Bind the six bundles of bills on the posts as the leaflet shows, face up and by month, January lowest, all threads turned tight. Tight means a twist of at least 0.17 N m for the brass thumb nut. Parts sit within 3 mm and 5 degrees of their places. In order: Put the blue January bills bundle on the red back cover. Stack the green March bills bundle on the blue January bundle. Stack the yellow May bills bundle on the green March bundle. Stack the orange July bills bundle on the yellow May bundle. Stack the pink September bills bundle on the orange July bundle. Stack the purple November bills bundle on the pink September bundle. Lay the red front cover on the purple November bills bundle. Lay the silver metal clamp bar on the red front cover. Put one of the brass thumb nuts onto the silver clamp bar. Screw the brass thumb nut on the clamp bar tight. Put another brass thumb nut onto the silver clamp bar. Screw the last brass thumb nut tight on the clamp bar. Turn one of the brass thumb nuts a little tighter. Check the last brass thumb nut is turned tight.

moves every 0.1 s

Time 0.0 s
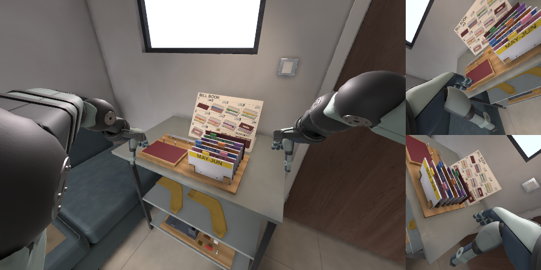C531 R556572336501600499509501600080t513490603i518589604m503590605r489590602e589526255 L448577349500600499490499400081t513510603i518411604m503411605r489410602e467517262 E505530

R499499499 L500499499
R499498499 L500498499
R500495499e500496501 L499495499e500496502
R500490499e500491501 L499491499e500491502
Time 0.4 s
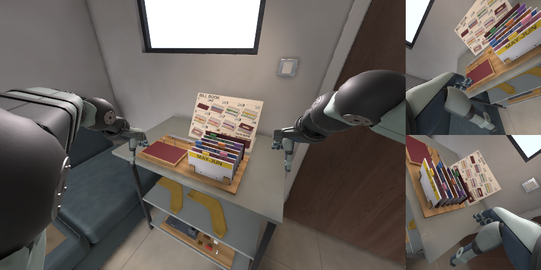C531 R556571336501600499509501600080t513490603i518589604m503590605r489590602e589526255 L448577349500600499490499400081t513510603i518411604m503411605r489410602e467518262 E505530

R499485499e500486501 L499486499e500486502
R499482498e500482501 L500482499e500482502
R499478499e499479501 L500478499e499479501
R500474499e498478501 L500475499e498478500
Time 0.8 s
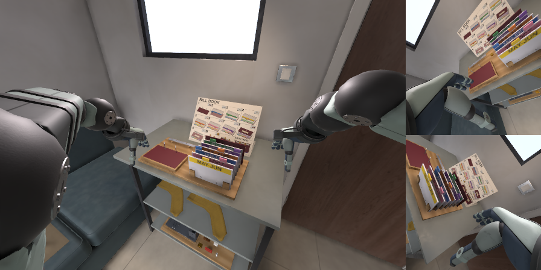C531 R556571336501600499509501600080t513490603i518589604m503590605r489590602e589527255 L448577349500600499490499400081t513510603i518411604m503411605r489410602e467518262 E505530

R500474499e498478501 L499474499e498479500
R499475499e498478501 L499475499e499479501
R499478499e499479501 L499477499e500479502
R500479499e500479501 L499478499e500479502
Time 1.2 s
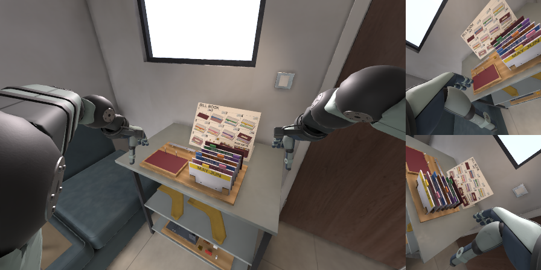C531 R556570336501600499509501600080t513490603i518589604m503590605r489590602e588526255 L448575349500600499490499400081t513510603i518411604m503411605r489410602e466518262 E505530

R500478499e500479501 L500479499e500479501
R499477499e499479501 L500478498e499479501
R499479498e499480501 L499479498e500480501
R499480498e500481501 L499480499e500481502
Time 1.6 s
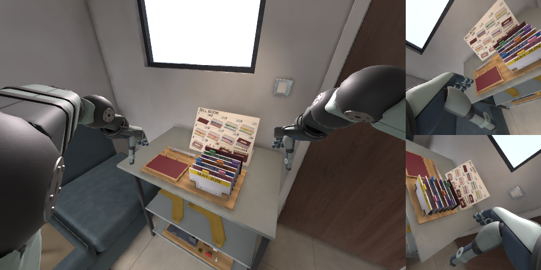C531 R556570336501600499509501600080t513490603i518589604m503590605r489590602e588526255 L448575349500600499490499400081t513510603i518411604m503411605r489410602e466518262 E505530

R500481499e500481502 L500481499e500481502
R500479500e499480502 L500479499e499480502
R500479499e499480502 L500479499e499480502
R499479498e500480501 L499480499e500480502
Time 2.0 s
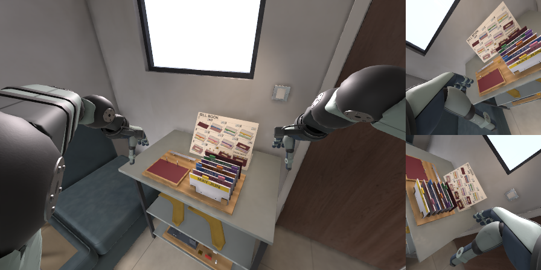C531 R556570336501600499509501600080t513490603i518589604m503590605r489590602e588526255 L448576349500600499490499400081t513510603i518411604m503411605r489410602e466518262 E505530

R499479498e500480501 L499479499e500480502
R499478499e499479501 L499478499e499480502
R499479499e499480502 L500479499e499480502
R499479499e499480502 L500479499e500480501
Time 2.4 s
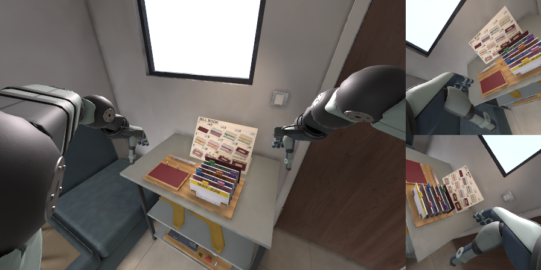C531 R556570336501600499509501600080t513490603i518589604m503590605r489590602e588526255 L448576349500600499490499400081t513510603i518411604m503411605r489410602e466518262 E505530

R500479499e500480502 L499479498e500480502
R500478499e499479501 L499478498e500479502
R500478499e499479501 L499479499e499479502
R499479498e499480501 L500479499e499480502
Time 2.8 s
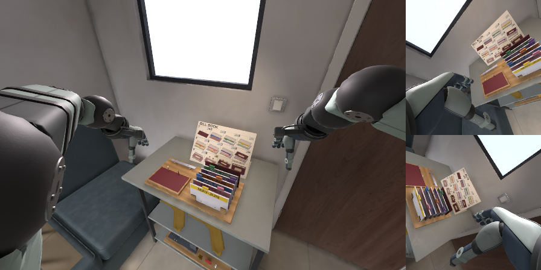C531 R556570336501600499509501600080t513490603i518589604m503590605r489590602e588526255 L448576349500600499490499400081t513510603i518411604m503411605r489410602e466518262 E505530

R499480498e500480502 L500479499e499480502
R499479499e500479502 L499479499e500479502
R500479499e500479502 L499480499e500479502
R500483499e501481502 L500483498e501480503
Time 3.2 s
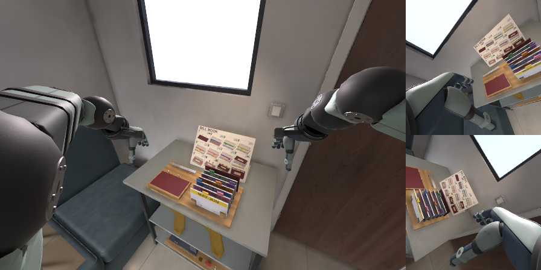C531 R556571336501600499509501600080t513490603i518589604m503590605r489590602e588527255 L448576349500600499490499400081t513510603i518411604m503411605r489410602e466518262 E505530

R499488499e501485502 L500487498e501484503
R499492499e500491502 L499492499e500491503
L499497499
hold
hold
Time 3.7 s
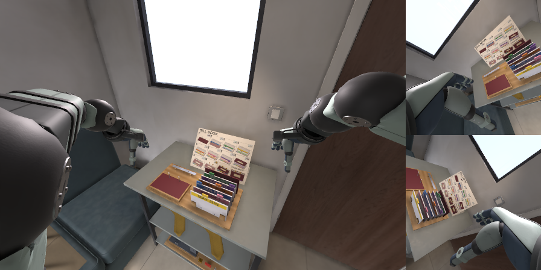C531 R556572336501600499509501600080t513490603i518589604m503590605r489590602e589526255 L448577349500600499490499400081t513510603i518411604m503411605r489410602e467517262 E505530

hold
hold
Le493497499
Le488495496
Le489495496
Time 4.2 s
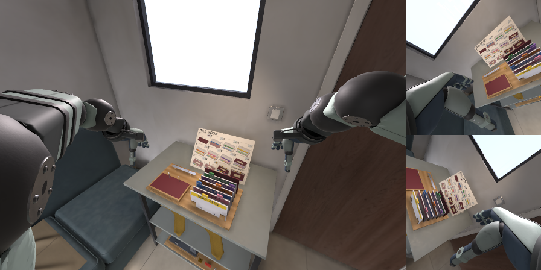C531 R556572336501600499509501600080t513490603i518589604m503590605r489590602e589526255 L448577349500600499490499400081t513510603i518411604m503411605r489410602e464516261 E505530

R499499498
hold
hold
hold
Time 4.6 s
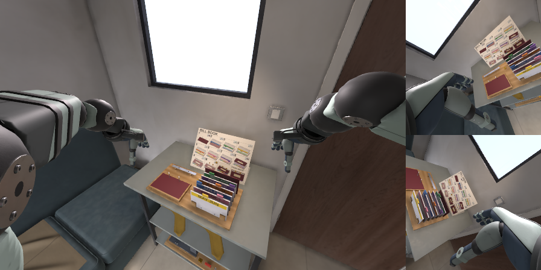C531 R556572336501600499509501600080t513490603i518589604m503590605r489590602e589526255 L448577349500600499490499400081t513510603i518411604m503411605r489410602e463515260 E505530

B501502499
B504508495
B508517490
B513525486
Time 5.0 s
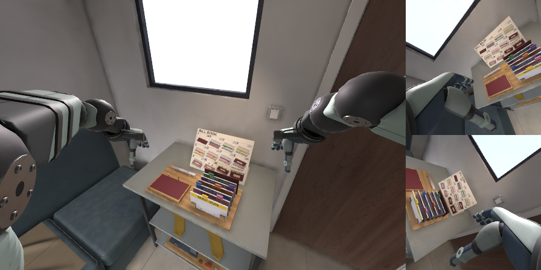C530 R556572336500600499509501600080t513490603i518589604m503590605r489590602e587526256 L448577349500600499490499400081t513510603i518411604m503411605r489410602e461515261 E505530

B517533482
B520540478
B523546474
B527551471
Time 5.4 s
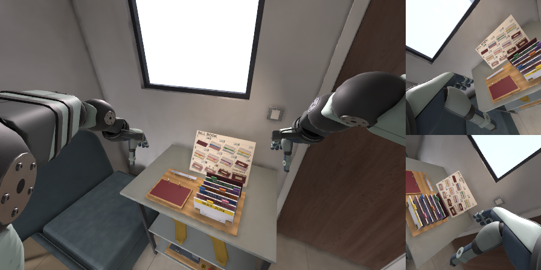C531 R556572336501600499509501600080t513490603i518589604m503590605r489590602e588526255 L448578349500600499490499400081t513510603i518411604m503411605r489410602e463515261 E505530

B529556468
B531559466
B532561465
B533562465
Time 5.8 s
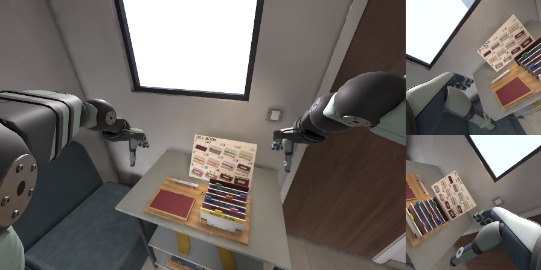C531 R556572336501600499509501600080t513490603i518589604m503590605r489590602e589526255 L448577349500600499490499400081t513510603i518411604m503411605r489410602e463515261 E505530

B532562465
B532561465
B531558466
B529555468
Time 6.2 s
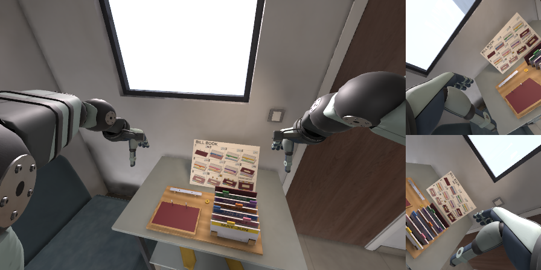C531 R556572336501600499509501600080t513490603i518589604m503590605r489590602e590526255 L448578349501600499490499400081t513510603i518411604m503411605r489410602e464515260 E505530

B526551471
B523546474
B520539478
B516532482
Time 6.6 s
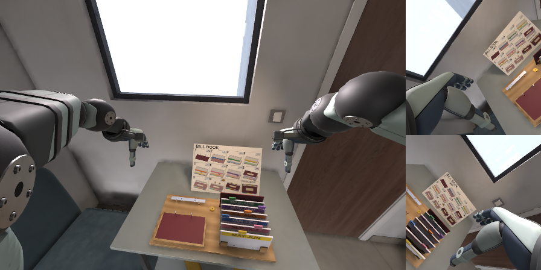C531 R556572336501600499509501600080t513490603i518589604m503590605r489590602e590526254 L448578349501600499490499400081t513510603i518411604m503411605r489410602e464515259 E505530

B512524486
B508516491
B504508495
hold
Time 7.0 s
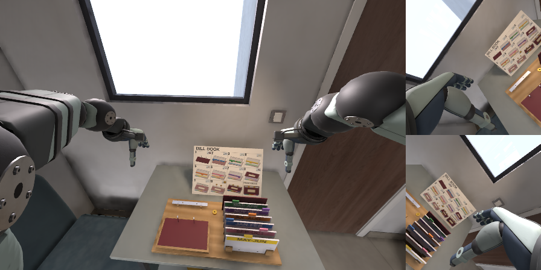C531 R557572335501600499509501600080t513490603i518589604m503590605r489590602e590526254 L449578349501600499490499400081t513510603i518411604m503411605r489410602e464515259 E505530

hold
hold
hold
hold
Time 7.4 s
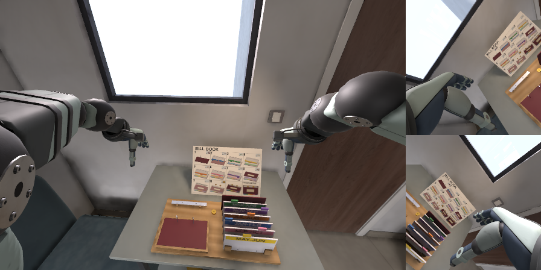C531 R556572336500600499509501600080t513490603i518589604m503590605r489590602e588526255 L448577349500600499490499400081t513510603i518411604m503411605r489410602e463515260 E505530

hold
hold
hold
hold
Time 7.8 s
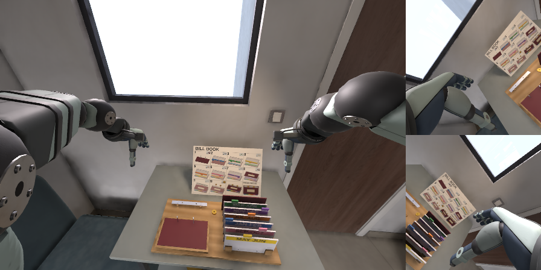C531 R556572336501600499509501600080t513490603i518589604m503590605r489590602e589526255 L448577349500600499490499400081t513510603i518411604m503411605r489410602e463515260 E505530

E499512
E496538
E494566
E492583
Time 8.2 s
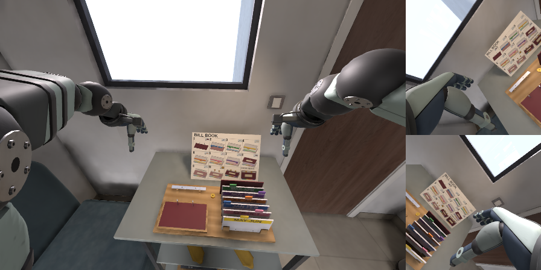C538 R555569337501600499508501600080t513490603i518589604m503590605r489590602e589523257 L447575349500600499491499400081t513510603i518411604m503411605r489410602e463512260 E504537

E493578
E495553
hold
hold
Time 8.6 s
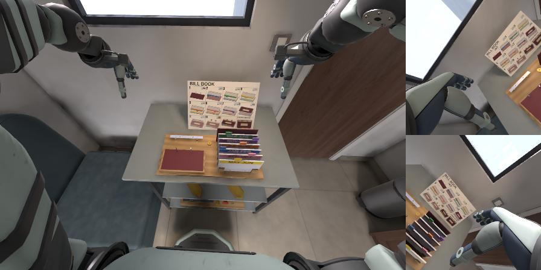C553 R552564341501600499506501600080t513490603i518589604m503590605r489590602e588518261 L444569351500600499494499400081t513510603i518411604m503411605r489410602e462507262 E503553

hold
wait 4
Rr500499500
Ri501500500m501500500r500483501
Ri502500500r501456489
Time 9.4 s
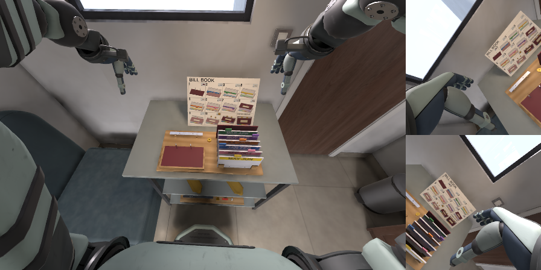C554 R552563341501600499506501600080t513490603i518589604m503590605r489586603e588517262 L444569351500600499494499400081t513510603i518411604m503411605r489410602e462507262 E503553

Rm502500500r502447464
Rr502464455
Rr501487466
hold
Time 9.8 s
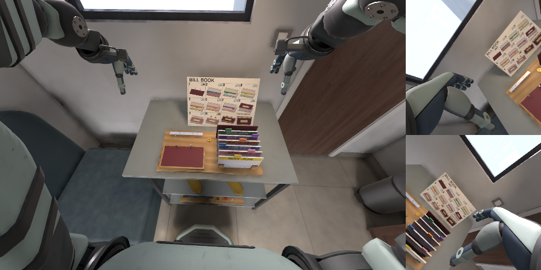C554 R552563341501600499506501600080t513490603i520589604m505590605r491534561e588517262 L444569351500600499494499400081t513510603i518411604m503411605r489410602e462507262 E503553

Rr500500495
hold
Lr500501500
Li501500500m501500500r500517501
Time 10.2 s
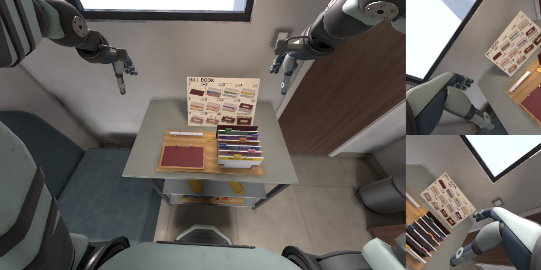C554 R552563341501600499506501600080t513489603i520589604m505590605r491534556e588517262 L444569351500600499494499400081t513510603i518411604m503411605r489411602e462507262 E503553

Li502500500r501544490
Lm502500500r502553464
Lr502538456
hold
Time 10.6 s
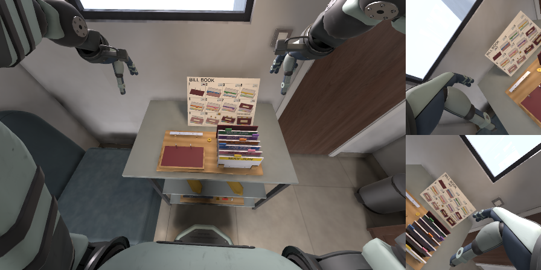C554 R552563341501600499506501600080t513489603i520589604m505590605r491534556e588517262 L444569351500600499494499400081t513510603i520411604m505411605r491467565e462507262 E503553

hold
Lr500500495
R499502499t500502501i500496501m500498500 L500501499t500499500i500504501m500502500r500499496
R500512500t500505501i500492501m500495500 L505507502498497497500t500495501i500508501m500505500
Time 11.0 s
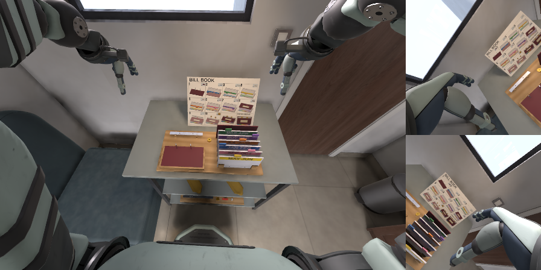C554 R552564342501600499506501600080t513490603i520587605m505589605r491534556e588517262 L444569351501600499494499400081t513510603i520413605m505412605r492467556e462507262 E503553

R500525501t500508501i500490501m500492500 L510514506496493495500t500492501i500510501m500508500
R500538503t500510501i500489500m500490500 L516522510494490492500t500490501i500511500m500510500
R501547504501500500500t500510501i500490500m500489500 L520526512493488490500t500489500i500510500m500511500
R501551503i500489500m500489500 L521528512492486490500t500489500i500510500m500511500
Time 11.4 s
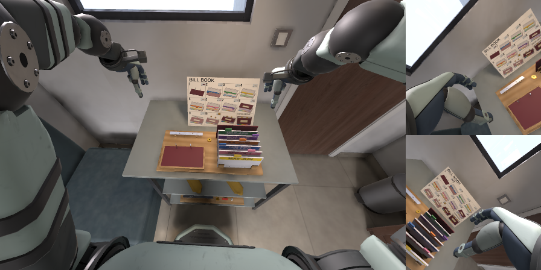C554 R552581343501600500506500600060t513502606i520573605m505576605r491534556e592522265 L452579355514599490509489401060t513498605i520427605m505424605r492466555e462509268 E503553

R500552502t500506499i500489500m500489500 L521527510493486490500t500490500i500504500m500510500
R500551502501500500500t500507499i500489500m500489500e508522519 L522525508493486490500t500495500i500504500m500505500
R500550502t500509499i500489500m500488500 L521524507493486490500i500501500m500501500
R500551503501500500500t500509500i500489500m500488500 L521523507493485490500t500491499i500505499m500503499r500500499
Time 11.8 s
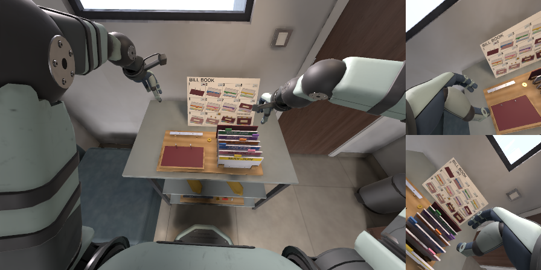C554 R553604344501600501505499600037t513510604i520559606m505562605r491534556e595531272 L462590359530594484528475407047t513491604i520431605m505430605r492466555e461513276 E503553

R500551503t500510500i500494500m500488500 L521522505493485490500t500499500i500501500m500502500r500500501
R501551503501500500500t500511500i500494500m500495500 L520521504494485491500t500496500i500502500m500502500r500500501
R501551503t500511500m500495500 L520519503494485491500t500502500i500499500
R500549503502500500500t500503499i500496499m500497499 L520517502494485491500
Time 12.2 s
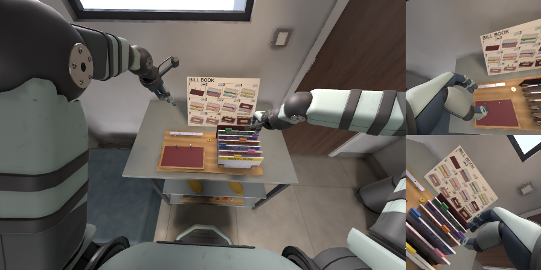C554 R553626346501600502506498600018t513522605i520552606m505554605r491534556e595540280 L471599361546587483543461419042t513487604i520433605m505432605r492466556e460517282 E503553

R500546503t501513496i499492497m500491497r500500498e500528517 L519516502493485491500
R500541502t500501500i500501500m500499500r500500499e500528515 L518515501493485491500
R500536501t500502501i501502501 L517514500493485491500
R500530500t500500501i500501501m500501501 L517513500494485492500
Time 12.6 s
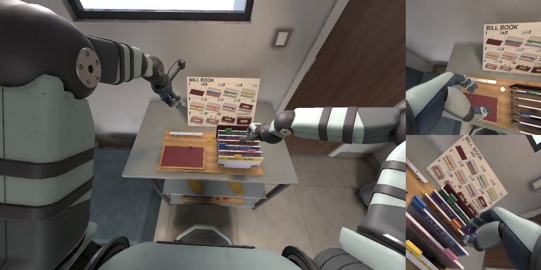C554 R553644347501600503506497600012t513526604i520551605m505551605r491534555e595551286 L480605362561578486554447435043t513489604i520433605m505432605r492466556e459521286 E503553

R500525500t501513496i499494498m500494498r500500499 L516511500494485492500
R500520500t499500500i500501500m500501500r500500501 L515510499494486493500
R499515500t499497501 L512508498494487494500
R499508499 L509506498496490495500
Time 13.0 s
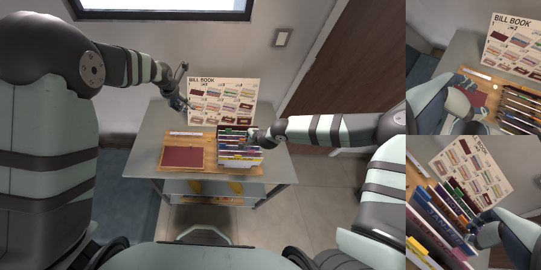C554 R553652347501600503505497600010t512528604i520551605m505551605r491534555e594557289 L486609362570571493560436452043t513489604i520433605m505432605r492466556e458523289 E503553

Rt500497501 L505503499498494496500
R499499499 L502501499
L500500499
L500500499500500500500
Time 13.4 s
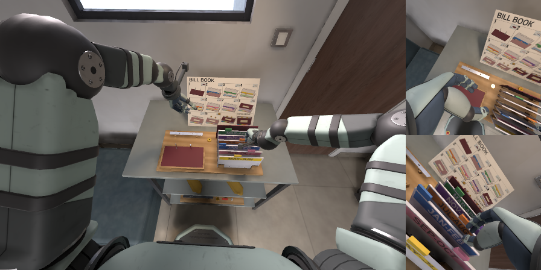C554 R553652347501600503505497600012t512526604i520552605m505552605r491534556e594557290 L488610362572569494560434455043t513489604i520433605m505432605r492466556e457524290 E503553

hold
hold
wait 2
L498499498
R499498498 L498498497
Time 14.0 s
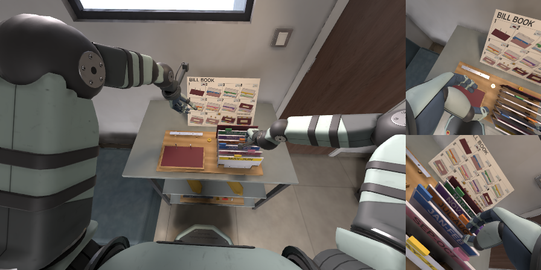C554 R553652347501600503505497600012t512526604i520552605m505552605r491534556e594557290 L488610362572570494560434455043t513489604i520433605m505432605r492466556e457524290 E503553

hold
hold
hold
R500507499
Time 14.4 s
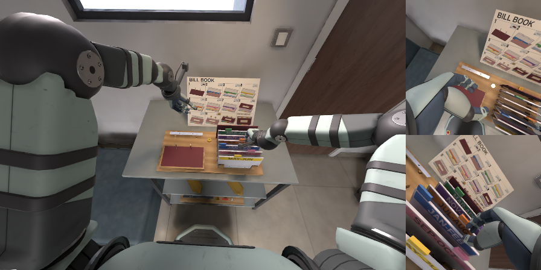C554 R553652347501600503506497600012t512526604i520552605m505552605r491534556e594557290 L488609362572569494560434455043t513489604i520433605m505432605r492466556e457524290 E503553

R500515498501499501500
R500516498
R500513499
R500510499
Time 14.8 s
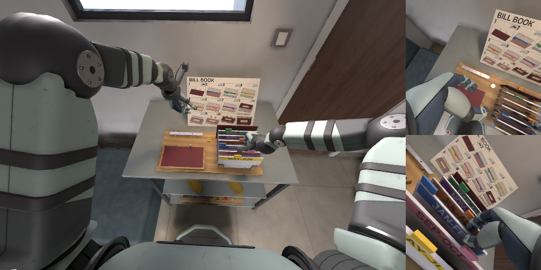C554 R553659347500600503505497600012t512526604i520552605m505552605r491534556e594561290 L488610362572570494560434455043t513489604i520433605m505432605r492466556e457524290 E503553

R499508499
R499505499
hold
hold
hold
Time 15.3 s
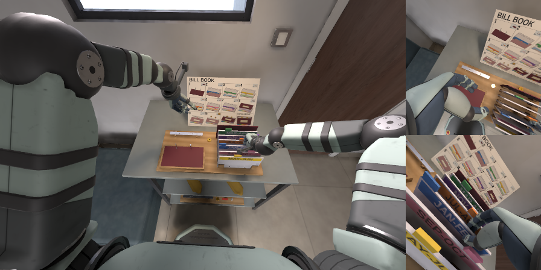C554 R553661347500600504505496600012t513527604i520552605m505552605r491534556e594563291 L488610362572569494560434455043t513489604i520433605m505432605r492466556e457524290 E503553

Rt500504500i500497500m500497500 L503503499498496498500
Rt500505500i500495500m500496500 L507507499496492497500
Rt500505500i500495500m500495500 L511511499494488495500
Rt500505500i500495500m500495500 L514512499493485494500
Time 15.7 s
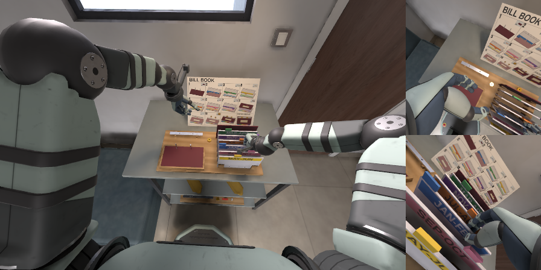C554 R553661347500600504505496600004t513531605i520548605m505548605r491534556e594563291 L491612362575566498562429465043t513489604i520433605m505432605r492466556e457526292 E503553

Rt500505500i500495500m500495500 L514511499492484493500
Rt500501500i500496500m500499500 L513509499492484493500
Rt501507497i499497498m500498498r500500499 L511508498492484494500
Rt501514494i498495497m499495497r500500497 L510507498492484494500
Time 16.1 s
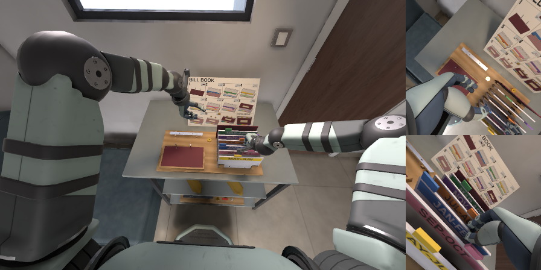C554 R554661347500600504505496600002t513531605i520545606m506546605r491534555e594563291 L497616362580560509560421489043t513489604i520433605m505432605r492466556e455529295 E503553

Rt502519492i498493496m499493496 L509505498491484494500
Rt502517493 L508504498491484494500
Ri498491497r500500498 L506503497492484494500
Rr500500498 L505502497492484494500
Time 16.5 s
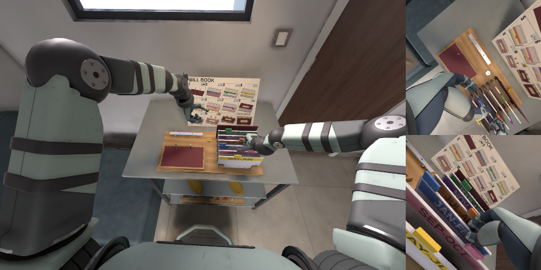C554 R553661347500600504505496600000t513533604i520546605m505546605r491534552e593563291 L501618362581555521553416513043t513489604i520433605m505432605r492466556e452532298 E503553

Rr500500498 L504501497491484495500e496507505
R499497499 L503500497491485495500e496507505
R500488499r500500498 L502499497491485495500
R499477499 L500499498491484495500
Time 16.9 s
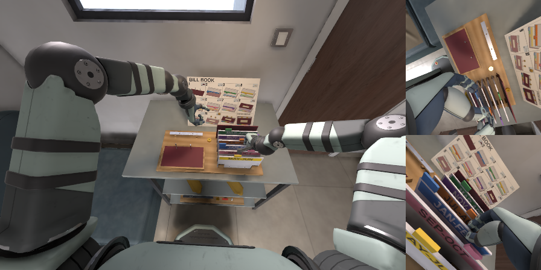C554 R553659347500600504505496600000t513533604i519546606m505546605r491534550e594561290 L503619362579553532541416536043t513489604i520433605m505432605r492466556e449534299 E503553

R499469499e503484494 L498499497490484495500
R498464498r500501498e504483492 L498498497490485495500
R496456499 L497498497490485495500
R495450499 L496498497490485495500
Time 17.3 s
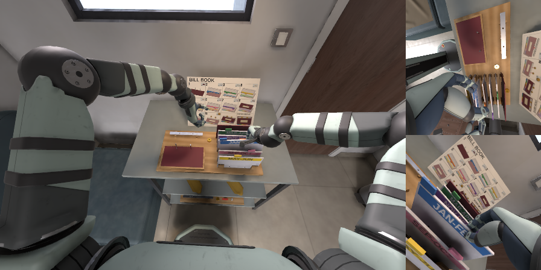C554 R553644347500600504505496600000t513533604i519546606m505546605r491535548e596553287 L502618362573553542525421556043t513489604i520433605m505432605r492466556e444536300 E503553

R493447499 L495497497490485495500
R491449500501500500500r500501499 L493497497489485496500
R483463506507500499500 L493497496489485496500e483510504
R475480512514499499500 L492497496489485496500e479512504
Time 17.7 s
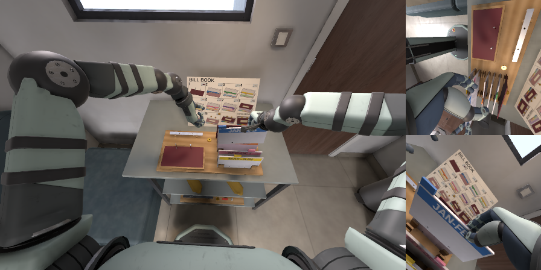C554 R549624349500600508505492600000t513533604i519546606m505546605r491536547e593541283 L500617361566556549506431572043t513489604i520433605m505432605r492466556e438538302 E503553

R471494515517498499500 L491498497490487496500e481512504
R470501516518498500500 L492498498491489497500e485511503
R470503516519498500500 L495498498493491498500e489510502
R471504515519499500500 L497498497495494498500
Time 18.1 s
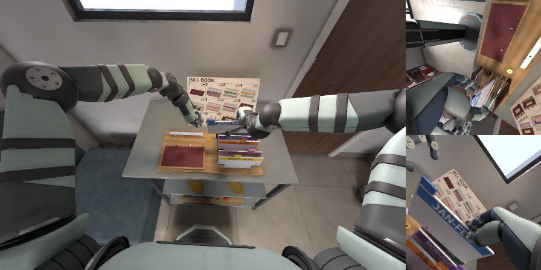C554 R537623357501594534502466594000t513533604i519546606m505546605r491536547e584544290 L497617361560560552490441580043t513489604i520433605m505432605r492466556e431542302 E503553

R471503515519499500500e475519521
R471503515519498500500
R474504514518498500500
R478503512515499500500
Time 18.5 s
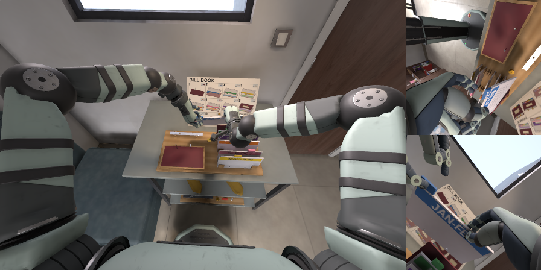C554 R525625365500582558499442582000t512533604i519546606m505546605r491536547e573551298 L496617360560561552487443581043t513489604i520433605m505432605r492466556e430543302 E503553

R483501508511499500500t501515494
R488500504508499500500
R495499501
R499499499
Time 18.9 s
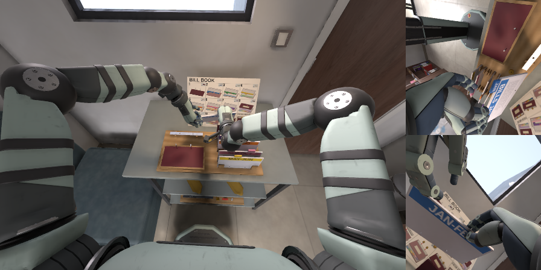C554 R519626368500574567498433574000t512534604i519545606m505547605r491536547e567554301 L497617360560561552487443581043t513489604i520433605m505432605r492466556e430542302 E503553

R500499499501500501500
hold
hold
hold
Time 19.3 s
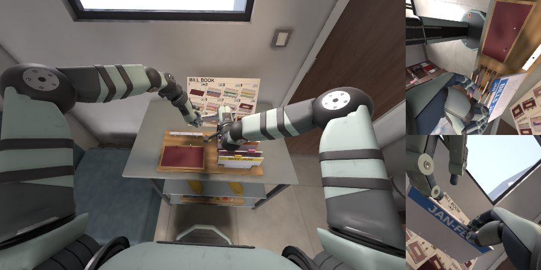C554 R519626368499574567499433574000t511534604i519545606m505547605r491536547e566554301 L496617360560561552487443581043t513489604i520433605m505432605r492466556e430543302 E503553

hold
R501499498
R502500498 L501499498
hold
L501499499
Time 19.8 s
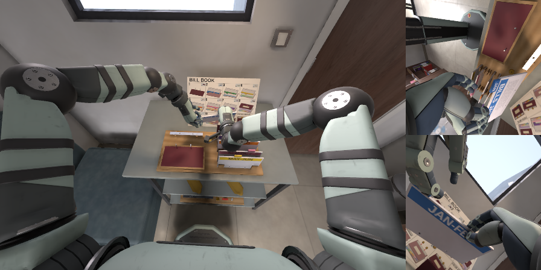C554 R520626368499574567499433574000t511534604i519545606m505547605r491536547e566554301 L497617360560561552487443581043t513489604i520433605m505432605r492466556e430542302 E503553

hold
Rt503515494i499491496m500491496
L504502500t500497500i500503500m500503500
L511506503499499499500t500495500i500505500m500505500e507515508
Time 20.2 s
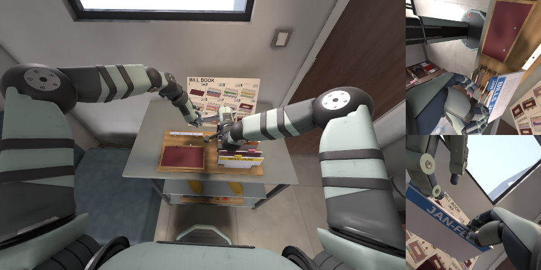C554 R520626368499574567499433574000t512533604i520545605m506547605r491536547e566554301 L497617361560561552487443581042t513488604i520433605m505433605r492466556e430543303 E503553

L517510506498499498500e511523512
L519513508498500497500t500496500i500504500m500505500e515523512
L518513509499500498500t500496500i500504500m500505500e516523511
L514511508i500504500m500505500e515521509
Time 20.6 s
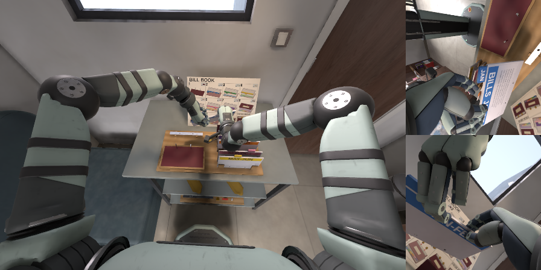C554 R520626368499574567499433574000t512533604i521544605m506547606r491536547e566554301 L505622364561560551485445582031t513483604i520439605m505439605r492466556e435552307 E503553

Rt504515494i497493497m498490495 L510508506t500497500i500504500m500505500
L508506504t500497500i500504500m500505500
L506505503t500497500i500504500m500505500
Lt500496500i500504500m500505500
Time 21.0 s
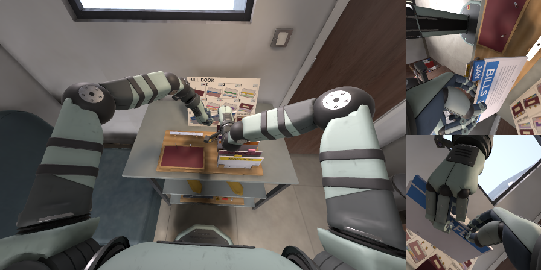C554 R520626368499574567499433574000t512533604i519545605m505547605r491536547e566554301 L509625367561560551485445582022t513480604i520444605m505445605r492466556e440556309 E503553

Li500504500m500505500
Lt499496500i500504500m500505500
Lt499496500i500504500m500505500
Lt500496500i500504500m500505500
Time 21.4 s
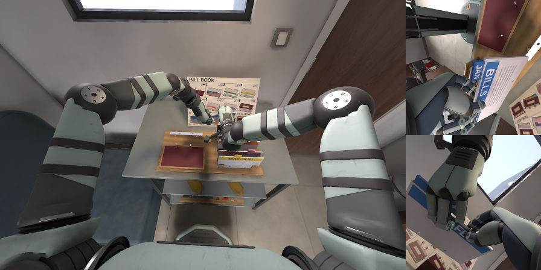C554 R520626368499574567499433574000t512533604i519545605m505547605r491536547e567554301 L509625367561560551485445582013t512475604i520449605m505451605r492466556e440556309 E503553

Lt500496500i500504500m500505500
Lt500496500i500504500m500505500
Lt500496500i500505500m500504500
Li500505500m500501500
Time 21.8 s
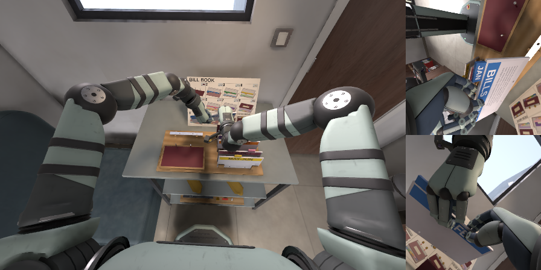C554 R520626368499574567499433574000t512533604i519545605m505547605r491536547e566554301 L509625367561560551485445582004t513472605i520453605m505456606r492466556e440556309 E503553

Lt500501500i500505500
Lt500494498i500501499m500504498r500500499
Lt501487496i499503498m499508496r500500497
Lt502481493i498505497m499510495
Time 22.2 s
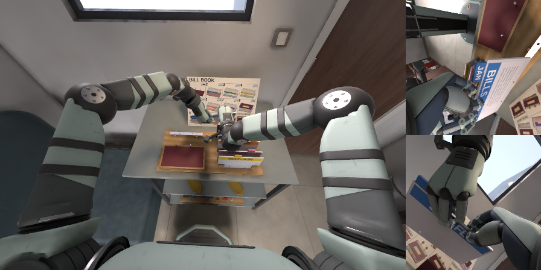C554 R520626368499574567499433574000t512533604i519545605m505547605r491536547e566554301 L509625367561560551485445582002t513471604i520456605m506457606r492466555e440556309 E503553

Lt502483494
Li499506497m499510495r500500498
Lr500500498
Rt502507497i499496498m500495497 Lr500500498
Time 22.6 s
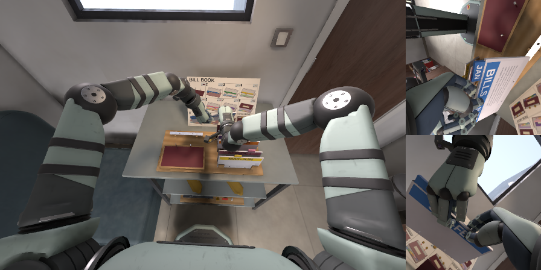C554 R520626368499574567499433574000t512533604i519545605m505547605r491536547e566554301 L509625367561560551485445582000t513470604i520457604m507457606r492466552e440556309 E503553

Rt499500500i500499500m500499500
Rt500499500i500501500m500501500 Lr500500498
hold
Rt501500500i500501500m500501500
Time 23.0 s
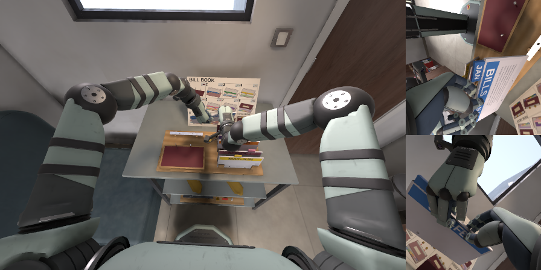C554 R520626368499574567499433574003t512531604i520547606m505548606r491536547e566554301 L509625367561560551485445582000t513470604i520457604m507457606r492466550e440556309 E503553

Rt500499500i500501500m500501500 Lr500499498
Rt500496500i500505500m500504500
Rm499505499
Ri500503500m500503500
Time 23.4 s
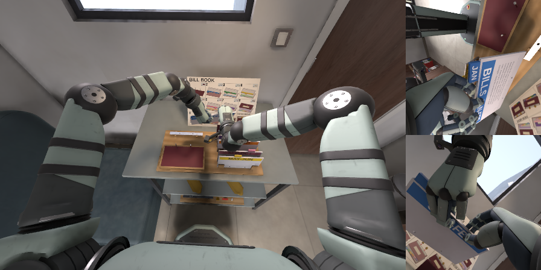C554 R520626368499574567499433574010t512529604i520551606m504552606r491536547e566554301 L509625367561560551485445582000t513470604i520456604m507457606r492465548e440556309 E503553

Rt500499500m500501500 Li498505498r500499499
R499494495
R498484490
R501476485 L496500495502500500500
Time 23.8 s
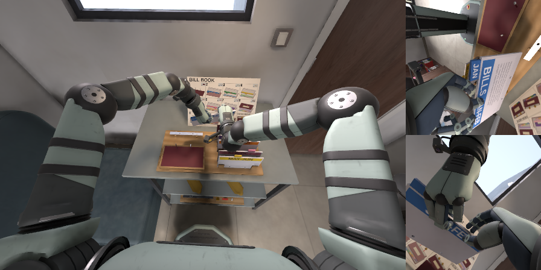C554 R519623366499574567499432574012t512527604i520552606m504553606r491536547e569553300 L509626367561560551485445582000t514470604i519456605m507458605r492464547e440556309 E503553

R508473483r500499502 L491503490506500500500
R517478486499500499500r500498505 L484506485511500501500
R525489493498500499500t501499500m501499500r500498507 L478509479515500501500
R529502499495501500500 L474510477518500501500
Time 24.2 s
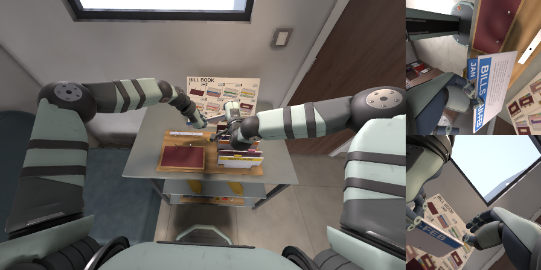C554 R526615362499575566498434575012t512527604i520552606m505553606r491534551e578548295 L503628362561552560485434573000t514470604i519456605m507458605r492464547e428553306 E503553

R529513503490501500500r500500504 L473511476518500502500
R527521506485501500500 L473512476518500502500t499484494r500499500
R524524507483502500500i500501500 L474514476518500501500
R522525508482502501500 L475517477518500501500
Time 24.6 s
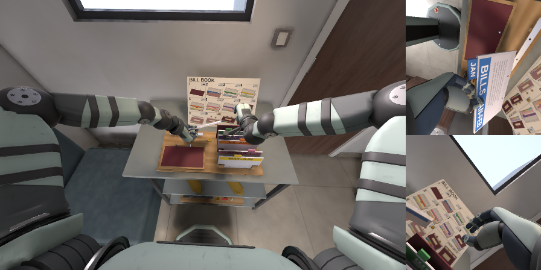C554 R538623364500586551500449586012t513527604i520552606m505552606r491534555e582544292 L491633353560535572486416553000t514470604i519455605m507458605r492464547e413553301 E503553

R521526508482502500500 L475520477518500502500
R520526508483502500500 L475522477517500502500
R520526507483502500500 L477524479515500501500
R520526507483501500500 L480525481513500501500
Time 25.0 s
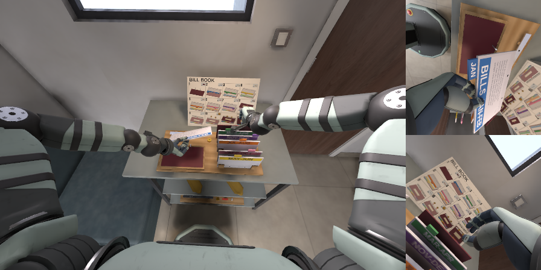C554 R547635367501596527503473596013t513527604i520552606m505552606r491534555e583547293 L481642345559517579487406531000t514470604i519455605m507458605r492463547e402562296 E503553

R519527507484501500500 L483525483512500502500
R515527507488501500500 L484525484512500502500
R510526504492501500500 L485526485511500501500
R505523502 L486524486510501501500
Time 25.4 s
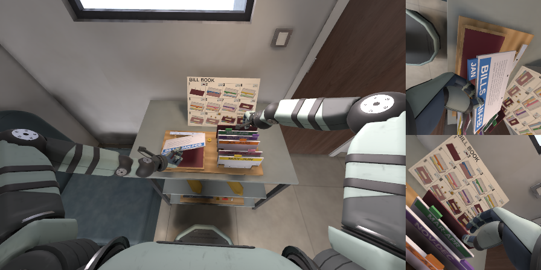C554 R553647369501600508505492600013t513527604i520552606m505552606r491534555e581553296 L474653339558505581488402514000t514470604i519455605m507458605r492463547e396576293 E503553

R502518501e498517506 L488520488509501501500
R500512500500500500500 L491515490507500500500
L493511492505500500500t498484493i500505498m498510494
L496506495504500500500
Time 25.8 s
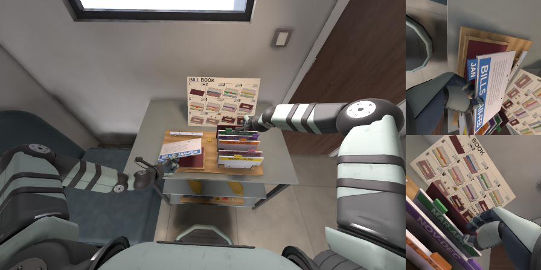C554 R554653369501600507505493600013t513527604i520552606m505552606r491534555e581558297 L469660335559497581489401504000t514469604i519455605m505458605r492463547e394585290 E503553

L499502498502500500500m499509495
Lm502506497
L501499499
hold
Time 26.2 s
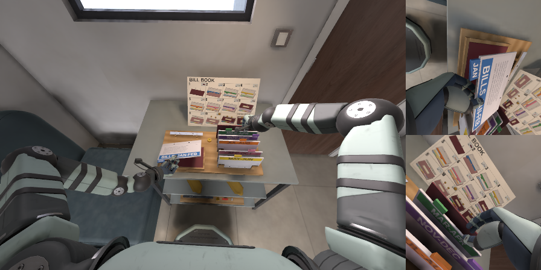C554 R554653370501600507505493600013t513527604i520552606m505552606r491534555e581558297 L469661335559495581489401503000t513469604i520455605m504458605r492463547e394586290 E503553

Lt498484494m501508495
hold
hold
hold
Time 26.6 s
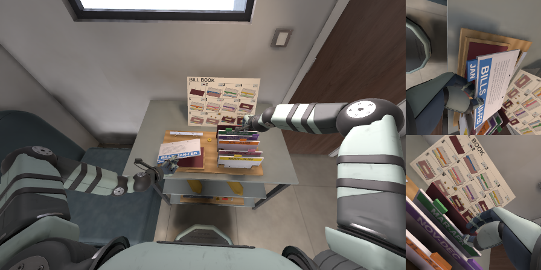C554 R554653370501600507505493600013t513527604i520552606m505552606r491534555e581558297 L469661335559495581488401503000t513469604i520455605m507457605r492463547e394586290 E503553

R501507499 L501500500501502503500
R502514500501500501500 L502502502502505506500m497510495
R502516500 L502503503503506507500
R501512500 L502503503502506507500
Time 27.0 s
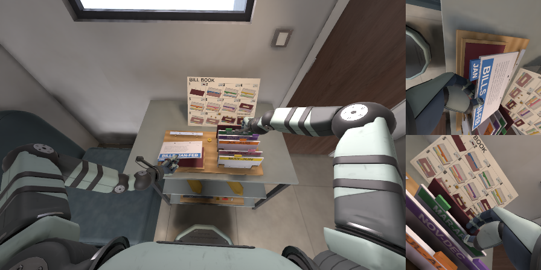C554 R554658370500600507505493600013t513527604i520552606m505552606r491534555e581561298 L469662336563497577495400501000t513470604i520455605m504458605r492463547e395585291 E503553

R500510499 L502502502502505506500
R500508500 L501501500502504505500m501508496
hold
L501500499
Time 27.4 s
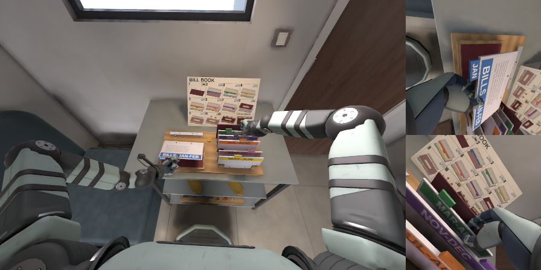C554 R554661370500600507505493600013t513527604i520552606m505552606r491534555e580564299 L470663336568500574502400498000t513470604i520455605m506458606r492463547e396584292 E503553

hold
hold
L500499499m497509494
hold
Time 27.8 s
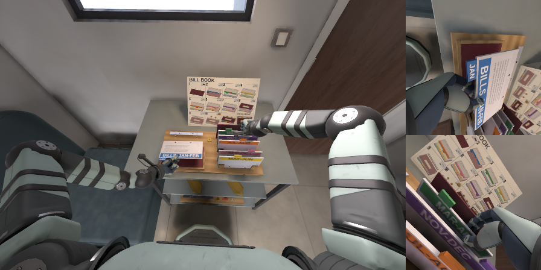C554 R554661370500600507505493600013t513527604i520552606m505552606r491534555e580564299 L470663336568500574502400499000t513470604i520455605m506458606r492463547e397584292 E503553

hold
Lm502507496
hold
hold
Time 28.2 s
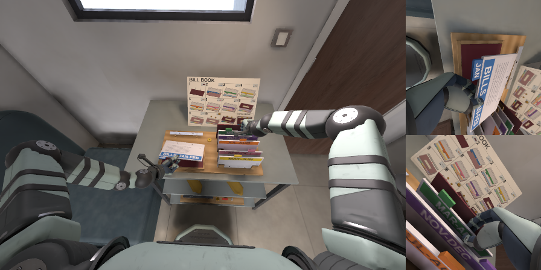C554 R554661370500600507505492600013t513527604i520552606m505552606r491534555e580564299 L470663336568500574502400499000t513470604i520455605m505458605r492463547e397584292 E503553

hold
hold
hold
hold
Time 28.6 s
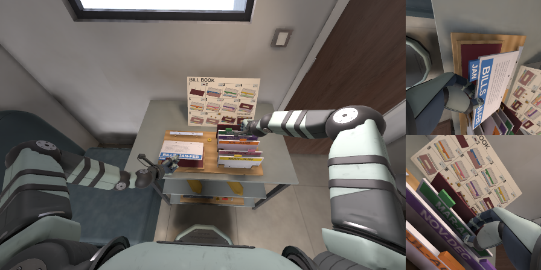C554 R554661370500600507505492600013t513527604i520552606m505552606r491534555e580564299 L470663336568500574502400499001t513470604i520455605m506458605r492463547e397584292 E503553

L499501499501499498500
L499504499502498497500
L499505499
L500505499
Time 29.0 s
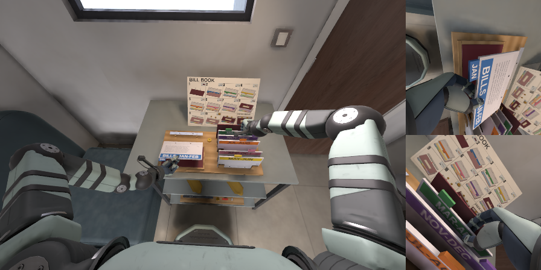C554 R554661370500600507505493600013t513527604i520552606m505552606r491534555e580564299 L470664336566498575500400497001t513470604i520455605m506458605r492463547e397587292 E503553

L500505498
L500505498
L500505499
L501504499
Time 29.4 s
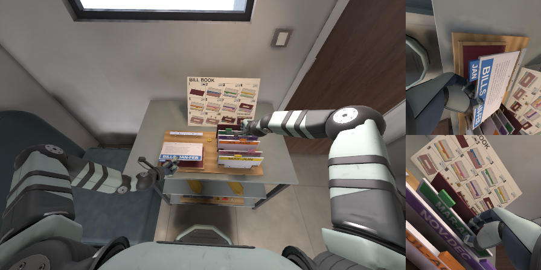C554 R554661370500600507505493600013t513527604i520552606m505552606r491534555e580564299 L469667336566497575500400497000t513470604i520455605m506458605r492463547e398589292 E503553

L501502499
hold
hold
hold
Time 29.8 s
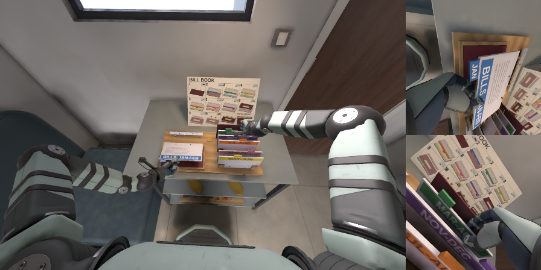C554 R554661370500600507505493600013t513527604i520552606m505552606r491534555e580564299 L470668336566498575500400497000t513470604i520455605m506458605r492463547e398589293 E503553

Rt500503500i500496500m500496500 L500500499497500503500t498491497i499502499m499505498
Rt500505500i500494500m500494500 L501500500493500506500t500499500i500501500m500501500
Ri500494499m500494499 L502500500489500508500t500501500i500499500m500499500
Rt500504500i500493499m500494499 L502501501487500510500
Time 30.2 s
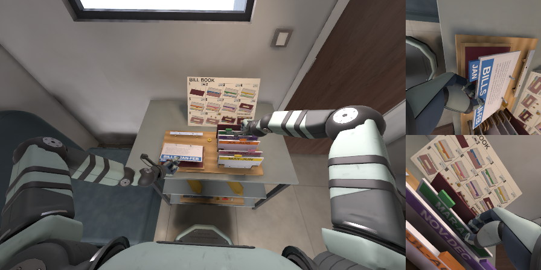C554 R554661370500600508505492600003t513530604i520547605m505546606r491534555e580564299 L470669336566513574509401509003t513471605i520454605m506456606r492463547e399584295 E503553

Rt500504500i500494500m500495500 L502501502486500512500t499501500i500499500m500499500
Rt500501500i500498500m500499500 L502501502486500512500i500498500m500499500
Rt500507497i499498498m499497498 L502501502485500512500t500505500i500494500m500495500
Rt501514495i498495497m499495496r500500498 L502502502485499512500t500508500i500491500m500486499r500501504
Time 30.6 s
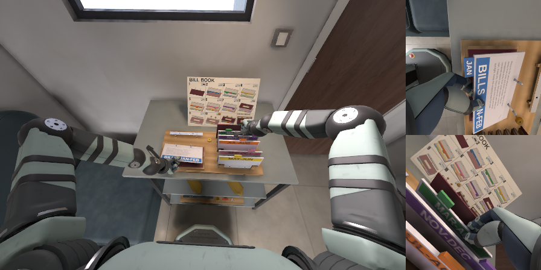C554 R554661370500600507505493600001t513531605i520545606m505545605r491534555e580564299 L470671337562540568526408530010t513474605i520451605m506453606r492463547e408573301 E503553

Rt502518493i498494496m499492496 L502503503486499511500t500510499i500489500m499482498r500502505
Rr500500497 L502503502487500510500t500511500i501488500m499482498r500502506
Ri499492497m500492496 L502502500490500508500t500512500i500486500m499488500r500501504
R500499498r500500498 L501502497493500506500i499486500r500501503
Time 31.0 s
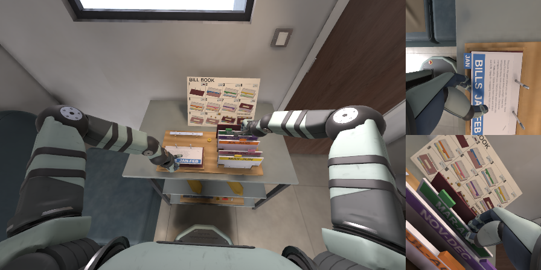C554 R554661370500600507505493600000t513533604i520545605m506545605r491534552e580564299 L471673337555558560538419544041t513487605i521434605m505433604r492466554e418568306 E503553

Rr500500498 L500501493496500504500t500505500i498489499m500498501
R500497499 L500500489t500501500
R500489499r500500498 L500499483i499498500r500500501
R499478499 L500495479499499499500i500501500
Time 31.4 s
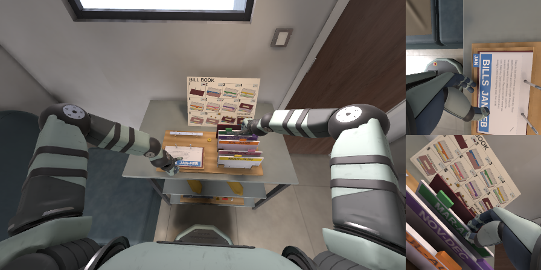C554 R554659370500600507505493600000t513532604i521545605m507545605r491534550e580563298 L471673332553561559540421546048t513489604i519426605m505432605r492466555e420568306 E503553

R499470499r500501498 L504480482497497497500i501505501
R498465498 L509464489494495494500i501506501
R497458498 L513454496492493492500
R496452499i497492496r500501499e503475490 L515450500491493491500
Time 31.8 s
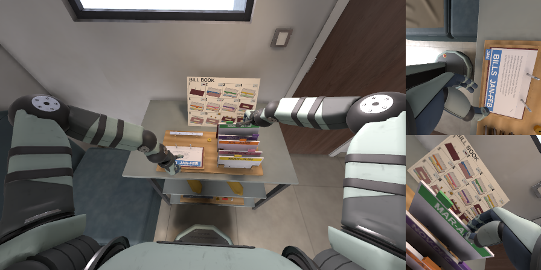C554 R553643370500600508505492600000t513532604i521545605m507545605r491535548e581553295 L475658328554562557529423557045t513489604i520432606m505432605r492466556e416559304 E503553

R495449499 L515448503491493491500
R493451498501500500500 L516448505491492491500e489478487
R485461497506500500500 L517450509491492490500
R477476496512499500500 L518453515491492490500
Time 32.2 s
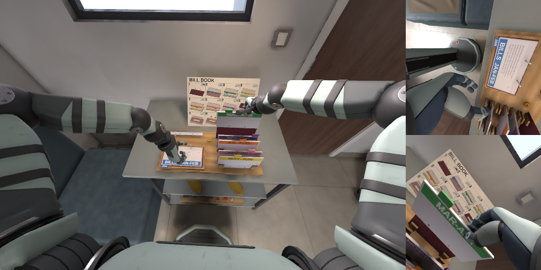C554 R548625370500599514505486599000t513532604i519545605m506545605r491536548e582542291 L481636331556562555512429569045t513489604i520432606m505432605r492466556e411549298 E503553

R472491495516498500500 L520457523491493491500
R471500495517498500500 L523462530492494492500
R471504495518499500500 L524470537493494493500
R470504495518499500500 L523477541494495494500
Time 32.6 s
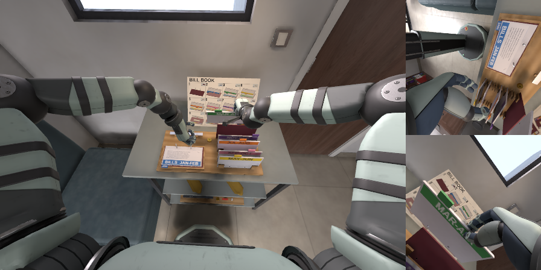C554 R536624369500592539502461592000t513532604i519545605m506545605r491536548e577542293 L491621345558563552498437578045t513489604i520432606m505432605r492466556e416545299 E503553

R470504495518498500500 L520482539496496495500
R471504495518498500500 L518485534497496496500
R474504495516499499500 L513489525497497497500
R477503495514499499500 L509493516498498498500
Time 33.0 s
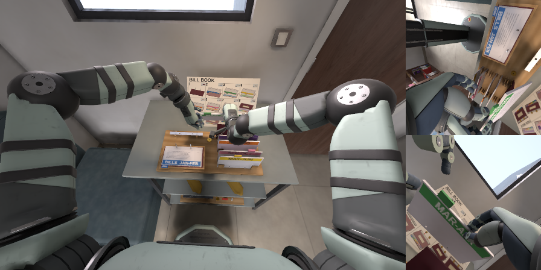C554 R524626368500580560499440580000t513532604i519545605m506545605r491536548e568548298 L498616358558563551491442581045t513489604i520432606m505432605r492466556e428547304 E503553

R482502496511499500500 L504496508
R488500496508499500500
R495499497
hold
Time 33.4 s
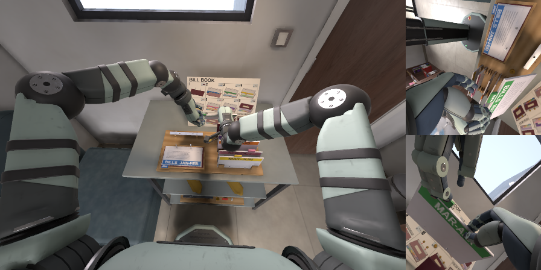C554 R520626368500574567498433574000t513532604i519545605m506545605r491536548e564553301 L499615360558563552490442581045t513489604i520432606m505432605r492466556e430547304 E503553

hold
R500499499
hold
hold
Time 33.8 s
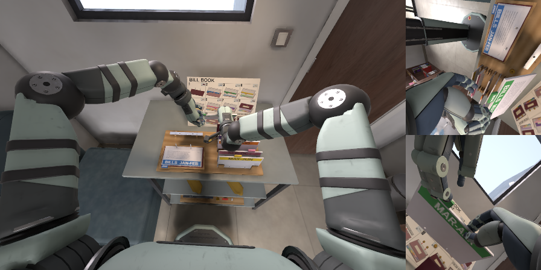C554 R519626368500574567498433574000t513532604i519545605m506545605r491536548e564553301 L499615360558563552490442581045t513489604i520432606m505432605r492466556e430547304 E503553

hold
L507504503501501500500t500497500i500503500m500503500
L513509507503503501500t500495500i500505500m500505500
Rt501516494m498491496r500501499 L517513509503503502500i500505500
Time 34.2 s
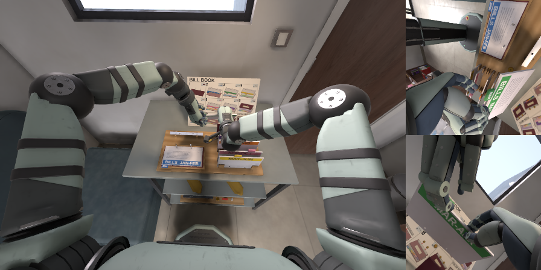C554 R520626368500574567498433574000t513532604i519545605m506545605r491536548e564553301 L503618362559562551493440580038t513486605i520435606m505435605r492466556e433548306 E503553

L517513510503502501500t500496500i500506500m500505500
L514512509502501501500t500496500i500506500m500505500
L510509508t500496500i500506500m500505500
L508507505t500496500i500506500m500505500
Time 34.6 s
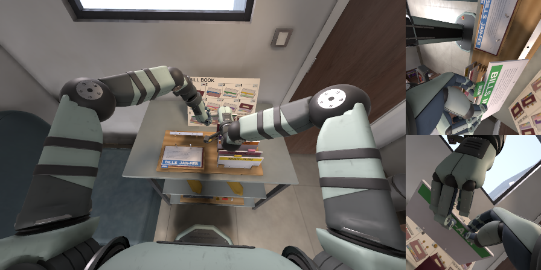C554 R519626368500574567498433574000t513532604i519545605m505545606r491537547e564553301 L508623367559562552495439579027t513482605i520442606m505441605r492466556e441553308 E503553

L506506503t500496500i500506500m500505500
L503503502t500496500i500506500m500505500
L501500500t500495500i500506500m500505500
Lt500495500i500506500m500505500
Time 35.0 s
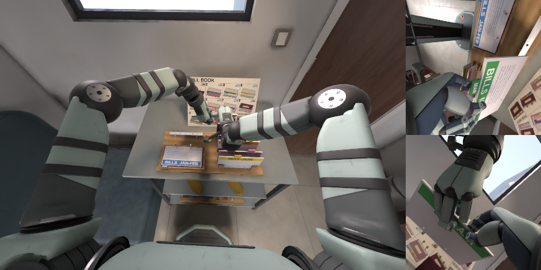C554 R519626368500574567498433574000t513532604i519545605m505545606r491537547e564553301 L510624368559562552495439579016t513477605i520450606m505447605r492466556e444554309 E503553

Lt500495500i500507500m500505500
Lt500495500i500507500m500505500
Lt499495500i500506499m500505500
Lt499495500m500505500
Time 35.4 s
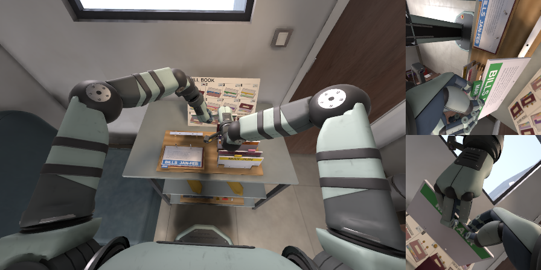C554 R520626368500574567498433574000t513532604i519545605m505544606r491537547e564553301 L510624368559562552495439579004t513472605i520456606m505453605r492466556e444554309 E503553

Lt500495500m500505500
Lt500496499i499503499m500501499
Lt501490497i498507498m500502498r500500498
Lt502485494i497510496m499505496
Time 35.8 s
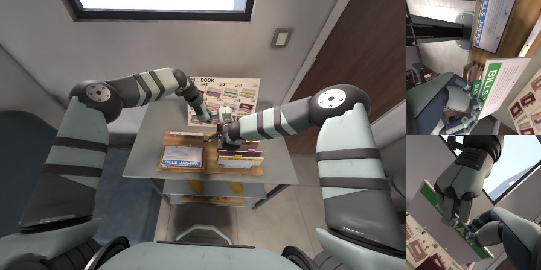C554 R519626368500574567498433574000t513532604i519545605m505544606r491537547e564553301 L510624368559562552495439579001t513470605i520456606m505455605r492466555e444554309 E503553

Lt502483493i497511495m499507496r500500497
Lt502483493i497512495m499508497
Lm500507497r500500498
Li496510496r500500498
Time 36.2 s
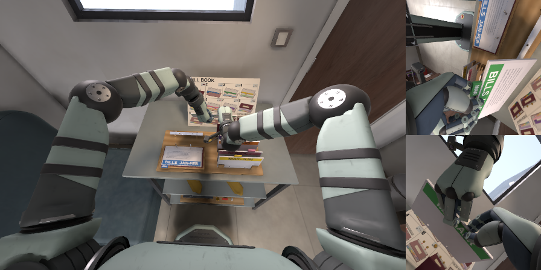C554 R519626368499574567498433574000t513532604i519545605m505544605r491537547e564553301 L510624368559561552495439579000t513470605i523459605m505457604r492466552e444554309 E503553

Ri499493497m499492495 Lt502481493r500500498
Rt501512496i499494498m499494497
Rt500504499i500498499m500498499 Lr500500498
Rt500499500i500501500m501500500
Rm501501500
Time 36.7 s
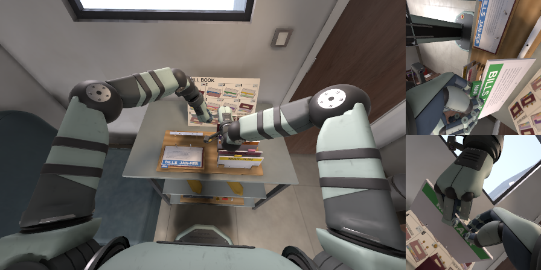C554 R519626368499574567498433574002t513530605i519546605m505545606r491537547e564553301 L510624368559562552495439579000t513470605i521458606m505456604r492466549e444554309 E503553

Ri500501500m500501500 Li496510495r500499498
Rt500500499i500501500m500501500
Rt500498500i500503500m500503500
Rt500495500i500505500m500506500r500499502
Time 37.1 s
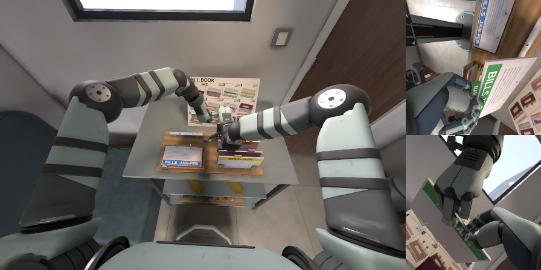C554 R519626368499574567498433574006t513528605i519548605m506547606r491537547e564553301 L510624368559562552495439579000t513470605i522458605m505456604r492465548e444554309 E503553

Rt500495500r500499504 Li495510496m500506497r500499499
Rr500499504
R500498497t499500500r500499505
R499490492t500502500r500499504
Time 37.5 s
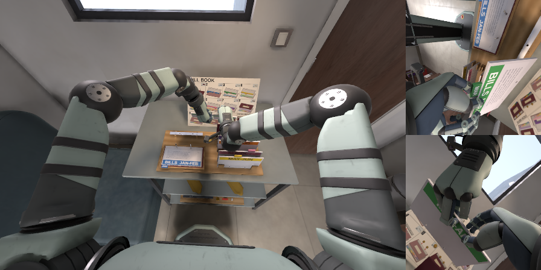C554 R520626368500574567498433574014t513525605i519552605m505552606r491535552e564552301 L510624368559562552495439579000t513470605i520458606m506456605r492464547e444554309 E503553

R500481486t500502500i501500500r500499504e518500496 L499500497501501500500
R506475482 L494502493505501500500
R513476482 L487505488509500500500
R521484486499500500500 L479508481513501500500
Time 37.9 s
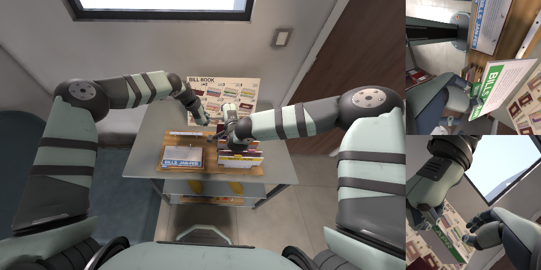C554 R523616361499574567498433574012t513526604i520552605m505552606r491534555e574551298 L506626365560557557495432573000t513470605i520458606m506456605r492464547e438553308 E503553

R527496489498500500500 L473512476516501500500t503482493m498506497
R527508485493501500500 L471512475517501499500
R525517479487502500500 L472513475517502500500
R522523475484502500500 L473515476518502500500
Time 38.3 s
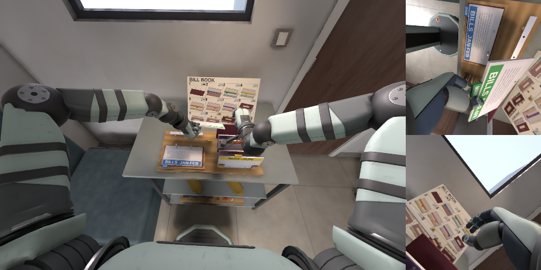C554 R535621354500583556500444583012t513527604i520552605m505552606r491534555e582545292 L494631355561540568496416554000t513470605i520458606m505456605r492464547e420552303 E503553

R519525474483502501500 L473518476518501500500
R517527473482502501500 L473521476517501500500
R516527472482502500500 L474522477516501500500
R516527472482502500500 L476523479515501500500
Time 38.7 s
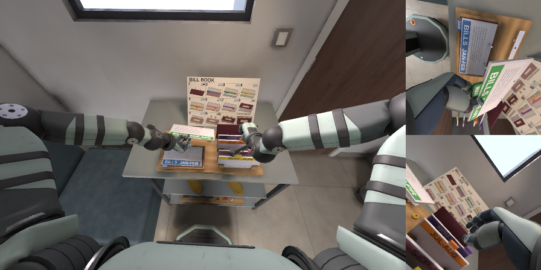C554 R542633342500594533503467594012t513527604i520552605m505552606r491534555e588546289 L483640347562522575495405531000t513470605i520458606m505456605r492464547e405559298 E503553

R516527473483502500500 L479524481513501500500
R515527475484501500500 L482525483512501500500
R514528479485501500500 L484526485511501500500
R510527486490501500500 L485526485510501500500
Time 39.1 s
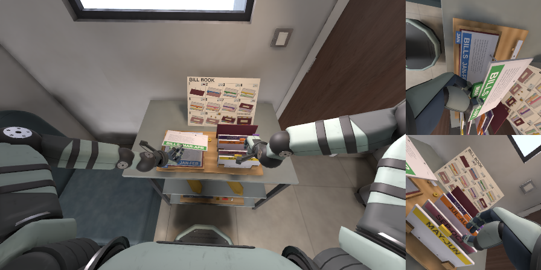C554 R548645332501599511505489599012t513527604i520552605m505552606r491534555e593549288 L475650341563508577495401515000t513470605i520458606m505456605r492464547e396572293 E503553

R505525493495501500500 L485524486509501500500
R502521498498500500500 L487521487509501500500
R501515500 L489518489508501500500
R501508499 L492513492506501500500
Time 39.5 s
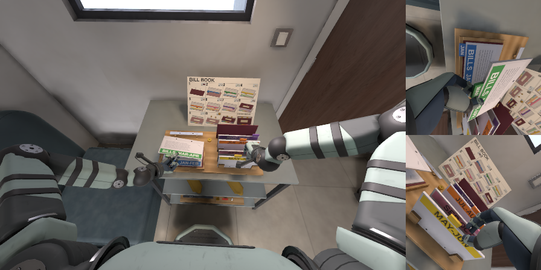C554 R549653331501600508505492600012t513527604i520552605m505552606r491534555e593554290 L470659336564499577495400503000t513470605i520458606m505456605r492464547e393583289 E503553

L495508494504500500500
R500500499 L498504496
L499501498
hold
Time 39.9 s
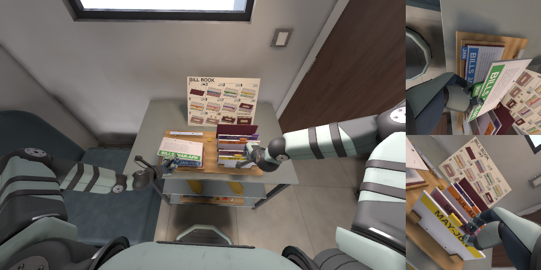C554 R549654331501600508505492600012t513527604i520552605m505552606r491534555e593555290 L469660335564497577494400501000t513470605i520458606m505456605r492464547e392586288 E503553

hold
L501499499
Li496512495m500505498
hold
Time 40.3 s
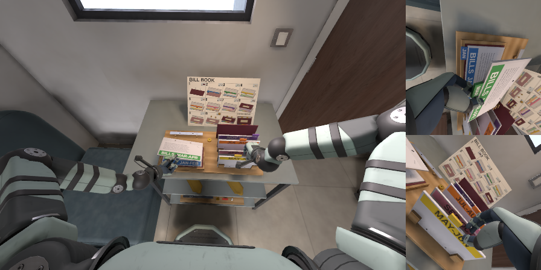C554 R549654331501600508505492600012t513527604i520552605m505552606r491534555e593555290 L469660335564497577494400501000t513470605i519457606m505456605r492464547e392586288 E503553

hold
hold
hold
L501499500
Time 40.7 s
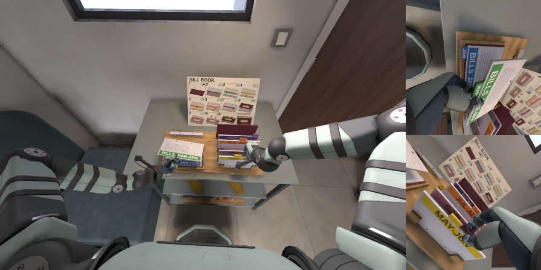C554 R549654331501600508505492600012t513527604i520552605m505552606r491534555e593555290 L469660335564497577494400501000t512470605i518457606m505457604r492464547e392586288 E503553

hold
hold
hold
R500505500 L501502499500497498500
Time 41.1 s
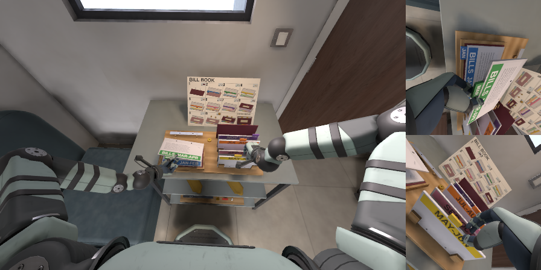C554 R549654331501600508505492600012t513527604i520552605m505552606r491534555e593555290 L469660336563497577494400501000t512470605i518457606m505457604r492464547e392586288 E503553

R500510501499500500500 L502504499499494495500
R500512501 L503505499499494495500
R500510500 L502503500500495496500
R500508500 L501501499500497498500
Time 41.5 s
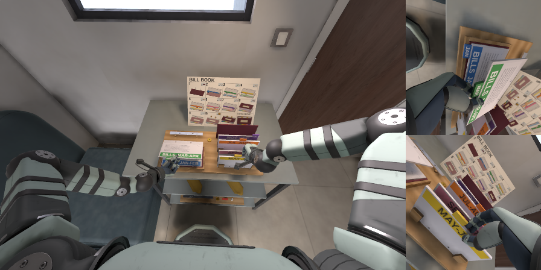C554 R549659332501600507505493600012t513527604i520552605m505552606r491534555e592558291 L469662336556494582488401502000t512470605i518457606m505457604r492464547e394590289 E503553

R501507500
R501504499 L500499499t502481492i499511495m500503498
hold
hold
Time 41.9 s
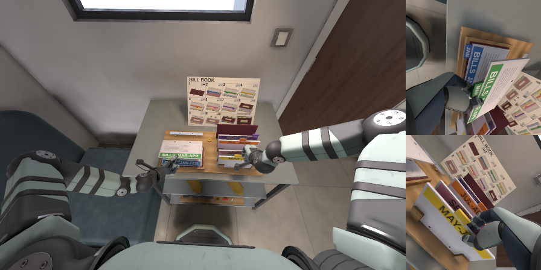C554 R549660332501600507505493600012t513527604i520552605m505552606r491534555e592560292 L469662336556494583487401502000t512469604i518457606m505456604r492464547e394590289 E503553

hold
L500499499499500499500
L500500500498501498500
L500500500498501499500
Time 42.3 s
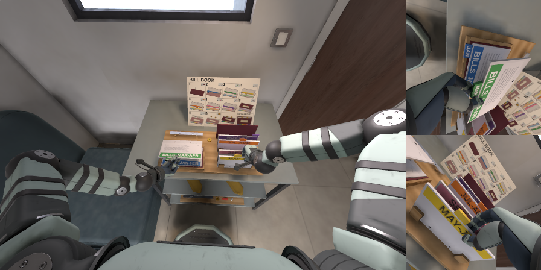C554 R549660332501600507505493600012t513527604i520552605m505552606r491534555e592560292 L469663336557495582486401504000t512469604i518457606m505456604r492464547e394589289 E503553

Lt502483493m499505498
hold
L500499498
hold
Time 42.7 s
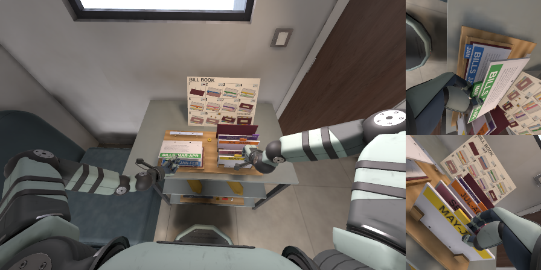C554 R549660332501600507505493600012t513527604i520552605m505552606r491534555e592560292 L469663336557496582486401505000t512469604i518457606m504456604r492464547e394589289 E503553

hold
hold
L500502500500501499500
L500504500500502499500
L501505499
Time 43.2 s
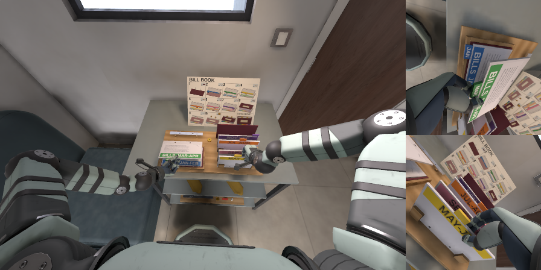C554 R549660332501600507505493600012t513527604i520552605m505552606r491534555e592560292 L469664336558496581485401505000t512469604i518457606m504456605r492464547e394589289 E503553

L501505499
L501505499
L500504499
L500504499
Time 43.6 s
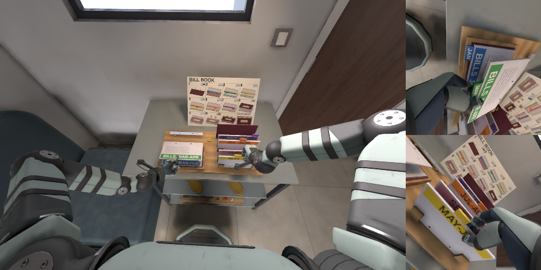C554 R549660332501600507505493600012t513527604i520552605m505552606r491534555e592560292 L469666336558496581485401505000t512469604i518457606m504456605r492464547e395591289 E503553

L500504499
hold
hold
hold
L500501499
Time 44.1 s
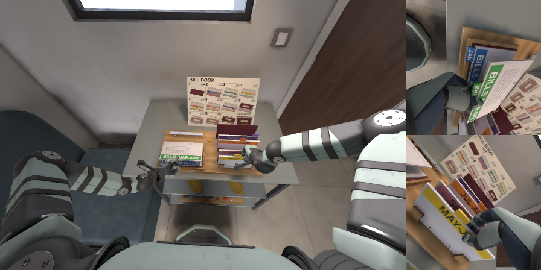C554 R549660332501600507505493600012t513527604i520552605m505552606r491534555e592560292 L469667336558496581485401505000t511469604i518457606m504456605r492464547e395592290 E503553

L500503499
hold
hold
hold
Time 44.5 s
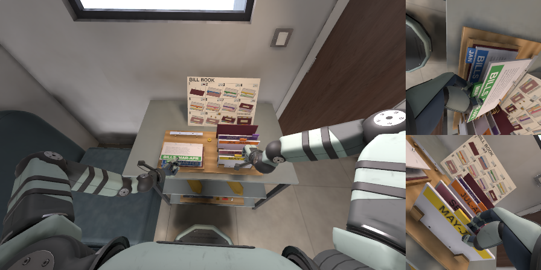C554 R549660332501600507505493600012t513527604i520552605m505552606r491534555e592560292 L469668336558496581485401505000t512469604i518457606m504456605r492464547e396593290 E503553

hold
hold
Rt500503500i500497500m500496499 L501499500497501503500t501491497i500506498m500502499
Rt500505500i500495500m500494499 L501499501493501507500t501500500i500501500m500501500
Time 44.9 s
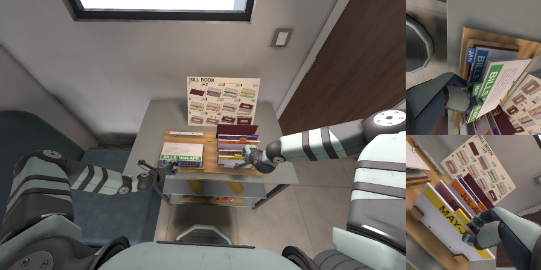C554 R549660332501600507505493600009t513528605i520550605m505550605r491534555e592560292 L470668336559500581489401508001t512470604i519457606m504455605r492464547e396591290 E503553

Rt500505500m500494500 L502498501490501510500t500501500i499500500m500499500
Rt500505500i500495500m500495500 L502498501488501512500i499499500
Rt500505500i500495500m500495500 L502497502488501513500t500500499i500498500m500499500
R500500499t500500499i500495500m500500499 L502497503487501514500i500495501m500498500
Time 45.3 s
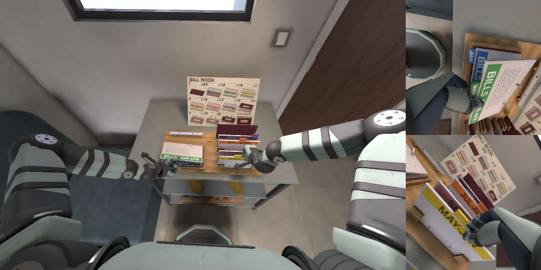C554 R549660332501600507505493600002t513531605i521545606m506545606r491534555e592560292 L470669337558524577506403525004t511472604i518457606m504454605r492464547e399581295 E503553

Rt500507498i499498499m499497498 L502498503487501514500t501504500i500492500m500495500
Rt501514495i498496498m499494497r500500498 L502498503487501514500t501508500i501484499m500491500r500501504
Rt502519492i497494496m499492496 L502500502487501514500t501511500i501482497m500489500r500502506
Rt502517493i498493496r500500498 L502502501487501513500t501511500i501485498m501487500r500502507
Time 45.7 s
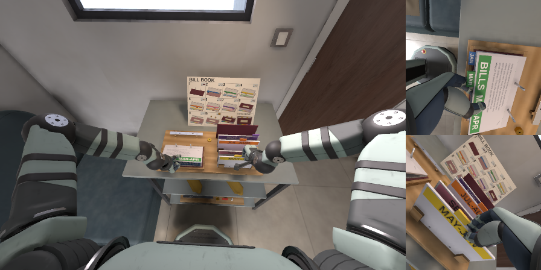C554 R549660332501600507505493600000t513533604i520546605m505545605r491534553e592560292 L471670337552549569526413542025t512480604i519441604m505444605r492466551e410572303 E503553

Rt502517493i498492496m500491495r500500498 L502502501489500511500t500511500i501488499m501486500
Rr500500498 L501501500492500508500t500509500i501493501m501486500r500500503
Rm499491496r500500498 L500501495496500505500t500505500i501496501m500493500
R499497499 L500501489498500502500t500501500m500499500
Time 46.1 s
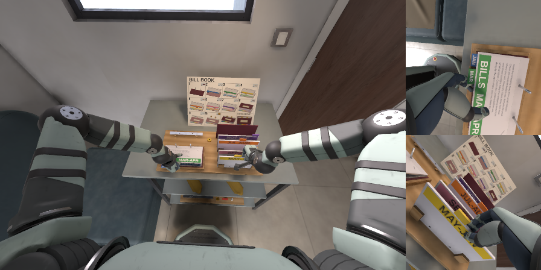C554 R549660332501600507505493600000t513533604i519546605m506545605r491534551e591560292 L471672336547561564535421550046t512490604i520431605m505430605r492466555e419569307 E503553

R499488499r500500498e504495496 L499500483
R499478499 L499496480i500500501
R500470499 L503483482498499498500m500501500
R499465498r500501498 L508469487495497495500i500501500
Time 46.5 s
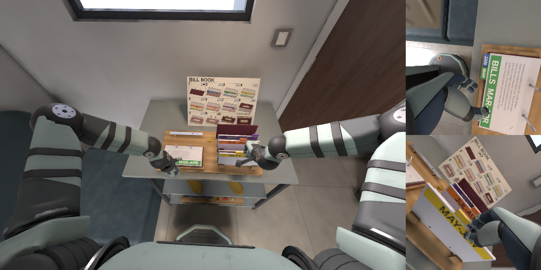C554 R549651332501600507505493600000t512533604i519546605m504545605r491534549e593554289 L471667329547562563533422553045t512489604i520431606m505432605r492466555e417566306 E503553

R497458498 L513457494493495492500
R495451499 L515451500492494491500
R494448499 L516449504491494491500
R493450501502500500500r500501499 L516449506491495490500
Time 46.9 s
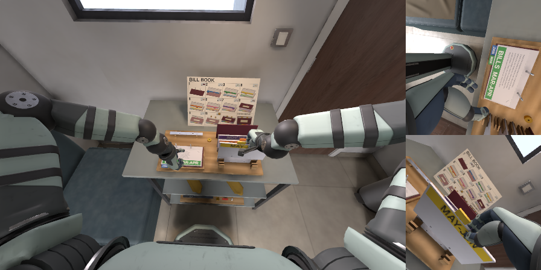C554 R547631332501600508505492600000t512533604i519546605m504545605r491535548e592540283 L478646329550564559519426565044t512489604i520432605m505432605r492466555e413554301 E503553

R487463510507499500500e491483495 L518450510491495490500
R479478521512499500500 L519452515492494491500
R475492529516499500500 L521457524492494492500
R474500532518498500500 L523463531492495492500
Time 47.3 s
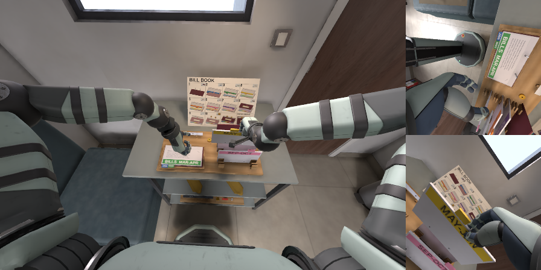C554 R539623343501596526503474596000t512533604i519546605m504545605r491536547e585536285 L487627337553564555504433574044t512489604i520432605m505432605r492466555e413547299 E503553

R474503532518498500500 L524470537493496492500
R475503530518498500500 L524476540495497493500
R475503529519498500500 L522481539496497495500
R475503529519498500500 L519485535497497496500
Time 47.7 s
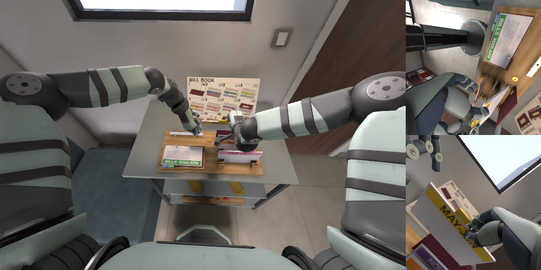C554 R528625357500586551500449586000t512533604i519546605m504545605r491536547e573543295 L497617354557564552495440580044t512489604i520432605m505432605r492466555e424546302 E503553

R476503527517498500500t501516494 L514489525498498497500
R479502524515499500500 L509492516499499498500
R485501517511499500500 L504496507499499499500
R490500510507499500500
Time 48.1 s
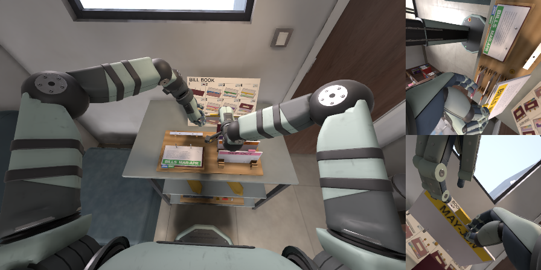C554 R520626367499575566499434575000t512533604i519546605m504545605r491536547e562550300 L500615360557564551492442581044t512489604i520432605m505432605r492466555e432547305 E503553

R495499504504499500500
L500499498
hold
hold
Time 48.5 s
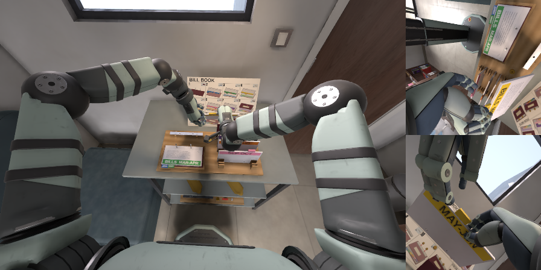C554 R519626368499574567498433574000t512533604i519546605m504545606r491536547e560550301 L500615360557564551492442581044t512489604i520432605m505432605r492466555e432547305 E503553

R500499498
hold
hold
hold
hold
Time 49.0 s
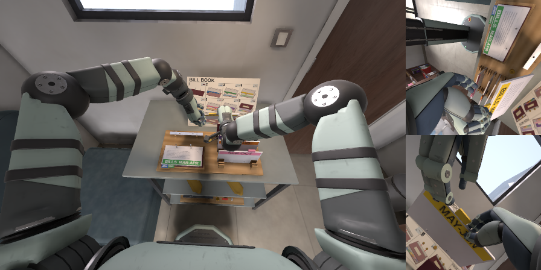C554 R519626368499574567498433574000t512533604i519546605m504545606r491536547e560550301 L500615360557564551492442581044t512489604i520432605m505432605r492466555e432547305 E503553

hold
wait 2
L508505505502500502500t500497500i500504500m500503500
L517510511502501504500t500495500i500505500m500505500
Rt501516494m500490495 L520513512502501504500i500505500
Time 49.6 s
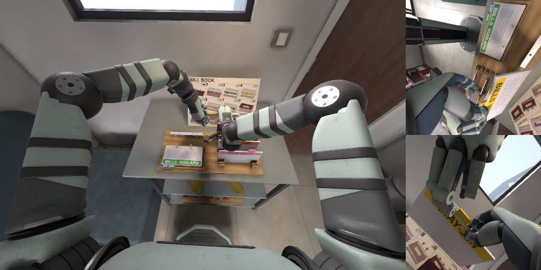C554 R519626368499574567498433574000t512533604i519546605m504545606r491536547e560550301 L505618364555565552495440580037t512486604i520436605m505436605r492466555e438549306 E503553

L518513511t500496500i500505500m500505500
L513512509501500501500t500496500i500505500m500505500
L508509507t500496500i500505500m500505500
L503504503t500496500i500505500m500505500
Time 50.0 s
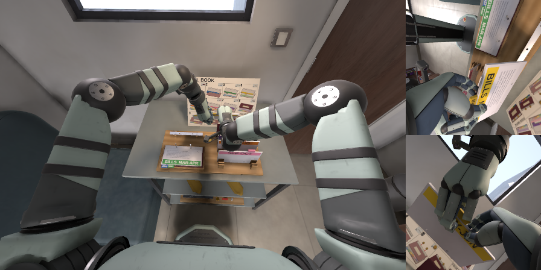C554 R519626368499574567498433574000t512533604i519546605m505545606r491536547e560550301 L510623368555565553496440580027t512481604i520442605m505441605r492466555e447553308 E503553

L501501499t500496500i500505500m500505500
Lt500496500i500505500m500505500
Lt500496500i500505500m500505500
Lt500496500i500505500m500505500
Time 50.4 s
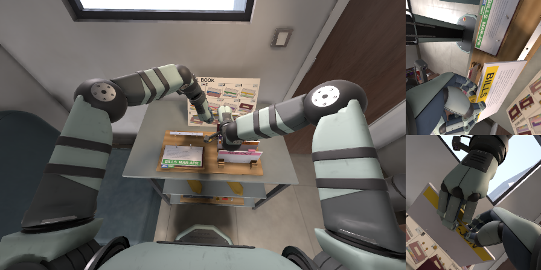C554 R519626368499574567498433574000t512533604i519546605m505545606r491536547e560550301 L510623368555565553496439579017t513477604i520448605m505447605r492466555e447554308 E503553

Lt500496500i500505500m500505500
Lt500496500i500505500m500505500
Lt500496500i500506500m500505500
Lt500496500i500506500m500505500
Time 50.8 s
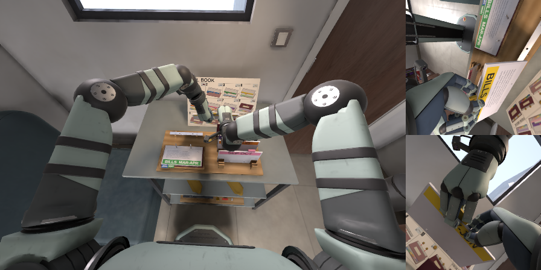C554 R519626368499574567498433574000t512533604i519546605m505545606r491536547e560550301 L510623368555565553496439579006t513473604i520454606m505453605r492466555e447554308 E503553

Lt500495500i500505500m500505500
Lt500495500m500504500
Lt500497499i499503499m500502499
Lt501491497i498506498m499504497r500500499
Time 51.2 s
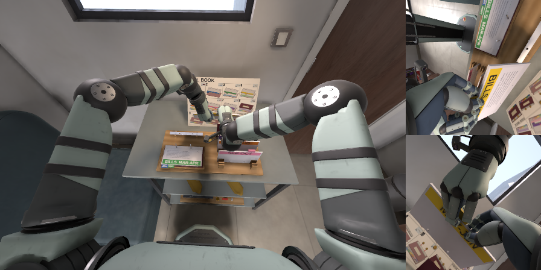C554 R519626368499574567498433574000t512533604i519546605m505545605r491536547e560550301 L510623368555565553496440580002t513471605i521456606m505456606r492466555e447553308 E503553

Lt501485494i497508496m499507495r500500497
Lt502483493i497509496m499508495
Lt502483493i497510496m500509496
Lr500500498
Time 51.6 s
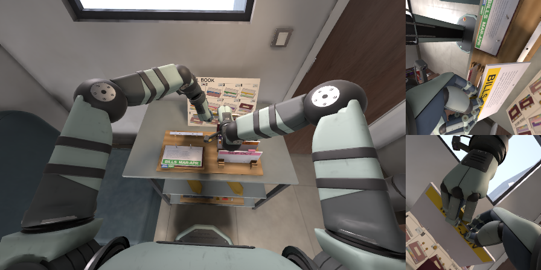C554 R519626368499574567498433574000t512533604i519546605m505545605r491536547e560550301 L510623368555565553496440580000t512469604i520457606m506456605r492466552e447554308 E503553

Lt502484494r500500498
Rt500512495i499494498m500493496 Lr500500498
Rt500504499i500498500m500497499
Rt500499500i500501500m500501500 Lr500500498
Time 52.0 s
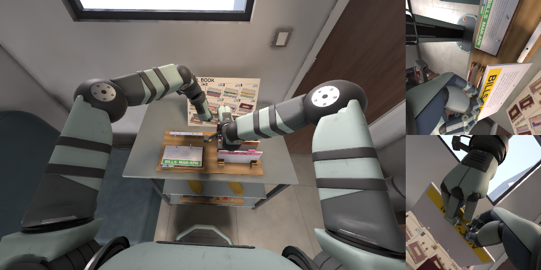C554 R519626368499574567498433574001t512532605i520546606m505545606r491536547e560550301 L510623368555565553496440580000t513470604i519458606m507457605r492466550e447554308 E503553

hold
Rt500499500m500501500
Ri500501500m500501500 Li498509496r500499499
Rt500497500i500503500m500503500
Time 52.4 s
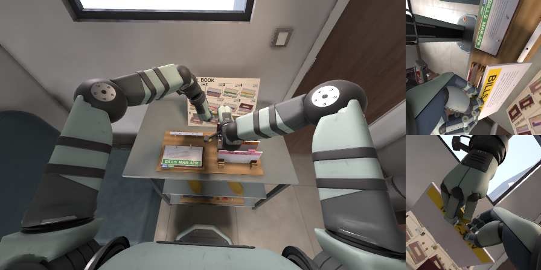C554 R519626368499574567498433574004t512530605i520548605m505547606r491536547e560550301 L510623368555565553496440580000t513470604i520458606m507457605r492466548e447554308 E503553

Rt500495500i500505500m500506500r500499502
Rt500496500r500499504
Ri500502500r500499504 Lt502483493i498508497m497509495r500499499
R500498498m501501499r500499505
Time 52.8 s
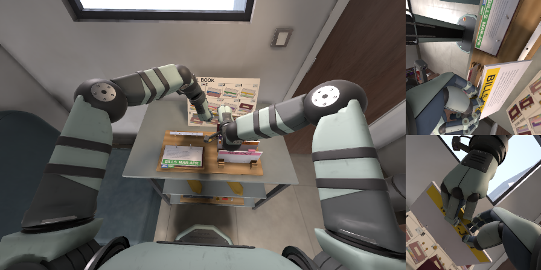C554 R519626368499574567498433574013t512526605i520552605m505552606r491535551e560550301 L510623368555565553496440580000t513470604i520457606m506457605r492465548e447554308 E503553

R500489492r500499504
R501480486r500499504 L498500498501500500500m500508496r500499499
R507475482 L493502493504500500500
R515475482 L486506487509500500500
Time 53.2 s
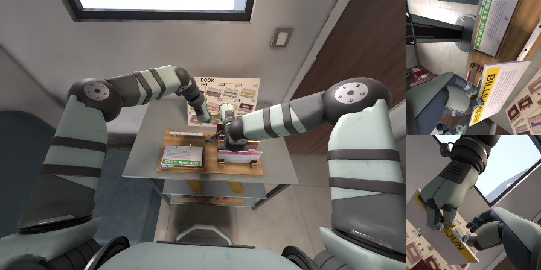C554 R521617363498574568498432574013t512526605i520552605m506552605r492534555e566548298 L508624366555563555496436577000t513470604i521457606m506457605r492464547e444553308 E503553

R523484487499501500500e519482487 L478509481513500499500
R527496493497501500500e509476485 L472511477516501498500
R528508495492501500500e504476486 L470512476518501498500
R527517495488501500500 L470514476518501499500
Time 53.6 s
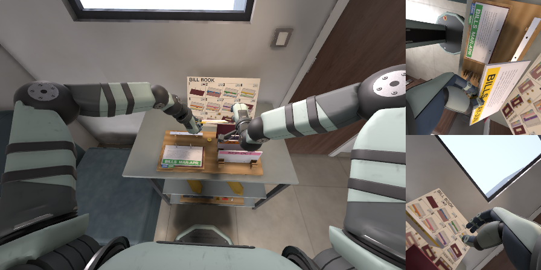C554 R533617360499579561499439579013t512526605i520552605m506552605r492534555e572539293 L497629358556546568494420560000t513470604i521457606m506457605r492464546e424552305 E503553

R524523494484501500500 L471516476518501499500
R521526494483502500500 L472519476518501498500
R520526495482502500500 L473521476517500498500t502483494m498509495
R519526495482502500500 L474523477516500499500
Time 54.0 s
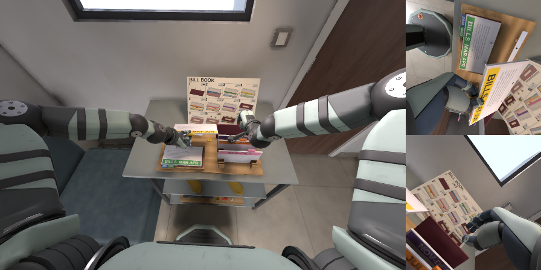C554 R542629357500592539501461592013t512526605i520552605m506552605r492534555e576537291 L484636349558526577491408538000t513470604i521457606m506457605r492464546e407558299 E503553

R519526494483502500500 L476524480515501499500
R519527494483502500500 L478525482513501499500
R518527495483502500500 L481526483512500499500
R517528496485501500500e501507504 L483526484511500499500e482534485
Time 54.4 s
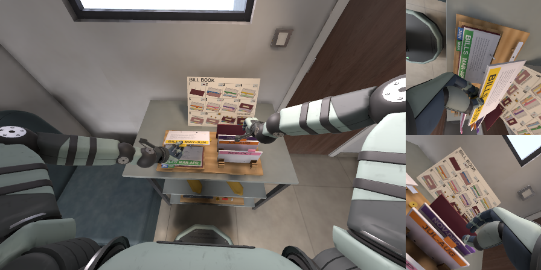C554 R550642355501599515504485599013t512526605i520552605m506552605r492534555e579540291 L476647342558510581489403520000t513470605i521457606m506457605r492464546e396570293 E503553

R512527497490501500500e503517508 L484525485510501500500e485533486
R506525499495501500500 L485524487510501500500
R503521500 L487522488509500499500
R501516500499500500500 L489518489507500499500
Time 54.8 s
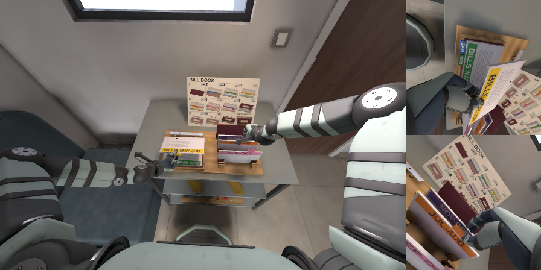C554 R553652354501600508505492600013t512526605i520552605m506552605r492534555e580547294 L469657338558498581488401507000t513470605i521457606m506457605r492464546e391583287 E503553

R500508500 L492513492506501499500m499507496
R500502499 L495508494504501500500
L497503497502500500500
L500500498
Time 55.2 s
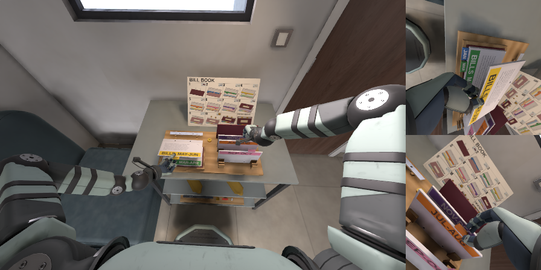C554 R553653354501600507505493600013t512526605i520552605m506552605r492534555e579549295 L467660336559494581488401502000t513470605i521457606m505457605r492464546e390588285 E503553

hold
L501499499
hold
hold
hold
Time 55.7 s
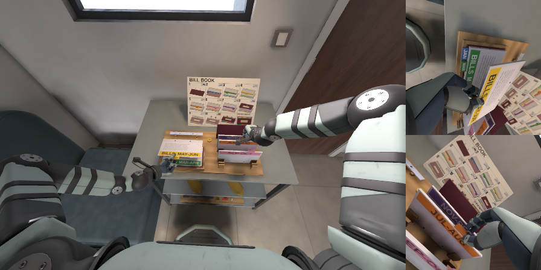C554 R553653354501600507505493600013t512526605i520552605m506552605r492534555e579549295 L467660336559494581488401502000t513470605i521457606m505457605r492464546e390588285 E503553

R501506499 L501505498
R502513499 L502510497500499501500
R502514500 L502511497
R501511500 L502509499
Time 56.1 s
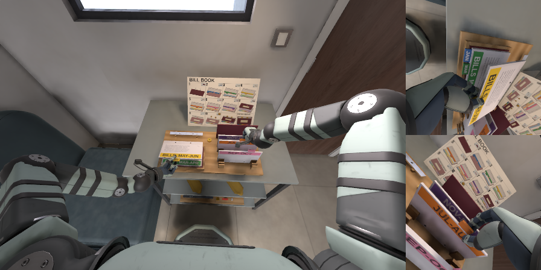C554 R553658355501600507505493600013t512526605i520552605m506552605r492534555e579552297 L467664336558495581488401502000t513470605i521457606m505457605r492464546e392590286 E503553

R501509500 L501508499
R500508499 L500506499
R500504499 L501506498
L501505498
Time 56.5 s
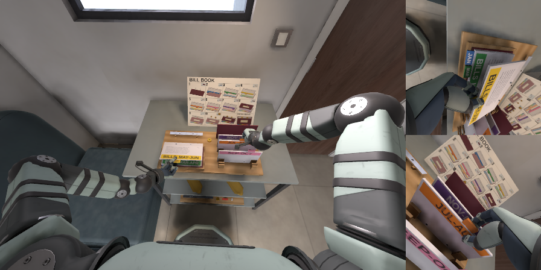C554 R553661355501600507505493600013t512526605i520552605m506552605r492534555e578555298 L468667336558495581488401502000t513470605i521457606m505457605r492464546e393593287 E503553

L500502499
L500500499
Lt501482493m499506497
hold
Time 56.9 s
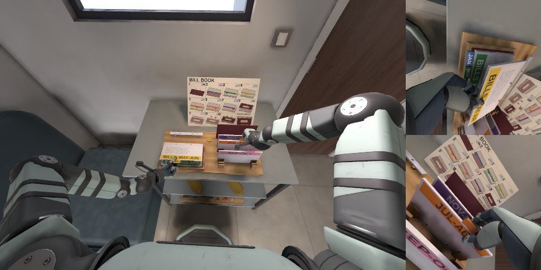C554 R553661355501600507505493600013t512526605i520552605m506552605r492534555e578555298 L468668336558495581488401502000t513470605i521457606m505457605r492464546e394593287 E503553

Rt500503500i500499500m500499500 Lt500486495i498506498m500505498
Rt500506500i500495500m500496500 L501499500497500503500t500495499i499502499m500502499
L501498500493500506500t500501500i500499500m501500500
Rt500506500i500495500m500496500 L502497501490500509500
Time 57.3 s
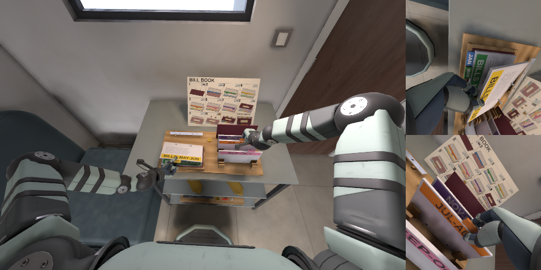C554 R553661355501600507505493600004t512531605i520548605m506549605r492534555e578555298 L468668336558504581494401509003t512472605i520458606m505456605r492464546e394591288 E503553

Rt500506500i500495500m500495500 L502498501488501511500t501500500i501497501m500499500
Rt500503500i500497500 L502497502487501513500
Rt501503499i500498499m499500500 L502497502486501513500t501502499i501494500m500496499
Rt501510496i499496498m499498498r500500499 L502497503486501513500t500505499i501490499m500490499r500501502
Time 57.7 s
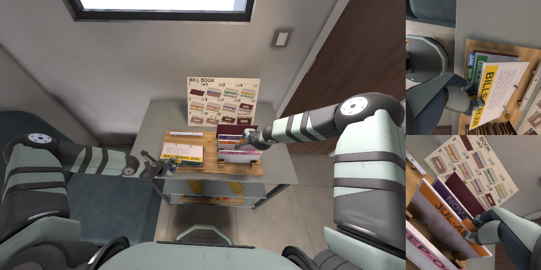C554 R553661355501600507505493600002t512532605i520547606m505547606r492534555e578555298 L469668336557530577513405528007t513473605i521454606m506454605r492464546e398580295 E503553

Rt502517493i499493497m499495497r500500497 L502498503486500513500t500508499i500486498m500486499r500502505
Rt502519492i498491496m500492496 L502500502486500512500t499510500i499483497m500487500r500502506
Rt502517493 L502502501486500512500t500511500i498483497m500489501r500502505
Rr500500498 L501502501489500510500t500512500i498483497m500490501r500501504
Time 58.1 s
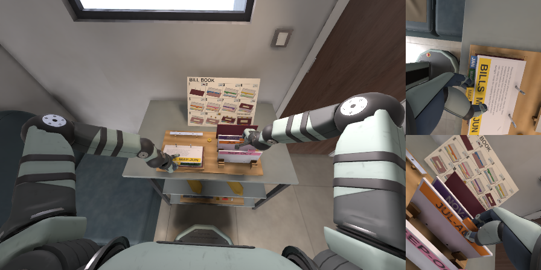C554 R553661355501600507505493600000t513534604i520546605m506547605r492534553e578555298 L469670337549554568530416546036t513484604i520434603m506438605r492466553e410572302 E503553

Rr500500498 L501502500492500508500i499491500m500492500r500500503
Rr500500498 L501502495495501505500t500504500i500500502m500494500
R500498499 L501501489t500500501i501505503
R500489499r500500498 L499499484499500500500t500499500
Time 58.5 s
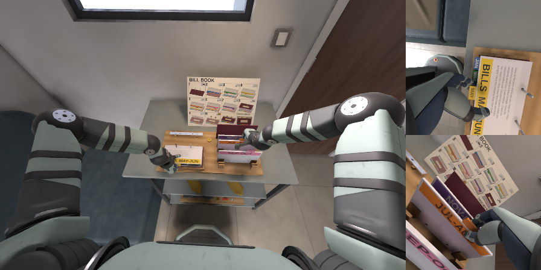C554 R553661354501600507505493600000t513534604i520546605m506547605r492534550e578555297 L469671334546561564535421550047t513490605i520430605m506431605r492466555e415570305 E503553

R500478498 L500496481i500503501m500501500
R499469498 L504484482498498497500t500499500
R499465499r500501498 L509471486495497495500i500502500m500502500
R498458499 L514459494493496492500i500501500
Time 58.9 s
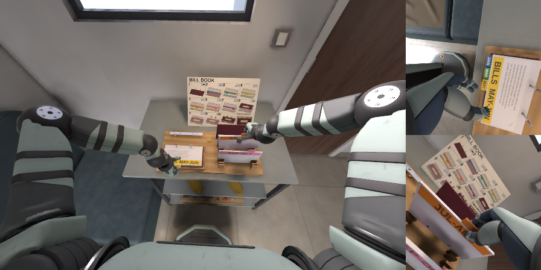C554 R553648355501600508505492600000t513534604i520546605m506547605r492534548e579546294 L471662328547562562529422556044t513489605i520433605m506432605r492466555e413566303 E503553

R496452499 L517452501492495490500
R495449499 L518449504491494490500i500499500
R493450499502499500500r500501499e501474481 L519449506491494490500
R485462502507499500500 L520451510491494490500
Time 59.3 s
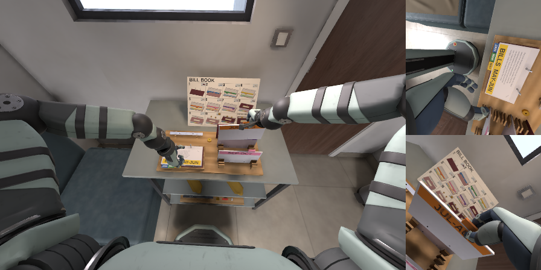C554 R550627355501599510504490599000t513534604i520546605m506547605r492535547e579532286 L479641330551563558513427567044t513489605i520432605m506432605r492466555e409554299 E503553

R478477506512499500500 L521454516491494490500
R473491509516498500500 L522458524492495490500
R471500510517498500500 L522464531493495491500
R470504509518498500500 L523471537493496492500
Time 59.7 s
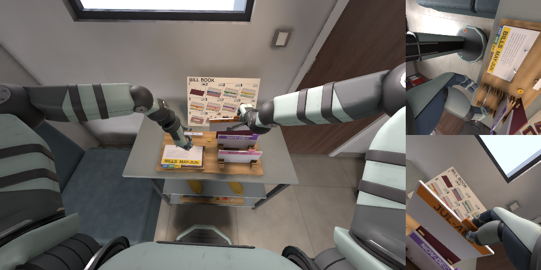C554 R539624360501595533502467595000t512534604i520546605m506547605r492536547e573532288 L489624341555563555499435576044t513489605i520432605m506432605r492466555e412549299 E503553

R471504509518498500500 L523477541494497493500
R472503509518498500500 L521482540496497495500
R473503509518499500500 L518485536497497496500
R474503508517498501500 L513489526498498496500
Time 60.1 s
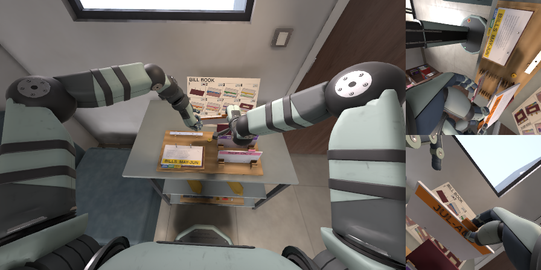C554 R526625365500583556499444583000t512534604i520546605m506547605r492536547e561539296 L497616357558563552491441580044t513489605i520432605m506432605r492466555e425549304 E503553

R476503506515498501500 L508492517499499497500
R483502504511499500500 L504496507499499499500
R489501501507500500500
R495499500504500500500
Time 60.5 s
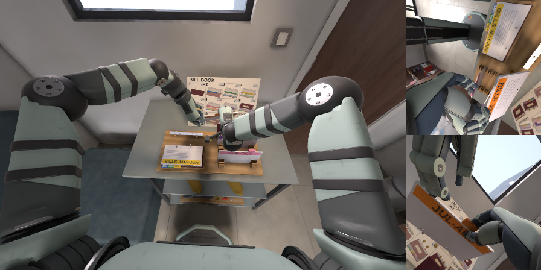C554 R520626368499574567498433574000t512534604i520546605m506547605r492536547e556548300 L499615360559562552489443581044t513489605i520432605m506432605r492466555e429549305 E503553

hold
L500499499
Rm498491495
hold
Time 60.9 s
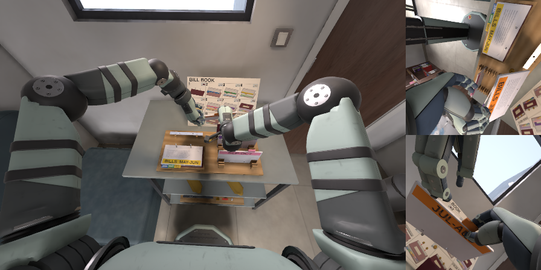C554 R520626368499574567498433574000t512534604i520546605m505547605r492536547e556548300 L499615361559562552489443581044t513489605i520432605m506432605r492466555e429549305 E503553

hold
R500499498 L510507502502498500500t500497500i500504500m500504500
L519514506503496500500t500495500i500505500m500505500
L521516509502497500500i500505500m500505500
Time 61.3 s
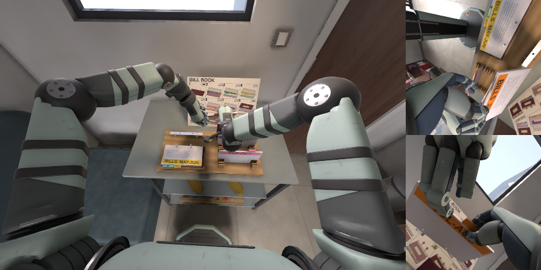C554 R520626368499574567498433574000t512534604i520546605m504547605r492536547e556548301 L504619363557561555487441579037t513486605i520436605m506436605r492466555e432552307 E503553

L518514510502498499500t500495500i500505500m500505500
L514512509t500496500i500505500m500505500
L510509507t500495500i500505500m500505500
L505505503t500495500i500505500m500505500
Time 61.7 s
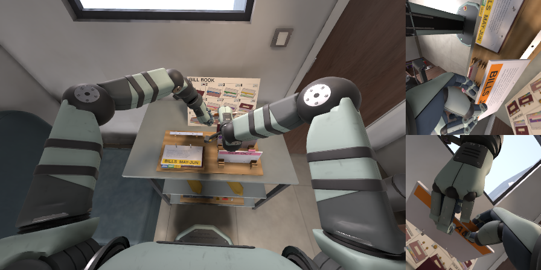C554 R519626368499574567498433574000t512534604i520546605m504547605r492536547e556548300 L509624367557560556485440579026t513481605i520442605m506442605r492466555e439556309 E503553

L501501500t500495500i500505500m500505500
Lt500495500i500505500m500505500
Lt500495500i500505500m500505500
Lt500495500i500505500m500505500
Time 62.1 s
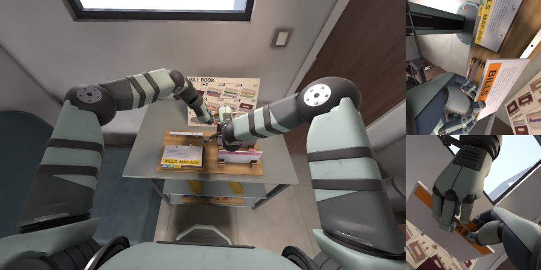C554 R519626368499574567498433574000t512534604i520546605m504547605r492536547e556548300 L510624367557560557485440579015t513475605i520448605m506448605r492466555e440557309 E503553

Lt499495500i500505500m500505500
Lt499495500i500506500m500505500
Lt500494500i500506500m500506500
Lt500494500i500506500m500506500
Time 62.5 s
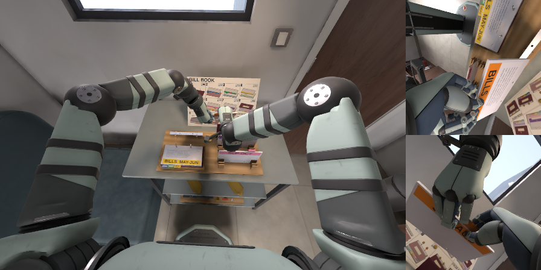C554 R519626368499574567498433574000t512534604i520546605m504547605r492536547e556548300 L510624367557560557485440579003t513470605i520454606m506454606r492466555e440557309 E503553

Li500505500
Lt501492497i499503498m499503498
Lt501486494i498506497m499505496r500500498
Lt502481492i497507496m499508495
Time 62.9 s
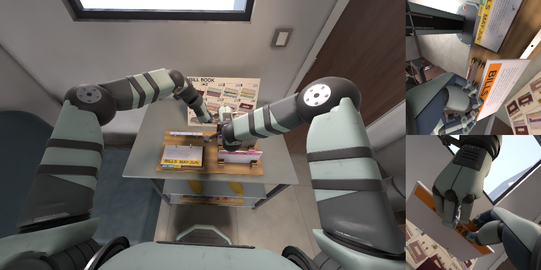C554 R519626368499574567498433574000t512534604i520546605m504547605r492536547e556548300 L510624367557560557485440579001t512468605i520455606m505455605r492466554e440557309 E503553

Lr500500497
Li498509496m499509495
Lr500500498
Lr500500498
hold
Rt502512496i498493498m500493497 Li497508497r500500498
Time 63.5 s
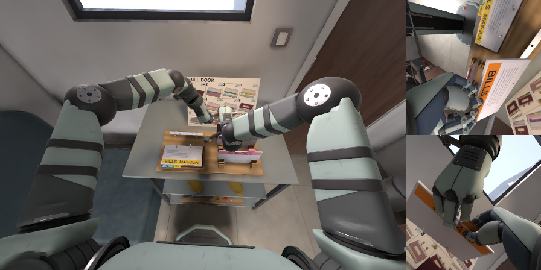C554 R519626368499574567498433574000t512534604i520546605m504547605r492536547e556548300 L510624367557560557485440579000t512468604i521456605m505455605r492466551e440557309 E503553

Rt501504499i499498499m500498499
Rt500499500i500501500m500501500 Lr500500498
hold
Rt500499500i500501500m500501500
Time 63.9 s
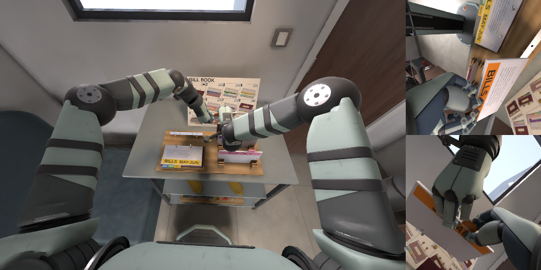C554 R519626368499574567498432574003t511532605i520548605m505549605r492536547e556548300 L510624367557560557485440579000t512468604i519455605m504455605r492466549e440557309 E503553

Ri500501500 Lm500508496r500499499
Rt500497500i500503500m500503500
Rt501494500i500504500m500504500r500499502
Rr500498505
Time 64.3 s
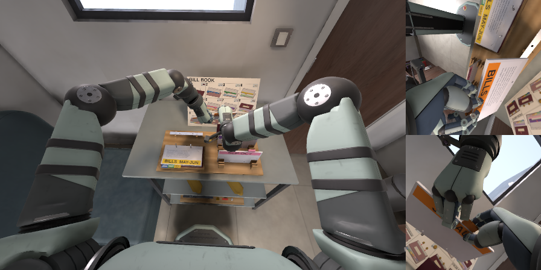C554 R519626368498574567498432574010t512529605i520551605m505552605r492535548e556548300 L510624367557560557485440579000t512468604i519455606m505455605r492465548e440557309 E503553

Rr500498505 Lr500499499
R500498497m501499500r500499505
R500488491r500500504
R501478485r500500503
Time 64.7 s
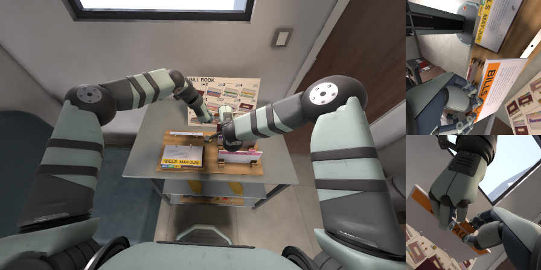C554 R520623366498574567498433574013t512526605i520552605m505552605r492534554e557547300 L510624367557560557485440579000t512468604i519455606m505455605r492464547e440557309 E503553

R506474482r500500502
R513477484 L499500497
R520486489 L492503492505500501500
R524495494499500500500 L484507487510500501500
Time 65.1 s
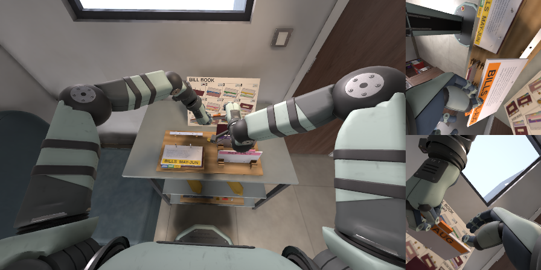C554 R526615361498574567498433574013t512526605i520552605m506552605r492534555e565541296 L507625365556558559486436576000t512468604i519455606m505455605r492464547e437557309 E503553

R527502493497500500500 L476509481515500501500
R528508490493501500500 L472511476518501501500
R526516484488502500500 L470513473519501501500
R522524480483502500500 L470515473520501501500
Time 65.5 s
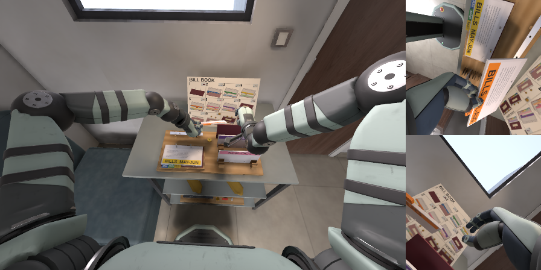C554 R538621356499582557500443582013t512526605i520552605m506552605r492534555e566533291 L496630357556541572486419557000t512468604i519455606m505455605r492464547e419557304 E503553

R520528479481502500500 L471518474520501501500
R519529479480502500500 L471521474519501501500e463522483
R518529479480502500500 L473524476518501501500e465528482
R517529478481502500500 L475526477516501501500
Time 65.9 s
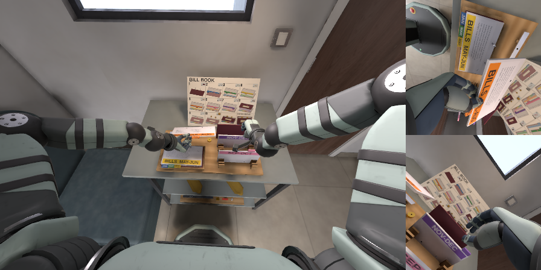C554 R546634346500595531503469595013t512526605i520552605m506552605r492534555e571532289 L484639347557520580487406532000t512468604i519455606m505455605r492464547e402565297 E503553

R518530479482502500500 L478527480514501501500
R517531481483502500500 L480527482513501501500t501483493
R513530487487501500500 L482528483512501501500
R508528493492500500500 L483528484511501501500
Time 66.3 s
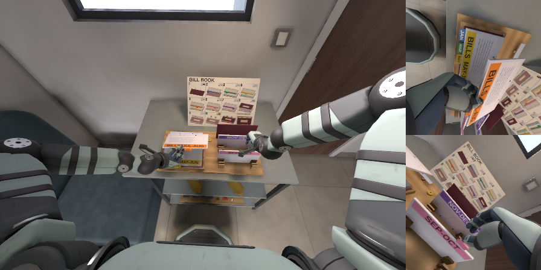C554 R552647339501600510505490599013t512526605i520552605m506552605r492534555e575536291 L475651340557505582488402515000t512468604i519455606m505455605r492464547e393578290 E503553

R504524497496500500500 L485525486510501501500
R501518500 L487520489509500500500
R500509500 L491515491507500500500
L494510493505500500500
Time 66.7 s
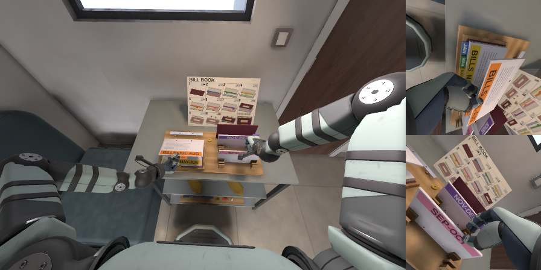C554 R552653339501600508505492600013t512526605i520552605m506552605r492534555e575542294 L470659337557496582489401504000t512468604i519455606m505455605r492464547e391588286 E503553

L498504495503501500500
hold
L501499500501500500500
hold
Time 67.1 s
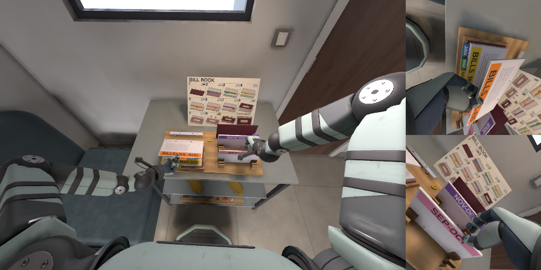C554 R552653339501600508505492600013t512526605i520552605m506552605r492534555e575542294 L469659336558495582488401502000t512468604i519455606m505455605r492464547e391590285 E503553

hold
hold
hold
R500506500 L500504498500498501500
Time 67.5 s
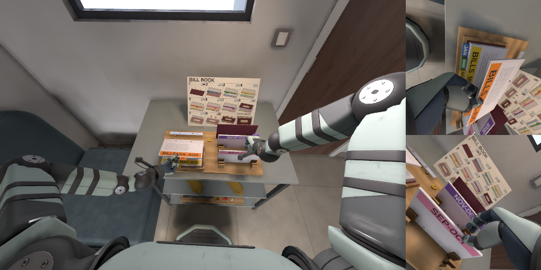C554 R552654339501600508505492600013t512526605i520552605m506552605r492534555e575542294 L469659336557495582489401502000t512468604i519455606m505455605r492464547e391590285 E503553

R500512500 L500508497500497502500
R501513501 L500506498
R501511501
R500509500 L501500499500499500500
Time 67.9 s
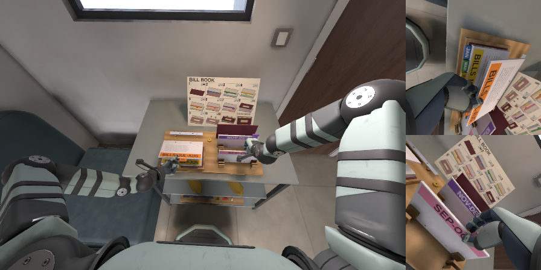C554 R552659339501600507505493600013t512526605i520552605m506552605r492534555e575547296 L469662336555496583490400502000t512468604i519455606m505455605r492464547e392592286 E503553

R500508499
hold
L500499499
hold
Lt500483493m500507497
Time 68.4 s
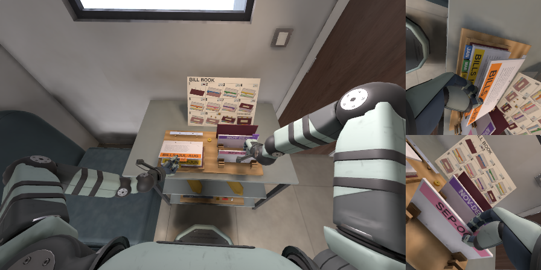C554 R552661340501600508505492600013t512526605i520552605m506552605r492534555e574549297 L469662336555496584490401502000t512468604i519455606m505455605r492464547e392592286 E503553

hold
R501500499 L500502499501500500500
L500505499
R501500499500501500500 L500506499
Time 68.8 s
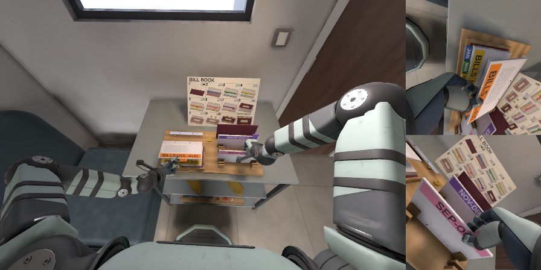C554 R552661340501600508505492600013t512526605i520552605m506552605r492534555e574549297 L469663336555496584490401501000t512468604i519455606m506455605r492464547e393593286 E503553

L500505499
L501504499
L501504499
L501504499
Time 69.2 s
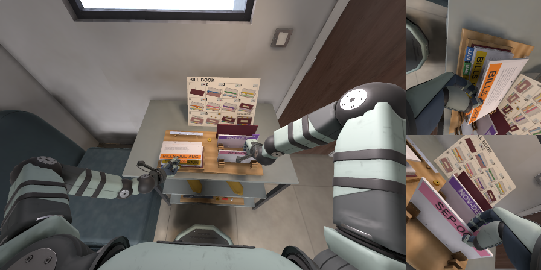C554 R552661340501600507506493600013t512526605i520552605m506552605r492534555e574549297 L469665336555495584490401501000t512468604i519455606m506455605r492464547e394594287 E503553

L500504499
hold
Lm499508496
hold
hold
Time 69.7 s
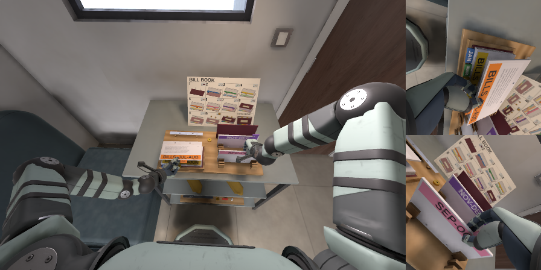C554 R552661340501600507506493600013t512526605i520552605m506552605r492534555e574549297 L469667336555495584490401501000t511468604i519455605m506455605r492464547e394595287 E503553

L501495499500501501500
L501490499
L500489499496501500500
R500499498 L500490499493501500500
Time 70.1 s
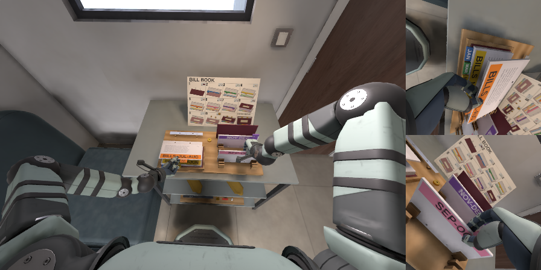C554 R552661340501600507506493600013t512526605i520552605m506552605r492534555e574549297 L469664336556498583491400504000t511468604i519455605m506455605r492464547e393592287 E503553

L500490500493502500500
L500492500494502500500
Lt502483493m498509495
hold
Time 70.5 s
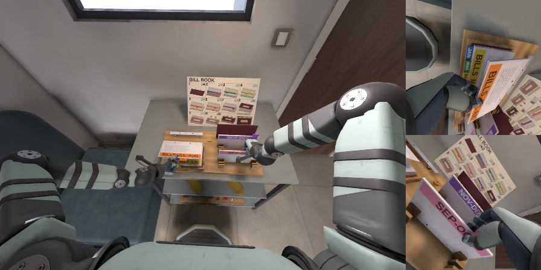C554 R552661339501600507506492600013t512526605i520552605m506552605r492534555e574549297 L469662336558505581491401513000t512468604i519455605m506455605r492464547e391586287 E503553

hold
hold
Lm500508496
hold
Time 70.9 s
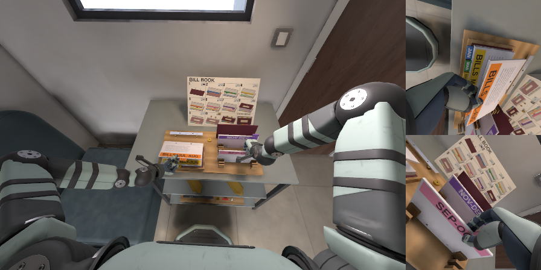C554 R552661339501600507506492600013t512526605i520552605m506552605r492534555e574549297 L469662336558505581491401513000t512468604i519455606m505455605r492464547e391586287 E503553

hold
L500498499502499500500
L501497498504498500500
L501499498506498499500
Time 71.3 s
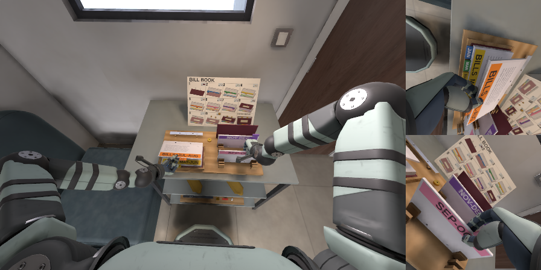C554 R552661339501600507506493600013t512526605i520552605m506552605r492534555e574549297 L469661336557503582491401510000t512468604i519455605m506455605r492464547e391587286 E503553

L501501498506498499500
hold
L500500499
hold
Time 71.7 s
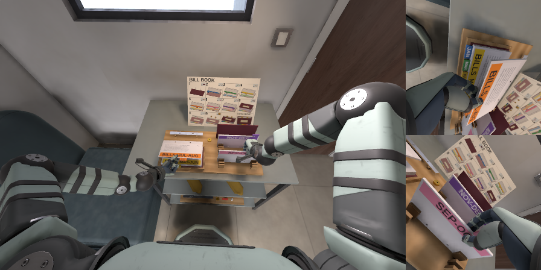C554 R552661339501600507506493600013t512526605i520552605m506552605r492534555e574549297 L469661336555498583490401505000t512468604i519455606m506455605r492464547e392590286 E503553

hold
hold
L501503499501500500500
L501507500502501500500
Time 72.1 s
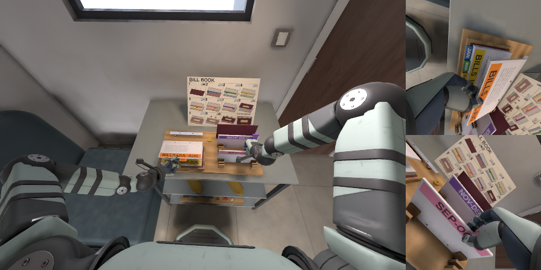C554 R552661339501600507506492600013t512526605i520552605m506552605r492534555e574549297 L469663336555498583490401504000t512468604i519455606m506455605r492464547e392591286 E503553

L501507500
L500506499
L501505498
L501505499
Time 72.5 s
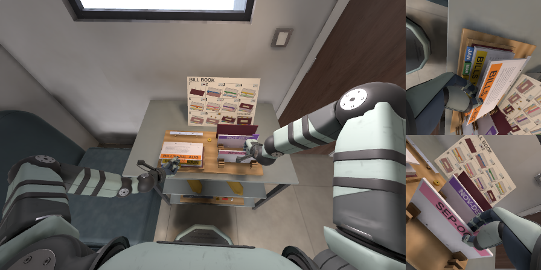C554 R552661339501600507506493600013t512526605i520552605m506552605r492534555e574549297 L469665336556497583490401503000t512468604i519455605m506455605r492464547e393593287 E503553

L500505499
L500505499
hold
hold
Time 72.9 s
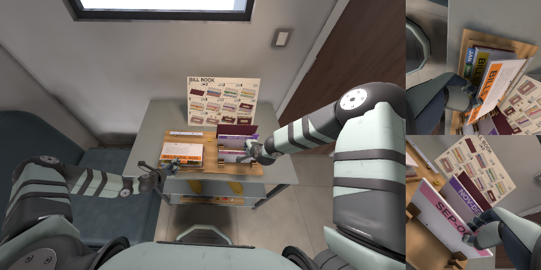C554 R552661339501600507506493600013t512526605i520552605m506552605r492534555e574549297 L469667336556497583490401503000t512468604i519455605m506455605r492464547e394594287 E503553

hold
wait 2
Rt500505500i500496500m500496500 L501498500497500502500t500491497i500504498m499504498
Rt500506500i500495500m500495500 L501498500493500505500t500499500i500501500m500501500
Rt500506500i500494500m500495500 L502497500490501509500t500501500i500499500m500499500
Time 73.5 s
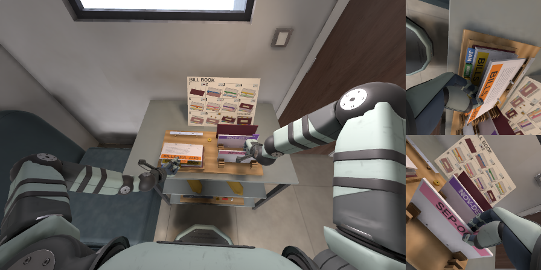C554 R552661339501600507506492600007t512529605i520549606m506549605r492534555e574549297 L469667336556503583493401508002t512469605i520455605m506455605r492464547e394592288 E503553

Rt500506500i500494500m500494500 L502496501488501511500
Rt500506500i500494500m500494500 L502495502486501511500t500500499i499499500m500499500
Rt501505498i500498499m499498499 L502496502486501512500t500501500i499499500m500499500
Rt502512495i499496497m499496497r500501498 L502496502486501512500t500505500i500495500m500494500
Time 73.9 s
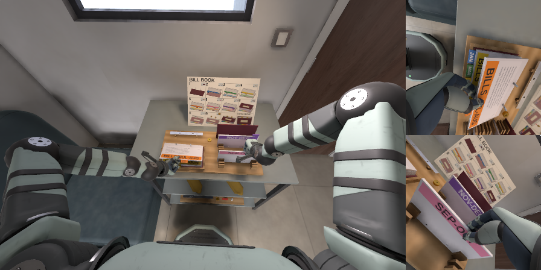C554 R552661340501600508506492600001t512531606i520546607m506546607r492534555e574549297 L470667337555528579510404527004t512470604i519453606m506453605r492464547e399581295 E503553

Rt502518492i498493496m499493495r500500497 L502497503486500512500t500508500i500488499m500490499r500501504e525481520
Rt502518492 L502499503486500512500t500510500i500484499m500485499
Rt502518493i498491496m499491496r500500498 L502501502486500512500t500511500i500483498r500500505
Ri498490496r500500498 L502501500489500510500t500511500i500484497m499490500r500501505
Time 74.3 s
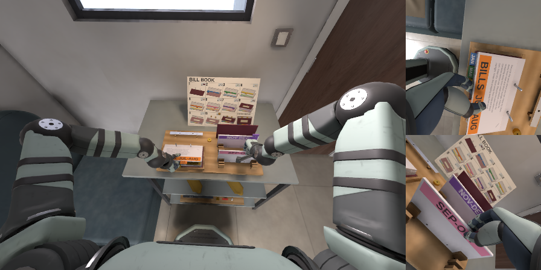C554 R552661339501600507506493600000t513534604i520546606m505546605r492534552e574549297 L470668337549552570527415545029t512480605i519437605m506439605r492465551e409573302 E503553

Rr500500498 L501501499492500507500t501510500i501492500m499492501
R500499499m500491495r500500498 L500501495495500504500t501506500i501499502m499494501r500501503
R500497499 L500500490i501503502m500496500
R500488499r500501498 L500499484m500499500
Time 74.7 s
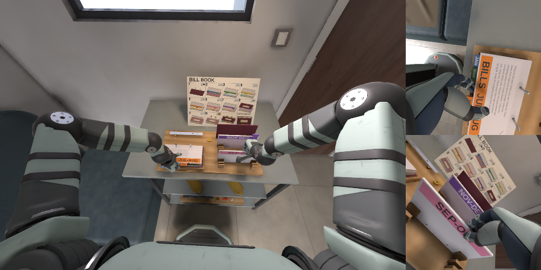C554 R552661339501600507505493600000t513533605i521545605m505545605r492534550e574548297 L470669336545561565533421552046t513489605i520430605m505431606r492466555e414572305 E503553

R500478499 L500496480499500500500i500503500m500501500
R499471498 L503485482497499497500m500502500
R499465498r500501498 L508471486495498494500
R497458499 L512459494493496492500
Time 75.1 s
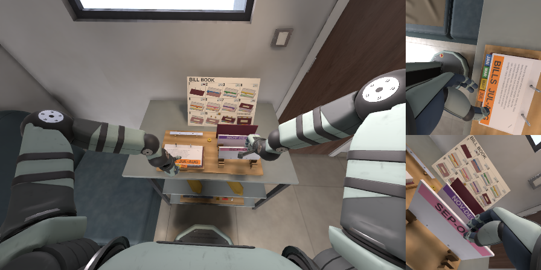C554 R552649339501600508505492600000t513533605i521545605m506545605r492535548e575539292 L472663329546562563529422555044t513489605i520433605m505432605r492466555e411568303 E503553

R496452499 L515453500492495491500
R495449499 L517450504491495490500
R493450501501500500500 L518450506491495489500
R486462508506499500500e494482486 L518451511491495489500e496485494
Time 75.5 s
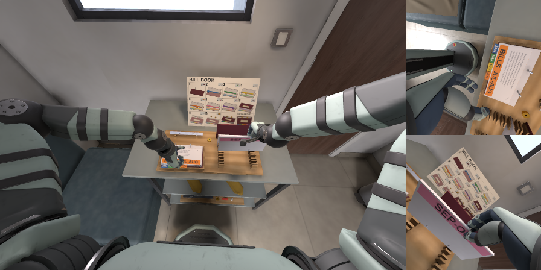C554 R550629340501600508505492599000t513533605i521545605m506545605r492536547e573524281 L479642330551563559514427567044t513489605i520433605m505432605r492466555e408557299 E503553

R478476516512498500500 L519454517492495490500
R474491522516498500500 L521460525492495491500
R472500525517498500500 L522466532492496491500
R472504525518498500500 L523472538494496492500
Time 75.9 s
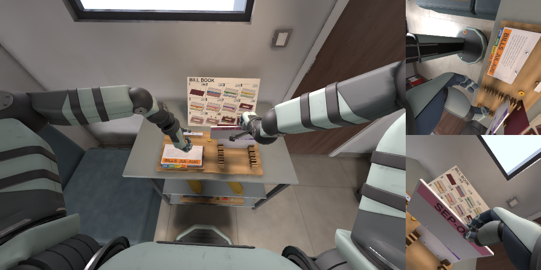C554 R539623350501596529503471596000t512533605i521545605m506545605r492536547e565525285 L488625340555563554500435576044t513489605i520433605m505432605r492466555e411553300 E503553

R472503524519498500500 L522477541495497493500
R471503522519498500500 L520482539496498495500
R472503522518498500500 L517486534497498496500
R474503520516498500500 L513490525498498497500
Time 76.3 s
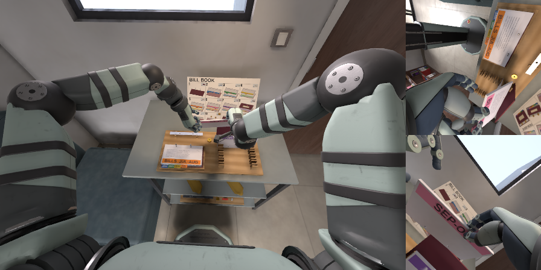C554 R527625361500585553499447585000t512533605i521545605m506546605r492536547e552535294 L496617356558562552492441580044t513489605i520433605m505432605r492466555e424551305 E503553

R477503518515499500500 L509493516499498498500
R483502513511499500500 L504496507499499499500
R490501508507499500500 L501498501500500499500
R495499502504500500500
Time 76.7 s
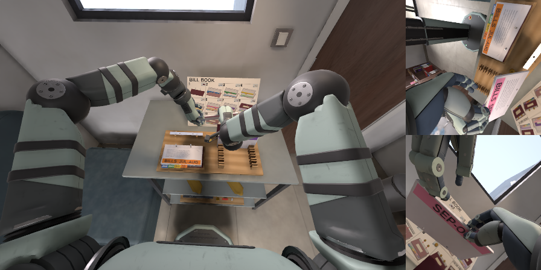C554 R520626368499575566498434575000t512533605i521545605m506546605r492536547e546544298 L499615361559562551490443581044t513489605i520433605m505432605r492466555e429552306 E503553

R499499499502500501500
hold
hold
Rt504518493i497491496r500501500
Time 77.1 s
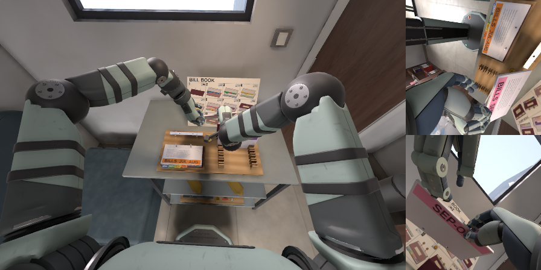C554 R519626368498574567498433574000t512533605i521545605m506546605r492536547e546545299 L499615361559562552489442581044t513489605i520433605m505432605r492466555e429552306 E503553

hold
hold
L511507502503497501500t500497500i500504500m500504500
L520514505505495502500t500495500i500505500m500505500
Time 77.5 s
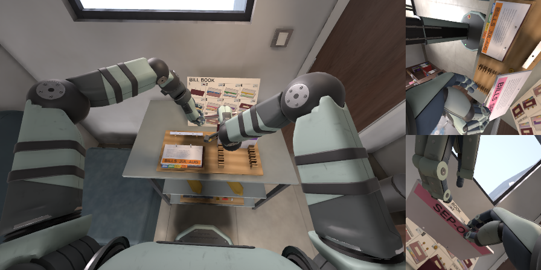C554 R519626368498574567498433574000t513533605i521545605m506546605r492537547e546545299 L501616362558561554488441580043t513489605i520434605m505433605r492466555e430553306 E503553

L522516507505496502500i500505500m500505500
L519514510503497501500t500495500i500505500m500505500
L514513509t500496500i500506500m500505500
L509510507t500496500i500506500m500505500
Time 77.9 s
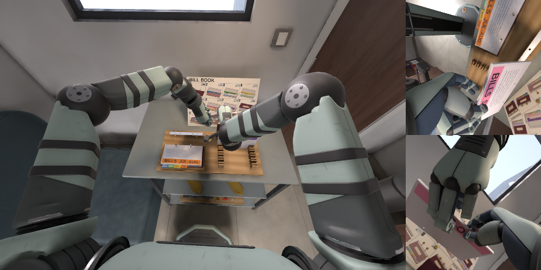C554 R519626368498574567498433574000t513533605i521545605m506546605r492537547e546545299 L508622366555560559486438577031t513483605i520440605m505440605r492466555e437557309 E503553

L504505503501500500500t499496500i500506500m500505500
Lt499495500i500506500m500505500
L500499499t500495500i500506500m500505500
Lt500495500i500506500m500505500
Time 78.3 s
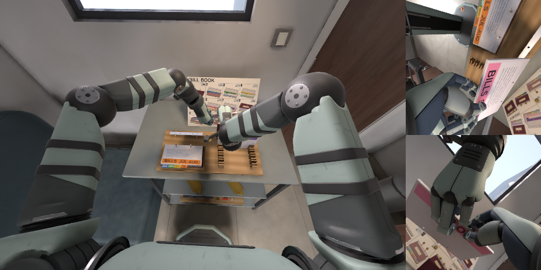C554 R519626368498574567498433574000t513533605i521545605m506546605r492537547e546545299 L509624367555559559486437576019t512478605i520448606m505446605r492466555e439558309 E503553

Lt500495500i500506500m500505500
Lt500495500i500506500m500505500
L500499498t500494500i500506500m500505500
Lt500494500i500505500m500505500
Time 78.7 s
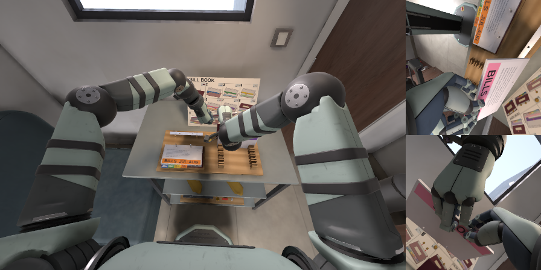C554 R519626368498574567498433574000t513533605i521545605m506546605r492537547e546545299 L509624367555559559486437576007t513472605i520454606m505452606r492466555e439558309 E503553

Lt500494500m500506500
Lt500498499i499503499m500502499
Lt501492497i498506498m500502498r500500499
Lt501485494i497508496m500504496r500500497
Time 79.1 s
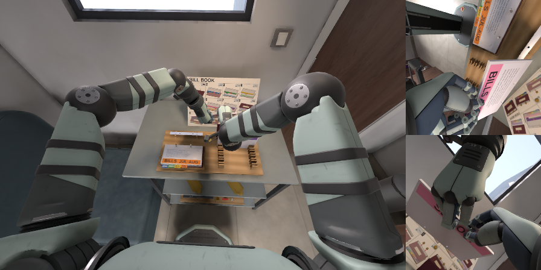C554 R519626368498574567498433574000t513533605i521545605m506546605r492537547e546545299 L509624367555559559486437576002t513471605i520457606m505455605r492466555e439558309 E503553

Lt502481492i498508496m500506496
Lt502482493i498509496m500505497
Li497510496m499506497r500500498
Lm499506498r500500498
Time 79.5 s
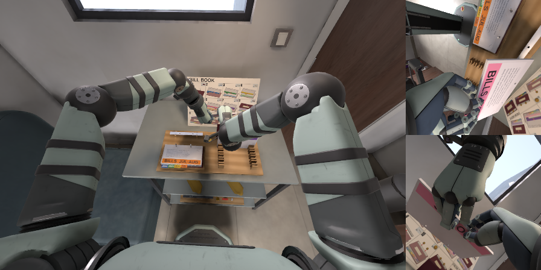C554 R519626368498574567498433574000t513533605i521545605m506546605r492537547e546545299 L509624367555559559486437576000t513469604i521457606m506456604r492466552e439558309 E503553

Lr500500498
hold
Rt502514495i498493497m499493497 Li498511496r500500498
Rt501505499i499498499m500498499
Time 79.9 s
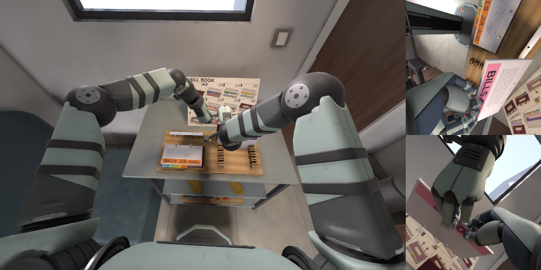C554 R519626368498574567498433574000t513533605i521545605m506546605r492537547e546545299 L509624367555559559486437576000t512469604i519457606m505456605r492466550e439558309 E503553

Rt500499500i500501500m500501500
Li498510496r500499498
Ri500501500m500501500
Rt500500499i500501500m500501500
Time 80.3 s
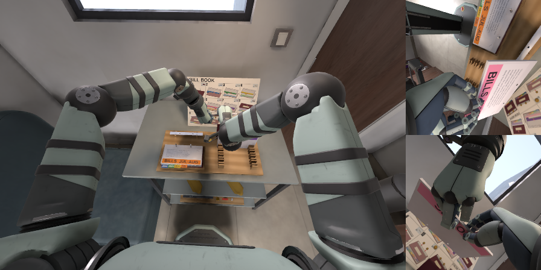C554 R519626368498574567498433574003t512530605i521546605m506547606r492537547e546545299 L509624367555559559486437576000t512469604i521458605m505456605r492465548e439558309 E503553

Rt500498500i500503500m500503500
Rt500495500i500505500m500505500r500499502 Lt503482493i497507497r499499499
Rt500495500r500498505
Rt500497499r500498505
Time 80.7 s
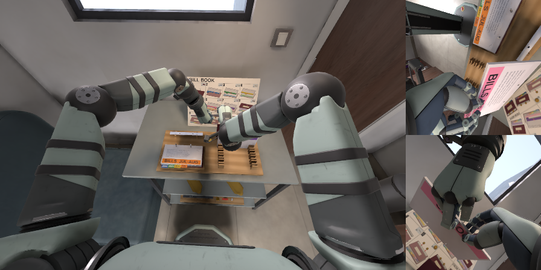C554 R519626368498574567498433574012t512526605i521551605m506551606r492535549e546545299 L509624367555559559486437576000t512470604i521459605m505456605r491464547e439558309 E503553

Rt500500499r500498505
Rt500501500i499501500r500499504
R500498497
R500489490r500500502
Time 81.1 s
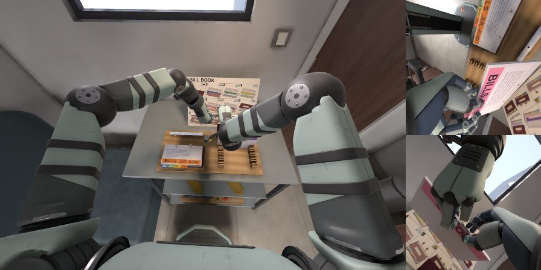C554 R519626368498574567498433574013t512526605i520552605m506552606r492534554e546545299 L509624367555559559486437576000t512470604i520459605m505456605r491464546e439558309 E503553

R501478483
R507475481
R514478483 L499499497501500500500
R520486489 L493503492505500501500
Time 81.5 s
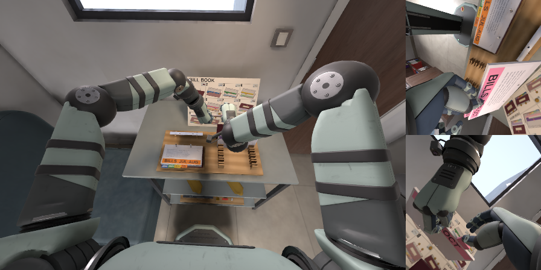C554 R522617362498574567498433574013t512526605i520552605m506552606r492534555e552538296 L509624367555559559486437576000t512470604i520459605m505456605r491464546e439558309 E503553

R524494495499500500500 L485507487509501501500
R528502498496501499500 L476510480514501500500
R529508498493501499500 L470512475518501500500
R526516499488501500500 L468514473519501501500
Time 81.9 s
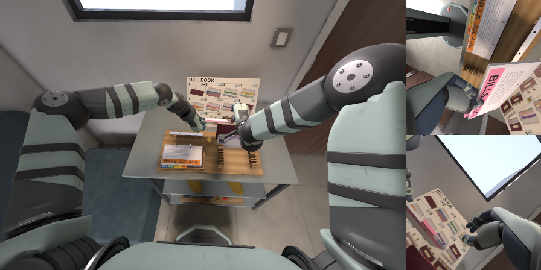C554 R534617361499578563499437578013t512526605i520552605m506552606r492534555e554531291 L500628360555547569487423563000t512470604i520459605m505456605r491464546e422559306 E503553

R523523500484502500500 L469516473519501501500t504481493
R520527501481502500500 L470519473519502501500
R519528502480502501500 L471522474519502501500
R519528502481502500500 L473525476517501501500
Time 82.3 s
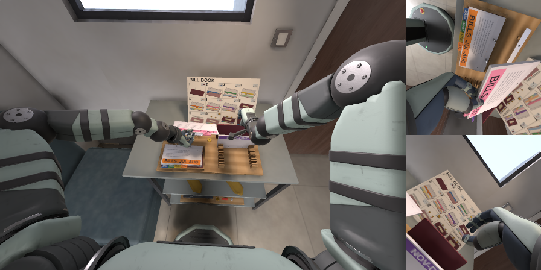C554 R543629361500591541501459591013t512526605i520552605m506552606r492534555e556531291 L487636350556526579488409539000t512470605i520459605m505456605r491464546e404565298 E503553

R520528502481502500500 L476526478515501501500
R519529502481502500500 L479526481514501500500
R518530502483502500500 L481527482512501500500
R513529502488501500500 L482528483511501501500
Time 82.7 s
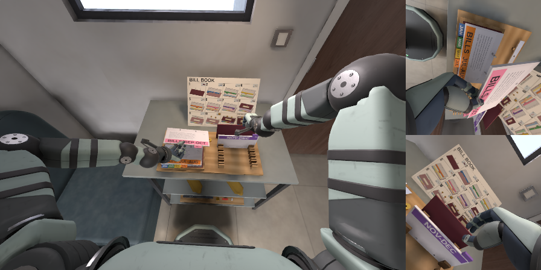C554 R551642361501599514504486599013t512526605i520552605m506552606r492534555e560537295 L477647343556510582488403520000t512470605i520459605m505456605r491464546e394577290 E503553

R509528501492501500500 L484527485511501501500
R504524501 L486524487510501501500
R502518500 L488520489508501500500e495524488
R501509500 L491515491506501500500t505481492
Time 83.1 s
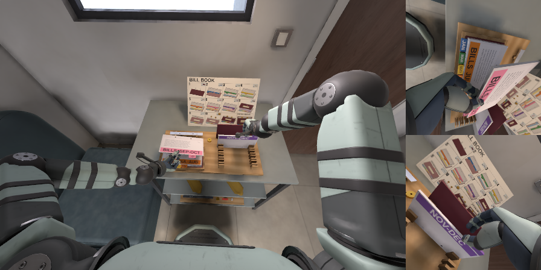C554 R553653362501600507505493600013t512526605i520552605m506552606r492534555e561545298 L471657338557499582489401507000t512470605i520459605m505456605r491464546e390588284 E503553

L494509493505500500500
R500499499 L498504496
hold
hold
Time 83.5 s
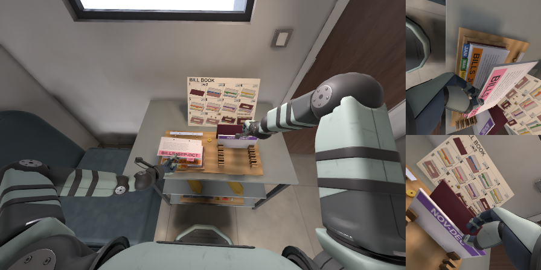C554 R553654362501600507505493600013t512526605i520552605m506552606r492534555e561545299 L469660336557495582489401502000t513470605i520459605m505456605r491464546e389592283 E503553

hold
hold
hold
hold
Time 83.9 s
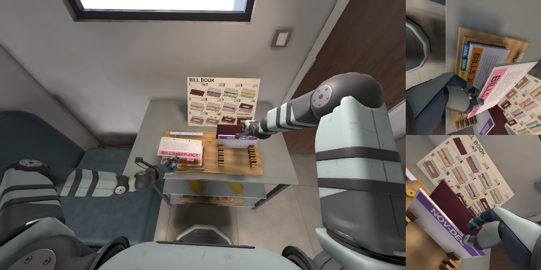C554 R553654362501600507505493600013t512526605i520552605m506552606r492534555e561545299 L469660336557495582489401502000t513470604i521459605m505456605r491464546e389592283 E503553

hold
R501507499 L501501499498501497500
R502513500500500501500 L501504498497501495500
R502514500 L501505499496501493500
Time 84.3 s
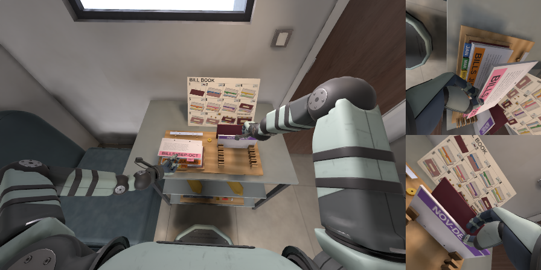C554 R554657362501600507505493600013t512526605i520552605m506552606r492534555e561548300 L469661336557495582484402506000t513470604i521459605m505456605r491464546e389592283 E503553

R501512500 L501505499495501492500
R500509500 L500504499496501494500
R500508499 L501503498497501496500
hold
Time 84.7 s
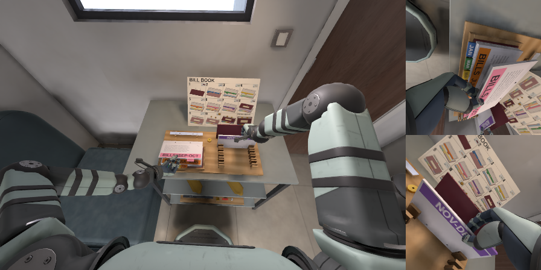C554 R553661362500600507505493600013t512526605i520552605m506552606r492534555e561552301 L470663336558496581476404512000t513470604i521459605m505456605r491464546e389592283 E503553

R501501499
hold
hold
hold
hold
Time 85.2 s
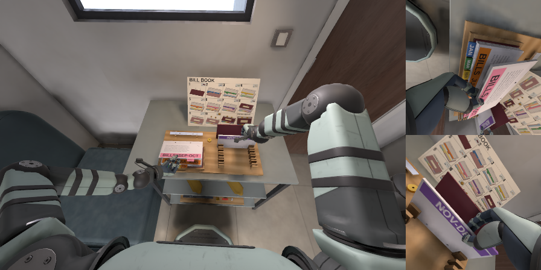C554 R553662362500600507505493600013t512526605i520552605m506552606r492534555e561552301 L470663336559496581476404512000t513470604i521458605m505456605r491464546e389592283 E503553

hold
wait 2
L500501499501501500500
L500504499
L500506499
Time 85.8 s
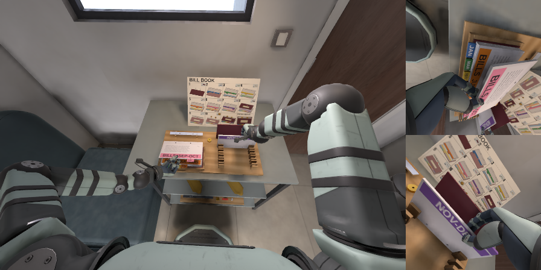C554 R553662362500600507505493600013t512526605i520552605m506552606r492534555e561552302 L470664336559495580476404512000t513470604i521458605m505456605r491464546e390592283 E503553

L501505499
L501505499
L501504498
L501504499
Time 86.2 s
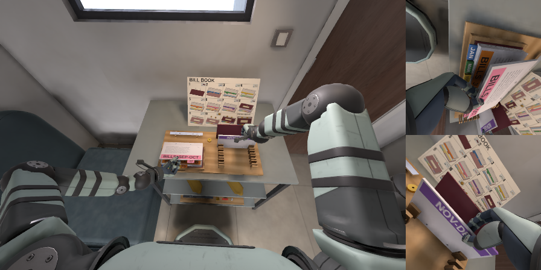C554 R553662362500600507505493600013t512526605i520552605m506552606r492534555e561552301 L470666336559495580476404512000t513470604i521458605m505456605r491464546e391594283 E503553

L500504499
hold
L501500499500501500500
L501499499
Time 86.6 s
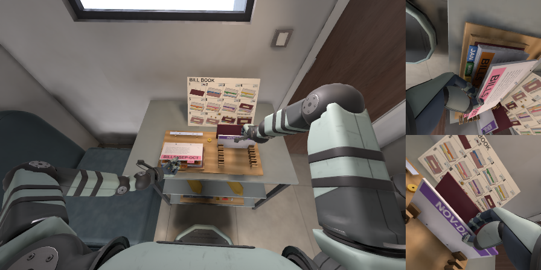C554 R553661362500600507505493600013t512526605i520552605m506552606r492534555e561552301 L470667336560495580476404512000t513470604i521458605m505456605r491464546e391595284 E503553

hold
Rt500502500i500498500m500497500 L500499499500500501500t504485494i498505498m499504498
Rt500506500i500495500m500494500 L501498499498500504500t501495499i499501500m500501500
L501497500495501507500t500501500i500499500m500499500
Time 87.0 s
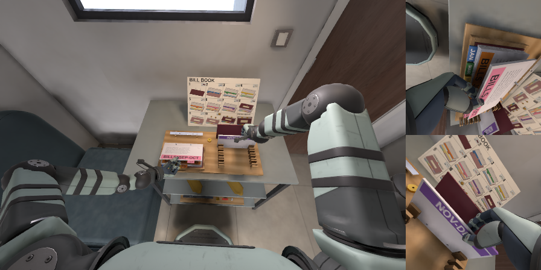C554 R553661362501600507505493600006t512530605i520550606m506549606r492534555e561552301 L470667336560499580480403514002t513471605i520458606m505456605r491464546e391594284 E503553

Rt500506500i500495500m499494500 L502497500492502511500
Rt500506500i500494500m499494500 L502497500490502514500m500499500
Rt500501500i500494500m500499499 L503496501490502515500t500500499i500498501m500498500
Rt501506498i500498499m500497498 L503495502490502515500t500502499i501495501m500497500
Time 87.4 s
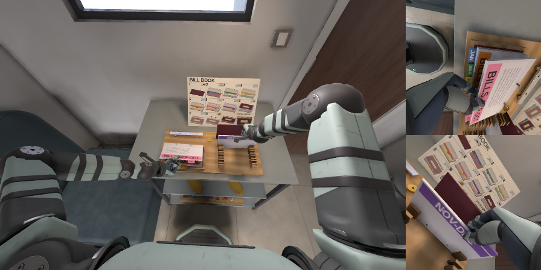C554 R554661363501600507505493600002t512531606i520545606m505546606r492534555e561552302 L470667337561522576500404528004t513473605i520457606m505454605r491464546e394585289 E503553

Rt502513495i499496497m500494496r500500498 L504495502489502516500t500506499i501490500m500493500r500501503
Rt502519492i498493496m499491496 L504496502489502516500t500509500i500482498m500490500r500501504
Rt502519492r500500497 L503497503489502515500t500510500i499479495m500488500r501501504
Rt502519492i498491496m499490495 L502498502489502515500t500510500i499477495m500488500r501501505
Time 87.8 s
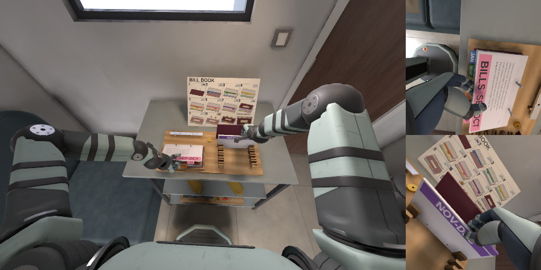C554 R553662362500600507505493600000t513534604i520546606m505546606r492534553e561552301 L471667337555547569523412542029t512482604i520439603m505442605r491465550e403576298 E503553

Rt502518493r500500498 L502498501491501514500t500511500i498484498m500488500r500501505
Rr500500498 L502499500493501511500t500508500i500495502m500489500r500501504
L502499496495501507500t500504500i500503503m500492500
R500497498r500500498 L501499492497500504500t500500501i501505503m500495500
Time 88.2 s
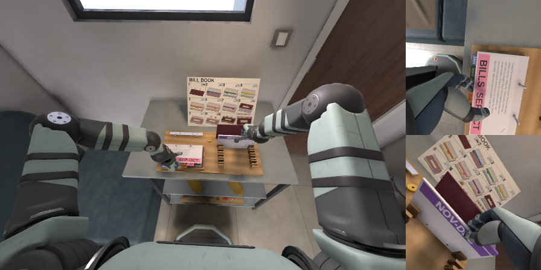C554 R553662362500600507505493600000t513533605i521546606m506546606r492534551e561552301 L471668336548561563535421550048t512490604i520430604m505429605r492466555e413571304 E503553

R500489498 L500499488t500499500m499500500
R500478499r500501498 L500498484i500503501m500503500
R500470499 L502490481499499498500
R499465498 L505480481497498496500i500501500
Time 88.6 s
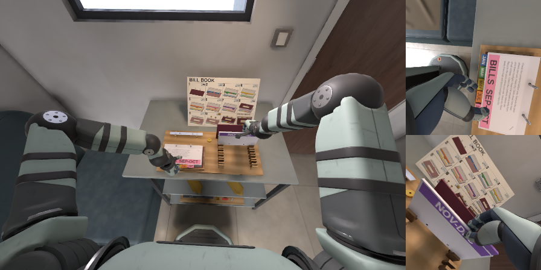C554 R553652362501600507505493600000t513533605i521546606m506546606r492535549e561546299 L471665329548562562534421552044t512489604i520433606m505431605r492466555e413570304 E503553

R497458498r500501498 L510466489494496493500
R496452499 L515454498491494491500m500501500
R495448499 L517449504490493490500i500499500
R493450499501499500500 L518449506490493489500e493480491
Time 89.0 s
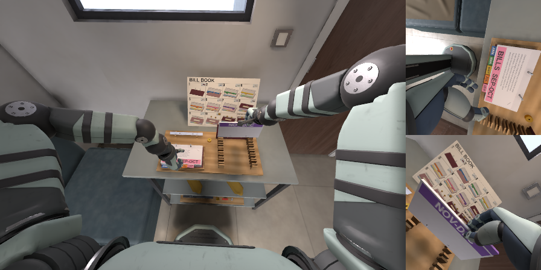C554 R551632363500600508505492600000t513533605i521546606m506546606r492535547e560531291 L478646329551563558519426564044t512489604i520433606m505432605r492466555e409560300 E503553

R486462499507499500500 L519450510491493489500e496485493
R478477501512499500500 L520453516491494489500
R472491502516499500500 L521458524491494490500
R471500503517498500500 L522464531492494491500
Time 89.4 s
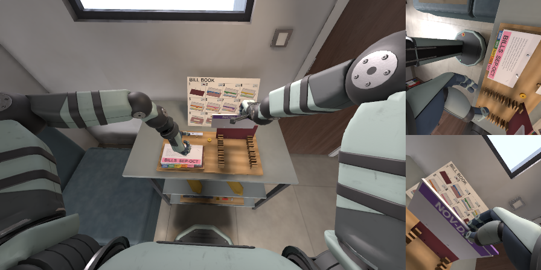C554 R542623364501597526503474596000t513533605i521546606m506546606r492535547e555525287 L486627337555563554502434575044t512489604i520432606m505432605r492466555e409554299 E503553

R471504503518498500500 L523471538493495493500
R472504502518498500500 L523478542495496494500
R472504501518498500500 L521483540496497494500
R472504502518499500500 L518486536496497495500
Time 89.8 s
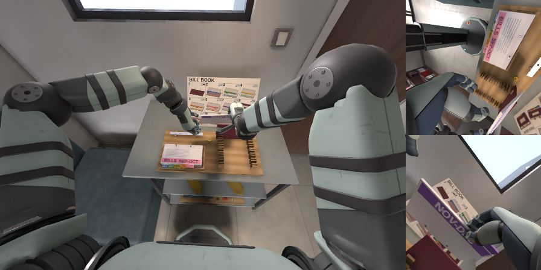C554 R529625366500586550500450586000t513533605i521546605m506546606r492535547e545531291 L496618354558563552493441580044t512489604i520432606m505432605r492466555e421552303 E503553

R473504502517499500500 L513490527498498497500
R477503501515498500500 L509493517499499498500
R483502500511499500500 L505496507
R489501499507499500500 L502498501
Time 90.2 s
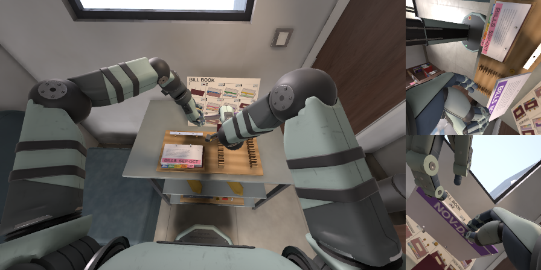C554 R520626368499576565499435576000t513533605i521545605m506546606r492535547e539542296 L499615361559563551490443581044t512489604i520432606m505432605r492466555e430552306 E503553

R495500499504500500500t503518493i497490496r500501500
hold
hold
R501499498
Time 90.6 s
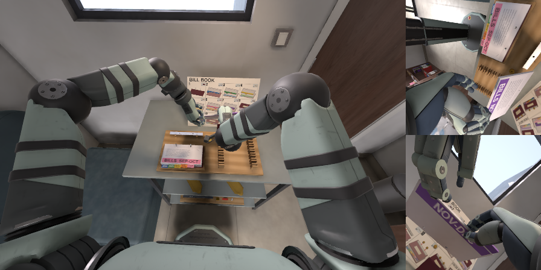C554 R519626368499574567498433574000t513533605i520545605m506546606r492536547e539544298 L499615361559562551490442581044t512489604i520432606m505432605r492466555e430552306 E503553

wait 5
L500500498
hold
hold
hold
L511505502502498501500t500496500i500504500m500503500
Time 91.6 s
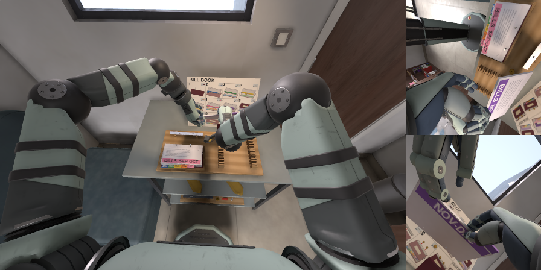C554 R520626368499574567498433574000t513533605i520545605m506546606r492536547e539544298 L499615361559562551490442581044t512489604i520432606m505432605r492466555e429552306 E503553

L520512506504498503500t500495500i500505500m500505500
L523515509504498503500i500505499
L519514510503499502500t500496500i500506499m500505500
L514512509t500496500i500505500m500505500
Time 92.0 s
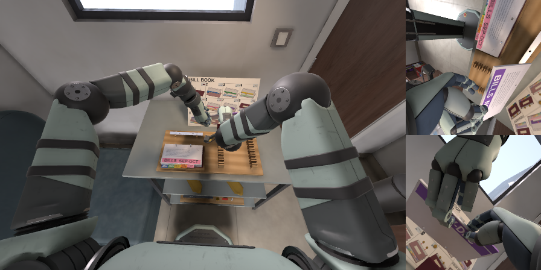C554 R519626368499574567498433574000t513533605i520545605m506546606r492536547e539544298 L507621365555562556490438578034t513485604i520438605m505437605r492466555e438555309 E503553

Rt504519492i498491496 L509509507m500505500
L504505503t500497500i500504500m500505500
Lt500496500i500505500m500505500
Li500505500m500505500
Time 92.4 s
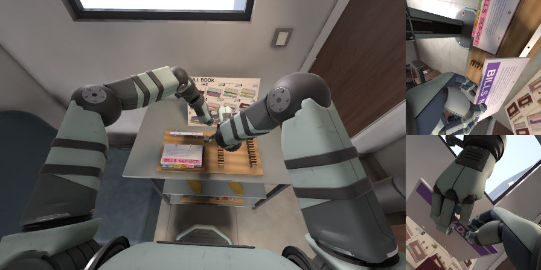C554 R519626368499574567498433574000t513533605i521545605m506546606r492536547e539544298 L510624367555562556490438578024t513481604i520444605m505444605r492466555e442557309 E503553

Lt500496500i500504500m500505500
Lt500496500i500505500m500505500
Lt500496500i500505500m500505500
Lt500496500i500505500m500505500
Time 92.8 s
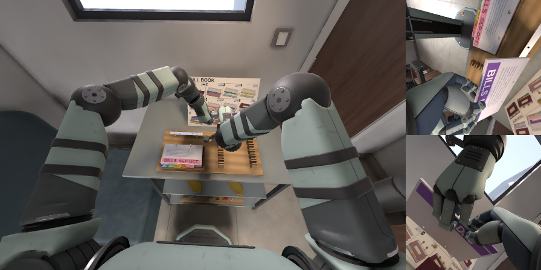C554 R520626368499574567498433574000t513533605i521545605m506546606r492536547e539544298 L510624367556561556490438578014t513476604i520450605m505450605r492466555e442557309 E503553

Lt500496500i500505500m500505500
Lt500496500i500505500m500505500
Lt500496500i500505500m500505500
Lt500496500i500505500m500504500
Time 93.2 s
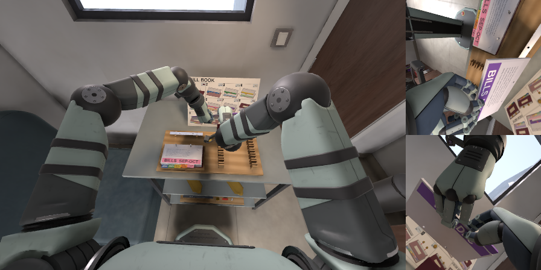C554 R520626368499574567498433574000t513533605i521545605m506546606r492536547e539544298 L510624367555561556490438578004t513472604i520455606m505455606r492466555e442557309 E503553

Lm500501500
Lt500494498i499503498m500503498
Lt501488495i498505497m499506496r500500498
Lt502483493i497507496m499508495
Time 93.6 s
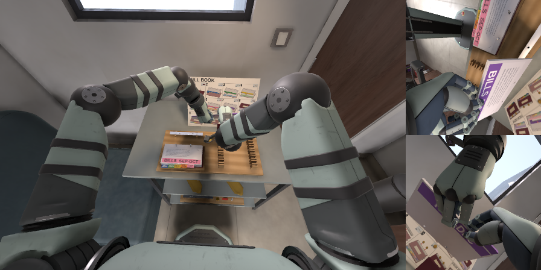C554 R519626368499574567498433574000t513533605i521545605m506546606r492536547e539544298 L510624367556561556490438578001t513471604i520457605m505457605r492466555e442557309 E503553

Lr500500497
Li498508497m499508496
Lr500500498
Rt502514495i498492497m499493497 Lr500500498
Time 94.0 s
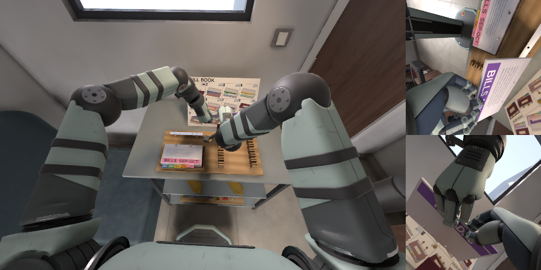C554 R520626368499574567498433574000t513533605i521545605m506546606r492536547e539544298 L510624367555561556490438578000t513470604i520457605m504457605r492466551e442557309 E503553

Rt501505499i499497499m499497499
Rt500499500i500501500m500501500 Lr500500498
hold
Ri500501500 Lr500499498
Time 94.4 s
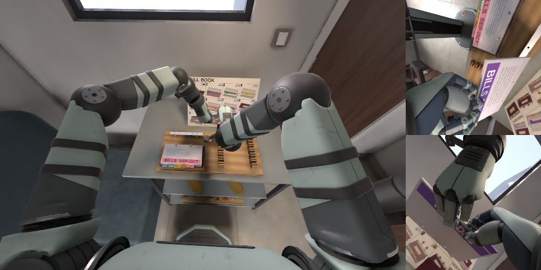C554 R519626368499574567498433574003t513531605i521547606m506547606r492536547e539544298 L510624367555561556490438578000t513470604i520457605m504457605r492466549e442557309 E503553

Rt500499500i500501500m500501500
Rt500497500i500503500m500503500
Rt500494499i500505499m500506499r500499502
Ri499504500m499505499r500499504 Lr500499499
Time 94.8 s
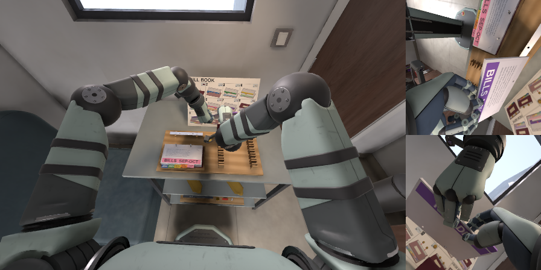C554 R519626368499574567498433574010t513528605i521550605m506551606r492536548e539544298 L510624367555561556490438578000t513470604i520457605m504457605r492465548e442557309 E503553

Rt500497500m499502500r500499504
R500498497m499500500r500499505
R500489491r500499504
R501479485t500501500r500499504 L499500498501500500500
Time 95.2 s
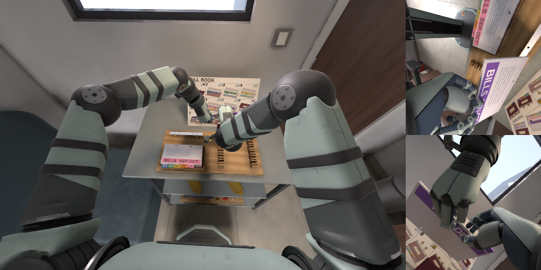C554 R519623366499574567498433574013t513526605i520552606m505552605r492534553e540543297 L510624367555561556490438578000t513470604i520457605m504457605r492464547e442557309 E503553

R505473480 L493503492505500500500
R509473480 L485506485510500500500
R515482486 L476510479515500500500
R520492493 L470512475518501499500t501484494r500499499
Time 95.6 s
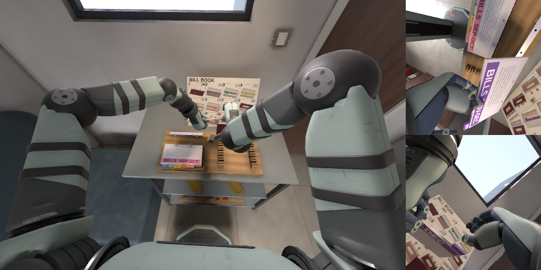C554 R525614360499574567498433574013t513526605i520552606m505552605r492534555e544534293 L502627362556551566490426566000t513470604i520457605m504457605r492464547e429558308 E503553

R525499498499500500500 L469515473519501499500
R528504502496500500500 L470516473519501500500
R529511507491501500500 L471519473519501500500
R526518512486501500500 L471521474518501500500
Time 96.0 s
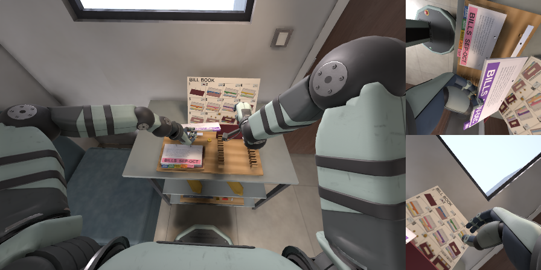C554 R537618362500580560499440580013t513526605i520552606m505552605r492534555e546529289 L489635351557530576489411543000t513470604i520457605m504457605r492464546e409563301 E503553

R521522515483501501500 L472524475517501500500
R517524517482501501500 L475526478516501500500
R517526518482501500500 L479527481514501500500
R518526518482501500500 L482528482512501500500
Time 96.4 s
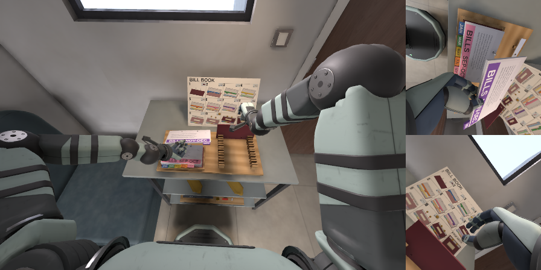C554 R545629369500593537501463593013t513526605i520552606m505552605r492534555e549532292 L479645343558512581488403523000t513470604i520457605m504457605r492464546e396574292 E503553

R518526517482502501500 L483528483511500500500
R518526517482502501500 L484527484510500500500
R517527516483502500500 L486523486509501500500
R516528515484502500500 L488520489509501500500e494524487
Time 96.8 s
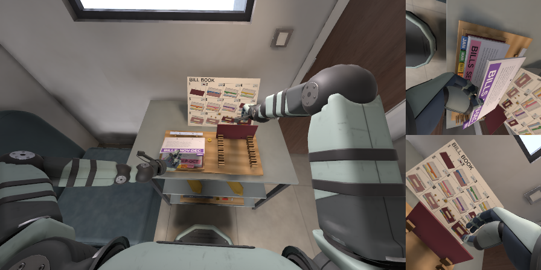C554 R552642376500599512504488599013t513526605i520552606m505552605r492534555e553541298 L472656338558501582488401509000t513470604i520457605m504457605r492464546e390586286 E503553

R511528511489501500500 L492515491507501500500
R507526506494500500500 L494510493505500500500
R504521502 L498504496
R502516499
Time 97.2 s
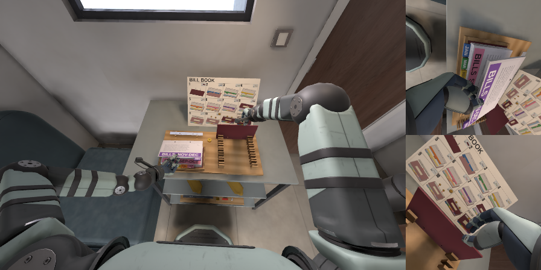C554 R554652379500600503504497600013t513526605i520552606m505552605r492534555e555552302 L469660336558496582488401503000t513470604i520457605m504457605r492464546e389592282 E503553

R500509498 L501499499
R500502499
hold
Lt500484494i497509496m501507497
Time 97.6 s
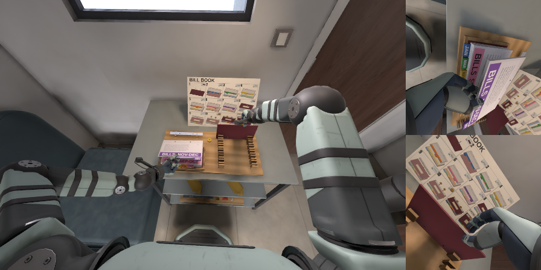C554 R554654379500600504504496600013t513526605i520552606m505552605r492534555e555554303 L469660336558496582488401503000t513470604i520457605m504457605r492464546e389592283 E503553

hold
hold
Lm499506497
hold
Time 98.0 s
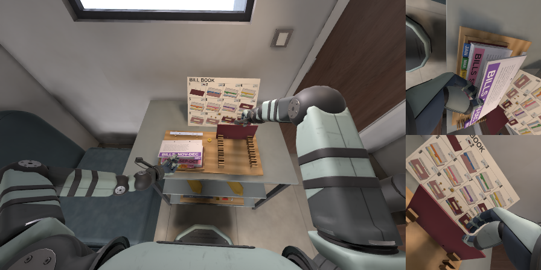C554 R554654379500600504504496600013t513526605i520552606m505552605r492534555e555554303 L469660336558496582488401503000t512470604i519457605m506457605r492464546e389592283 E503553

L501498499
hold
hold
hold
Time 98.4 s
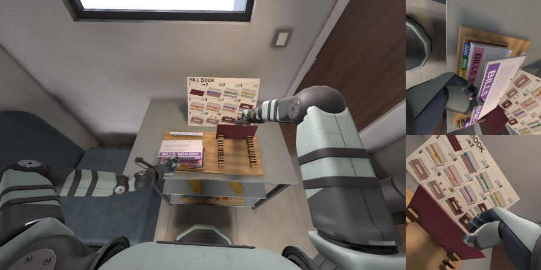C554 R554654379500600504504496600013t513526605i520552606m505552605r492534555e555554303 L470660336558496582488401503000t512470604i519457605m506457605r492464546e389591283 E503553

R501507499499501500500 L501503499501502500500
R502513500 L500506500501503501500
R501514500 L500506500501503501500
R502511500 L500504499501502501500
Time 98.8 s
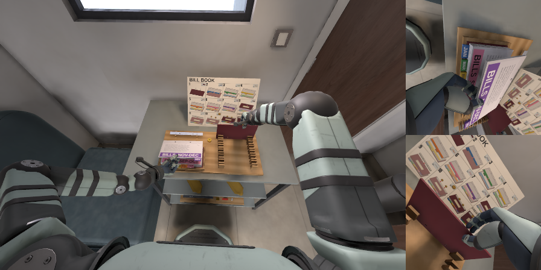C554 R554659379500600503505497600013t513526605i520552606m505552605r492534555e555558303 L469662336561495579489401503000t512470604i519457605m506457605r492464546e390592283 E503553

R501509499
R501508498 L501499498501501500500
hold
hold
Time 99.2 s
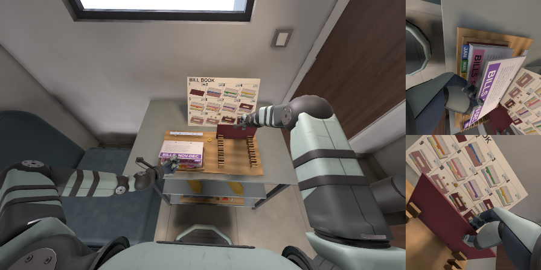C554 R554662379500600503505497600013t513526605i520552606m505552605r492534555e555561304 L470662336562495579489401502000t512470604i519457605m506457605r492464546e390592283 E503553

R500500499 Li499508497
hold
hold
R501499499
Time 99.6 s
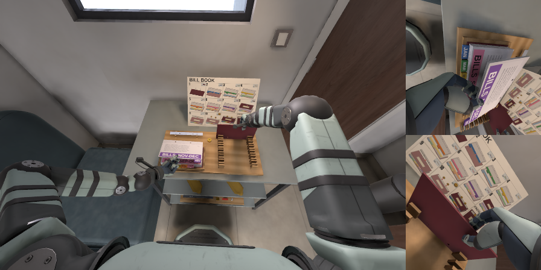C554 R554662379500600503505497600013t513526605i520552606m505552605r492534555e555561304 L469662336562495579489401502000t512470604i521458605m506457605r492464546e390592283 E503553

hold
L501500500499499499500
L501501500498498498500
hold
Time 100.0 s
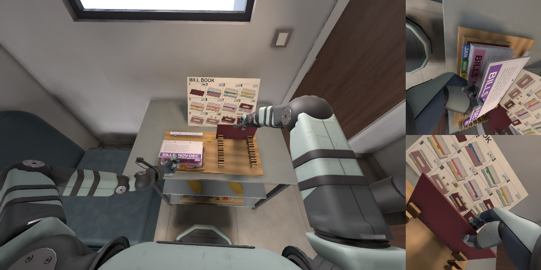C554 R554662379500600503505497600013t513526605i520552606m505552605r492534555e555561304 L470663336560495580487401504000t512471604i521458605m506457605r492464546e390593283 E503553

hold
hold
hold
hold
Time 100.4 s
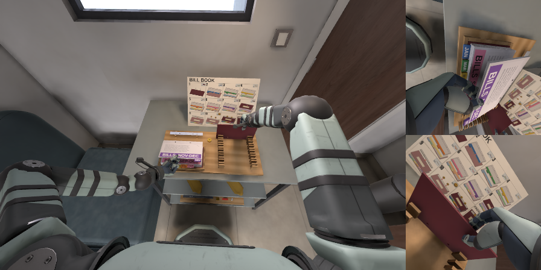C554 R554662379500600503505497600013t513526605i520552606m505552605r492534555e555561304 L470663336560496580487401504000t512471604i521458605m506457605r492464546e390593283 E503553

L501502498500501499500t502483494m499507496
L501505498500501498500
L500506498500501498500
L500505499
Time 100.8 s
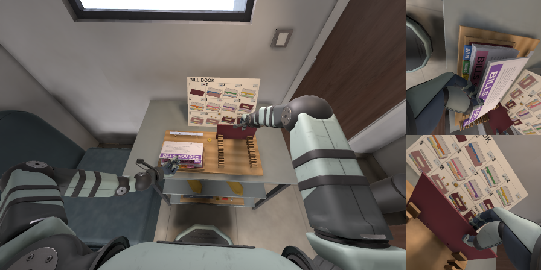C554 R554662379500600503505497600013t513526605i520552606m505552605r492534555e555561304 L469665336561494579485401505000t513471604i521458605m506457605r492464546e390594283 E503553

L501505499
L501505499
L500504499
L500504499
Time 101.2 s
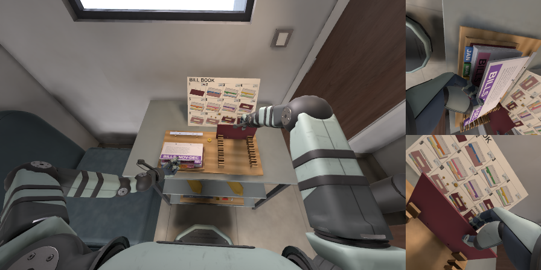C554 R554662379500600503505497600013t513526605i520552606m505552605r492534555e555561304 L469667336561494579485401504000t513470604i521458605m506457605r492464546e391595284 E503553

hold
hold
L501499499
hold
Rt500502500i500497500m500498500 Lt501487495i498506497m499505497
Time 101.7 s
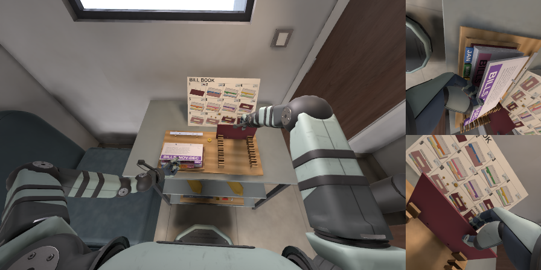C554 R554662379500600503505497600013t513527605i520552606m505552605r492534555e555561304 L470668336561494579485401505000t513470604i521458605m506457605r492464546e392596284 E503553

Rt500505500i500494500m500495500 L501498499497500503500t500496499i499502499m500502499
Rt500505500i500493500m500495500 L502497500494501507500t500501500i500499500m500499500
Rt500505500i500493500m500494500 L502496500491501510500
Rt500505500i500494500m500494500 L502496500489501512500i500499500m500499500
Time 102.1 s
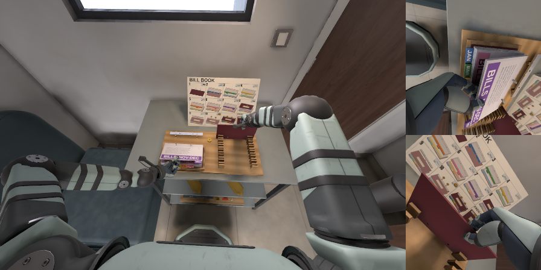C554 R554662379500600503505497600002t513531605i520546606m505546606r492534555e555561304 L470668336562509578496401515004t513472605i521456605m505456605r492464546e392591286 E503553

Rt500503500i500497499m500496500 L502495501488501513500t500501500i500499500m500499500
Rt500507497i499495498m500498498 L503495502487501514500t500503500i500497500m500497500
Rt501514494i498493497m499496496r500500498 L503494503487501514500t500506500i501491499m500491500r500501502
Rt502519492i497491496m499494495 L503495503487501514500t500509500i500486499m500488500r500502505
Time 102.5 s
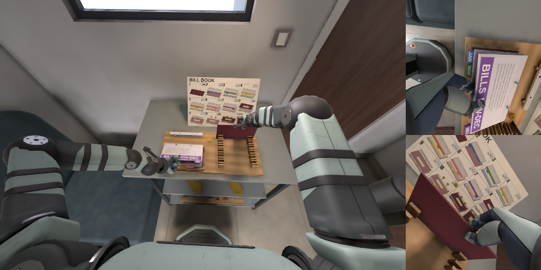C554 R554662379500600503505497600000t513532604i521544606m505545605r492534554e555561304 L471667337559536573516407532013t513476604i521450605m506450605r492464547e398581294 E503553

Rt502517493r500500497 L503496502488501514500t500510500i498483498m500487500r500502506
Rt502517493i497490496 L502496501488501513500t500511500i498481498m500488500r500502506
Rr500500498 L502496501489500511500t500511500i498486499m500488500r500501504
Rr500500498 L501496500492500509500i500495501m500490499r500500503
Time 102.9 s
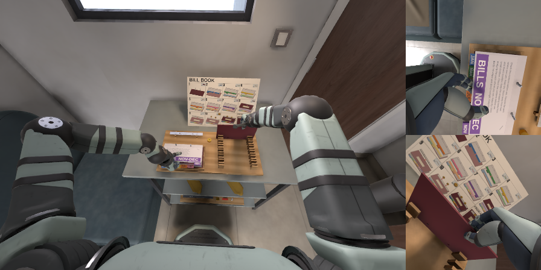C554 R554662379500600503505497600000t513533604i520544606m505545604r492534552e555561304 L471667337551557564533418546044t513489605i519430603m506434605r492467554e409573302 E503553

L501498496495500506500t500503500i500501502m499492499
R500496498m500494497r500500498 L501500491497500503500
R500487498 L500499487t500498500i500503501m500501500
R500477499r500501498 L500497484m500503501
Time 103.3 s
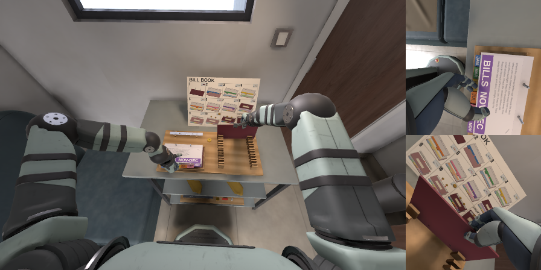C554 R554659379500600503505497600000t513533604i520544606m505545604r492534550e555559303 L471667333549561562536421549046t513490605i520432605m505430605r492466555e412572303 E503553

R500468499 L502489481498499499500t500499500
R499464498 L506479482496497496500m500502500
R498456498r500501498 L512465490494495493500
R496450498 L516455499491494490500
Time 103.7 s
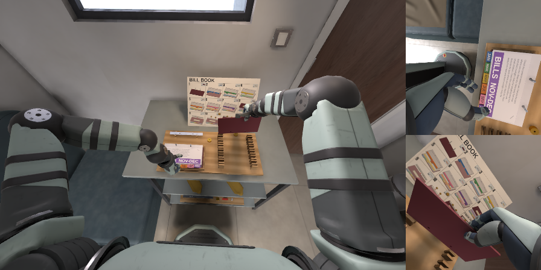C554 R554642379500600503505497600000t512533604i520544606m505545604r492535548e555548300 L474656328550562560528423557044t513489605i520433606m505432605r492466555e409566302 E503553

R495447499 L518450504490493489500
R492450497502500500500 L518450506490493489500e494481492
R484464493508500500500 L519451511490493490500e498485495
R476481489514499500500 L520454516490493490500e505486499
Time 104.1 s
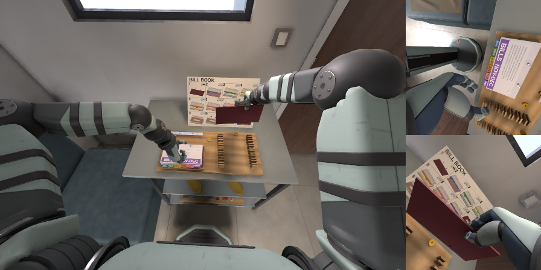C554 R548624378500599511505489599000t512533604i520544606m505545604r492536547e552534293 L482634332554563556510429570044t513489605i520433606m505432605r492466555e407557298 E503553

R472494488517498500500 L522459524491494490500e512488504
R472501488518498500500 L523465531492494491500e518492508
R471504488519499500500 L523473538494495493500
R471504487519499500500e481509503 L523479542495496494500
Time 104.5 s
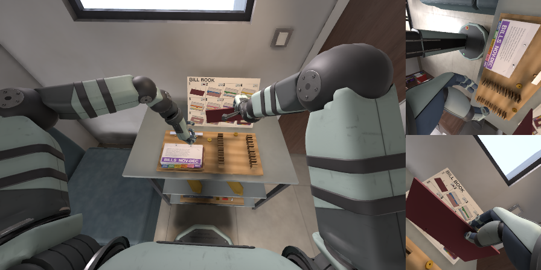C554 R536624374501593537502463593000t512533604i520544606m505545605r492536547e544531291 L492621346557563553497438578044t513489605i520433606m505432605r492466555e414553301 E503553

R472504487518498500500e488513507 L521483540495497495500
R473505487518498500500e494518511 L518485535496497495500
R475504488517498500500e498523514 L513489526498497497500
R477503489515499500500e498525514 L508493516499498498500
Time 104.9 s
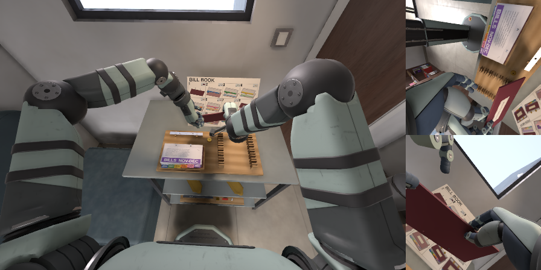C554 R524626370499581559499441581000t512533604i520544606m505546605r492536547e540537294 L499615359559563551490443581044t513489605i520433606m505432605r492466555e427552306 E503553

R483502492512499500500 L504496507
R488501494508499500500
R494500496504500500500
hold
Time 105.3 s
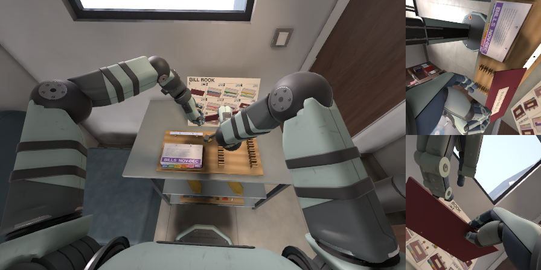C554 R520626368499575567499433575000t512533604i520544606m505546605r492536547e540544298 L499614361559563551490443581044t513489605i520433606m505432605r492466555e430552306 E503553

hold
hold
Rt504516493r500501500
hold
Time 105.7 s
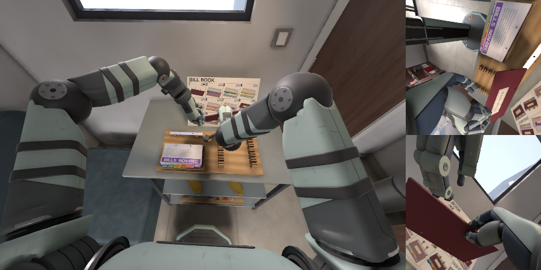C554 R520626368499574567499433574000t512533604i520544606m505546605r492536547e540544298 L499614361559562551489443581044t513489605i520433606m505432605r492466555e430552306 E503553

hold
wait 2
L500500498
hold
hold
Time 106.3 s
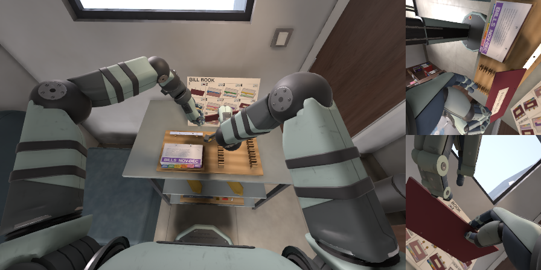C554 R520626368499574567499433574000t512533604i520544606m505546605r492537547e540544298 L499615361559562551489443581044t513489605i520433606m505432605r492466555e429553306 E503553

hold
L511507501500497497500t500497500i500504500m500503500
L520514504499495495500t500495500i500505500m500505500
L521517507499496496500i500505500
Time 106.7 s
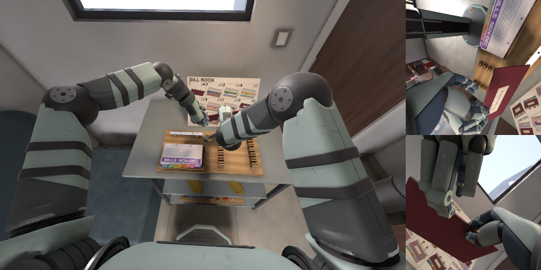C554 R520626369499574567499433574000t512533604i520544606m505546605r492537547e540544298 L504619362559560553483445582037t513486605i520437606m505436605r492466555e431556308 E503553

L519515509500497497500t500496500i500506500m500504500
Rt505516494m499492497 L515513508t500496500i500506500m500504500
L511509506t500496500i500506500m500504500
L505504503t500496500i500506500m500504501
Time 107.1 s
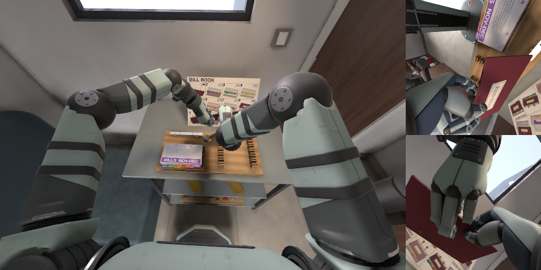C554 R520626368499575567499433575000t513533604i520544606m505546605r492537547e540544298 L510624366559559554481445581027t513481605i520443606m505440605r492466555e437561310 E503553

Lt500496500i500506500m500504501
Lt500495500i500506500m500505500
Lt500495500i500506500m500506500
Lt500495500i500506500m500506500
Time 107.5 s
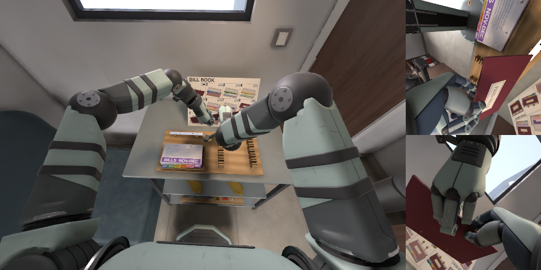C554 R520626368499574567499433574000t513533604i520544606m505546606r492537547e540544298 L510624366559559554481445581015t513476605i520451606m505446606r492466555e438561310 E503553

Lt500495500i500507500m500506500
Lt500495500i500507500m500506500
Lt500495500m500506499
Lt499495500m500506500
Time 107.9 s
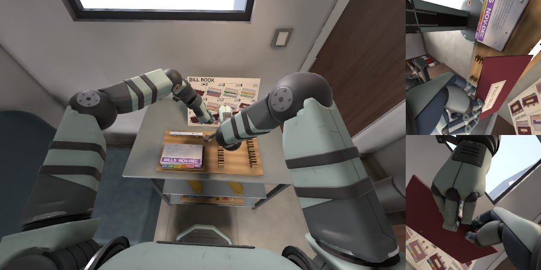C554 R520626368499574567499433574000t513533604i520544606m505546606r492537547e540544298 L510624366559559554481445581003t513472605i520457606m505454605r492466555e438561310 E503553

Lt500499499i500503499
Lt500492497i499505498m500502498r500500499
Lt501486495i498508497m500504497r500500497
Lt502481493i497508497m500505496
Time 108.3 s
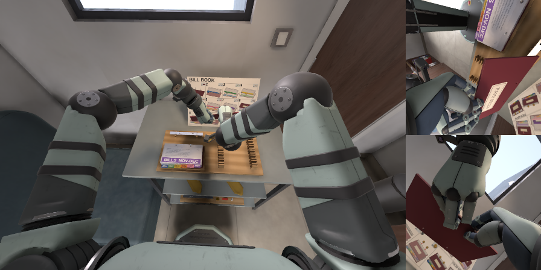C554 R520626368499574567499433574000t513533604i520544606m505545605r492537547e540544298 L510624366559559554481445581000t512471604i520460605m505457604r492466554e438561310 E503553

hold
Li498508496r500500498
Li498509496r500500498
Lr500500498
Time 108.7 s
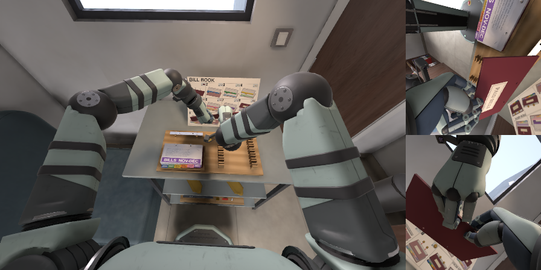C554 R520626368499574567499433574000t513533604i520544606m505545605r492537547e540544298 L510624366559559554481445581000t512470604i520459605m506457604r492466551e438561310 E503553

hold
Rt503513495i498493497m500495497 Lr500500498
Rt501504499i499497499m500498499
Rt500499500i500501500m500501500
Lt503483494i498510496r500499498
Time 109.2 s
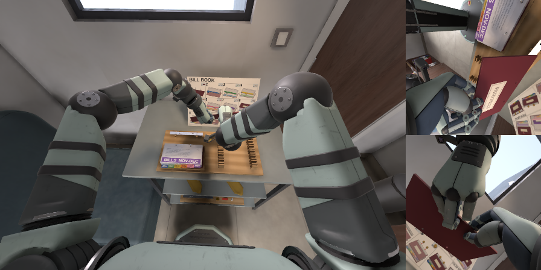C554 R520626368499574567499433574001t512531605i520545606m505546606r492537547e540544298 L510624366559559554481445581000t512469604i519458605m506457604r492466549e438561310 E503553

Ri500501500m500501500
Rt501500500i500501500m500501500
Rt501498500i500503500m500503500
Rt500494500i500507500m500505500r500499502 Lm499505497r500499499
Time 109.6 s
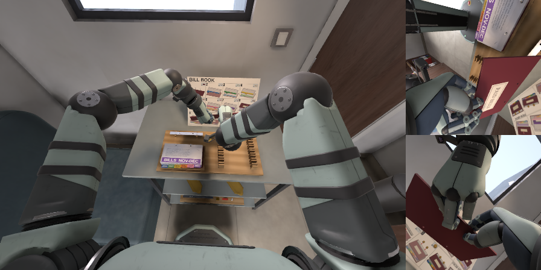C554 R520626368499574567499433574005t513529605i520547606m505548606r492537547e540544298 L510624366559559554481445581000t513470604i521459605m506457604r492465547e438561310 E503553

Rt500494500r500498505
Rr500498505
Rt500499500r500498506
Rt500501500r500499504
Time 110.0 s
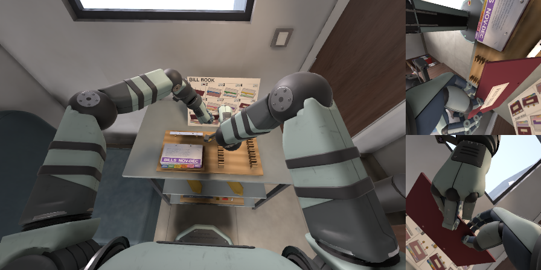C554 R520626368499574567499433574015t513524605i520552606m505552606r492534553e540544298 L510624366559559554481445581000t513470604i521460605m505456604r492464547e438561310 E503553

Rt500502500
Re516505505
R500500498r500500501e534508508 Lt504482493
Re540512508
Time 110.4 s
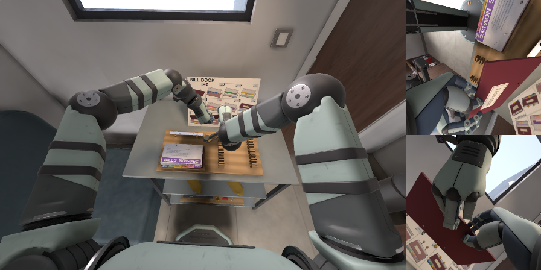C554 R520626369499574567499433574013t513526605i520552606m505552606r492534555e547546299 L510624366559559554481445581000t513470604i521460605m505457604r492464547e438561310 E503553

Re536512505
Re534513503
R499499498500499500500e532515502
Re528515501
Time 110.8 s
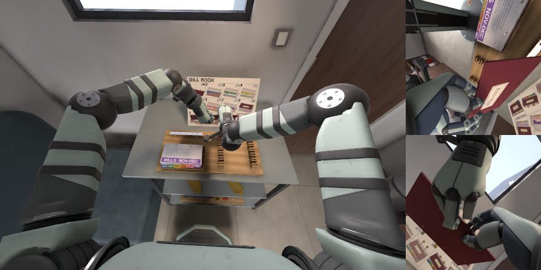C554 R520626369499574567499433574013t513526605i520552606m505552606r492534555e563552301 L510624366559559554481445581000t513470604i521460605m505457604r492464547e438561310 E503553

R499499498e524515500
Re523516499
Re520517499
Re517517499
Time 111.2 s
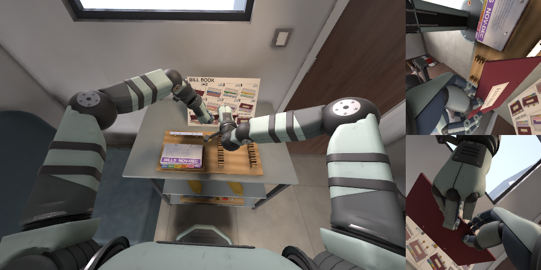C554 R520626368499575567499433575013t513526605i520552606m505552606r492534555e574559300 L510624366559559554481445581000t513470604i521460605m505457604r492464547e438561310 E503553

R499499498501499500500e515518499
Re514518498
R499498498e511517498
R499491494e513512496
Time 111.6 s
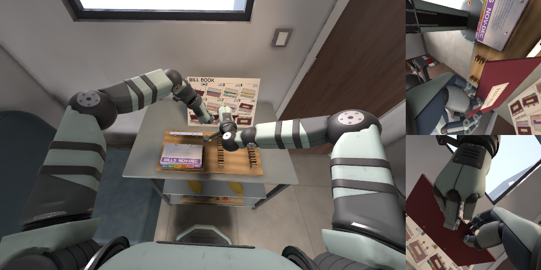C554 R519626368499574567499433574013t513526605i520552606m505552606r492534555e581567299 L510624366559559554481445581000t513470604i521460605m505457604r492464547e438561310 E503553

R499481488
R504475484 L494502494504500501500
R512474483 L486505487509500501500t505482493i495510496m499505498
R521481487500499500500 L477508481514501501500
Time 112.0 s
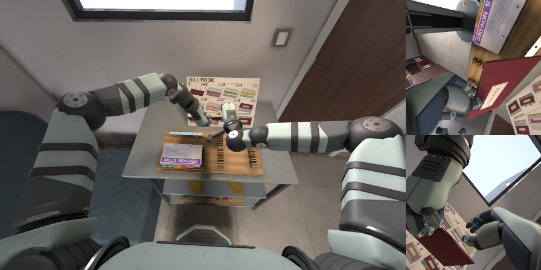C554 R523616362499574567499433574013t513526605i520552606m505552606r492534555e589568294 L506625363559555559481438576000t513470604i518459605m505457604r492464547e431561309 E503553

R528491492500498500500 L472511477517501502500
R531500492499494500500e517469482 L471511476518501502500
R532504488499489499500e517473480 L473511477517501502500
R533506485499486499500 L474513478517501502500
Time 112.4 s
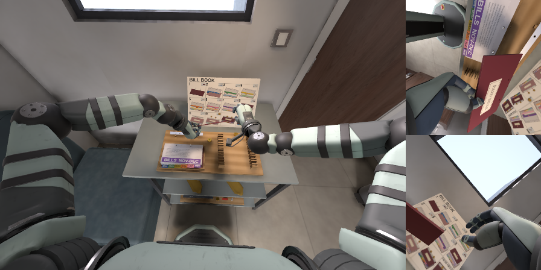C554 R536617358492575565489434575013t513526605i520552606m505552606r492534555e598557286 L495630355558539571484420558000t513470605i516458605m504459603r492464546e413563303 E503553

R533506482499484500500 L473517476518501502500t504481492i501510496m500502499
R532508481499483500500 L472521475518501502500
R531508480499482499500 L473524476517501501500
R531508480499482499500 L475526479516501501500
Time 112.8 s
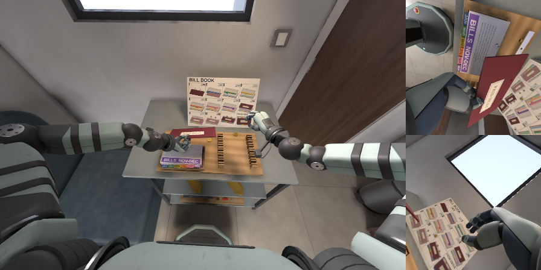C554 R549620350477577560470436571013t513526605i520552606m505552606r492534555e610557273 L483639346559521578485408535000t513470604i518458605m505458604r492464546e398571295 E503553

R530509480498482499500 L477527481514501502500t503482493
R530509481498482499500 L480527483513501502500
R530509481498481499500 L482528484512501501500
R530509481498481500500 L483527485510501501500
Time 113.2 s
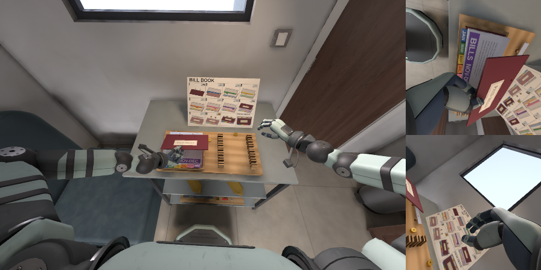C554 R562624342463578550452438562013t513526605i520552606m505552606r492534555e618558259 L474651340559507580487402518000t513470604i518458605m505458604r492464546e390582287 E503553

R529509481498482500500 L485523487509501501500
R528508481498483499500 L488518490508500501500e495521488
R526507483498484499500 L491513492506500500500
R521505486499487499500 L494508495504500500500
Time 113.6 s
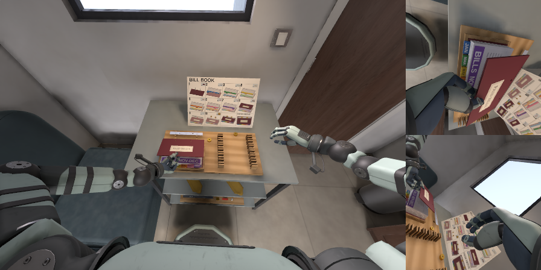C554 R573627335452580537438440550013t513526605i520552606m505552606r492534555e621560254 L470658336559499581488401508000t513470604i518458605m505458604r492464546e387590281 E503553

R514504489499490499500
R508502493499494500500
R503501496 L500499499t502482492i499510496
R500500498
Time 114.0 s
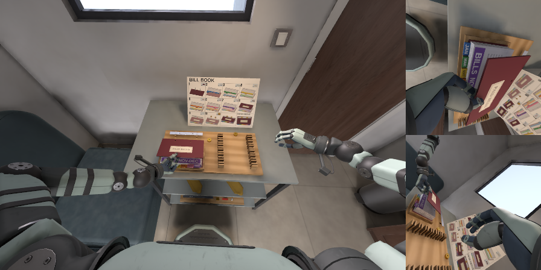C554 R576629332450580533434440546013t513526605i520552606m505552606r492534555e621562254 L469658336559499581488401507000t513470604i518459605m505458604r492464546e387591281 E503553

hold
Lt502482493i499508497
hold
hold
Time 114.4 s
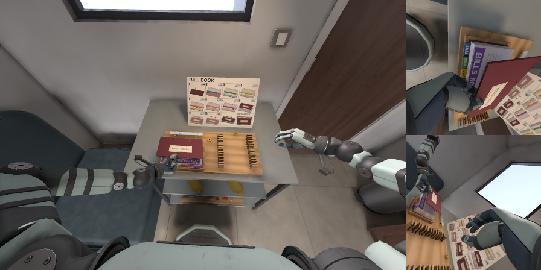C554 R576629332450580533434440546013t513526605i520552606m505552606r492534555e621562254 L469658336559499581488401507000t512470604i520460605m505457604r492464546e387591281 E503553

hold
hold
R499498499 L499499499
R498498499
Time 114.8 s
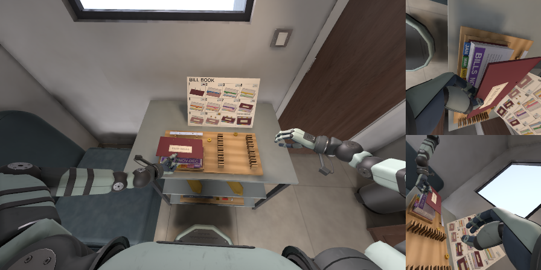C554 R576628333450580533434440546013t513526605i520552606m505552606r492534555e621562254 L469658336559499581488401507000t512470604i521460605m505457604r492464546e387591281 E503553

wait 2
R500499499
Lt504481493m500505498
L499502500499501497500
L499505500497502495500
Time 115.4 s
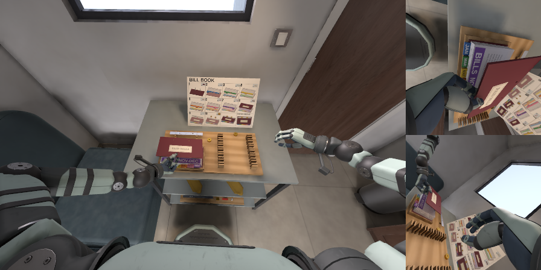C554 R576628333450580533434440546013t513526605i520552606m505552606r492534555e621562254 L469658336559498580487401508000t513470604i521459605m505457604r492464546e387591281 E503553

L499506499495502493500
L499507500495502492500
L499506500496502494500
L499503500497502496500
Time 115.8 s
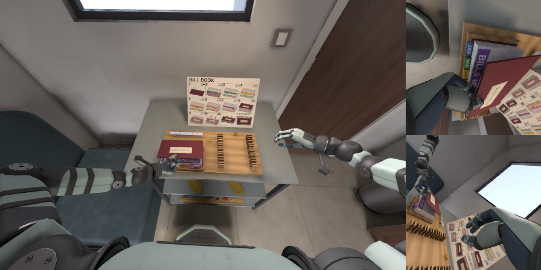C554 R576628333450580533434440546013t513526605i520552606m505552606r492534555e621562254 L469661337562498579478404515000t513470604i521459605m505457604r492464546e387591281 E503553

L499501499
L500500499500500499500
hold
hold
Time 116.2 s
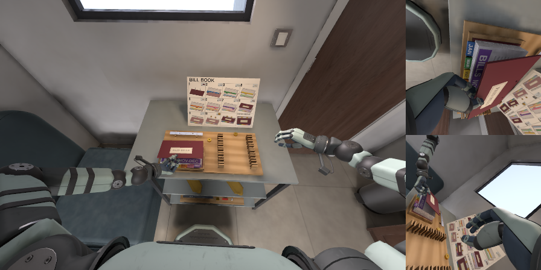C554 R576628333450580533434440546013t513526605i520552606m505552606r492534555e621562254 L469662337562498578476404517000t513470604i521459605m505457605r492464546e387591281 E503553

hold
L499501498501501501500
L499503498501502501500
L500505498501502501500
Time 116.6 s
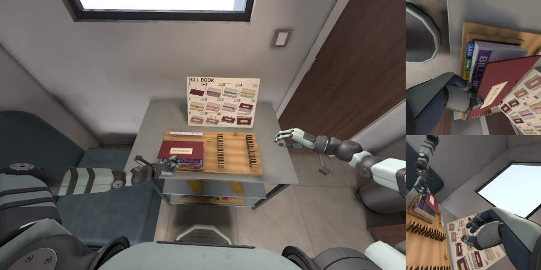C554 R576628333450580533434440546013t513526605i520552606m505552606r492534555e621562254 L469663336564498577477404517000t513470604i521459605m505457605r492464546e387591281 E503553

L500505499
L499505499
L499505499
L500505499
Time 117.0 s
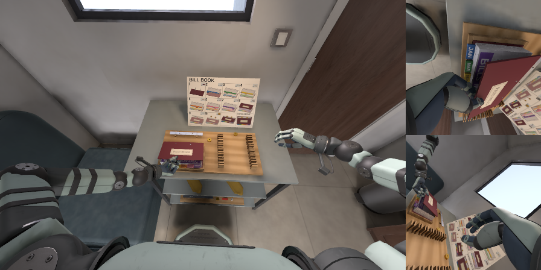C554 R576628333450580533434440546013t513526605i520552606m505552606r492534555e621562254 L469665336564498577477404516000t513470604i521459605m505457605r492464546e388593281 E503553

L500504499
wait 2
L499500499
hold
L500499499499500501500t503486495i497506498m500504498
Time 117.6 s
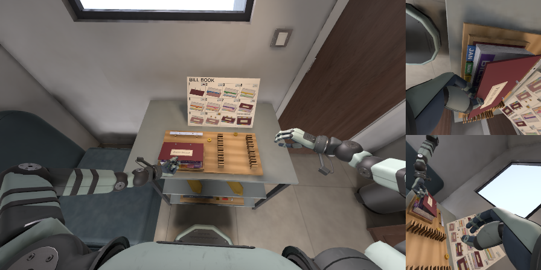C554 R576628333450580533434440546013t513526605i520552606m505552606r492534555e621562254 L469666336564498577478404516000t513470604i521459605m505457605r492464546e388593282 E503553

L500498499497501504500t501495498i499502499m500502499
L501497500496501508500t500501500i500499500m500499500
L501497500493502512500
L501496501491502515500m500498500
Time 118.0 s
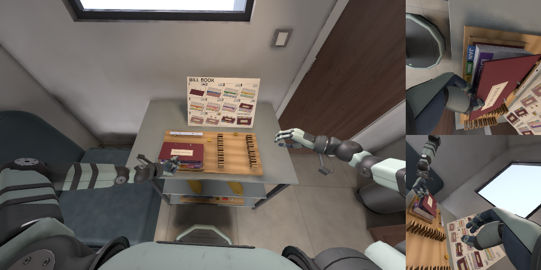C554 R576628333450580533434440546013t513526605i520552606m505552606r492534555e621562254 L470666336565510575489403523002t513472605i520459605m505456604r492464546e389589284 E503553

L501495502491502516500t500500499i500498501m500498500
L502495502491503516500t500502500i501493502m500497500
L502495502490503516500t500505499i500490500m500493500r500501503
L503495502490502517500t500509500i500486498m500490501r500501504
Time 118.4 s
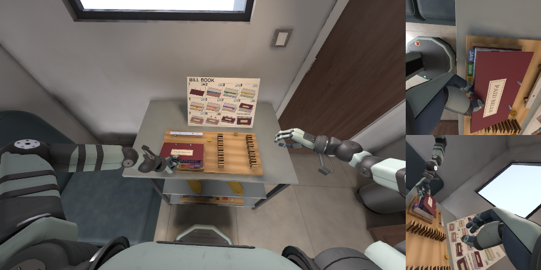C554 R576628333450580533434440546013t513526605i520552606m505552606r492534555e621562254 L470666337562536569513408536009t513474604i521454607m505452604r492464547e396580293 E503553

L503496502491502517500t500510500i499480496m500488501r500501504
L502496502491502516500t500511500i500476495m500488500r500501505
L501496501492501513500t500511500i498476495m500488500r500501505
L500497499494501509500i499492501m500490500
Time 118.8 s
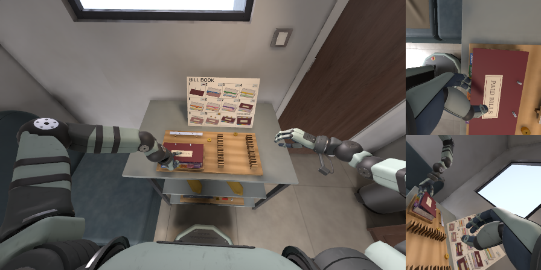C554 R576628332450580533434440546013t513526605i520552606m505552606r492534555e621562254 L471665337553558562534418546041t513486604i520429601m505437605r492466553e408573302 E503553

L499499494497501505500t500504500i500503504m500492500
L499500488t500501500i501508504m500495500r500500501
L499499482t500499500
L498498480500501501500i500504501m500501500
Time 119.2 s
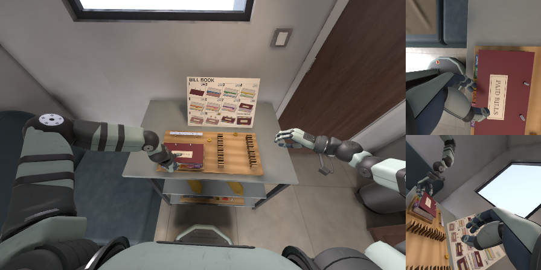C554 R576628332450580533434440546013t513526605i520552606m505552606r492534555e621562254 L471665333551562560538421548048t513490604i520431605m505429605r492466555e410572303 E503553

L499495485501506502500i500502500m500503500
L500492493503512503500
L499492501504516504500
L499492506504517505500i500499500
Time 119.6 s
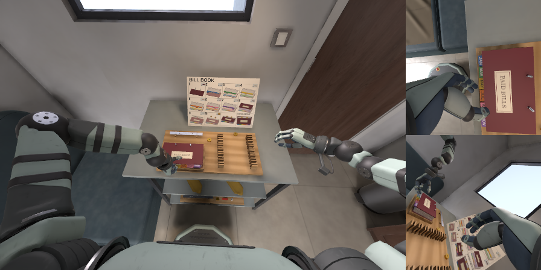C554 R576628333450580533435440546013t513526605i520552606m505552606r492534555e621562254 L470663329557562554549422539044t513490604i520433605m505432605r492466555e409569303 E503553

L499493509505518505500e501495500
L499495509505518505500e500498500
L498496509505518505500
L498497509505518505500
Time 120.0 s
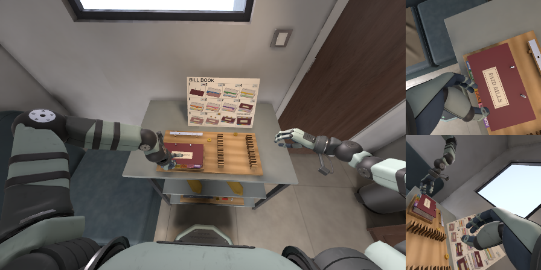C554 R576629332450580533434440546013t513526605i520552606m505552606r492534555e621562254 L471661333565563542562424518045t513489604i520432605m505432605r492466555e409567302 E503553

L497498508505518506500
L496499509504517506500
L496498510505517506500
L496498509505517506500
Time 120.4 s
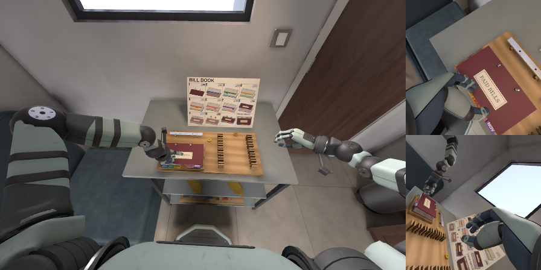C554 R576629332450580533434440546013t513526605i520552606m505552606r492534555e621562254 L470660337569566529570429495045t513489604i520432605m505432605r492466555e410565303 E503553

L495499509505517506500
L495500510505517507500
L494500510505517507500
L494499510505518507500
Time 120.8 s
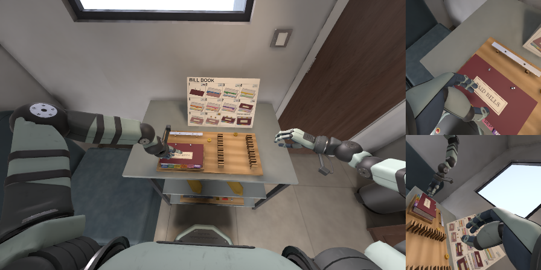C554 R576629332450580533434440546013t513526605i520552606m505552606r492534555e621562254 L468660341568571517573438471045t513489604i520432605m505432605r492466555e412563303 E503553

L494499510505517507500
L494499510505517507500
L493500511505517508500
L493500511505517508500
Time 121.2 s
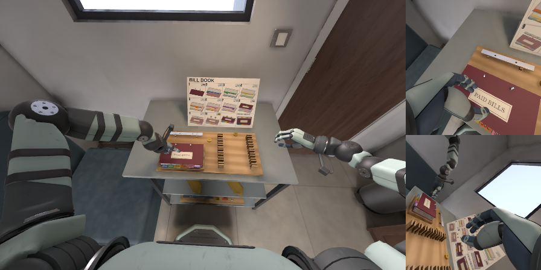C554 R576629332450580533434440546013t513526605i520552606m505552606r492534555e621562254 L466661346563578506568449448045t513489604i520432605m505432605r492466555e413562303 E503553

L492500510505516508500
L492499510506516508500
L492499511506517508500e502501501
L492499512505517508500
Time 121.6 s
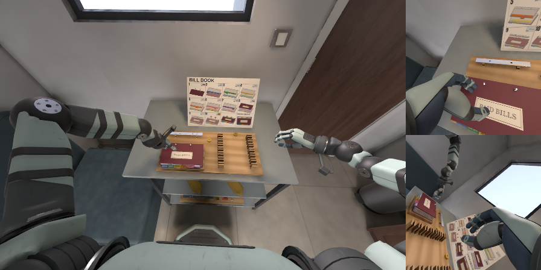C554 R576629332450580533434440546013t513526605i520552606m505552606r492534555e621562254 L462661351553585498558462428045t513489604i520432605m505432605r492466555e414560304 E503553

L491499512505516509500
L492499512505516509500
L492499511505516509500
L491499511505516509500
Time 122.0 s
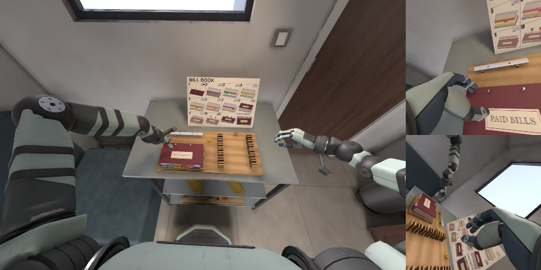C554 R576628332450580533434440546013t513526605i520552606m505552606r492534555e621562254 L459661356541591493543474413045t513489604i520432605m505432605r492466555e416559304 E503553

L490499512505515510500
L491499512505515510500
L492499513505516510500
L491500513505516510500
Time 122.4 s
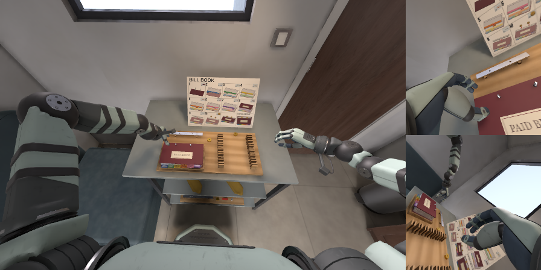C554 R576628332450580533434440546013t513526605i520552606m505552606r492534555e621562254 L455661362525597493524487404045t513489604i520432605m505432605r492466555e419558305 E503553

L491501512505515510500
L491502512505515510500
L492502512505514510500
L493501510505512509500
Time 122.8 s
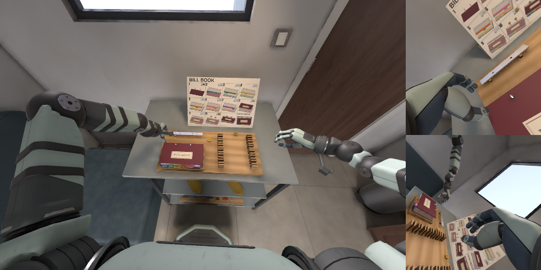C554 R576628332450580533434440546013t513526605i520552606m505552606r492534555e621562254 L451662368509600497504496400045t513489604i520432605m505432605r492466555e422559307 E503553

L495501507503509506500
L496501504502506504500
hold
hold
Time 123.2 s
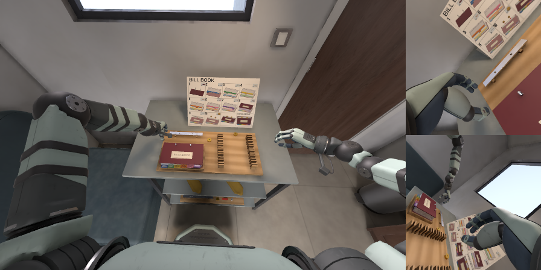C554 R576628332450580533434440546013t513526605i520552606m505552606r492534555e621562254 L450662370502600500494500400045t513489604i520432605m505432605r492466555e424559307 E503553

L499500499500500500500
hold
hold
L499499499
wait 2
B502497500
B510487500
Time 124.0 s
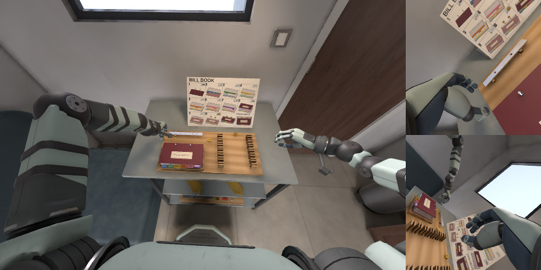C554 R576628333450580533434440546013t513526605i520552606m505552606r492534555e621562254 L450662371502600500494500400045t513489604i520432605m505432605r492466555e424560307 E503553

B519475500
B527464499
B532458499
B533457499
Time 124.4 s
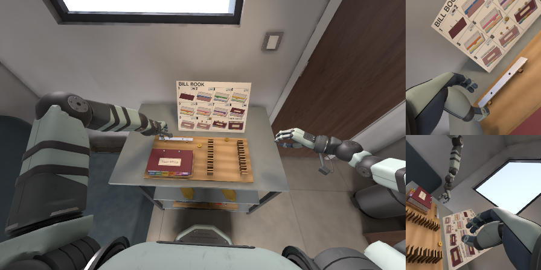C554 R576629333450580533435440546013t513526605i520552606m505552606r492534555e618562252 L450663371502600500494500400045t513489604i520432605m505432605r492466555e422560306 E503553

B529463500
B521473500
B511486500
hold
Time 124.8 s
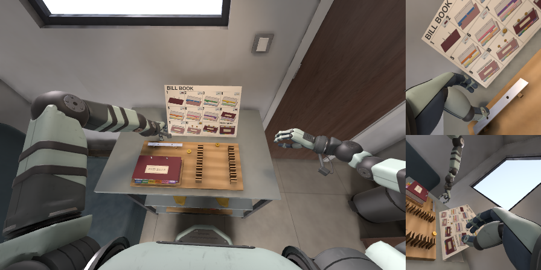C554 R575629331450580533435440546013t513526605i520552606m505552606r492534555e619561252 L448662369501600500494500400045t513489604i520432605m505432605r492466555e421559305 E503553

hold
hold
hold
R503502501500500500500
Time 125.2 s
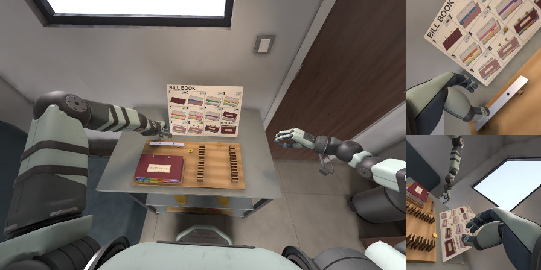C554 R576628332450580533434440546013t513526605i520552606m505552606r492534555e621562254 L450662371502600500494500400045t513489604i520432605m505432605r492466555e424559307 E503553

hold
hold
hold
R498498498
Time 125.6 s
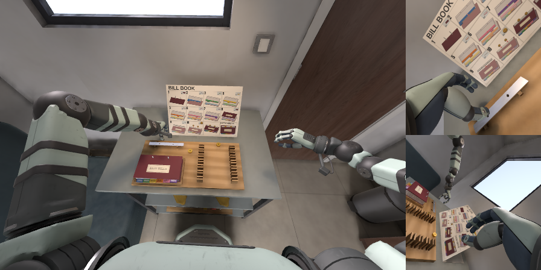C554 R576628332450580533434440546013t513526605i520552606m505552606r492534555e621562254 L449662370502600500494500400045t513489604i520432605m505432605r492466555e424559307 E503553

hold
L500506499t500496500i500504500m500504500
L499515497t500495500i500505500m500505500
L497522496t500495500i500505500m500505500
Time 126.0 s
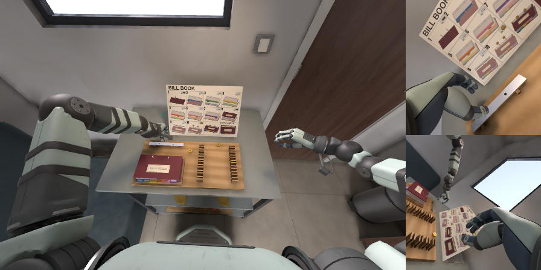C554 R576629332450580533434440546013t513526605i520552606m505552606r492534555e621562254 L449667370502600500494500400038t513486604i520436605m505436605r492466555e424562308 E503553

L497524496t500496500i500504500m500504500
L497524496501500500500t500498500i500501500m500501500
L498522496t500493499i500503500m500504499r500500499
L498519497t500498500i500501500m500501500r500500501
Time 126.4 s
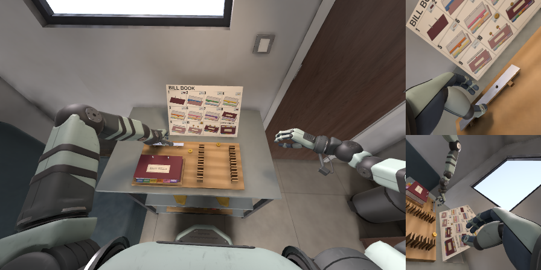C554 R576628332450580533434440546013t513526605i520552606m505552606r492534555e621562254 L449677369502600500494500400029t513481604i520439605m505439605r492466555e425570309 E503553

L499514498t500496500i500503500m500503500r500500499
L499510499t500502500i500499500m500499500r500500501
L500509499i500499500
L500506499t500502500i500499500m500499500
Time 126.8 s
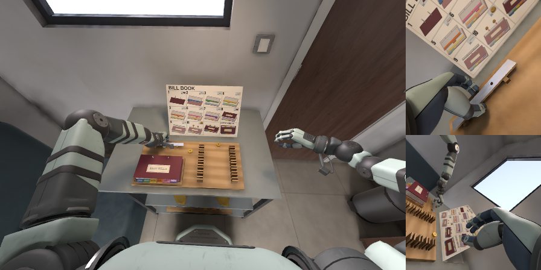C554 R576628332450580533434440546013t513526605i520552606m505552606r492534555e621562254 L449682369502600500494500400030t513482604i520439605m505439605r492466556e426574309 E503553

hold
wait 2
Lt500497500i500503500m500503500
Lt500496500i500505500m500505500
Lt500496500
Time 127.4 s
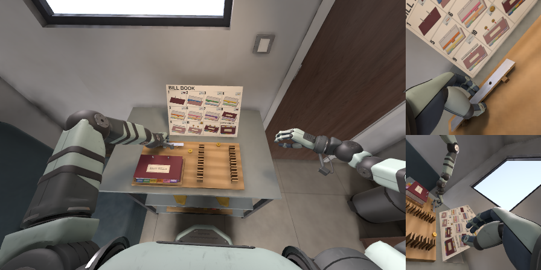C554 R576628332450580533434440546013t513526605i520552606m505552606r492534555e621562254 L449682369502600500494501400024t513479604i520443605m505443605r492466556e427575310 E503553

Lt500496500i500505500m500505500
Li500505500m500505500
Lt500497500
Lt500501500i500501500m500501500
Lt500496499i500501499m500501499r500500499
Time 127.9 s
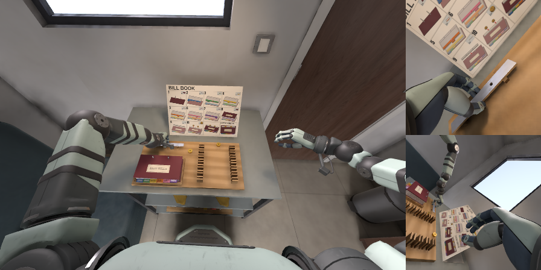C554 R576628332450580533434440546013t513526605i520552606m505552606r492534555e621562254 L449682369502600500494501400018t513478604i520447605m505447605r492466556e427575310 E503553

Lt500492498i499503499m500503499r500500497
Lt501489497i499505498m500504498
hold
Lt501490498i499505499m500505498r500500498
Lr500500498
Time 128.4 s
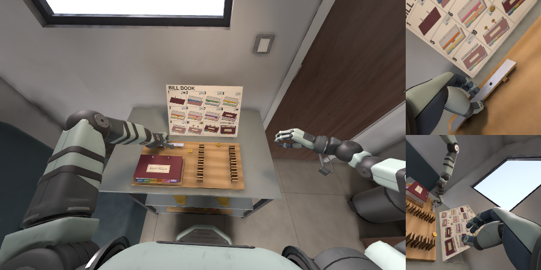C554 R576628332450580533434440546013t513526605i520552606m505552606r492534555e621562254 L449682369502600500494501400016t513476604i519447605m506447605r492466552e427575309 E503553

Lr500500498
Lr500500498
L499492499
L499481499r500500498
L498471499
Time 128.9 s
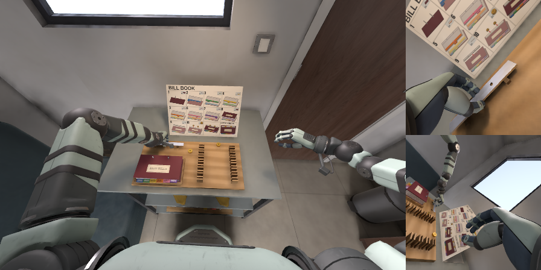C554 R576628332450580533434440546013t513526605i520552606m505552606r492534555e621562253 L449678369502600500494501400016t513475604i519447605m506447605r492466550e426572309 E503553

L498465496
L497467485r500499498
L497475471
L497486461e482481489
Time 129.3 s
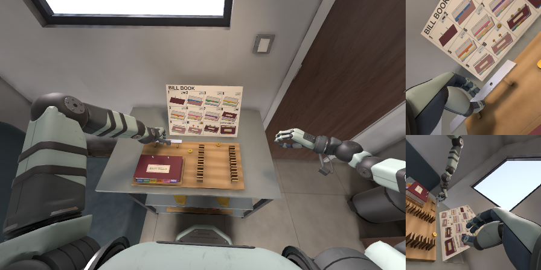C554 R576628332450580533434440546013t513526605i520552606m505552606r492534555e621562254 L448666362502600501494501400016t513475604i519447605m506447605r492465548e421559306 E503553

L497494457
L497498460r500499499
L498500467
L498500475
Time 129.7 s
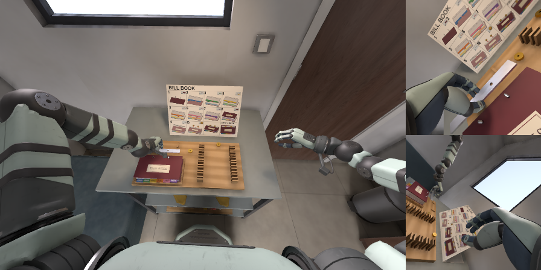C554 R576628332450580533434440546013t513526605i520552606m505552606r492534555e621562254 L447664346502600501494501400016t513475604i519447605m506447605r492464547e415555303 E503553

L499500482
L499500489
hold
L499499499
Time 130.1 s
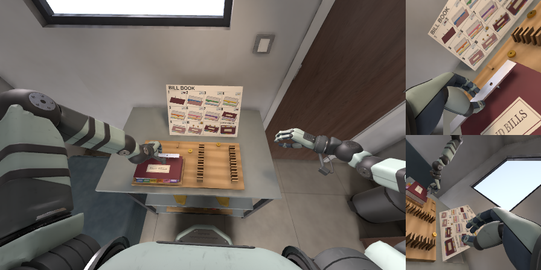C554 R576628332450580533434440546013t513526605i520552606m505552606r492534555e621562254 L446664341502600500494501400016t513475604i519447605m506447605r492464547e414554302 E503553

hold
hold
L499500499500501499500
L500504500499501498500
L500508501499501497500
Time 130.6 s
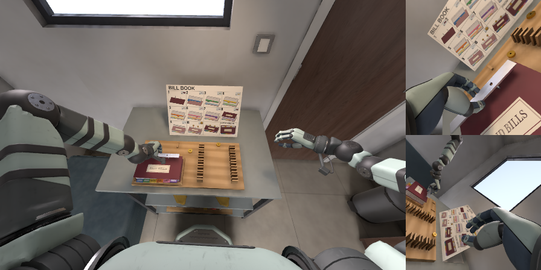C554 R576628332450580533434440546013t513526605i520552606m505552606r492534555e621562254 L446665342503600500493500400016t513475604i519447605m506447605r492464547e413555302 E503553

L501509501
L499508500
L500506499
R499499498 L500506498
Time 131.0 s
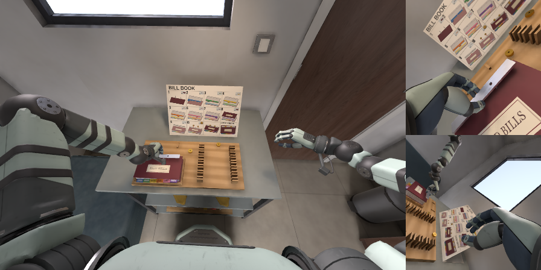C554 R576628332450580533434440546013t513526605i520552606m505552606r492534555e621562254 L447669342505600499493500400016t513475604i519447605m506447605r492464547e413558302 E503553

L500506499
L499505499
hold
L499500499
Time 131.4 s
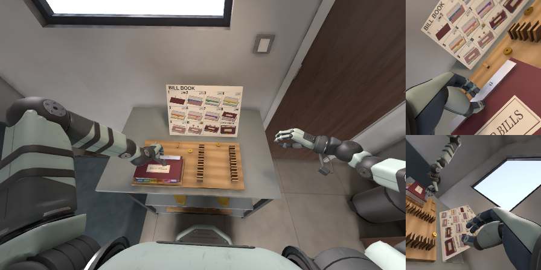C554 R576628332450580533434440546013t513526605i520552606m505552606r492534555e621562254 L447671342505600499493500400016t513475604i519447605m506447605r492464547e414560303 E503553

hold
hold
hold
Lt500495498i500503499m499502499
Lt499500500i500501500m500501500
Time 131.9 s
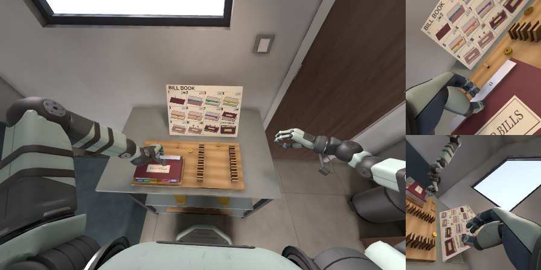C554 R576628332450580533434440546013t513526605i520552606m505552606r492534555e621562254 L447671342505600499493500400016t513476604i519447605m506447605r492464547e414560303 E503553

Lt500501500i500499500m500499500
hold
L499499499t501500500i500498500m500498500
Lt500501500i500498500m500498500
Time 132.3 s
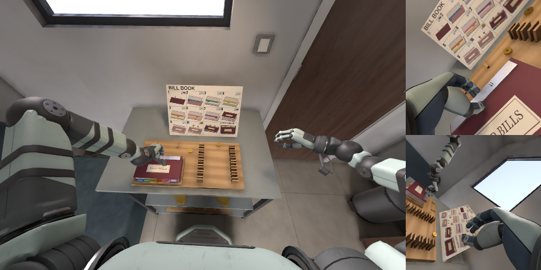C554 R576628332450580533434440546013t513526605i520552606m505552606r492534555e621562254 L447671342505600500493500400019t513477604i519446605m506446605r492464547e414560303 E503553

Lt500505500i500495500m500495500
Lt500507500i500492500m500493500r500501504
Lt500505500m500494500
Lt500503500m500496500r500501504
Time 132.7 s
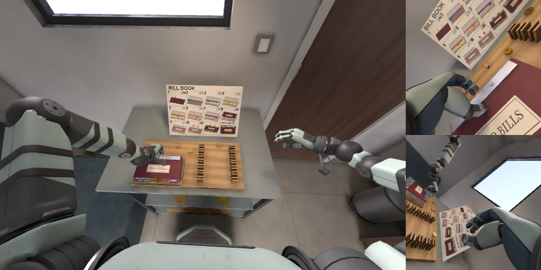C554 R576628332450580533434440546013t513526605i520552606m505552606r492534555e621562254 L447671342505600499493500400031t513483604i519438605m506439605r492465549e413560303 E503553

Lr500501505
hold
Lr500501504
L499499499r500500502
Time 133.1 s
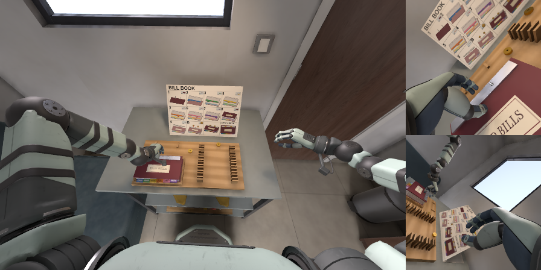C554 R576628332450580533434440546013t513526605i520552606m505552606r492534555e621562254 L447671342505600499493500400034t513484604i519437605m506437605r492466554e413560303 E503553

L499494499
L499485499
L505481501500501500500
L515481505500503500500
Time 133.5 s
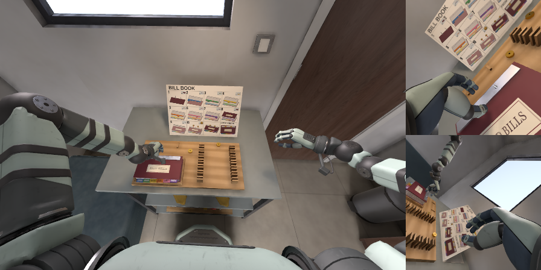C554 R576628332450580533434440546013t513526605i520552606m505552606r492534555e621562254 L448666342505600499492500400034t513484604i519437605m506437605r492466555e413556302 E503553

L528486510500506500500
L540492514500508500500
L548497517501509500500
L550498517501509500500
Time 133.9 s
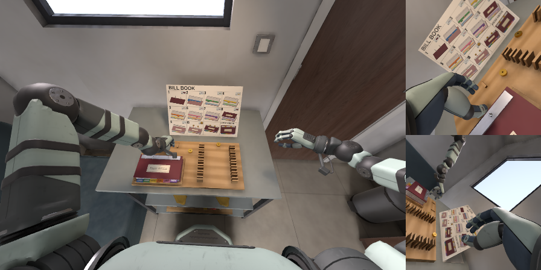C554 R576628332450580533434440546013t513526605i520552606m505552606r492534555e621562254 L463662348505600499481500402034t513484604i519437605m506437605r492466555e424554306 E503553

L549498516500509500500e533509511
L549498516501510500500
L549498516501510500500
L549498516501509500500
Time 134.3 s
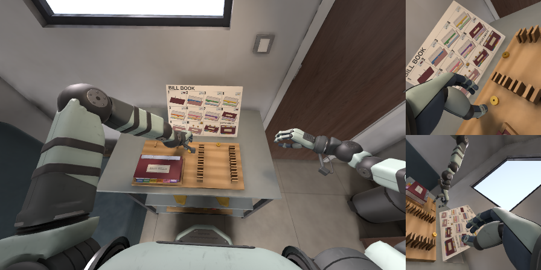C554 R576629332450580533434440546013t513526605i520552606m505552606r492534555e621562254 L485662355504600499467501405034t513484604i519437605m506437605r492466555e439557310 E503553

L549498517501509501500
L549498516501509501500
L549497516501509500500
L547498516500510500500
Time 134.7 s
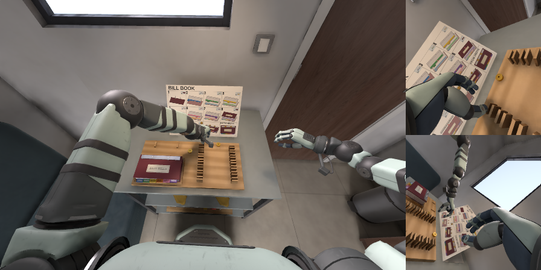C554 R576629332450580533434440546013t513526605i520552606m505552606r492534555e620561254 L506661362502600500455501411034t513484604i519437605m506437605r492466555e454562310 E503553

L544502514500509500500
L537508512501507500500
L526515508501505500500
L512520503
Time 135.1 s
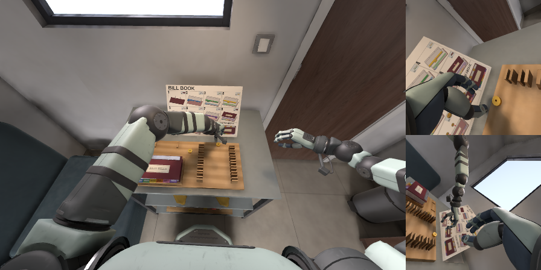C554 R576629332450580533434440546013t513526605i520552606m505552606r492534555e620561254 L523665367502600499445500416034t513484604i519437605m506437605r492466555e467573308 E503553

L503521500
L499516499501500499500
L499510499
hold
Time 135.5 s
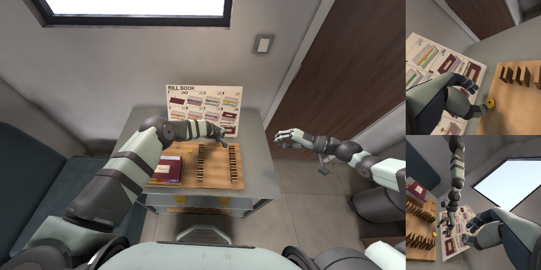C554 R576628332450580533434440546013t513526605i520552606m505552606r492534555e620561254 L524672367502600500445501417034t513484604i519437605m506437605r492466555e469580308 E503553

hold
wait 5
L498499499
hold
hold
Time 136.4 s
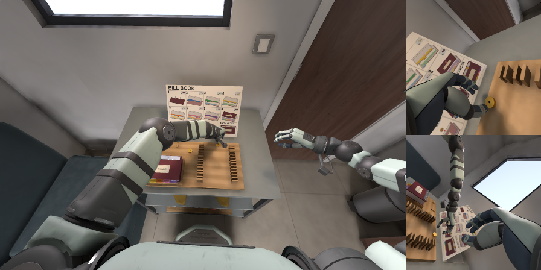C554 R576629332450580533434440546013t513526605i520552606m505552606r492534555e620561254 L524672368503600500445501417034t513484604i519437605m506437605r492466555e469580308 E503553

hold
L498506498
L497514497500500501500
L497517497
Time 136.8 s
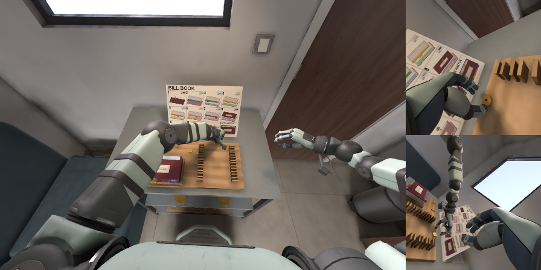C554 R576629332450580533434440546013t513526605i520552606m505552606r492534555e620561254 L523676367502600500445501417034t513484604i519437605m506437605r492466555e469583307 E503553

L498514498
L499511498500501500500
L499509498
L499507498
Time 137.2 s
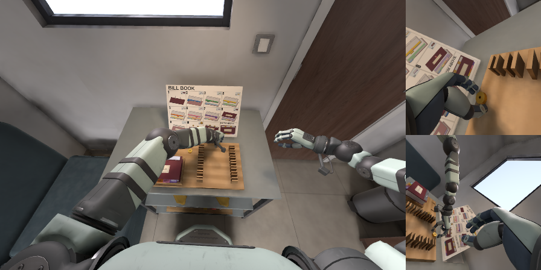C554 R576629332450580533434440546013t513526605i520552606m505552606r492534555e620561254 L523681367501600500444500417034t513484604i519437605m506437605r492466555e470589306 E503553

L499506498
hold
hold
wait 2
Lt500496500i500504500m500503500
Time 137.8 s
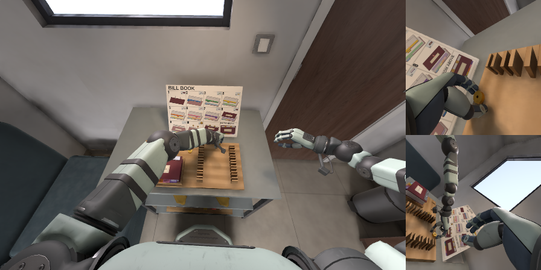C554 R576629332450580533434440546013t513526605i520552606m505552606r492534555e620561254 L523683367501600500444501417034t513484604i519437605m506437605r492466555e471591305 E503553

Lt500493500i500507500m500507500
Lt500490500i500510500m500510500
Lt500496500i500506500m500505500
Lt500496500i500505500m500505500
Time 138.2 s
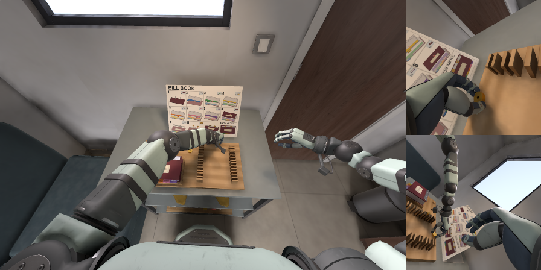C554 R576629332450580533434440546013t513526605i520552606m505552606r492534555e620561254 L523683367502600500444501417020t513478605i520445606m506445605r492466555e471591305 E503553

Lt500497499i500502499m500501499
Lt501492498i500504499m499503499r500500498
Lt501487496i499506498m499505498
Lr500500497
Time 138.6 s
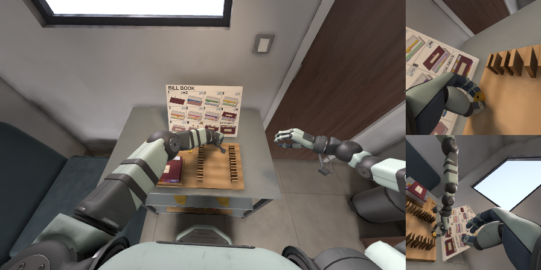C554 R576629332450580533434440546013t513526605i520552606m505552606r492534555e620561254 L523683367501600500444500417017t513476604i520445606m505446605r492466554e471591305 E503553

Lt501487497i499508498m500506498
Lt501488497r500500498
Lr500500498
Lr500500498
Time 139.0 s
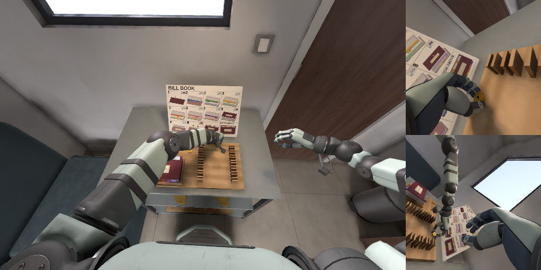C554 R576629332450580533434440546013t513526605i520552606m505552606r492534555e620561254 L523683367502600500444501417017t512476604i520446606m505447605r492466551e471591305 E503553

L499493499
L498482499r500500498
L498471499
L499465499
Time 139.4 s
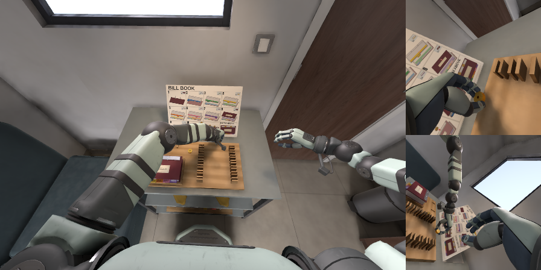C554 R576629332450580533434440546013t513526605i520552606m505552606r492534555e620561254 L523675367502600500444501417017t512476604i520446606m505447605r492466549e469583307 E503553

L495463498500498500500r500499498e490469506
L490462496500494500500e487466504
L483470493500489500500
L476484489500485500500
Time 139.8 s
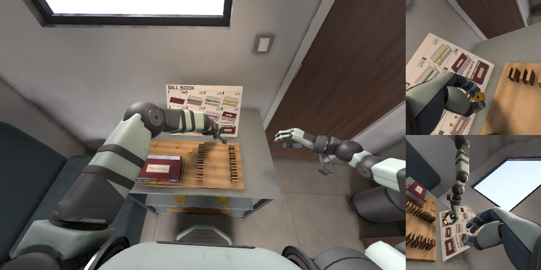C554 R576628332450580533434440546013t513526605i520552606m505552606r492534555e620561253 L518661365501600500454501411017t512476604i520446606m505447605r492465547e464568309 E503553

L472495487500482500500t502487496r500499499
L471499487500481500500
L471499488499481500500
L471499488499481500500
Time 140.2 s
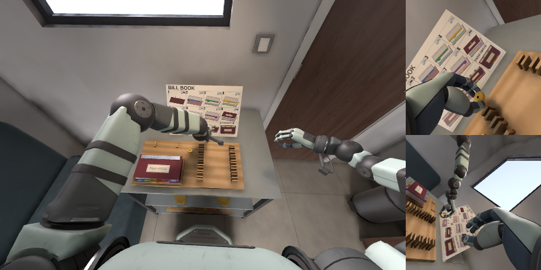C554 R576628332450580533434440546013t513526605i520552606m505552606r492534555e620561254 L506660360502600500481500402017t513476604i520446606m505447605r492464546e459563309 E503553

L471499487500481500500
L471500487500481500500
L471500487500481501500
L471500487500481501500
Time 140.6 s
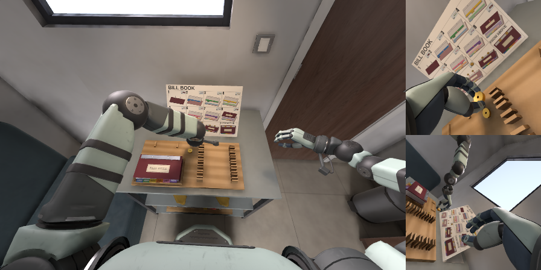C554 R576628332450580533434440546013t513526605i520552606m505552606r492534555e620561254 L494661356501600500509500400017t513476604i520446606m505447605r492464546e456561310 E503553

L472499487500481500500
L471500488500481500500
L471500488500481500500
L471500487499481500500
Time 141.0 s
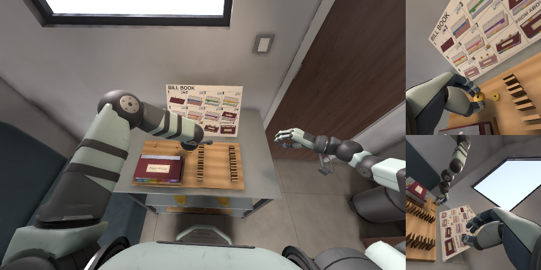C554 R576628332450580533434440546013t513526605i520552606m505552606r492534555e620561254 L481661351501600500537500407017t513476604i520446606m505447605r492464546e453561310 E503553

L471500487499481500500
L471500487500481501500
L472500487500481501500
L472499487500481500500i498509497
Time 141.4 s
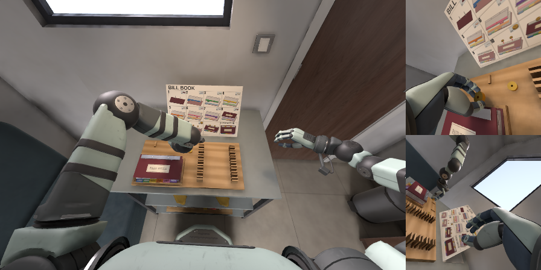C554 R576628332450580533434440546013t513526605i520552606m505552606r492534555e620561254 L469661346501600500562499422017t513476604i520446606m505447605r492464546e450562311 E503553

L472499488500482500500e496498500
L474500489500483500500e502494499
L478500490500485500500e503495499
L481501491500487500500e501499500
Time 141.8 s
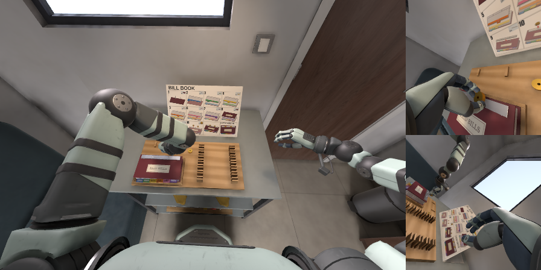C554 R576628332450580533434440546013t513526605i520552606m505552606r492534555e621561254 L459662342501600500579499439017t513476604i519446605m505447605r492464546e449561310 E503553

L486503494500491500500e500501500
L491506496499495500500e501506501
L496506498
L498503499500499500500
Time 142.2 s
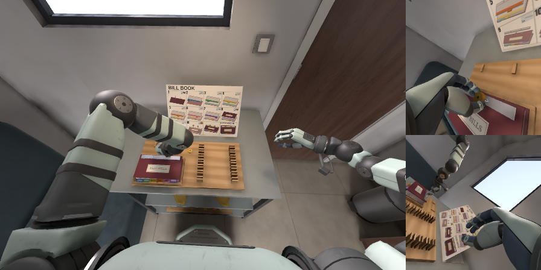C554 R576628332450580533434440546013t513526605i520552606m505552606r492534555e621561254 L456664341501600499583499444017t513476604i519446605m505447605r492464546e449562311 E503553

hold
hold
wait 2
L499502498500500501500
L500505498501500501500
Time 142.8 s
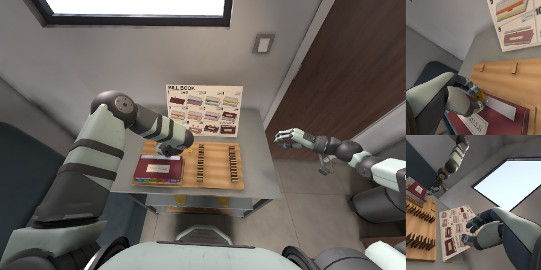C554 R576628332450580533434440546013t513526605i520552606m505552606r492534555e621561254 L456664341500600500583499445017t513476604i519446605m505447605r492464546e449562311 E503553

L500505498
L500504499
L499504499
L499504499
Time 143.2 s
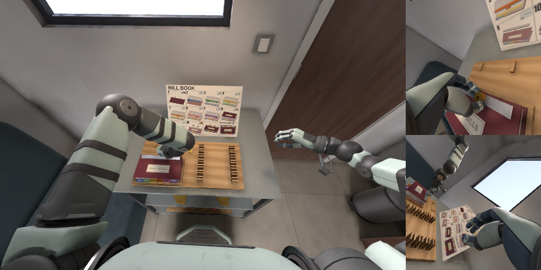C554 R576628332450580533434440546013t513526605i520552606m505552606r492534555e620561254 L456667341500600500583500445017t513476604i519446605m505447605r492464546e450564311 E503553

L499503499
L499503499
hold
hold
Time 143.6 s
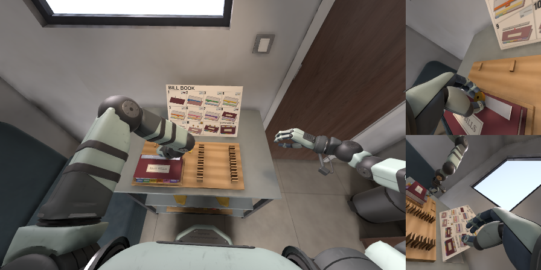C554 R576628332450580533434440546013t513526605i520552606m505552606r492534555e621561254 L456668341500600500583500445017t513476604i519446605m505447605r492464546e450566311 E503553

hold
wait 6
L500500499500511500500
L500500499500531500500
L500500499500545500500
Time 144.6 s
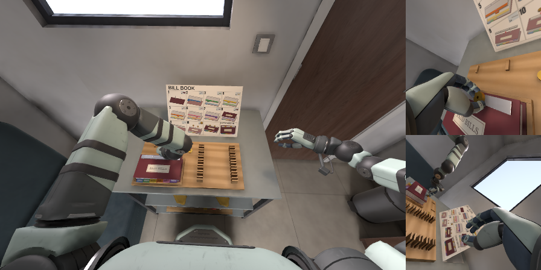C554 R576628332450580533434440546013t513526605i520552606m505552606r492534555e620561254 L456668341500600500570500429017t513476604i519446605m505447605r492464546e448563311 E503553

L499500499499549500500
L499500498499549500500t500488496m500505498
L499501498499549500500
L498501498499549501500
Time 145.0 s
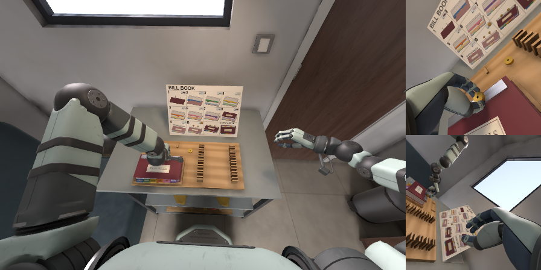C554 R576628332450580533434440546013t513526605i520552606m505552606r492534555e621562254 L457668341500600500505500400017t513476604i519446605m505447605r492464546e434555308 E503553

L498501498499550501500
L498501498499550500500
L499500498499551500500
L499501499499551500500
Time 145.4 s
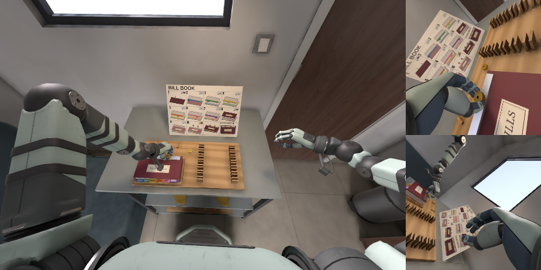C554 R576628332450580533434440546013t513526605i520552606m505552606r492534555e621562254 L457668341499600501437500422017t512476604i519446605m505447605r492464546e425554306 E503553

L499501499499550500500
L499500498499550500500
L499500499499550500500
L500501499499550500500
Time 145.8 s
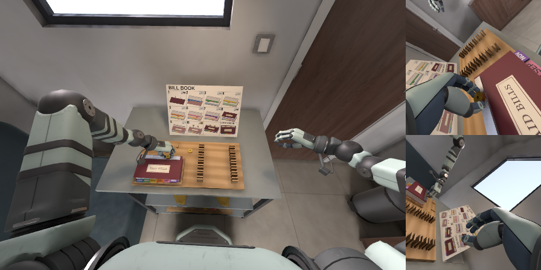C554 R576628332450580533434440546013t513526605i520552606m505552606r492534555e621562254 L457668341500600501401500485017t512476604i519446605m505447605r492464546e427560308 E503553

L500500499500550500500
L500500498500550500500
L500500498499549501500
L501500498499549501500
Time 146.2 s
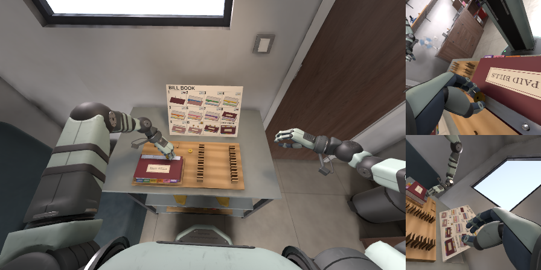C554 R576628332450580533434440546013t513526605i520552606m505552606r492534555e621562254 L457668341500600502417500556017t512476604i519446605m505447605r492464546e434571311 E503553

L501500498500549500500
L501500498500549500500t501487497m500503499
L501500498500549501500
L501499498500549501500
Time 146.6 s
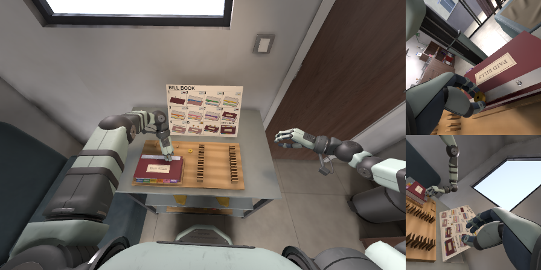C554 R576628332450580533434440546013t513526605i520552606m505552606r492534555e621561253 L456668341501600501477499597017t513477604i519446605m505448605r492464546e442583311 E503553

L501499498500549500500
L501500498500549500500
L502500498500542500500
L502499497500523500500
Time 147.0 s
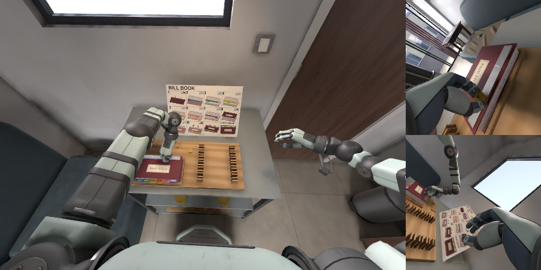C554 R576628332450580533434440546013t513526605i520552606m505552606r492534555e621561253 L456668341501600500544500590017t514476604i519446605m505447605r492464546e454588310 E503553

L501499497500507500500
Lt497488496
hold
L501500497500498500500t499493498i499506498m500502499
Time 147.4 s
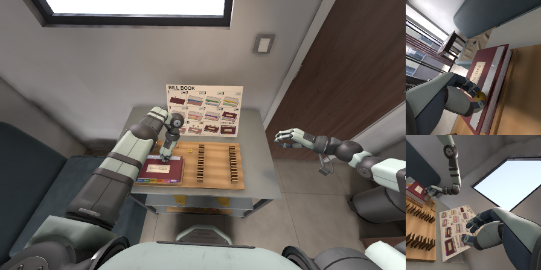C554 R576628332450580533434440546013t513526605i520552606m505552606r492534555e621561253 L456668341500600500551500586017t513476604i520445605m505447605r492464546e455589310 E503553

L501500497500495499500t501499500i500501500m500501500
L501499497500493499500t501500500i500499500m500499500
L501499498501490500500t500501500
L499500498501481500500i500499500m500498500
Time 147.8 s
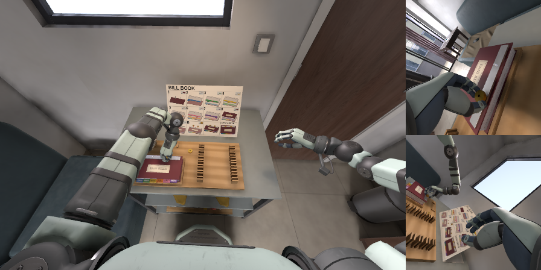C554 R576628332450580533434440546013t513526605i520552606m505552606r492534555e621561253 L457668341500600500543500590019t514477604i520443606m505446605r492464546e454588310 E503553

L498500498500464500500t500501500i500499500
L498500499500450500500t500504500i500496500m500496500
L497500499500445500500t500506500i500495500m500494500r500501504
L497500498500444500500t499506500i500497500
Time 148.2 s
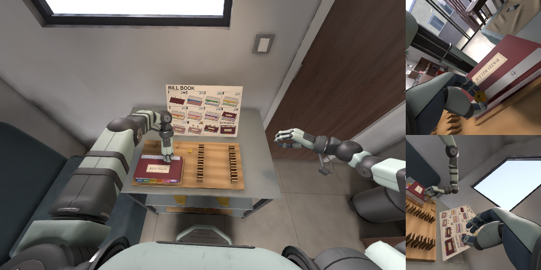C554 R576628332450580533434440546013t513526605i520552606m505552606r492534555e621561253 L456668341500600500480500598027t514481605i520440606m505442605r492464547e443583311 E503553

L499499498500444499500t499502500r500501504
L500499499500445499500r500501505
L499499499500445500500
L498499499500445500500r500501504
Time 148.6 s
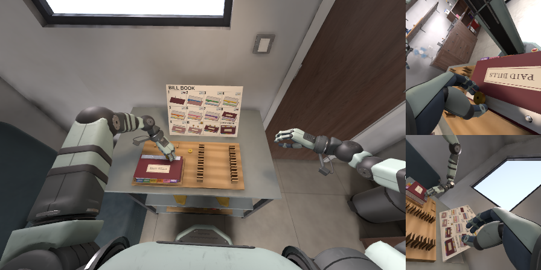C554 R576628332450580533434440546013t513526605i520552606m505552606r492534555e621562253 L457668340500600499414501551031t513483604i520439606m505439605r492466553e432571311 E503553

L498500499501445500500
L498500499501445500500
L499500499501445500500
L499499499501445500500
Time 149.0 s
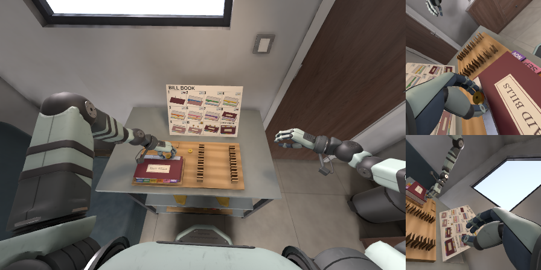C554 R576628332450580533434440546013t513526605i520552606m505552606r492534555e621562254 L457668341501600500404500472031t513483605i520439606m505439605r492467555e425560308 E503553

L499499499501445500500
L499499499501446500500
L500499499501450500500
L500499500501453500500
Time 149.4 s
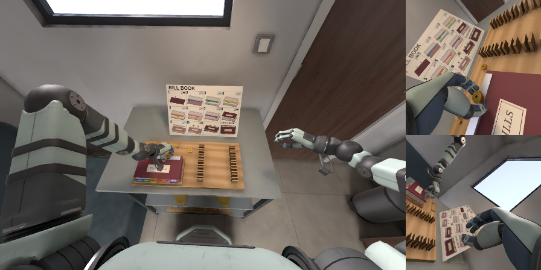C554 R576628332450580533434440546013t513526605i520552606m505552606r492534555e621562254 L457668340501600499453500412031t513483605i520439606m505439605r492467555e426555307 E503553

L500499500501456500500
L501499500501458499500
L501499500501458499500
L500499500500456500500
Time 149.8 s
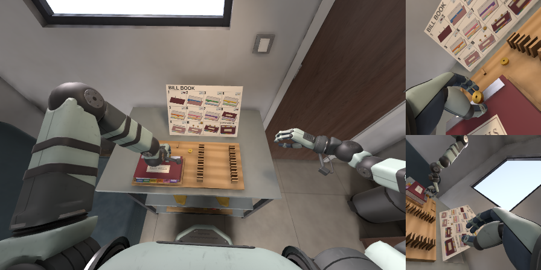C554 R576628332450580533434440546013t513526605i520552606m505552606r492534555e621562254 L457668340502600500515499401031t513483605i520439606m505439605r492467555e436556309 E503553

L500499501500454500500
L500500500500450501500
L499501499500446501500
L499501498500444500500
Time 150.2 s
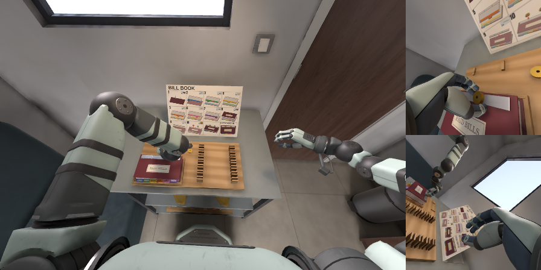C554 R576628332450580533434440546013t513526605i520552606m505552606r492534555e620561254 L457668341501600500577499436031t513483605i520439606m505439605r492467555e449564311 E503553

L499501498499445500500e535516498
L500500498499462500500
L501498499500484500500
hold
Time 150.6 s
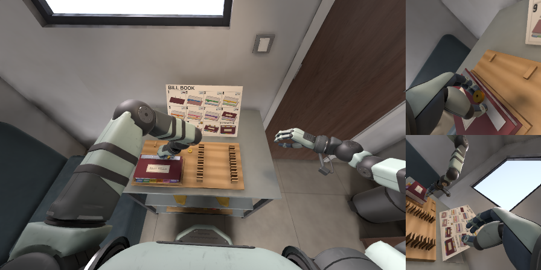C554 R576628332450580533434440546013t513526605i520552606m505552606r492534555e620561253 L457668340501600500599499485031t513483605i520439606m505439605r492467555e458568310 E503553

R498498498 L499500499
hold
hold
hold
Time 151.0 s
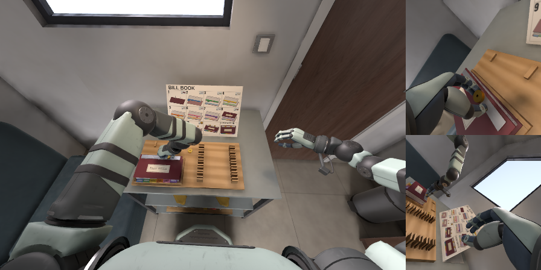C554 R576628332450580533434440546013t513526605i520552606m505552606r492534555e621561254 L457668340501600500599499485031t513483605i520439606m505439605r492467555e458568310 E503553

L498500500501500500500t500497500i500505499m500502500
L497501501t500495500i500507499m500504500
Li500506500m500504500
Lt499495500i500504500m500504500
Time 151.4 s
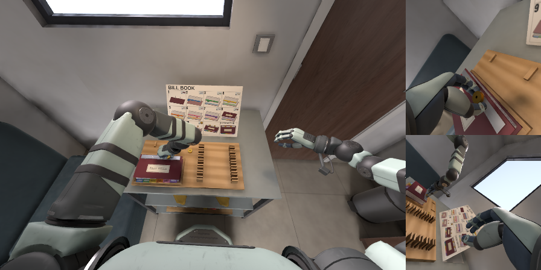C554 R576628332450580533434440546013t513526605i520552606m505552606r492534555e621561254 L457669341501600501599499485023t513479605i520445605m505443605r492467555e458569310 E503553

Lt499496500i500504500m500504500
Lt500496500i500501500m500504500
Lt500498500i500502500m500501500
Lt501492497i499505498m500503498r500499499
L499500499500504500500t501486495i499508497m500506497r500500497
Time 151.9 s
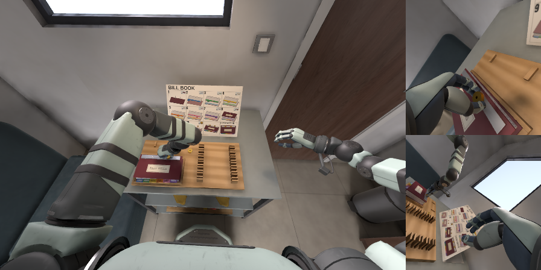C554 R576628332450580533434440546013t513526605i520552606m505552606r492534555e621561254 L457669341501600501599499485019t513476605i520446606m505445605r492466555e458569310 E503553

L499500499500521500500
L499499499500539500500t501486496i499508498m500507498r500500498
L500499499501548500500r500500498
L500499499501549500500t501485496r500500498
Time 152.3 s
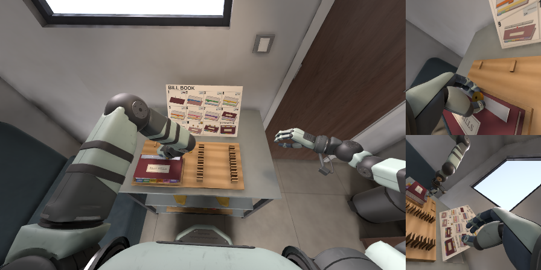C554 R576628332450580533434440546013t513526605i520552606m505552606r492534555e620561254 L457669341501600501581500441016t513475604i520447605m505445605r492466552e455562310 E503553

L500499500500549501500t501485495m500508497r500500498
L499500500500549501500i498508497r500500498
L499500500500549500500r500500498
L498500499500549500500
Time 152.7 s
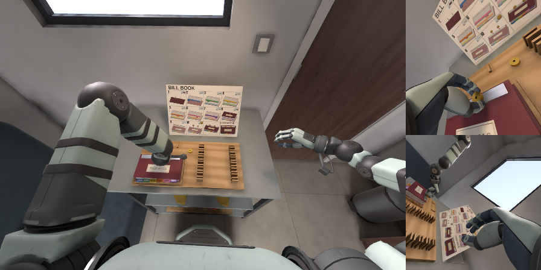C554 R576628333450580533434440546013t513526605i520552606m505552606r492534555e620561254 L457669341500600500521500402016t513476604i520448605m506446605r492466550e445555309 E503553

L498500499500549501500t501484495i499507498m499507497r500499498
L498501500500549501500
L498500500500550501500
L499500500500550500500
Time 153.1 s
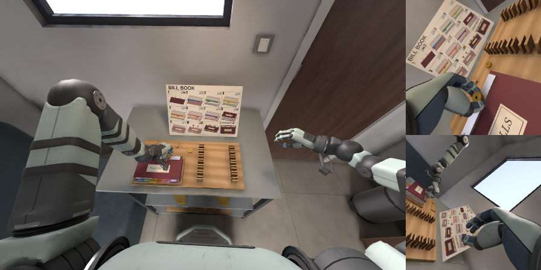C554 R576628333450580533434440546013t513526605i520552606m505552606r492534555e621561254 L457668341499600501451500413016t514476604i520447605m505446604r492465548e435554308 E503553

L499501501500550500500t499484495m500506498r499499499
L500500501500550500500
L500500500500551500500
L501500500499551501500
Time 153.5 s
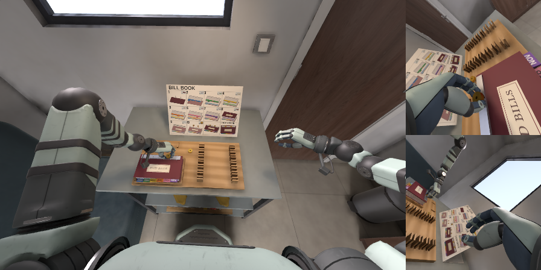C554 R576628333450580533434440546013t513526605i520552606m505552606r492534555e621561254 L457668341500600502405501468016t514476604i520447605m505446605r491464547e433560310 E503553

L501500500499550501500
L501500499500550500500
L501500499500550500500
L502500498500550501500
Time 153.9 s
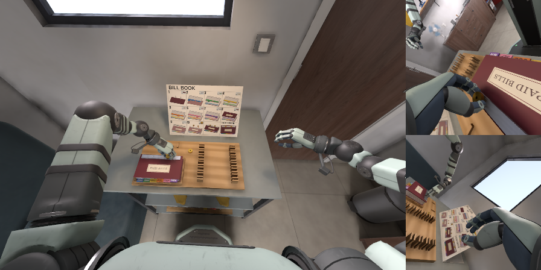C554 R576628332450580533434440546013t513526605i520552606m505552606r492534555e621561254 L457668341501600502408500540016t514476604i520448605m505447605r491464547e436571311 E503553

L502500498500550501500
L502500498500551501500t498483495r500499500
L501500497500550501500
L501500497500550501500
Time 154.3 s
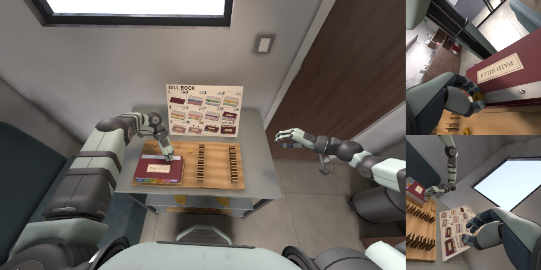C554 R576628332450580533434440546013t513526605i520552606m505552606r492534555e621561253 L456668340502600502459499591016t514477604i520448605m505447604r491464547e439585311 E503553

L502499497500550501500
L502499497500550501500
L501499497500549501500
L502499497500535501500
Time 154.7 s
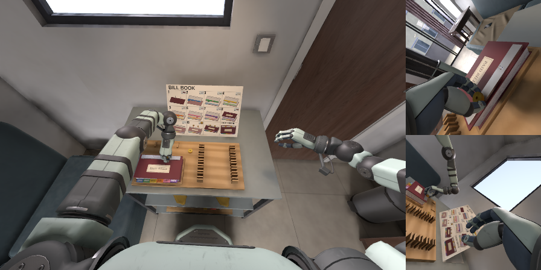C554 R576628332450580533434440546013t513526605i520552606m505552606r492534555e621561253 L456668341503600501530499595017t513477605i520448605m505447605r491463547e448592309 E503553

L502499496501516501500
hold
Lt497483494
L499499497500500500500
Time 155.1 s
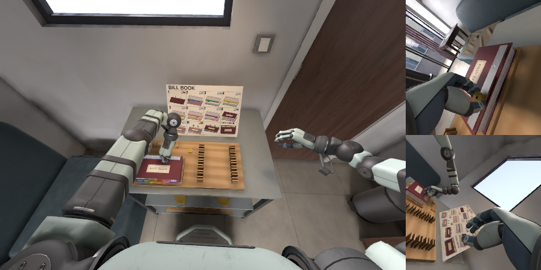C554 R576628332450580533434440546013t513526605i520552606m505552606r492534555e621561253 L456668341502600501543498590017t514476604i520448605m505447605r491463547e450593309 E503553

hold
hold
hold
hold
L501499497500497501500t499491498i500503499m500503499
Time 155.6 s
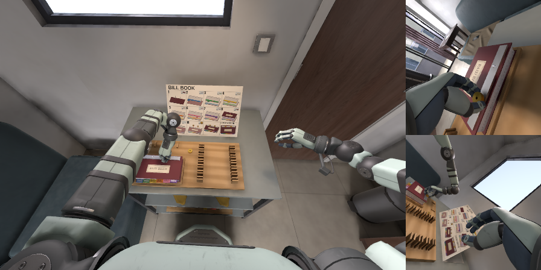C554 R576628332450580533434440546013t513526605i520552606m505552606r492534555e621561253 L455668341503600501543498590017t513477604i520448605m505447605r491463547e449593309 E503553

L502499497500495501500t501500500i500499500m500501500
L502499497500492501500t500501500m500499500
L502499497500487501500
L500500498500471501500t499500500i500499500m500499500
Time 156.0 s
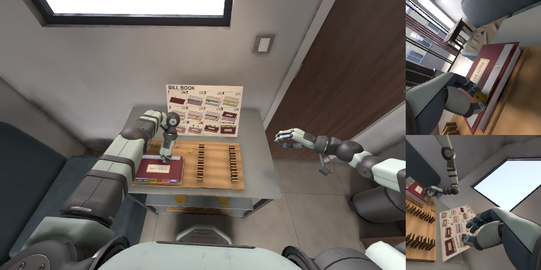C554 R576628332450580533434440546013t513526605i520552606m505552606r492534555e621561253 L456668341502600500532499595020t514479605i520446605m505446605r491463547e449592310 E503553

L499500499500454500500t499500500m500498500
L499499499500446500500t499504500i500495500m500495500
L498499499499446500500t500505499i499494500m500495500r500501504
L499500498499446499500m500496500
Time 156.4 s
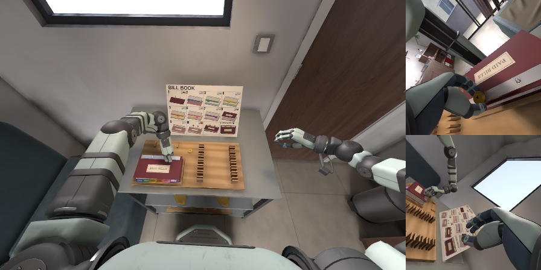C554 R576628332450580533434440546013t513526605i520552606m505552606r492534555e621561253 L456668341501600501461500592027t512482605i520442605m505442605r491464548e439585311 E503553

L499499498500446499500t500501500i500497500r500501504
L499498499500446500500m500498500r500501504
L499499499500445500500r501501504
L499500499500445499500
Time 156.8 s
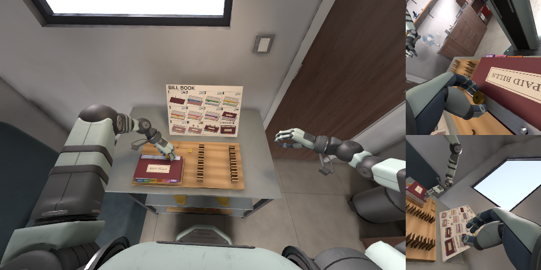C554 R576628332450580533434440546013t513526605i520552606m505552606r492534555e621561253 L457668340501600500406500534031t512483604i520439605m505439605r491465553e435570311 E503553

L499500499500446499500r500501502
L499500498500446500500
L499499498501446500500
L499499499501446500500
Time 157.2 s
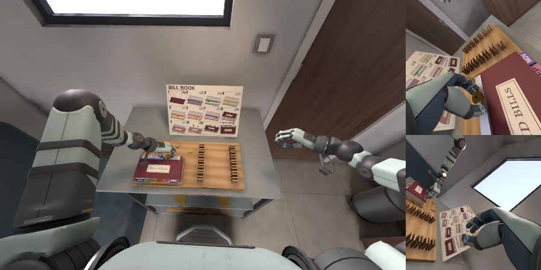C554 R576628332450580533434440546013t513526605i520552606m505552606r492534555e621561253 L457668340501600500411501455032t512483605i520439605m505439605r491466555e432559309 E503553

L499499499501447500500
L500499499501449500500
L501499499500452500500
L501499500500455500500
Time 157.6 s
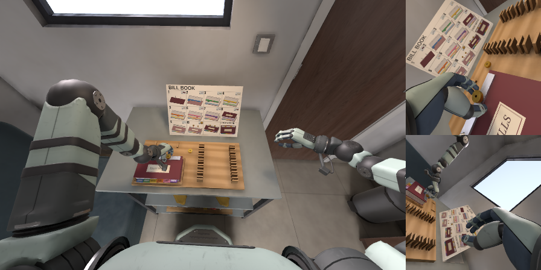C554 R576628332450580533434440546013t513526605i520552606m505552606r492534555e621561254 L457669340501600499466500406032t512483605i520439605m505439605r491466555e436553308 E503553

L501498500501457500500
L501498500501457500500
L501499500501455500500
L500499501501453500500
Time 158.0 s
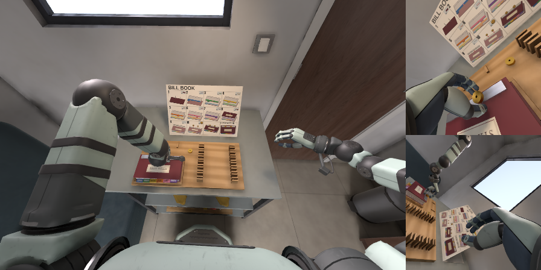C554 R576628332450580533434440546013t513526605i520552606m505552606r492534555e621561254 L457668340501600500530499405032t512483605i520439605m505439605r491466555e448555309 E503553

L500500500501450500500
L500500499500446500500
L500501499500444500500
L500501498500445500500
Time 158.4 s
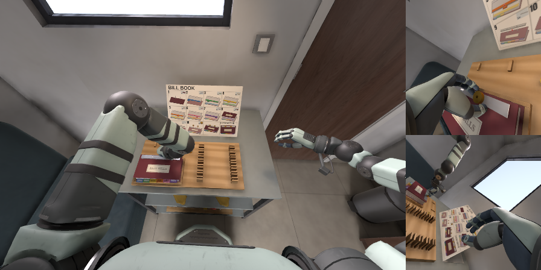C554 R576628332450580533434440546013t513526605i520552606m505552606r492534555e620561254 L457668341501600501588500452032t512483605i520439605m505439605r491466555e457563310 E503553

L500501497499463500500
L499500498499485500500
hold
hold
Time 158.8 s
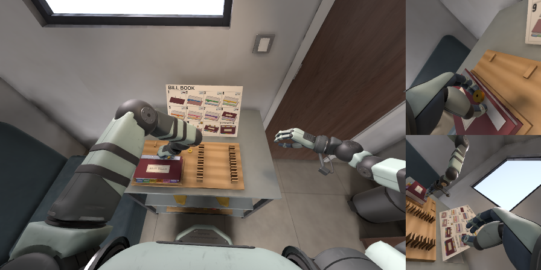C554 R576628332450580533434440546013t513526605i520552606m505552606r492534555e620561253 L457668340500600500599500484032t512483605i520439605m505439605r491466555e459568310 E503553

L499500500501500500500t500499500i500501500
L498500501t500495500i500504500m500504500
Li500505500
Lt500495500i500505500m500504500
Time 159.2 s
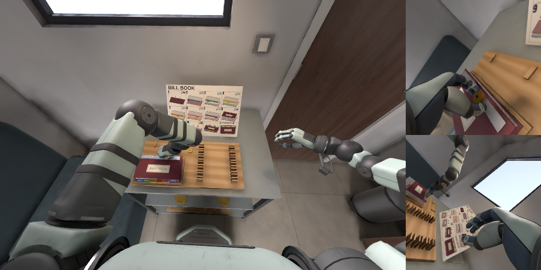C554 R576628332450580533434440546013t513526605i520552606m505552606r492534555e620561254 L457669341500600501599500484025t512479605i520442605m505441605r491466555e459568310 E503553

Lt500495500i500505500m500504500
Lt500496500i500501500m500504500
Lt500496500m500504500
Lt500497499i499503499m500501499
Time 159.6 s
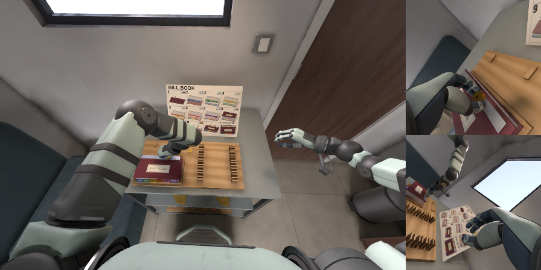C554 R576628332450580533434440546013t513526605i520552606m505552606r492534555e621561254 L457669341500600501599500484020t513476605i520444606m505444606r491466555e459568310 E503553

L499499499500504500500t501491497i499507498m500503498r500500498
L499499500500521500500t501489496i499508498m500505498
L499499500500539500500r500500497
L499499499500547500500t501489497
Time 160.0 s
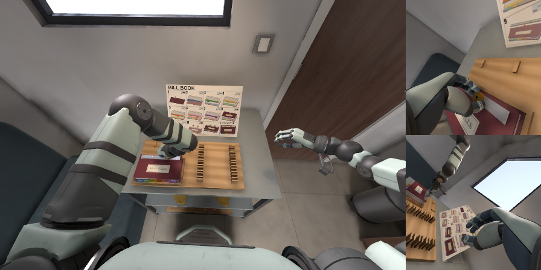C554 R576628332450580533434440546013t513526605i520552606m505552606r492534555e620561254 L457669341500600501585500448017t513475604i520446605m505444605r491466553e458564310 E503553

L500499499500549500500t501488497m500506498r500500498
L500499500500549501500t501487496i499507498r500500498
L499500500500549500500m500507497r500500498
L499500499500549500500r500499498
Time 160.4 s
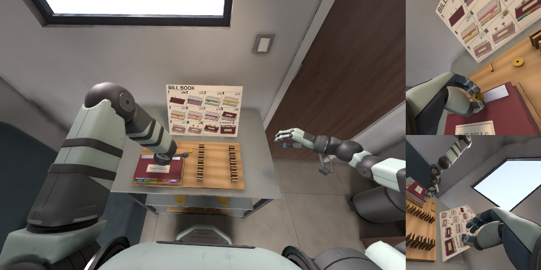C554 R576628332450580533434440546013t513526605i520552606m505552606r492534555e620561254 L457669341500600500529500404016t513475604i520447605m505445605r491466550e450556310 E503553

L498500499500549501500t500485495r500499498
L498500499500549501500i498507498m500507498r500499498
L498500500499549500500r500499498
L498500500499550500500
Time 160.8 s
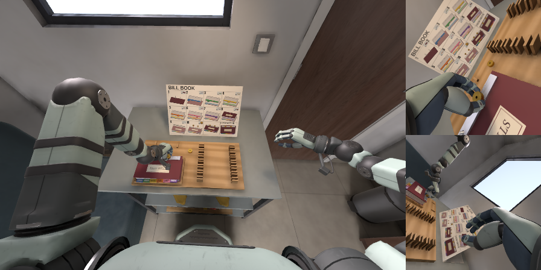C554 R576628333450580533434440546013t513526605i520552606m505552606r492534555e621561254 L457668341500600500459500409016t514475604i520447605m505445605r491465548e438553308 E503553

L499501500500551500500i499507498r500499499
L499501501500551501500
L500501500499550501500
L500501500499550501500
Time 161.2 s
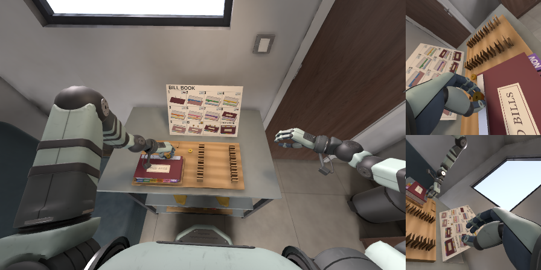C554 R576628333450580533434440546013t513526605i520552606m505552606r492534555e621561254 L457668341499600502408500460016t514475604i520447605m505446605r491464547e435558310 E503553

L501500499499550500500
L501500499499551500500
L501501499499551500500t498484495
L502500498500550501500
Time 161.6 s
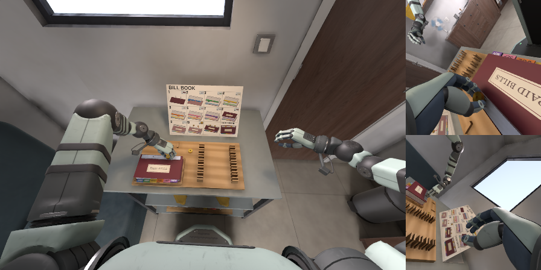C554 R576628332450580533434440546013t513526605i520552606m505552606r492534555e621561254 L457668341501600502406500533016t514476604i520447605m505446605r491464547e436568311 E503553

L502500498500550501500
L502500498499550501500
L501500497499550501500
L501500497500550501500
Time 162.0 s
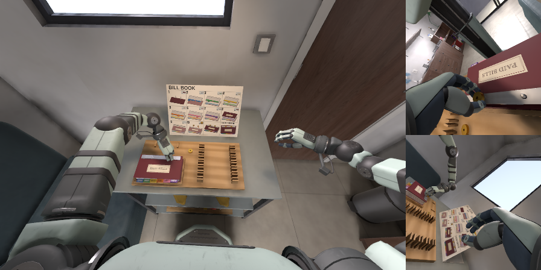C554 R576628332450580533434440546013t513526605i520552606m505552606r492534555e621561253 L456668340501600502452499588016t514476604i520448605m505447605r491464547e438582311 E503553

L501500497500550501500
L501499497500550501500t497483495i499505499m500505498
L501499496500550501500
L501499496500549501500
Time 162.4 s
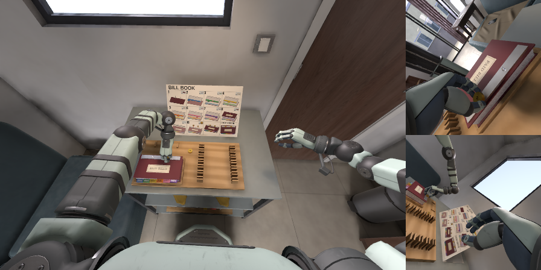C554 R576628332450580533434440546013t513526605i520552606m505552606r492534555e621561253 L456668340502600501523498597017t514476605i520448605m505446605r491464547e446591310 E503553

L501500496500535501500
L501500497500516501500
hold
L501499496t496483494
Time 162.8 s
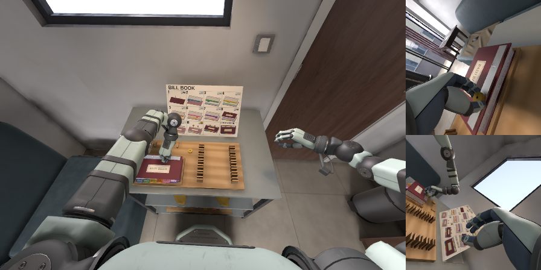C554 R576628332450580533434440546013t513526605i520552606m505552606r492534555e621561253 L456668341502600501545498589017t514476605i520447605m505446605r491464547e450593309 E503553

hold
hold
L499499497500500500500
hold
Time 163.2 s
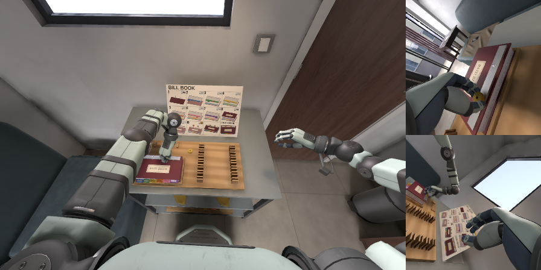C554 R576628332450580533434440546013t513526605i520552606m505552606r492534555e621561253 L455668341502600500545498589017t512476605i520448605m505446605r491464547e450593309 E503553

hold
hold
hold
L501499496501497501500t499491498i500502499m500503499
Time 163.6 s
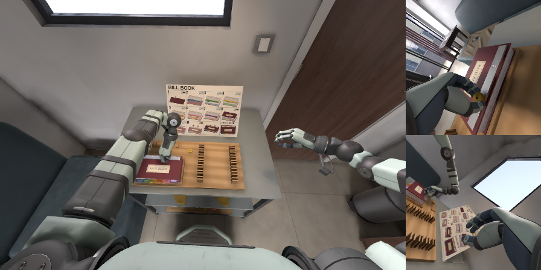C554 R576628332450580533434440546013t513526605i520552606m505552606r492534555e621561253 L455668341502600501544498590017t512476605i520448605m505446605r491464547e450593309 E503553

L502500496501494501500t501500500i500499500m500501500
L502500496500492501500t500501500m500499500
L501500496500487501500
L500500497500471500500t499500500i500499500m500498500
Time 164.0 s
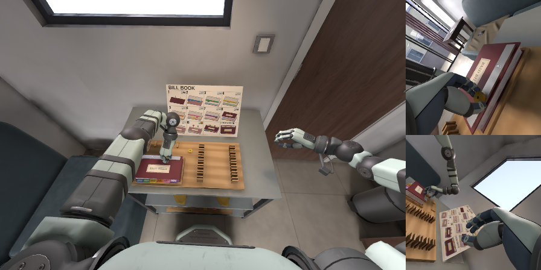C554 R576628332450580533434440546013t513526605i520552606m505552606r492534555e621561253 L456668340502600501529498596021t513479605i520446605m505445605r491464547e449592310 E503553

L499500498500454500500t499500500m500498500
L498499499499446500500t499504499i500495500m500495500
L498500499499445500500t500505499i500494500m500495500r500501504
L498500498500445500500t501504499
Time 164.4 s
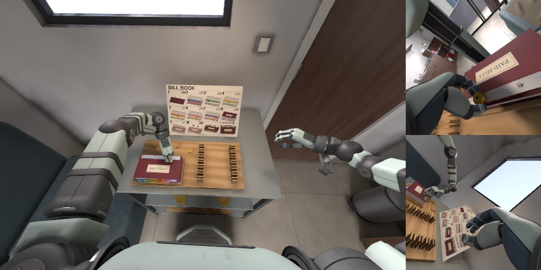C554 R576628332450580533434440546013t513526605i520552606m505552606r492534555e621561253 L456669340501600501453500588030t512483604i520441605m505440605r491465549e439585311 E503553

L499499498500445500500t501501500r500501504
L500498499500445499500r500501504
L499499499500445499500r500501504
L498500499501445499500
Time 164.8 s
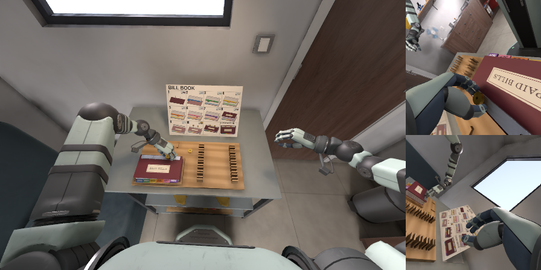C554 R576628332450580533434440546013t513526605i520552606m505552606r492534555e621561253 L456668340500600501403500525031t512483604i520439605m505439605r491466554e436571311 E503553

L498500499501446499500
L499500498500446499500
L499500498500446499500r500500501
L500499499501446500500
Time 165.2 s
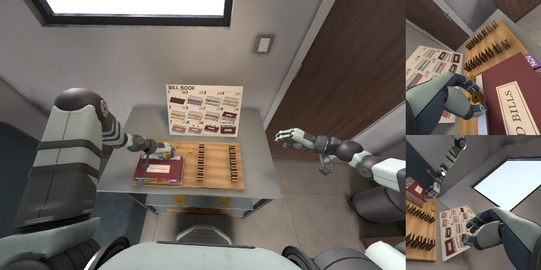C554 R576628332450580533434440546013t513526605i520552606m505552606r492534555e621561254 L457669340501600500415501447031t512483604i520439605m505439605r491466555e433559309 E503553

L500499499501446500500
L500499499501449500500
L500499499501453499500
L501499499501456499500
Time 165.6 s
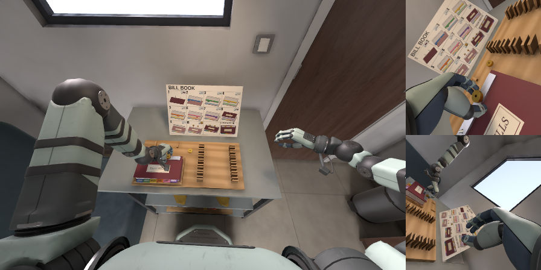C554 R576628332450580533434440546013t513526605i520552606m505552606r492534555e621561254 L457669340501600500473501404031t512483604i520439605m505439605r491466556e438553308 E503553

L501499500501457500500
L501498501501458500500
L501498500501456499500e533512503
L500499500501453500500
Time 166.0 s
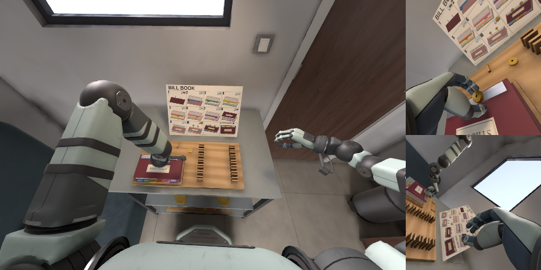C554 R576628332450580533434440546013t513526605i520552606m505552606r492534555e621562254 L457669340501600501536501407031t512483604i520439605m505439605r491466556e449555309 E503553

L500500500500449500500
L500501500500446500500
L499501499500444500500
L499501498500445500500
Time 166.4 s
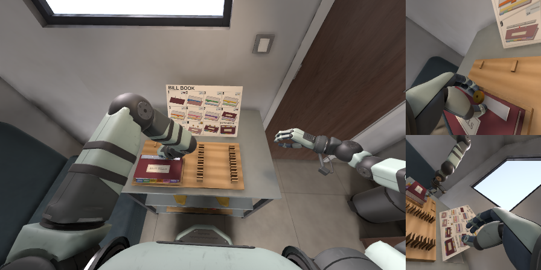C554 R576628332450580533434440546013t513526605i520552606m505552606r492534555e620561254 L457669340500600501592501460031t512483604i520439605m505439605r491466556e458563310 E503553

L500501497500460499500
hold
L499500498500497500500
hold
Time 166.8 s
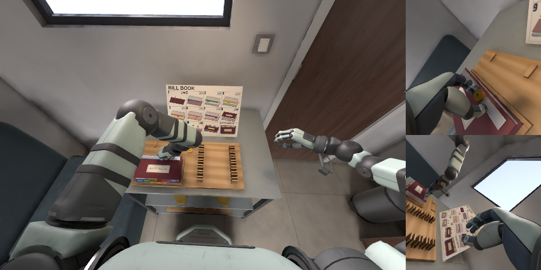C554 R576628332450580533434440546013t513526605i520552606m505552606r492534555e621561254 L457669340500600501599500484031t512483604i520439605m505439605r491466556e460568310 E503553

L499499499
L499499500500500500500
Lt500498500i500503500m500502500
L498499502t500495500i500505500m500504500
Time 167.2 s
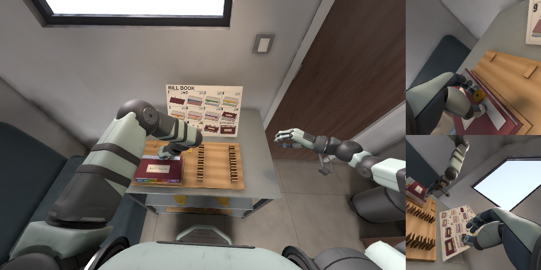C554 R576628332450580533434440546013t513526605i520552606m505552606r492534555e620561254 L457669340500600501599500484029t513482604i520441605m505440605r491466556e460568310 E503553

L497499502500500499500i500505500
Lt500496500i500505500m501504500
Lt500496500i500506500m501504500
L499500499t500496500i500504500m500504500
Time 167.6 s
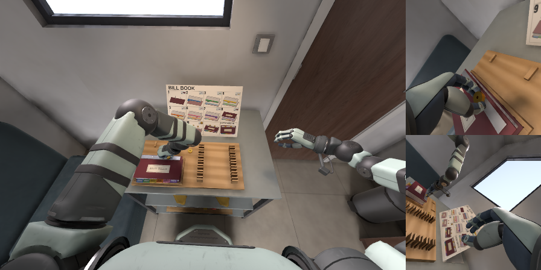C554 R576628332450580533434440546013t513526605i520552606m505552606r492534555e621561254 L456669341501600501599499484020t513478604i521445606m506444605r491466556e460567310 E503553

Lt500501500i499500499m500505500
Lt500496499i499504499m500501500
Lt501489497i499507498m500503498r500500498
L500500499500506500500t501487497i499508498m500504498
L500500500500525500500i499508498m500505498r500500497
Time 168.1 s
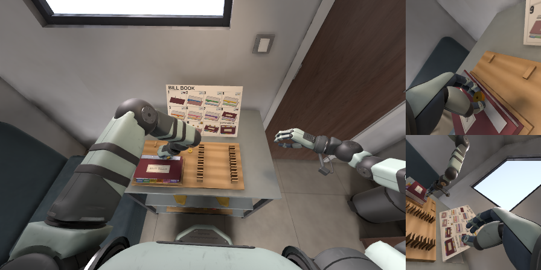C554 R576628332450580533434440546013t513526605i520552606m505552606r492534555e621561254 L456669341501600501597500477018t512476604i520446606m505446605r491466554e460567310 E503553

L500499500500542500500
L500499500500548500500r500500498
L499499500500549501500t502487497i498509498m499506498r500500498
L499499499500549501500t502486495i498509497m499507497r500500498
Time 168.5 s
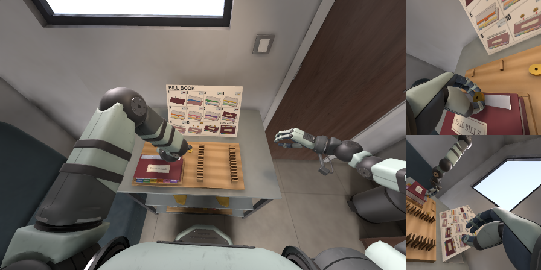C554 R576628332450580533434440546013t513526605i520552606m505552606r492534555e621562254 L456669341500600500558500419017t512476604i520447606m505446605r491466551e456559310 E503553

L499500499500549500500t502484495i498510497r500500498
L499500499500549500500t502484495r500499498
L498500499500549500500r500499498
L498501499500549501500r500499498
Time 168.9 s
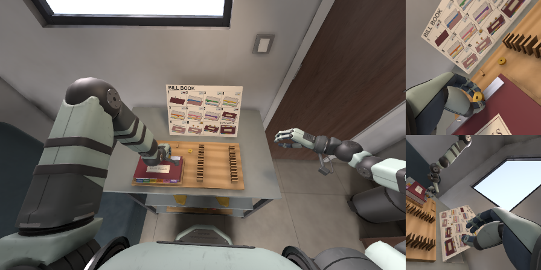C554 R576628332450580533434440546013t513526605i520552606m505552606r492534555e621561254 L457669341500600500490500400016t513476604i520447606m504447604r491465549e444553309 E503553

L498501499500549501500t501484495r500499498
L498501499500550501500
L499501500500551500500
L499501500499551500500
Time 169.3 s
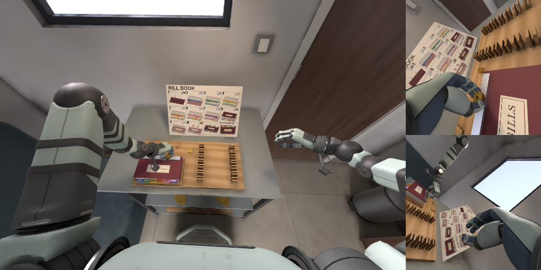C554 R576628333450580533434440546013t513526605i520552606m505552606r492534555e621562254 L457669341500600502426501433016t514476604i520447606m504447604r491464547e436556309 E503553

L499500500499550501500
L500500499500550501500t499484495m501505498
L500501499500550500500
L500501499499550500500
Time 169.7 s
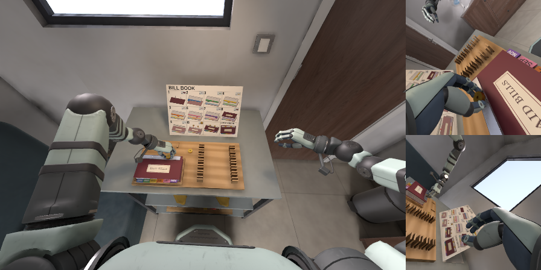C554 R576628332450580533434440546013t513526605i520552606m505552606r492534555e621562254 L457668341501600502400501499017t514476604i521447606m505447604r491464547e435563311 E503553

L501500499499550501500
L501500499500551501500
L501500498500551501500
L501500498500550501500t498484494
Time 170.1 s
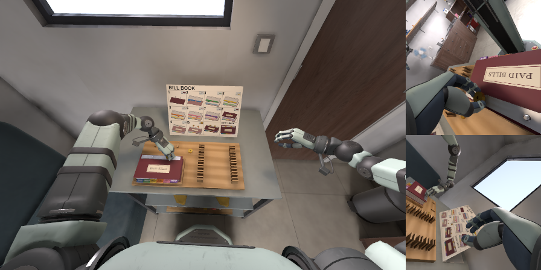C554 R576628332450580533434440546013t513526605i520552606m505552606r492534555e621562253 L457668341501600502426500567017t514476604i521447606m505447604r491464547e437577311 E503553

L501500498500549501500
L500500497500549501500
L500500497501550501500
L501500497500550501500
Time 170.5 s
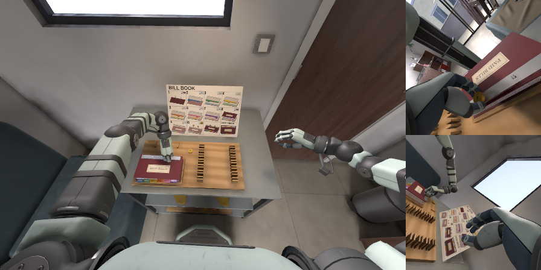C554 R576628332450580533434440546013t513526605i520552606m505552606r492534555e621561253 L456669341502600502490499600017t512477604i520447606m505447604r491464547e441590310 E503553

L501499498500550501500
L501499498500547501500
L501499497501531501500
L502499497501513501500
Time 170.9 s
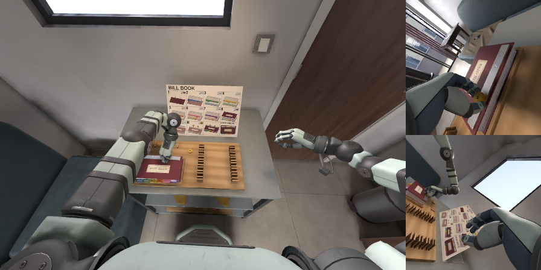C554 R576628332450580533434440546013t513526605i520552606m505552606r492534555e621561253 L456668340502600501543499590017t512477604i521447606m506447604r491464547e449594309 E503553

hold
hold
L499499497500500500500
hold
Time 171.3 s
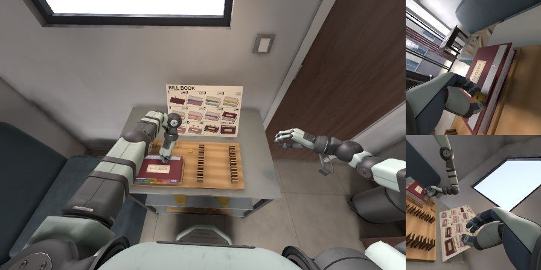C554 R576628332450580533434440546013t513526605i520552606m505552606r492534555e621561253 L456669340502600500545499590017t512477604i520447606m506447604r491464547e449595309 E503553

hold
hold
L501499498501497501500t500484496i498508497m500504499
L502499498500494501500t500493499i499504499m500502500
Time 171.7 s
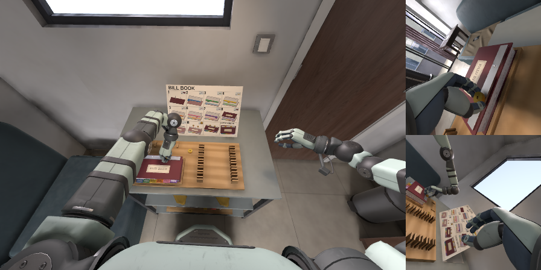C554 R576628332450580533434440546013t513526605i520552606m505552606r492534555e621561253 L456669341502600501542499591017t512477604i520447606m506447605r491464547e449595309 E503553

L502499498500491500500t500501500i500501500m500500499
L501500498500487500500i500499500m500500499
L500500498500471501500m500499500
L499499499500454501500t500501500i500499500m500498501
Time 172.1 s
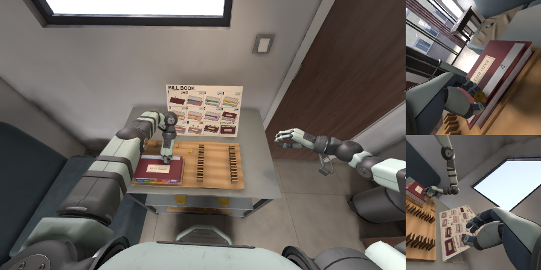C554 R576628332450580533434440546013t513526605i520552606m505552606r492534555e620561253 L456669341501600500511500599020t512479604i521445606m506446604r491464547e446592310 E503553

L498499499500446500500t500502500i500498500m500497501
L498500499500445500500t501505500i500494500m500494500r500500501
L499500498500446500500i499493499r500501504
L500499498499446499500t500502500i499495499m500496500
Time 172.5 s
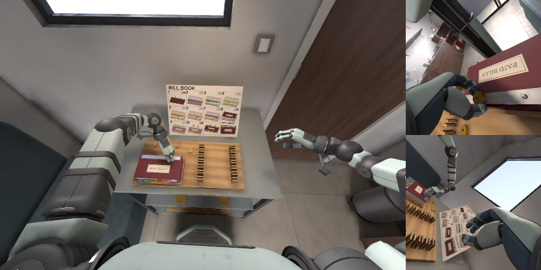C554 R576628332450580533434440546013t513526605i520552606m505552606r492534555e621561253 L457669340500600501436500577030t512483604i520439605m506441605r491465550e438584311 E503553

L500498499500445499500r500501505
L499499499500445499500t500499500r500501504
L499500499500446499500i500501500m500499500r500501504
L498500499500446500500
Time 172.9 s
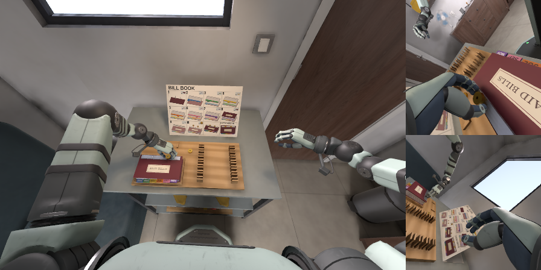C554 R576628332450580533434440546013t513526605i520552606m505552606r492534555e621562253 L457669340501600500400501505031t512482604i520439605m506439605r491466555e435568311 E503553

L498500499500446500500
L499499498501446500500
L500499498501446500500
L500499499501446500500
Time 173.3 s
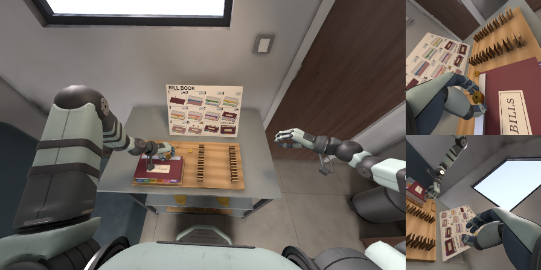C554 R576628332450580533434440546013t513526605i520552606m505552606r492534555e621562254 L457669340501600500428501431031t512482604i520439605m506439605r491466555e435557309 E503553

L500499499501449500500
L500499499500451500500
L501499500500454499500
L501499500501457499500
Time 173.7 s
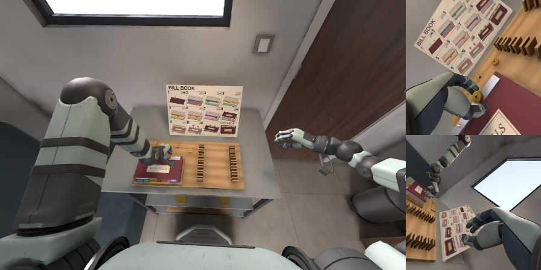C554 R576628332450580533434440546013t513526605i520552606m505552606r492534555e621562254 L457669340501600499490500400031t512482604i520439605m506439605r491466555e442553309 E503553

L501499500501458500500e532506502
L500499501501455500500
L500499501500453500500
L500500500500449500500
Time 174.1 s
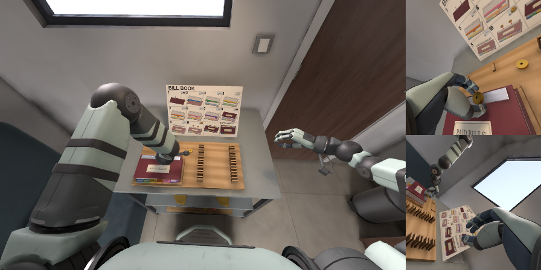C554 R576629332450580533434440546013t513526605i520552606m505552606r492534555e620562254 L457669341502600500554499416031t512482604i520439605m506439605r491466555e453556309 E503553

L500500499500446501500
L499501499500444501500
L499501498500445500500
L500501497500463499500
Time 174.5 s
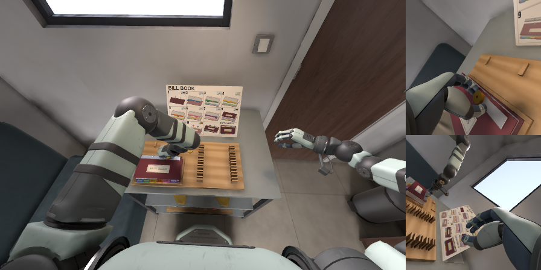C554 R576629332450580533434440546013t513526605i520552606m505552606r492534555e620562254 L457669341501600501598500478031t512482604i520439605m506439605r491466555e460565310 E503553

L500500498500485499500
L499500498499497500500
hold
hold
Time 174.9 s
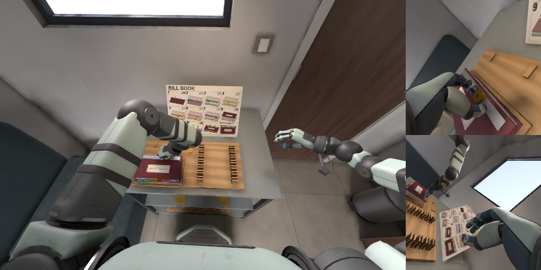C554 R576628332450580533434440546013t513526605i520552606m505552606r492534555e621561254 L457669340500600500599500484031t512482604i520439605m506439605r491466555e461567310 E503553

hold
hold
L499500500
hold
hold
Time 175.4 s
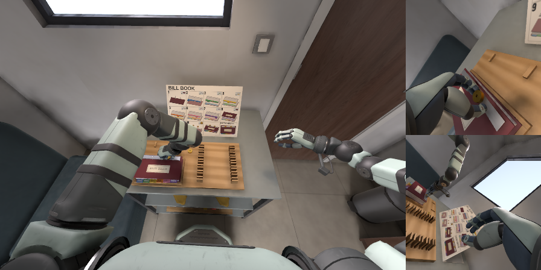C554 R576629332450580533434440546013t513526605i520552606m505552606r492534555e620562254 L457669340500600500599500484031t512482604i520439605m506439605r491466555e461567310 E503553

L497499500
L496499500501500500500t500496500i500504500m500504500
hold
Lt500496500i500504500m500504500
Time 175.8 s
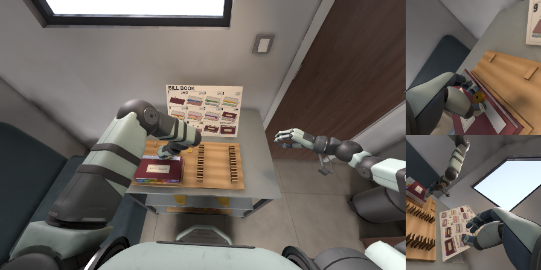C554 R576628332450580533434440546013t513526605i520552606m505552606r492534555e621562254 L456669341500600501599500484024t512479604i520443605m506442605r491466555e461567310 E503553

Lt500497500i500504500m500504500
Lt500497500i500504500m500504500
Lt500502500i500504500m500504500
Lt501500500i500499500m499500500
Lt501489498i499504499m499504499r500500499
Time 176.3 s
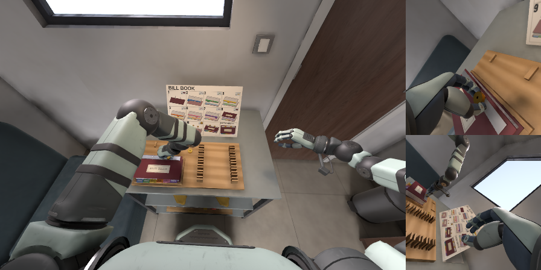C554 R576628332450580533434440546013t513526605i520552606m505552606r492534555e621562254 L456669341500600501599500484021t513479604i520445605m505445605r491466555e461567310 E503553

Lt502478493i499509497m499508496r500500497
Lt503472489i498513495m500512494
Lt503475490
Lt502475490i498514496m500513495r500500498
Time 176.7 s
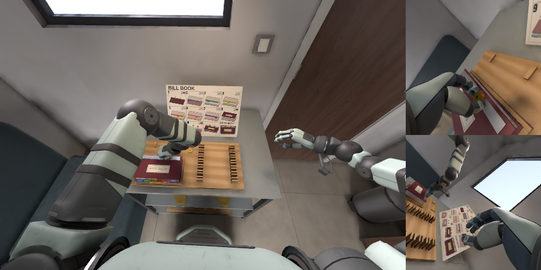C554 R576629332450580533434440546013t513526605i520552606m505552606r492534555e620562254 L456669341500600501599500484016t514476604i519447605m506447604r491466552e460567310 E503553

Lt501478492i499512497m499511496r500500498
Lt500482494i499509497m499509497r500500498
Lr500500498
Lr500499498
L499499498r500499498
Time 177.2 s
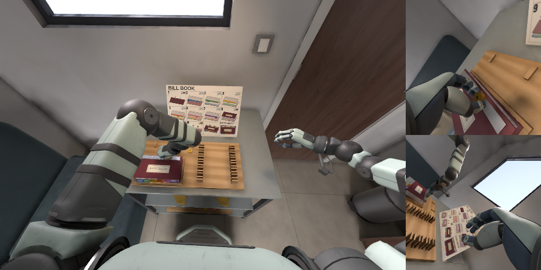C554 R576629332450580533434440546013t513526605i520552606m505552606r492534555e620562254 L456669341500600501599500484017t513476604i520447605m505447605r491466549e460567310 E503553

L499499498500511500500
L499499499500531500500
L499499499500545500500t501478492i498511496m500511495r500499499
L499499499500549500500t500480493i499509497m500510496
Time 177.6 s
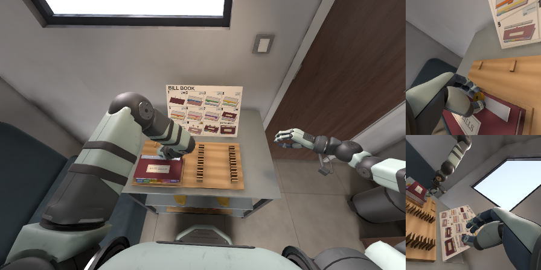C554 R576629332450580533434440546013t513526605i520552606m505552606r492534555e620561254 L456669341501600501580500440016t513476604i520447605m505447605r491465548e459562309 E503553

L499499499500549500500t501477491i498511496m500512495r500499499
L499499499500549500500t501474489i498513495m499513494r500499499
L499500499500549500500i498513496
L499500499500549501500
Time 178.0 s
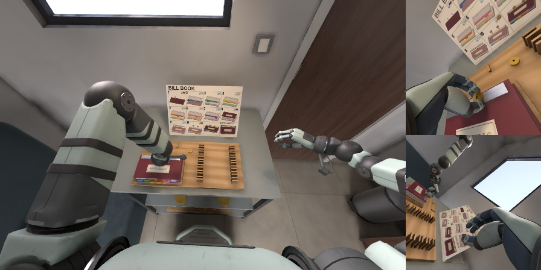C554 R576629332450580533434440546013t513526605i520552606m505552606r492534555e620562254 L456669340501600500521500402016t513475604i520447605m505447605r491464547e451555309 E503553

L498500499500549501500t501475490
L498500499500550500500
L498500500500550500500
L498500500500550500500
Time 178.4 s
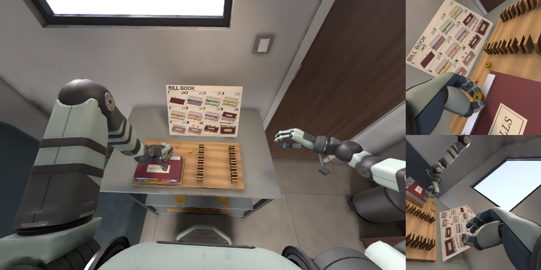C554 R576628332450580533434440546013t513526605i520552606m505552606r492534555e621562254 L457669341500600500451500413016t513475604i520447605m504447605r491464547e440554309 E503553

L498500500500550500500
L499500500501551500500
L499500500501551500500
L500500500500551500500
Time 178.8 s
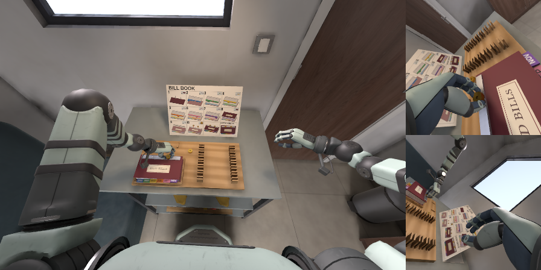C554 R576628332450580533434440546013t513526605i520552606m505552606r492534555e621562254 L457669341501600502405501469016t513475604i520447605m504447605r491464547e436560310 E503553

L500500500500550500500
L501500500500550500500
L501500500500551501500
L502500499500551501500
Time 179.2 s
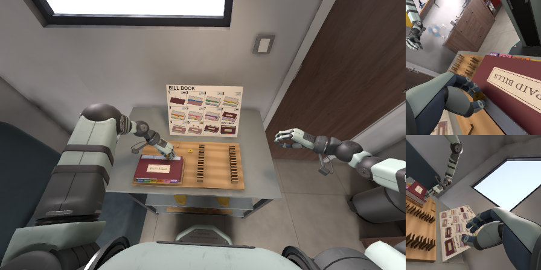C554 R576628332450580533434440546013t513526605i520552606m505552606r492534555e621562254 L457669341501600502409500541016t514476604i520448605m504447605r491464547e437571311 E503553

L502500498500550500500
L502499497500550500500
L501499497501550501500t499473489m500511495
L501499497501550501500
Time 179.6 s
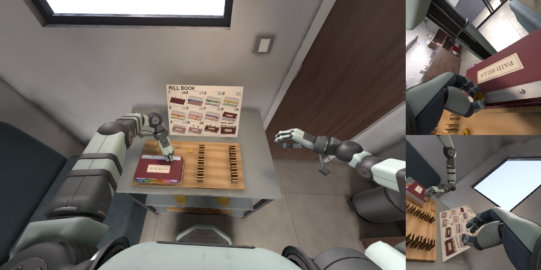C554 R576628332450580533434440546013t513526605i520552606m505552606r492534555e621562253 L456669340502600502459499591016t514476604i520448605m504448604r491464547e438587310 E503553

L501499497500550501500
L501499497500551501500
L501499497500551500500
L501499497500544500500
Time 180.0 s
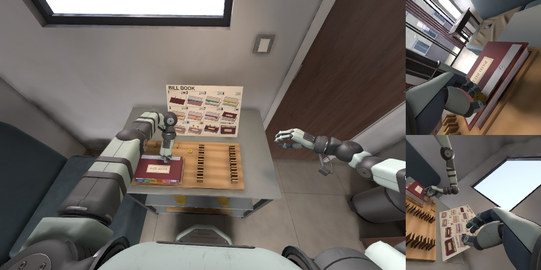C554 R576629332450580533434440546013t513526605i520552606m505552606r492534555e621562253 L456669340502600500530499595016t514477604i520448605m505448605r491464547e446594309 E503553

L500499498500526500500
hold
hold
L500499498501501501500
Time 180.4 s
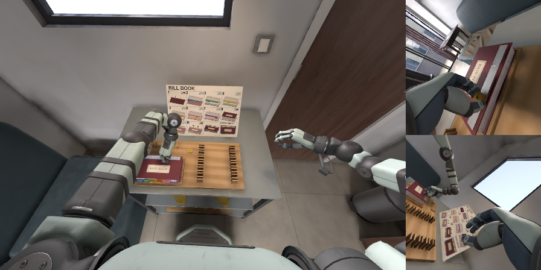C554 R576628332450580533434440546013t513526605i520552606m505552606r492534555e621562253 L456669341502600500544499590016t514476604i520448605m505448605r491464547e449595309 E503553

hold
hold
L500499498500498500500t498482494i498508497m500507497
L500499498500495500500t499496499i500502499m500502499
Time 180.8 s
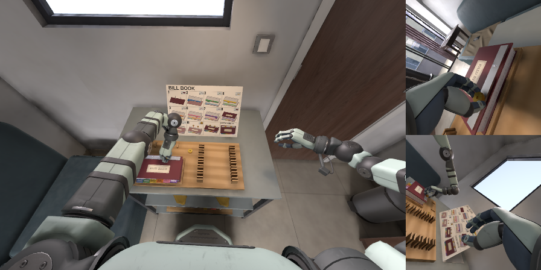C554 R576628332450580533434440546013t513526605i520552606m505552606r492534555e621562253 L456669341501600500542499591016t513477604i520448605m505447605r491464547e449595309 E503553

L500499498500492500500t500501500i500499500m500499500
L500499498500487500500
L499499498500471500500t501500500i500499500
L499499499500455500500t501500500i500499500m500499500
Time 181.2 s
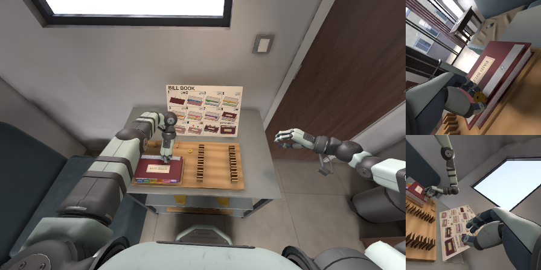C554 R576629332450580533434440546013t513526605i520552606m505552606r492534555e620562254 L456669341501600500511500599020t513479605i521446605m505446605r491464547e446593310 E503553

L498500499500447500500t500503500i500497500m500496500e471491501
L499500499500446500500t500505500i499493500m500493500r500501503
L500499498500446499500t499504500i499493500r500501504
L500499498500446499500i499496500r500501504
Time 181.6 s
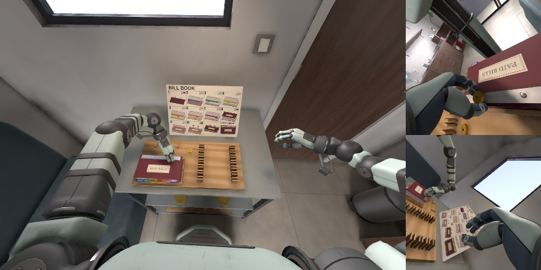C554 R576628332450580533434440546013t513526605i520552606m505552606r492534555e621561253 L456669341501600501436500577031t513483605i520439605m505439605r491465550e437586310 E503553

L499499498500445499500t499500500i500499500m501499500r500501505e498459504
L499498499500445499500
L498499499500446500500r500501504
L498500498500446500500
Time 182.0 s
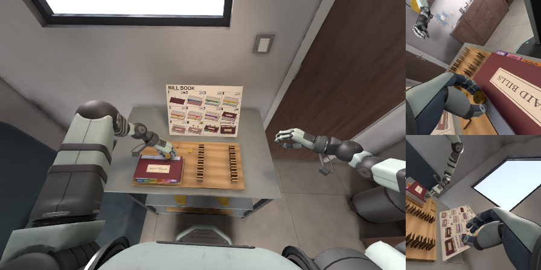C554 R576628332450580533434440546013t513526605i520552606m505552606r492534555e621562253 L456669341501600500400501505031t512483605i520439605m506439605r491466555e436569311 E503553

L498500498500446500500
L499499498500446500500
L499499499501446500500
L500499499501446500500
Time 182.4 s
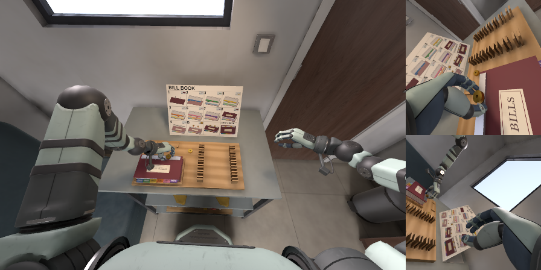C554 R576628332450580533434440546013t513526605i520552606m505552606r492534555e621562254 L456669341501600500428500431031t512483605i520439605m506439605r491466556e436558309 E503553

L500499499501449499500
L500499499501451500500
L501499499500454500500
L501499500500457499500
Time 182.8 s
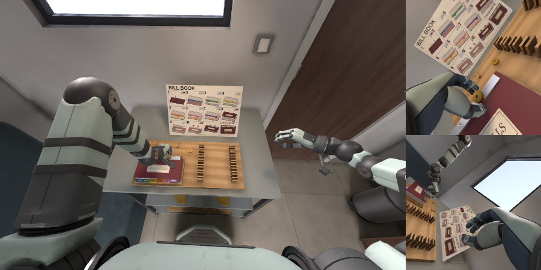C554 R576628332450580533434440546013t513526605i520552606m505552606r492534555e621562254 L457669340501600499490499400031t512483605i520439605m506439605r491466556e443552309 E503553

L501499500501458500500e531505501
L500499500501455500500
L500499501501452500500
L500500500500449500500
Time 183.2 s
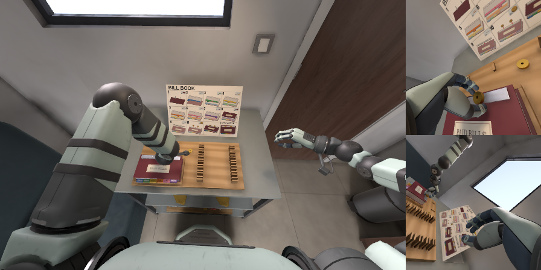C554 R576628332450580533434440546013t513526605i520552606m505552606r492534555e620562254 L457669341501600501554500416031t512483605i520439605m506439605r491466556e454556309 E503553

L500500499500446500500
L499500499500444500500
L499501498499446500500
L499501498499463500500
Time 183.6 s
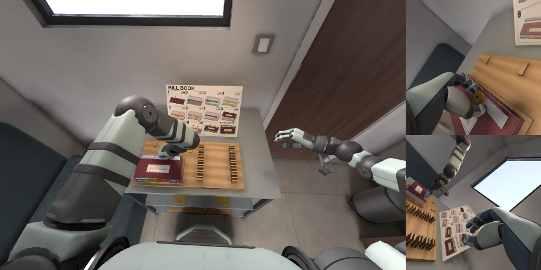C554 R576628332450580533434440546013t513526605i520552606m505552606r492534555e620561254 L457669341501600500598499478031t512483605i520439605m506439605r491466556e461564309 E503553

L500500498500485500500
L500499498500497500500
hold
L499500499
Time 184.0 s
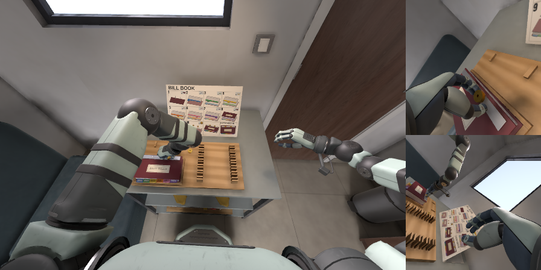C554 R576628332450580533434440546013t513526605i520552606m505552606r492534555e621561254 L457669340501600500599499484031t512483605i520439605m506439605r491466556e461566310 E503553

hold
hold
hold
L499500500
hold
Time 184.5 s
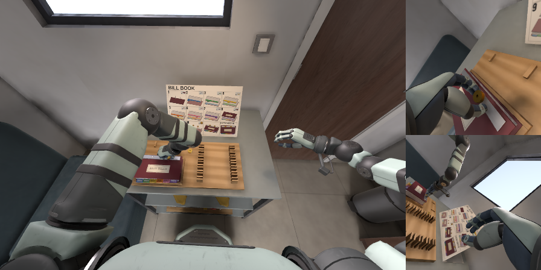C554 R576628332450580533434440546013t513526605i520552606m505552606r492534555e620561254 L457669340501600500599499484031t512483605i520439605m506439605r491466556e462567309 E503553

hold
Lt500499500i500501500m500501500
L498499499t500495500i500505500m500504500
Lm500505500
Lt500495500i500505500m500505500
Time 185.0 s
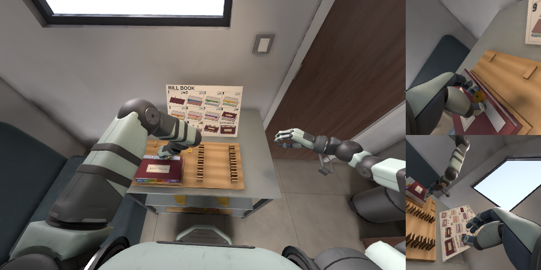C554 R576628332450580533434440546013t513526605i520552606m505552606r492534555e620561254 L457669341501600500599499484023t513478605i520443605m506443605r491466556e461567310 E503553

Lt500495500i500505500m500505500
L499500499t500496500i500505500m499500500
Lt500500499i500501500m500501500
Lt501490497i499505498m500505498r500500499
Lt502480493i498510497m500511496r500500497
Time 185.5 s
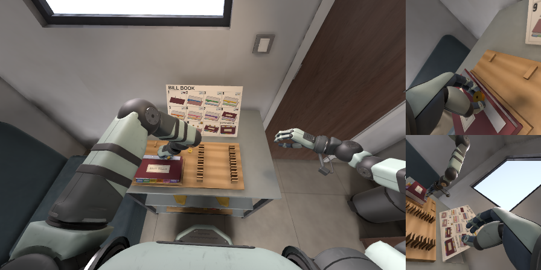C554 R576628332450580533434440546013t513526605i520552606m505552606r492534555e621561254 L457669341501600500599499484018t513476604i520445605m506444605r491466555e461567310 E503553

Lt502481494i498510497
hold
Lt502482494i498510497m499510496r500500498
L499499498t502481493r500500498
Lt502480493r500500498
Lt502479492i499511496m500511495r500500498
L499499498t502478491i498512496m500512495r500499498
Lt502476490i498513495r500499498
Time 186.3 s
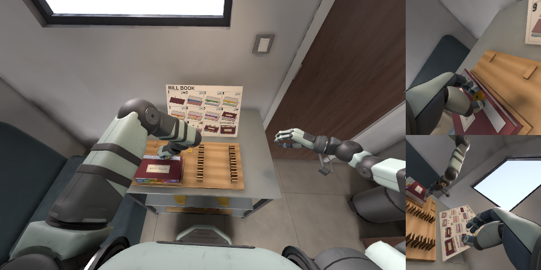C554 R576628332450580533434440546013t513526605i520552606m505552606r492534555e621561253 L457669340501600500599499484016t513474604i520446605m505445605r491466549e461567309 E503553

Lm499513494r500499498
L499499498500511500500t502475489i498514495r500499498
L499499499500531500500
L499499499500545500500r500499499
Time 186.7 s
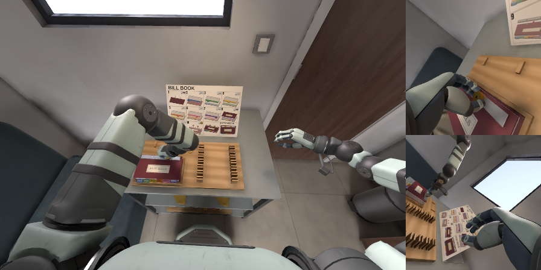C554 R576628332450580533434440546013t513526605i520552606m505552606r492534555e620561253 L456669340500600500590500456015t515474604i520446605m504446605r491464547e461564309 E503553

L499499499501549500500
L499499500501549500500
L500499500500549500500t499476490
L500499499500549501500
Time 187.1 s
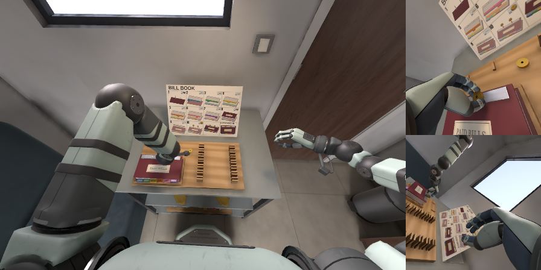C554 R576628332450580533434440546013t513526605i520552606m505552606r492534555e621561254 L457669340500600500538500407015t515474604i520446605m504446604r491464547e455556309 E503553

L499500499500550501500
L499500499500550500500
L499500499500549500500t498476490m501512495
L499500500500549500500
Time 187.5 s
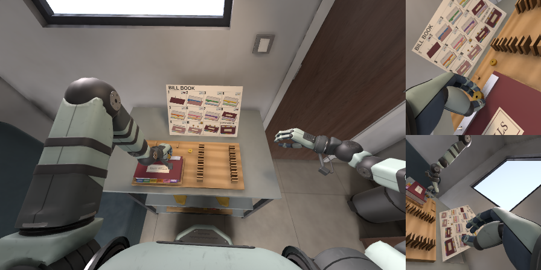C554 R576628332450580533434440546013t513526605i520552606m505552606r492534555e621562254 L457669340500600500467500405015t515474604i520446605m505446604r491464547e444553309 E503553

L499500500499550500500
L500501500499551500500t497476490
L500501500500551500500
L501501499500551500500
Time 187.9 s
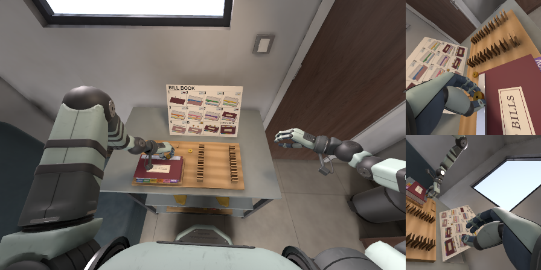C554 R576628333450580533434440546013t513526605i520552606m505552606r492534555e621562254 L457669341500600501412501452015t516474604i520447605m505447604r491464547e438558310 E503553

L501501499499551500500t496475489
L501501499499551500500
L502500498500551500500
L502500498500551501500
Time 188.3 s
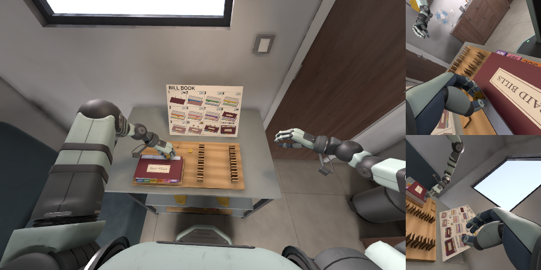C554 R576628332450580533434440546013t513526605i520552606m505552606r492534555e621562254 L457669341501600502403500523015t515475604i520447605m505447604r491464547e438568311 E503553

L502500498499551501500t495475489
L503500497499551501500
L501500497500543501500t494474489i498512496m500509496
L501500497500530500500
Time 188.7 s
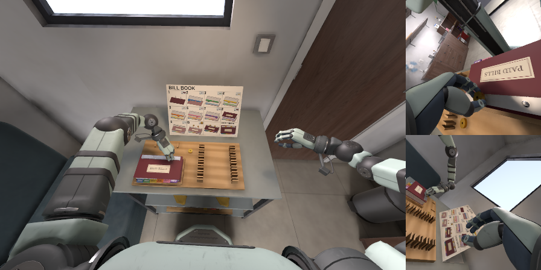C554 R576628332450580533434440546013t513526605i520552606m505552606r492534555e621561253 L456669340501600501437499578015t516476604i520447605m505448604r491464547e437583311 E503553

L500500497500521500500
L500499497500499500500
hold
Lt493473489
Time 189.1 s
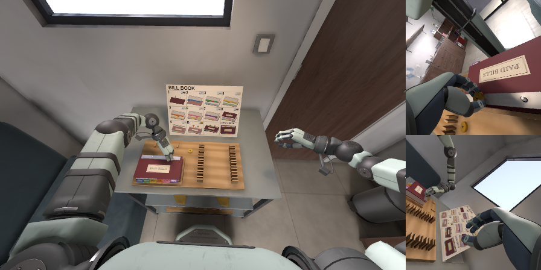C554 R576628332450580533434440546013t513526605i520552606m505552606r492534555e621561253 L456669340501600501439500579016t514475604i520447605m506447604r491464547e437586310 E503553

hold
L501499498
Lt498477491i498510496m500509496
Lt497489497i499505499m500504499
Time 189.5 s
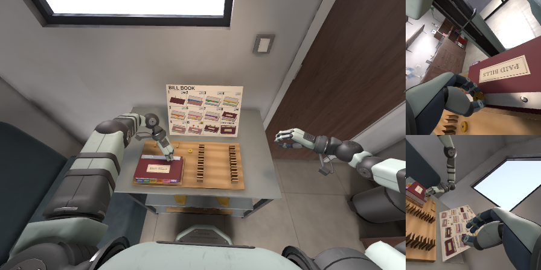C554 R576628332450580533434440546013t513526605i520552606m505552606r492534555e621561253 L456669341501600501439500579016t514475604i520447605m506447605r491464547e436586310 E503553

Lt500501500i500501500m500501500e500497501
L500498497i501500500m500499500
Li500499500
L500498498t499500500m500499500
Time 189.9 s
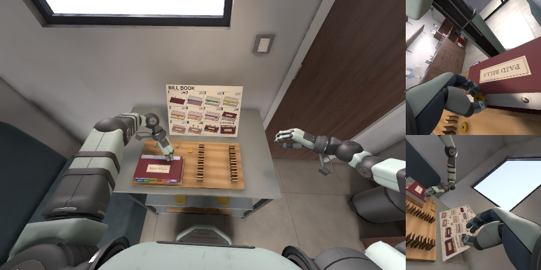C554 R576628332450580533434440546013t513526605i520552606m505552606r492534555e621561253 L456668340501600501440500580020t515478605i520446605m506445605r491464547e437584311 E503553

L500497498t498501500i500498500m500498500
L500491498t498505499i500495500m500494500r500501501
L500483498t497507499i500493500m500493500r500501504
L502483500500493500500i500494500r500502505
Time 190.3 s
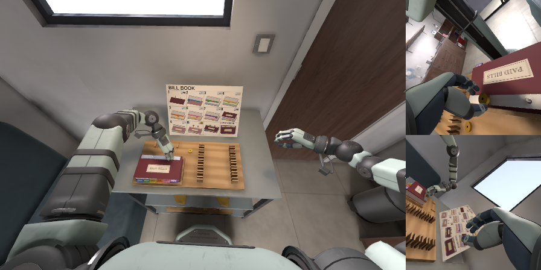C554 R576628332450580533434440546013t513526605i520552606m505552606r492534555e621561253 L457664341501600501439500579031t513483604i520440605m506439605r491465549e438580311 E503553

L504491501500484500500t499502500i500496500r500502505
L507497504500473500500r500501504
L511499506500464500500r500500503
L513499508500457500500r500500502
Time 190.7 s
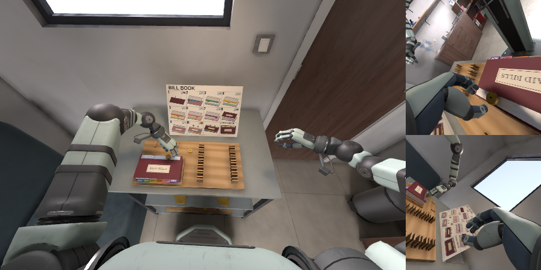C554 R576628332450580533434440546013t513526605i520552606m505552606r492534555e621561253 L461663343500600501411500545034t512484604i520438605m506438605r491466554e439572311 E503553

L514499509501453500500e505471498
L514498509501451500500m500499500e504471497
L515498508500451499500
L515499509500451499500r500500501
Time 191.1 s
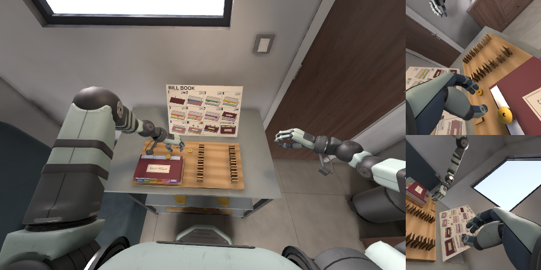C554 R576628332450580533434440546013t513526605i520552606m505552606r492534555e621562254 L468662347500600500403500474034t512484604i520438605m506437605r491466555e442559310 E503553

L515499509501451500500
L515499509501451500500
L516498509501451499500
L516498510501452499500
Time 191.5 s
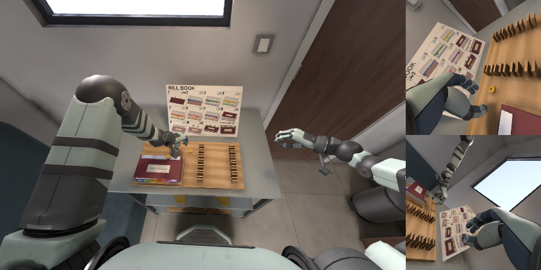C554 R576628332450580533434440546013t513526605i520552606m505552606r492534555e621562254 L475662351500600499445500416034t512484604i520438605m506437605r491466556e450551308 E503553

L516498510501453499500
L515498509501456500500
L513498507501460500500
L511501506501467500500e517515501
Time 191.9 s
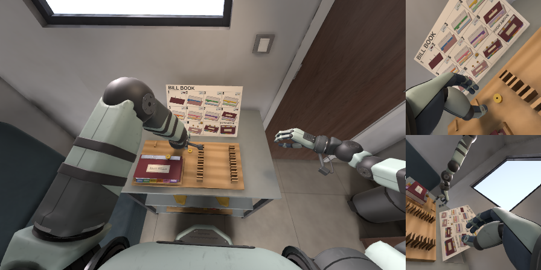C554 R576628332450580533434440546013t513526605i520552606m505552606r492534555e620561254 L481662355500600500504500400034t512484604i520438605m506437605r491466556e463551305 E503553

L508503505500473500500
L504512503500481500500e506524505
L502522501500489500500e501531507
L499526500500495500500
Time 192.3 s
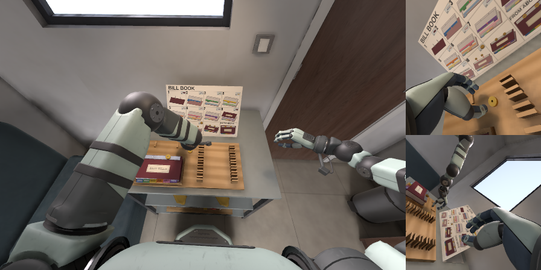C554 R576628332450580533434440546013t513526605i520552606m505552606r492534555e620561254 L483669356501600500528500404034t512484604i520438605m506437605r491466556e465560308 E503553

L499523499
L499514498
L499505499
hold
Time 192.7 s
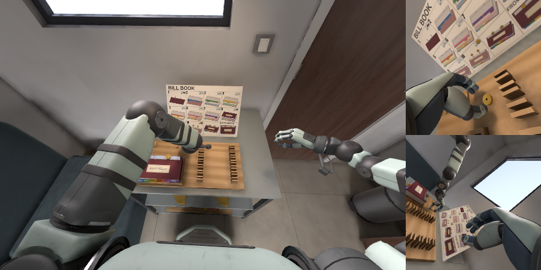C554 R576628332450580533434440546013t513526605i520552606m505552606r492534555e620561254 L483674356500600500528500404034t512484604i520438605m506437605r491466556e466567308 E503553

hold
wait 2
L498506500
L498512500
L498514500500500499500
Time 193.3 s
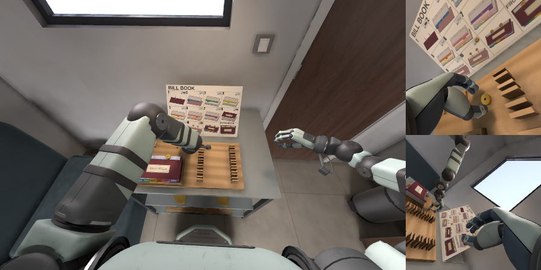C554 R576628332450580533434440546013t513526605i520552606m505552606r492534555e620561254 L483677357500600500528500404034t512484604i520438605m506437605r491466556e466569309 E503553

L498512501
L498510499
L499508499
L499506499
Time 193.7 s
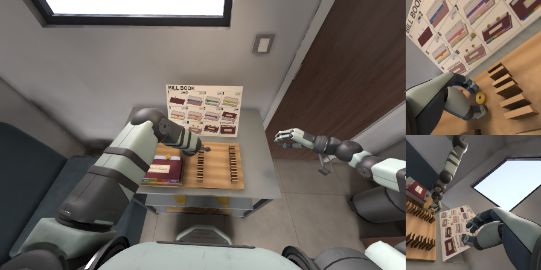C554 R576628332450580533434440546013t513526605i520552606m505552606r492534555e620561254 L483682357501600500528500404034t512484604i520438605m506437605r491466556e466574309 E503553

L499505499
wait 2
L499499499
hold
Lt500499500i500502500m500501500
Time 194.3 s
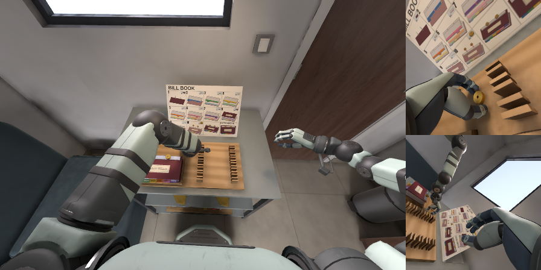C554 R576628332450580533434440546013t513526605i520552606m505552606r492534555e620561254 L483683357501600500528500404034t512484604i520438605m506437605r491466556e466575309 E503553

Lt500495500i500506500m500505500
Lt500492500i500509500m500508500
Lt500490500i500506500m500510500
Lt500497500i500506500m500505500
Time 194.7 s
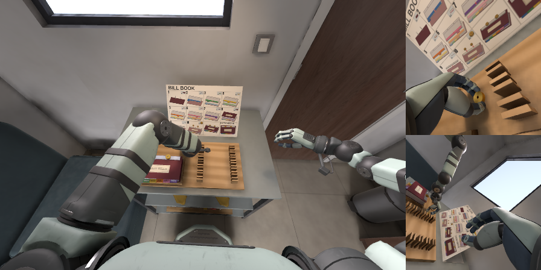C554 R576628332450580533434440546013t513526605i520552606m505552606r492534555e620561254 L483683357501600500528500404020t513477604i520445606m506445605r491466556e466575309 E503553

Lt500501500i499502500m499500500
Lt500496499i499504499m499501499r500500499
Lt501490497i499504498m499503498r500500497
Lt501491498
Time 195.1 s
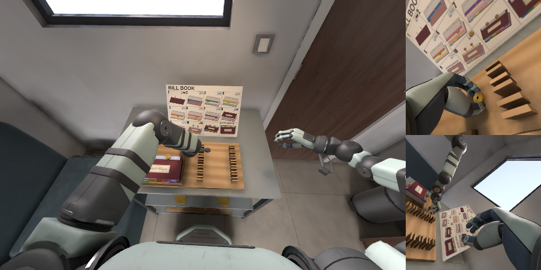C554 R576628332450580533434440546013t513526605i520552606m505552606r492534555e620561254 L483683357501600500528500404018t512477604i520446605m505445605r491466554e466575309 E503553

Lt501494498i500503499m500502499
Lt501493498i499504499m500503499r500500498
Lr500500498
Lt501493499m500504499r500500498
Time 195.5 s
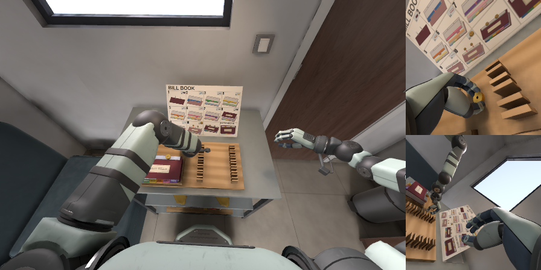C554 R576628332450580533434440546013t513526605i520552606m505552606r492534555e620561254 L483683357501600500528500404018t512477604i520446605m505445605r491466551e466575309 E503553

L499498499r500500498
L499489499
L499478499m500503499r500499498
L499469499500499500500
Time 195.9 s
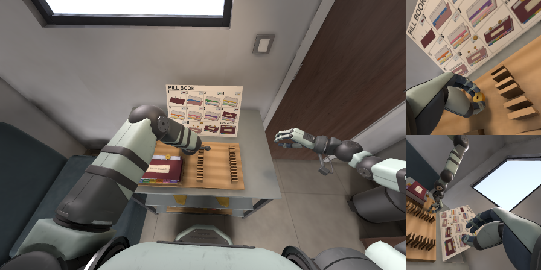C554 R576628332450580533434440546013t513526605i520552606m505552606r492534555e620561253 L482677357501600500528500404018t512477604i520446605m505446605r491466549e466571309 E503553

L499465499
L496465498500495500500i500504499r500499498
L492468495500491500500
L488480492500486500500
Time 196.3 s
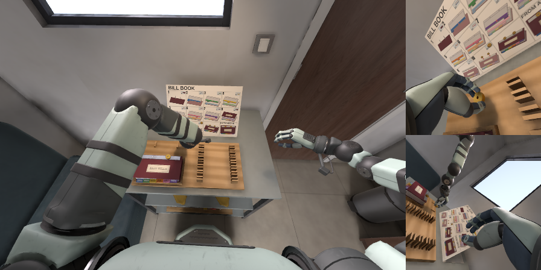C554 R576628332450580533434440546013t513526605i520552606m505552606r492534555e620561254 L480663356501600500538500407018t512477604i520447605m505446605r491465547e464558307 E503553

L487492490500483500500
L486498489500482500500
L486499489500482500500
L486500489500482500500
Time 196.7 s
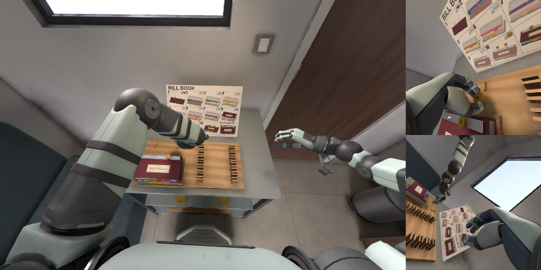C554 R576628332450580533434440546013t513526605i520552606m505552606r492534555e620561254 L475663352501600500561500421018t512477604i520447605m505446605r491465547e464558307 E503553

L485500489500481500500
L485500489500481500500
L486499489500482500500t500491498i499505499m500504499r500499500
L486499489500482500500
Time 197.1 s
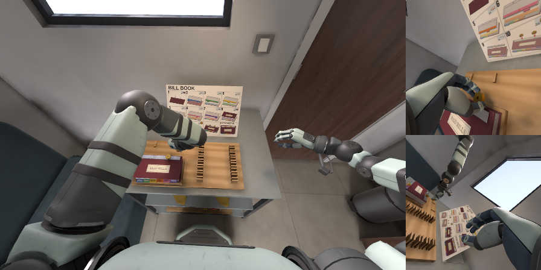C554 R576628332450580533434440546013t513526605i520552606m505552606r492534555e620561254 L469663347501600501580500440018t512477604i520447605m505446605r491464547e464560308 E503553

L485500489500482501500
L485500489499482501500
L486499490499482500500
L487499491500483500500
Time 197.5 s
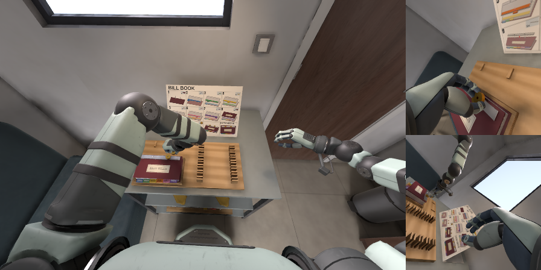C554 R576628332450580533434440546013t513526605i520552606m505552606r492534555e620561254 L463663344500600500593500464018t512477604i520447605m505446605r491464547e462562309 E503553

L488500490500485500500
L490500491500487500500
L491499494500489500500
L493499496500493500500
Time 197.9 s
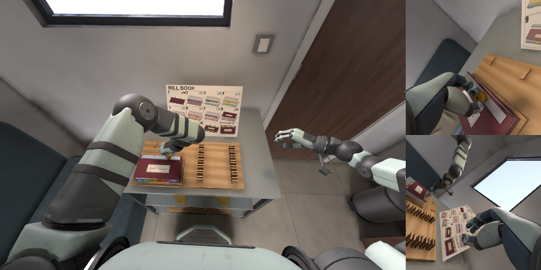C554 R576628332450580533434440546013t513526605i520552606m505552606r492534555e620561254 L459663341500600500598500482018t512477604i520447605m505446605r491464547e460563309 E503553

L495499496500495500500
Lt502492498
hold
hold
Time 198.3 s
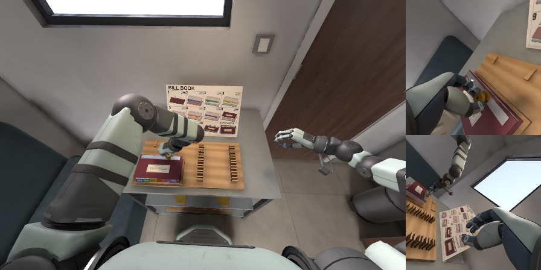C554 R576628332450580533434440546013t513526605i520552606m505552606r492534555e621561254 L459663340500600500599500485018t512477604i520447605m505446605r491464547e460563309 E503553

hold
hold
B500505500
B500517500
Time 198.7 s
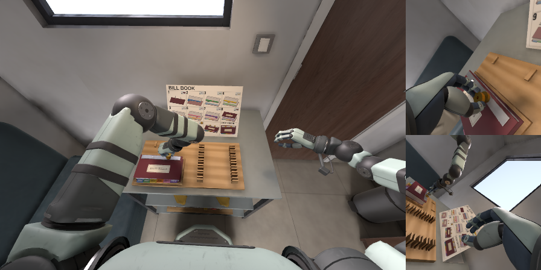C554 R575629332450580533434440546013t513526605i520552606m505552606r492534555e620561254 L458663340500600500599500485018t513477604i520447605m505446605r491464547e459563309 E503553

B500532501
B500543501
B500545501
B500536501
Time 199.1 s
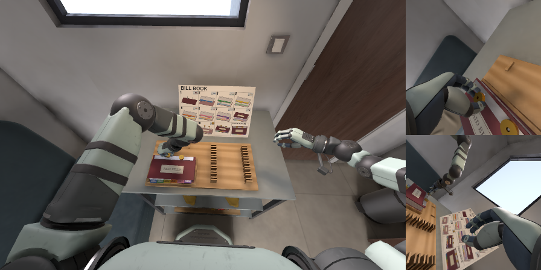C554 R576628332451580533434441546013t513526605i520552606m505552606r492534555e624561253 L459663340501600500599499485018t513477604i520447605m505446605r491464547e463563309 E503553

B500519501
hold
hold
hold
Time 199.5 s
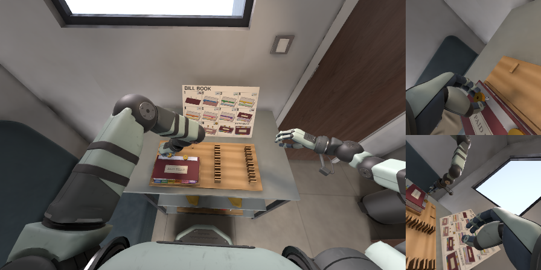C554 R576629332450580533435440546013t513526605i520552606m505552606r492534555e619562254 L459662340500600500599500484018t513477604i520447605m505446605r491464547e459563309 E503553

hold
hold
hold
hold
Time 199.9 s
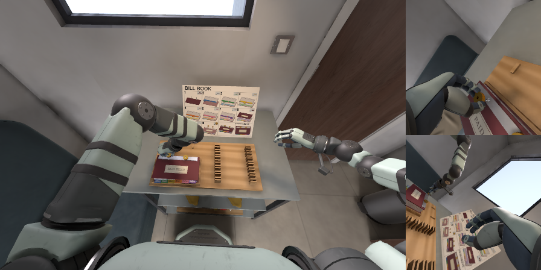C554 R576628332450580533434440546013t513526605i520552606m505552606r492534555e622561254 L459663340500600500599500485018t513477604i520447605m505446605r491464547e461563309 E503553

hold
hold
L499503500
L498506501499500500500
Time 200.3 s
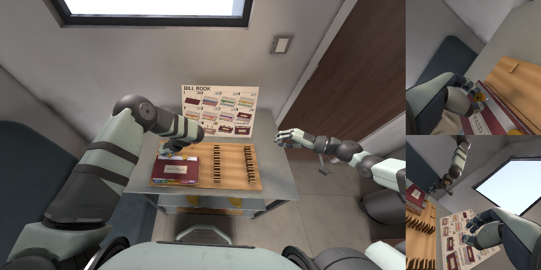C554 R576628332450580533434440546013t513526605i520552606m505552606r492534555e620562254 L458664341500600499599500485018t513477604i520447605m505446605r491464547e460564310 E503553

L498507501
L499507500
L499505499
L499504499
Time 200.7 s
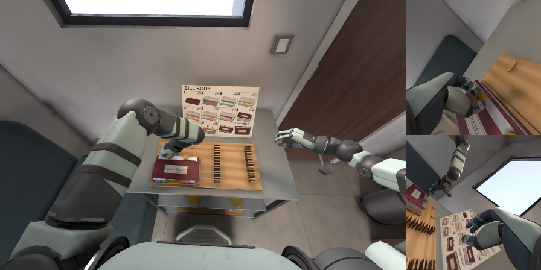C554 R576628332450580533434440546013t513526605i520552606m505552606r492534555e620561253 L459666341500600499599500485018t513477604i520447605m505446605r491464547e461567310 E503553

L499504499
L499504499
L499504498t501490497m500504499
Lt501488497
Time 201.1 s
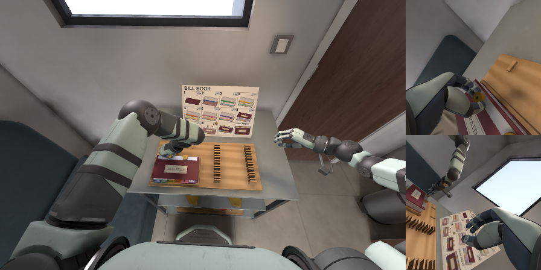C554 R576628333450580533434440546013t513526605i520552606m505552606r492534555e620562254 L458667341500600499599500485017t513477604i520447605m505446605r491464547e461568310 E503553

Lt501487497i499505499m500505499
hold
hold
Lm500505498
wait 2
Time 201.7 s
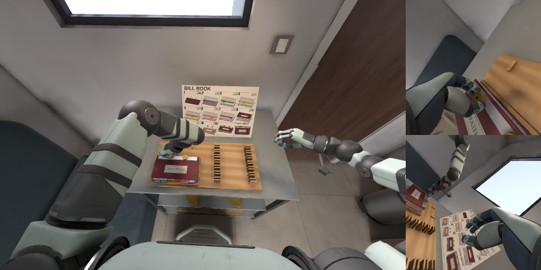C554 R576628333450580533434440546013t513526605i520552606m505552606r492534555e620561254 L458667341500600499599500485017t513477604i520447605m505446605r491464547e461568310 E503553

L499499499
L499497499499500498500
L498498499499500497500
L497498499500500496500t500492498i500504499m500504499
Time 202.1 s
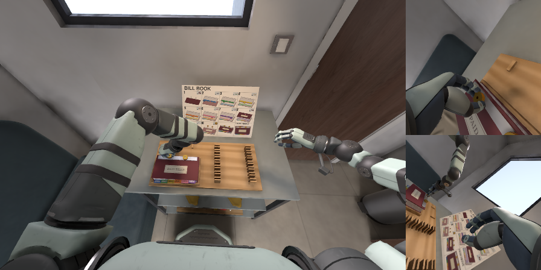C554 R576628332450580533434440546013t513526605i520552606m505552606r492534555e620561254 L459667341502600498599498485017t513476604i520447606m505446605r491464547e460566310 E503553

hold
hold
hold
hold
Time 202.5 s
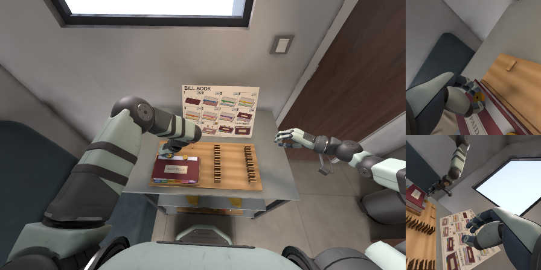C554 R576628332450580533434440546013t513526605i520552606m505552606r492534555e621561254 L458666341504600498599496485018t512476604i521447606m505445605r491464547e458565310 E503553

hold
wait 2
L498500499
hold
L498500499
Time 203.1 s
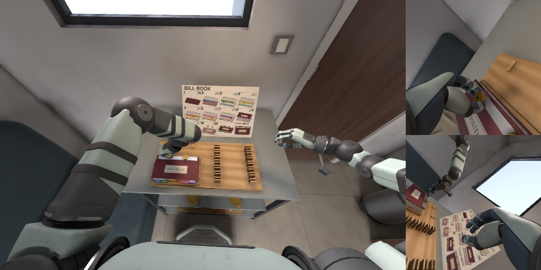C554 R576628332450580533434440546013t513526605i520552606m505552606r492534555e621561254 L458666341504600498599496485018t512476604i521447606m505445605r491464547e458565310 E503553

hold
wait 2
L499496499t502492498
L499493499
L500495498500500502500
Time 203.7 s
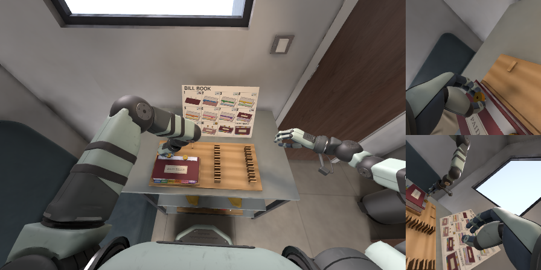C554 R576628332450580533434440546013t513526605i520552606m505552606r492534555e621561253 L458665341504600498599496485018t513476604i521447606m505446605r491464547e458564310 E503553

L500499498500500503500
hold
hold
L499499499
hold
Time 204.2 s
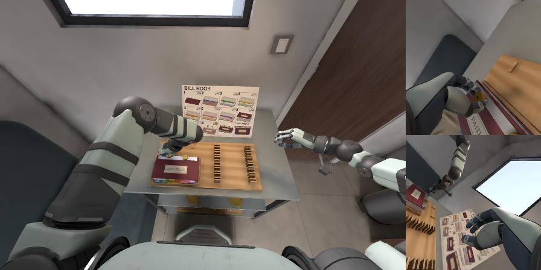C554 R576628332450580533434440546013t513526605i520552606m505552606r492534555e620561253 L458665341501600498599499485018t513477604i521447606m505446605r491464547e460565310 E503553

hold
hold
L500502499
L500504499
L499505499501500500500
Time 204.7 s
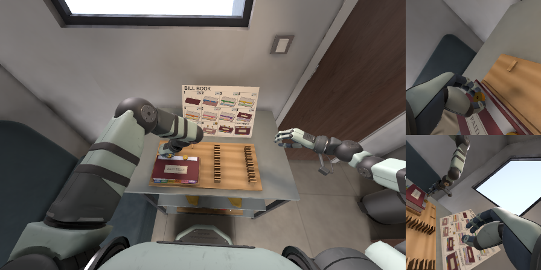C554 R576628332450580533434440546013t513526605i520552606m505552606r492534555e620561254 L458666341501600498599499485018t513477604i521447606m505446605r491464547e460566310 E503553

L499504499
L499504498
L499504499
L499502499
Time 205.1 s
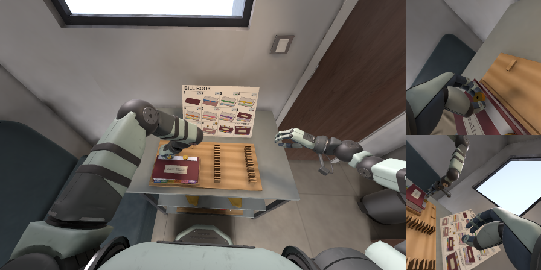C554 R576628332450580533434440546013t513526605i520552606m505552606r492534555e621561254 L458668341501600499599499485018t513476604i521447606m505446605r491464547e460568310 E503553

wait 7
L500499499
hold
hold
L500499499500511500500t501490497i499506498m500506497
L500499500500531499500t501489497m500507497
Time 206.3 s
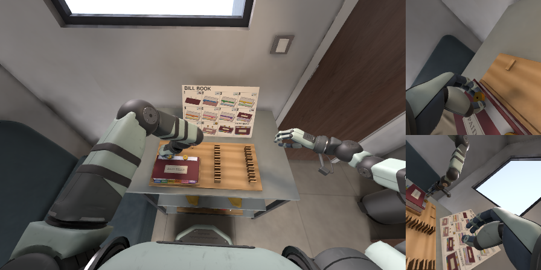C554 R576628332450580533434440546013t513526605i520552606m505552606r492534555e621561253 L459668341501600499598499479018t513476604i521446606m505445605r491464547e460567310 E503553

L500499500500545499500i498507498
L500499500501549499500t501489497
L500499500501549499500
L500499499500549499500t501491498i499505499m499506498
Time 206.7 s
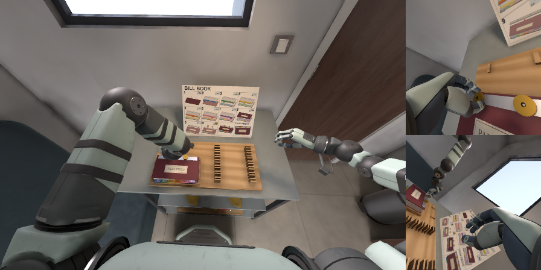C554 R576628332450580533434440546013t513526605i520552606m505552606r492534555e621562254 L459668341501600498562498421017t513476604i520447606m505446605r491464547e455558310 E503553

L500500499500549499500t501493498i500504499m500505498
L499500499501549499500m500505498
L499500499501549499500
L499501499500549500500t500491498m500504499
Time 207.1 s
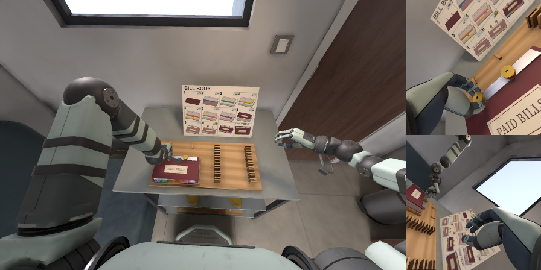C554 R576628332450580533434440546013t513526605i520552606m505552606r492534555e621562254 L459668341501600498494498400018t513477604i520447606m505446605r491464547e442552308 E503553

L499501499500550500500t500489497i499505498m500505498
L500500499500550499500t500488497
L500501500500550499500t500487497
L500501500500551499500
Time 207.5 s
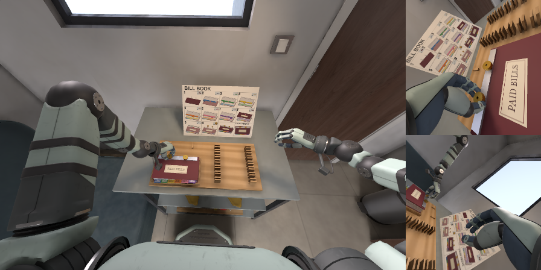C554 R576628332450580533434440546013t513526605i520552606m505552606r492534555e621562254 L459668341500600499429500429017t514477604i520448605m505447604r491464547e434555309 E503553

L501500499500551499500
L501500499500550499500
L501500500500550499500
L502500499500550500500
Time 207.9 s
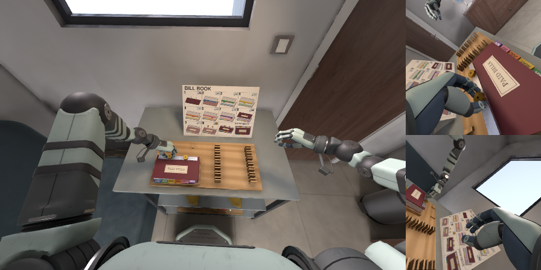C554 R576628332450580533434440546013t513526605i520552606m505552606r492534555e621562254 L459668341501600500400501495017t514477604i520447605m505447604r491464547e434563310 E503553

L502500499500551500500
L503500498500551499500t498487496
L503500498500550499500
L503500497500550500500
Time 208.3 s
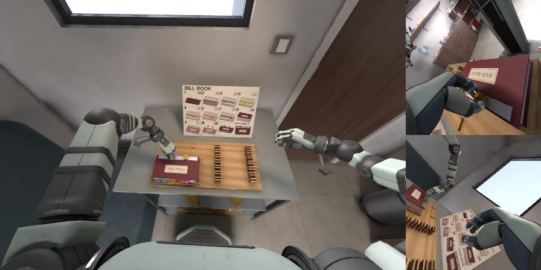C554 R576628332450580533434440546013t513526605i520552606m505552606r492534555e621562253 L459668341502600500423502564017t514477604i520447605m505447604r491464547e437577311 E503553

L503500497500550500500
L502499497500550500500
L502499497501550500500
L503499497501550500500
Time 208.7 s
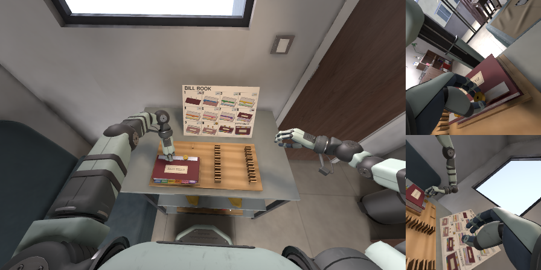C554 R576628332450580533434440546013t513526605i520552606m505552606r492534555e621562253 L458668341503600500486500599017t514477604i521447605m505447605r491464547e442590310 E503553

L503499496500550500500
L502499496500544500500t497487497
L502499497500525500500
L501499497500508501500
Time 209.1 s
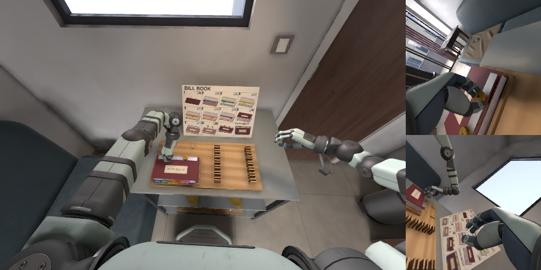C554 R576628332450580533434440546013t513526605i520552606m505552606r492534555e621561253 L458668341503600499543500590017t513476604i521446605m505447604r491464547e450594309 E503553

hold
hold
L499499498500500500500
hold
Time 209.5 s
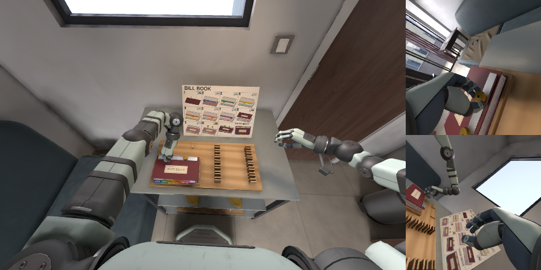C554 R576628332450580533434440546013t513526605i520552606m505552606r492534555e621561253 L458668341503600498544500590016t512476604i521446605m505447604r491464547e450594309 E503553

hold
hold
L499499498500500500500
hold
hold
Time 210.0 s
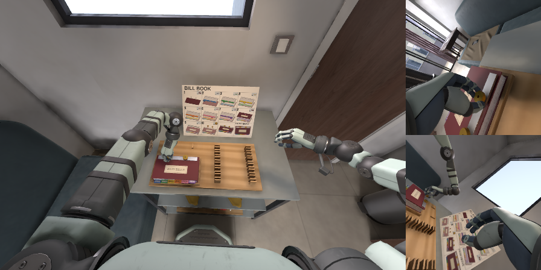C554 R576628332450580533434440546013t513526605i520552606m505552606r492534555e621561253 L458668341503600498544500590016t512476604i521446605m505447604r491464547e450594309 E503553

hold
L500499497500498500500t500490497m500503499
L501499497501495501500t500496499i499503500m500501500
L501499497501492501500t500501500i500499500m500499500
L500499497500487500500
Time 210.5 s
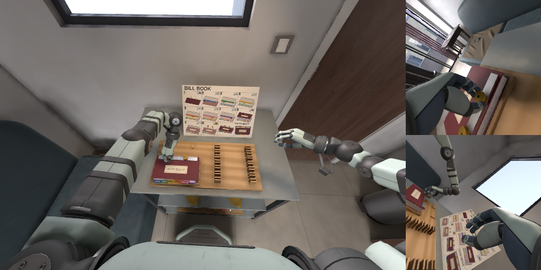C554 R576628332450580533434440546013t513526605i520552606m505552606r492534555e621561253 L458668341502600499538500593018t512477604i521445606m505446605r491464547e450593309 E503553

L499500498499471500500i500499500m500499500
L498500499499454501500t500501500i500499500
L498500499499447501500t500502500i500498500m500497500
L497500498499445500500t502506500i500495500m500494500r500501502
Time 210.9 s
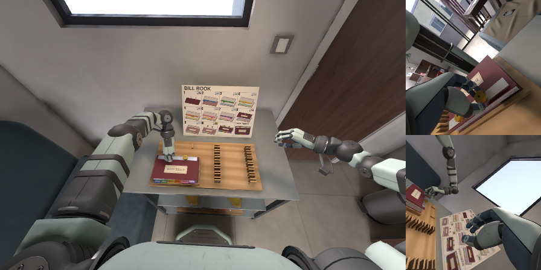C554 R576628332450580533434440546013t513526605i520552606m505552606r492534555e620561253 L458668341502600499481502598022t511479605i521443606m505445605r491464547e441589310 E503553

L498499498500445500500r500501504
L499499498500445501500t501503500i499497500r500501504
L500499499499446500500m500498501r500501505
L499499499500446500500r500501504
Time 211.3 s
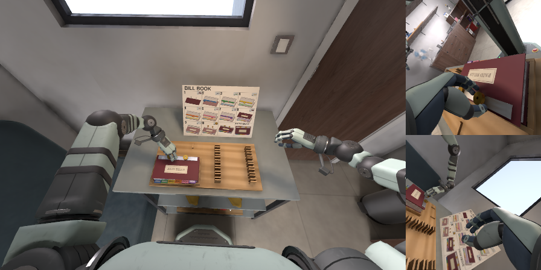C554 R576628332450580533434440546013t513526605i520552606m505552606r492534555e621562253 L459668340502600499415502553031t512483605i520439606m505440605r491465552e436575311 E503553

L498499499500445500500r500501504
L498500499500445500500
L498500499500446500500
L499499498500446501500
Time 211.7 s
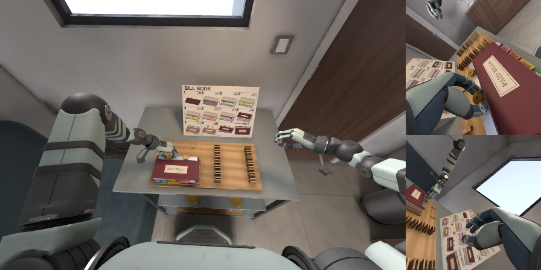C554 R576628332450580533434440546013t513526605i520552606m505552606r492534555e621562254 L459668341502600499403502474031t512483605i520439606m505439606r491466555e433561310 E503553

L499499498500446501500
L499499499501447500500
L499499500501449500500
L500499500500451500500
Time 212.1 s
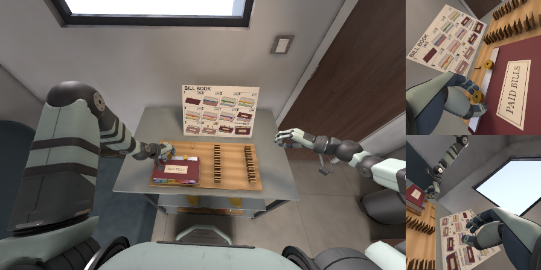C554 R576628332450580533434440546013t513526605i520552606m505552606r492534555e621562254 L458668340502600499450500413031t512483605i520439606m505439606r491466555e435554308 E503553

L501499499500454500500
L501499500501457501500
L501499500501458501500e535507503
L501499501501455500500
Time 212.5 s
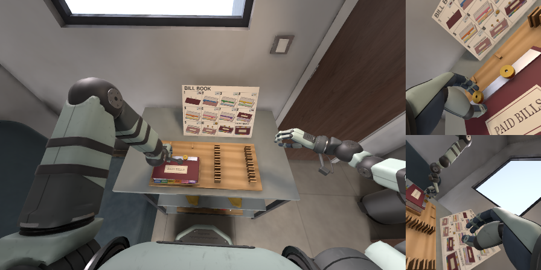C554 R576628332450580533434440546013t513526605i520552606m505552606r492534555e621562254 L459669340501600499513499401031t512483605i520439606m505439606r491466555e447553309 E503553

L500499501501451500500
L499500500500447500500
L499501499500445501500
L499501498500444501500
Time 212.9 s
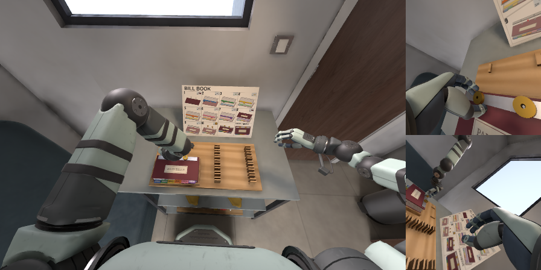C554 R576629332450580533434440546013t513526605i520552606m505552606r492534555e620562254 L458669341501600500578500437031t512483605i520439606m505439606r491466555e457561310 E503553

L500501497500446500500
L500500497500465500500
L499500498499487500500
hold
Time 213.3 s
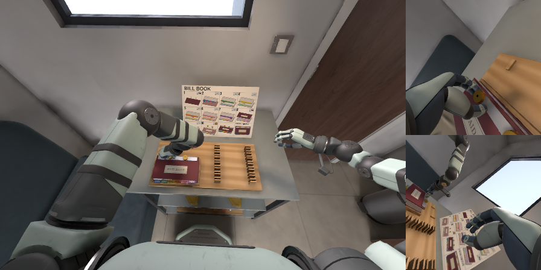C554 R576629332450580533434440546013t513526605i520552606m505552606r492534555e620562253 L458669340500600500599500484031t512483605i520439606m505439606r491466555e461568309 E503553

L499500499500500500500
hold
Lt500498500i500503500m500502500
L499499501t500495500i500506500m500506500
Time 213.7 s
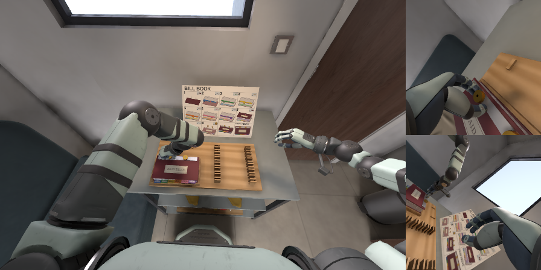C554 R576629332450580533434440546013t513526605i520552606m505552606r492534555e620562254 L459669340500600500599500484031t512483605i520440606m505439606r491466555e461568310 E503553

L498499501t500495500i500507500
L498500501500500499500t500495500i500507500m500506500
L499500500t500495500i500507500m500501500
Lt500496500i500501499
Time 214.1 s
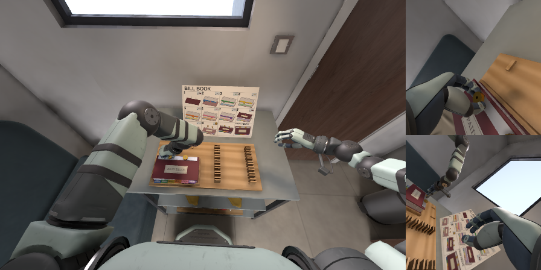C554 R576629332450580533434440546013t513526605i520552606m505552606r492534555e621562254 L458669341501600500599499484019t512478605i520446606m505445606r491466555e461568310 E503553

Lt501497499i499504499m500503499
Lt501491497i499507497m500507497r500500498
Lt501485495i498511497m499510496
L499499499500502500500t501485495m499510496r500500497
L500499499500519500500t501485495i498510497
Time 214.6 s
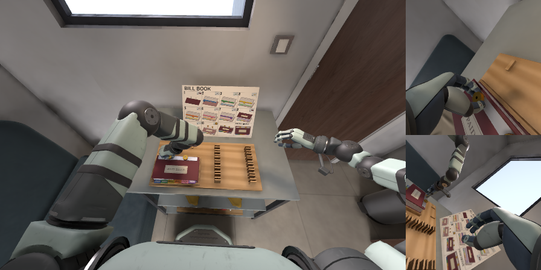C554 R576629332450580533434440546013t513526605i520552606m505552606r492534555e621562254 L459669341501600500599499483016t513476604i520447606m505446605r491466553e461568310 E503553

L500499499501539500500r500500498
L500499499501549500500r500500498
L499499499500550500500r500500498
L499499499500550500500
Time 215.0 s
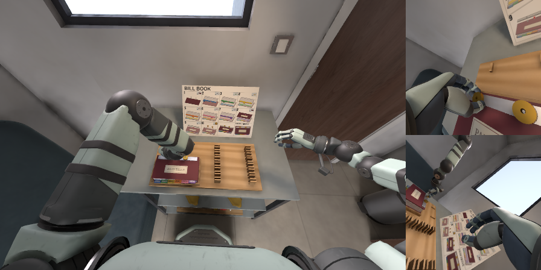C554 R576628332450580533434440546013t513526605i520552606m505552606r492534555e621562254 L458669341500600500568500427016t513476604i520448606m504446605r491466551e457560309 E503553

L499499499500550500500r500499498
L498500499500550500500
L498500499500550500500
L498500499500550500500t500484495r500499498
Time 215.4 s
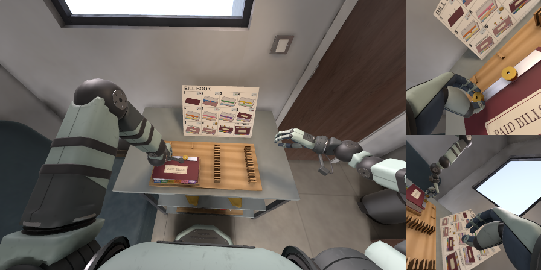C554 R576629332450580533434440546013t513526605i520552606m505552606r492534555e621562254 L458669341501600500501500400016t513476604i520448606m504447605r491465549e445553309 E503553

L497501500500551501500
L498500500500551501500
L498500500500552500500
L498501501500552500500
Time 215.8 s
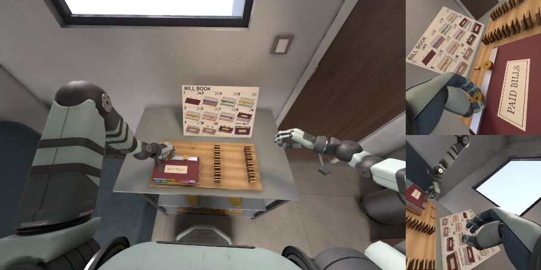C554 R576629333450580533434440546013t513526605i520552606m505552606r492534555e621562254 L459669341500600500433500426016t513476604i520448606m505447605r491464547e437555309 E503553

L499501501500552500500
L500501500500551500500
L500500500500551500500
L501500500500552500500t498484495m501507498r500499499
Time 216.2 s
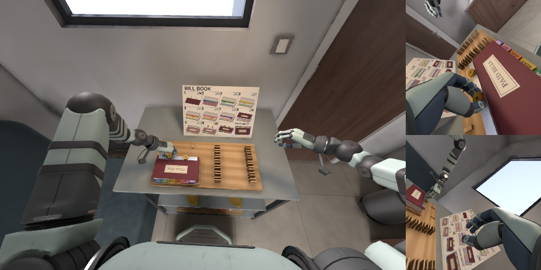C554 R576628333450580533434440546013t513526605i520552606m505552606r492534555e621562254 L459669341501600502400501492016t514477604i520448605m505447605r491464547e436564311 E503553

L501500500500552501500
L501500499500551501500
L502500499499551501500
L502500498500551500500
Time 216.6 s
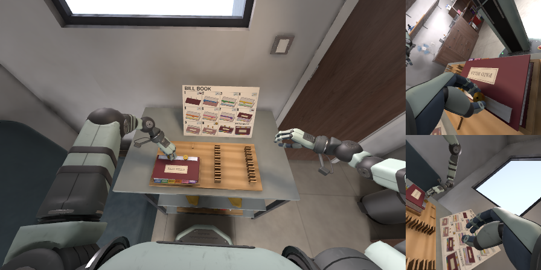C554 R576629332450580533434440546013t513526605i520552606m505552606r492534555e621562254 L459669341501600501422500563017t514478604i520449605m506448605r491463546e438578312 E503553

L501500498500551500500
L501500498500551501500
L501500498501551501500
L501499497501551501500t497483495i499507498m499506498
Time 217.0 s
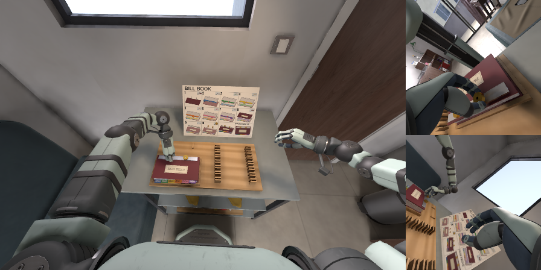C554 R576629332450580533434440546013t513526605i520552606m505552606r492534555e621562254 L458669341502600501486499599017t513477604i520449605m506448605r491463546e442591310 E503553

L502499497500551501500
L502500497500551501500
L502499497500538500500
L502499497500518500500
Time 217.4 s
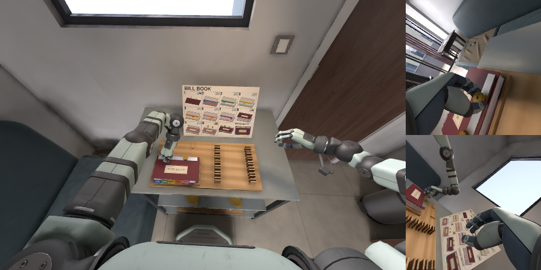C554 R576629332450580533434440546013t513526605i520552606m505552606r492534555e621562253 L457668340502600500551499586017t513477604i520448606m505447606r491463546e451595308 E503553

hold
hold
L499499497
hold
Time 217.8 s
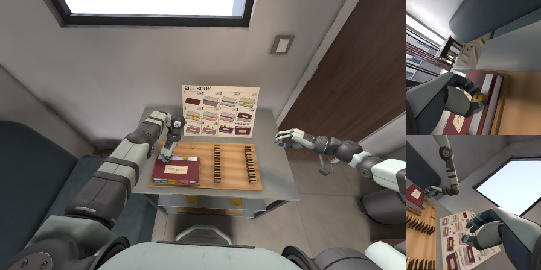C554 R576629332450580533434440546013t513526605i520552606m505552606r492534555e621562253 L457669341502600499555499584017t513477604i520449606m505447606r491463546e452596308 E503553

hold
hold
L502499497501498500500t498486496i499506498m500505497
L503499497501495501500t499495499i500502499m500502499
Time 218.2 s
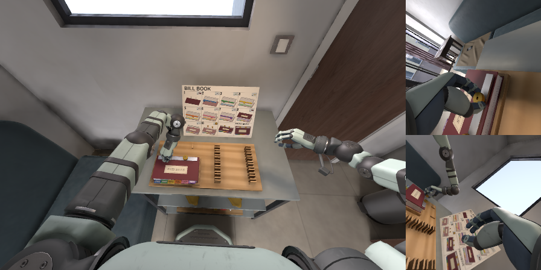C554 R576629332450580533434440546013t513526605i520552606m505552606r492534555e621562253 L457668340502600500554499584017t512477604i520449606m505447606r491463546e451596308 E503553

L503499497500492501500t500501500i500499500m500499500
L502499497500487500500
L501500497500470500500t500501500
L500500498500453501500i499500500m500499500
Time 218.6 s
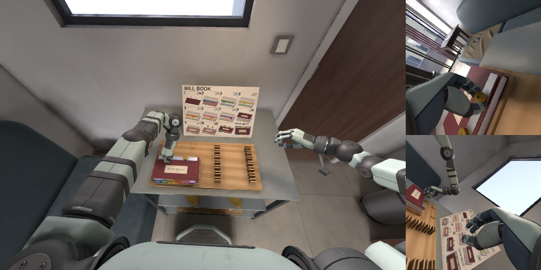C554 R576629332450580533434440546013t513526605i520552606m505552606r492534555e621562253 L458669340502600500532500595021t513480605i521446606m505446606r491463546e449593309 E503553

L499500499500445501500t499502500i499498500m500497500
L498500499500443501500t500506500i499492500m500493500r500501502
L498500499499444500500t500507499i500492499r500502505
L500499498499444500500t500504499i500495499r500502506
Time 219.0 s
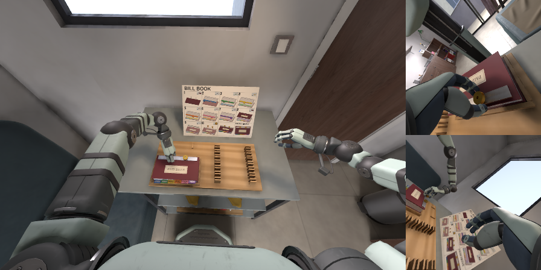C554 R576629332450580533434440546013t513526605i520552606m505552606r492534555e621562253 L458669340501600500453500588031t512484605i520440606m505440606r491464548e439585311 E503553

L500499498500444500500t501500500r500502506
L499498499500444500500t500497500
L499499499500444499500r500500503
L499500499501444499500t500498500
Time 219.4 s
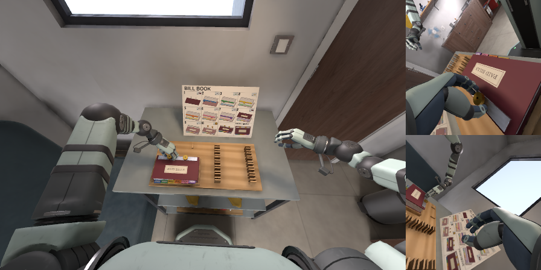C554 R576629332450580533434440546013t513526605i520552606m505552606r492534555e621562254 L459669340501600500403501524032t513484604i520439605m505439606r491466554e437569311 E503553

L498500499501444500500
L498500498500444500500
L499499498500445500500e503479496
L500499499501446500500
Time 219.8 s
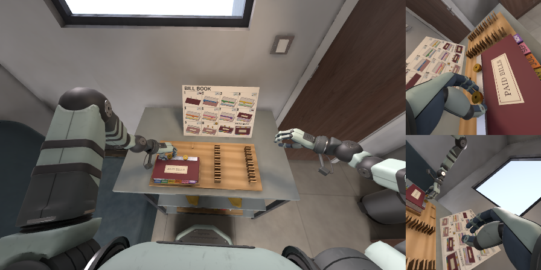C554 R576628332450580533434440546013t513526605i520552606m505552606r492534555e621562254 L459669340501600500417500443031t513483604i520439605m505439606r491466555e436558309 E503553

L501499499501448500500
L501499499501451500500
L501499500501455500500
L501499500501457500500
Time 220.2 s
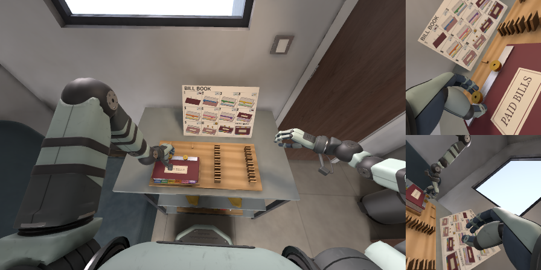C554 R576628332450580533434440546013t513526605i520552606m505552606r492534555e621562254 L459669340501600500476500403031t513483604i520439605m505439606r491466555e443553309 E503553

L501499500501457500500
L501499500501455500500e533510501
L500499501501453500500
L500499500501450500500
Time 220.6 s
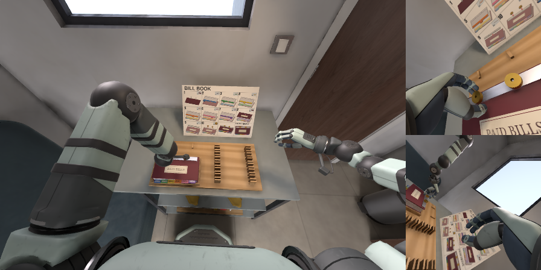C554 R576628332450580533434440546013t513526605i520552606m505552606r492534555e621562254 L459669340501600500541500409031t513483604i520439605m505439606r491466555e455556309 E503553

L500500499500446500500
L499501499500443500500
L499501498500443500500
L500501498500457500500
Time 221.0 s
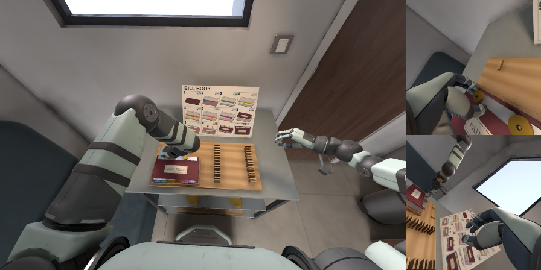C554 R576628332450580533434440546013t513526605i520552606m505552606r492534555e620561254 L459669340500600501594500466031t513483604i520439605m505439606r491466555e462565309 E503553

L500500498500480500500
hold
hold
Li500499500m500501499
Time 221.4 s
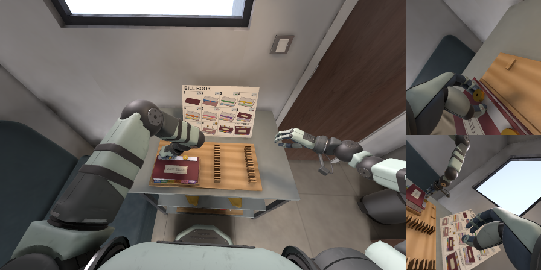C554 R576628332450580533434440546013t513526605i520552606m505552606r492534555e620561254 L459669340500600501599500484031t513483604i520439605m505439606r491466555e463567309 E503553

L498500501500500499500t500497500i500503500m500505499
L497500502t500496500i500504500m500506499
Lt500496500m500505500
Lt500496500i500504500m500499500
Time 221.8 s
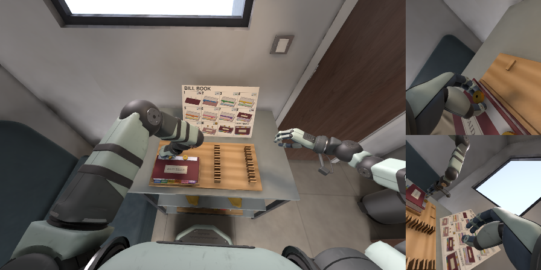C554 R576628332450580533434440546013t513526605i520552606m505552606r492534555e621561254 L459669341500600501599500484024t513479604i520442605m505444605r491466555e462567309 E503553

Lt500497500i500504500
Lt500497500i500504500
Lt500496500i500499500
hold
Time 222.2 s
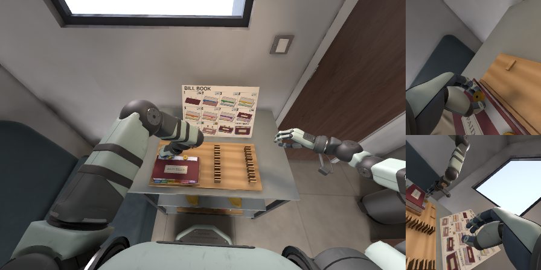C554 R576628332450580533434440546013t513526605i520552606m505552606r492534555e621561254 L459669341500600501599500484021t513476604i520443605m505442605r491466555e462567309 E503553

L499500499499504500500t500498500i500503500m500501500
L499500500500521500500t501493498i499508499m500504499r500500498
L499500500500539500500
L499499499500548500500i499505498r500500498
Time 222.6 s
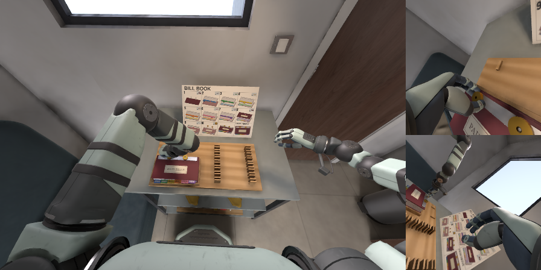C554 R576628332450580533434440546013t513526605i520552606m505552606r492534555e620561254 L458669341500600500585500447017t514475604i520446605m505443605r491466554e461563309 E503553

L499499498500549500500t500492498m500504499r500500498
L499500499500549500500t499490497i499505499m500504499r500500498
L499500499500549500500t499488496i499506498m500505498r500500498
L499500499500549500500t499486495i499507498m500506498r500500498
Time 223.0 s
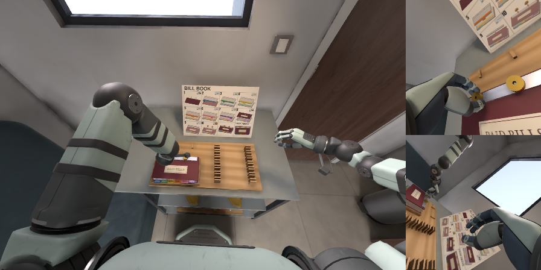C554 R576628332450580533434440546013t513526605i520552606m505552606r492534555e620562254 L459669341500600500528499404016t514474604i519446605m505444605r491466551e454556309 E503553

L498500499500549500500r500500498
L497500500500549500500r500500498
L497500501500549500500r500499498
L498500501500550500500t499487496r500499498
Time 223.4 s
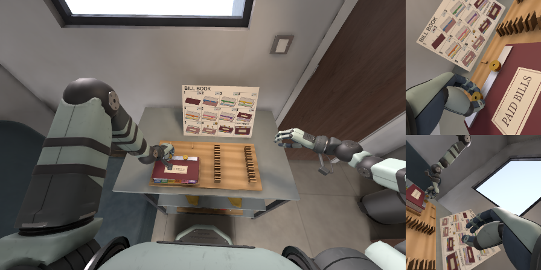C554 R576628333450580533434440546013t513526605i520552606m505552606r492534555e621562254 L459669340500600500458499409016t514474604i519447605m506444604r491465549e443553309 E503553

L499500501500551500500
L499500501500551500500
L500500501500550500500t498486495i500505498r500499499
L501500500500550500500
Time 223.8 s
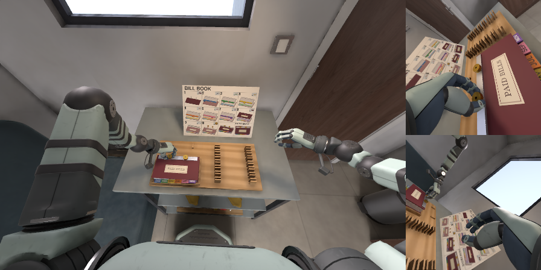C554 R576628333450580533434440546013t513526605i520552606m505552606r492534555e621562254 L459669340499600501408500461016t514475604i520448604m506445604r491464548e438559310 E503553

L501500500500551500500
L501500500500551499500
L502499499500551499500
L502499499500550500500
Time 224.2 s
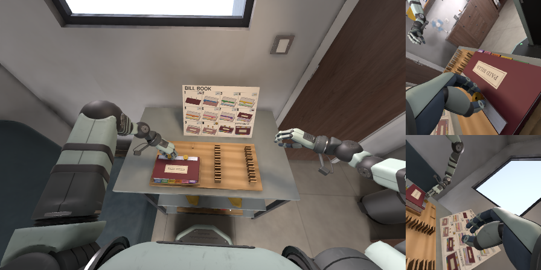C554 R576628332450580533434440546013t513526605i520552606m505552606r492534555e621562254 L459669340501600501406500533016t514475604i520448604m506445604r491464547e439569311 E503553

L503499498500550500500
L503499497500551500500t497485495i499503500m499503499
L502499497500551500500
L502499497500550500500m500502499
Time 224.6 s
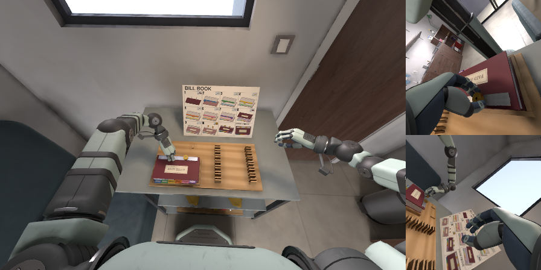C554 R576628332450580533434440546013t513526605i520552606m505552606r492534555e621562253 L458669340502600501452500588016t514476604i520448605m505446604r491464547e439585310 E503553

L502499496501550500500t496484495
L502499496501550501500t496483495
L501499497500550501500t496484495
L501499496500550500500
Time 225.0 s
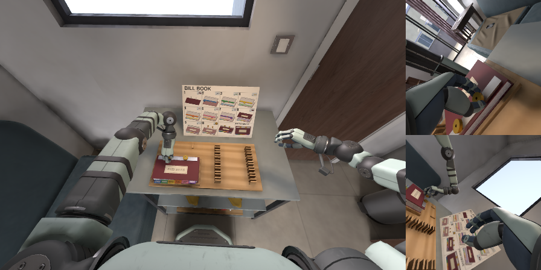C554 R576628332450580533434440546013t513526605i520552606m505552606r492534555e621561253 L457669340502600501523499597016t514476604i520448605m505445604r491464547e446592309 E503553

L501499496500536500500
L501499495500516501500
L501499495
L501499495500501500500
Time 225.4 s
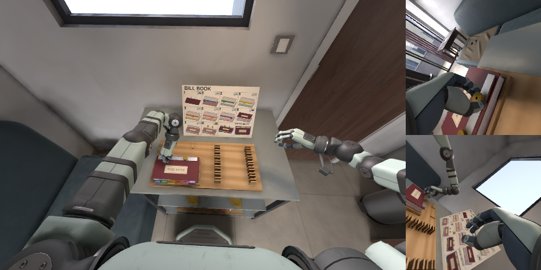C554 R576628332450580533434440546013t513526605i520552606m505552606r492534555e621561252 L457669340502600501544499590017t514476604i520448605m506445604r491464547e450595308 E503553

hold
L499498497t496484495
hold
hold
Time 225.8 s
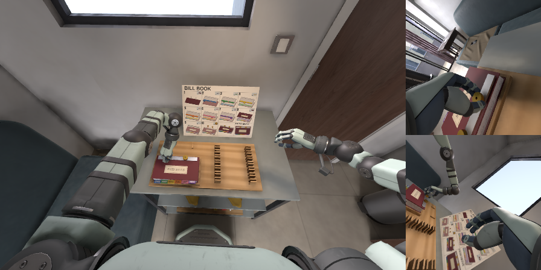C554 R576628332450580533434440546013t513526605i520552606m505552606r492534555e621561253 L457668341503600500544499590016t513475604i520448605m506445604r491464547e450595308 E503553

L500499496m500504499
hold
L500499495500499500500t498492497i500502499m500502499
L501499495500497501500t501500500i500500501m500500499
L501499495500494501500t500501500i500499500m500499500
L501499495500491500500
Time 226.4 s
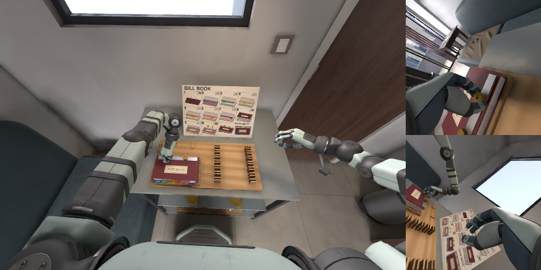C554 R576628332450580533434440546013t513526605i520552606m505552606r492534555e621561253 L457669340502600500540499591020t515478605i520447606m506445604r491464547e450594309 E503553

L500500497500480500500i500499499m500498500
L499500498499462500500t498499499i500498500m500498500
L498499499499449501500t498502499i500494500m500495500
L497499498499445501500t499503500i500493501r500501504
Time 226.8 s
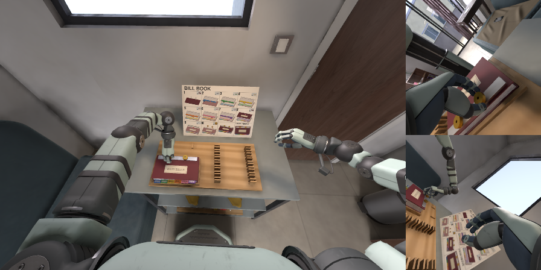C554 R576628332450580533434440546013t513526605i520552606m505552606r492534555e620562253 L458669340502600500492500600025t512481604i520444605m506442604r491464547e443590310 E503553

L498500498499445500500t500503500i500495500m500497501
L499500498499445500500r500501504
L500499499499445500500t501500500i500499500r500501504
L500498500500445500500r500501504
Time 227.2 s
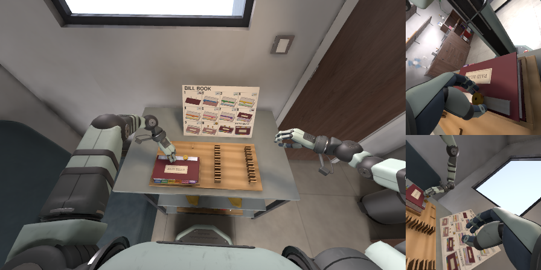C554 R576628332450580533434440546013t513526605i520552606m505552606r492534555e621562253 L458669340502600500422501563031t512483604i520439605m506439605r491465552e437578311 E503553

L499499499500445500500
L498500498500445500500
L498500498500445500500
L499499499500446500500
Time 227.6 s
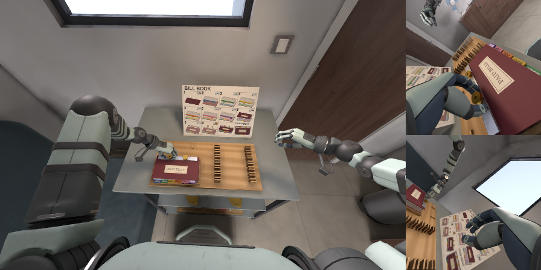C554 R576628332450580533434440546013t513526605i520552606m505552606r492534555e621562254 L458669340501600500401501485031t513482604i520439605m506439605r491466555e436563310 E503553

L499499499500446500500e503478496
L500499499501446500500
L500499499501448500500
L500499499501451500500
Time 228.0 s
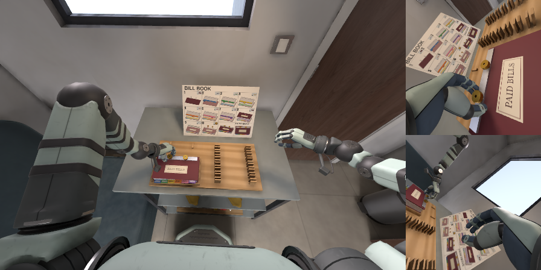C554 R576628332450580533434440546013t513526605i520552606m505552606r492534555e621562254 L458669340501600500442500419031t513482604i520439605m506439605r491466555e438555309 E503553

L500499499500454500500
L501499499500456500500
L501499500501458500500
L501498501501457500500e533508501
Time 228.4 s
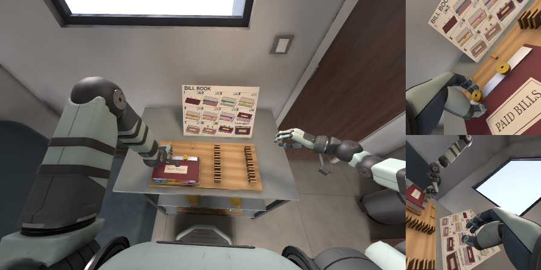C554 R576628332450580533434440546013t513526605i520552606m505552606r492534555e621562254 L458669339501600499504499400031t513482604i520439605m506439605r491466555e448553309 E503553

L501499501500453500500
L501499500500449501500
L500500499500446501500
L499500499500445501500
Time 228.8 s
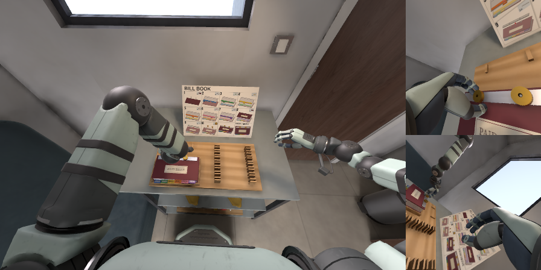C554 R576629332450580533434440546013t513526605i520552606m505552606r492534555e620562254 L458669340501600500569499428031t513482604i520439605m506439605r491466555e459559309 E503553

L499501498500444500500
L500501498500452500500
L500500498500474500500
L500500498500492500500
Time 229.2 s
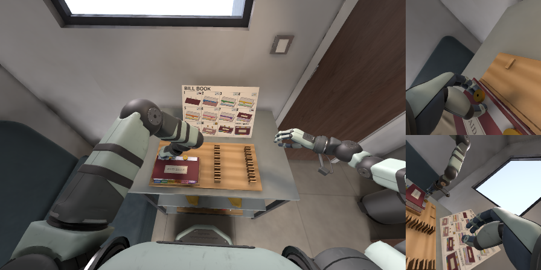C554 R576629332450580533434440546013t513526605i520552606m505552606r492534555e620562253 L459669340500600500599500483031t513482604i520439605m506439605r491466555e463566309 E503553

hold
hold
L498500502t500498500i500503500m500503500
L497500504t500495500i500506500m500505500
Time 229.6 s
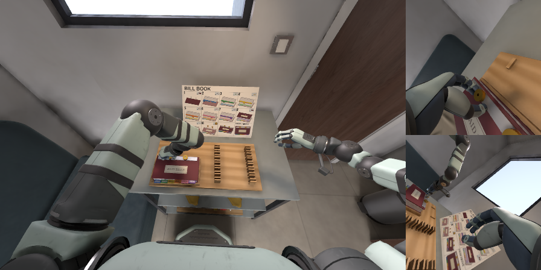C554 R576629332450580533434440546013t513526605i520552606m505552606r492534555e620562254 L459669340500600500599500484030t513482604i520439605m506440605r491466555e463567309 E503553

Lm500505500
Lt500496500i500506500m500505500
Lt500496500i500506500m500505500
Li500501500m500501500
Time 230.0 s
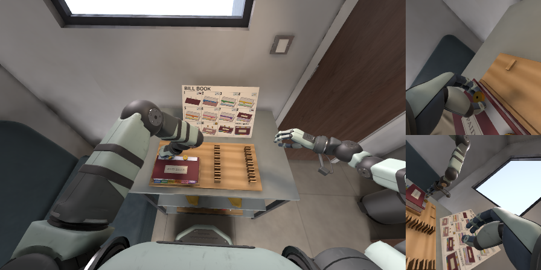C554 R576629332450580533434440546013t513526605i520552606m505552606r492534555e621562254 L458669341500600500599500484020t513478605i521445606m506445606r491466555e463567309 E503553

Lt500495499i499504499m499503499
Lt501485496i498509497m499507497r500500498
Lt502476491i498514495m499512495
Lt503474489i498515494m500513494r500500498
L499499499500504500500t503474489i498517494m500514494r500500498
L499499499500521500500r500500498
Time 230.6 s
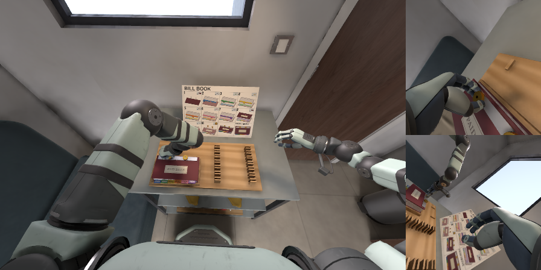C554 R576629332450580533434440546013t513526605i520552606m505552606r492534555e621562254 L458669341500600500598500478015t513475604i522447605m506446605r491466552e463567309 E503553

L499499500500539500500r500500498
L500499500500547500500i496515495r500500498
L500499500500549500500
L500499500500550500500t504474489r500499498
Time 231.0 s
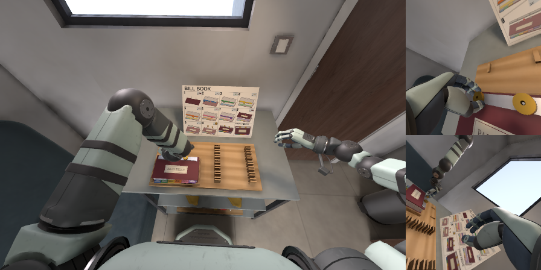C554 R576629332450580533434440546013t513526605i520552606m505552606r492534555e621562254 L458669341500600500561500420015t512475604i522448606m506446605r491466550e460559309 E503553

L500500500500549500500
L499500499500549500500
L499500499500549500500r500499498
L499501499499549500500
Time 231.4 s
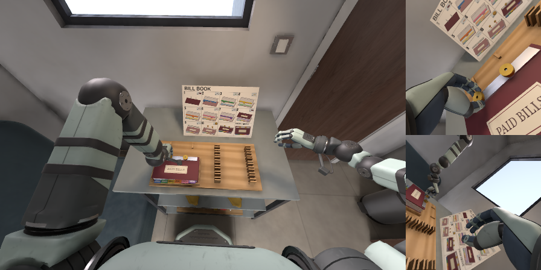C554 R576629332450580533434440546013t513526605i520552606m505552606r492534555e621562254 L458669341499600500493500400015t513475604i522448606m506447605r491464548e450553309 E503553

L499501499499549500500
L499501499499550500500
L499501499500550500500
L499501499500550500500
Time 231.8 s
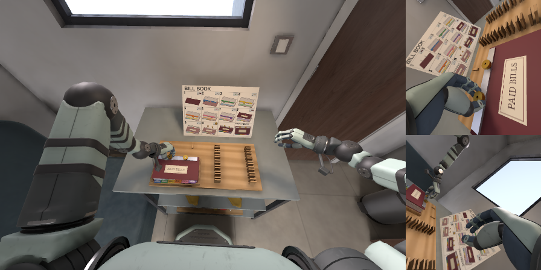C554 R576629332450580533434440546013t513526605i520552606m505552606r492534555e621562254 L458669341500600501428500430015t514475604i522448606m506447605r491464547e440556309 E503553

L500501499499551500500
L500501499499551500500
L500501499499550500500
L500501499499550500500
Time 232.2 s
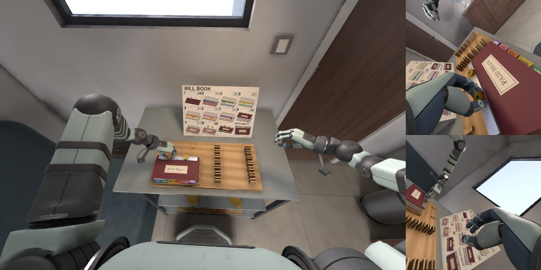C554 R576629332450580533434440546013t513526605i520552606m505552606r492534555e621562254 L459669341501600501400501497015t515476604i522448606m506448605r491464547e439564311 E503553

L501501498499550500500
L501501498500550500500i495515494m499511495
L501501498500550501500
L501501497499550501500
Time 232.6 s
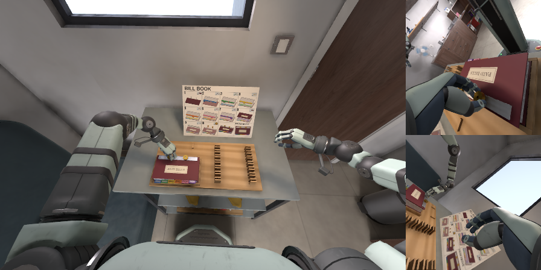C554 R576629332450580533434440546013t513526605i520552606m505552606r492534555e621562254 L459669341501600501424500565015t516476604i520447606m505449605r491464547e438578312 E503553

L500500497500550501500
L499500498500549501500
L500500497500549501500
L500500497500549501500t498473489m500509496
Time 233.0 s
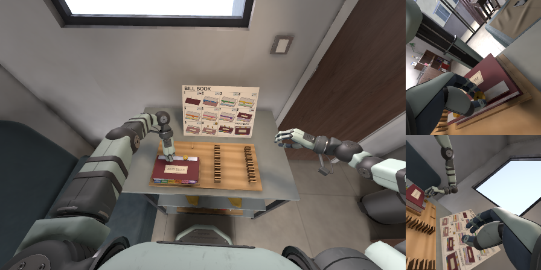C554 R576629332450580533434440546013t513526605i520552606m505552606r492534555e621562254 L458669341502600501487500599015t517476604i519447606m505449605r491464547e441592310 E503553

L500500497500550501500
L500500497500550501500
L500500498500535501500
L500499498500515500500t497473489
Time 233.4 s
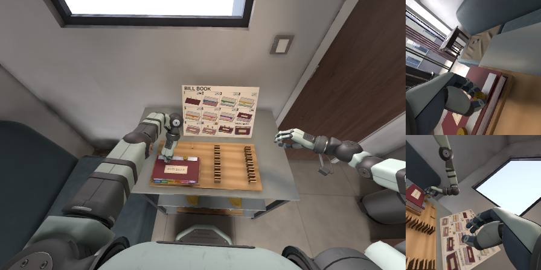C554 R576629332450580533434440546013t513526605i520552606m505552606r492534555e621562254 L458669341501600500544500590015t517475604i519447606m505449605r491464547e449596308 E503553

L500499498500504500500
hold
Lt497473489
hold
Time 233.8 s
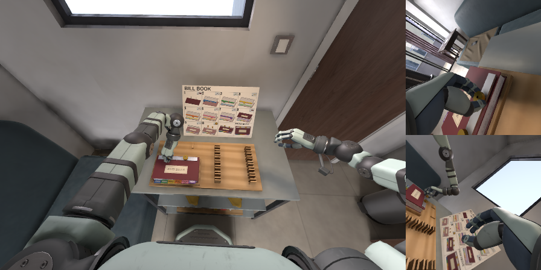C554 R576629332450580533434440546013t513526605i520552606m505552606r492534555e621562253 L458669341501600500545500589015t515475604i519447606m505448605r491464547e450596308 E503553

hold
L499499498
hold
L500499498500500500500t497473489i498516494m500511495
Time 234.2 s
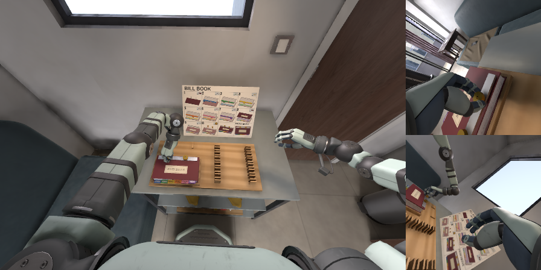C554 R576629332450580533434440546013t513526605i520552606m505552606r492534555e621562253 L458669341501600500545500589016t513475604i519447606m505447605r491464547e450596308 E503553

hold
Lt498480493i499512496m500509497
L501499497500497500500t500493498i499504499m500503499
L502499497500494500500t502500500i499499500m500500499
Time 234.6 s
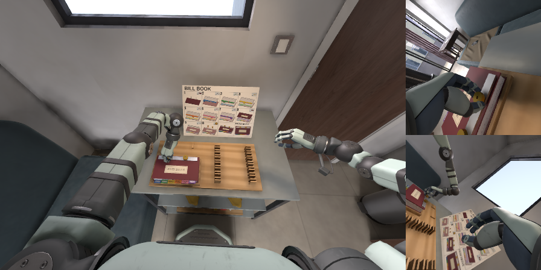C554 R576629332450580533434440546013t513526605i520552606m505552606r492534555e621562253 L458669341501600499543500590017t512477604i521447606m505447606r491464547e450596308 E503553

L502500497501492501500t502500500i499499500m500499500
L501500498501487501500t501500500i499499500m500499500
L499500499500470500500t500501500i499499500
L498500499500454500500t500503500i499498500m500497500
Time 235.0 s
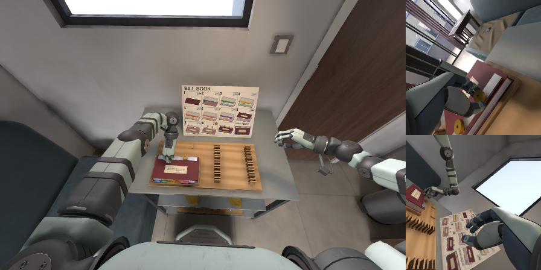C554 R576629332450580533434440546013t513526605i520552606m505552606r492534555e620562254 L458669341501600500511500599021t513478605i520444606m505446605r491464547e447594309 E503553

L498499498500447500500t500506500i499494499m500493500r500501502
L498499498500446500500t500506500i500493499r500501504
L499499499500447500500t500503500i501496499r500501504
L500499498500447500500i501499500r500501505
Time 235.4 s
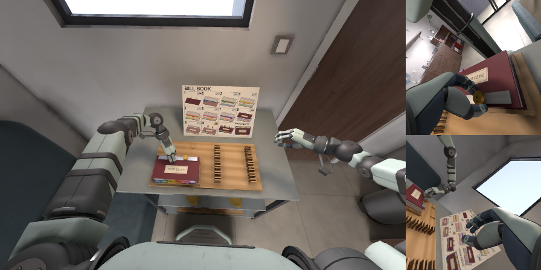C554 R576629332450580533434440546013t513526605i520552606m505552606r492534555e621562253 L458669341500600500437500578032t513484605i520438605m505439605r491465551e438586310 E503553

L501499498500447499500t500499500r500501504
L499499499500446499500i500501500r500501504
L498499499501445500500
L498499499501445500500
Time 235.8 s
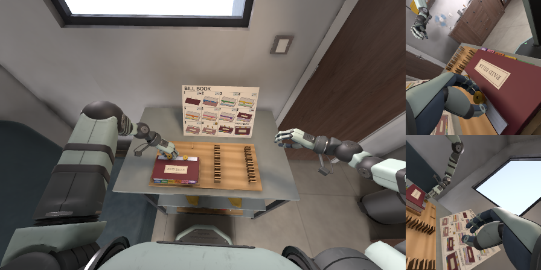C554 R576629332450580533434440546013t513526605i520552606m505552606r492534555e621562253 L459669341500600500400500507031t513483605i520439605m505439605r491467555e438569311 E503553

L498500498501446500500
L499500498500446500500
L500499499501446500500
L500499499501446500500e513483497
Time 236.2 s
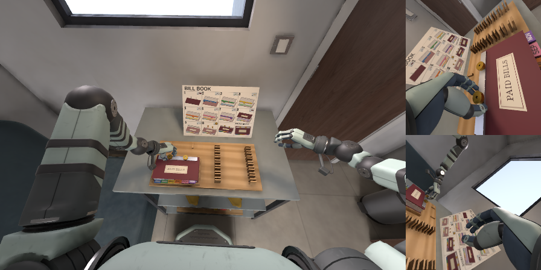C554 R576629332450580533434440546013t513526605i520552606m505552606r492534555e621562254 L459669341500600500426500432031t513483605i520439605m505439605r491467556e439558310 E503553

L500499499501449500500
L500499499501453500500
L500499499501455500500
L501499500501456499500
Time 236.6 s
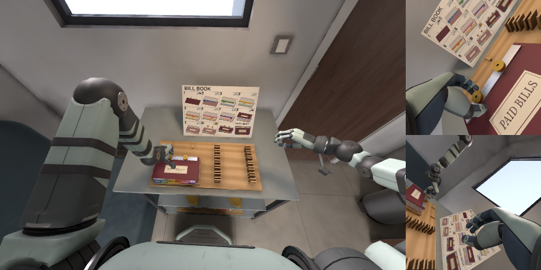C554 R576629332450580533434440546013t513526605i520552606m505552606r492534555e621562254 L458670340500600499487499401031t513483605i520439605m505439605r491467556e447553309 E503553

L501499501501456499500
L501499500501454500500
L500499500501451501500e530515500
L500500500500448500500
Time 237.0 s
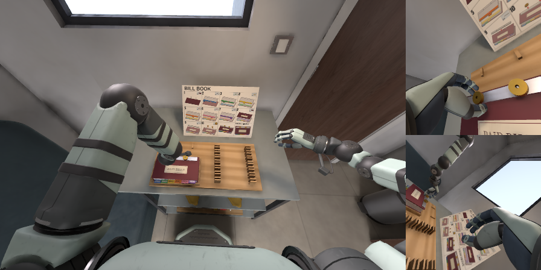C554 R576629332450580533434440546013t513526605i520552606m505552606r492534555e621562254 L459669341501600500553500415031t513483605i520439605m505439605r491467556e458556308 E503553

L500500500500445500500
L499500499500444500500
L499501498500445500500
L500501497500462500500
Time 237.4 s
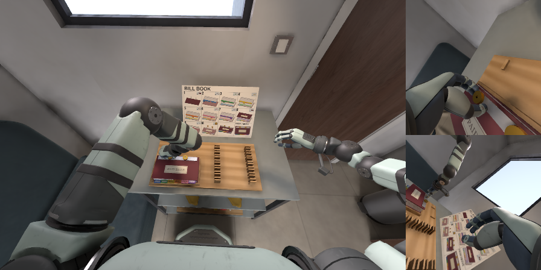C554 R576629332450580533434440546013t513526605i520552606m505552606r492534555e620562254 L459670341500600501598500478031t513483605i520439605m505439605r491467556e463565309 E503553

L500500498500485500500
hold
L499500498500500500500
hold
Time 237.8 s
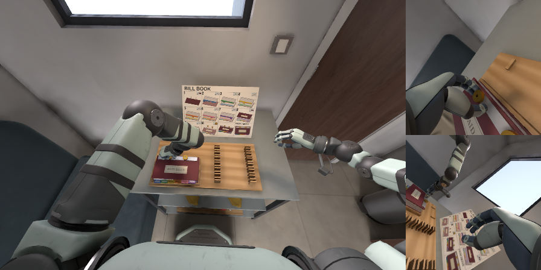C554 R576629332450580533434440546013t513526605i520552606m505552606r492534555e620562254 L459670340500600500599500484031t513483605i520439605m505439605r491467556e464567309 E503553

L499500499t500499500m501501500
L498500501t500495500i500504500m501505500
L497500501
Lt500495500i500504500m500505500
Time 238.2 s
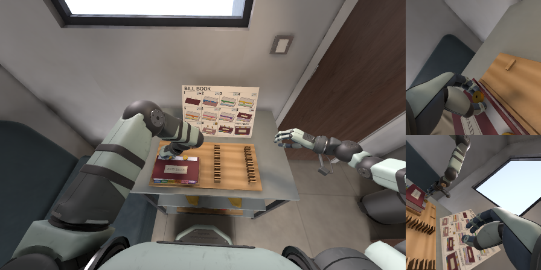C554 R576629332450580533434440546013t513526605i520552606m505552606r492534555e620562254 L458670341500600500599500484023t513479605i520442605m506443605r491467556e464567309 E503553

Lt500495500i500504500m500506500
Li500504500m500506500
Lt499501499i500504500m500500499
Lt500497499i500501500m499503499
Lt501485496i499505499m499508497r500500498
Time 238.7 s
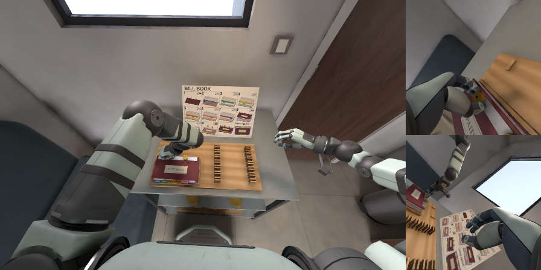C554 R576629332450580533434440546013t513526605i520552606m505552606r492534555e621562254 L458670341500600500599500484020t513478604i520445605m505445606r491467556e464567309 E503553

Lt502475492i498510497m499513495
Lt502479493i499509497r500500497
L499500499500502500500t501480493
L499500499500517500500i499509497r500500498
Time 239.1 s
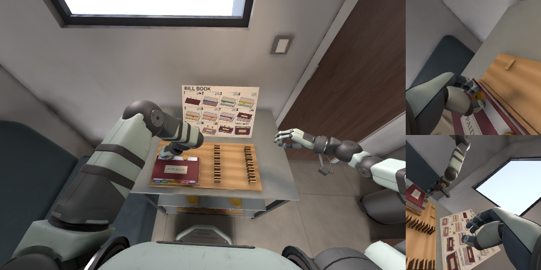C554 R576629332450580533434440546013t513526605i520552606m505552606r492534555e620562254 L458670341500600500598500480016t514475604i520446605m505446606r491466553e464567309 E503553

L499499500500536500500r500500498
L500499500500547500500
L500499500500549500500r500500498
L499499500500549500500t501477491i498510496m500514494r500499498
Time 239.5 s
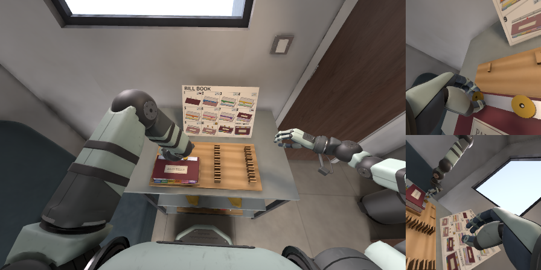C554 R576629333450580533434440546013t513526605i520552606m505552606r492534555e621562254 L458670341500600500564500423016t514475604i520446605m505446606r491466550e462559309 E503553

L499500500500549500500t501474489i498512496m500515493r500499498
L499500500500549500500t500480493i499508497m500512495r500499498
L499500499500549500500r500499498
L498500500500549500500t501475490i499510497m499514494
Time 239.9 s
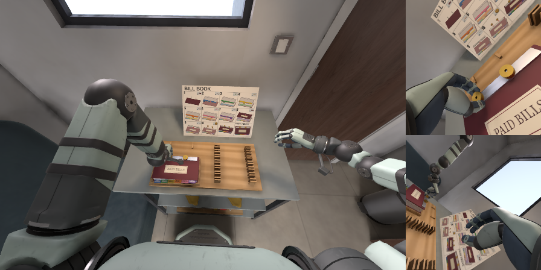C554 R576629333450580533434440546013t513526605i520552606m505552606r492534555e621562254 L458670341500600500497500400016t513475605i520447604m506446606r491465548e452553309 E503553

L498501500500549500500t502472488i498511496m499515493r500499499
L498501500500549500500r500499499
L498500500500550500500
L499500501500551500500
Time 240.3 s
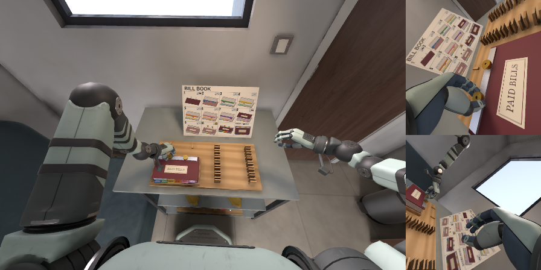C554 R576629333450580533434440546013t513526605i520552606m505552606r492534555e621562254 L459669341500600500431500427016t514475605i519447605m505446605r491464547e443556310 E503553

L499501501499551500500
L500500500499550500500
L501500499500550500500
L501500499500550500500
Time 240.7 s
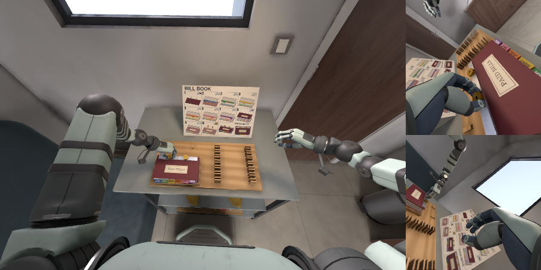C554 R576629332450580533434440546013t513526605i520552606m505552606r492534555e621562254 L459669341500600501400500492016t514475605i519447604m505447605r491464547e440564311 E503553

L501500499499550500500
L502500499499550500500
L502500498500551500500
L502500497500551501500t499472488m499513494
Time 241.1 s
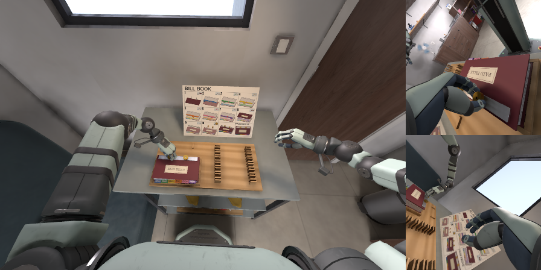C554 R576629332450580533434440546013t513526605i520552606m505552606r492534555e621562254 L458669340501600501421500562016t515476605i519447604m505447605r491464547e439578311 E503553

L501500496500550501500
L500500496500549501500
L500500496500549501500
L501499496500549501500
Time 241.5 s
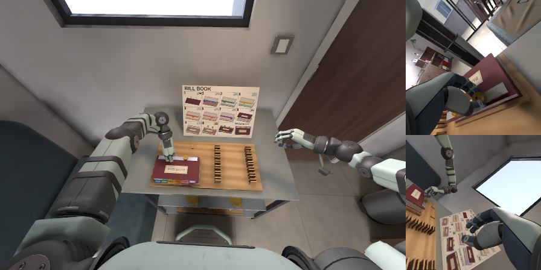C554 R576629332450580533434440546013t513526605i520552606m505552606r492534555e621562253 L458669340501600501483499599016t514476605i519447604m504448605r491464547e440592309 E503553

L501499496500550501500
L500499497500550501500
L500499497500539501500t498472488
L500499497500520501500
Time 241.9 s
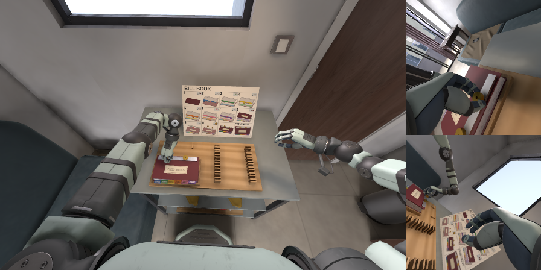C554 R576629332450580533434440546013t513526605i520552606m505552606r492534555e621562253 L457669341502600501543498590016t514476605i519447604m504448605r491464547e449596308 E503553

hold
L499499498
hold
hold
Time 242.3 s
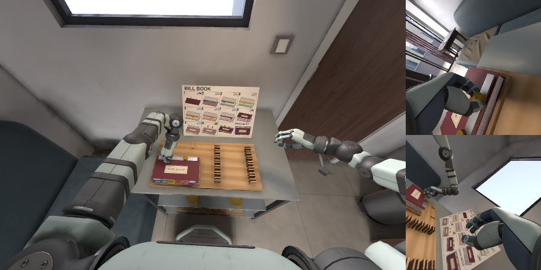C554 R576629332450580533434440546013t513526605i520552606m505552606r492534555e621562253 L457669341502600501545499589016t513476605i519447604m504447605r491464547e450597308 E503553

L499499498500500500500
hold
hold
hold
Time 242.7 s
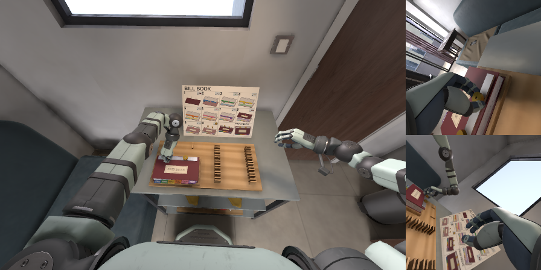C554 R576629332450580533434440546013t513526605i520552606m505552606r492534555e621562253 L457669341502600500545499589016t512475605i519447604m504447605r491464547e449597308 E503553

L500499497500497501500t499476490i500508497m501512495
L500499497500494501500t499489497i500504499m501505498
L499499497500491501500t500501500i499500500m499500500
L499499498500486501500i499499500m499500500
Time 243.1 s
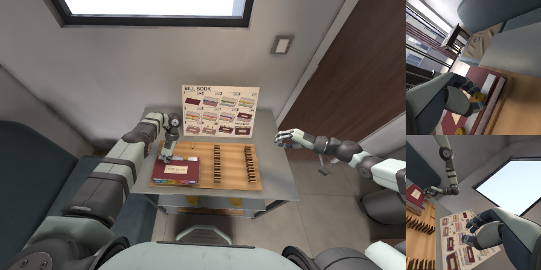C554 R576629332450580533434440546013t513526605i520552606m505552606r492534555e621562253 L457669341502600500536499593019t512478605i519447604m504446606r491464547e449596308 E503553

L499500498500470501500i499499500m499499500
L499500498500454501500t501500500i500499500
L499499499500447501500t501501500i500498500m500498500
L499499499500446500500t501506499i500493500m500494499r500501502
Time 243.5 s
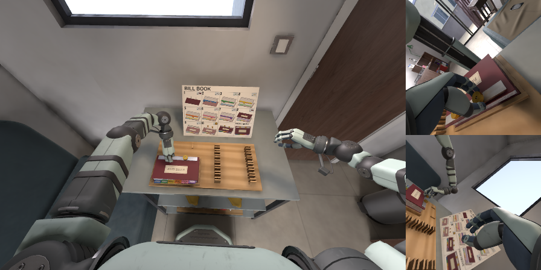C554 R576629332450580533434440546013t513526605i520552606m505552606r492534555e621562254 L457670341500600501471500596022t512479605i519444605m504444606r491464547e441591310 E503553

L499499498500446499500t501507499i500491500m501494499r500501504
L500499498500447499500t500504499i501493500r500501505
L501499499500447499500t500501500i501498500r500501505
L500499499500446500500i501501500m501500500r500501504
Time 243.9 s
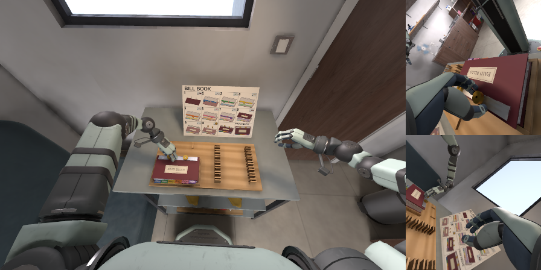C554 R576629332450580533434440546013t513526605i520552606m505552606r492534555e621562254 L458670341501600500411500546033t513484604i520437605m505438605r491466552e438578311 E503553

L498499499500445500500t500499501i500502501r500501504
L498499498501446500500
L498500498501446500500
L499500498501446499500i500501500e504478497
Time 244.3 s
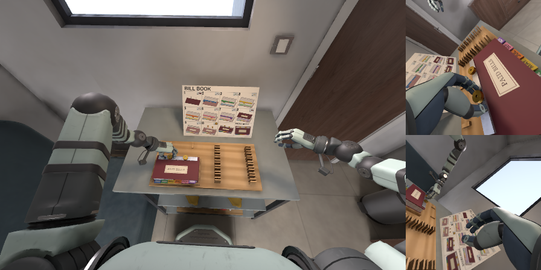C554 R576629332450580533434440546013t513526605i520552606m505552606r492534555e621562254 L458669341500600500406500467032t513483605i520439606m506438605r491466556e438563311 E503553

L500499499501446499500
L500499499501446500500
L500499499501449500500
L500499499500453500500
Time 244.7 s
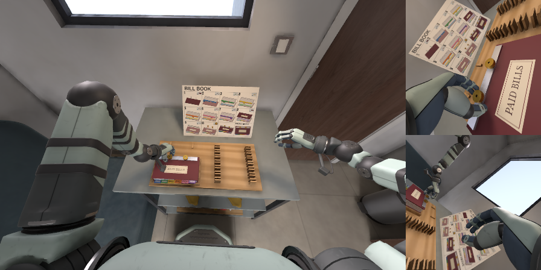C554 R576629332450580533434440546013t513526605i520552606m505552606r492534555e621562254 L458670340500600500456500410031t513483605i520439606m506438605r491466556e442555309 E503553

L501499499500455500500
L501499500501457500500
L501498500501458500500
L501499500501455500500
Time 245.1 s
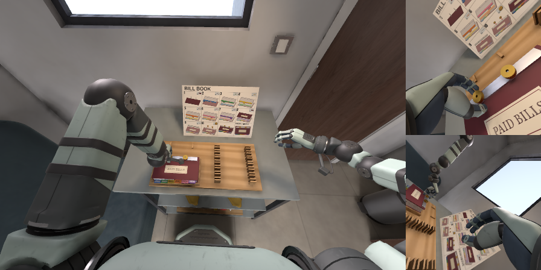C554 R576629332450580533434440546013t513526605i520552606m505552606r492534555e621562254 L458670340501600499518499402031t513483605i520439606m506438605r491466556e452553308 E503553

L501499500501451500500
L500500500501448500500
L500500500500446500500
L500500499500444500500
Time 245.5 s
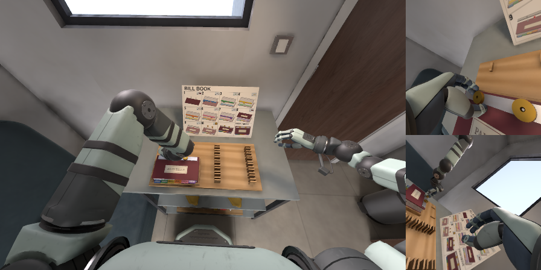C554 R576629332450580533434440546013t513526605i520552606m505552606r492534555e620562254 L458669341501600500581500442031t513483605i520439606m506438605r491466556e461560309 E503553

L499500498500444500500
L499501497500460500500
L500501498500483500500
hold
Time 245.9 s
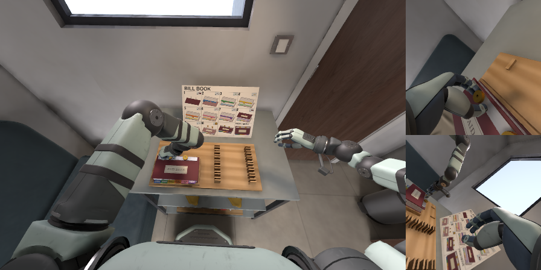C554 R576629332450580533434440546013t513526605i520552606m505552606r492534555e620562254 L459670340500600501599500485031t513483605i520439606m506438605r491466556e464567309 E503553

hold
L498499499t500498500i500501500
L498499500t500495500i500505500m500504501
Lt500494500i500506500
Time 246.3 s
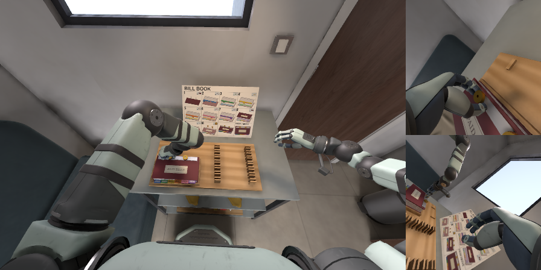C554 R576629332450580533434440546013t513526605i520552606m505552606r492534555e620562254 L458670340500600501599500484027t513480605i520442606m506440606r491466556e464567309 E503553

L499500500t500494500i500506500m500505500
L499500499500500499500t500495500i500502500m500506500
Lt500495500m500506500
Lt500498499i500503499m500501499
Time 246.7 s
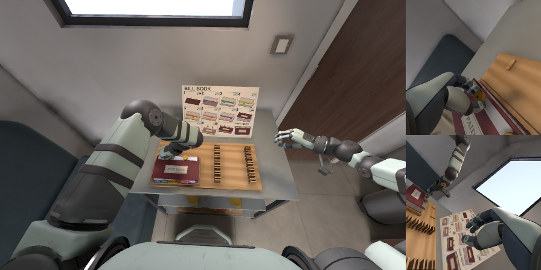C554 R576629332450580533434440546013t513526605i520552606m505552606r492534555e621562254 L458670340501600500599499484020t513476605i520444606m506444606r491466556e463567309 E503553

Lt501488496i499508498m499505497r500500499
Lt502480493i498512497m499509496r500500497
Lt502480493i498512497m499510496
L499499499500503500500t502480493i498512496
L499499499500520500500t502479492i498512496m500509496r500500498
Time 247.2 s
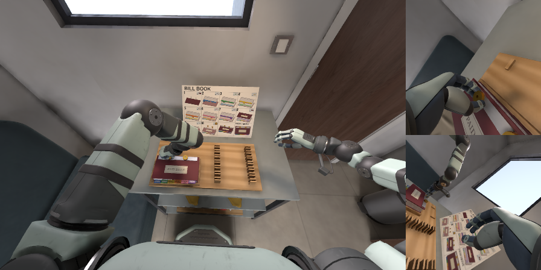C554 R576629332450580533434440546013t513526605i520552606m505552606r492534555e620562254 L458670340501600500598500479016t513474604i520445606m504446605r491466553e463567309 E503553

L499499500500539500500r500500498
L499499500500548500500r500500498
L500499500500549500500i498512496r500500498
L500499500500549500500t501481493i498511496r500499498
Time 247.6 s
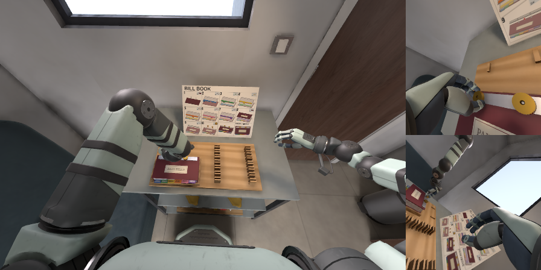C554 R576629332450580533434440546013t513526605i520552606m505552606r492534555e621562254 L458670341500600499561499421016t513474604i520445606m504445605r491466550e461559309 E503553

L500500500500549500500
L500500499500549500500r500499498
L499500499500549500500
L499500499500549500500t501479493i499511497r500499498
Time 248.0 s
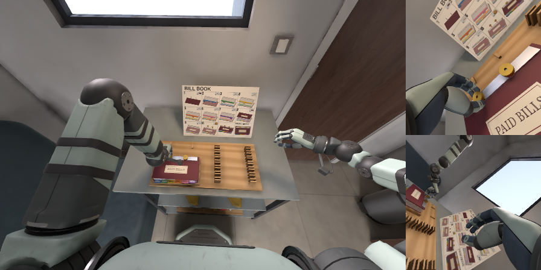C554 R576629332450580533434440546013t513526605i520552606m505552606r492534555e621562254 L458670341500600500494500400016t514475604i520446605m504446605r491465548e450553309 E503553

L499501499500550500500t501478491i499512496
L500501499499550500500t501474489i498514495m500511495r500499499
L500501499499550500500t500473488i498515495m500512495
L500501499500551499500
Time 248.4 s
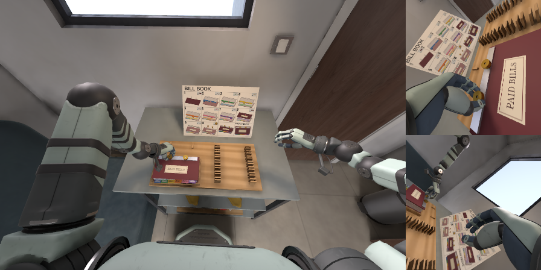C554 R576629332450580533434440546013t513526605i520552606m505552606r492534555e621562254 L458669341499600500429500429016t514474604i520446605m504446604r491464547e442556310 E503553

L501501499500551499500
L501501499499551500500
L501500499499550500500
L501500498499550500500
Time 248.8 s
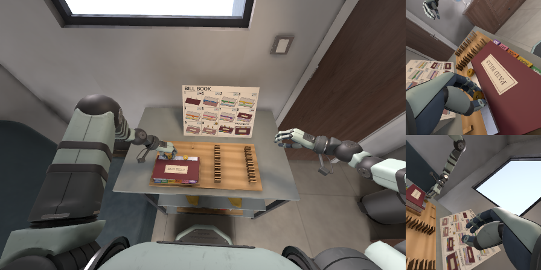C554 R576629332450580533434440546013t513526605i520552606m505552606r492534555e621562254 L458669341500600501400500495015t516474604i521446605m504447604r491464547e439565311 E503553

L502501498500551500500
L502500497500551500500t496473489m501510496
L502500497499550500500
L502500496499550500500
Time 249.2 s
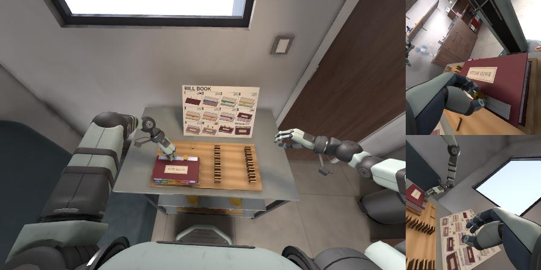C554 R576629332450580533434440546013t513526605i520552606m505552606r492534555e621562253 L458669341501600500423501564015t517475605i521447605m505448604r491464547e439579311 E503553

L501500497500550500500
L500500497500548501500t494472488m500508497
L500500497500537501500
L500500497499525500500
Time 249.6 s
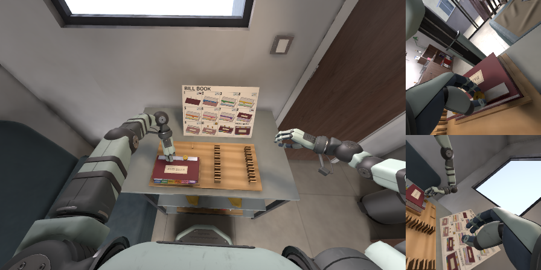C554 R576629332450580533434440546013t513526605i520552606m505552606r492534555e621562253 L458669341501600501474500597015t517475605i521447605m506447605r491464547e439592309 E503553

L500500497499518500500
L499499498500497500500
Lt492473487i497513495
hold
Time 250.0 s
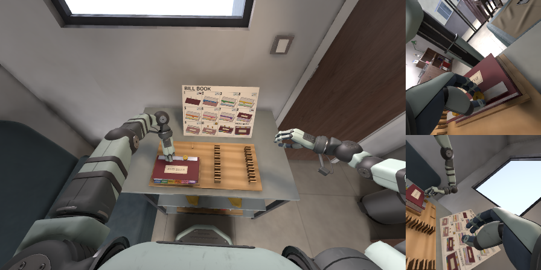C554 R576629332450580533434440546013t513526605i520552606m505552606r492534555e621562254 L458669341501600500475500597015t515475604i520447605m506446605r491464547e440593309 E503553

hold
hold
L500499497500507501500t495473488m499511495
L501499497499514502500
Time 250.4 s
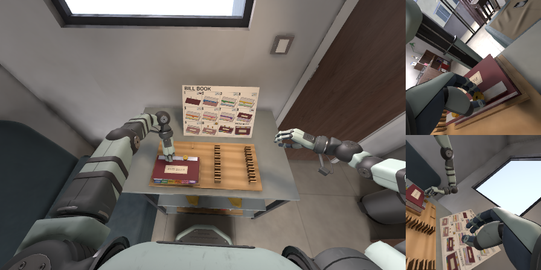C554 R576629332450580533434440546013t513526605i520552606m505552606r492534555e621562253 L458669341500600500481500598016t514475604i519447605m505446605r491464547e441593309 E503553

L501499498499517501500
L501499498500517500500
L501499497500517500500
L501499497500517500500
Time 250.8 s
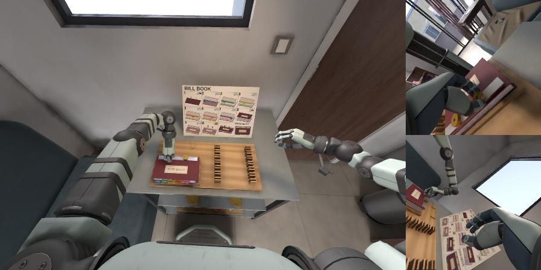C554 R576629332450580533434440546013t513526605i520552606m505552606r492534555e621562253 L458669341499600499504501600015t515475604i519446605m505447605r491464547e444594309 E503553

L501499497500517500500t492473488
L501499497500516500500
L499499498500497500500
hold
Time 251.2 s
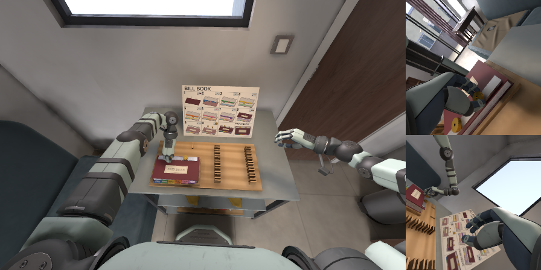C554 R576629332450580533434440546013t513526605i520552606m505552606r492534555e621562253 L457669341499600499511501599016t514474604i519446605m505446605r491464547e446595309 E503553

hold
L500499497
hold
Lt497480493i499510497m500508497
L500498497t497493498i500504499m500503499
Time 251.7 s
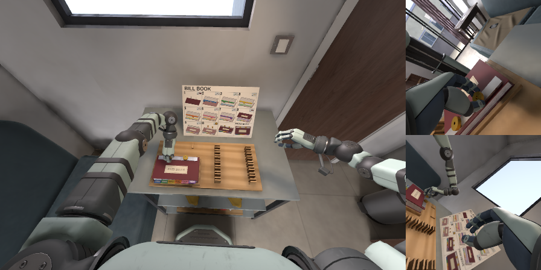C554 R576629332450580533434440546013t513526605i520552606m505552606r492534555e621562253 L458669341499600499510501599016t514475604i519446605m505446605r491464547e446595309 E503553

Lt499500500i500499500m500499500
L500498498t499500500
L500497498t499500500i500499500m500499500
Li500499500m500499500
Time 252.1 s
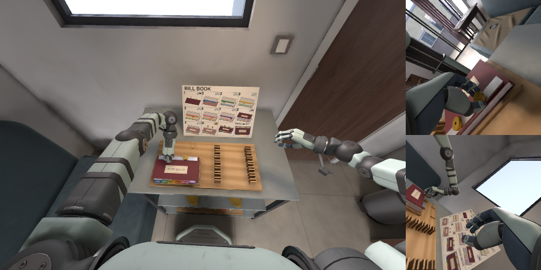C554 R576629332450580533434440546013t513526605i520552606m505552606r492534555e621562253 L458669341499600499510501599020t514477605i520444605m505445605r491464547e446594309 E503553

L499496498t498502499i500497500m500497500
L499489498t498507499i500493500m500493500r500501502
L499482498500499500500t498509499i500493500m500493500r500501504
L500482498500492500500t499506500r500501505
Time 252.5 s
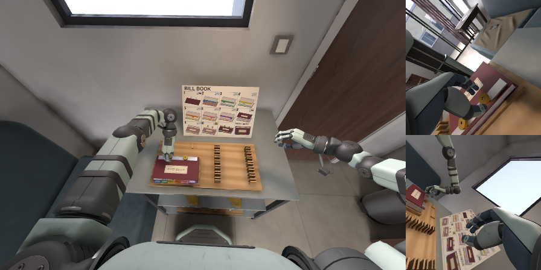C554 R576629332450580533434440546013t513526605i520552606m505552606r492534555e621562253 L458664341499600499509501600034t512484604i520438606m505438605r491465549e445591310 E503553

L502487498500484500500t500502500m501498500r500501505
L504494498500473500500r500501504
L507498497501464500500r500501503
L509498497501455500500
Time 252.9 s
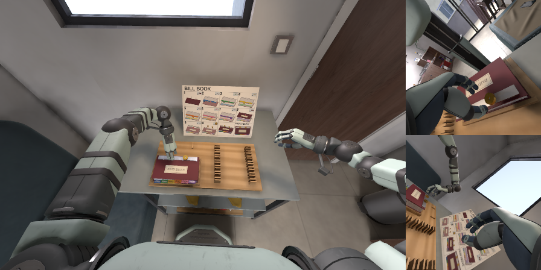C554 R576629332450580533434440546013t513526605i520552606m505552606r492534555e621562253 L461662341499600500465500594036t513485604i520437605m506437605r491466554e442584311 E503553

L511498497500450500500r500500501e497468502
L511498497500448499500
L510498498501447500500r500500501
L509498498501447500500
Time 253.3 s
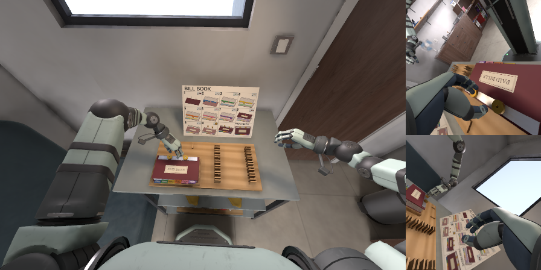C554 R576629332450580533434440546013t513526605i520552606m505552606r492534555e621562254 L466661340499600499409500542035t513485604i520437605m506437605r491466555e443568311 E503553

L509499498501447500500
L509500498501447500500
L510500497501447500500
L511500497502447500500
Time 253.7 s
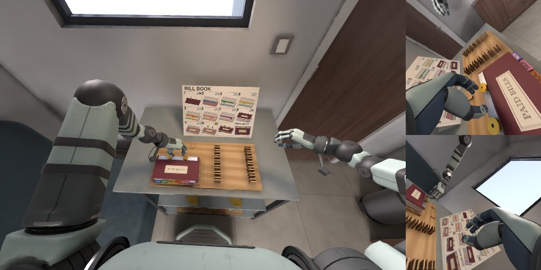C554 R576629332450580533434440546013t513526605i520552606m505552606r492534555e621562254 L471661339500600499407499464035t513485604i520437605m506437605r491466556e447554309 E503553

L511500498502448500500
L510500498501451499500
L510500498501454499500
L510500498501456499500
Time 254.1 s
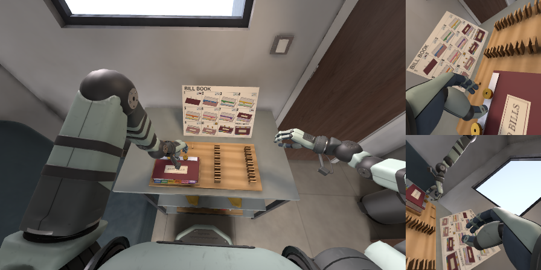C554 R576629332450580533434440546013t513526605i520552606m505552606r492534555e621562254 L475662339500600499453499412035t513485604i520437605m506437605r491466556e456547306 E503553

L510500498501458499500
L509500499501463500500e530503493
L507500500501470500500e515508499
L504503500501479500500e503512504
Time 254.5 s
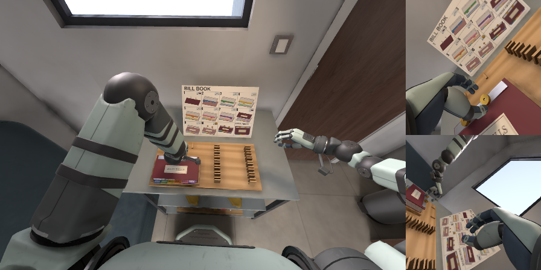C554 R576629332450580533434440546013t513526605i520552606m505552606r492534555e620562254 L478663338501600500501500400035t513485604i520437605m506437605r491466556e466547303 E503553

L501507499501486500500e499514506
L499511499500493500500e499516506
L499512499e497515506
L499511499e495514506
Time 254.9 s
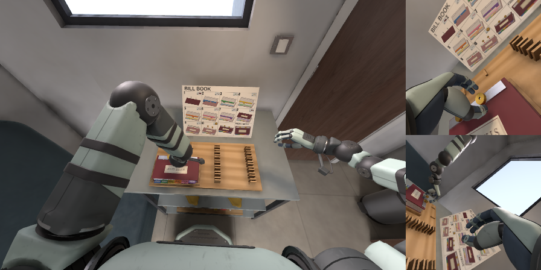C554 R576629332450580533434440546013t513526605i520552606m505552606r492534555e620562254 L479667338501600500511500401035t513485604i520437605m506437605r491466556e465553305 E503553

L499509498e495513505
L499506499e497508503
Le497505502
hold
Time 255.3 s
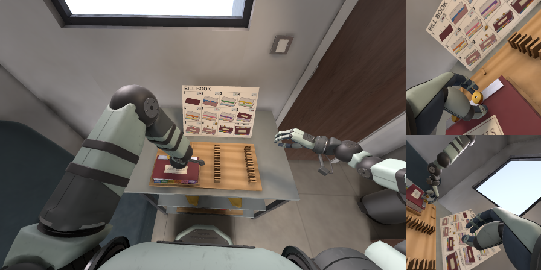C554 R576629332450580533434440546013t513526605i520552606m505552606r492534555e620562254 L479669338501600500510500401035t513485604i520437605m506437605r491466556e464556307 E503553

hold
hold
L497501500t500498500i500503500m500502500
L495502502t500495500i500505500m500505500
Li500505500
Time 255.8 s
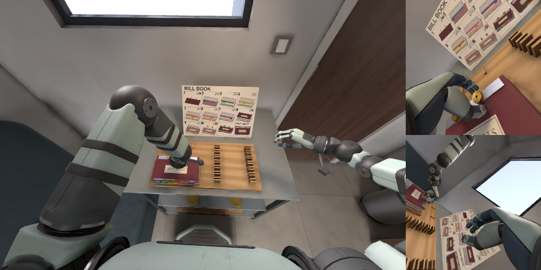C554 R576629332450580533434440546013t513526605i520552606m505552606r492534555e620562254 L478670339501600500510500401032t513483604i520439606m506439605r491466556e463556307 E503553

Li500506500m500505500
Lt500497500i500506500m500505500
Lt500497500i500506500m500505500
Lt500497500i500501499m500505500
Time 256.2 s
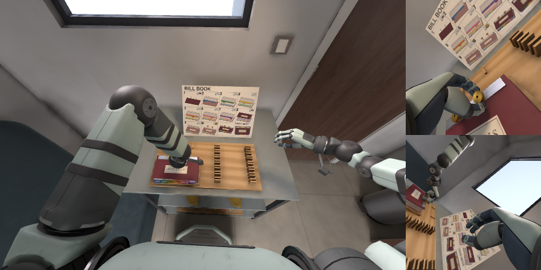C554 R576629332450580533434440546013t513526605i520552606m505552606r492534555e620562254 L478670339501600500510500401022t513479604i520445606m506444605r491466556e463556307 E503553

Lt500497500i500500499m500499500
Lt500496500
Lt500496499i500504499m500504498
L499499499499503500500t501487496i499510498m499511496r500500498
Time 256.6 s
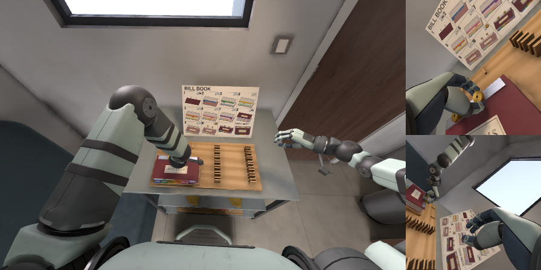C554 R576629332450580533434440546013t513526605i520552606m505552606r492534555e621562254 L478670339501600500510500401020t513477604i520444605m506444605r491466556e463556307 E503553

L499500499499520500500t502483494i498512497m499513495
L498501498500539500500r500500497
L497500498500548500500t501482494i498510497m500511496
L498500498500550500500t498478492i498513496m500512496r500500498
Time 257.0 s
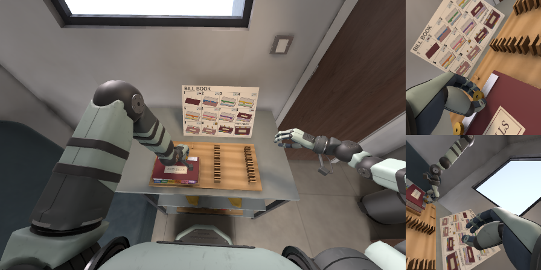C554 R576629332450580533434440546013t513526605i520552606m505552606r492534555e621562254 L478670339500600499464500407016t518475604i519446605m505448604r491466553e455554308 E503553

L499501498500551500500t495476490i498516494m500512495r500500498
L499501498500551500500t493476490m500511495r500500498
L499500498500542500500t492477490r500500498
L499500498500528500500r500500498
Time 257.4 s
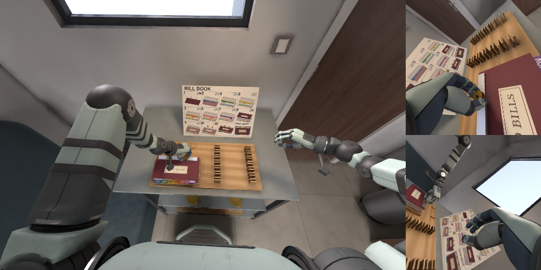C554 R576629332450580533434440546013t513526605i520552606m505552606r492534555e621562254 L478670339500600500413501451015t520474604i519446605m505449605r491466550e449558310 E503553

L499501498500520500500
L499500498500518500500t490477490r500499498
L499499499500496500500
Lt487476490m500509496
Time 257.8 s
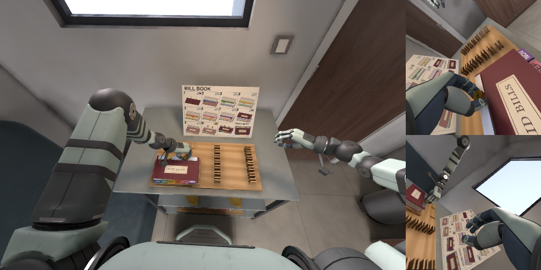C554 R576629332450580533434440546013t513526605i520552606m505552606r492534555e621562253 L478670339500600501406501465015t515475604i518445605m505450604r491465548e449560310 E503553

hold
Lt498477491i499516495r500499499
hold
L499499498500502500500
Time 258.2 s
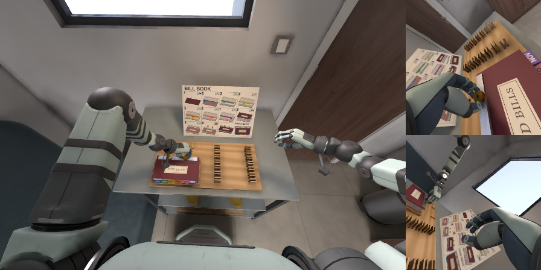C554 R576629332450580533434440546013t513526605i520552606m505552606r492534555e621562253 L478670340501600501408501461014t509475603i520446605m505450605r491464547e449559310 E503553

L499499497499509499500
L500499497498516499500
L500499496498519499500t501477491i498516494
L499499498501495500500
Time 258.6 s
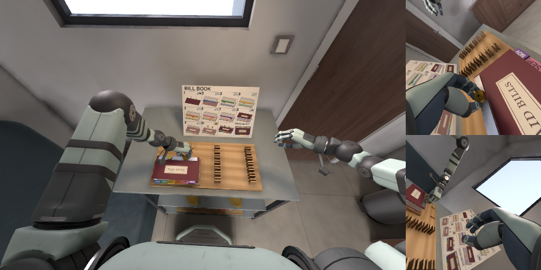C554 R576629332450580533434440546013t513526605i520552606m505552606r492534555e621562253 L478669340502600500402502479008t505470602i520446605m505453604r491464547e448562310 E503553

Lt507479492i498520493m500509497
Lt508480492m500508497
L499499496499500500500
Lt509480492
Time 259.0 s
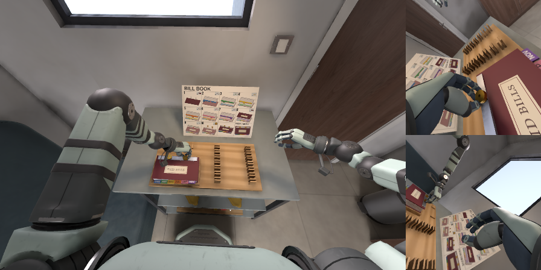C554 R576629332450580533434440546013t513526605i520552606m505552606r492534555e621562253 L478669340502600501405502468006t505470602i523448606m505454604r491464547e448560310 E503553

L498501495499498500500t506486496i496512496m500504498
L498500493499492500500t501497499i499503499m500501500
L498499491498485501500t499501500i500499500m500499500
L499500490497480501500
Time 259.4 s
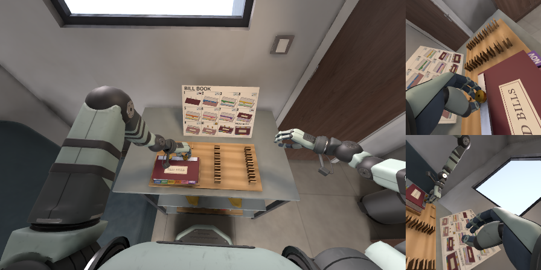C554 R576629332450580533434440546013t513526605i520552606m505552606r492534555e621562253 L478669339501600500411501454010t504470602i523445606m505450605r491464547e448559309 E503553

L499500490497480500500t501502500m500501499
L499501491498487500500i500500499m500502498
Lt502504500i500497499m500501498
Lt506509501i498494499m500495498r500501503
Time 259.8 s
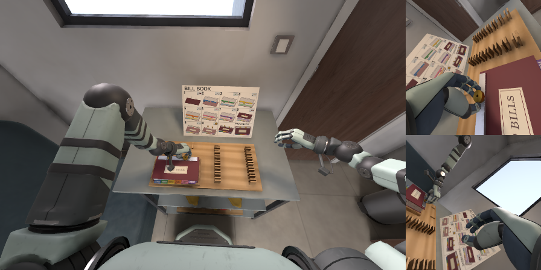C554 R576629332450580533434440546013t513526605i520552606m505552606r492534555e621562253 L478669338501600499419500441017t504474602i523443605m505445605r491464547e449556309 E503553

Lt509513502i498493499m501492499r500501504
L500500496t507508502i497496500m501493499r500501504
Lt504503501i498499500m501496499r500501505
Lm500498500r500501504
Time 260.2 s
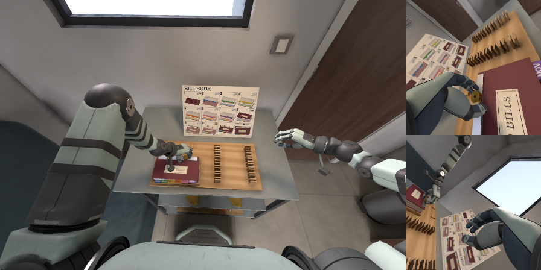C554 R576629332450580533434440546013t513526605i520552606m505552606r492534555e621562254 L478670338501600498419500441033t512483604i520438605m506437604r491466553e449557310 E503553

Lm500500501
Li500501500m500502501r500500502
Li500500501m500499500
L499499501t500496500i500503500m500502500
L500499504501500499500i500505500m500504500
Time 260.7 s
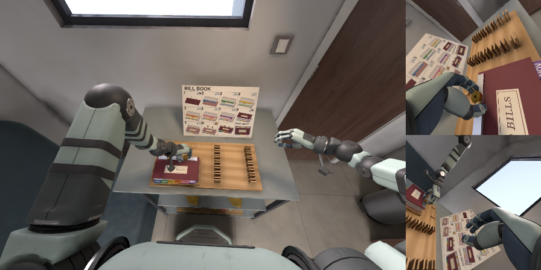C554 R576629332450580533434440546013t513526605i520552606m505552606r492534555e621562254 L478669338501600498419500441031t512482604i520439606m506437605r491466555e449557310 E503553

L500499503i500506500
Lt500497500i500505500m500504500
L499499500t500497500i500506500m500504500
Li500506499m500504500
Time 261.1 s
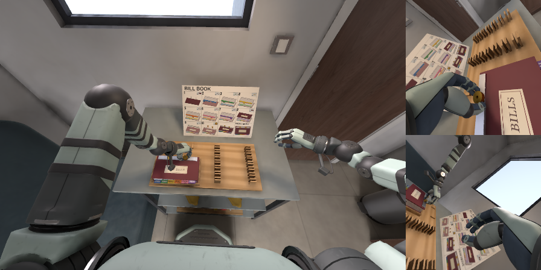C554 R576629332450580533434440546013t513526605i520552606m505552606r492534555e621562254 L478669339502600498419501441022t512478604i520445606m506443605r491466556e449557310 E503553

Lt500502500i500501499m500504500
Lm500504500
Li499500500m500504500
Lt500499500m500501500
Lt501488498i499505499m499504498r500500499
Lt502478493i499510496m499509495r500500497
Lt502481494i499510497m499509496
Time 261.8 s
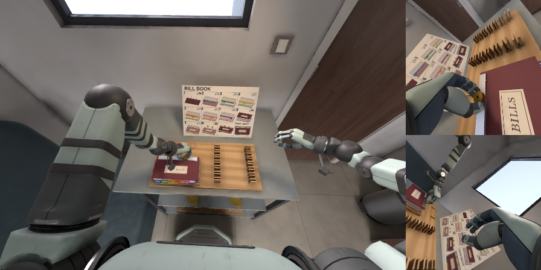C554 R576629332450580533434440546013t513526605i520552606m505552606r492534555e621562254 L478669339502600499419501441017t512476604i520446605m505447605r491466554e449557310 E503553

Lt503481494i499511497m500510496
Li498511497r500500498
Lt503481493r500500498
Lt503480493i498511496r500500498
Lt503479493i498512496m499510496r500500498
Lr500500498
Lt503478492r500499498
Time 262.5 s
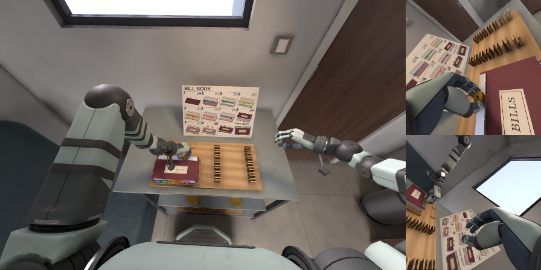C554 R576629332450580533434440546013t513526605i520552606m505552606r492534555e621562254 L478669339502600499419501441016t512476604i520447605m505448605r491466549e449557310 E503553

L499499499500504500500i498513495m500511495r500499498
L499499499500510500500t504477491
L499500498500514500500r500499499
L499500498500515500500t503476491r500499499
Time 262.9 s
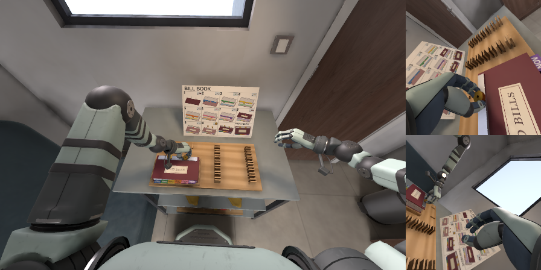C554 R576629332450580533434440546013t513526605i520552606m505552606r492534555e621562253 L478669339502600499411501454015t514476604i520446605m505449605r491465548e448558310 E503553

L499499497500515499500t502475490i498515495m499511495
L500499497500514499500r500499499
L500500497500514500500t500475490i498516494
L500500497500515500500
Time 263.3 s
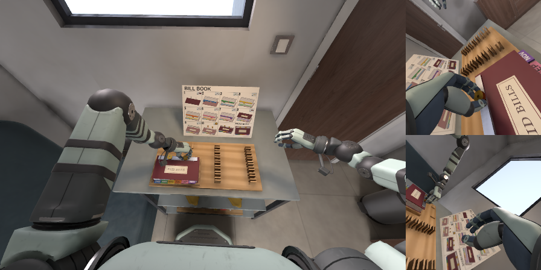C554 R576629332450580533434440546013t513526605i520552606m505552606r492534555e621562253 L478669340502600499404501473015t517475604i520446606m504450604r491464547e448561310 E503553

L500500496500513500500
L499500497500509500500t497475490i497516494m500508496
L499500497500506500500
L499499497499505500500
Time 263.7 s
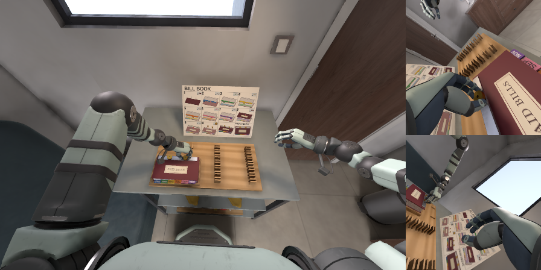C554 R576629332450580533434440546013t513526605i520552606m505552606r492534555e621562253 L478669339502600499401501485014t517475604i520446605m504450604r491464547e448562311 E503553

L499500497499505500500t495476490
L500500497500505499500
L499499497500505499500
L499500497500505500500
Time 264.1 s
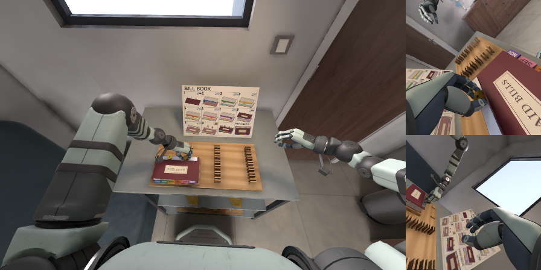C554 R576629332450580533434440546013t513526605i520552606m505552606r492534555e621562253 L478669339502600498400502492014t517474604i520446605m504450604r491464547e448564311 E503553

L500500497500505500500t493476490m501509496
L500499497500506500500
L500499497500506500500
L500500497500506500500t492476490m501508496
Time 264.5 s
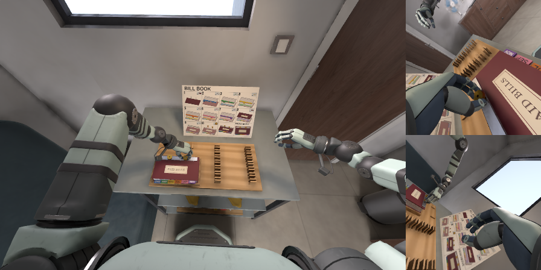C554 R576629332450580533434440546013t513526605i520552606m505552606r492534555e621562253 L478669339502600499400502499014t517475604i520445605m504451604r491464547e448565311 E503553

L499499498500500500500
Lt491476489
hold
Lt490476489
hold
Lt495478491i498516494m500507496
Lt496490497i499507498m500503499
L500498498t501500500i499500500m501500500
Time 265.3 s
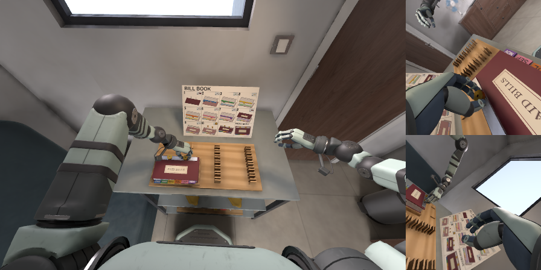C554 R576629332450580533434440546013t513526605i520552606m505552606r492534555e621562253 L478669340502600499400502498015t516475604i521445606m504450604r491464547e448565311 E503553

Lt500501500i499499500m501499500
L500498498
Lt499500500i500500499m500499500
L500497498t499501500i500499500m500498500
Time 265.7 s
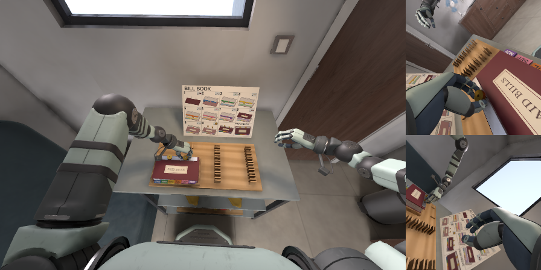C554 R576629332450580533434440546013t513526605i520552606m505552606r492534555e621562253 L478669340501600499400501498019t517477604i520442606m504449605r491464547e448564311 E503553

L499491498t499505500i500495500m500492500r500501501
L499483498t497510500i500492500m501487500r500501504
L494481499500496500500t497507500i500495500m501487500
L487485500500491500500m501494500r500501504
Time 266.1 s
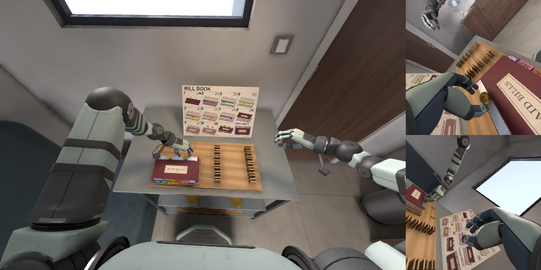C554 R576629332450580533434440546013t513526605i520552606m505552606r492534555e621562254 L476663340501600499400501494037t514485604i520436606m505435605r491465550e448559310 E503553

L480491500500486500500t498500500i500501500m501500500r500501504
L476496499500483500500r500501504
L474499499500481500500r500501504
L475501499500481500500
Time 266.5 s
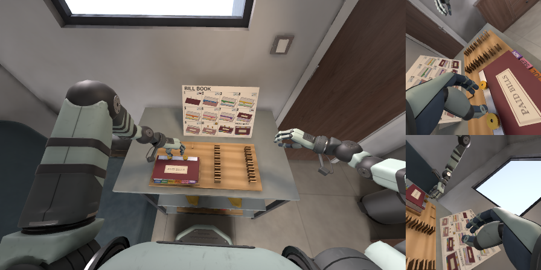C554 R576629332450580533434440546013t513526605i520552606m505552606r492534555e621562254 L467661340502600499405501469035t513485604i520437606m506437605r491466555e443554309 E503553

L476502499500483500500
L477504499499484500500
L483507499499488500500
L489510498500492500500
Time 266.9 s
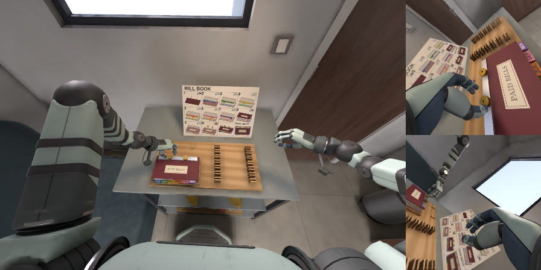C554 R576629332450580533434440546013t513526605i520552606m505552606r492534555e621562254 L459664340502600498413501450035t513484604i520437606m506437605r491466556e437554309 E503553

L495511499
L498511499
L499510499
L500508499
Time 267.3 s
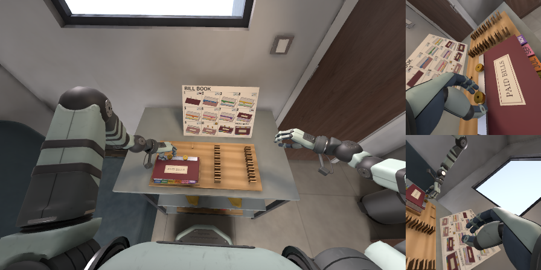C554 R576629332450580533434440546013t513526605i520552606m505552606r492534555e621562254 L458669340502600499414501448035t513484604i520437606m506437605r491466556e436558309 E503553

L500505499
hold
L499500499
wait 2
L499499499i500502499
L499498500t500496500i500505499m500504500
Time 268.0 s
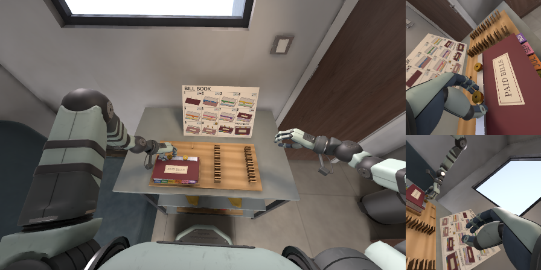C554 R576629332450580533434440546013t513526605i520552606m505552606r492534555e621562254 L458670340502600499414501449034t513484604i520438605m506437605r491466556e436560310 E503553

Li500505500
Lt500496500i500504500m500505500
Lt500496500i500504500m500505500
Lt500496500i500505500m500504500
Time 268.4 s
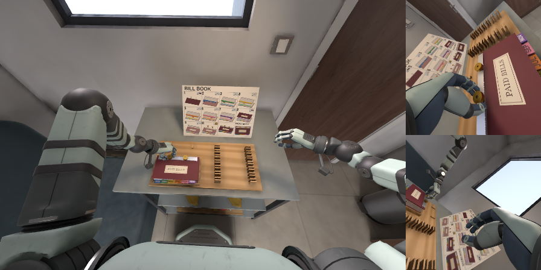C554 R576629332450580533434440546013t513526605i520552606m505552606r492534555e621562254 L458669341502600499414501449024t513480604i520443605m506443605r491466556e436559310 E503553

Lt500496500m500505500
Lt500496500i500502500m500505500
Lt500498500i500499500m499500500
Lt501491497i499505498m499504498r500500499
Lt502481494i498510497m499508496r500500497
Li498511497m500509496
Li498511497m500509496
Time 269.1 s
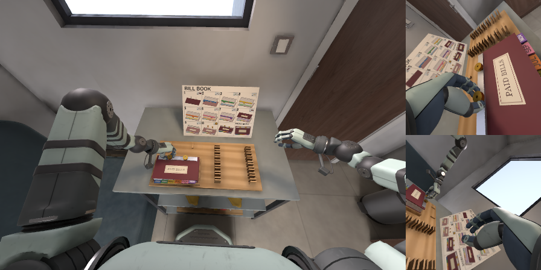C554 R576629332450580533434440546013t513526605i520552606m505552606r492534555e621562254 L458669341502600499414501449017t512475604i520446605m505446605r491466553e436559310 E503553

Lt502482494i498511497r500500498
Lt502481493i498512496r500500498
L499499499501506500500t502480493m500509496r500500498
L499499499501512500500r500500498
L499499499500514500500m500510496r500500498
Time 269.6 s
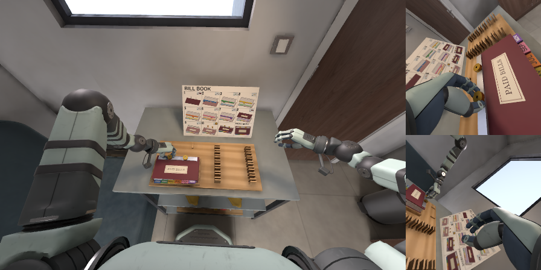C554 R576629332450580533434440546013t513526605i520552606m505552606r492534555e621562254 L458669341502600499410501456016t513475604i519446605m505447604r491466551e436560310 E503553

L499499499500514500500t502478491i499513495r500499498
L499500498500515500500t501475490i499515495m499511496r500499498
L500499498500515500500
L500499498500514500500t499475490m500510496r500499498
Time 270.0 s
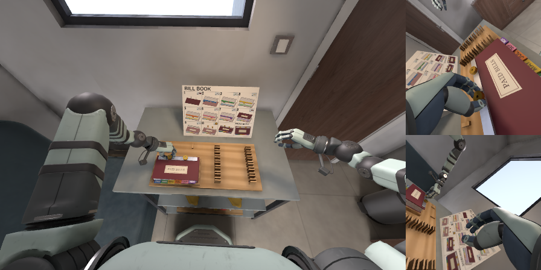C554 R576629332450580533434440546013t513526605i520552606m505552606r492534555e621562253 L458669341502600499403501476015t516475604i521446605m504448604r491465548e436563310 E503553

L500500498501514499500
L500499498501515499500
L500499498500515500500t496476490r500499500
L500500498500511500500
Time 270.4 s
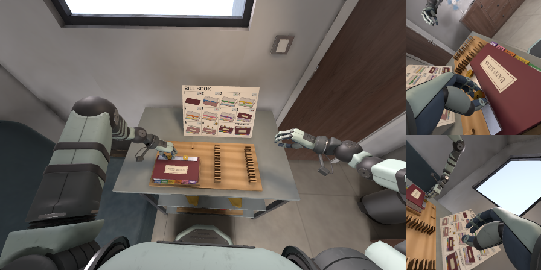C554 R576629332450580533434440546013t513526605i520552606m505552606r492534555e621562253 L458669341502600500400502497014t519474604i521446605m505449604r491464547e436566310 E503553

L500499497500507500500t493476490m500508496
L500499497500505500500
L500500497500505500500t491476489
L500499497500506500500
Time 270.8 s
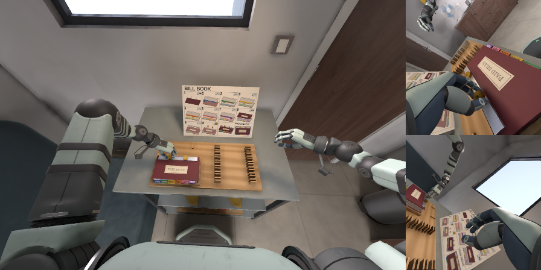C554 R576629332450580533434440546013t513526605i520552606m505552606r492534555e621562253 L458669341502600500400502505013t519474604i521446605m504450604r491464547e437568311 E503553

L500499497500506500500
L500499497500505499500t490477490
L500499497500505499500
L500499497500506500500
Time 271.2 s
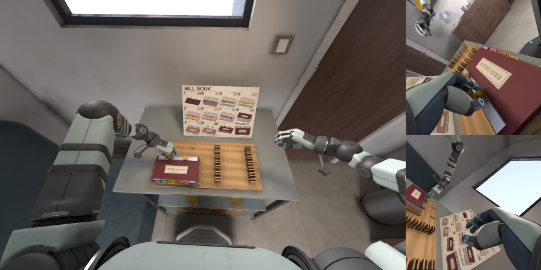C554 R576629332450580533434440546013t513526605i520552606m505552606r492534555e621562253 L458669341502600500401502513014t518474604i521446605m504449604r491464547e436569311 E503553

L500499498500506500500t489476490
L499499498500498500500
hold
hold
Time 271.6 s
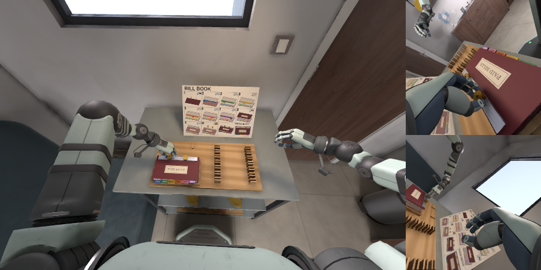C554 R576629332450580533434440546013t513526605i520552606m505552606r492534555e621562253 L458669341502600500401502513014t515474604i521446605m504449604r491464547e437569311 E503553

hold
hold
Lt496486496i498508498m501505498
Lt500499500i500501500m500501500
L500498499t500501500i500499500m500499500
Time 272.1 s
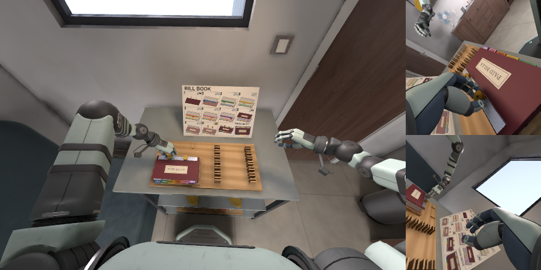C554 R576629332450580533434440546013t513526605i520552606m505552606r492534555e621562253 L458669341502600500401502513017t515476605i521445606m504448605r491464547e436569311 E503553

hold
L499499498i500499500m500499500
Lt499500500m500498500
Lt499504500i500496500m500495500
Lt498508500i499493500m501490500r500501504
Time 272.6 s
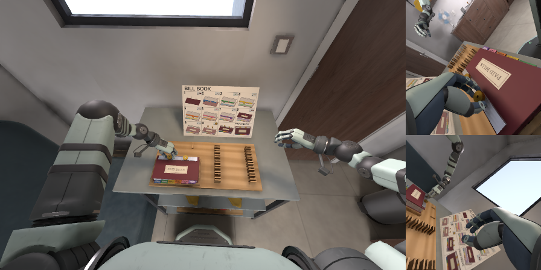C554 R576629332450580533434440546013t513526605i520552606m505552606r492534555e621562253 L458669341502600500401502513023t515479605i522442606m503444605r491464547e437569311 E503553

Lt498511500i499491500m501486500
Lt498507500m502491501r500501504
Lr500501504
Lm501500500r500501504
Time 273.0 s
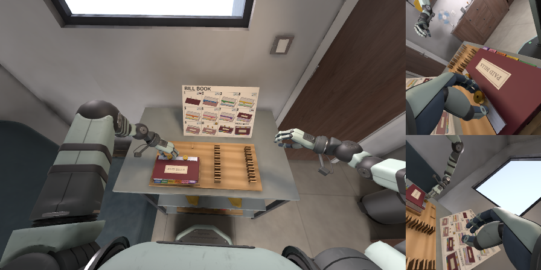C554 R576629332450580533434440546013t513526605i520552606m505552606r492534555e621562254 L458669341502600500401502513041t513487605i521434606m505433606r491465553e437569311 E503553

hold
Li499500500
hold
L499499499r500500501
L499498499
hold
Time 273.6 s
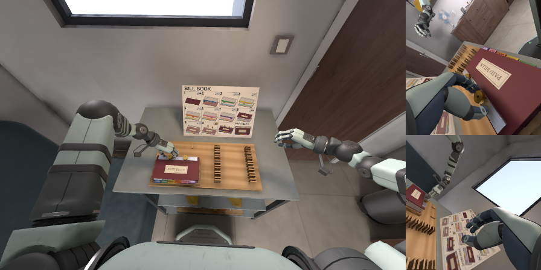C554 R576629332450580533434440546013t513526605i520552606m505552606r492534555e621562254 L458669341502600500401502513041t512488605i520434606m505434605r491466555e437569311 E503553

L499492499
L499481499
L494470497500497500500
L485465494500492500500
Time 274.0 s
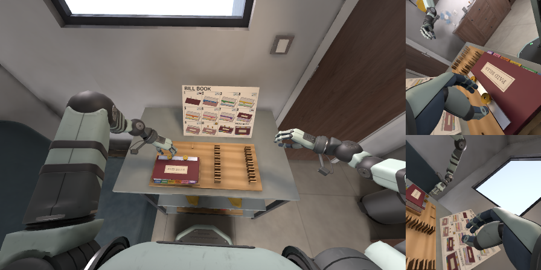C554 R576629332450580533434440546013t513526605i520552606m505552606r492534555e621562253 L456660340501600500400501510041t512487605i520434606m505434605r491466556e437562310 E503553

L476467490500487499500
L470473488500483499500
L467479487499481500500
L467481487499481501500
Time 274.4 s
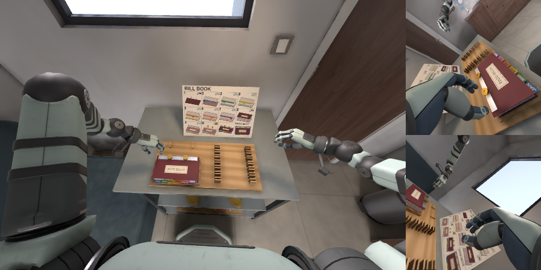C554 R576629332450580533434440546013t513526605i520552606m505552606r492534555e621562254 L444649336502600500401502484041t512487605i520434606m505434605r491466556e431548306 E503553

L467480486499481500500
L467480486500481500500
L468481486500482500500
L471482488499484500500
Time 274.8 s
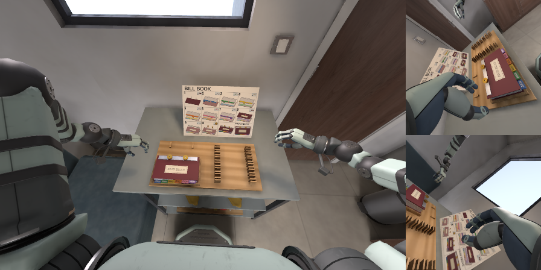C554 R576629332450580533434440546013t513526605i520552606m505552606r492534555e621562254 L430641331502600500409502458041t512487605i520434606m505434605r491466556e424539299 E503553

L476485490499486500500
L482490493500490501500
L489494495500494501500
hold
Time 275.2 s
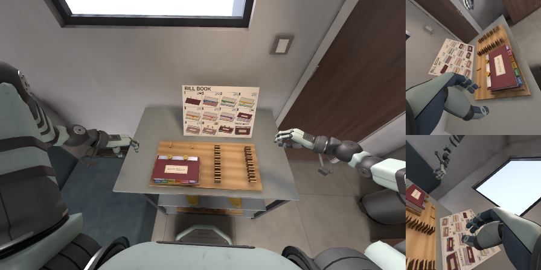C554 R576629333450580533434440546013t513526605i520552606m505552606r492534555e621562254 L424637329501600500416501446041t512487605i520434606m505434605r491466556e421534295 E503553

hold
hold
L499499499
hold
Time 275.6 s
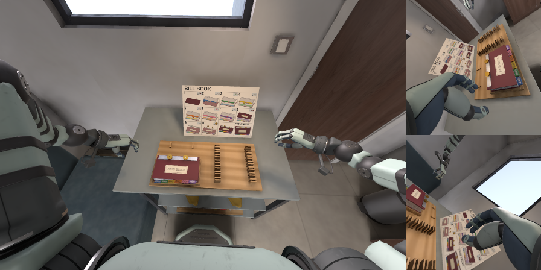C554 R576629332450580533434440546013t513526605i520552606m505552606r492534555e621562254 L424637329501600499416501446041t512487605i520434606m505434605r491466556e421533294 E503553

hold
L500500499
hold
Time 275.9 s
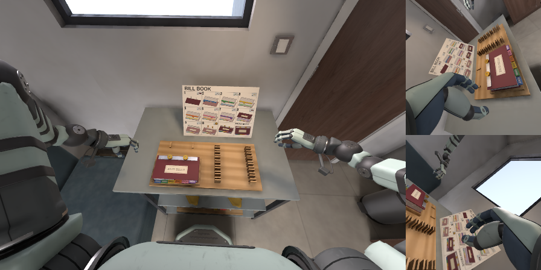C554 R576629332450580533434440546013t513526605i520552606m505552606r492534555e621562254 L424637329501600499416501446041t512487605i520434606m505434605r491466556e421533295 E503553

hold
hold
hold
hold
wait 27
done
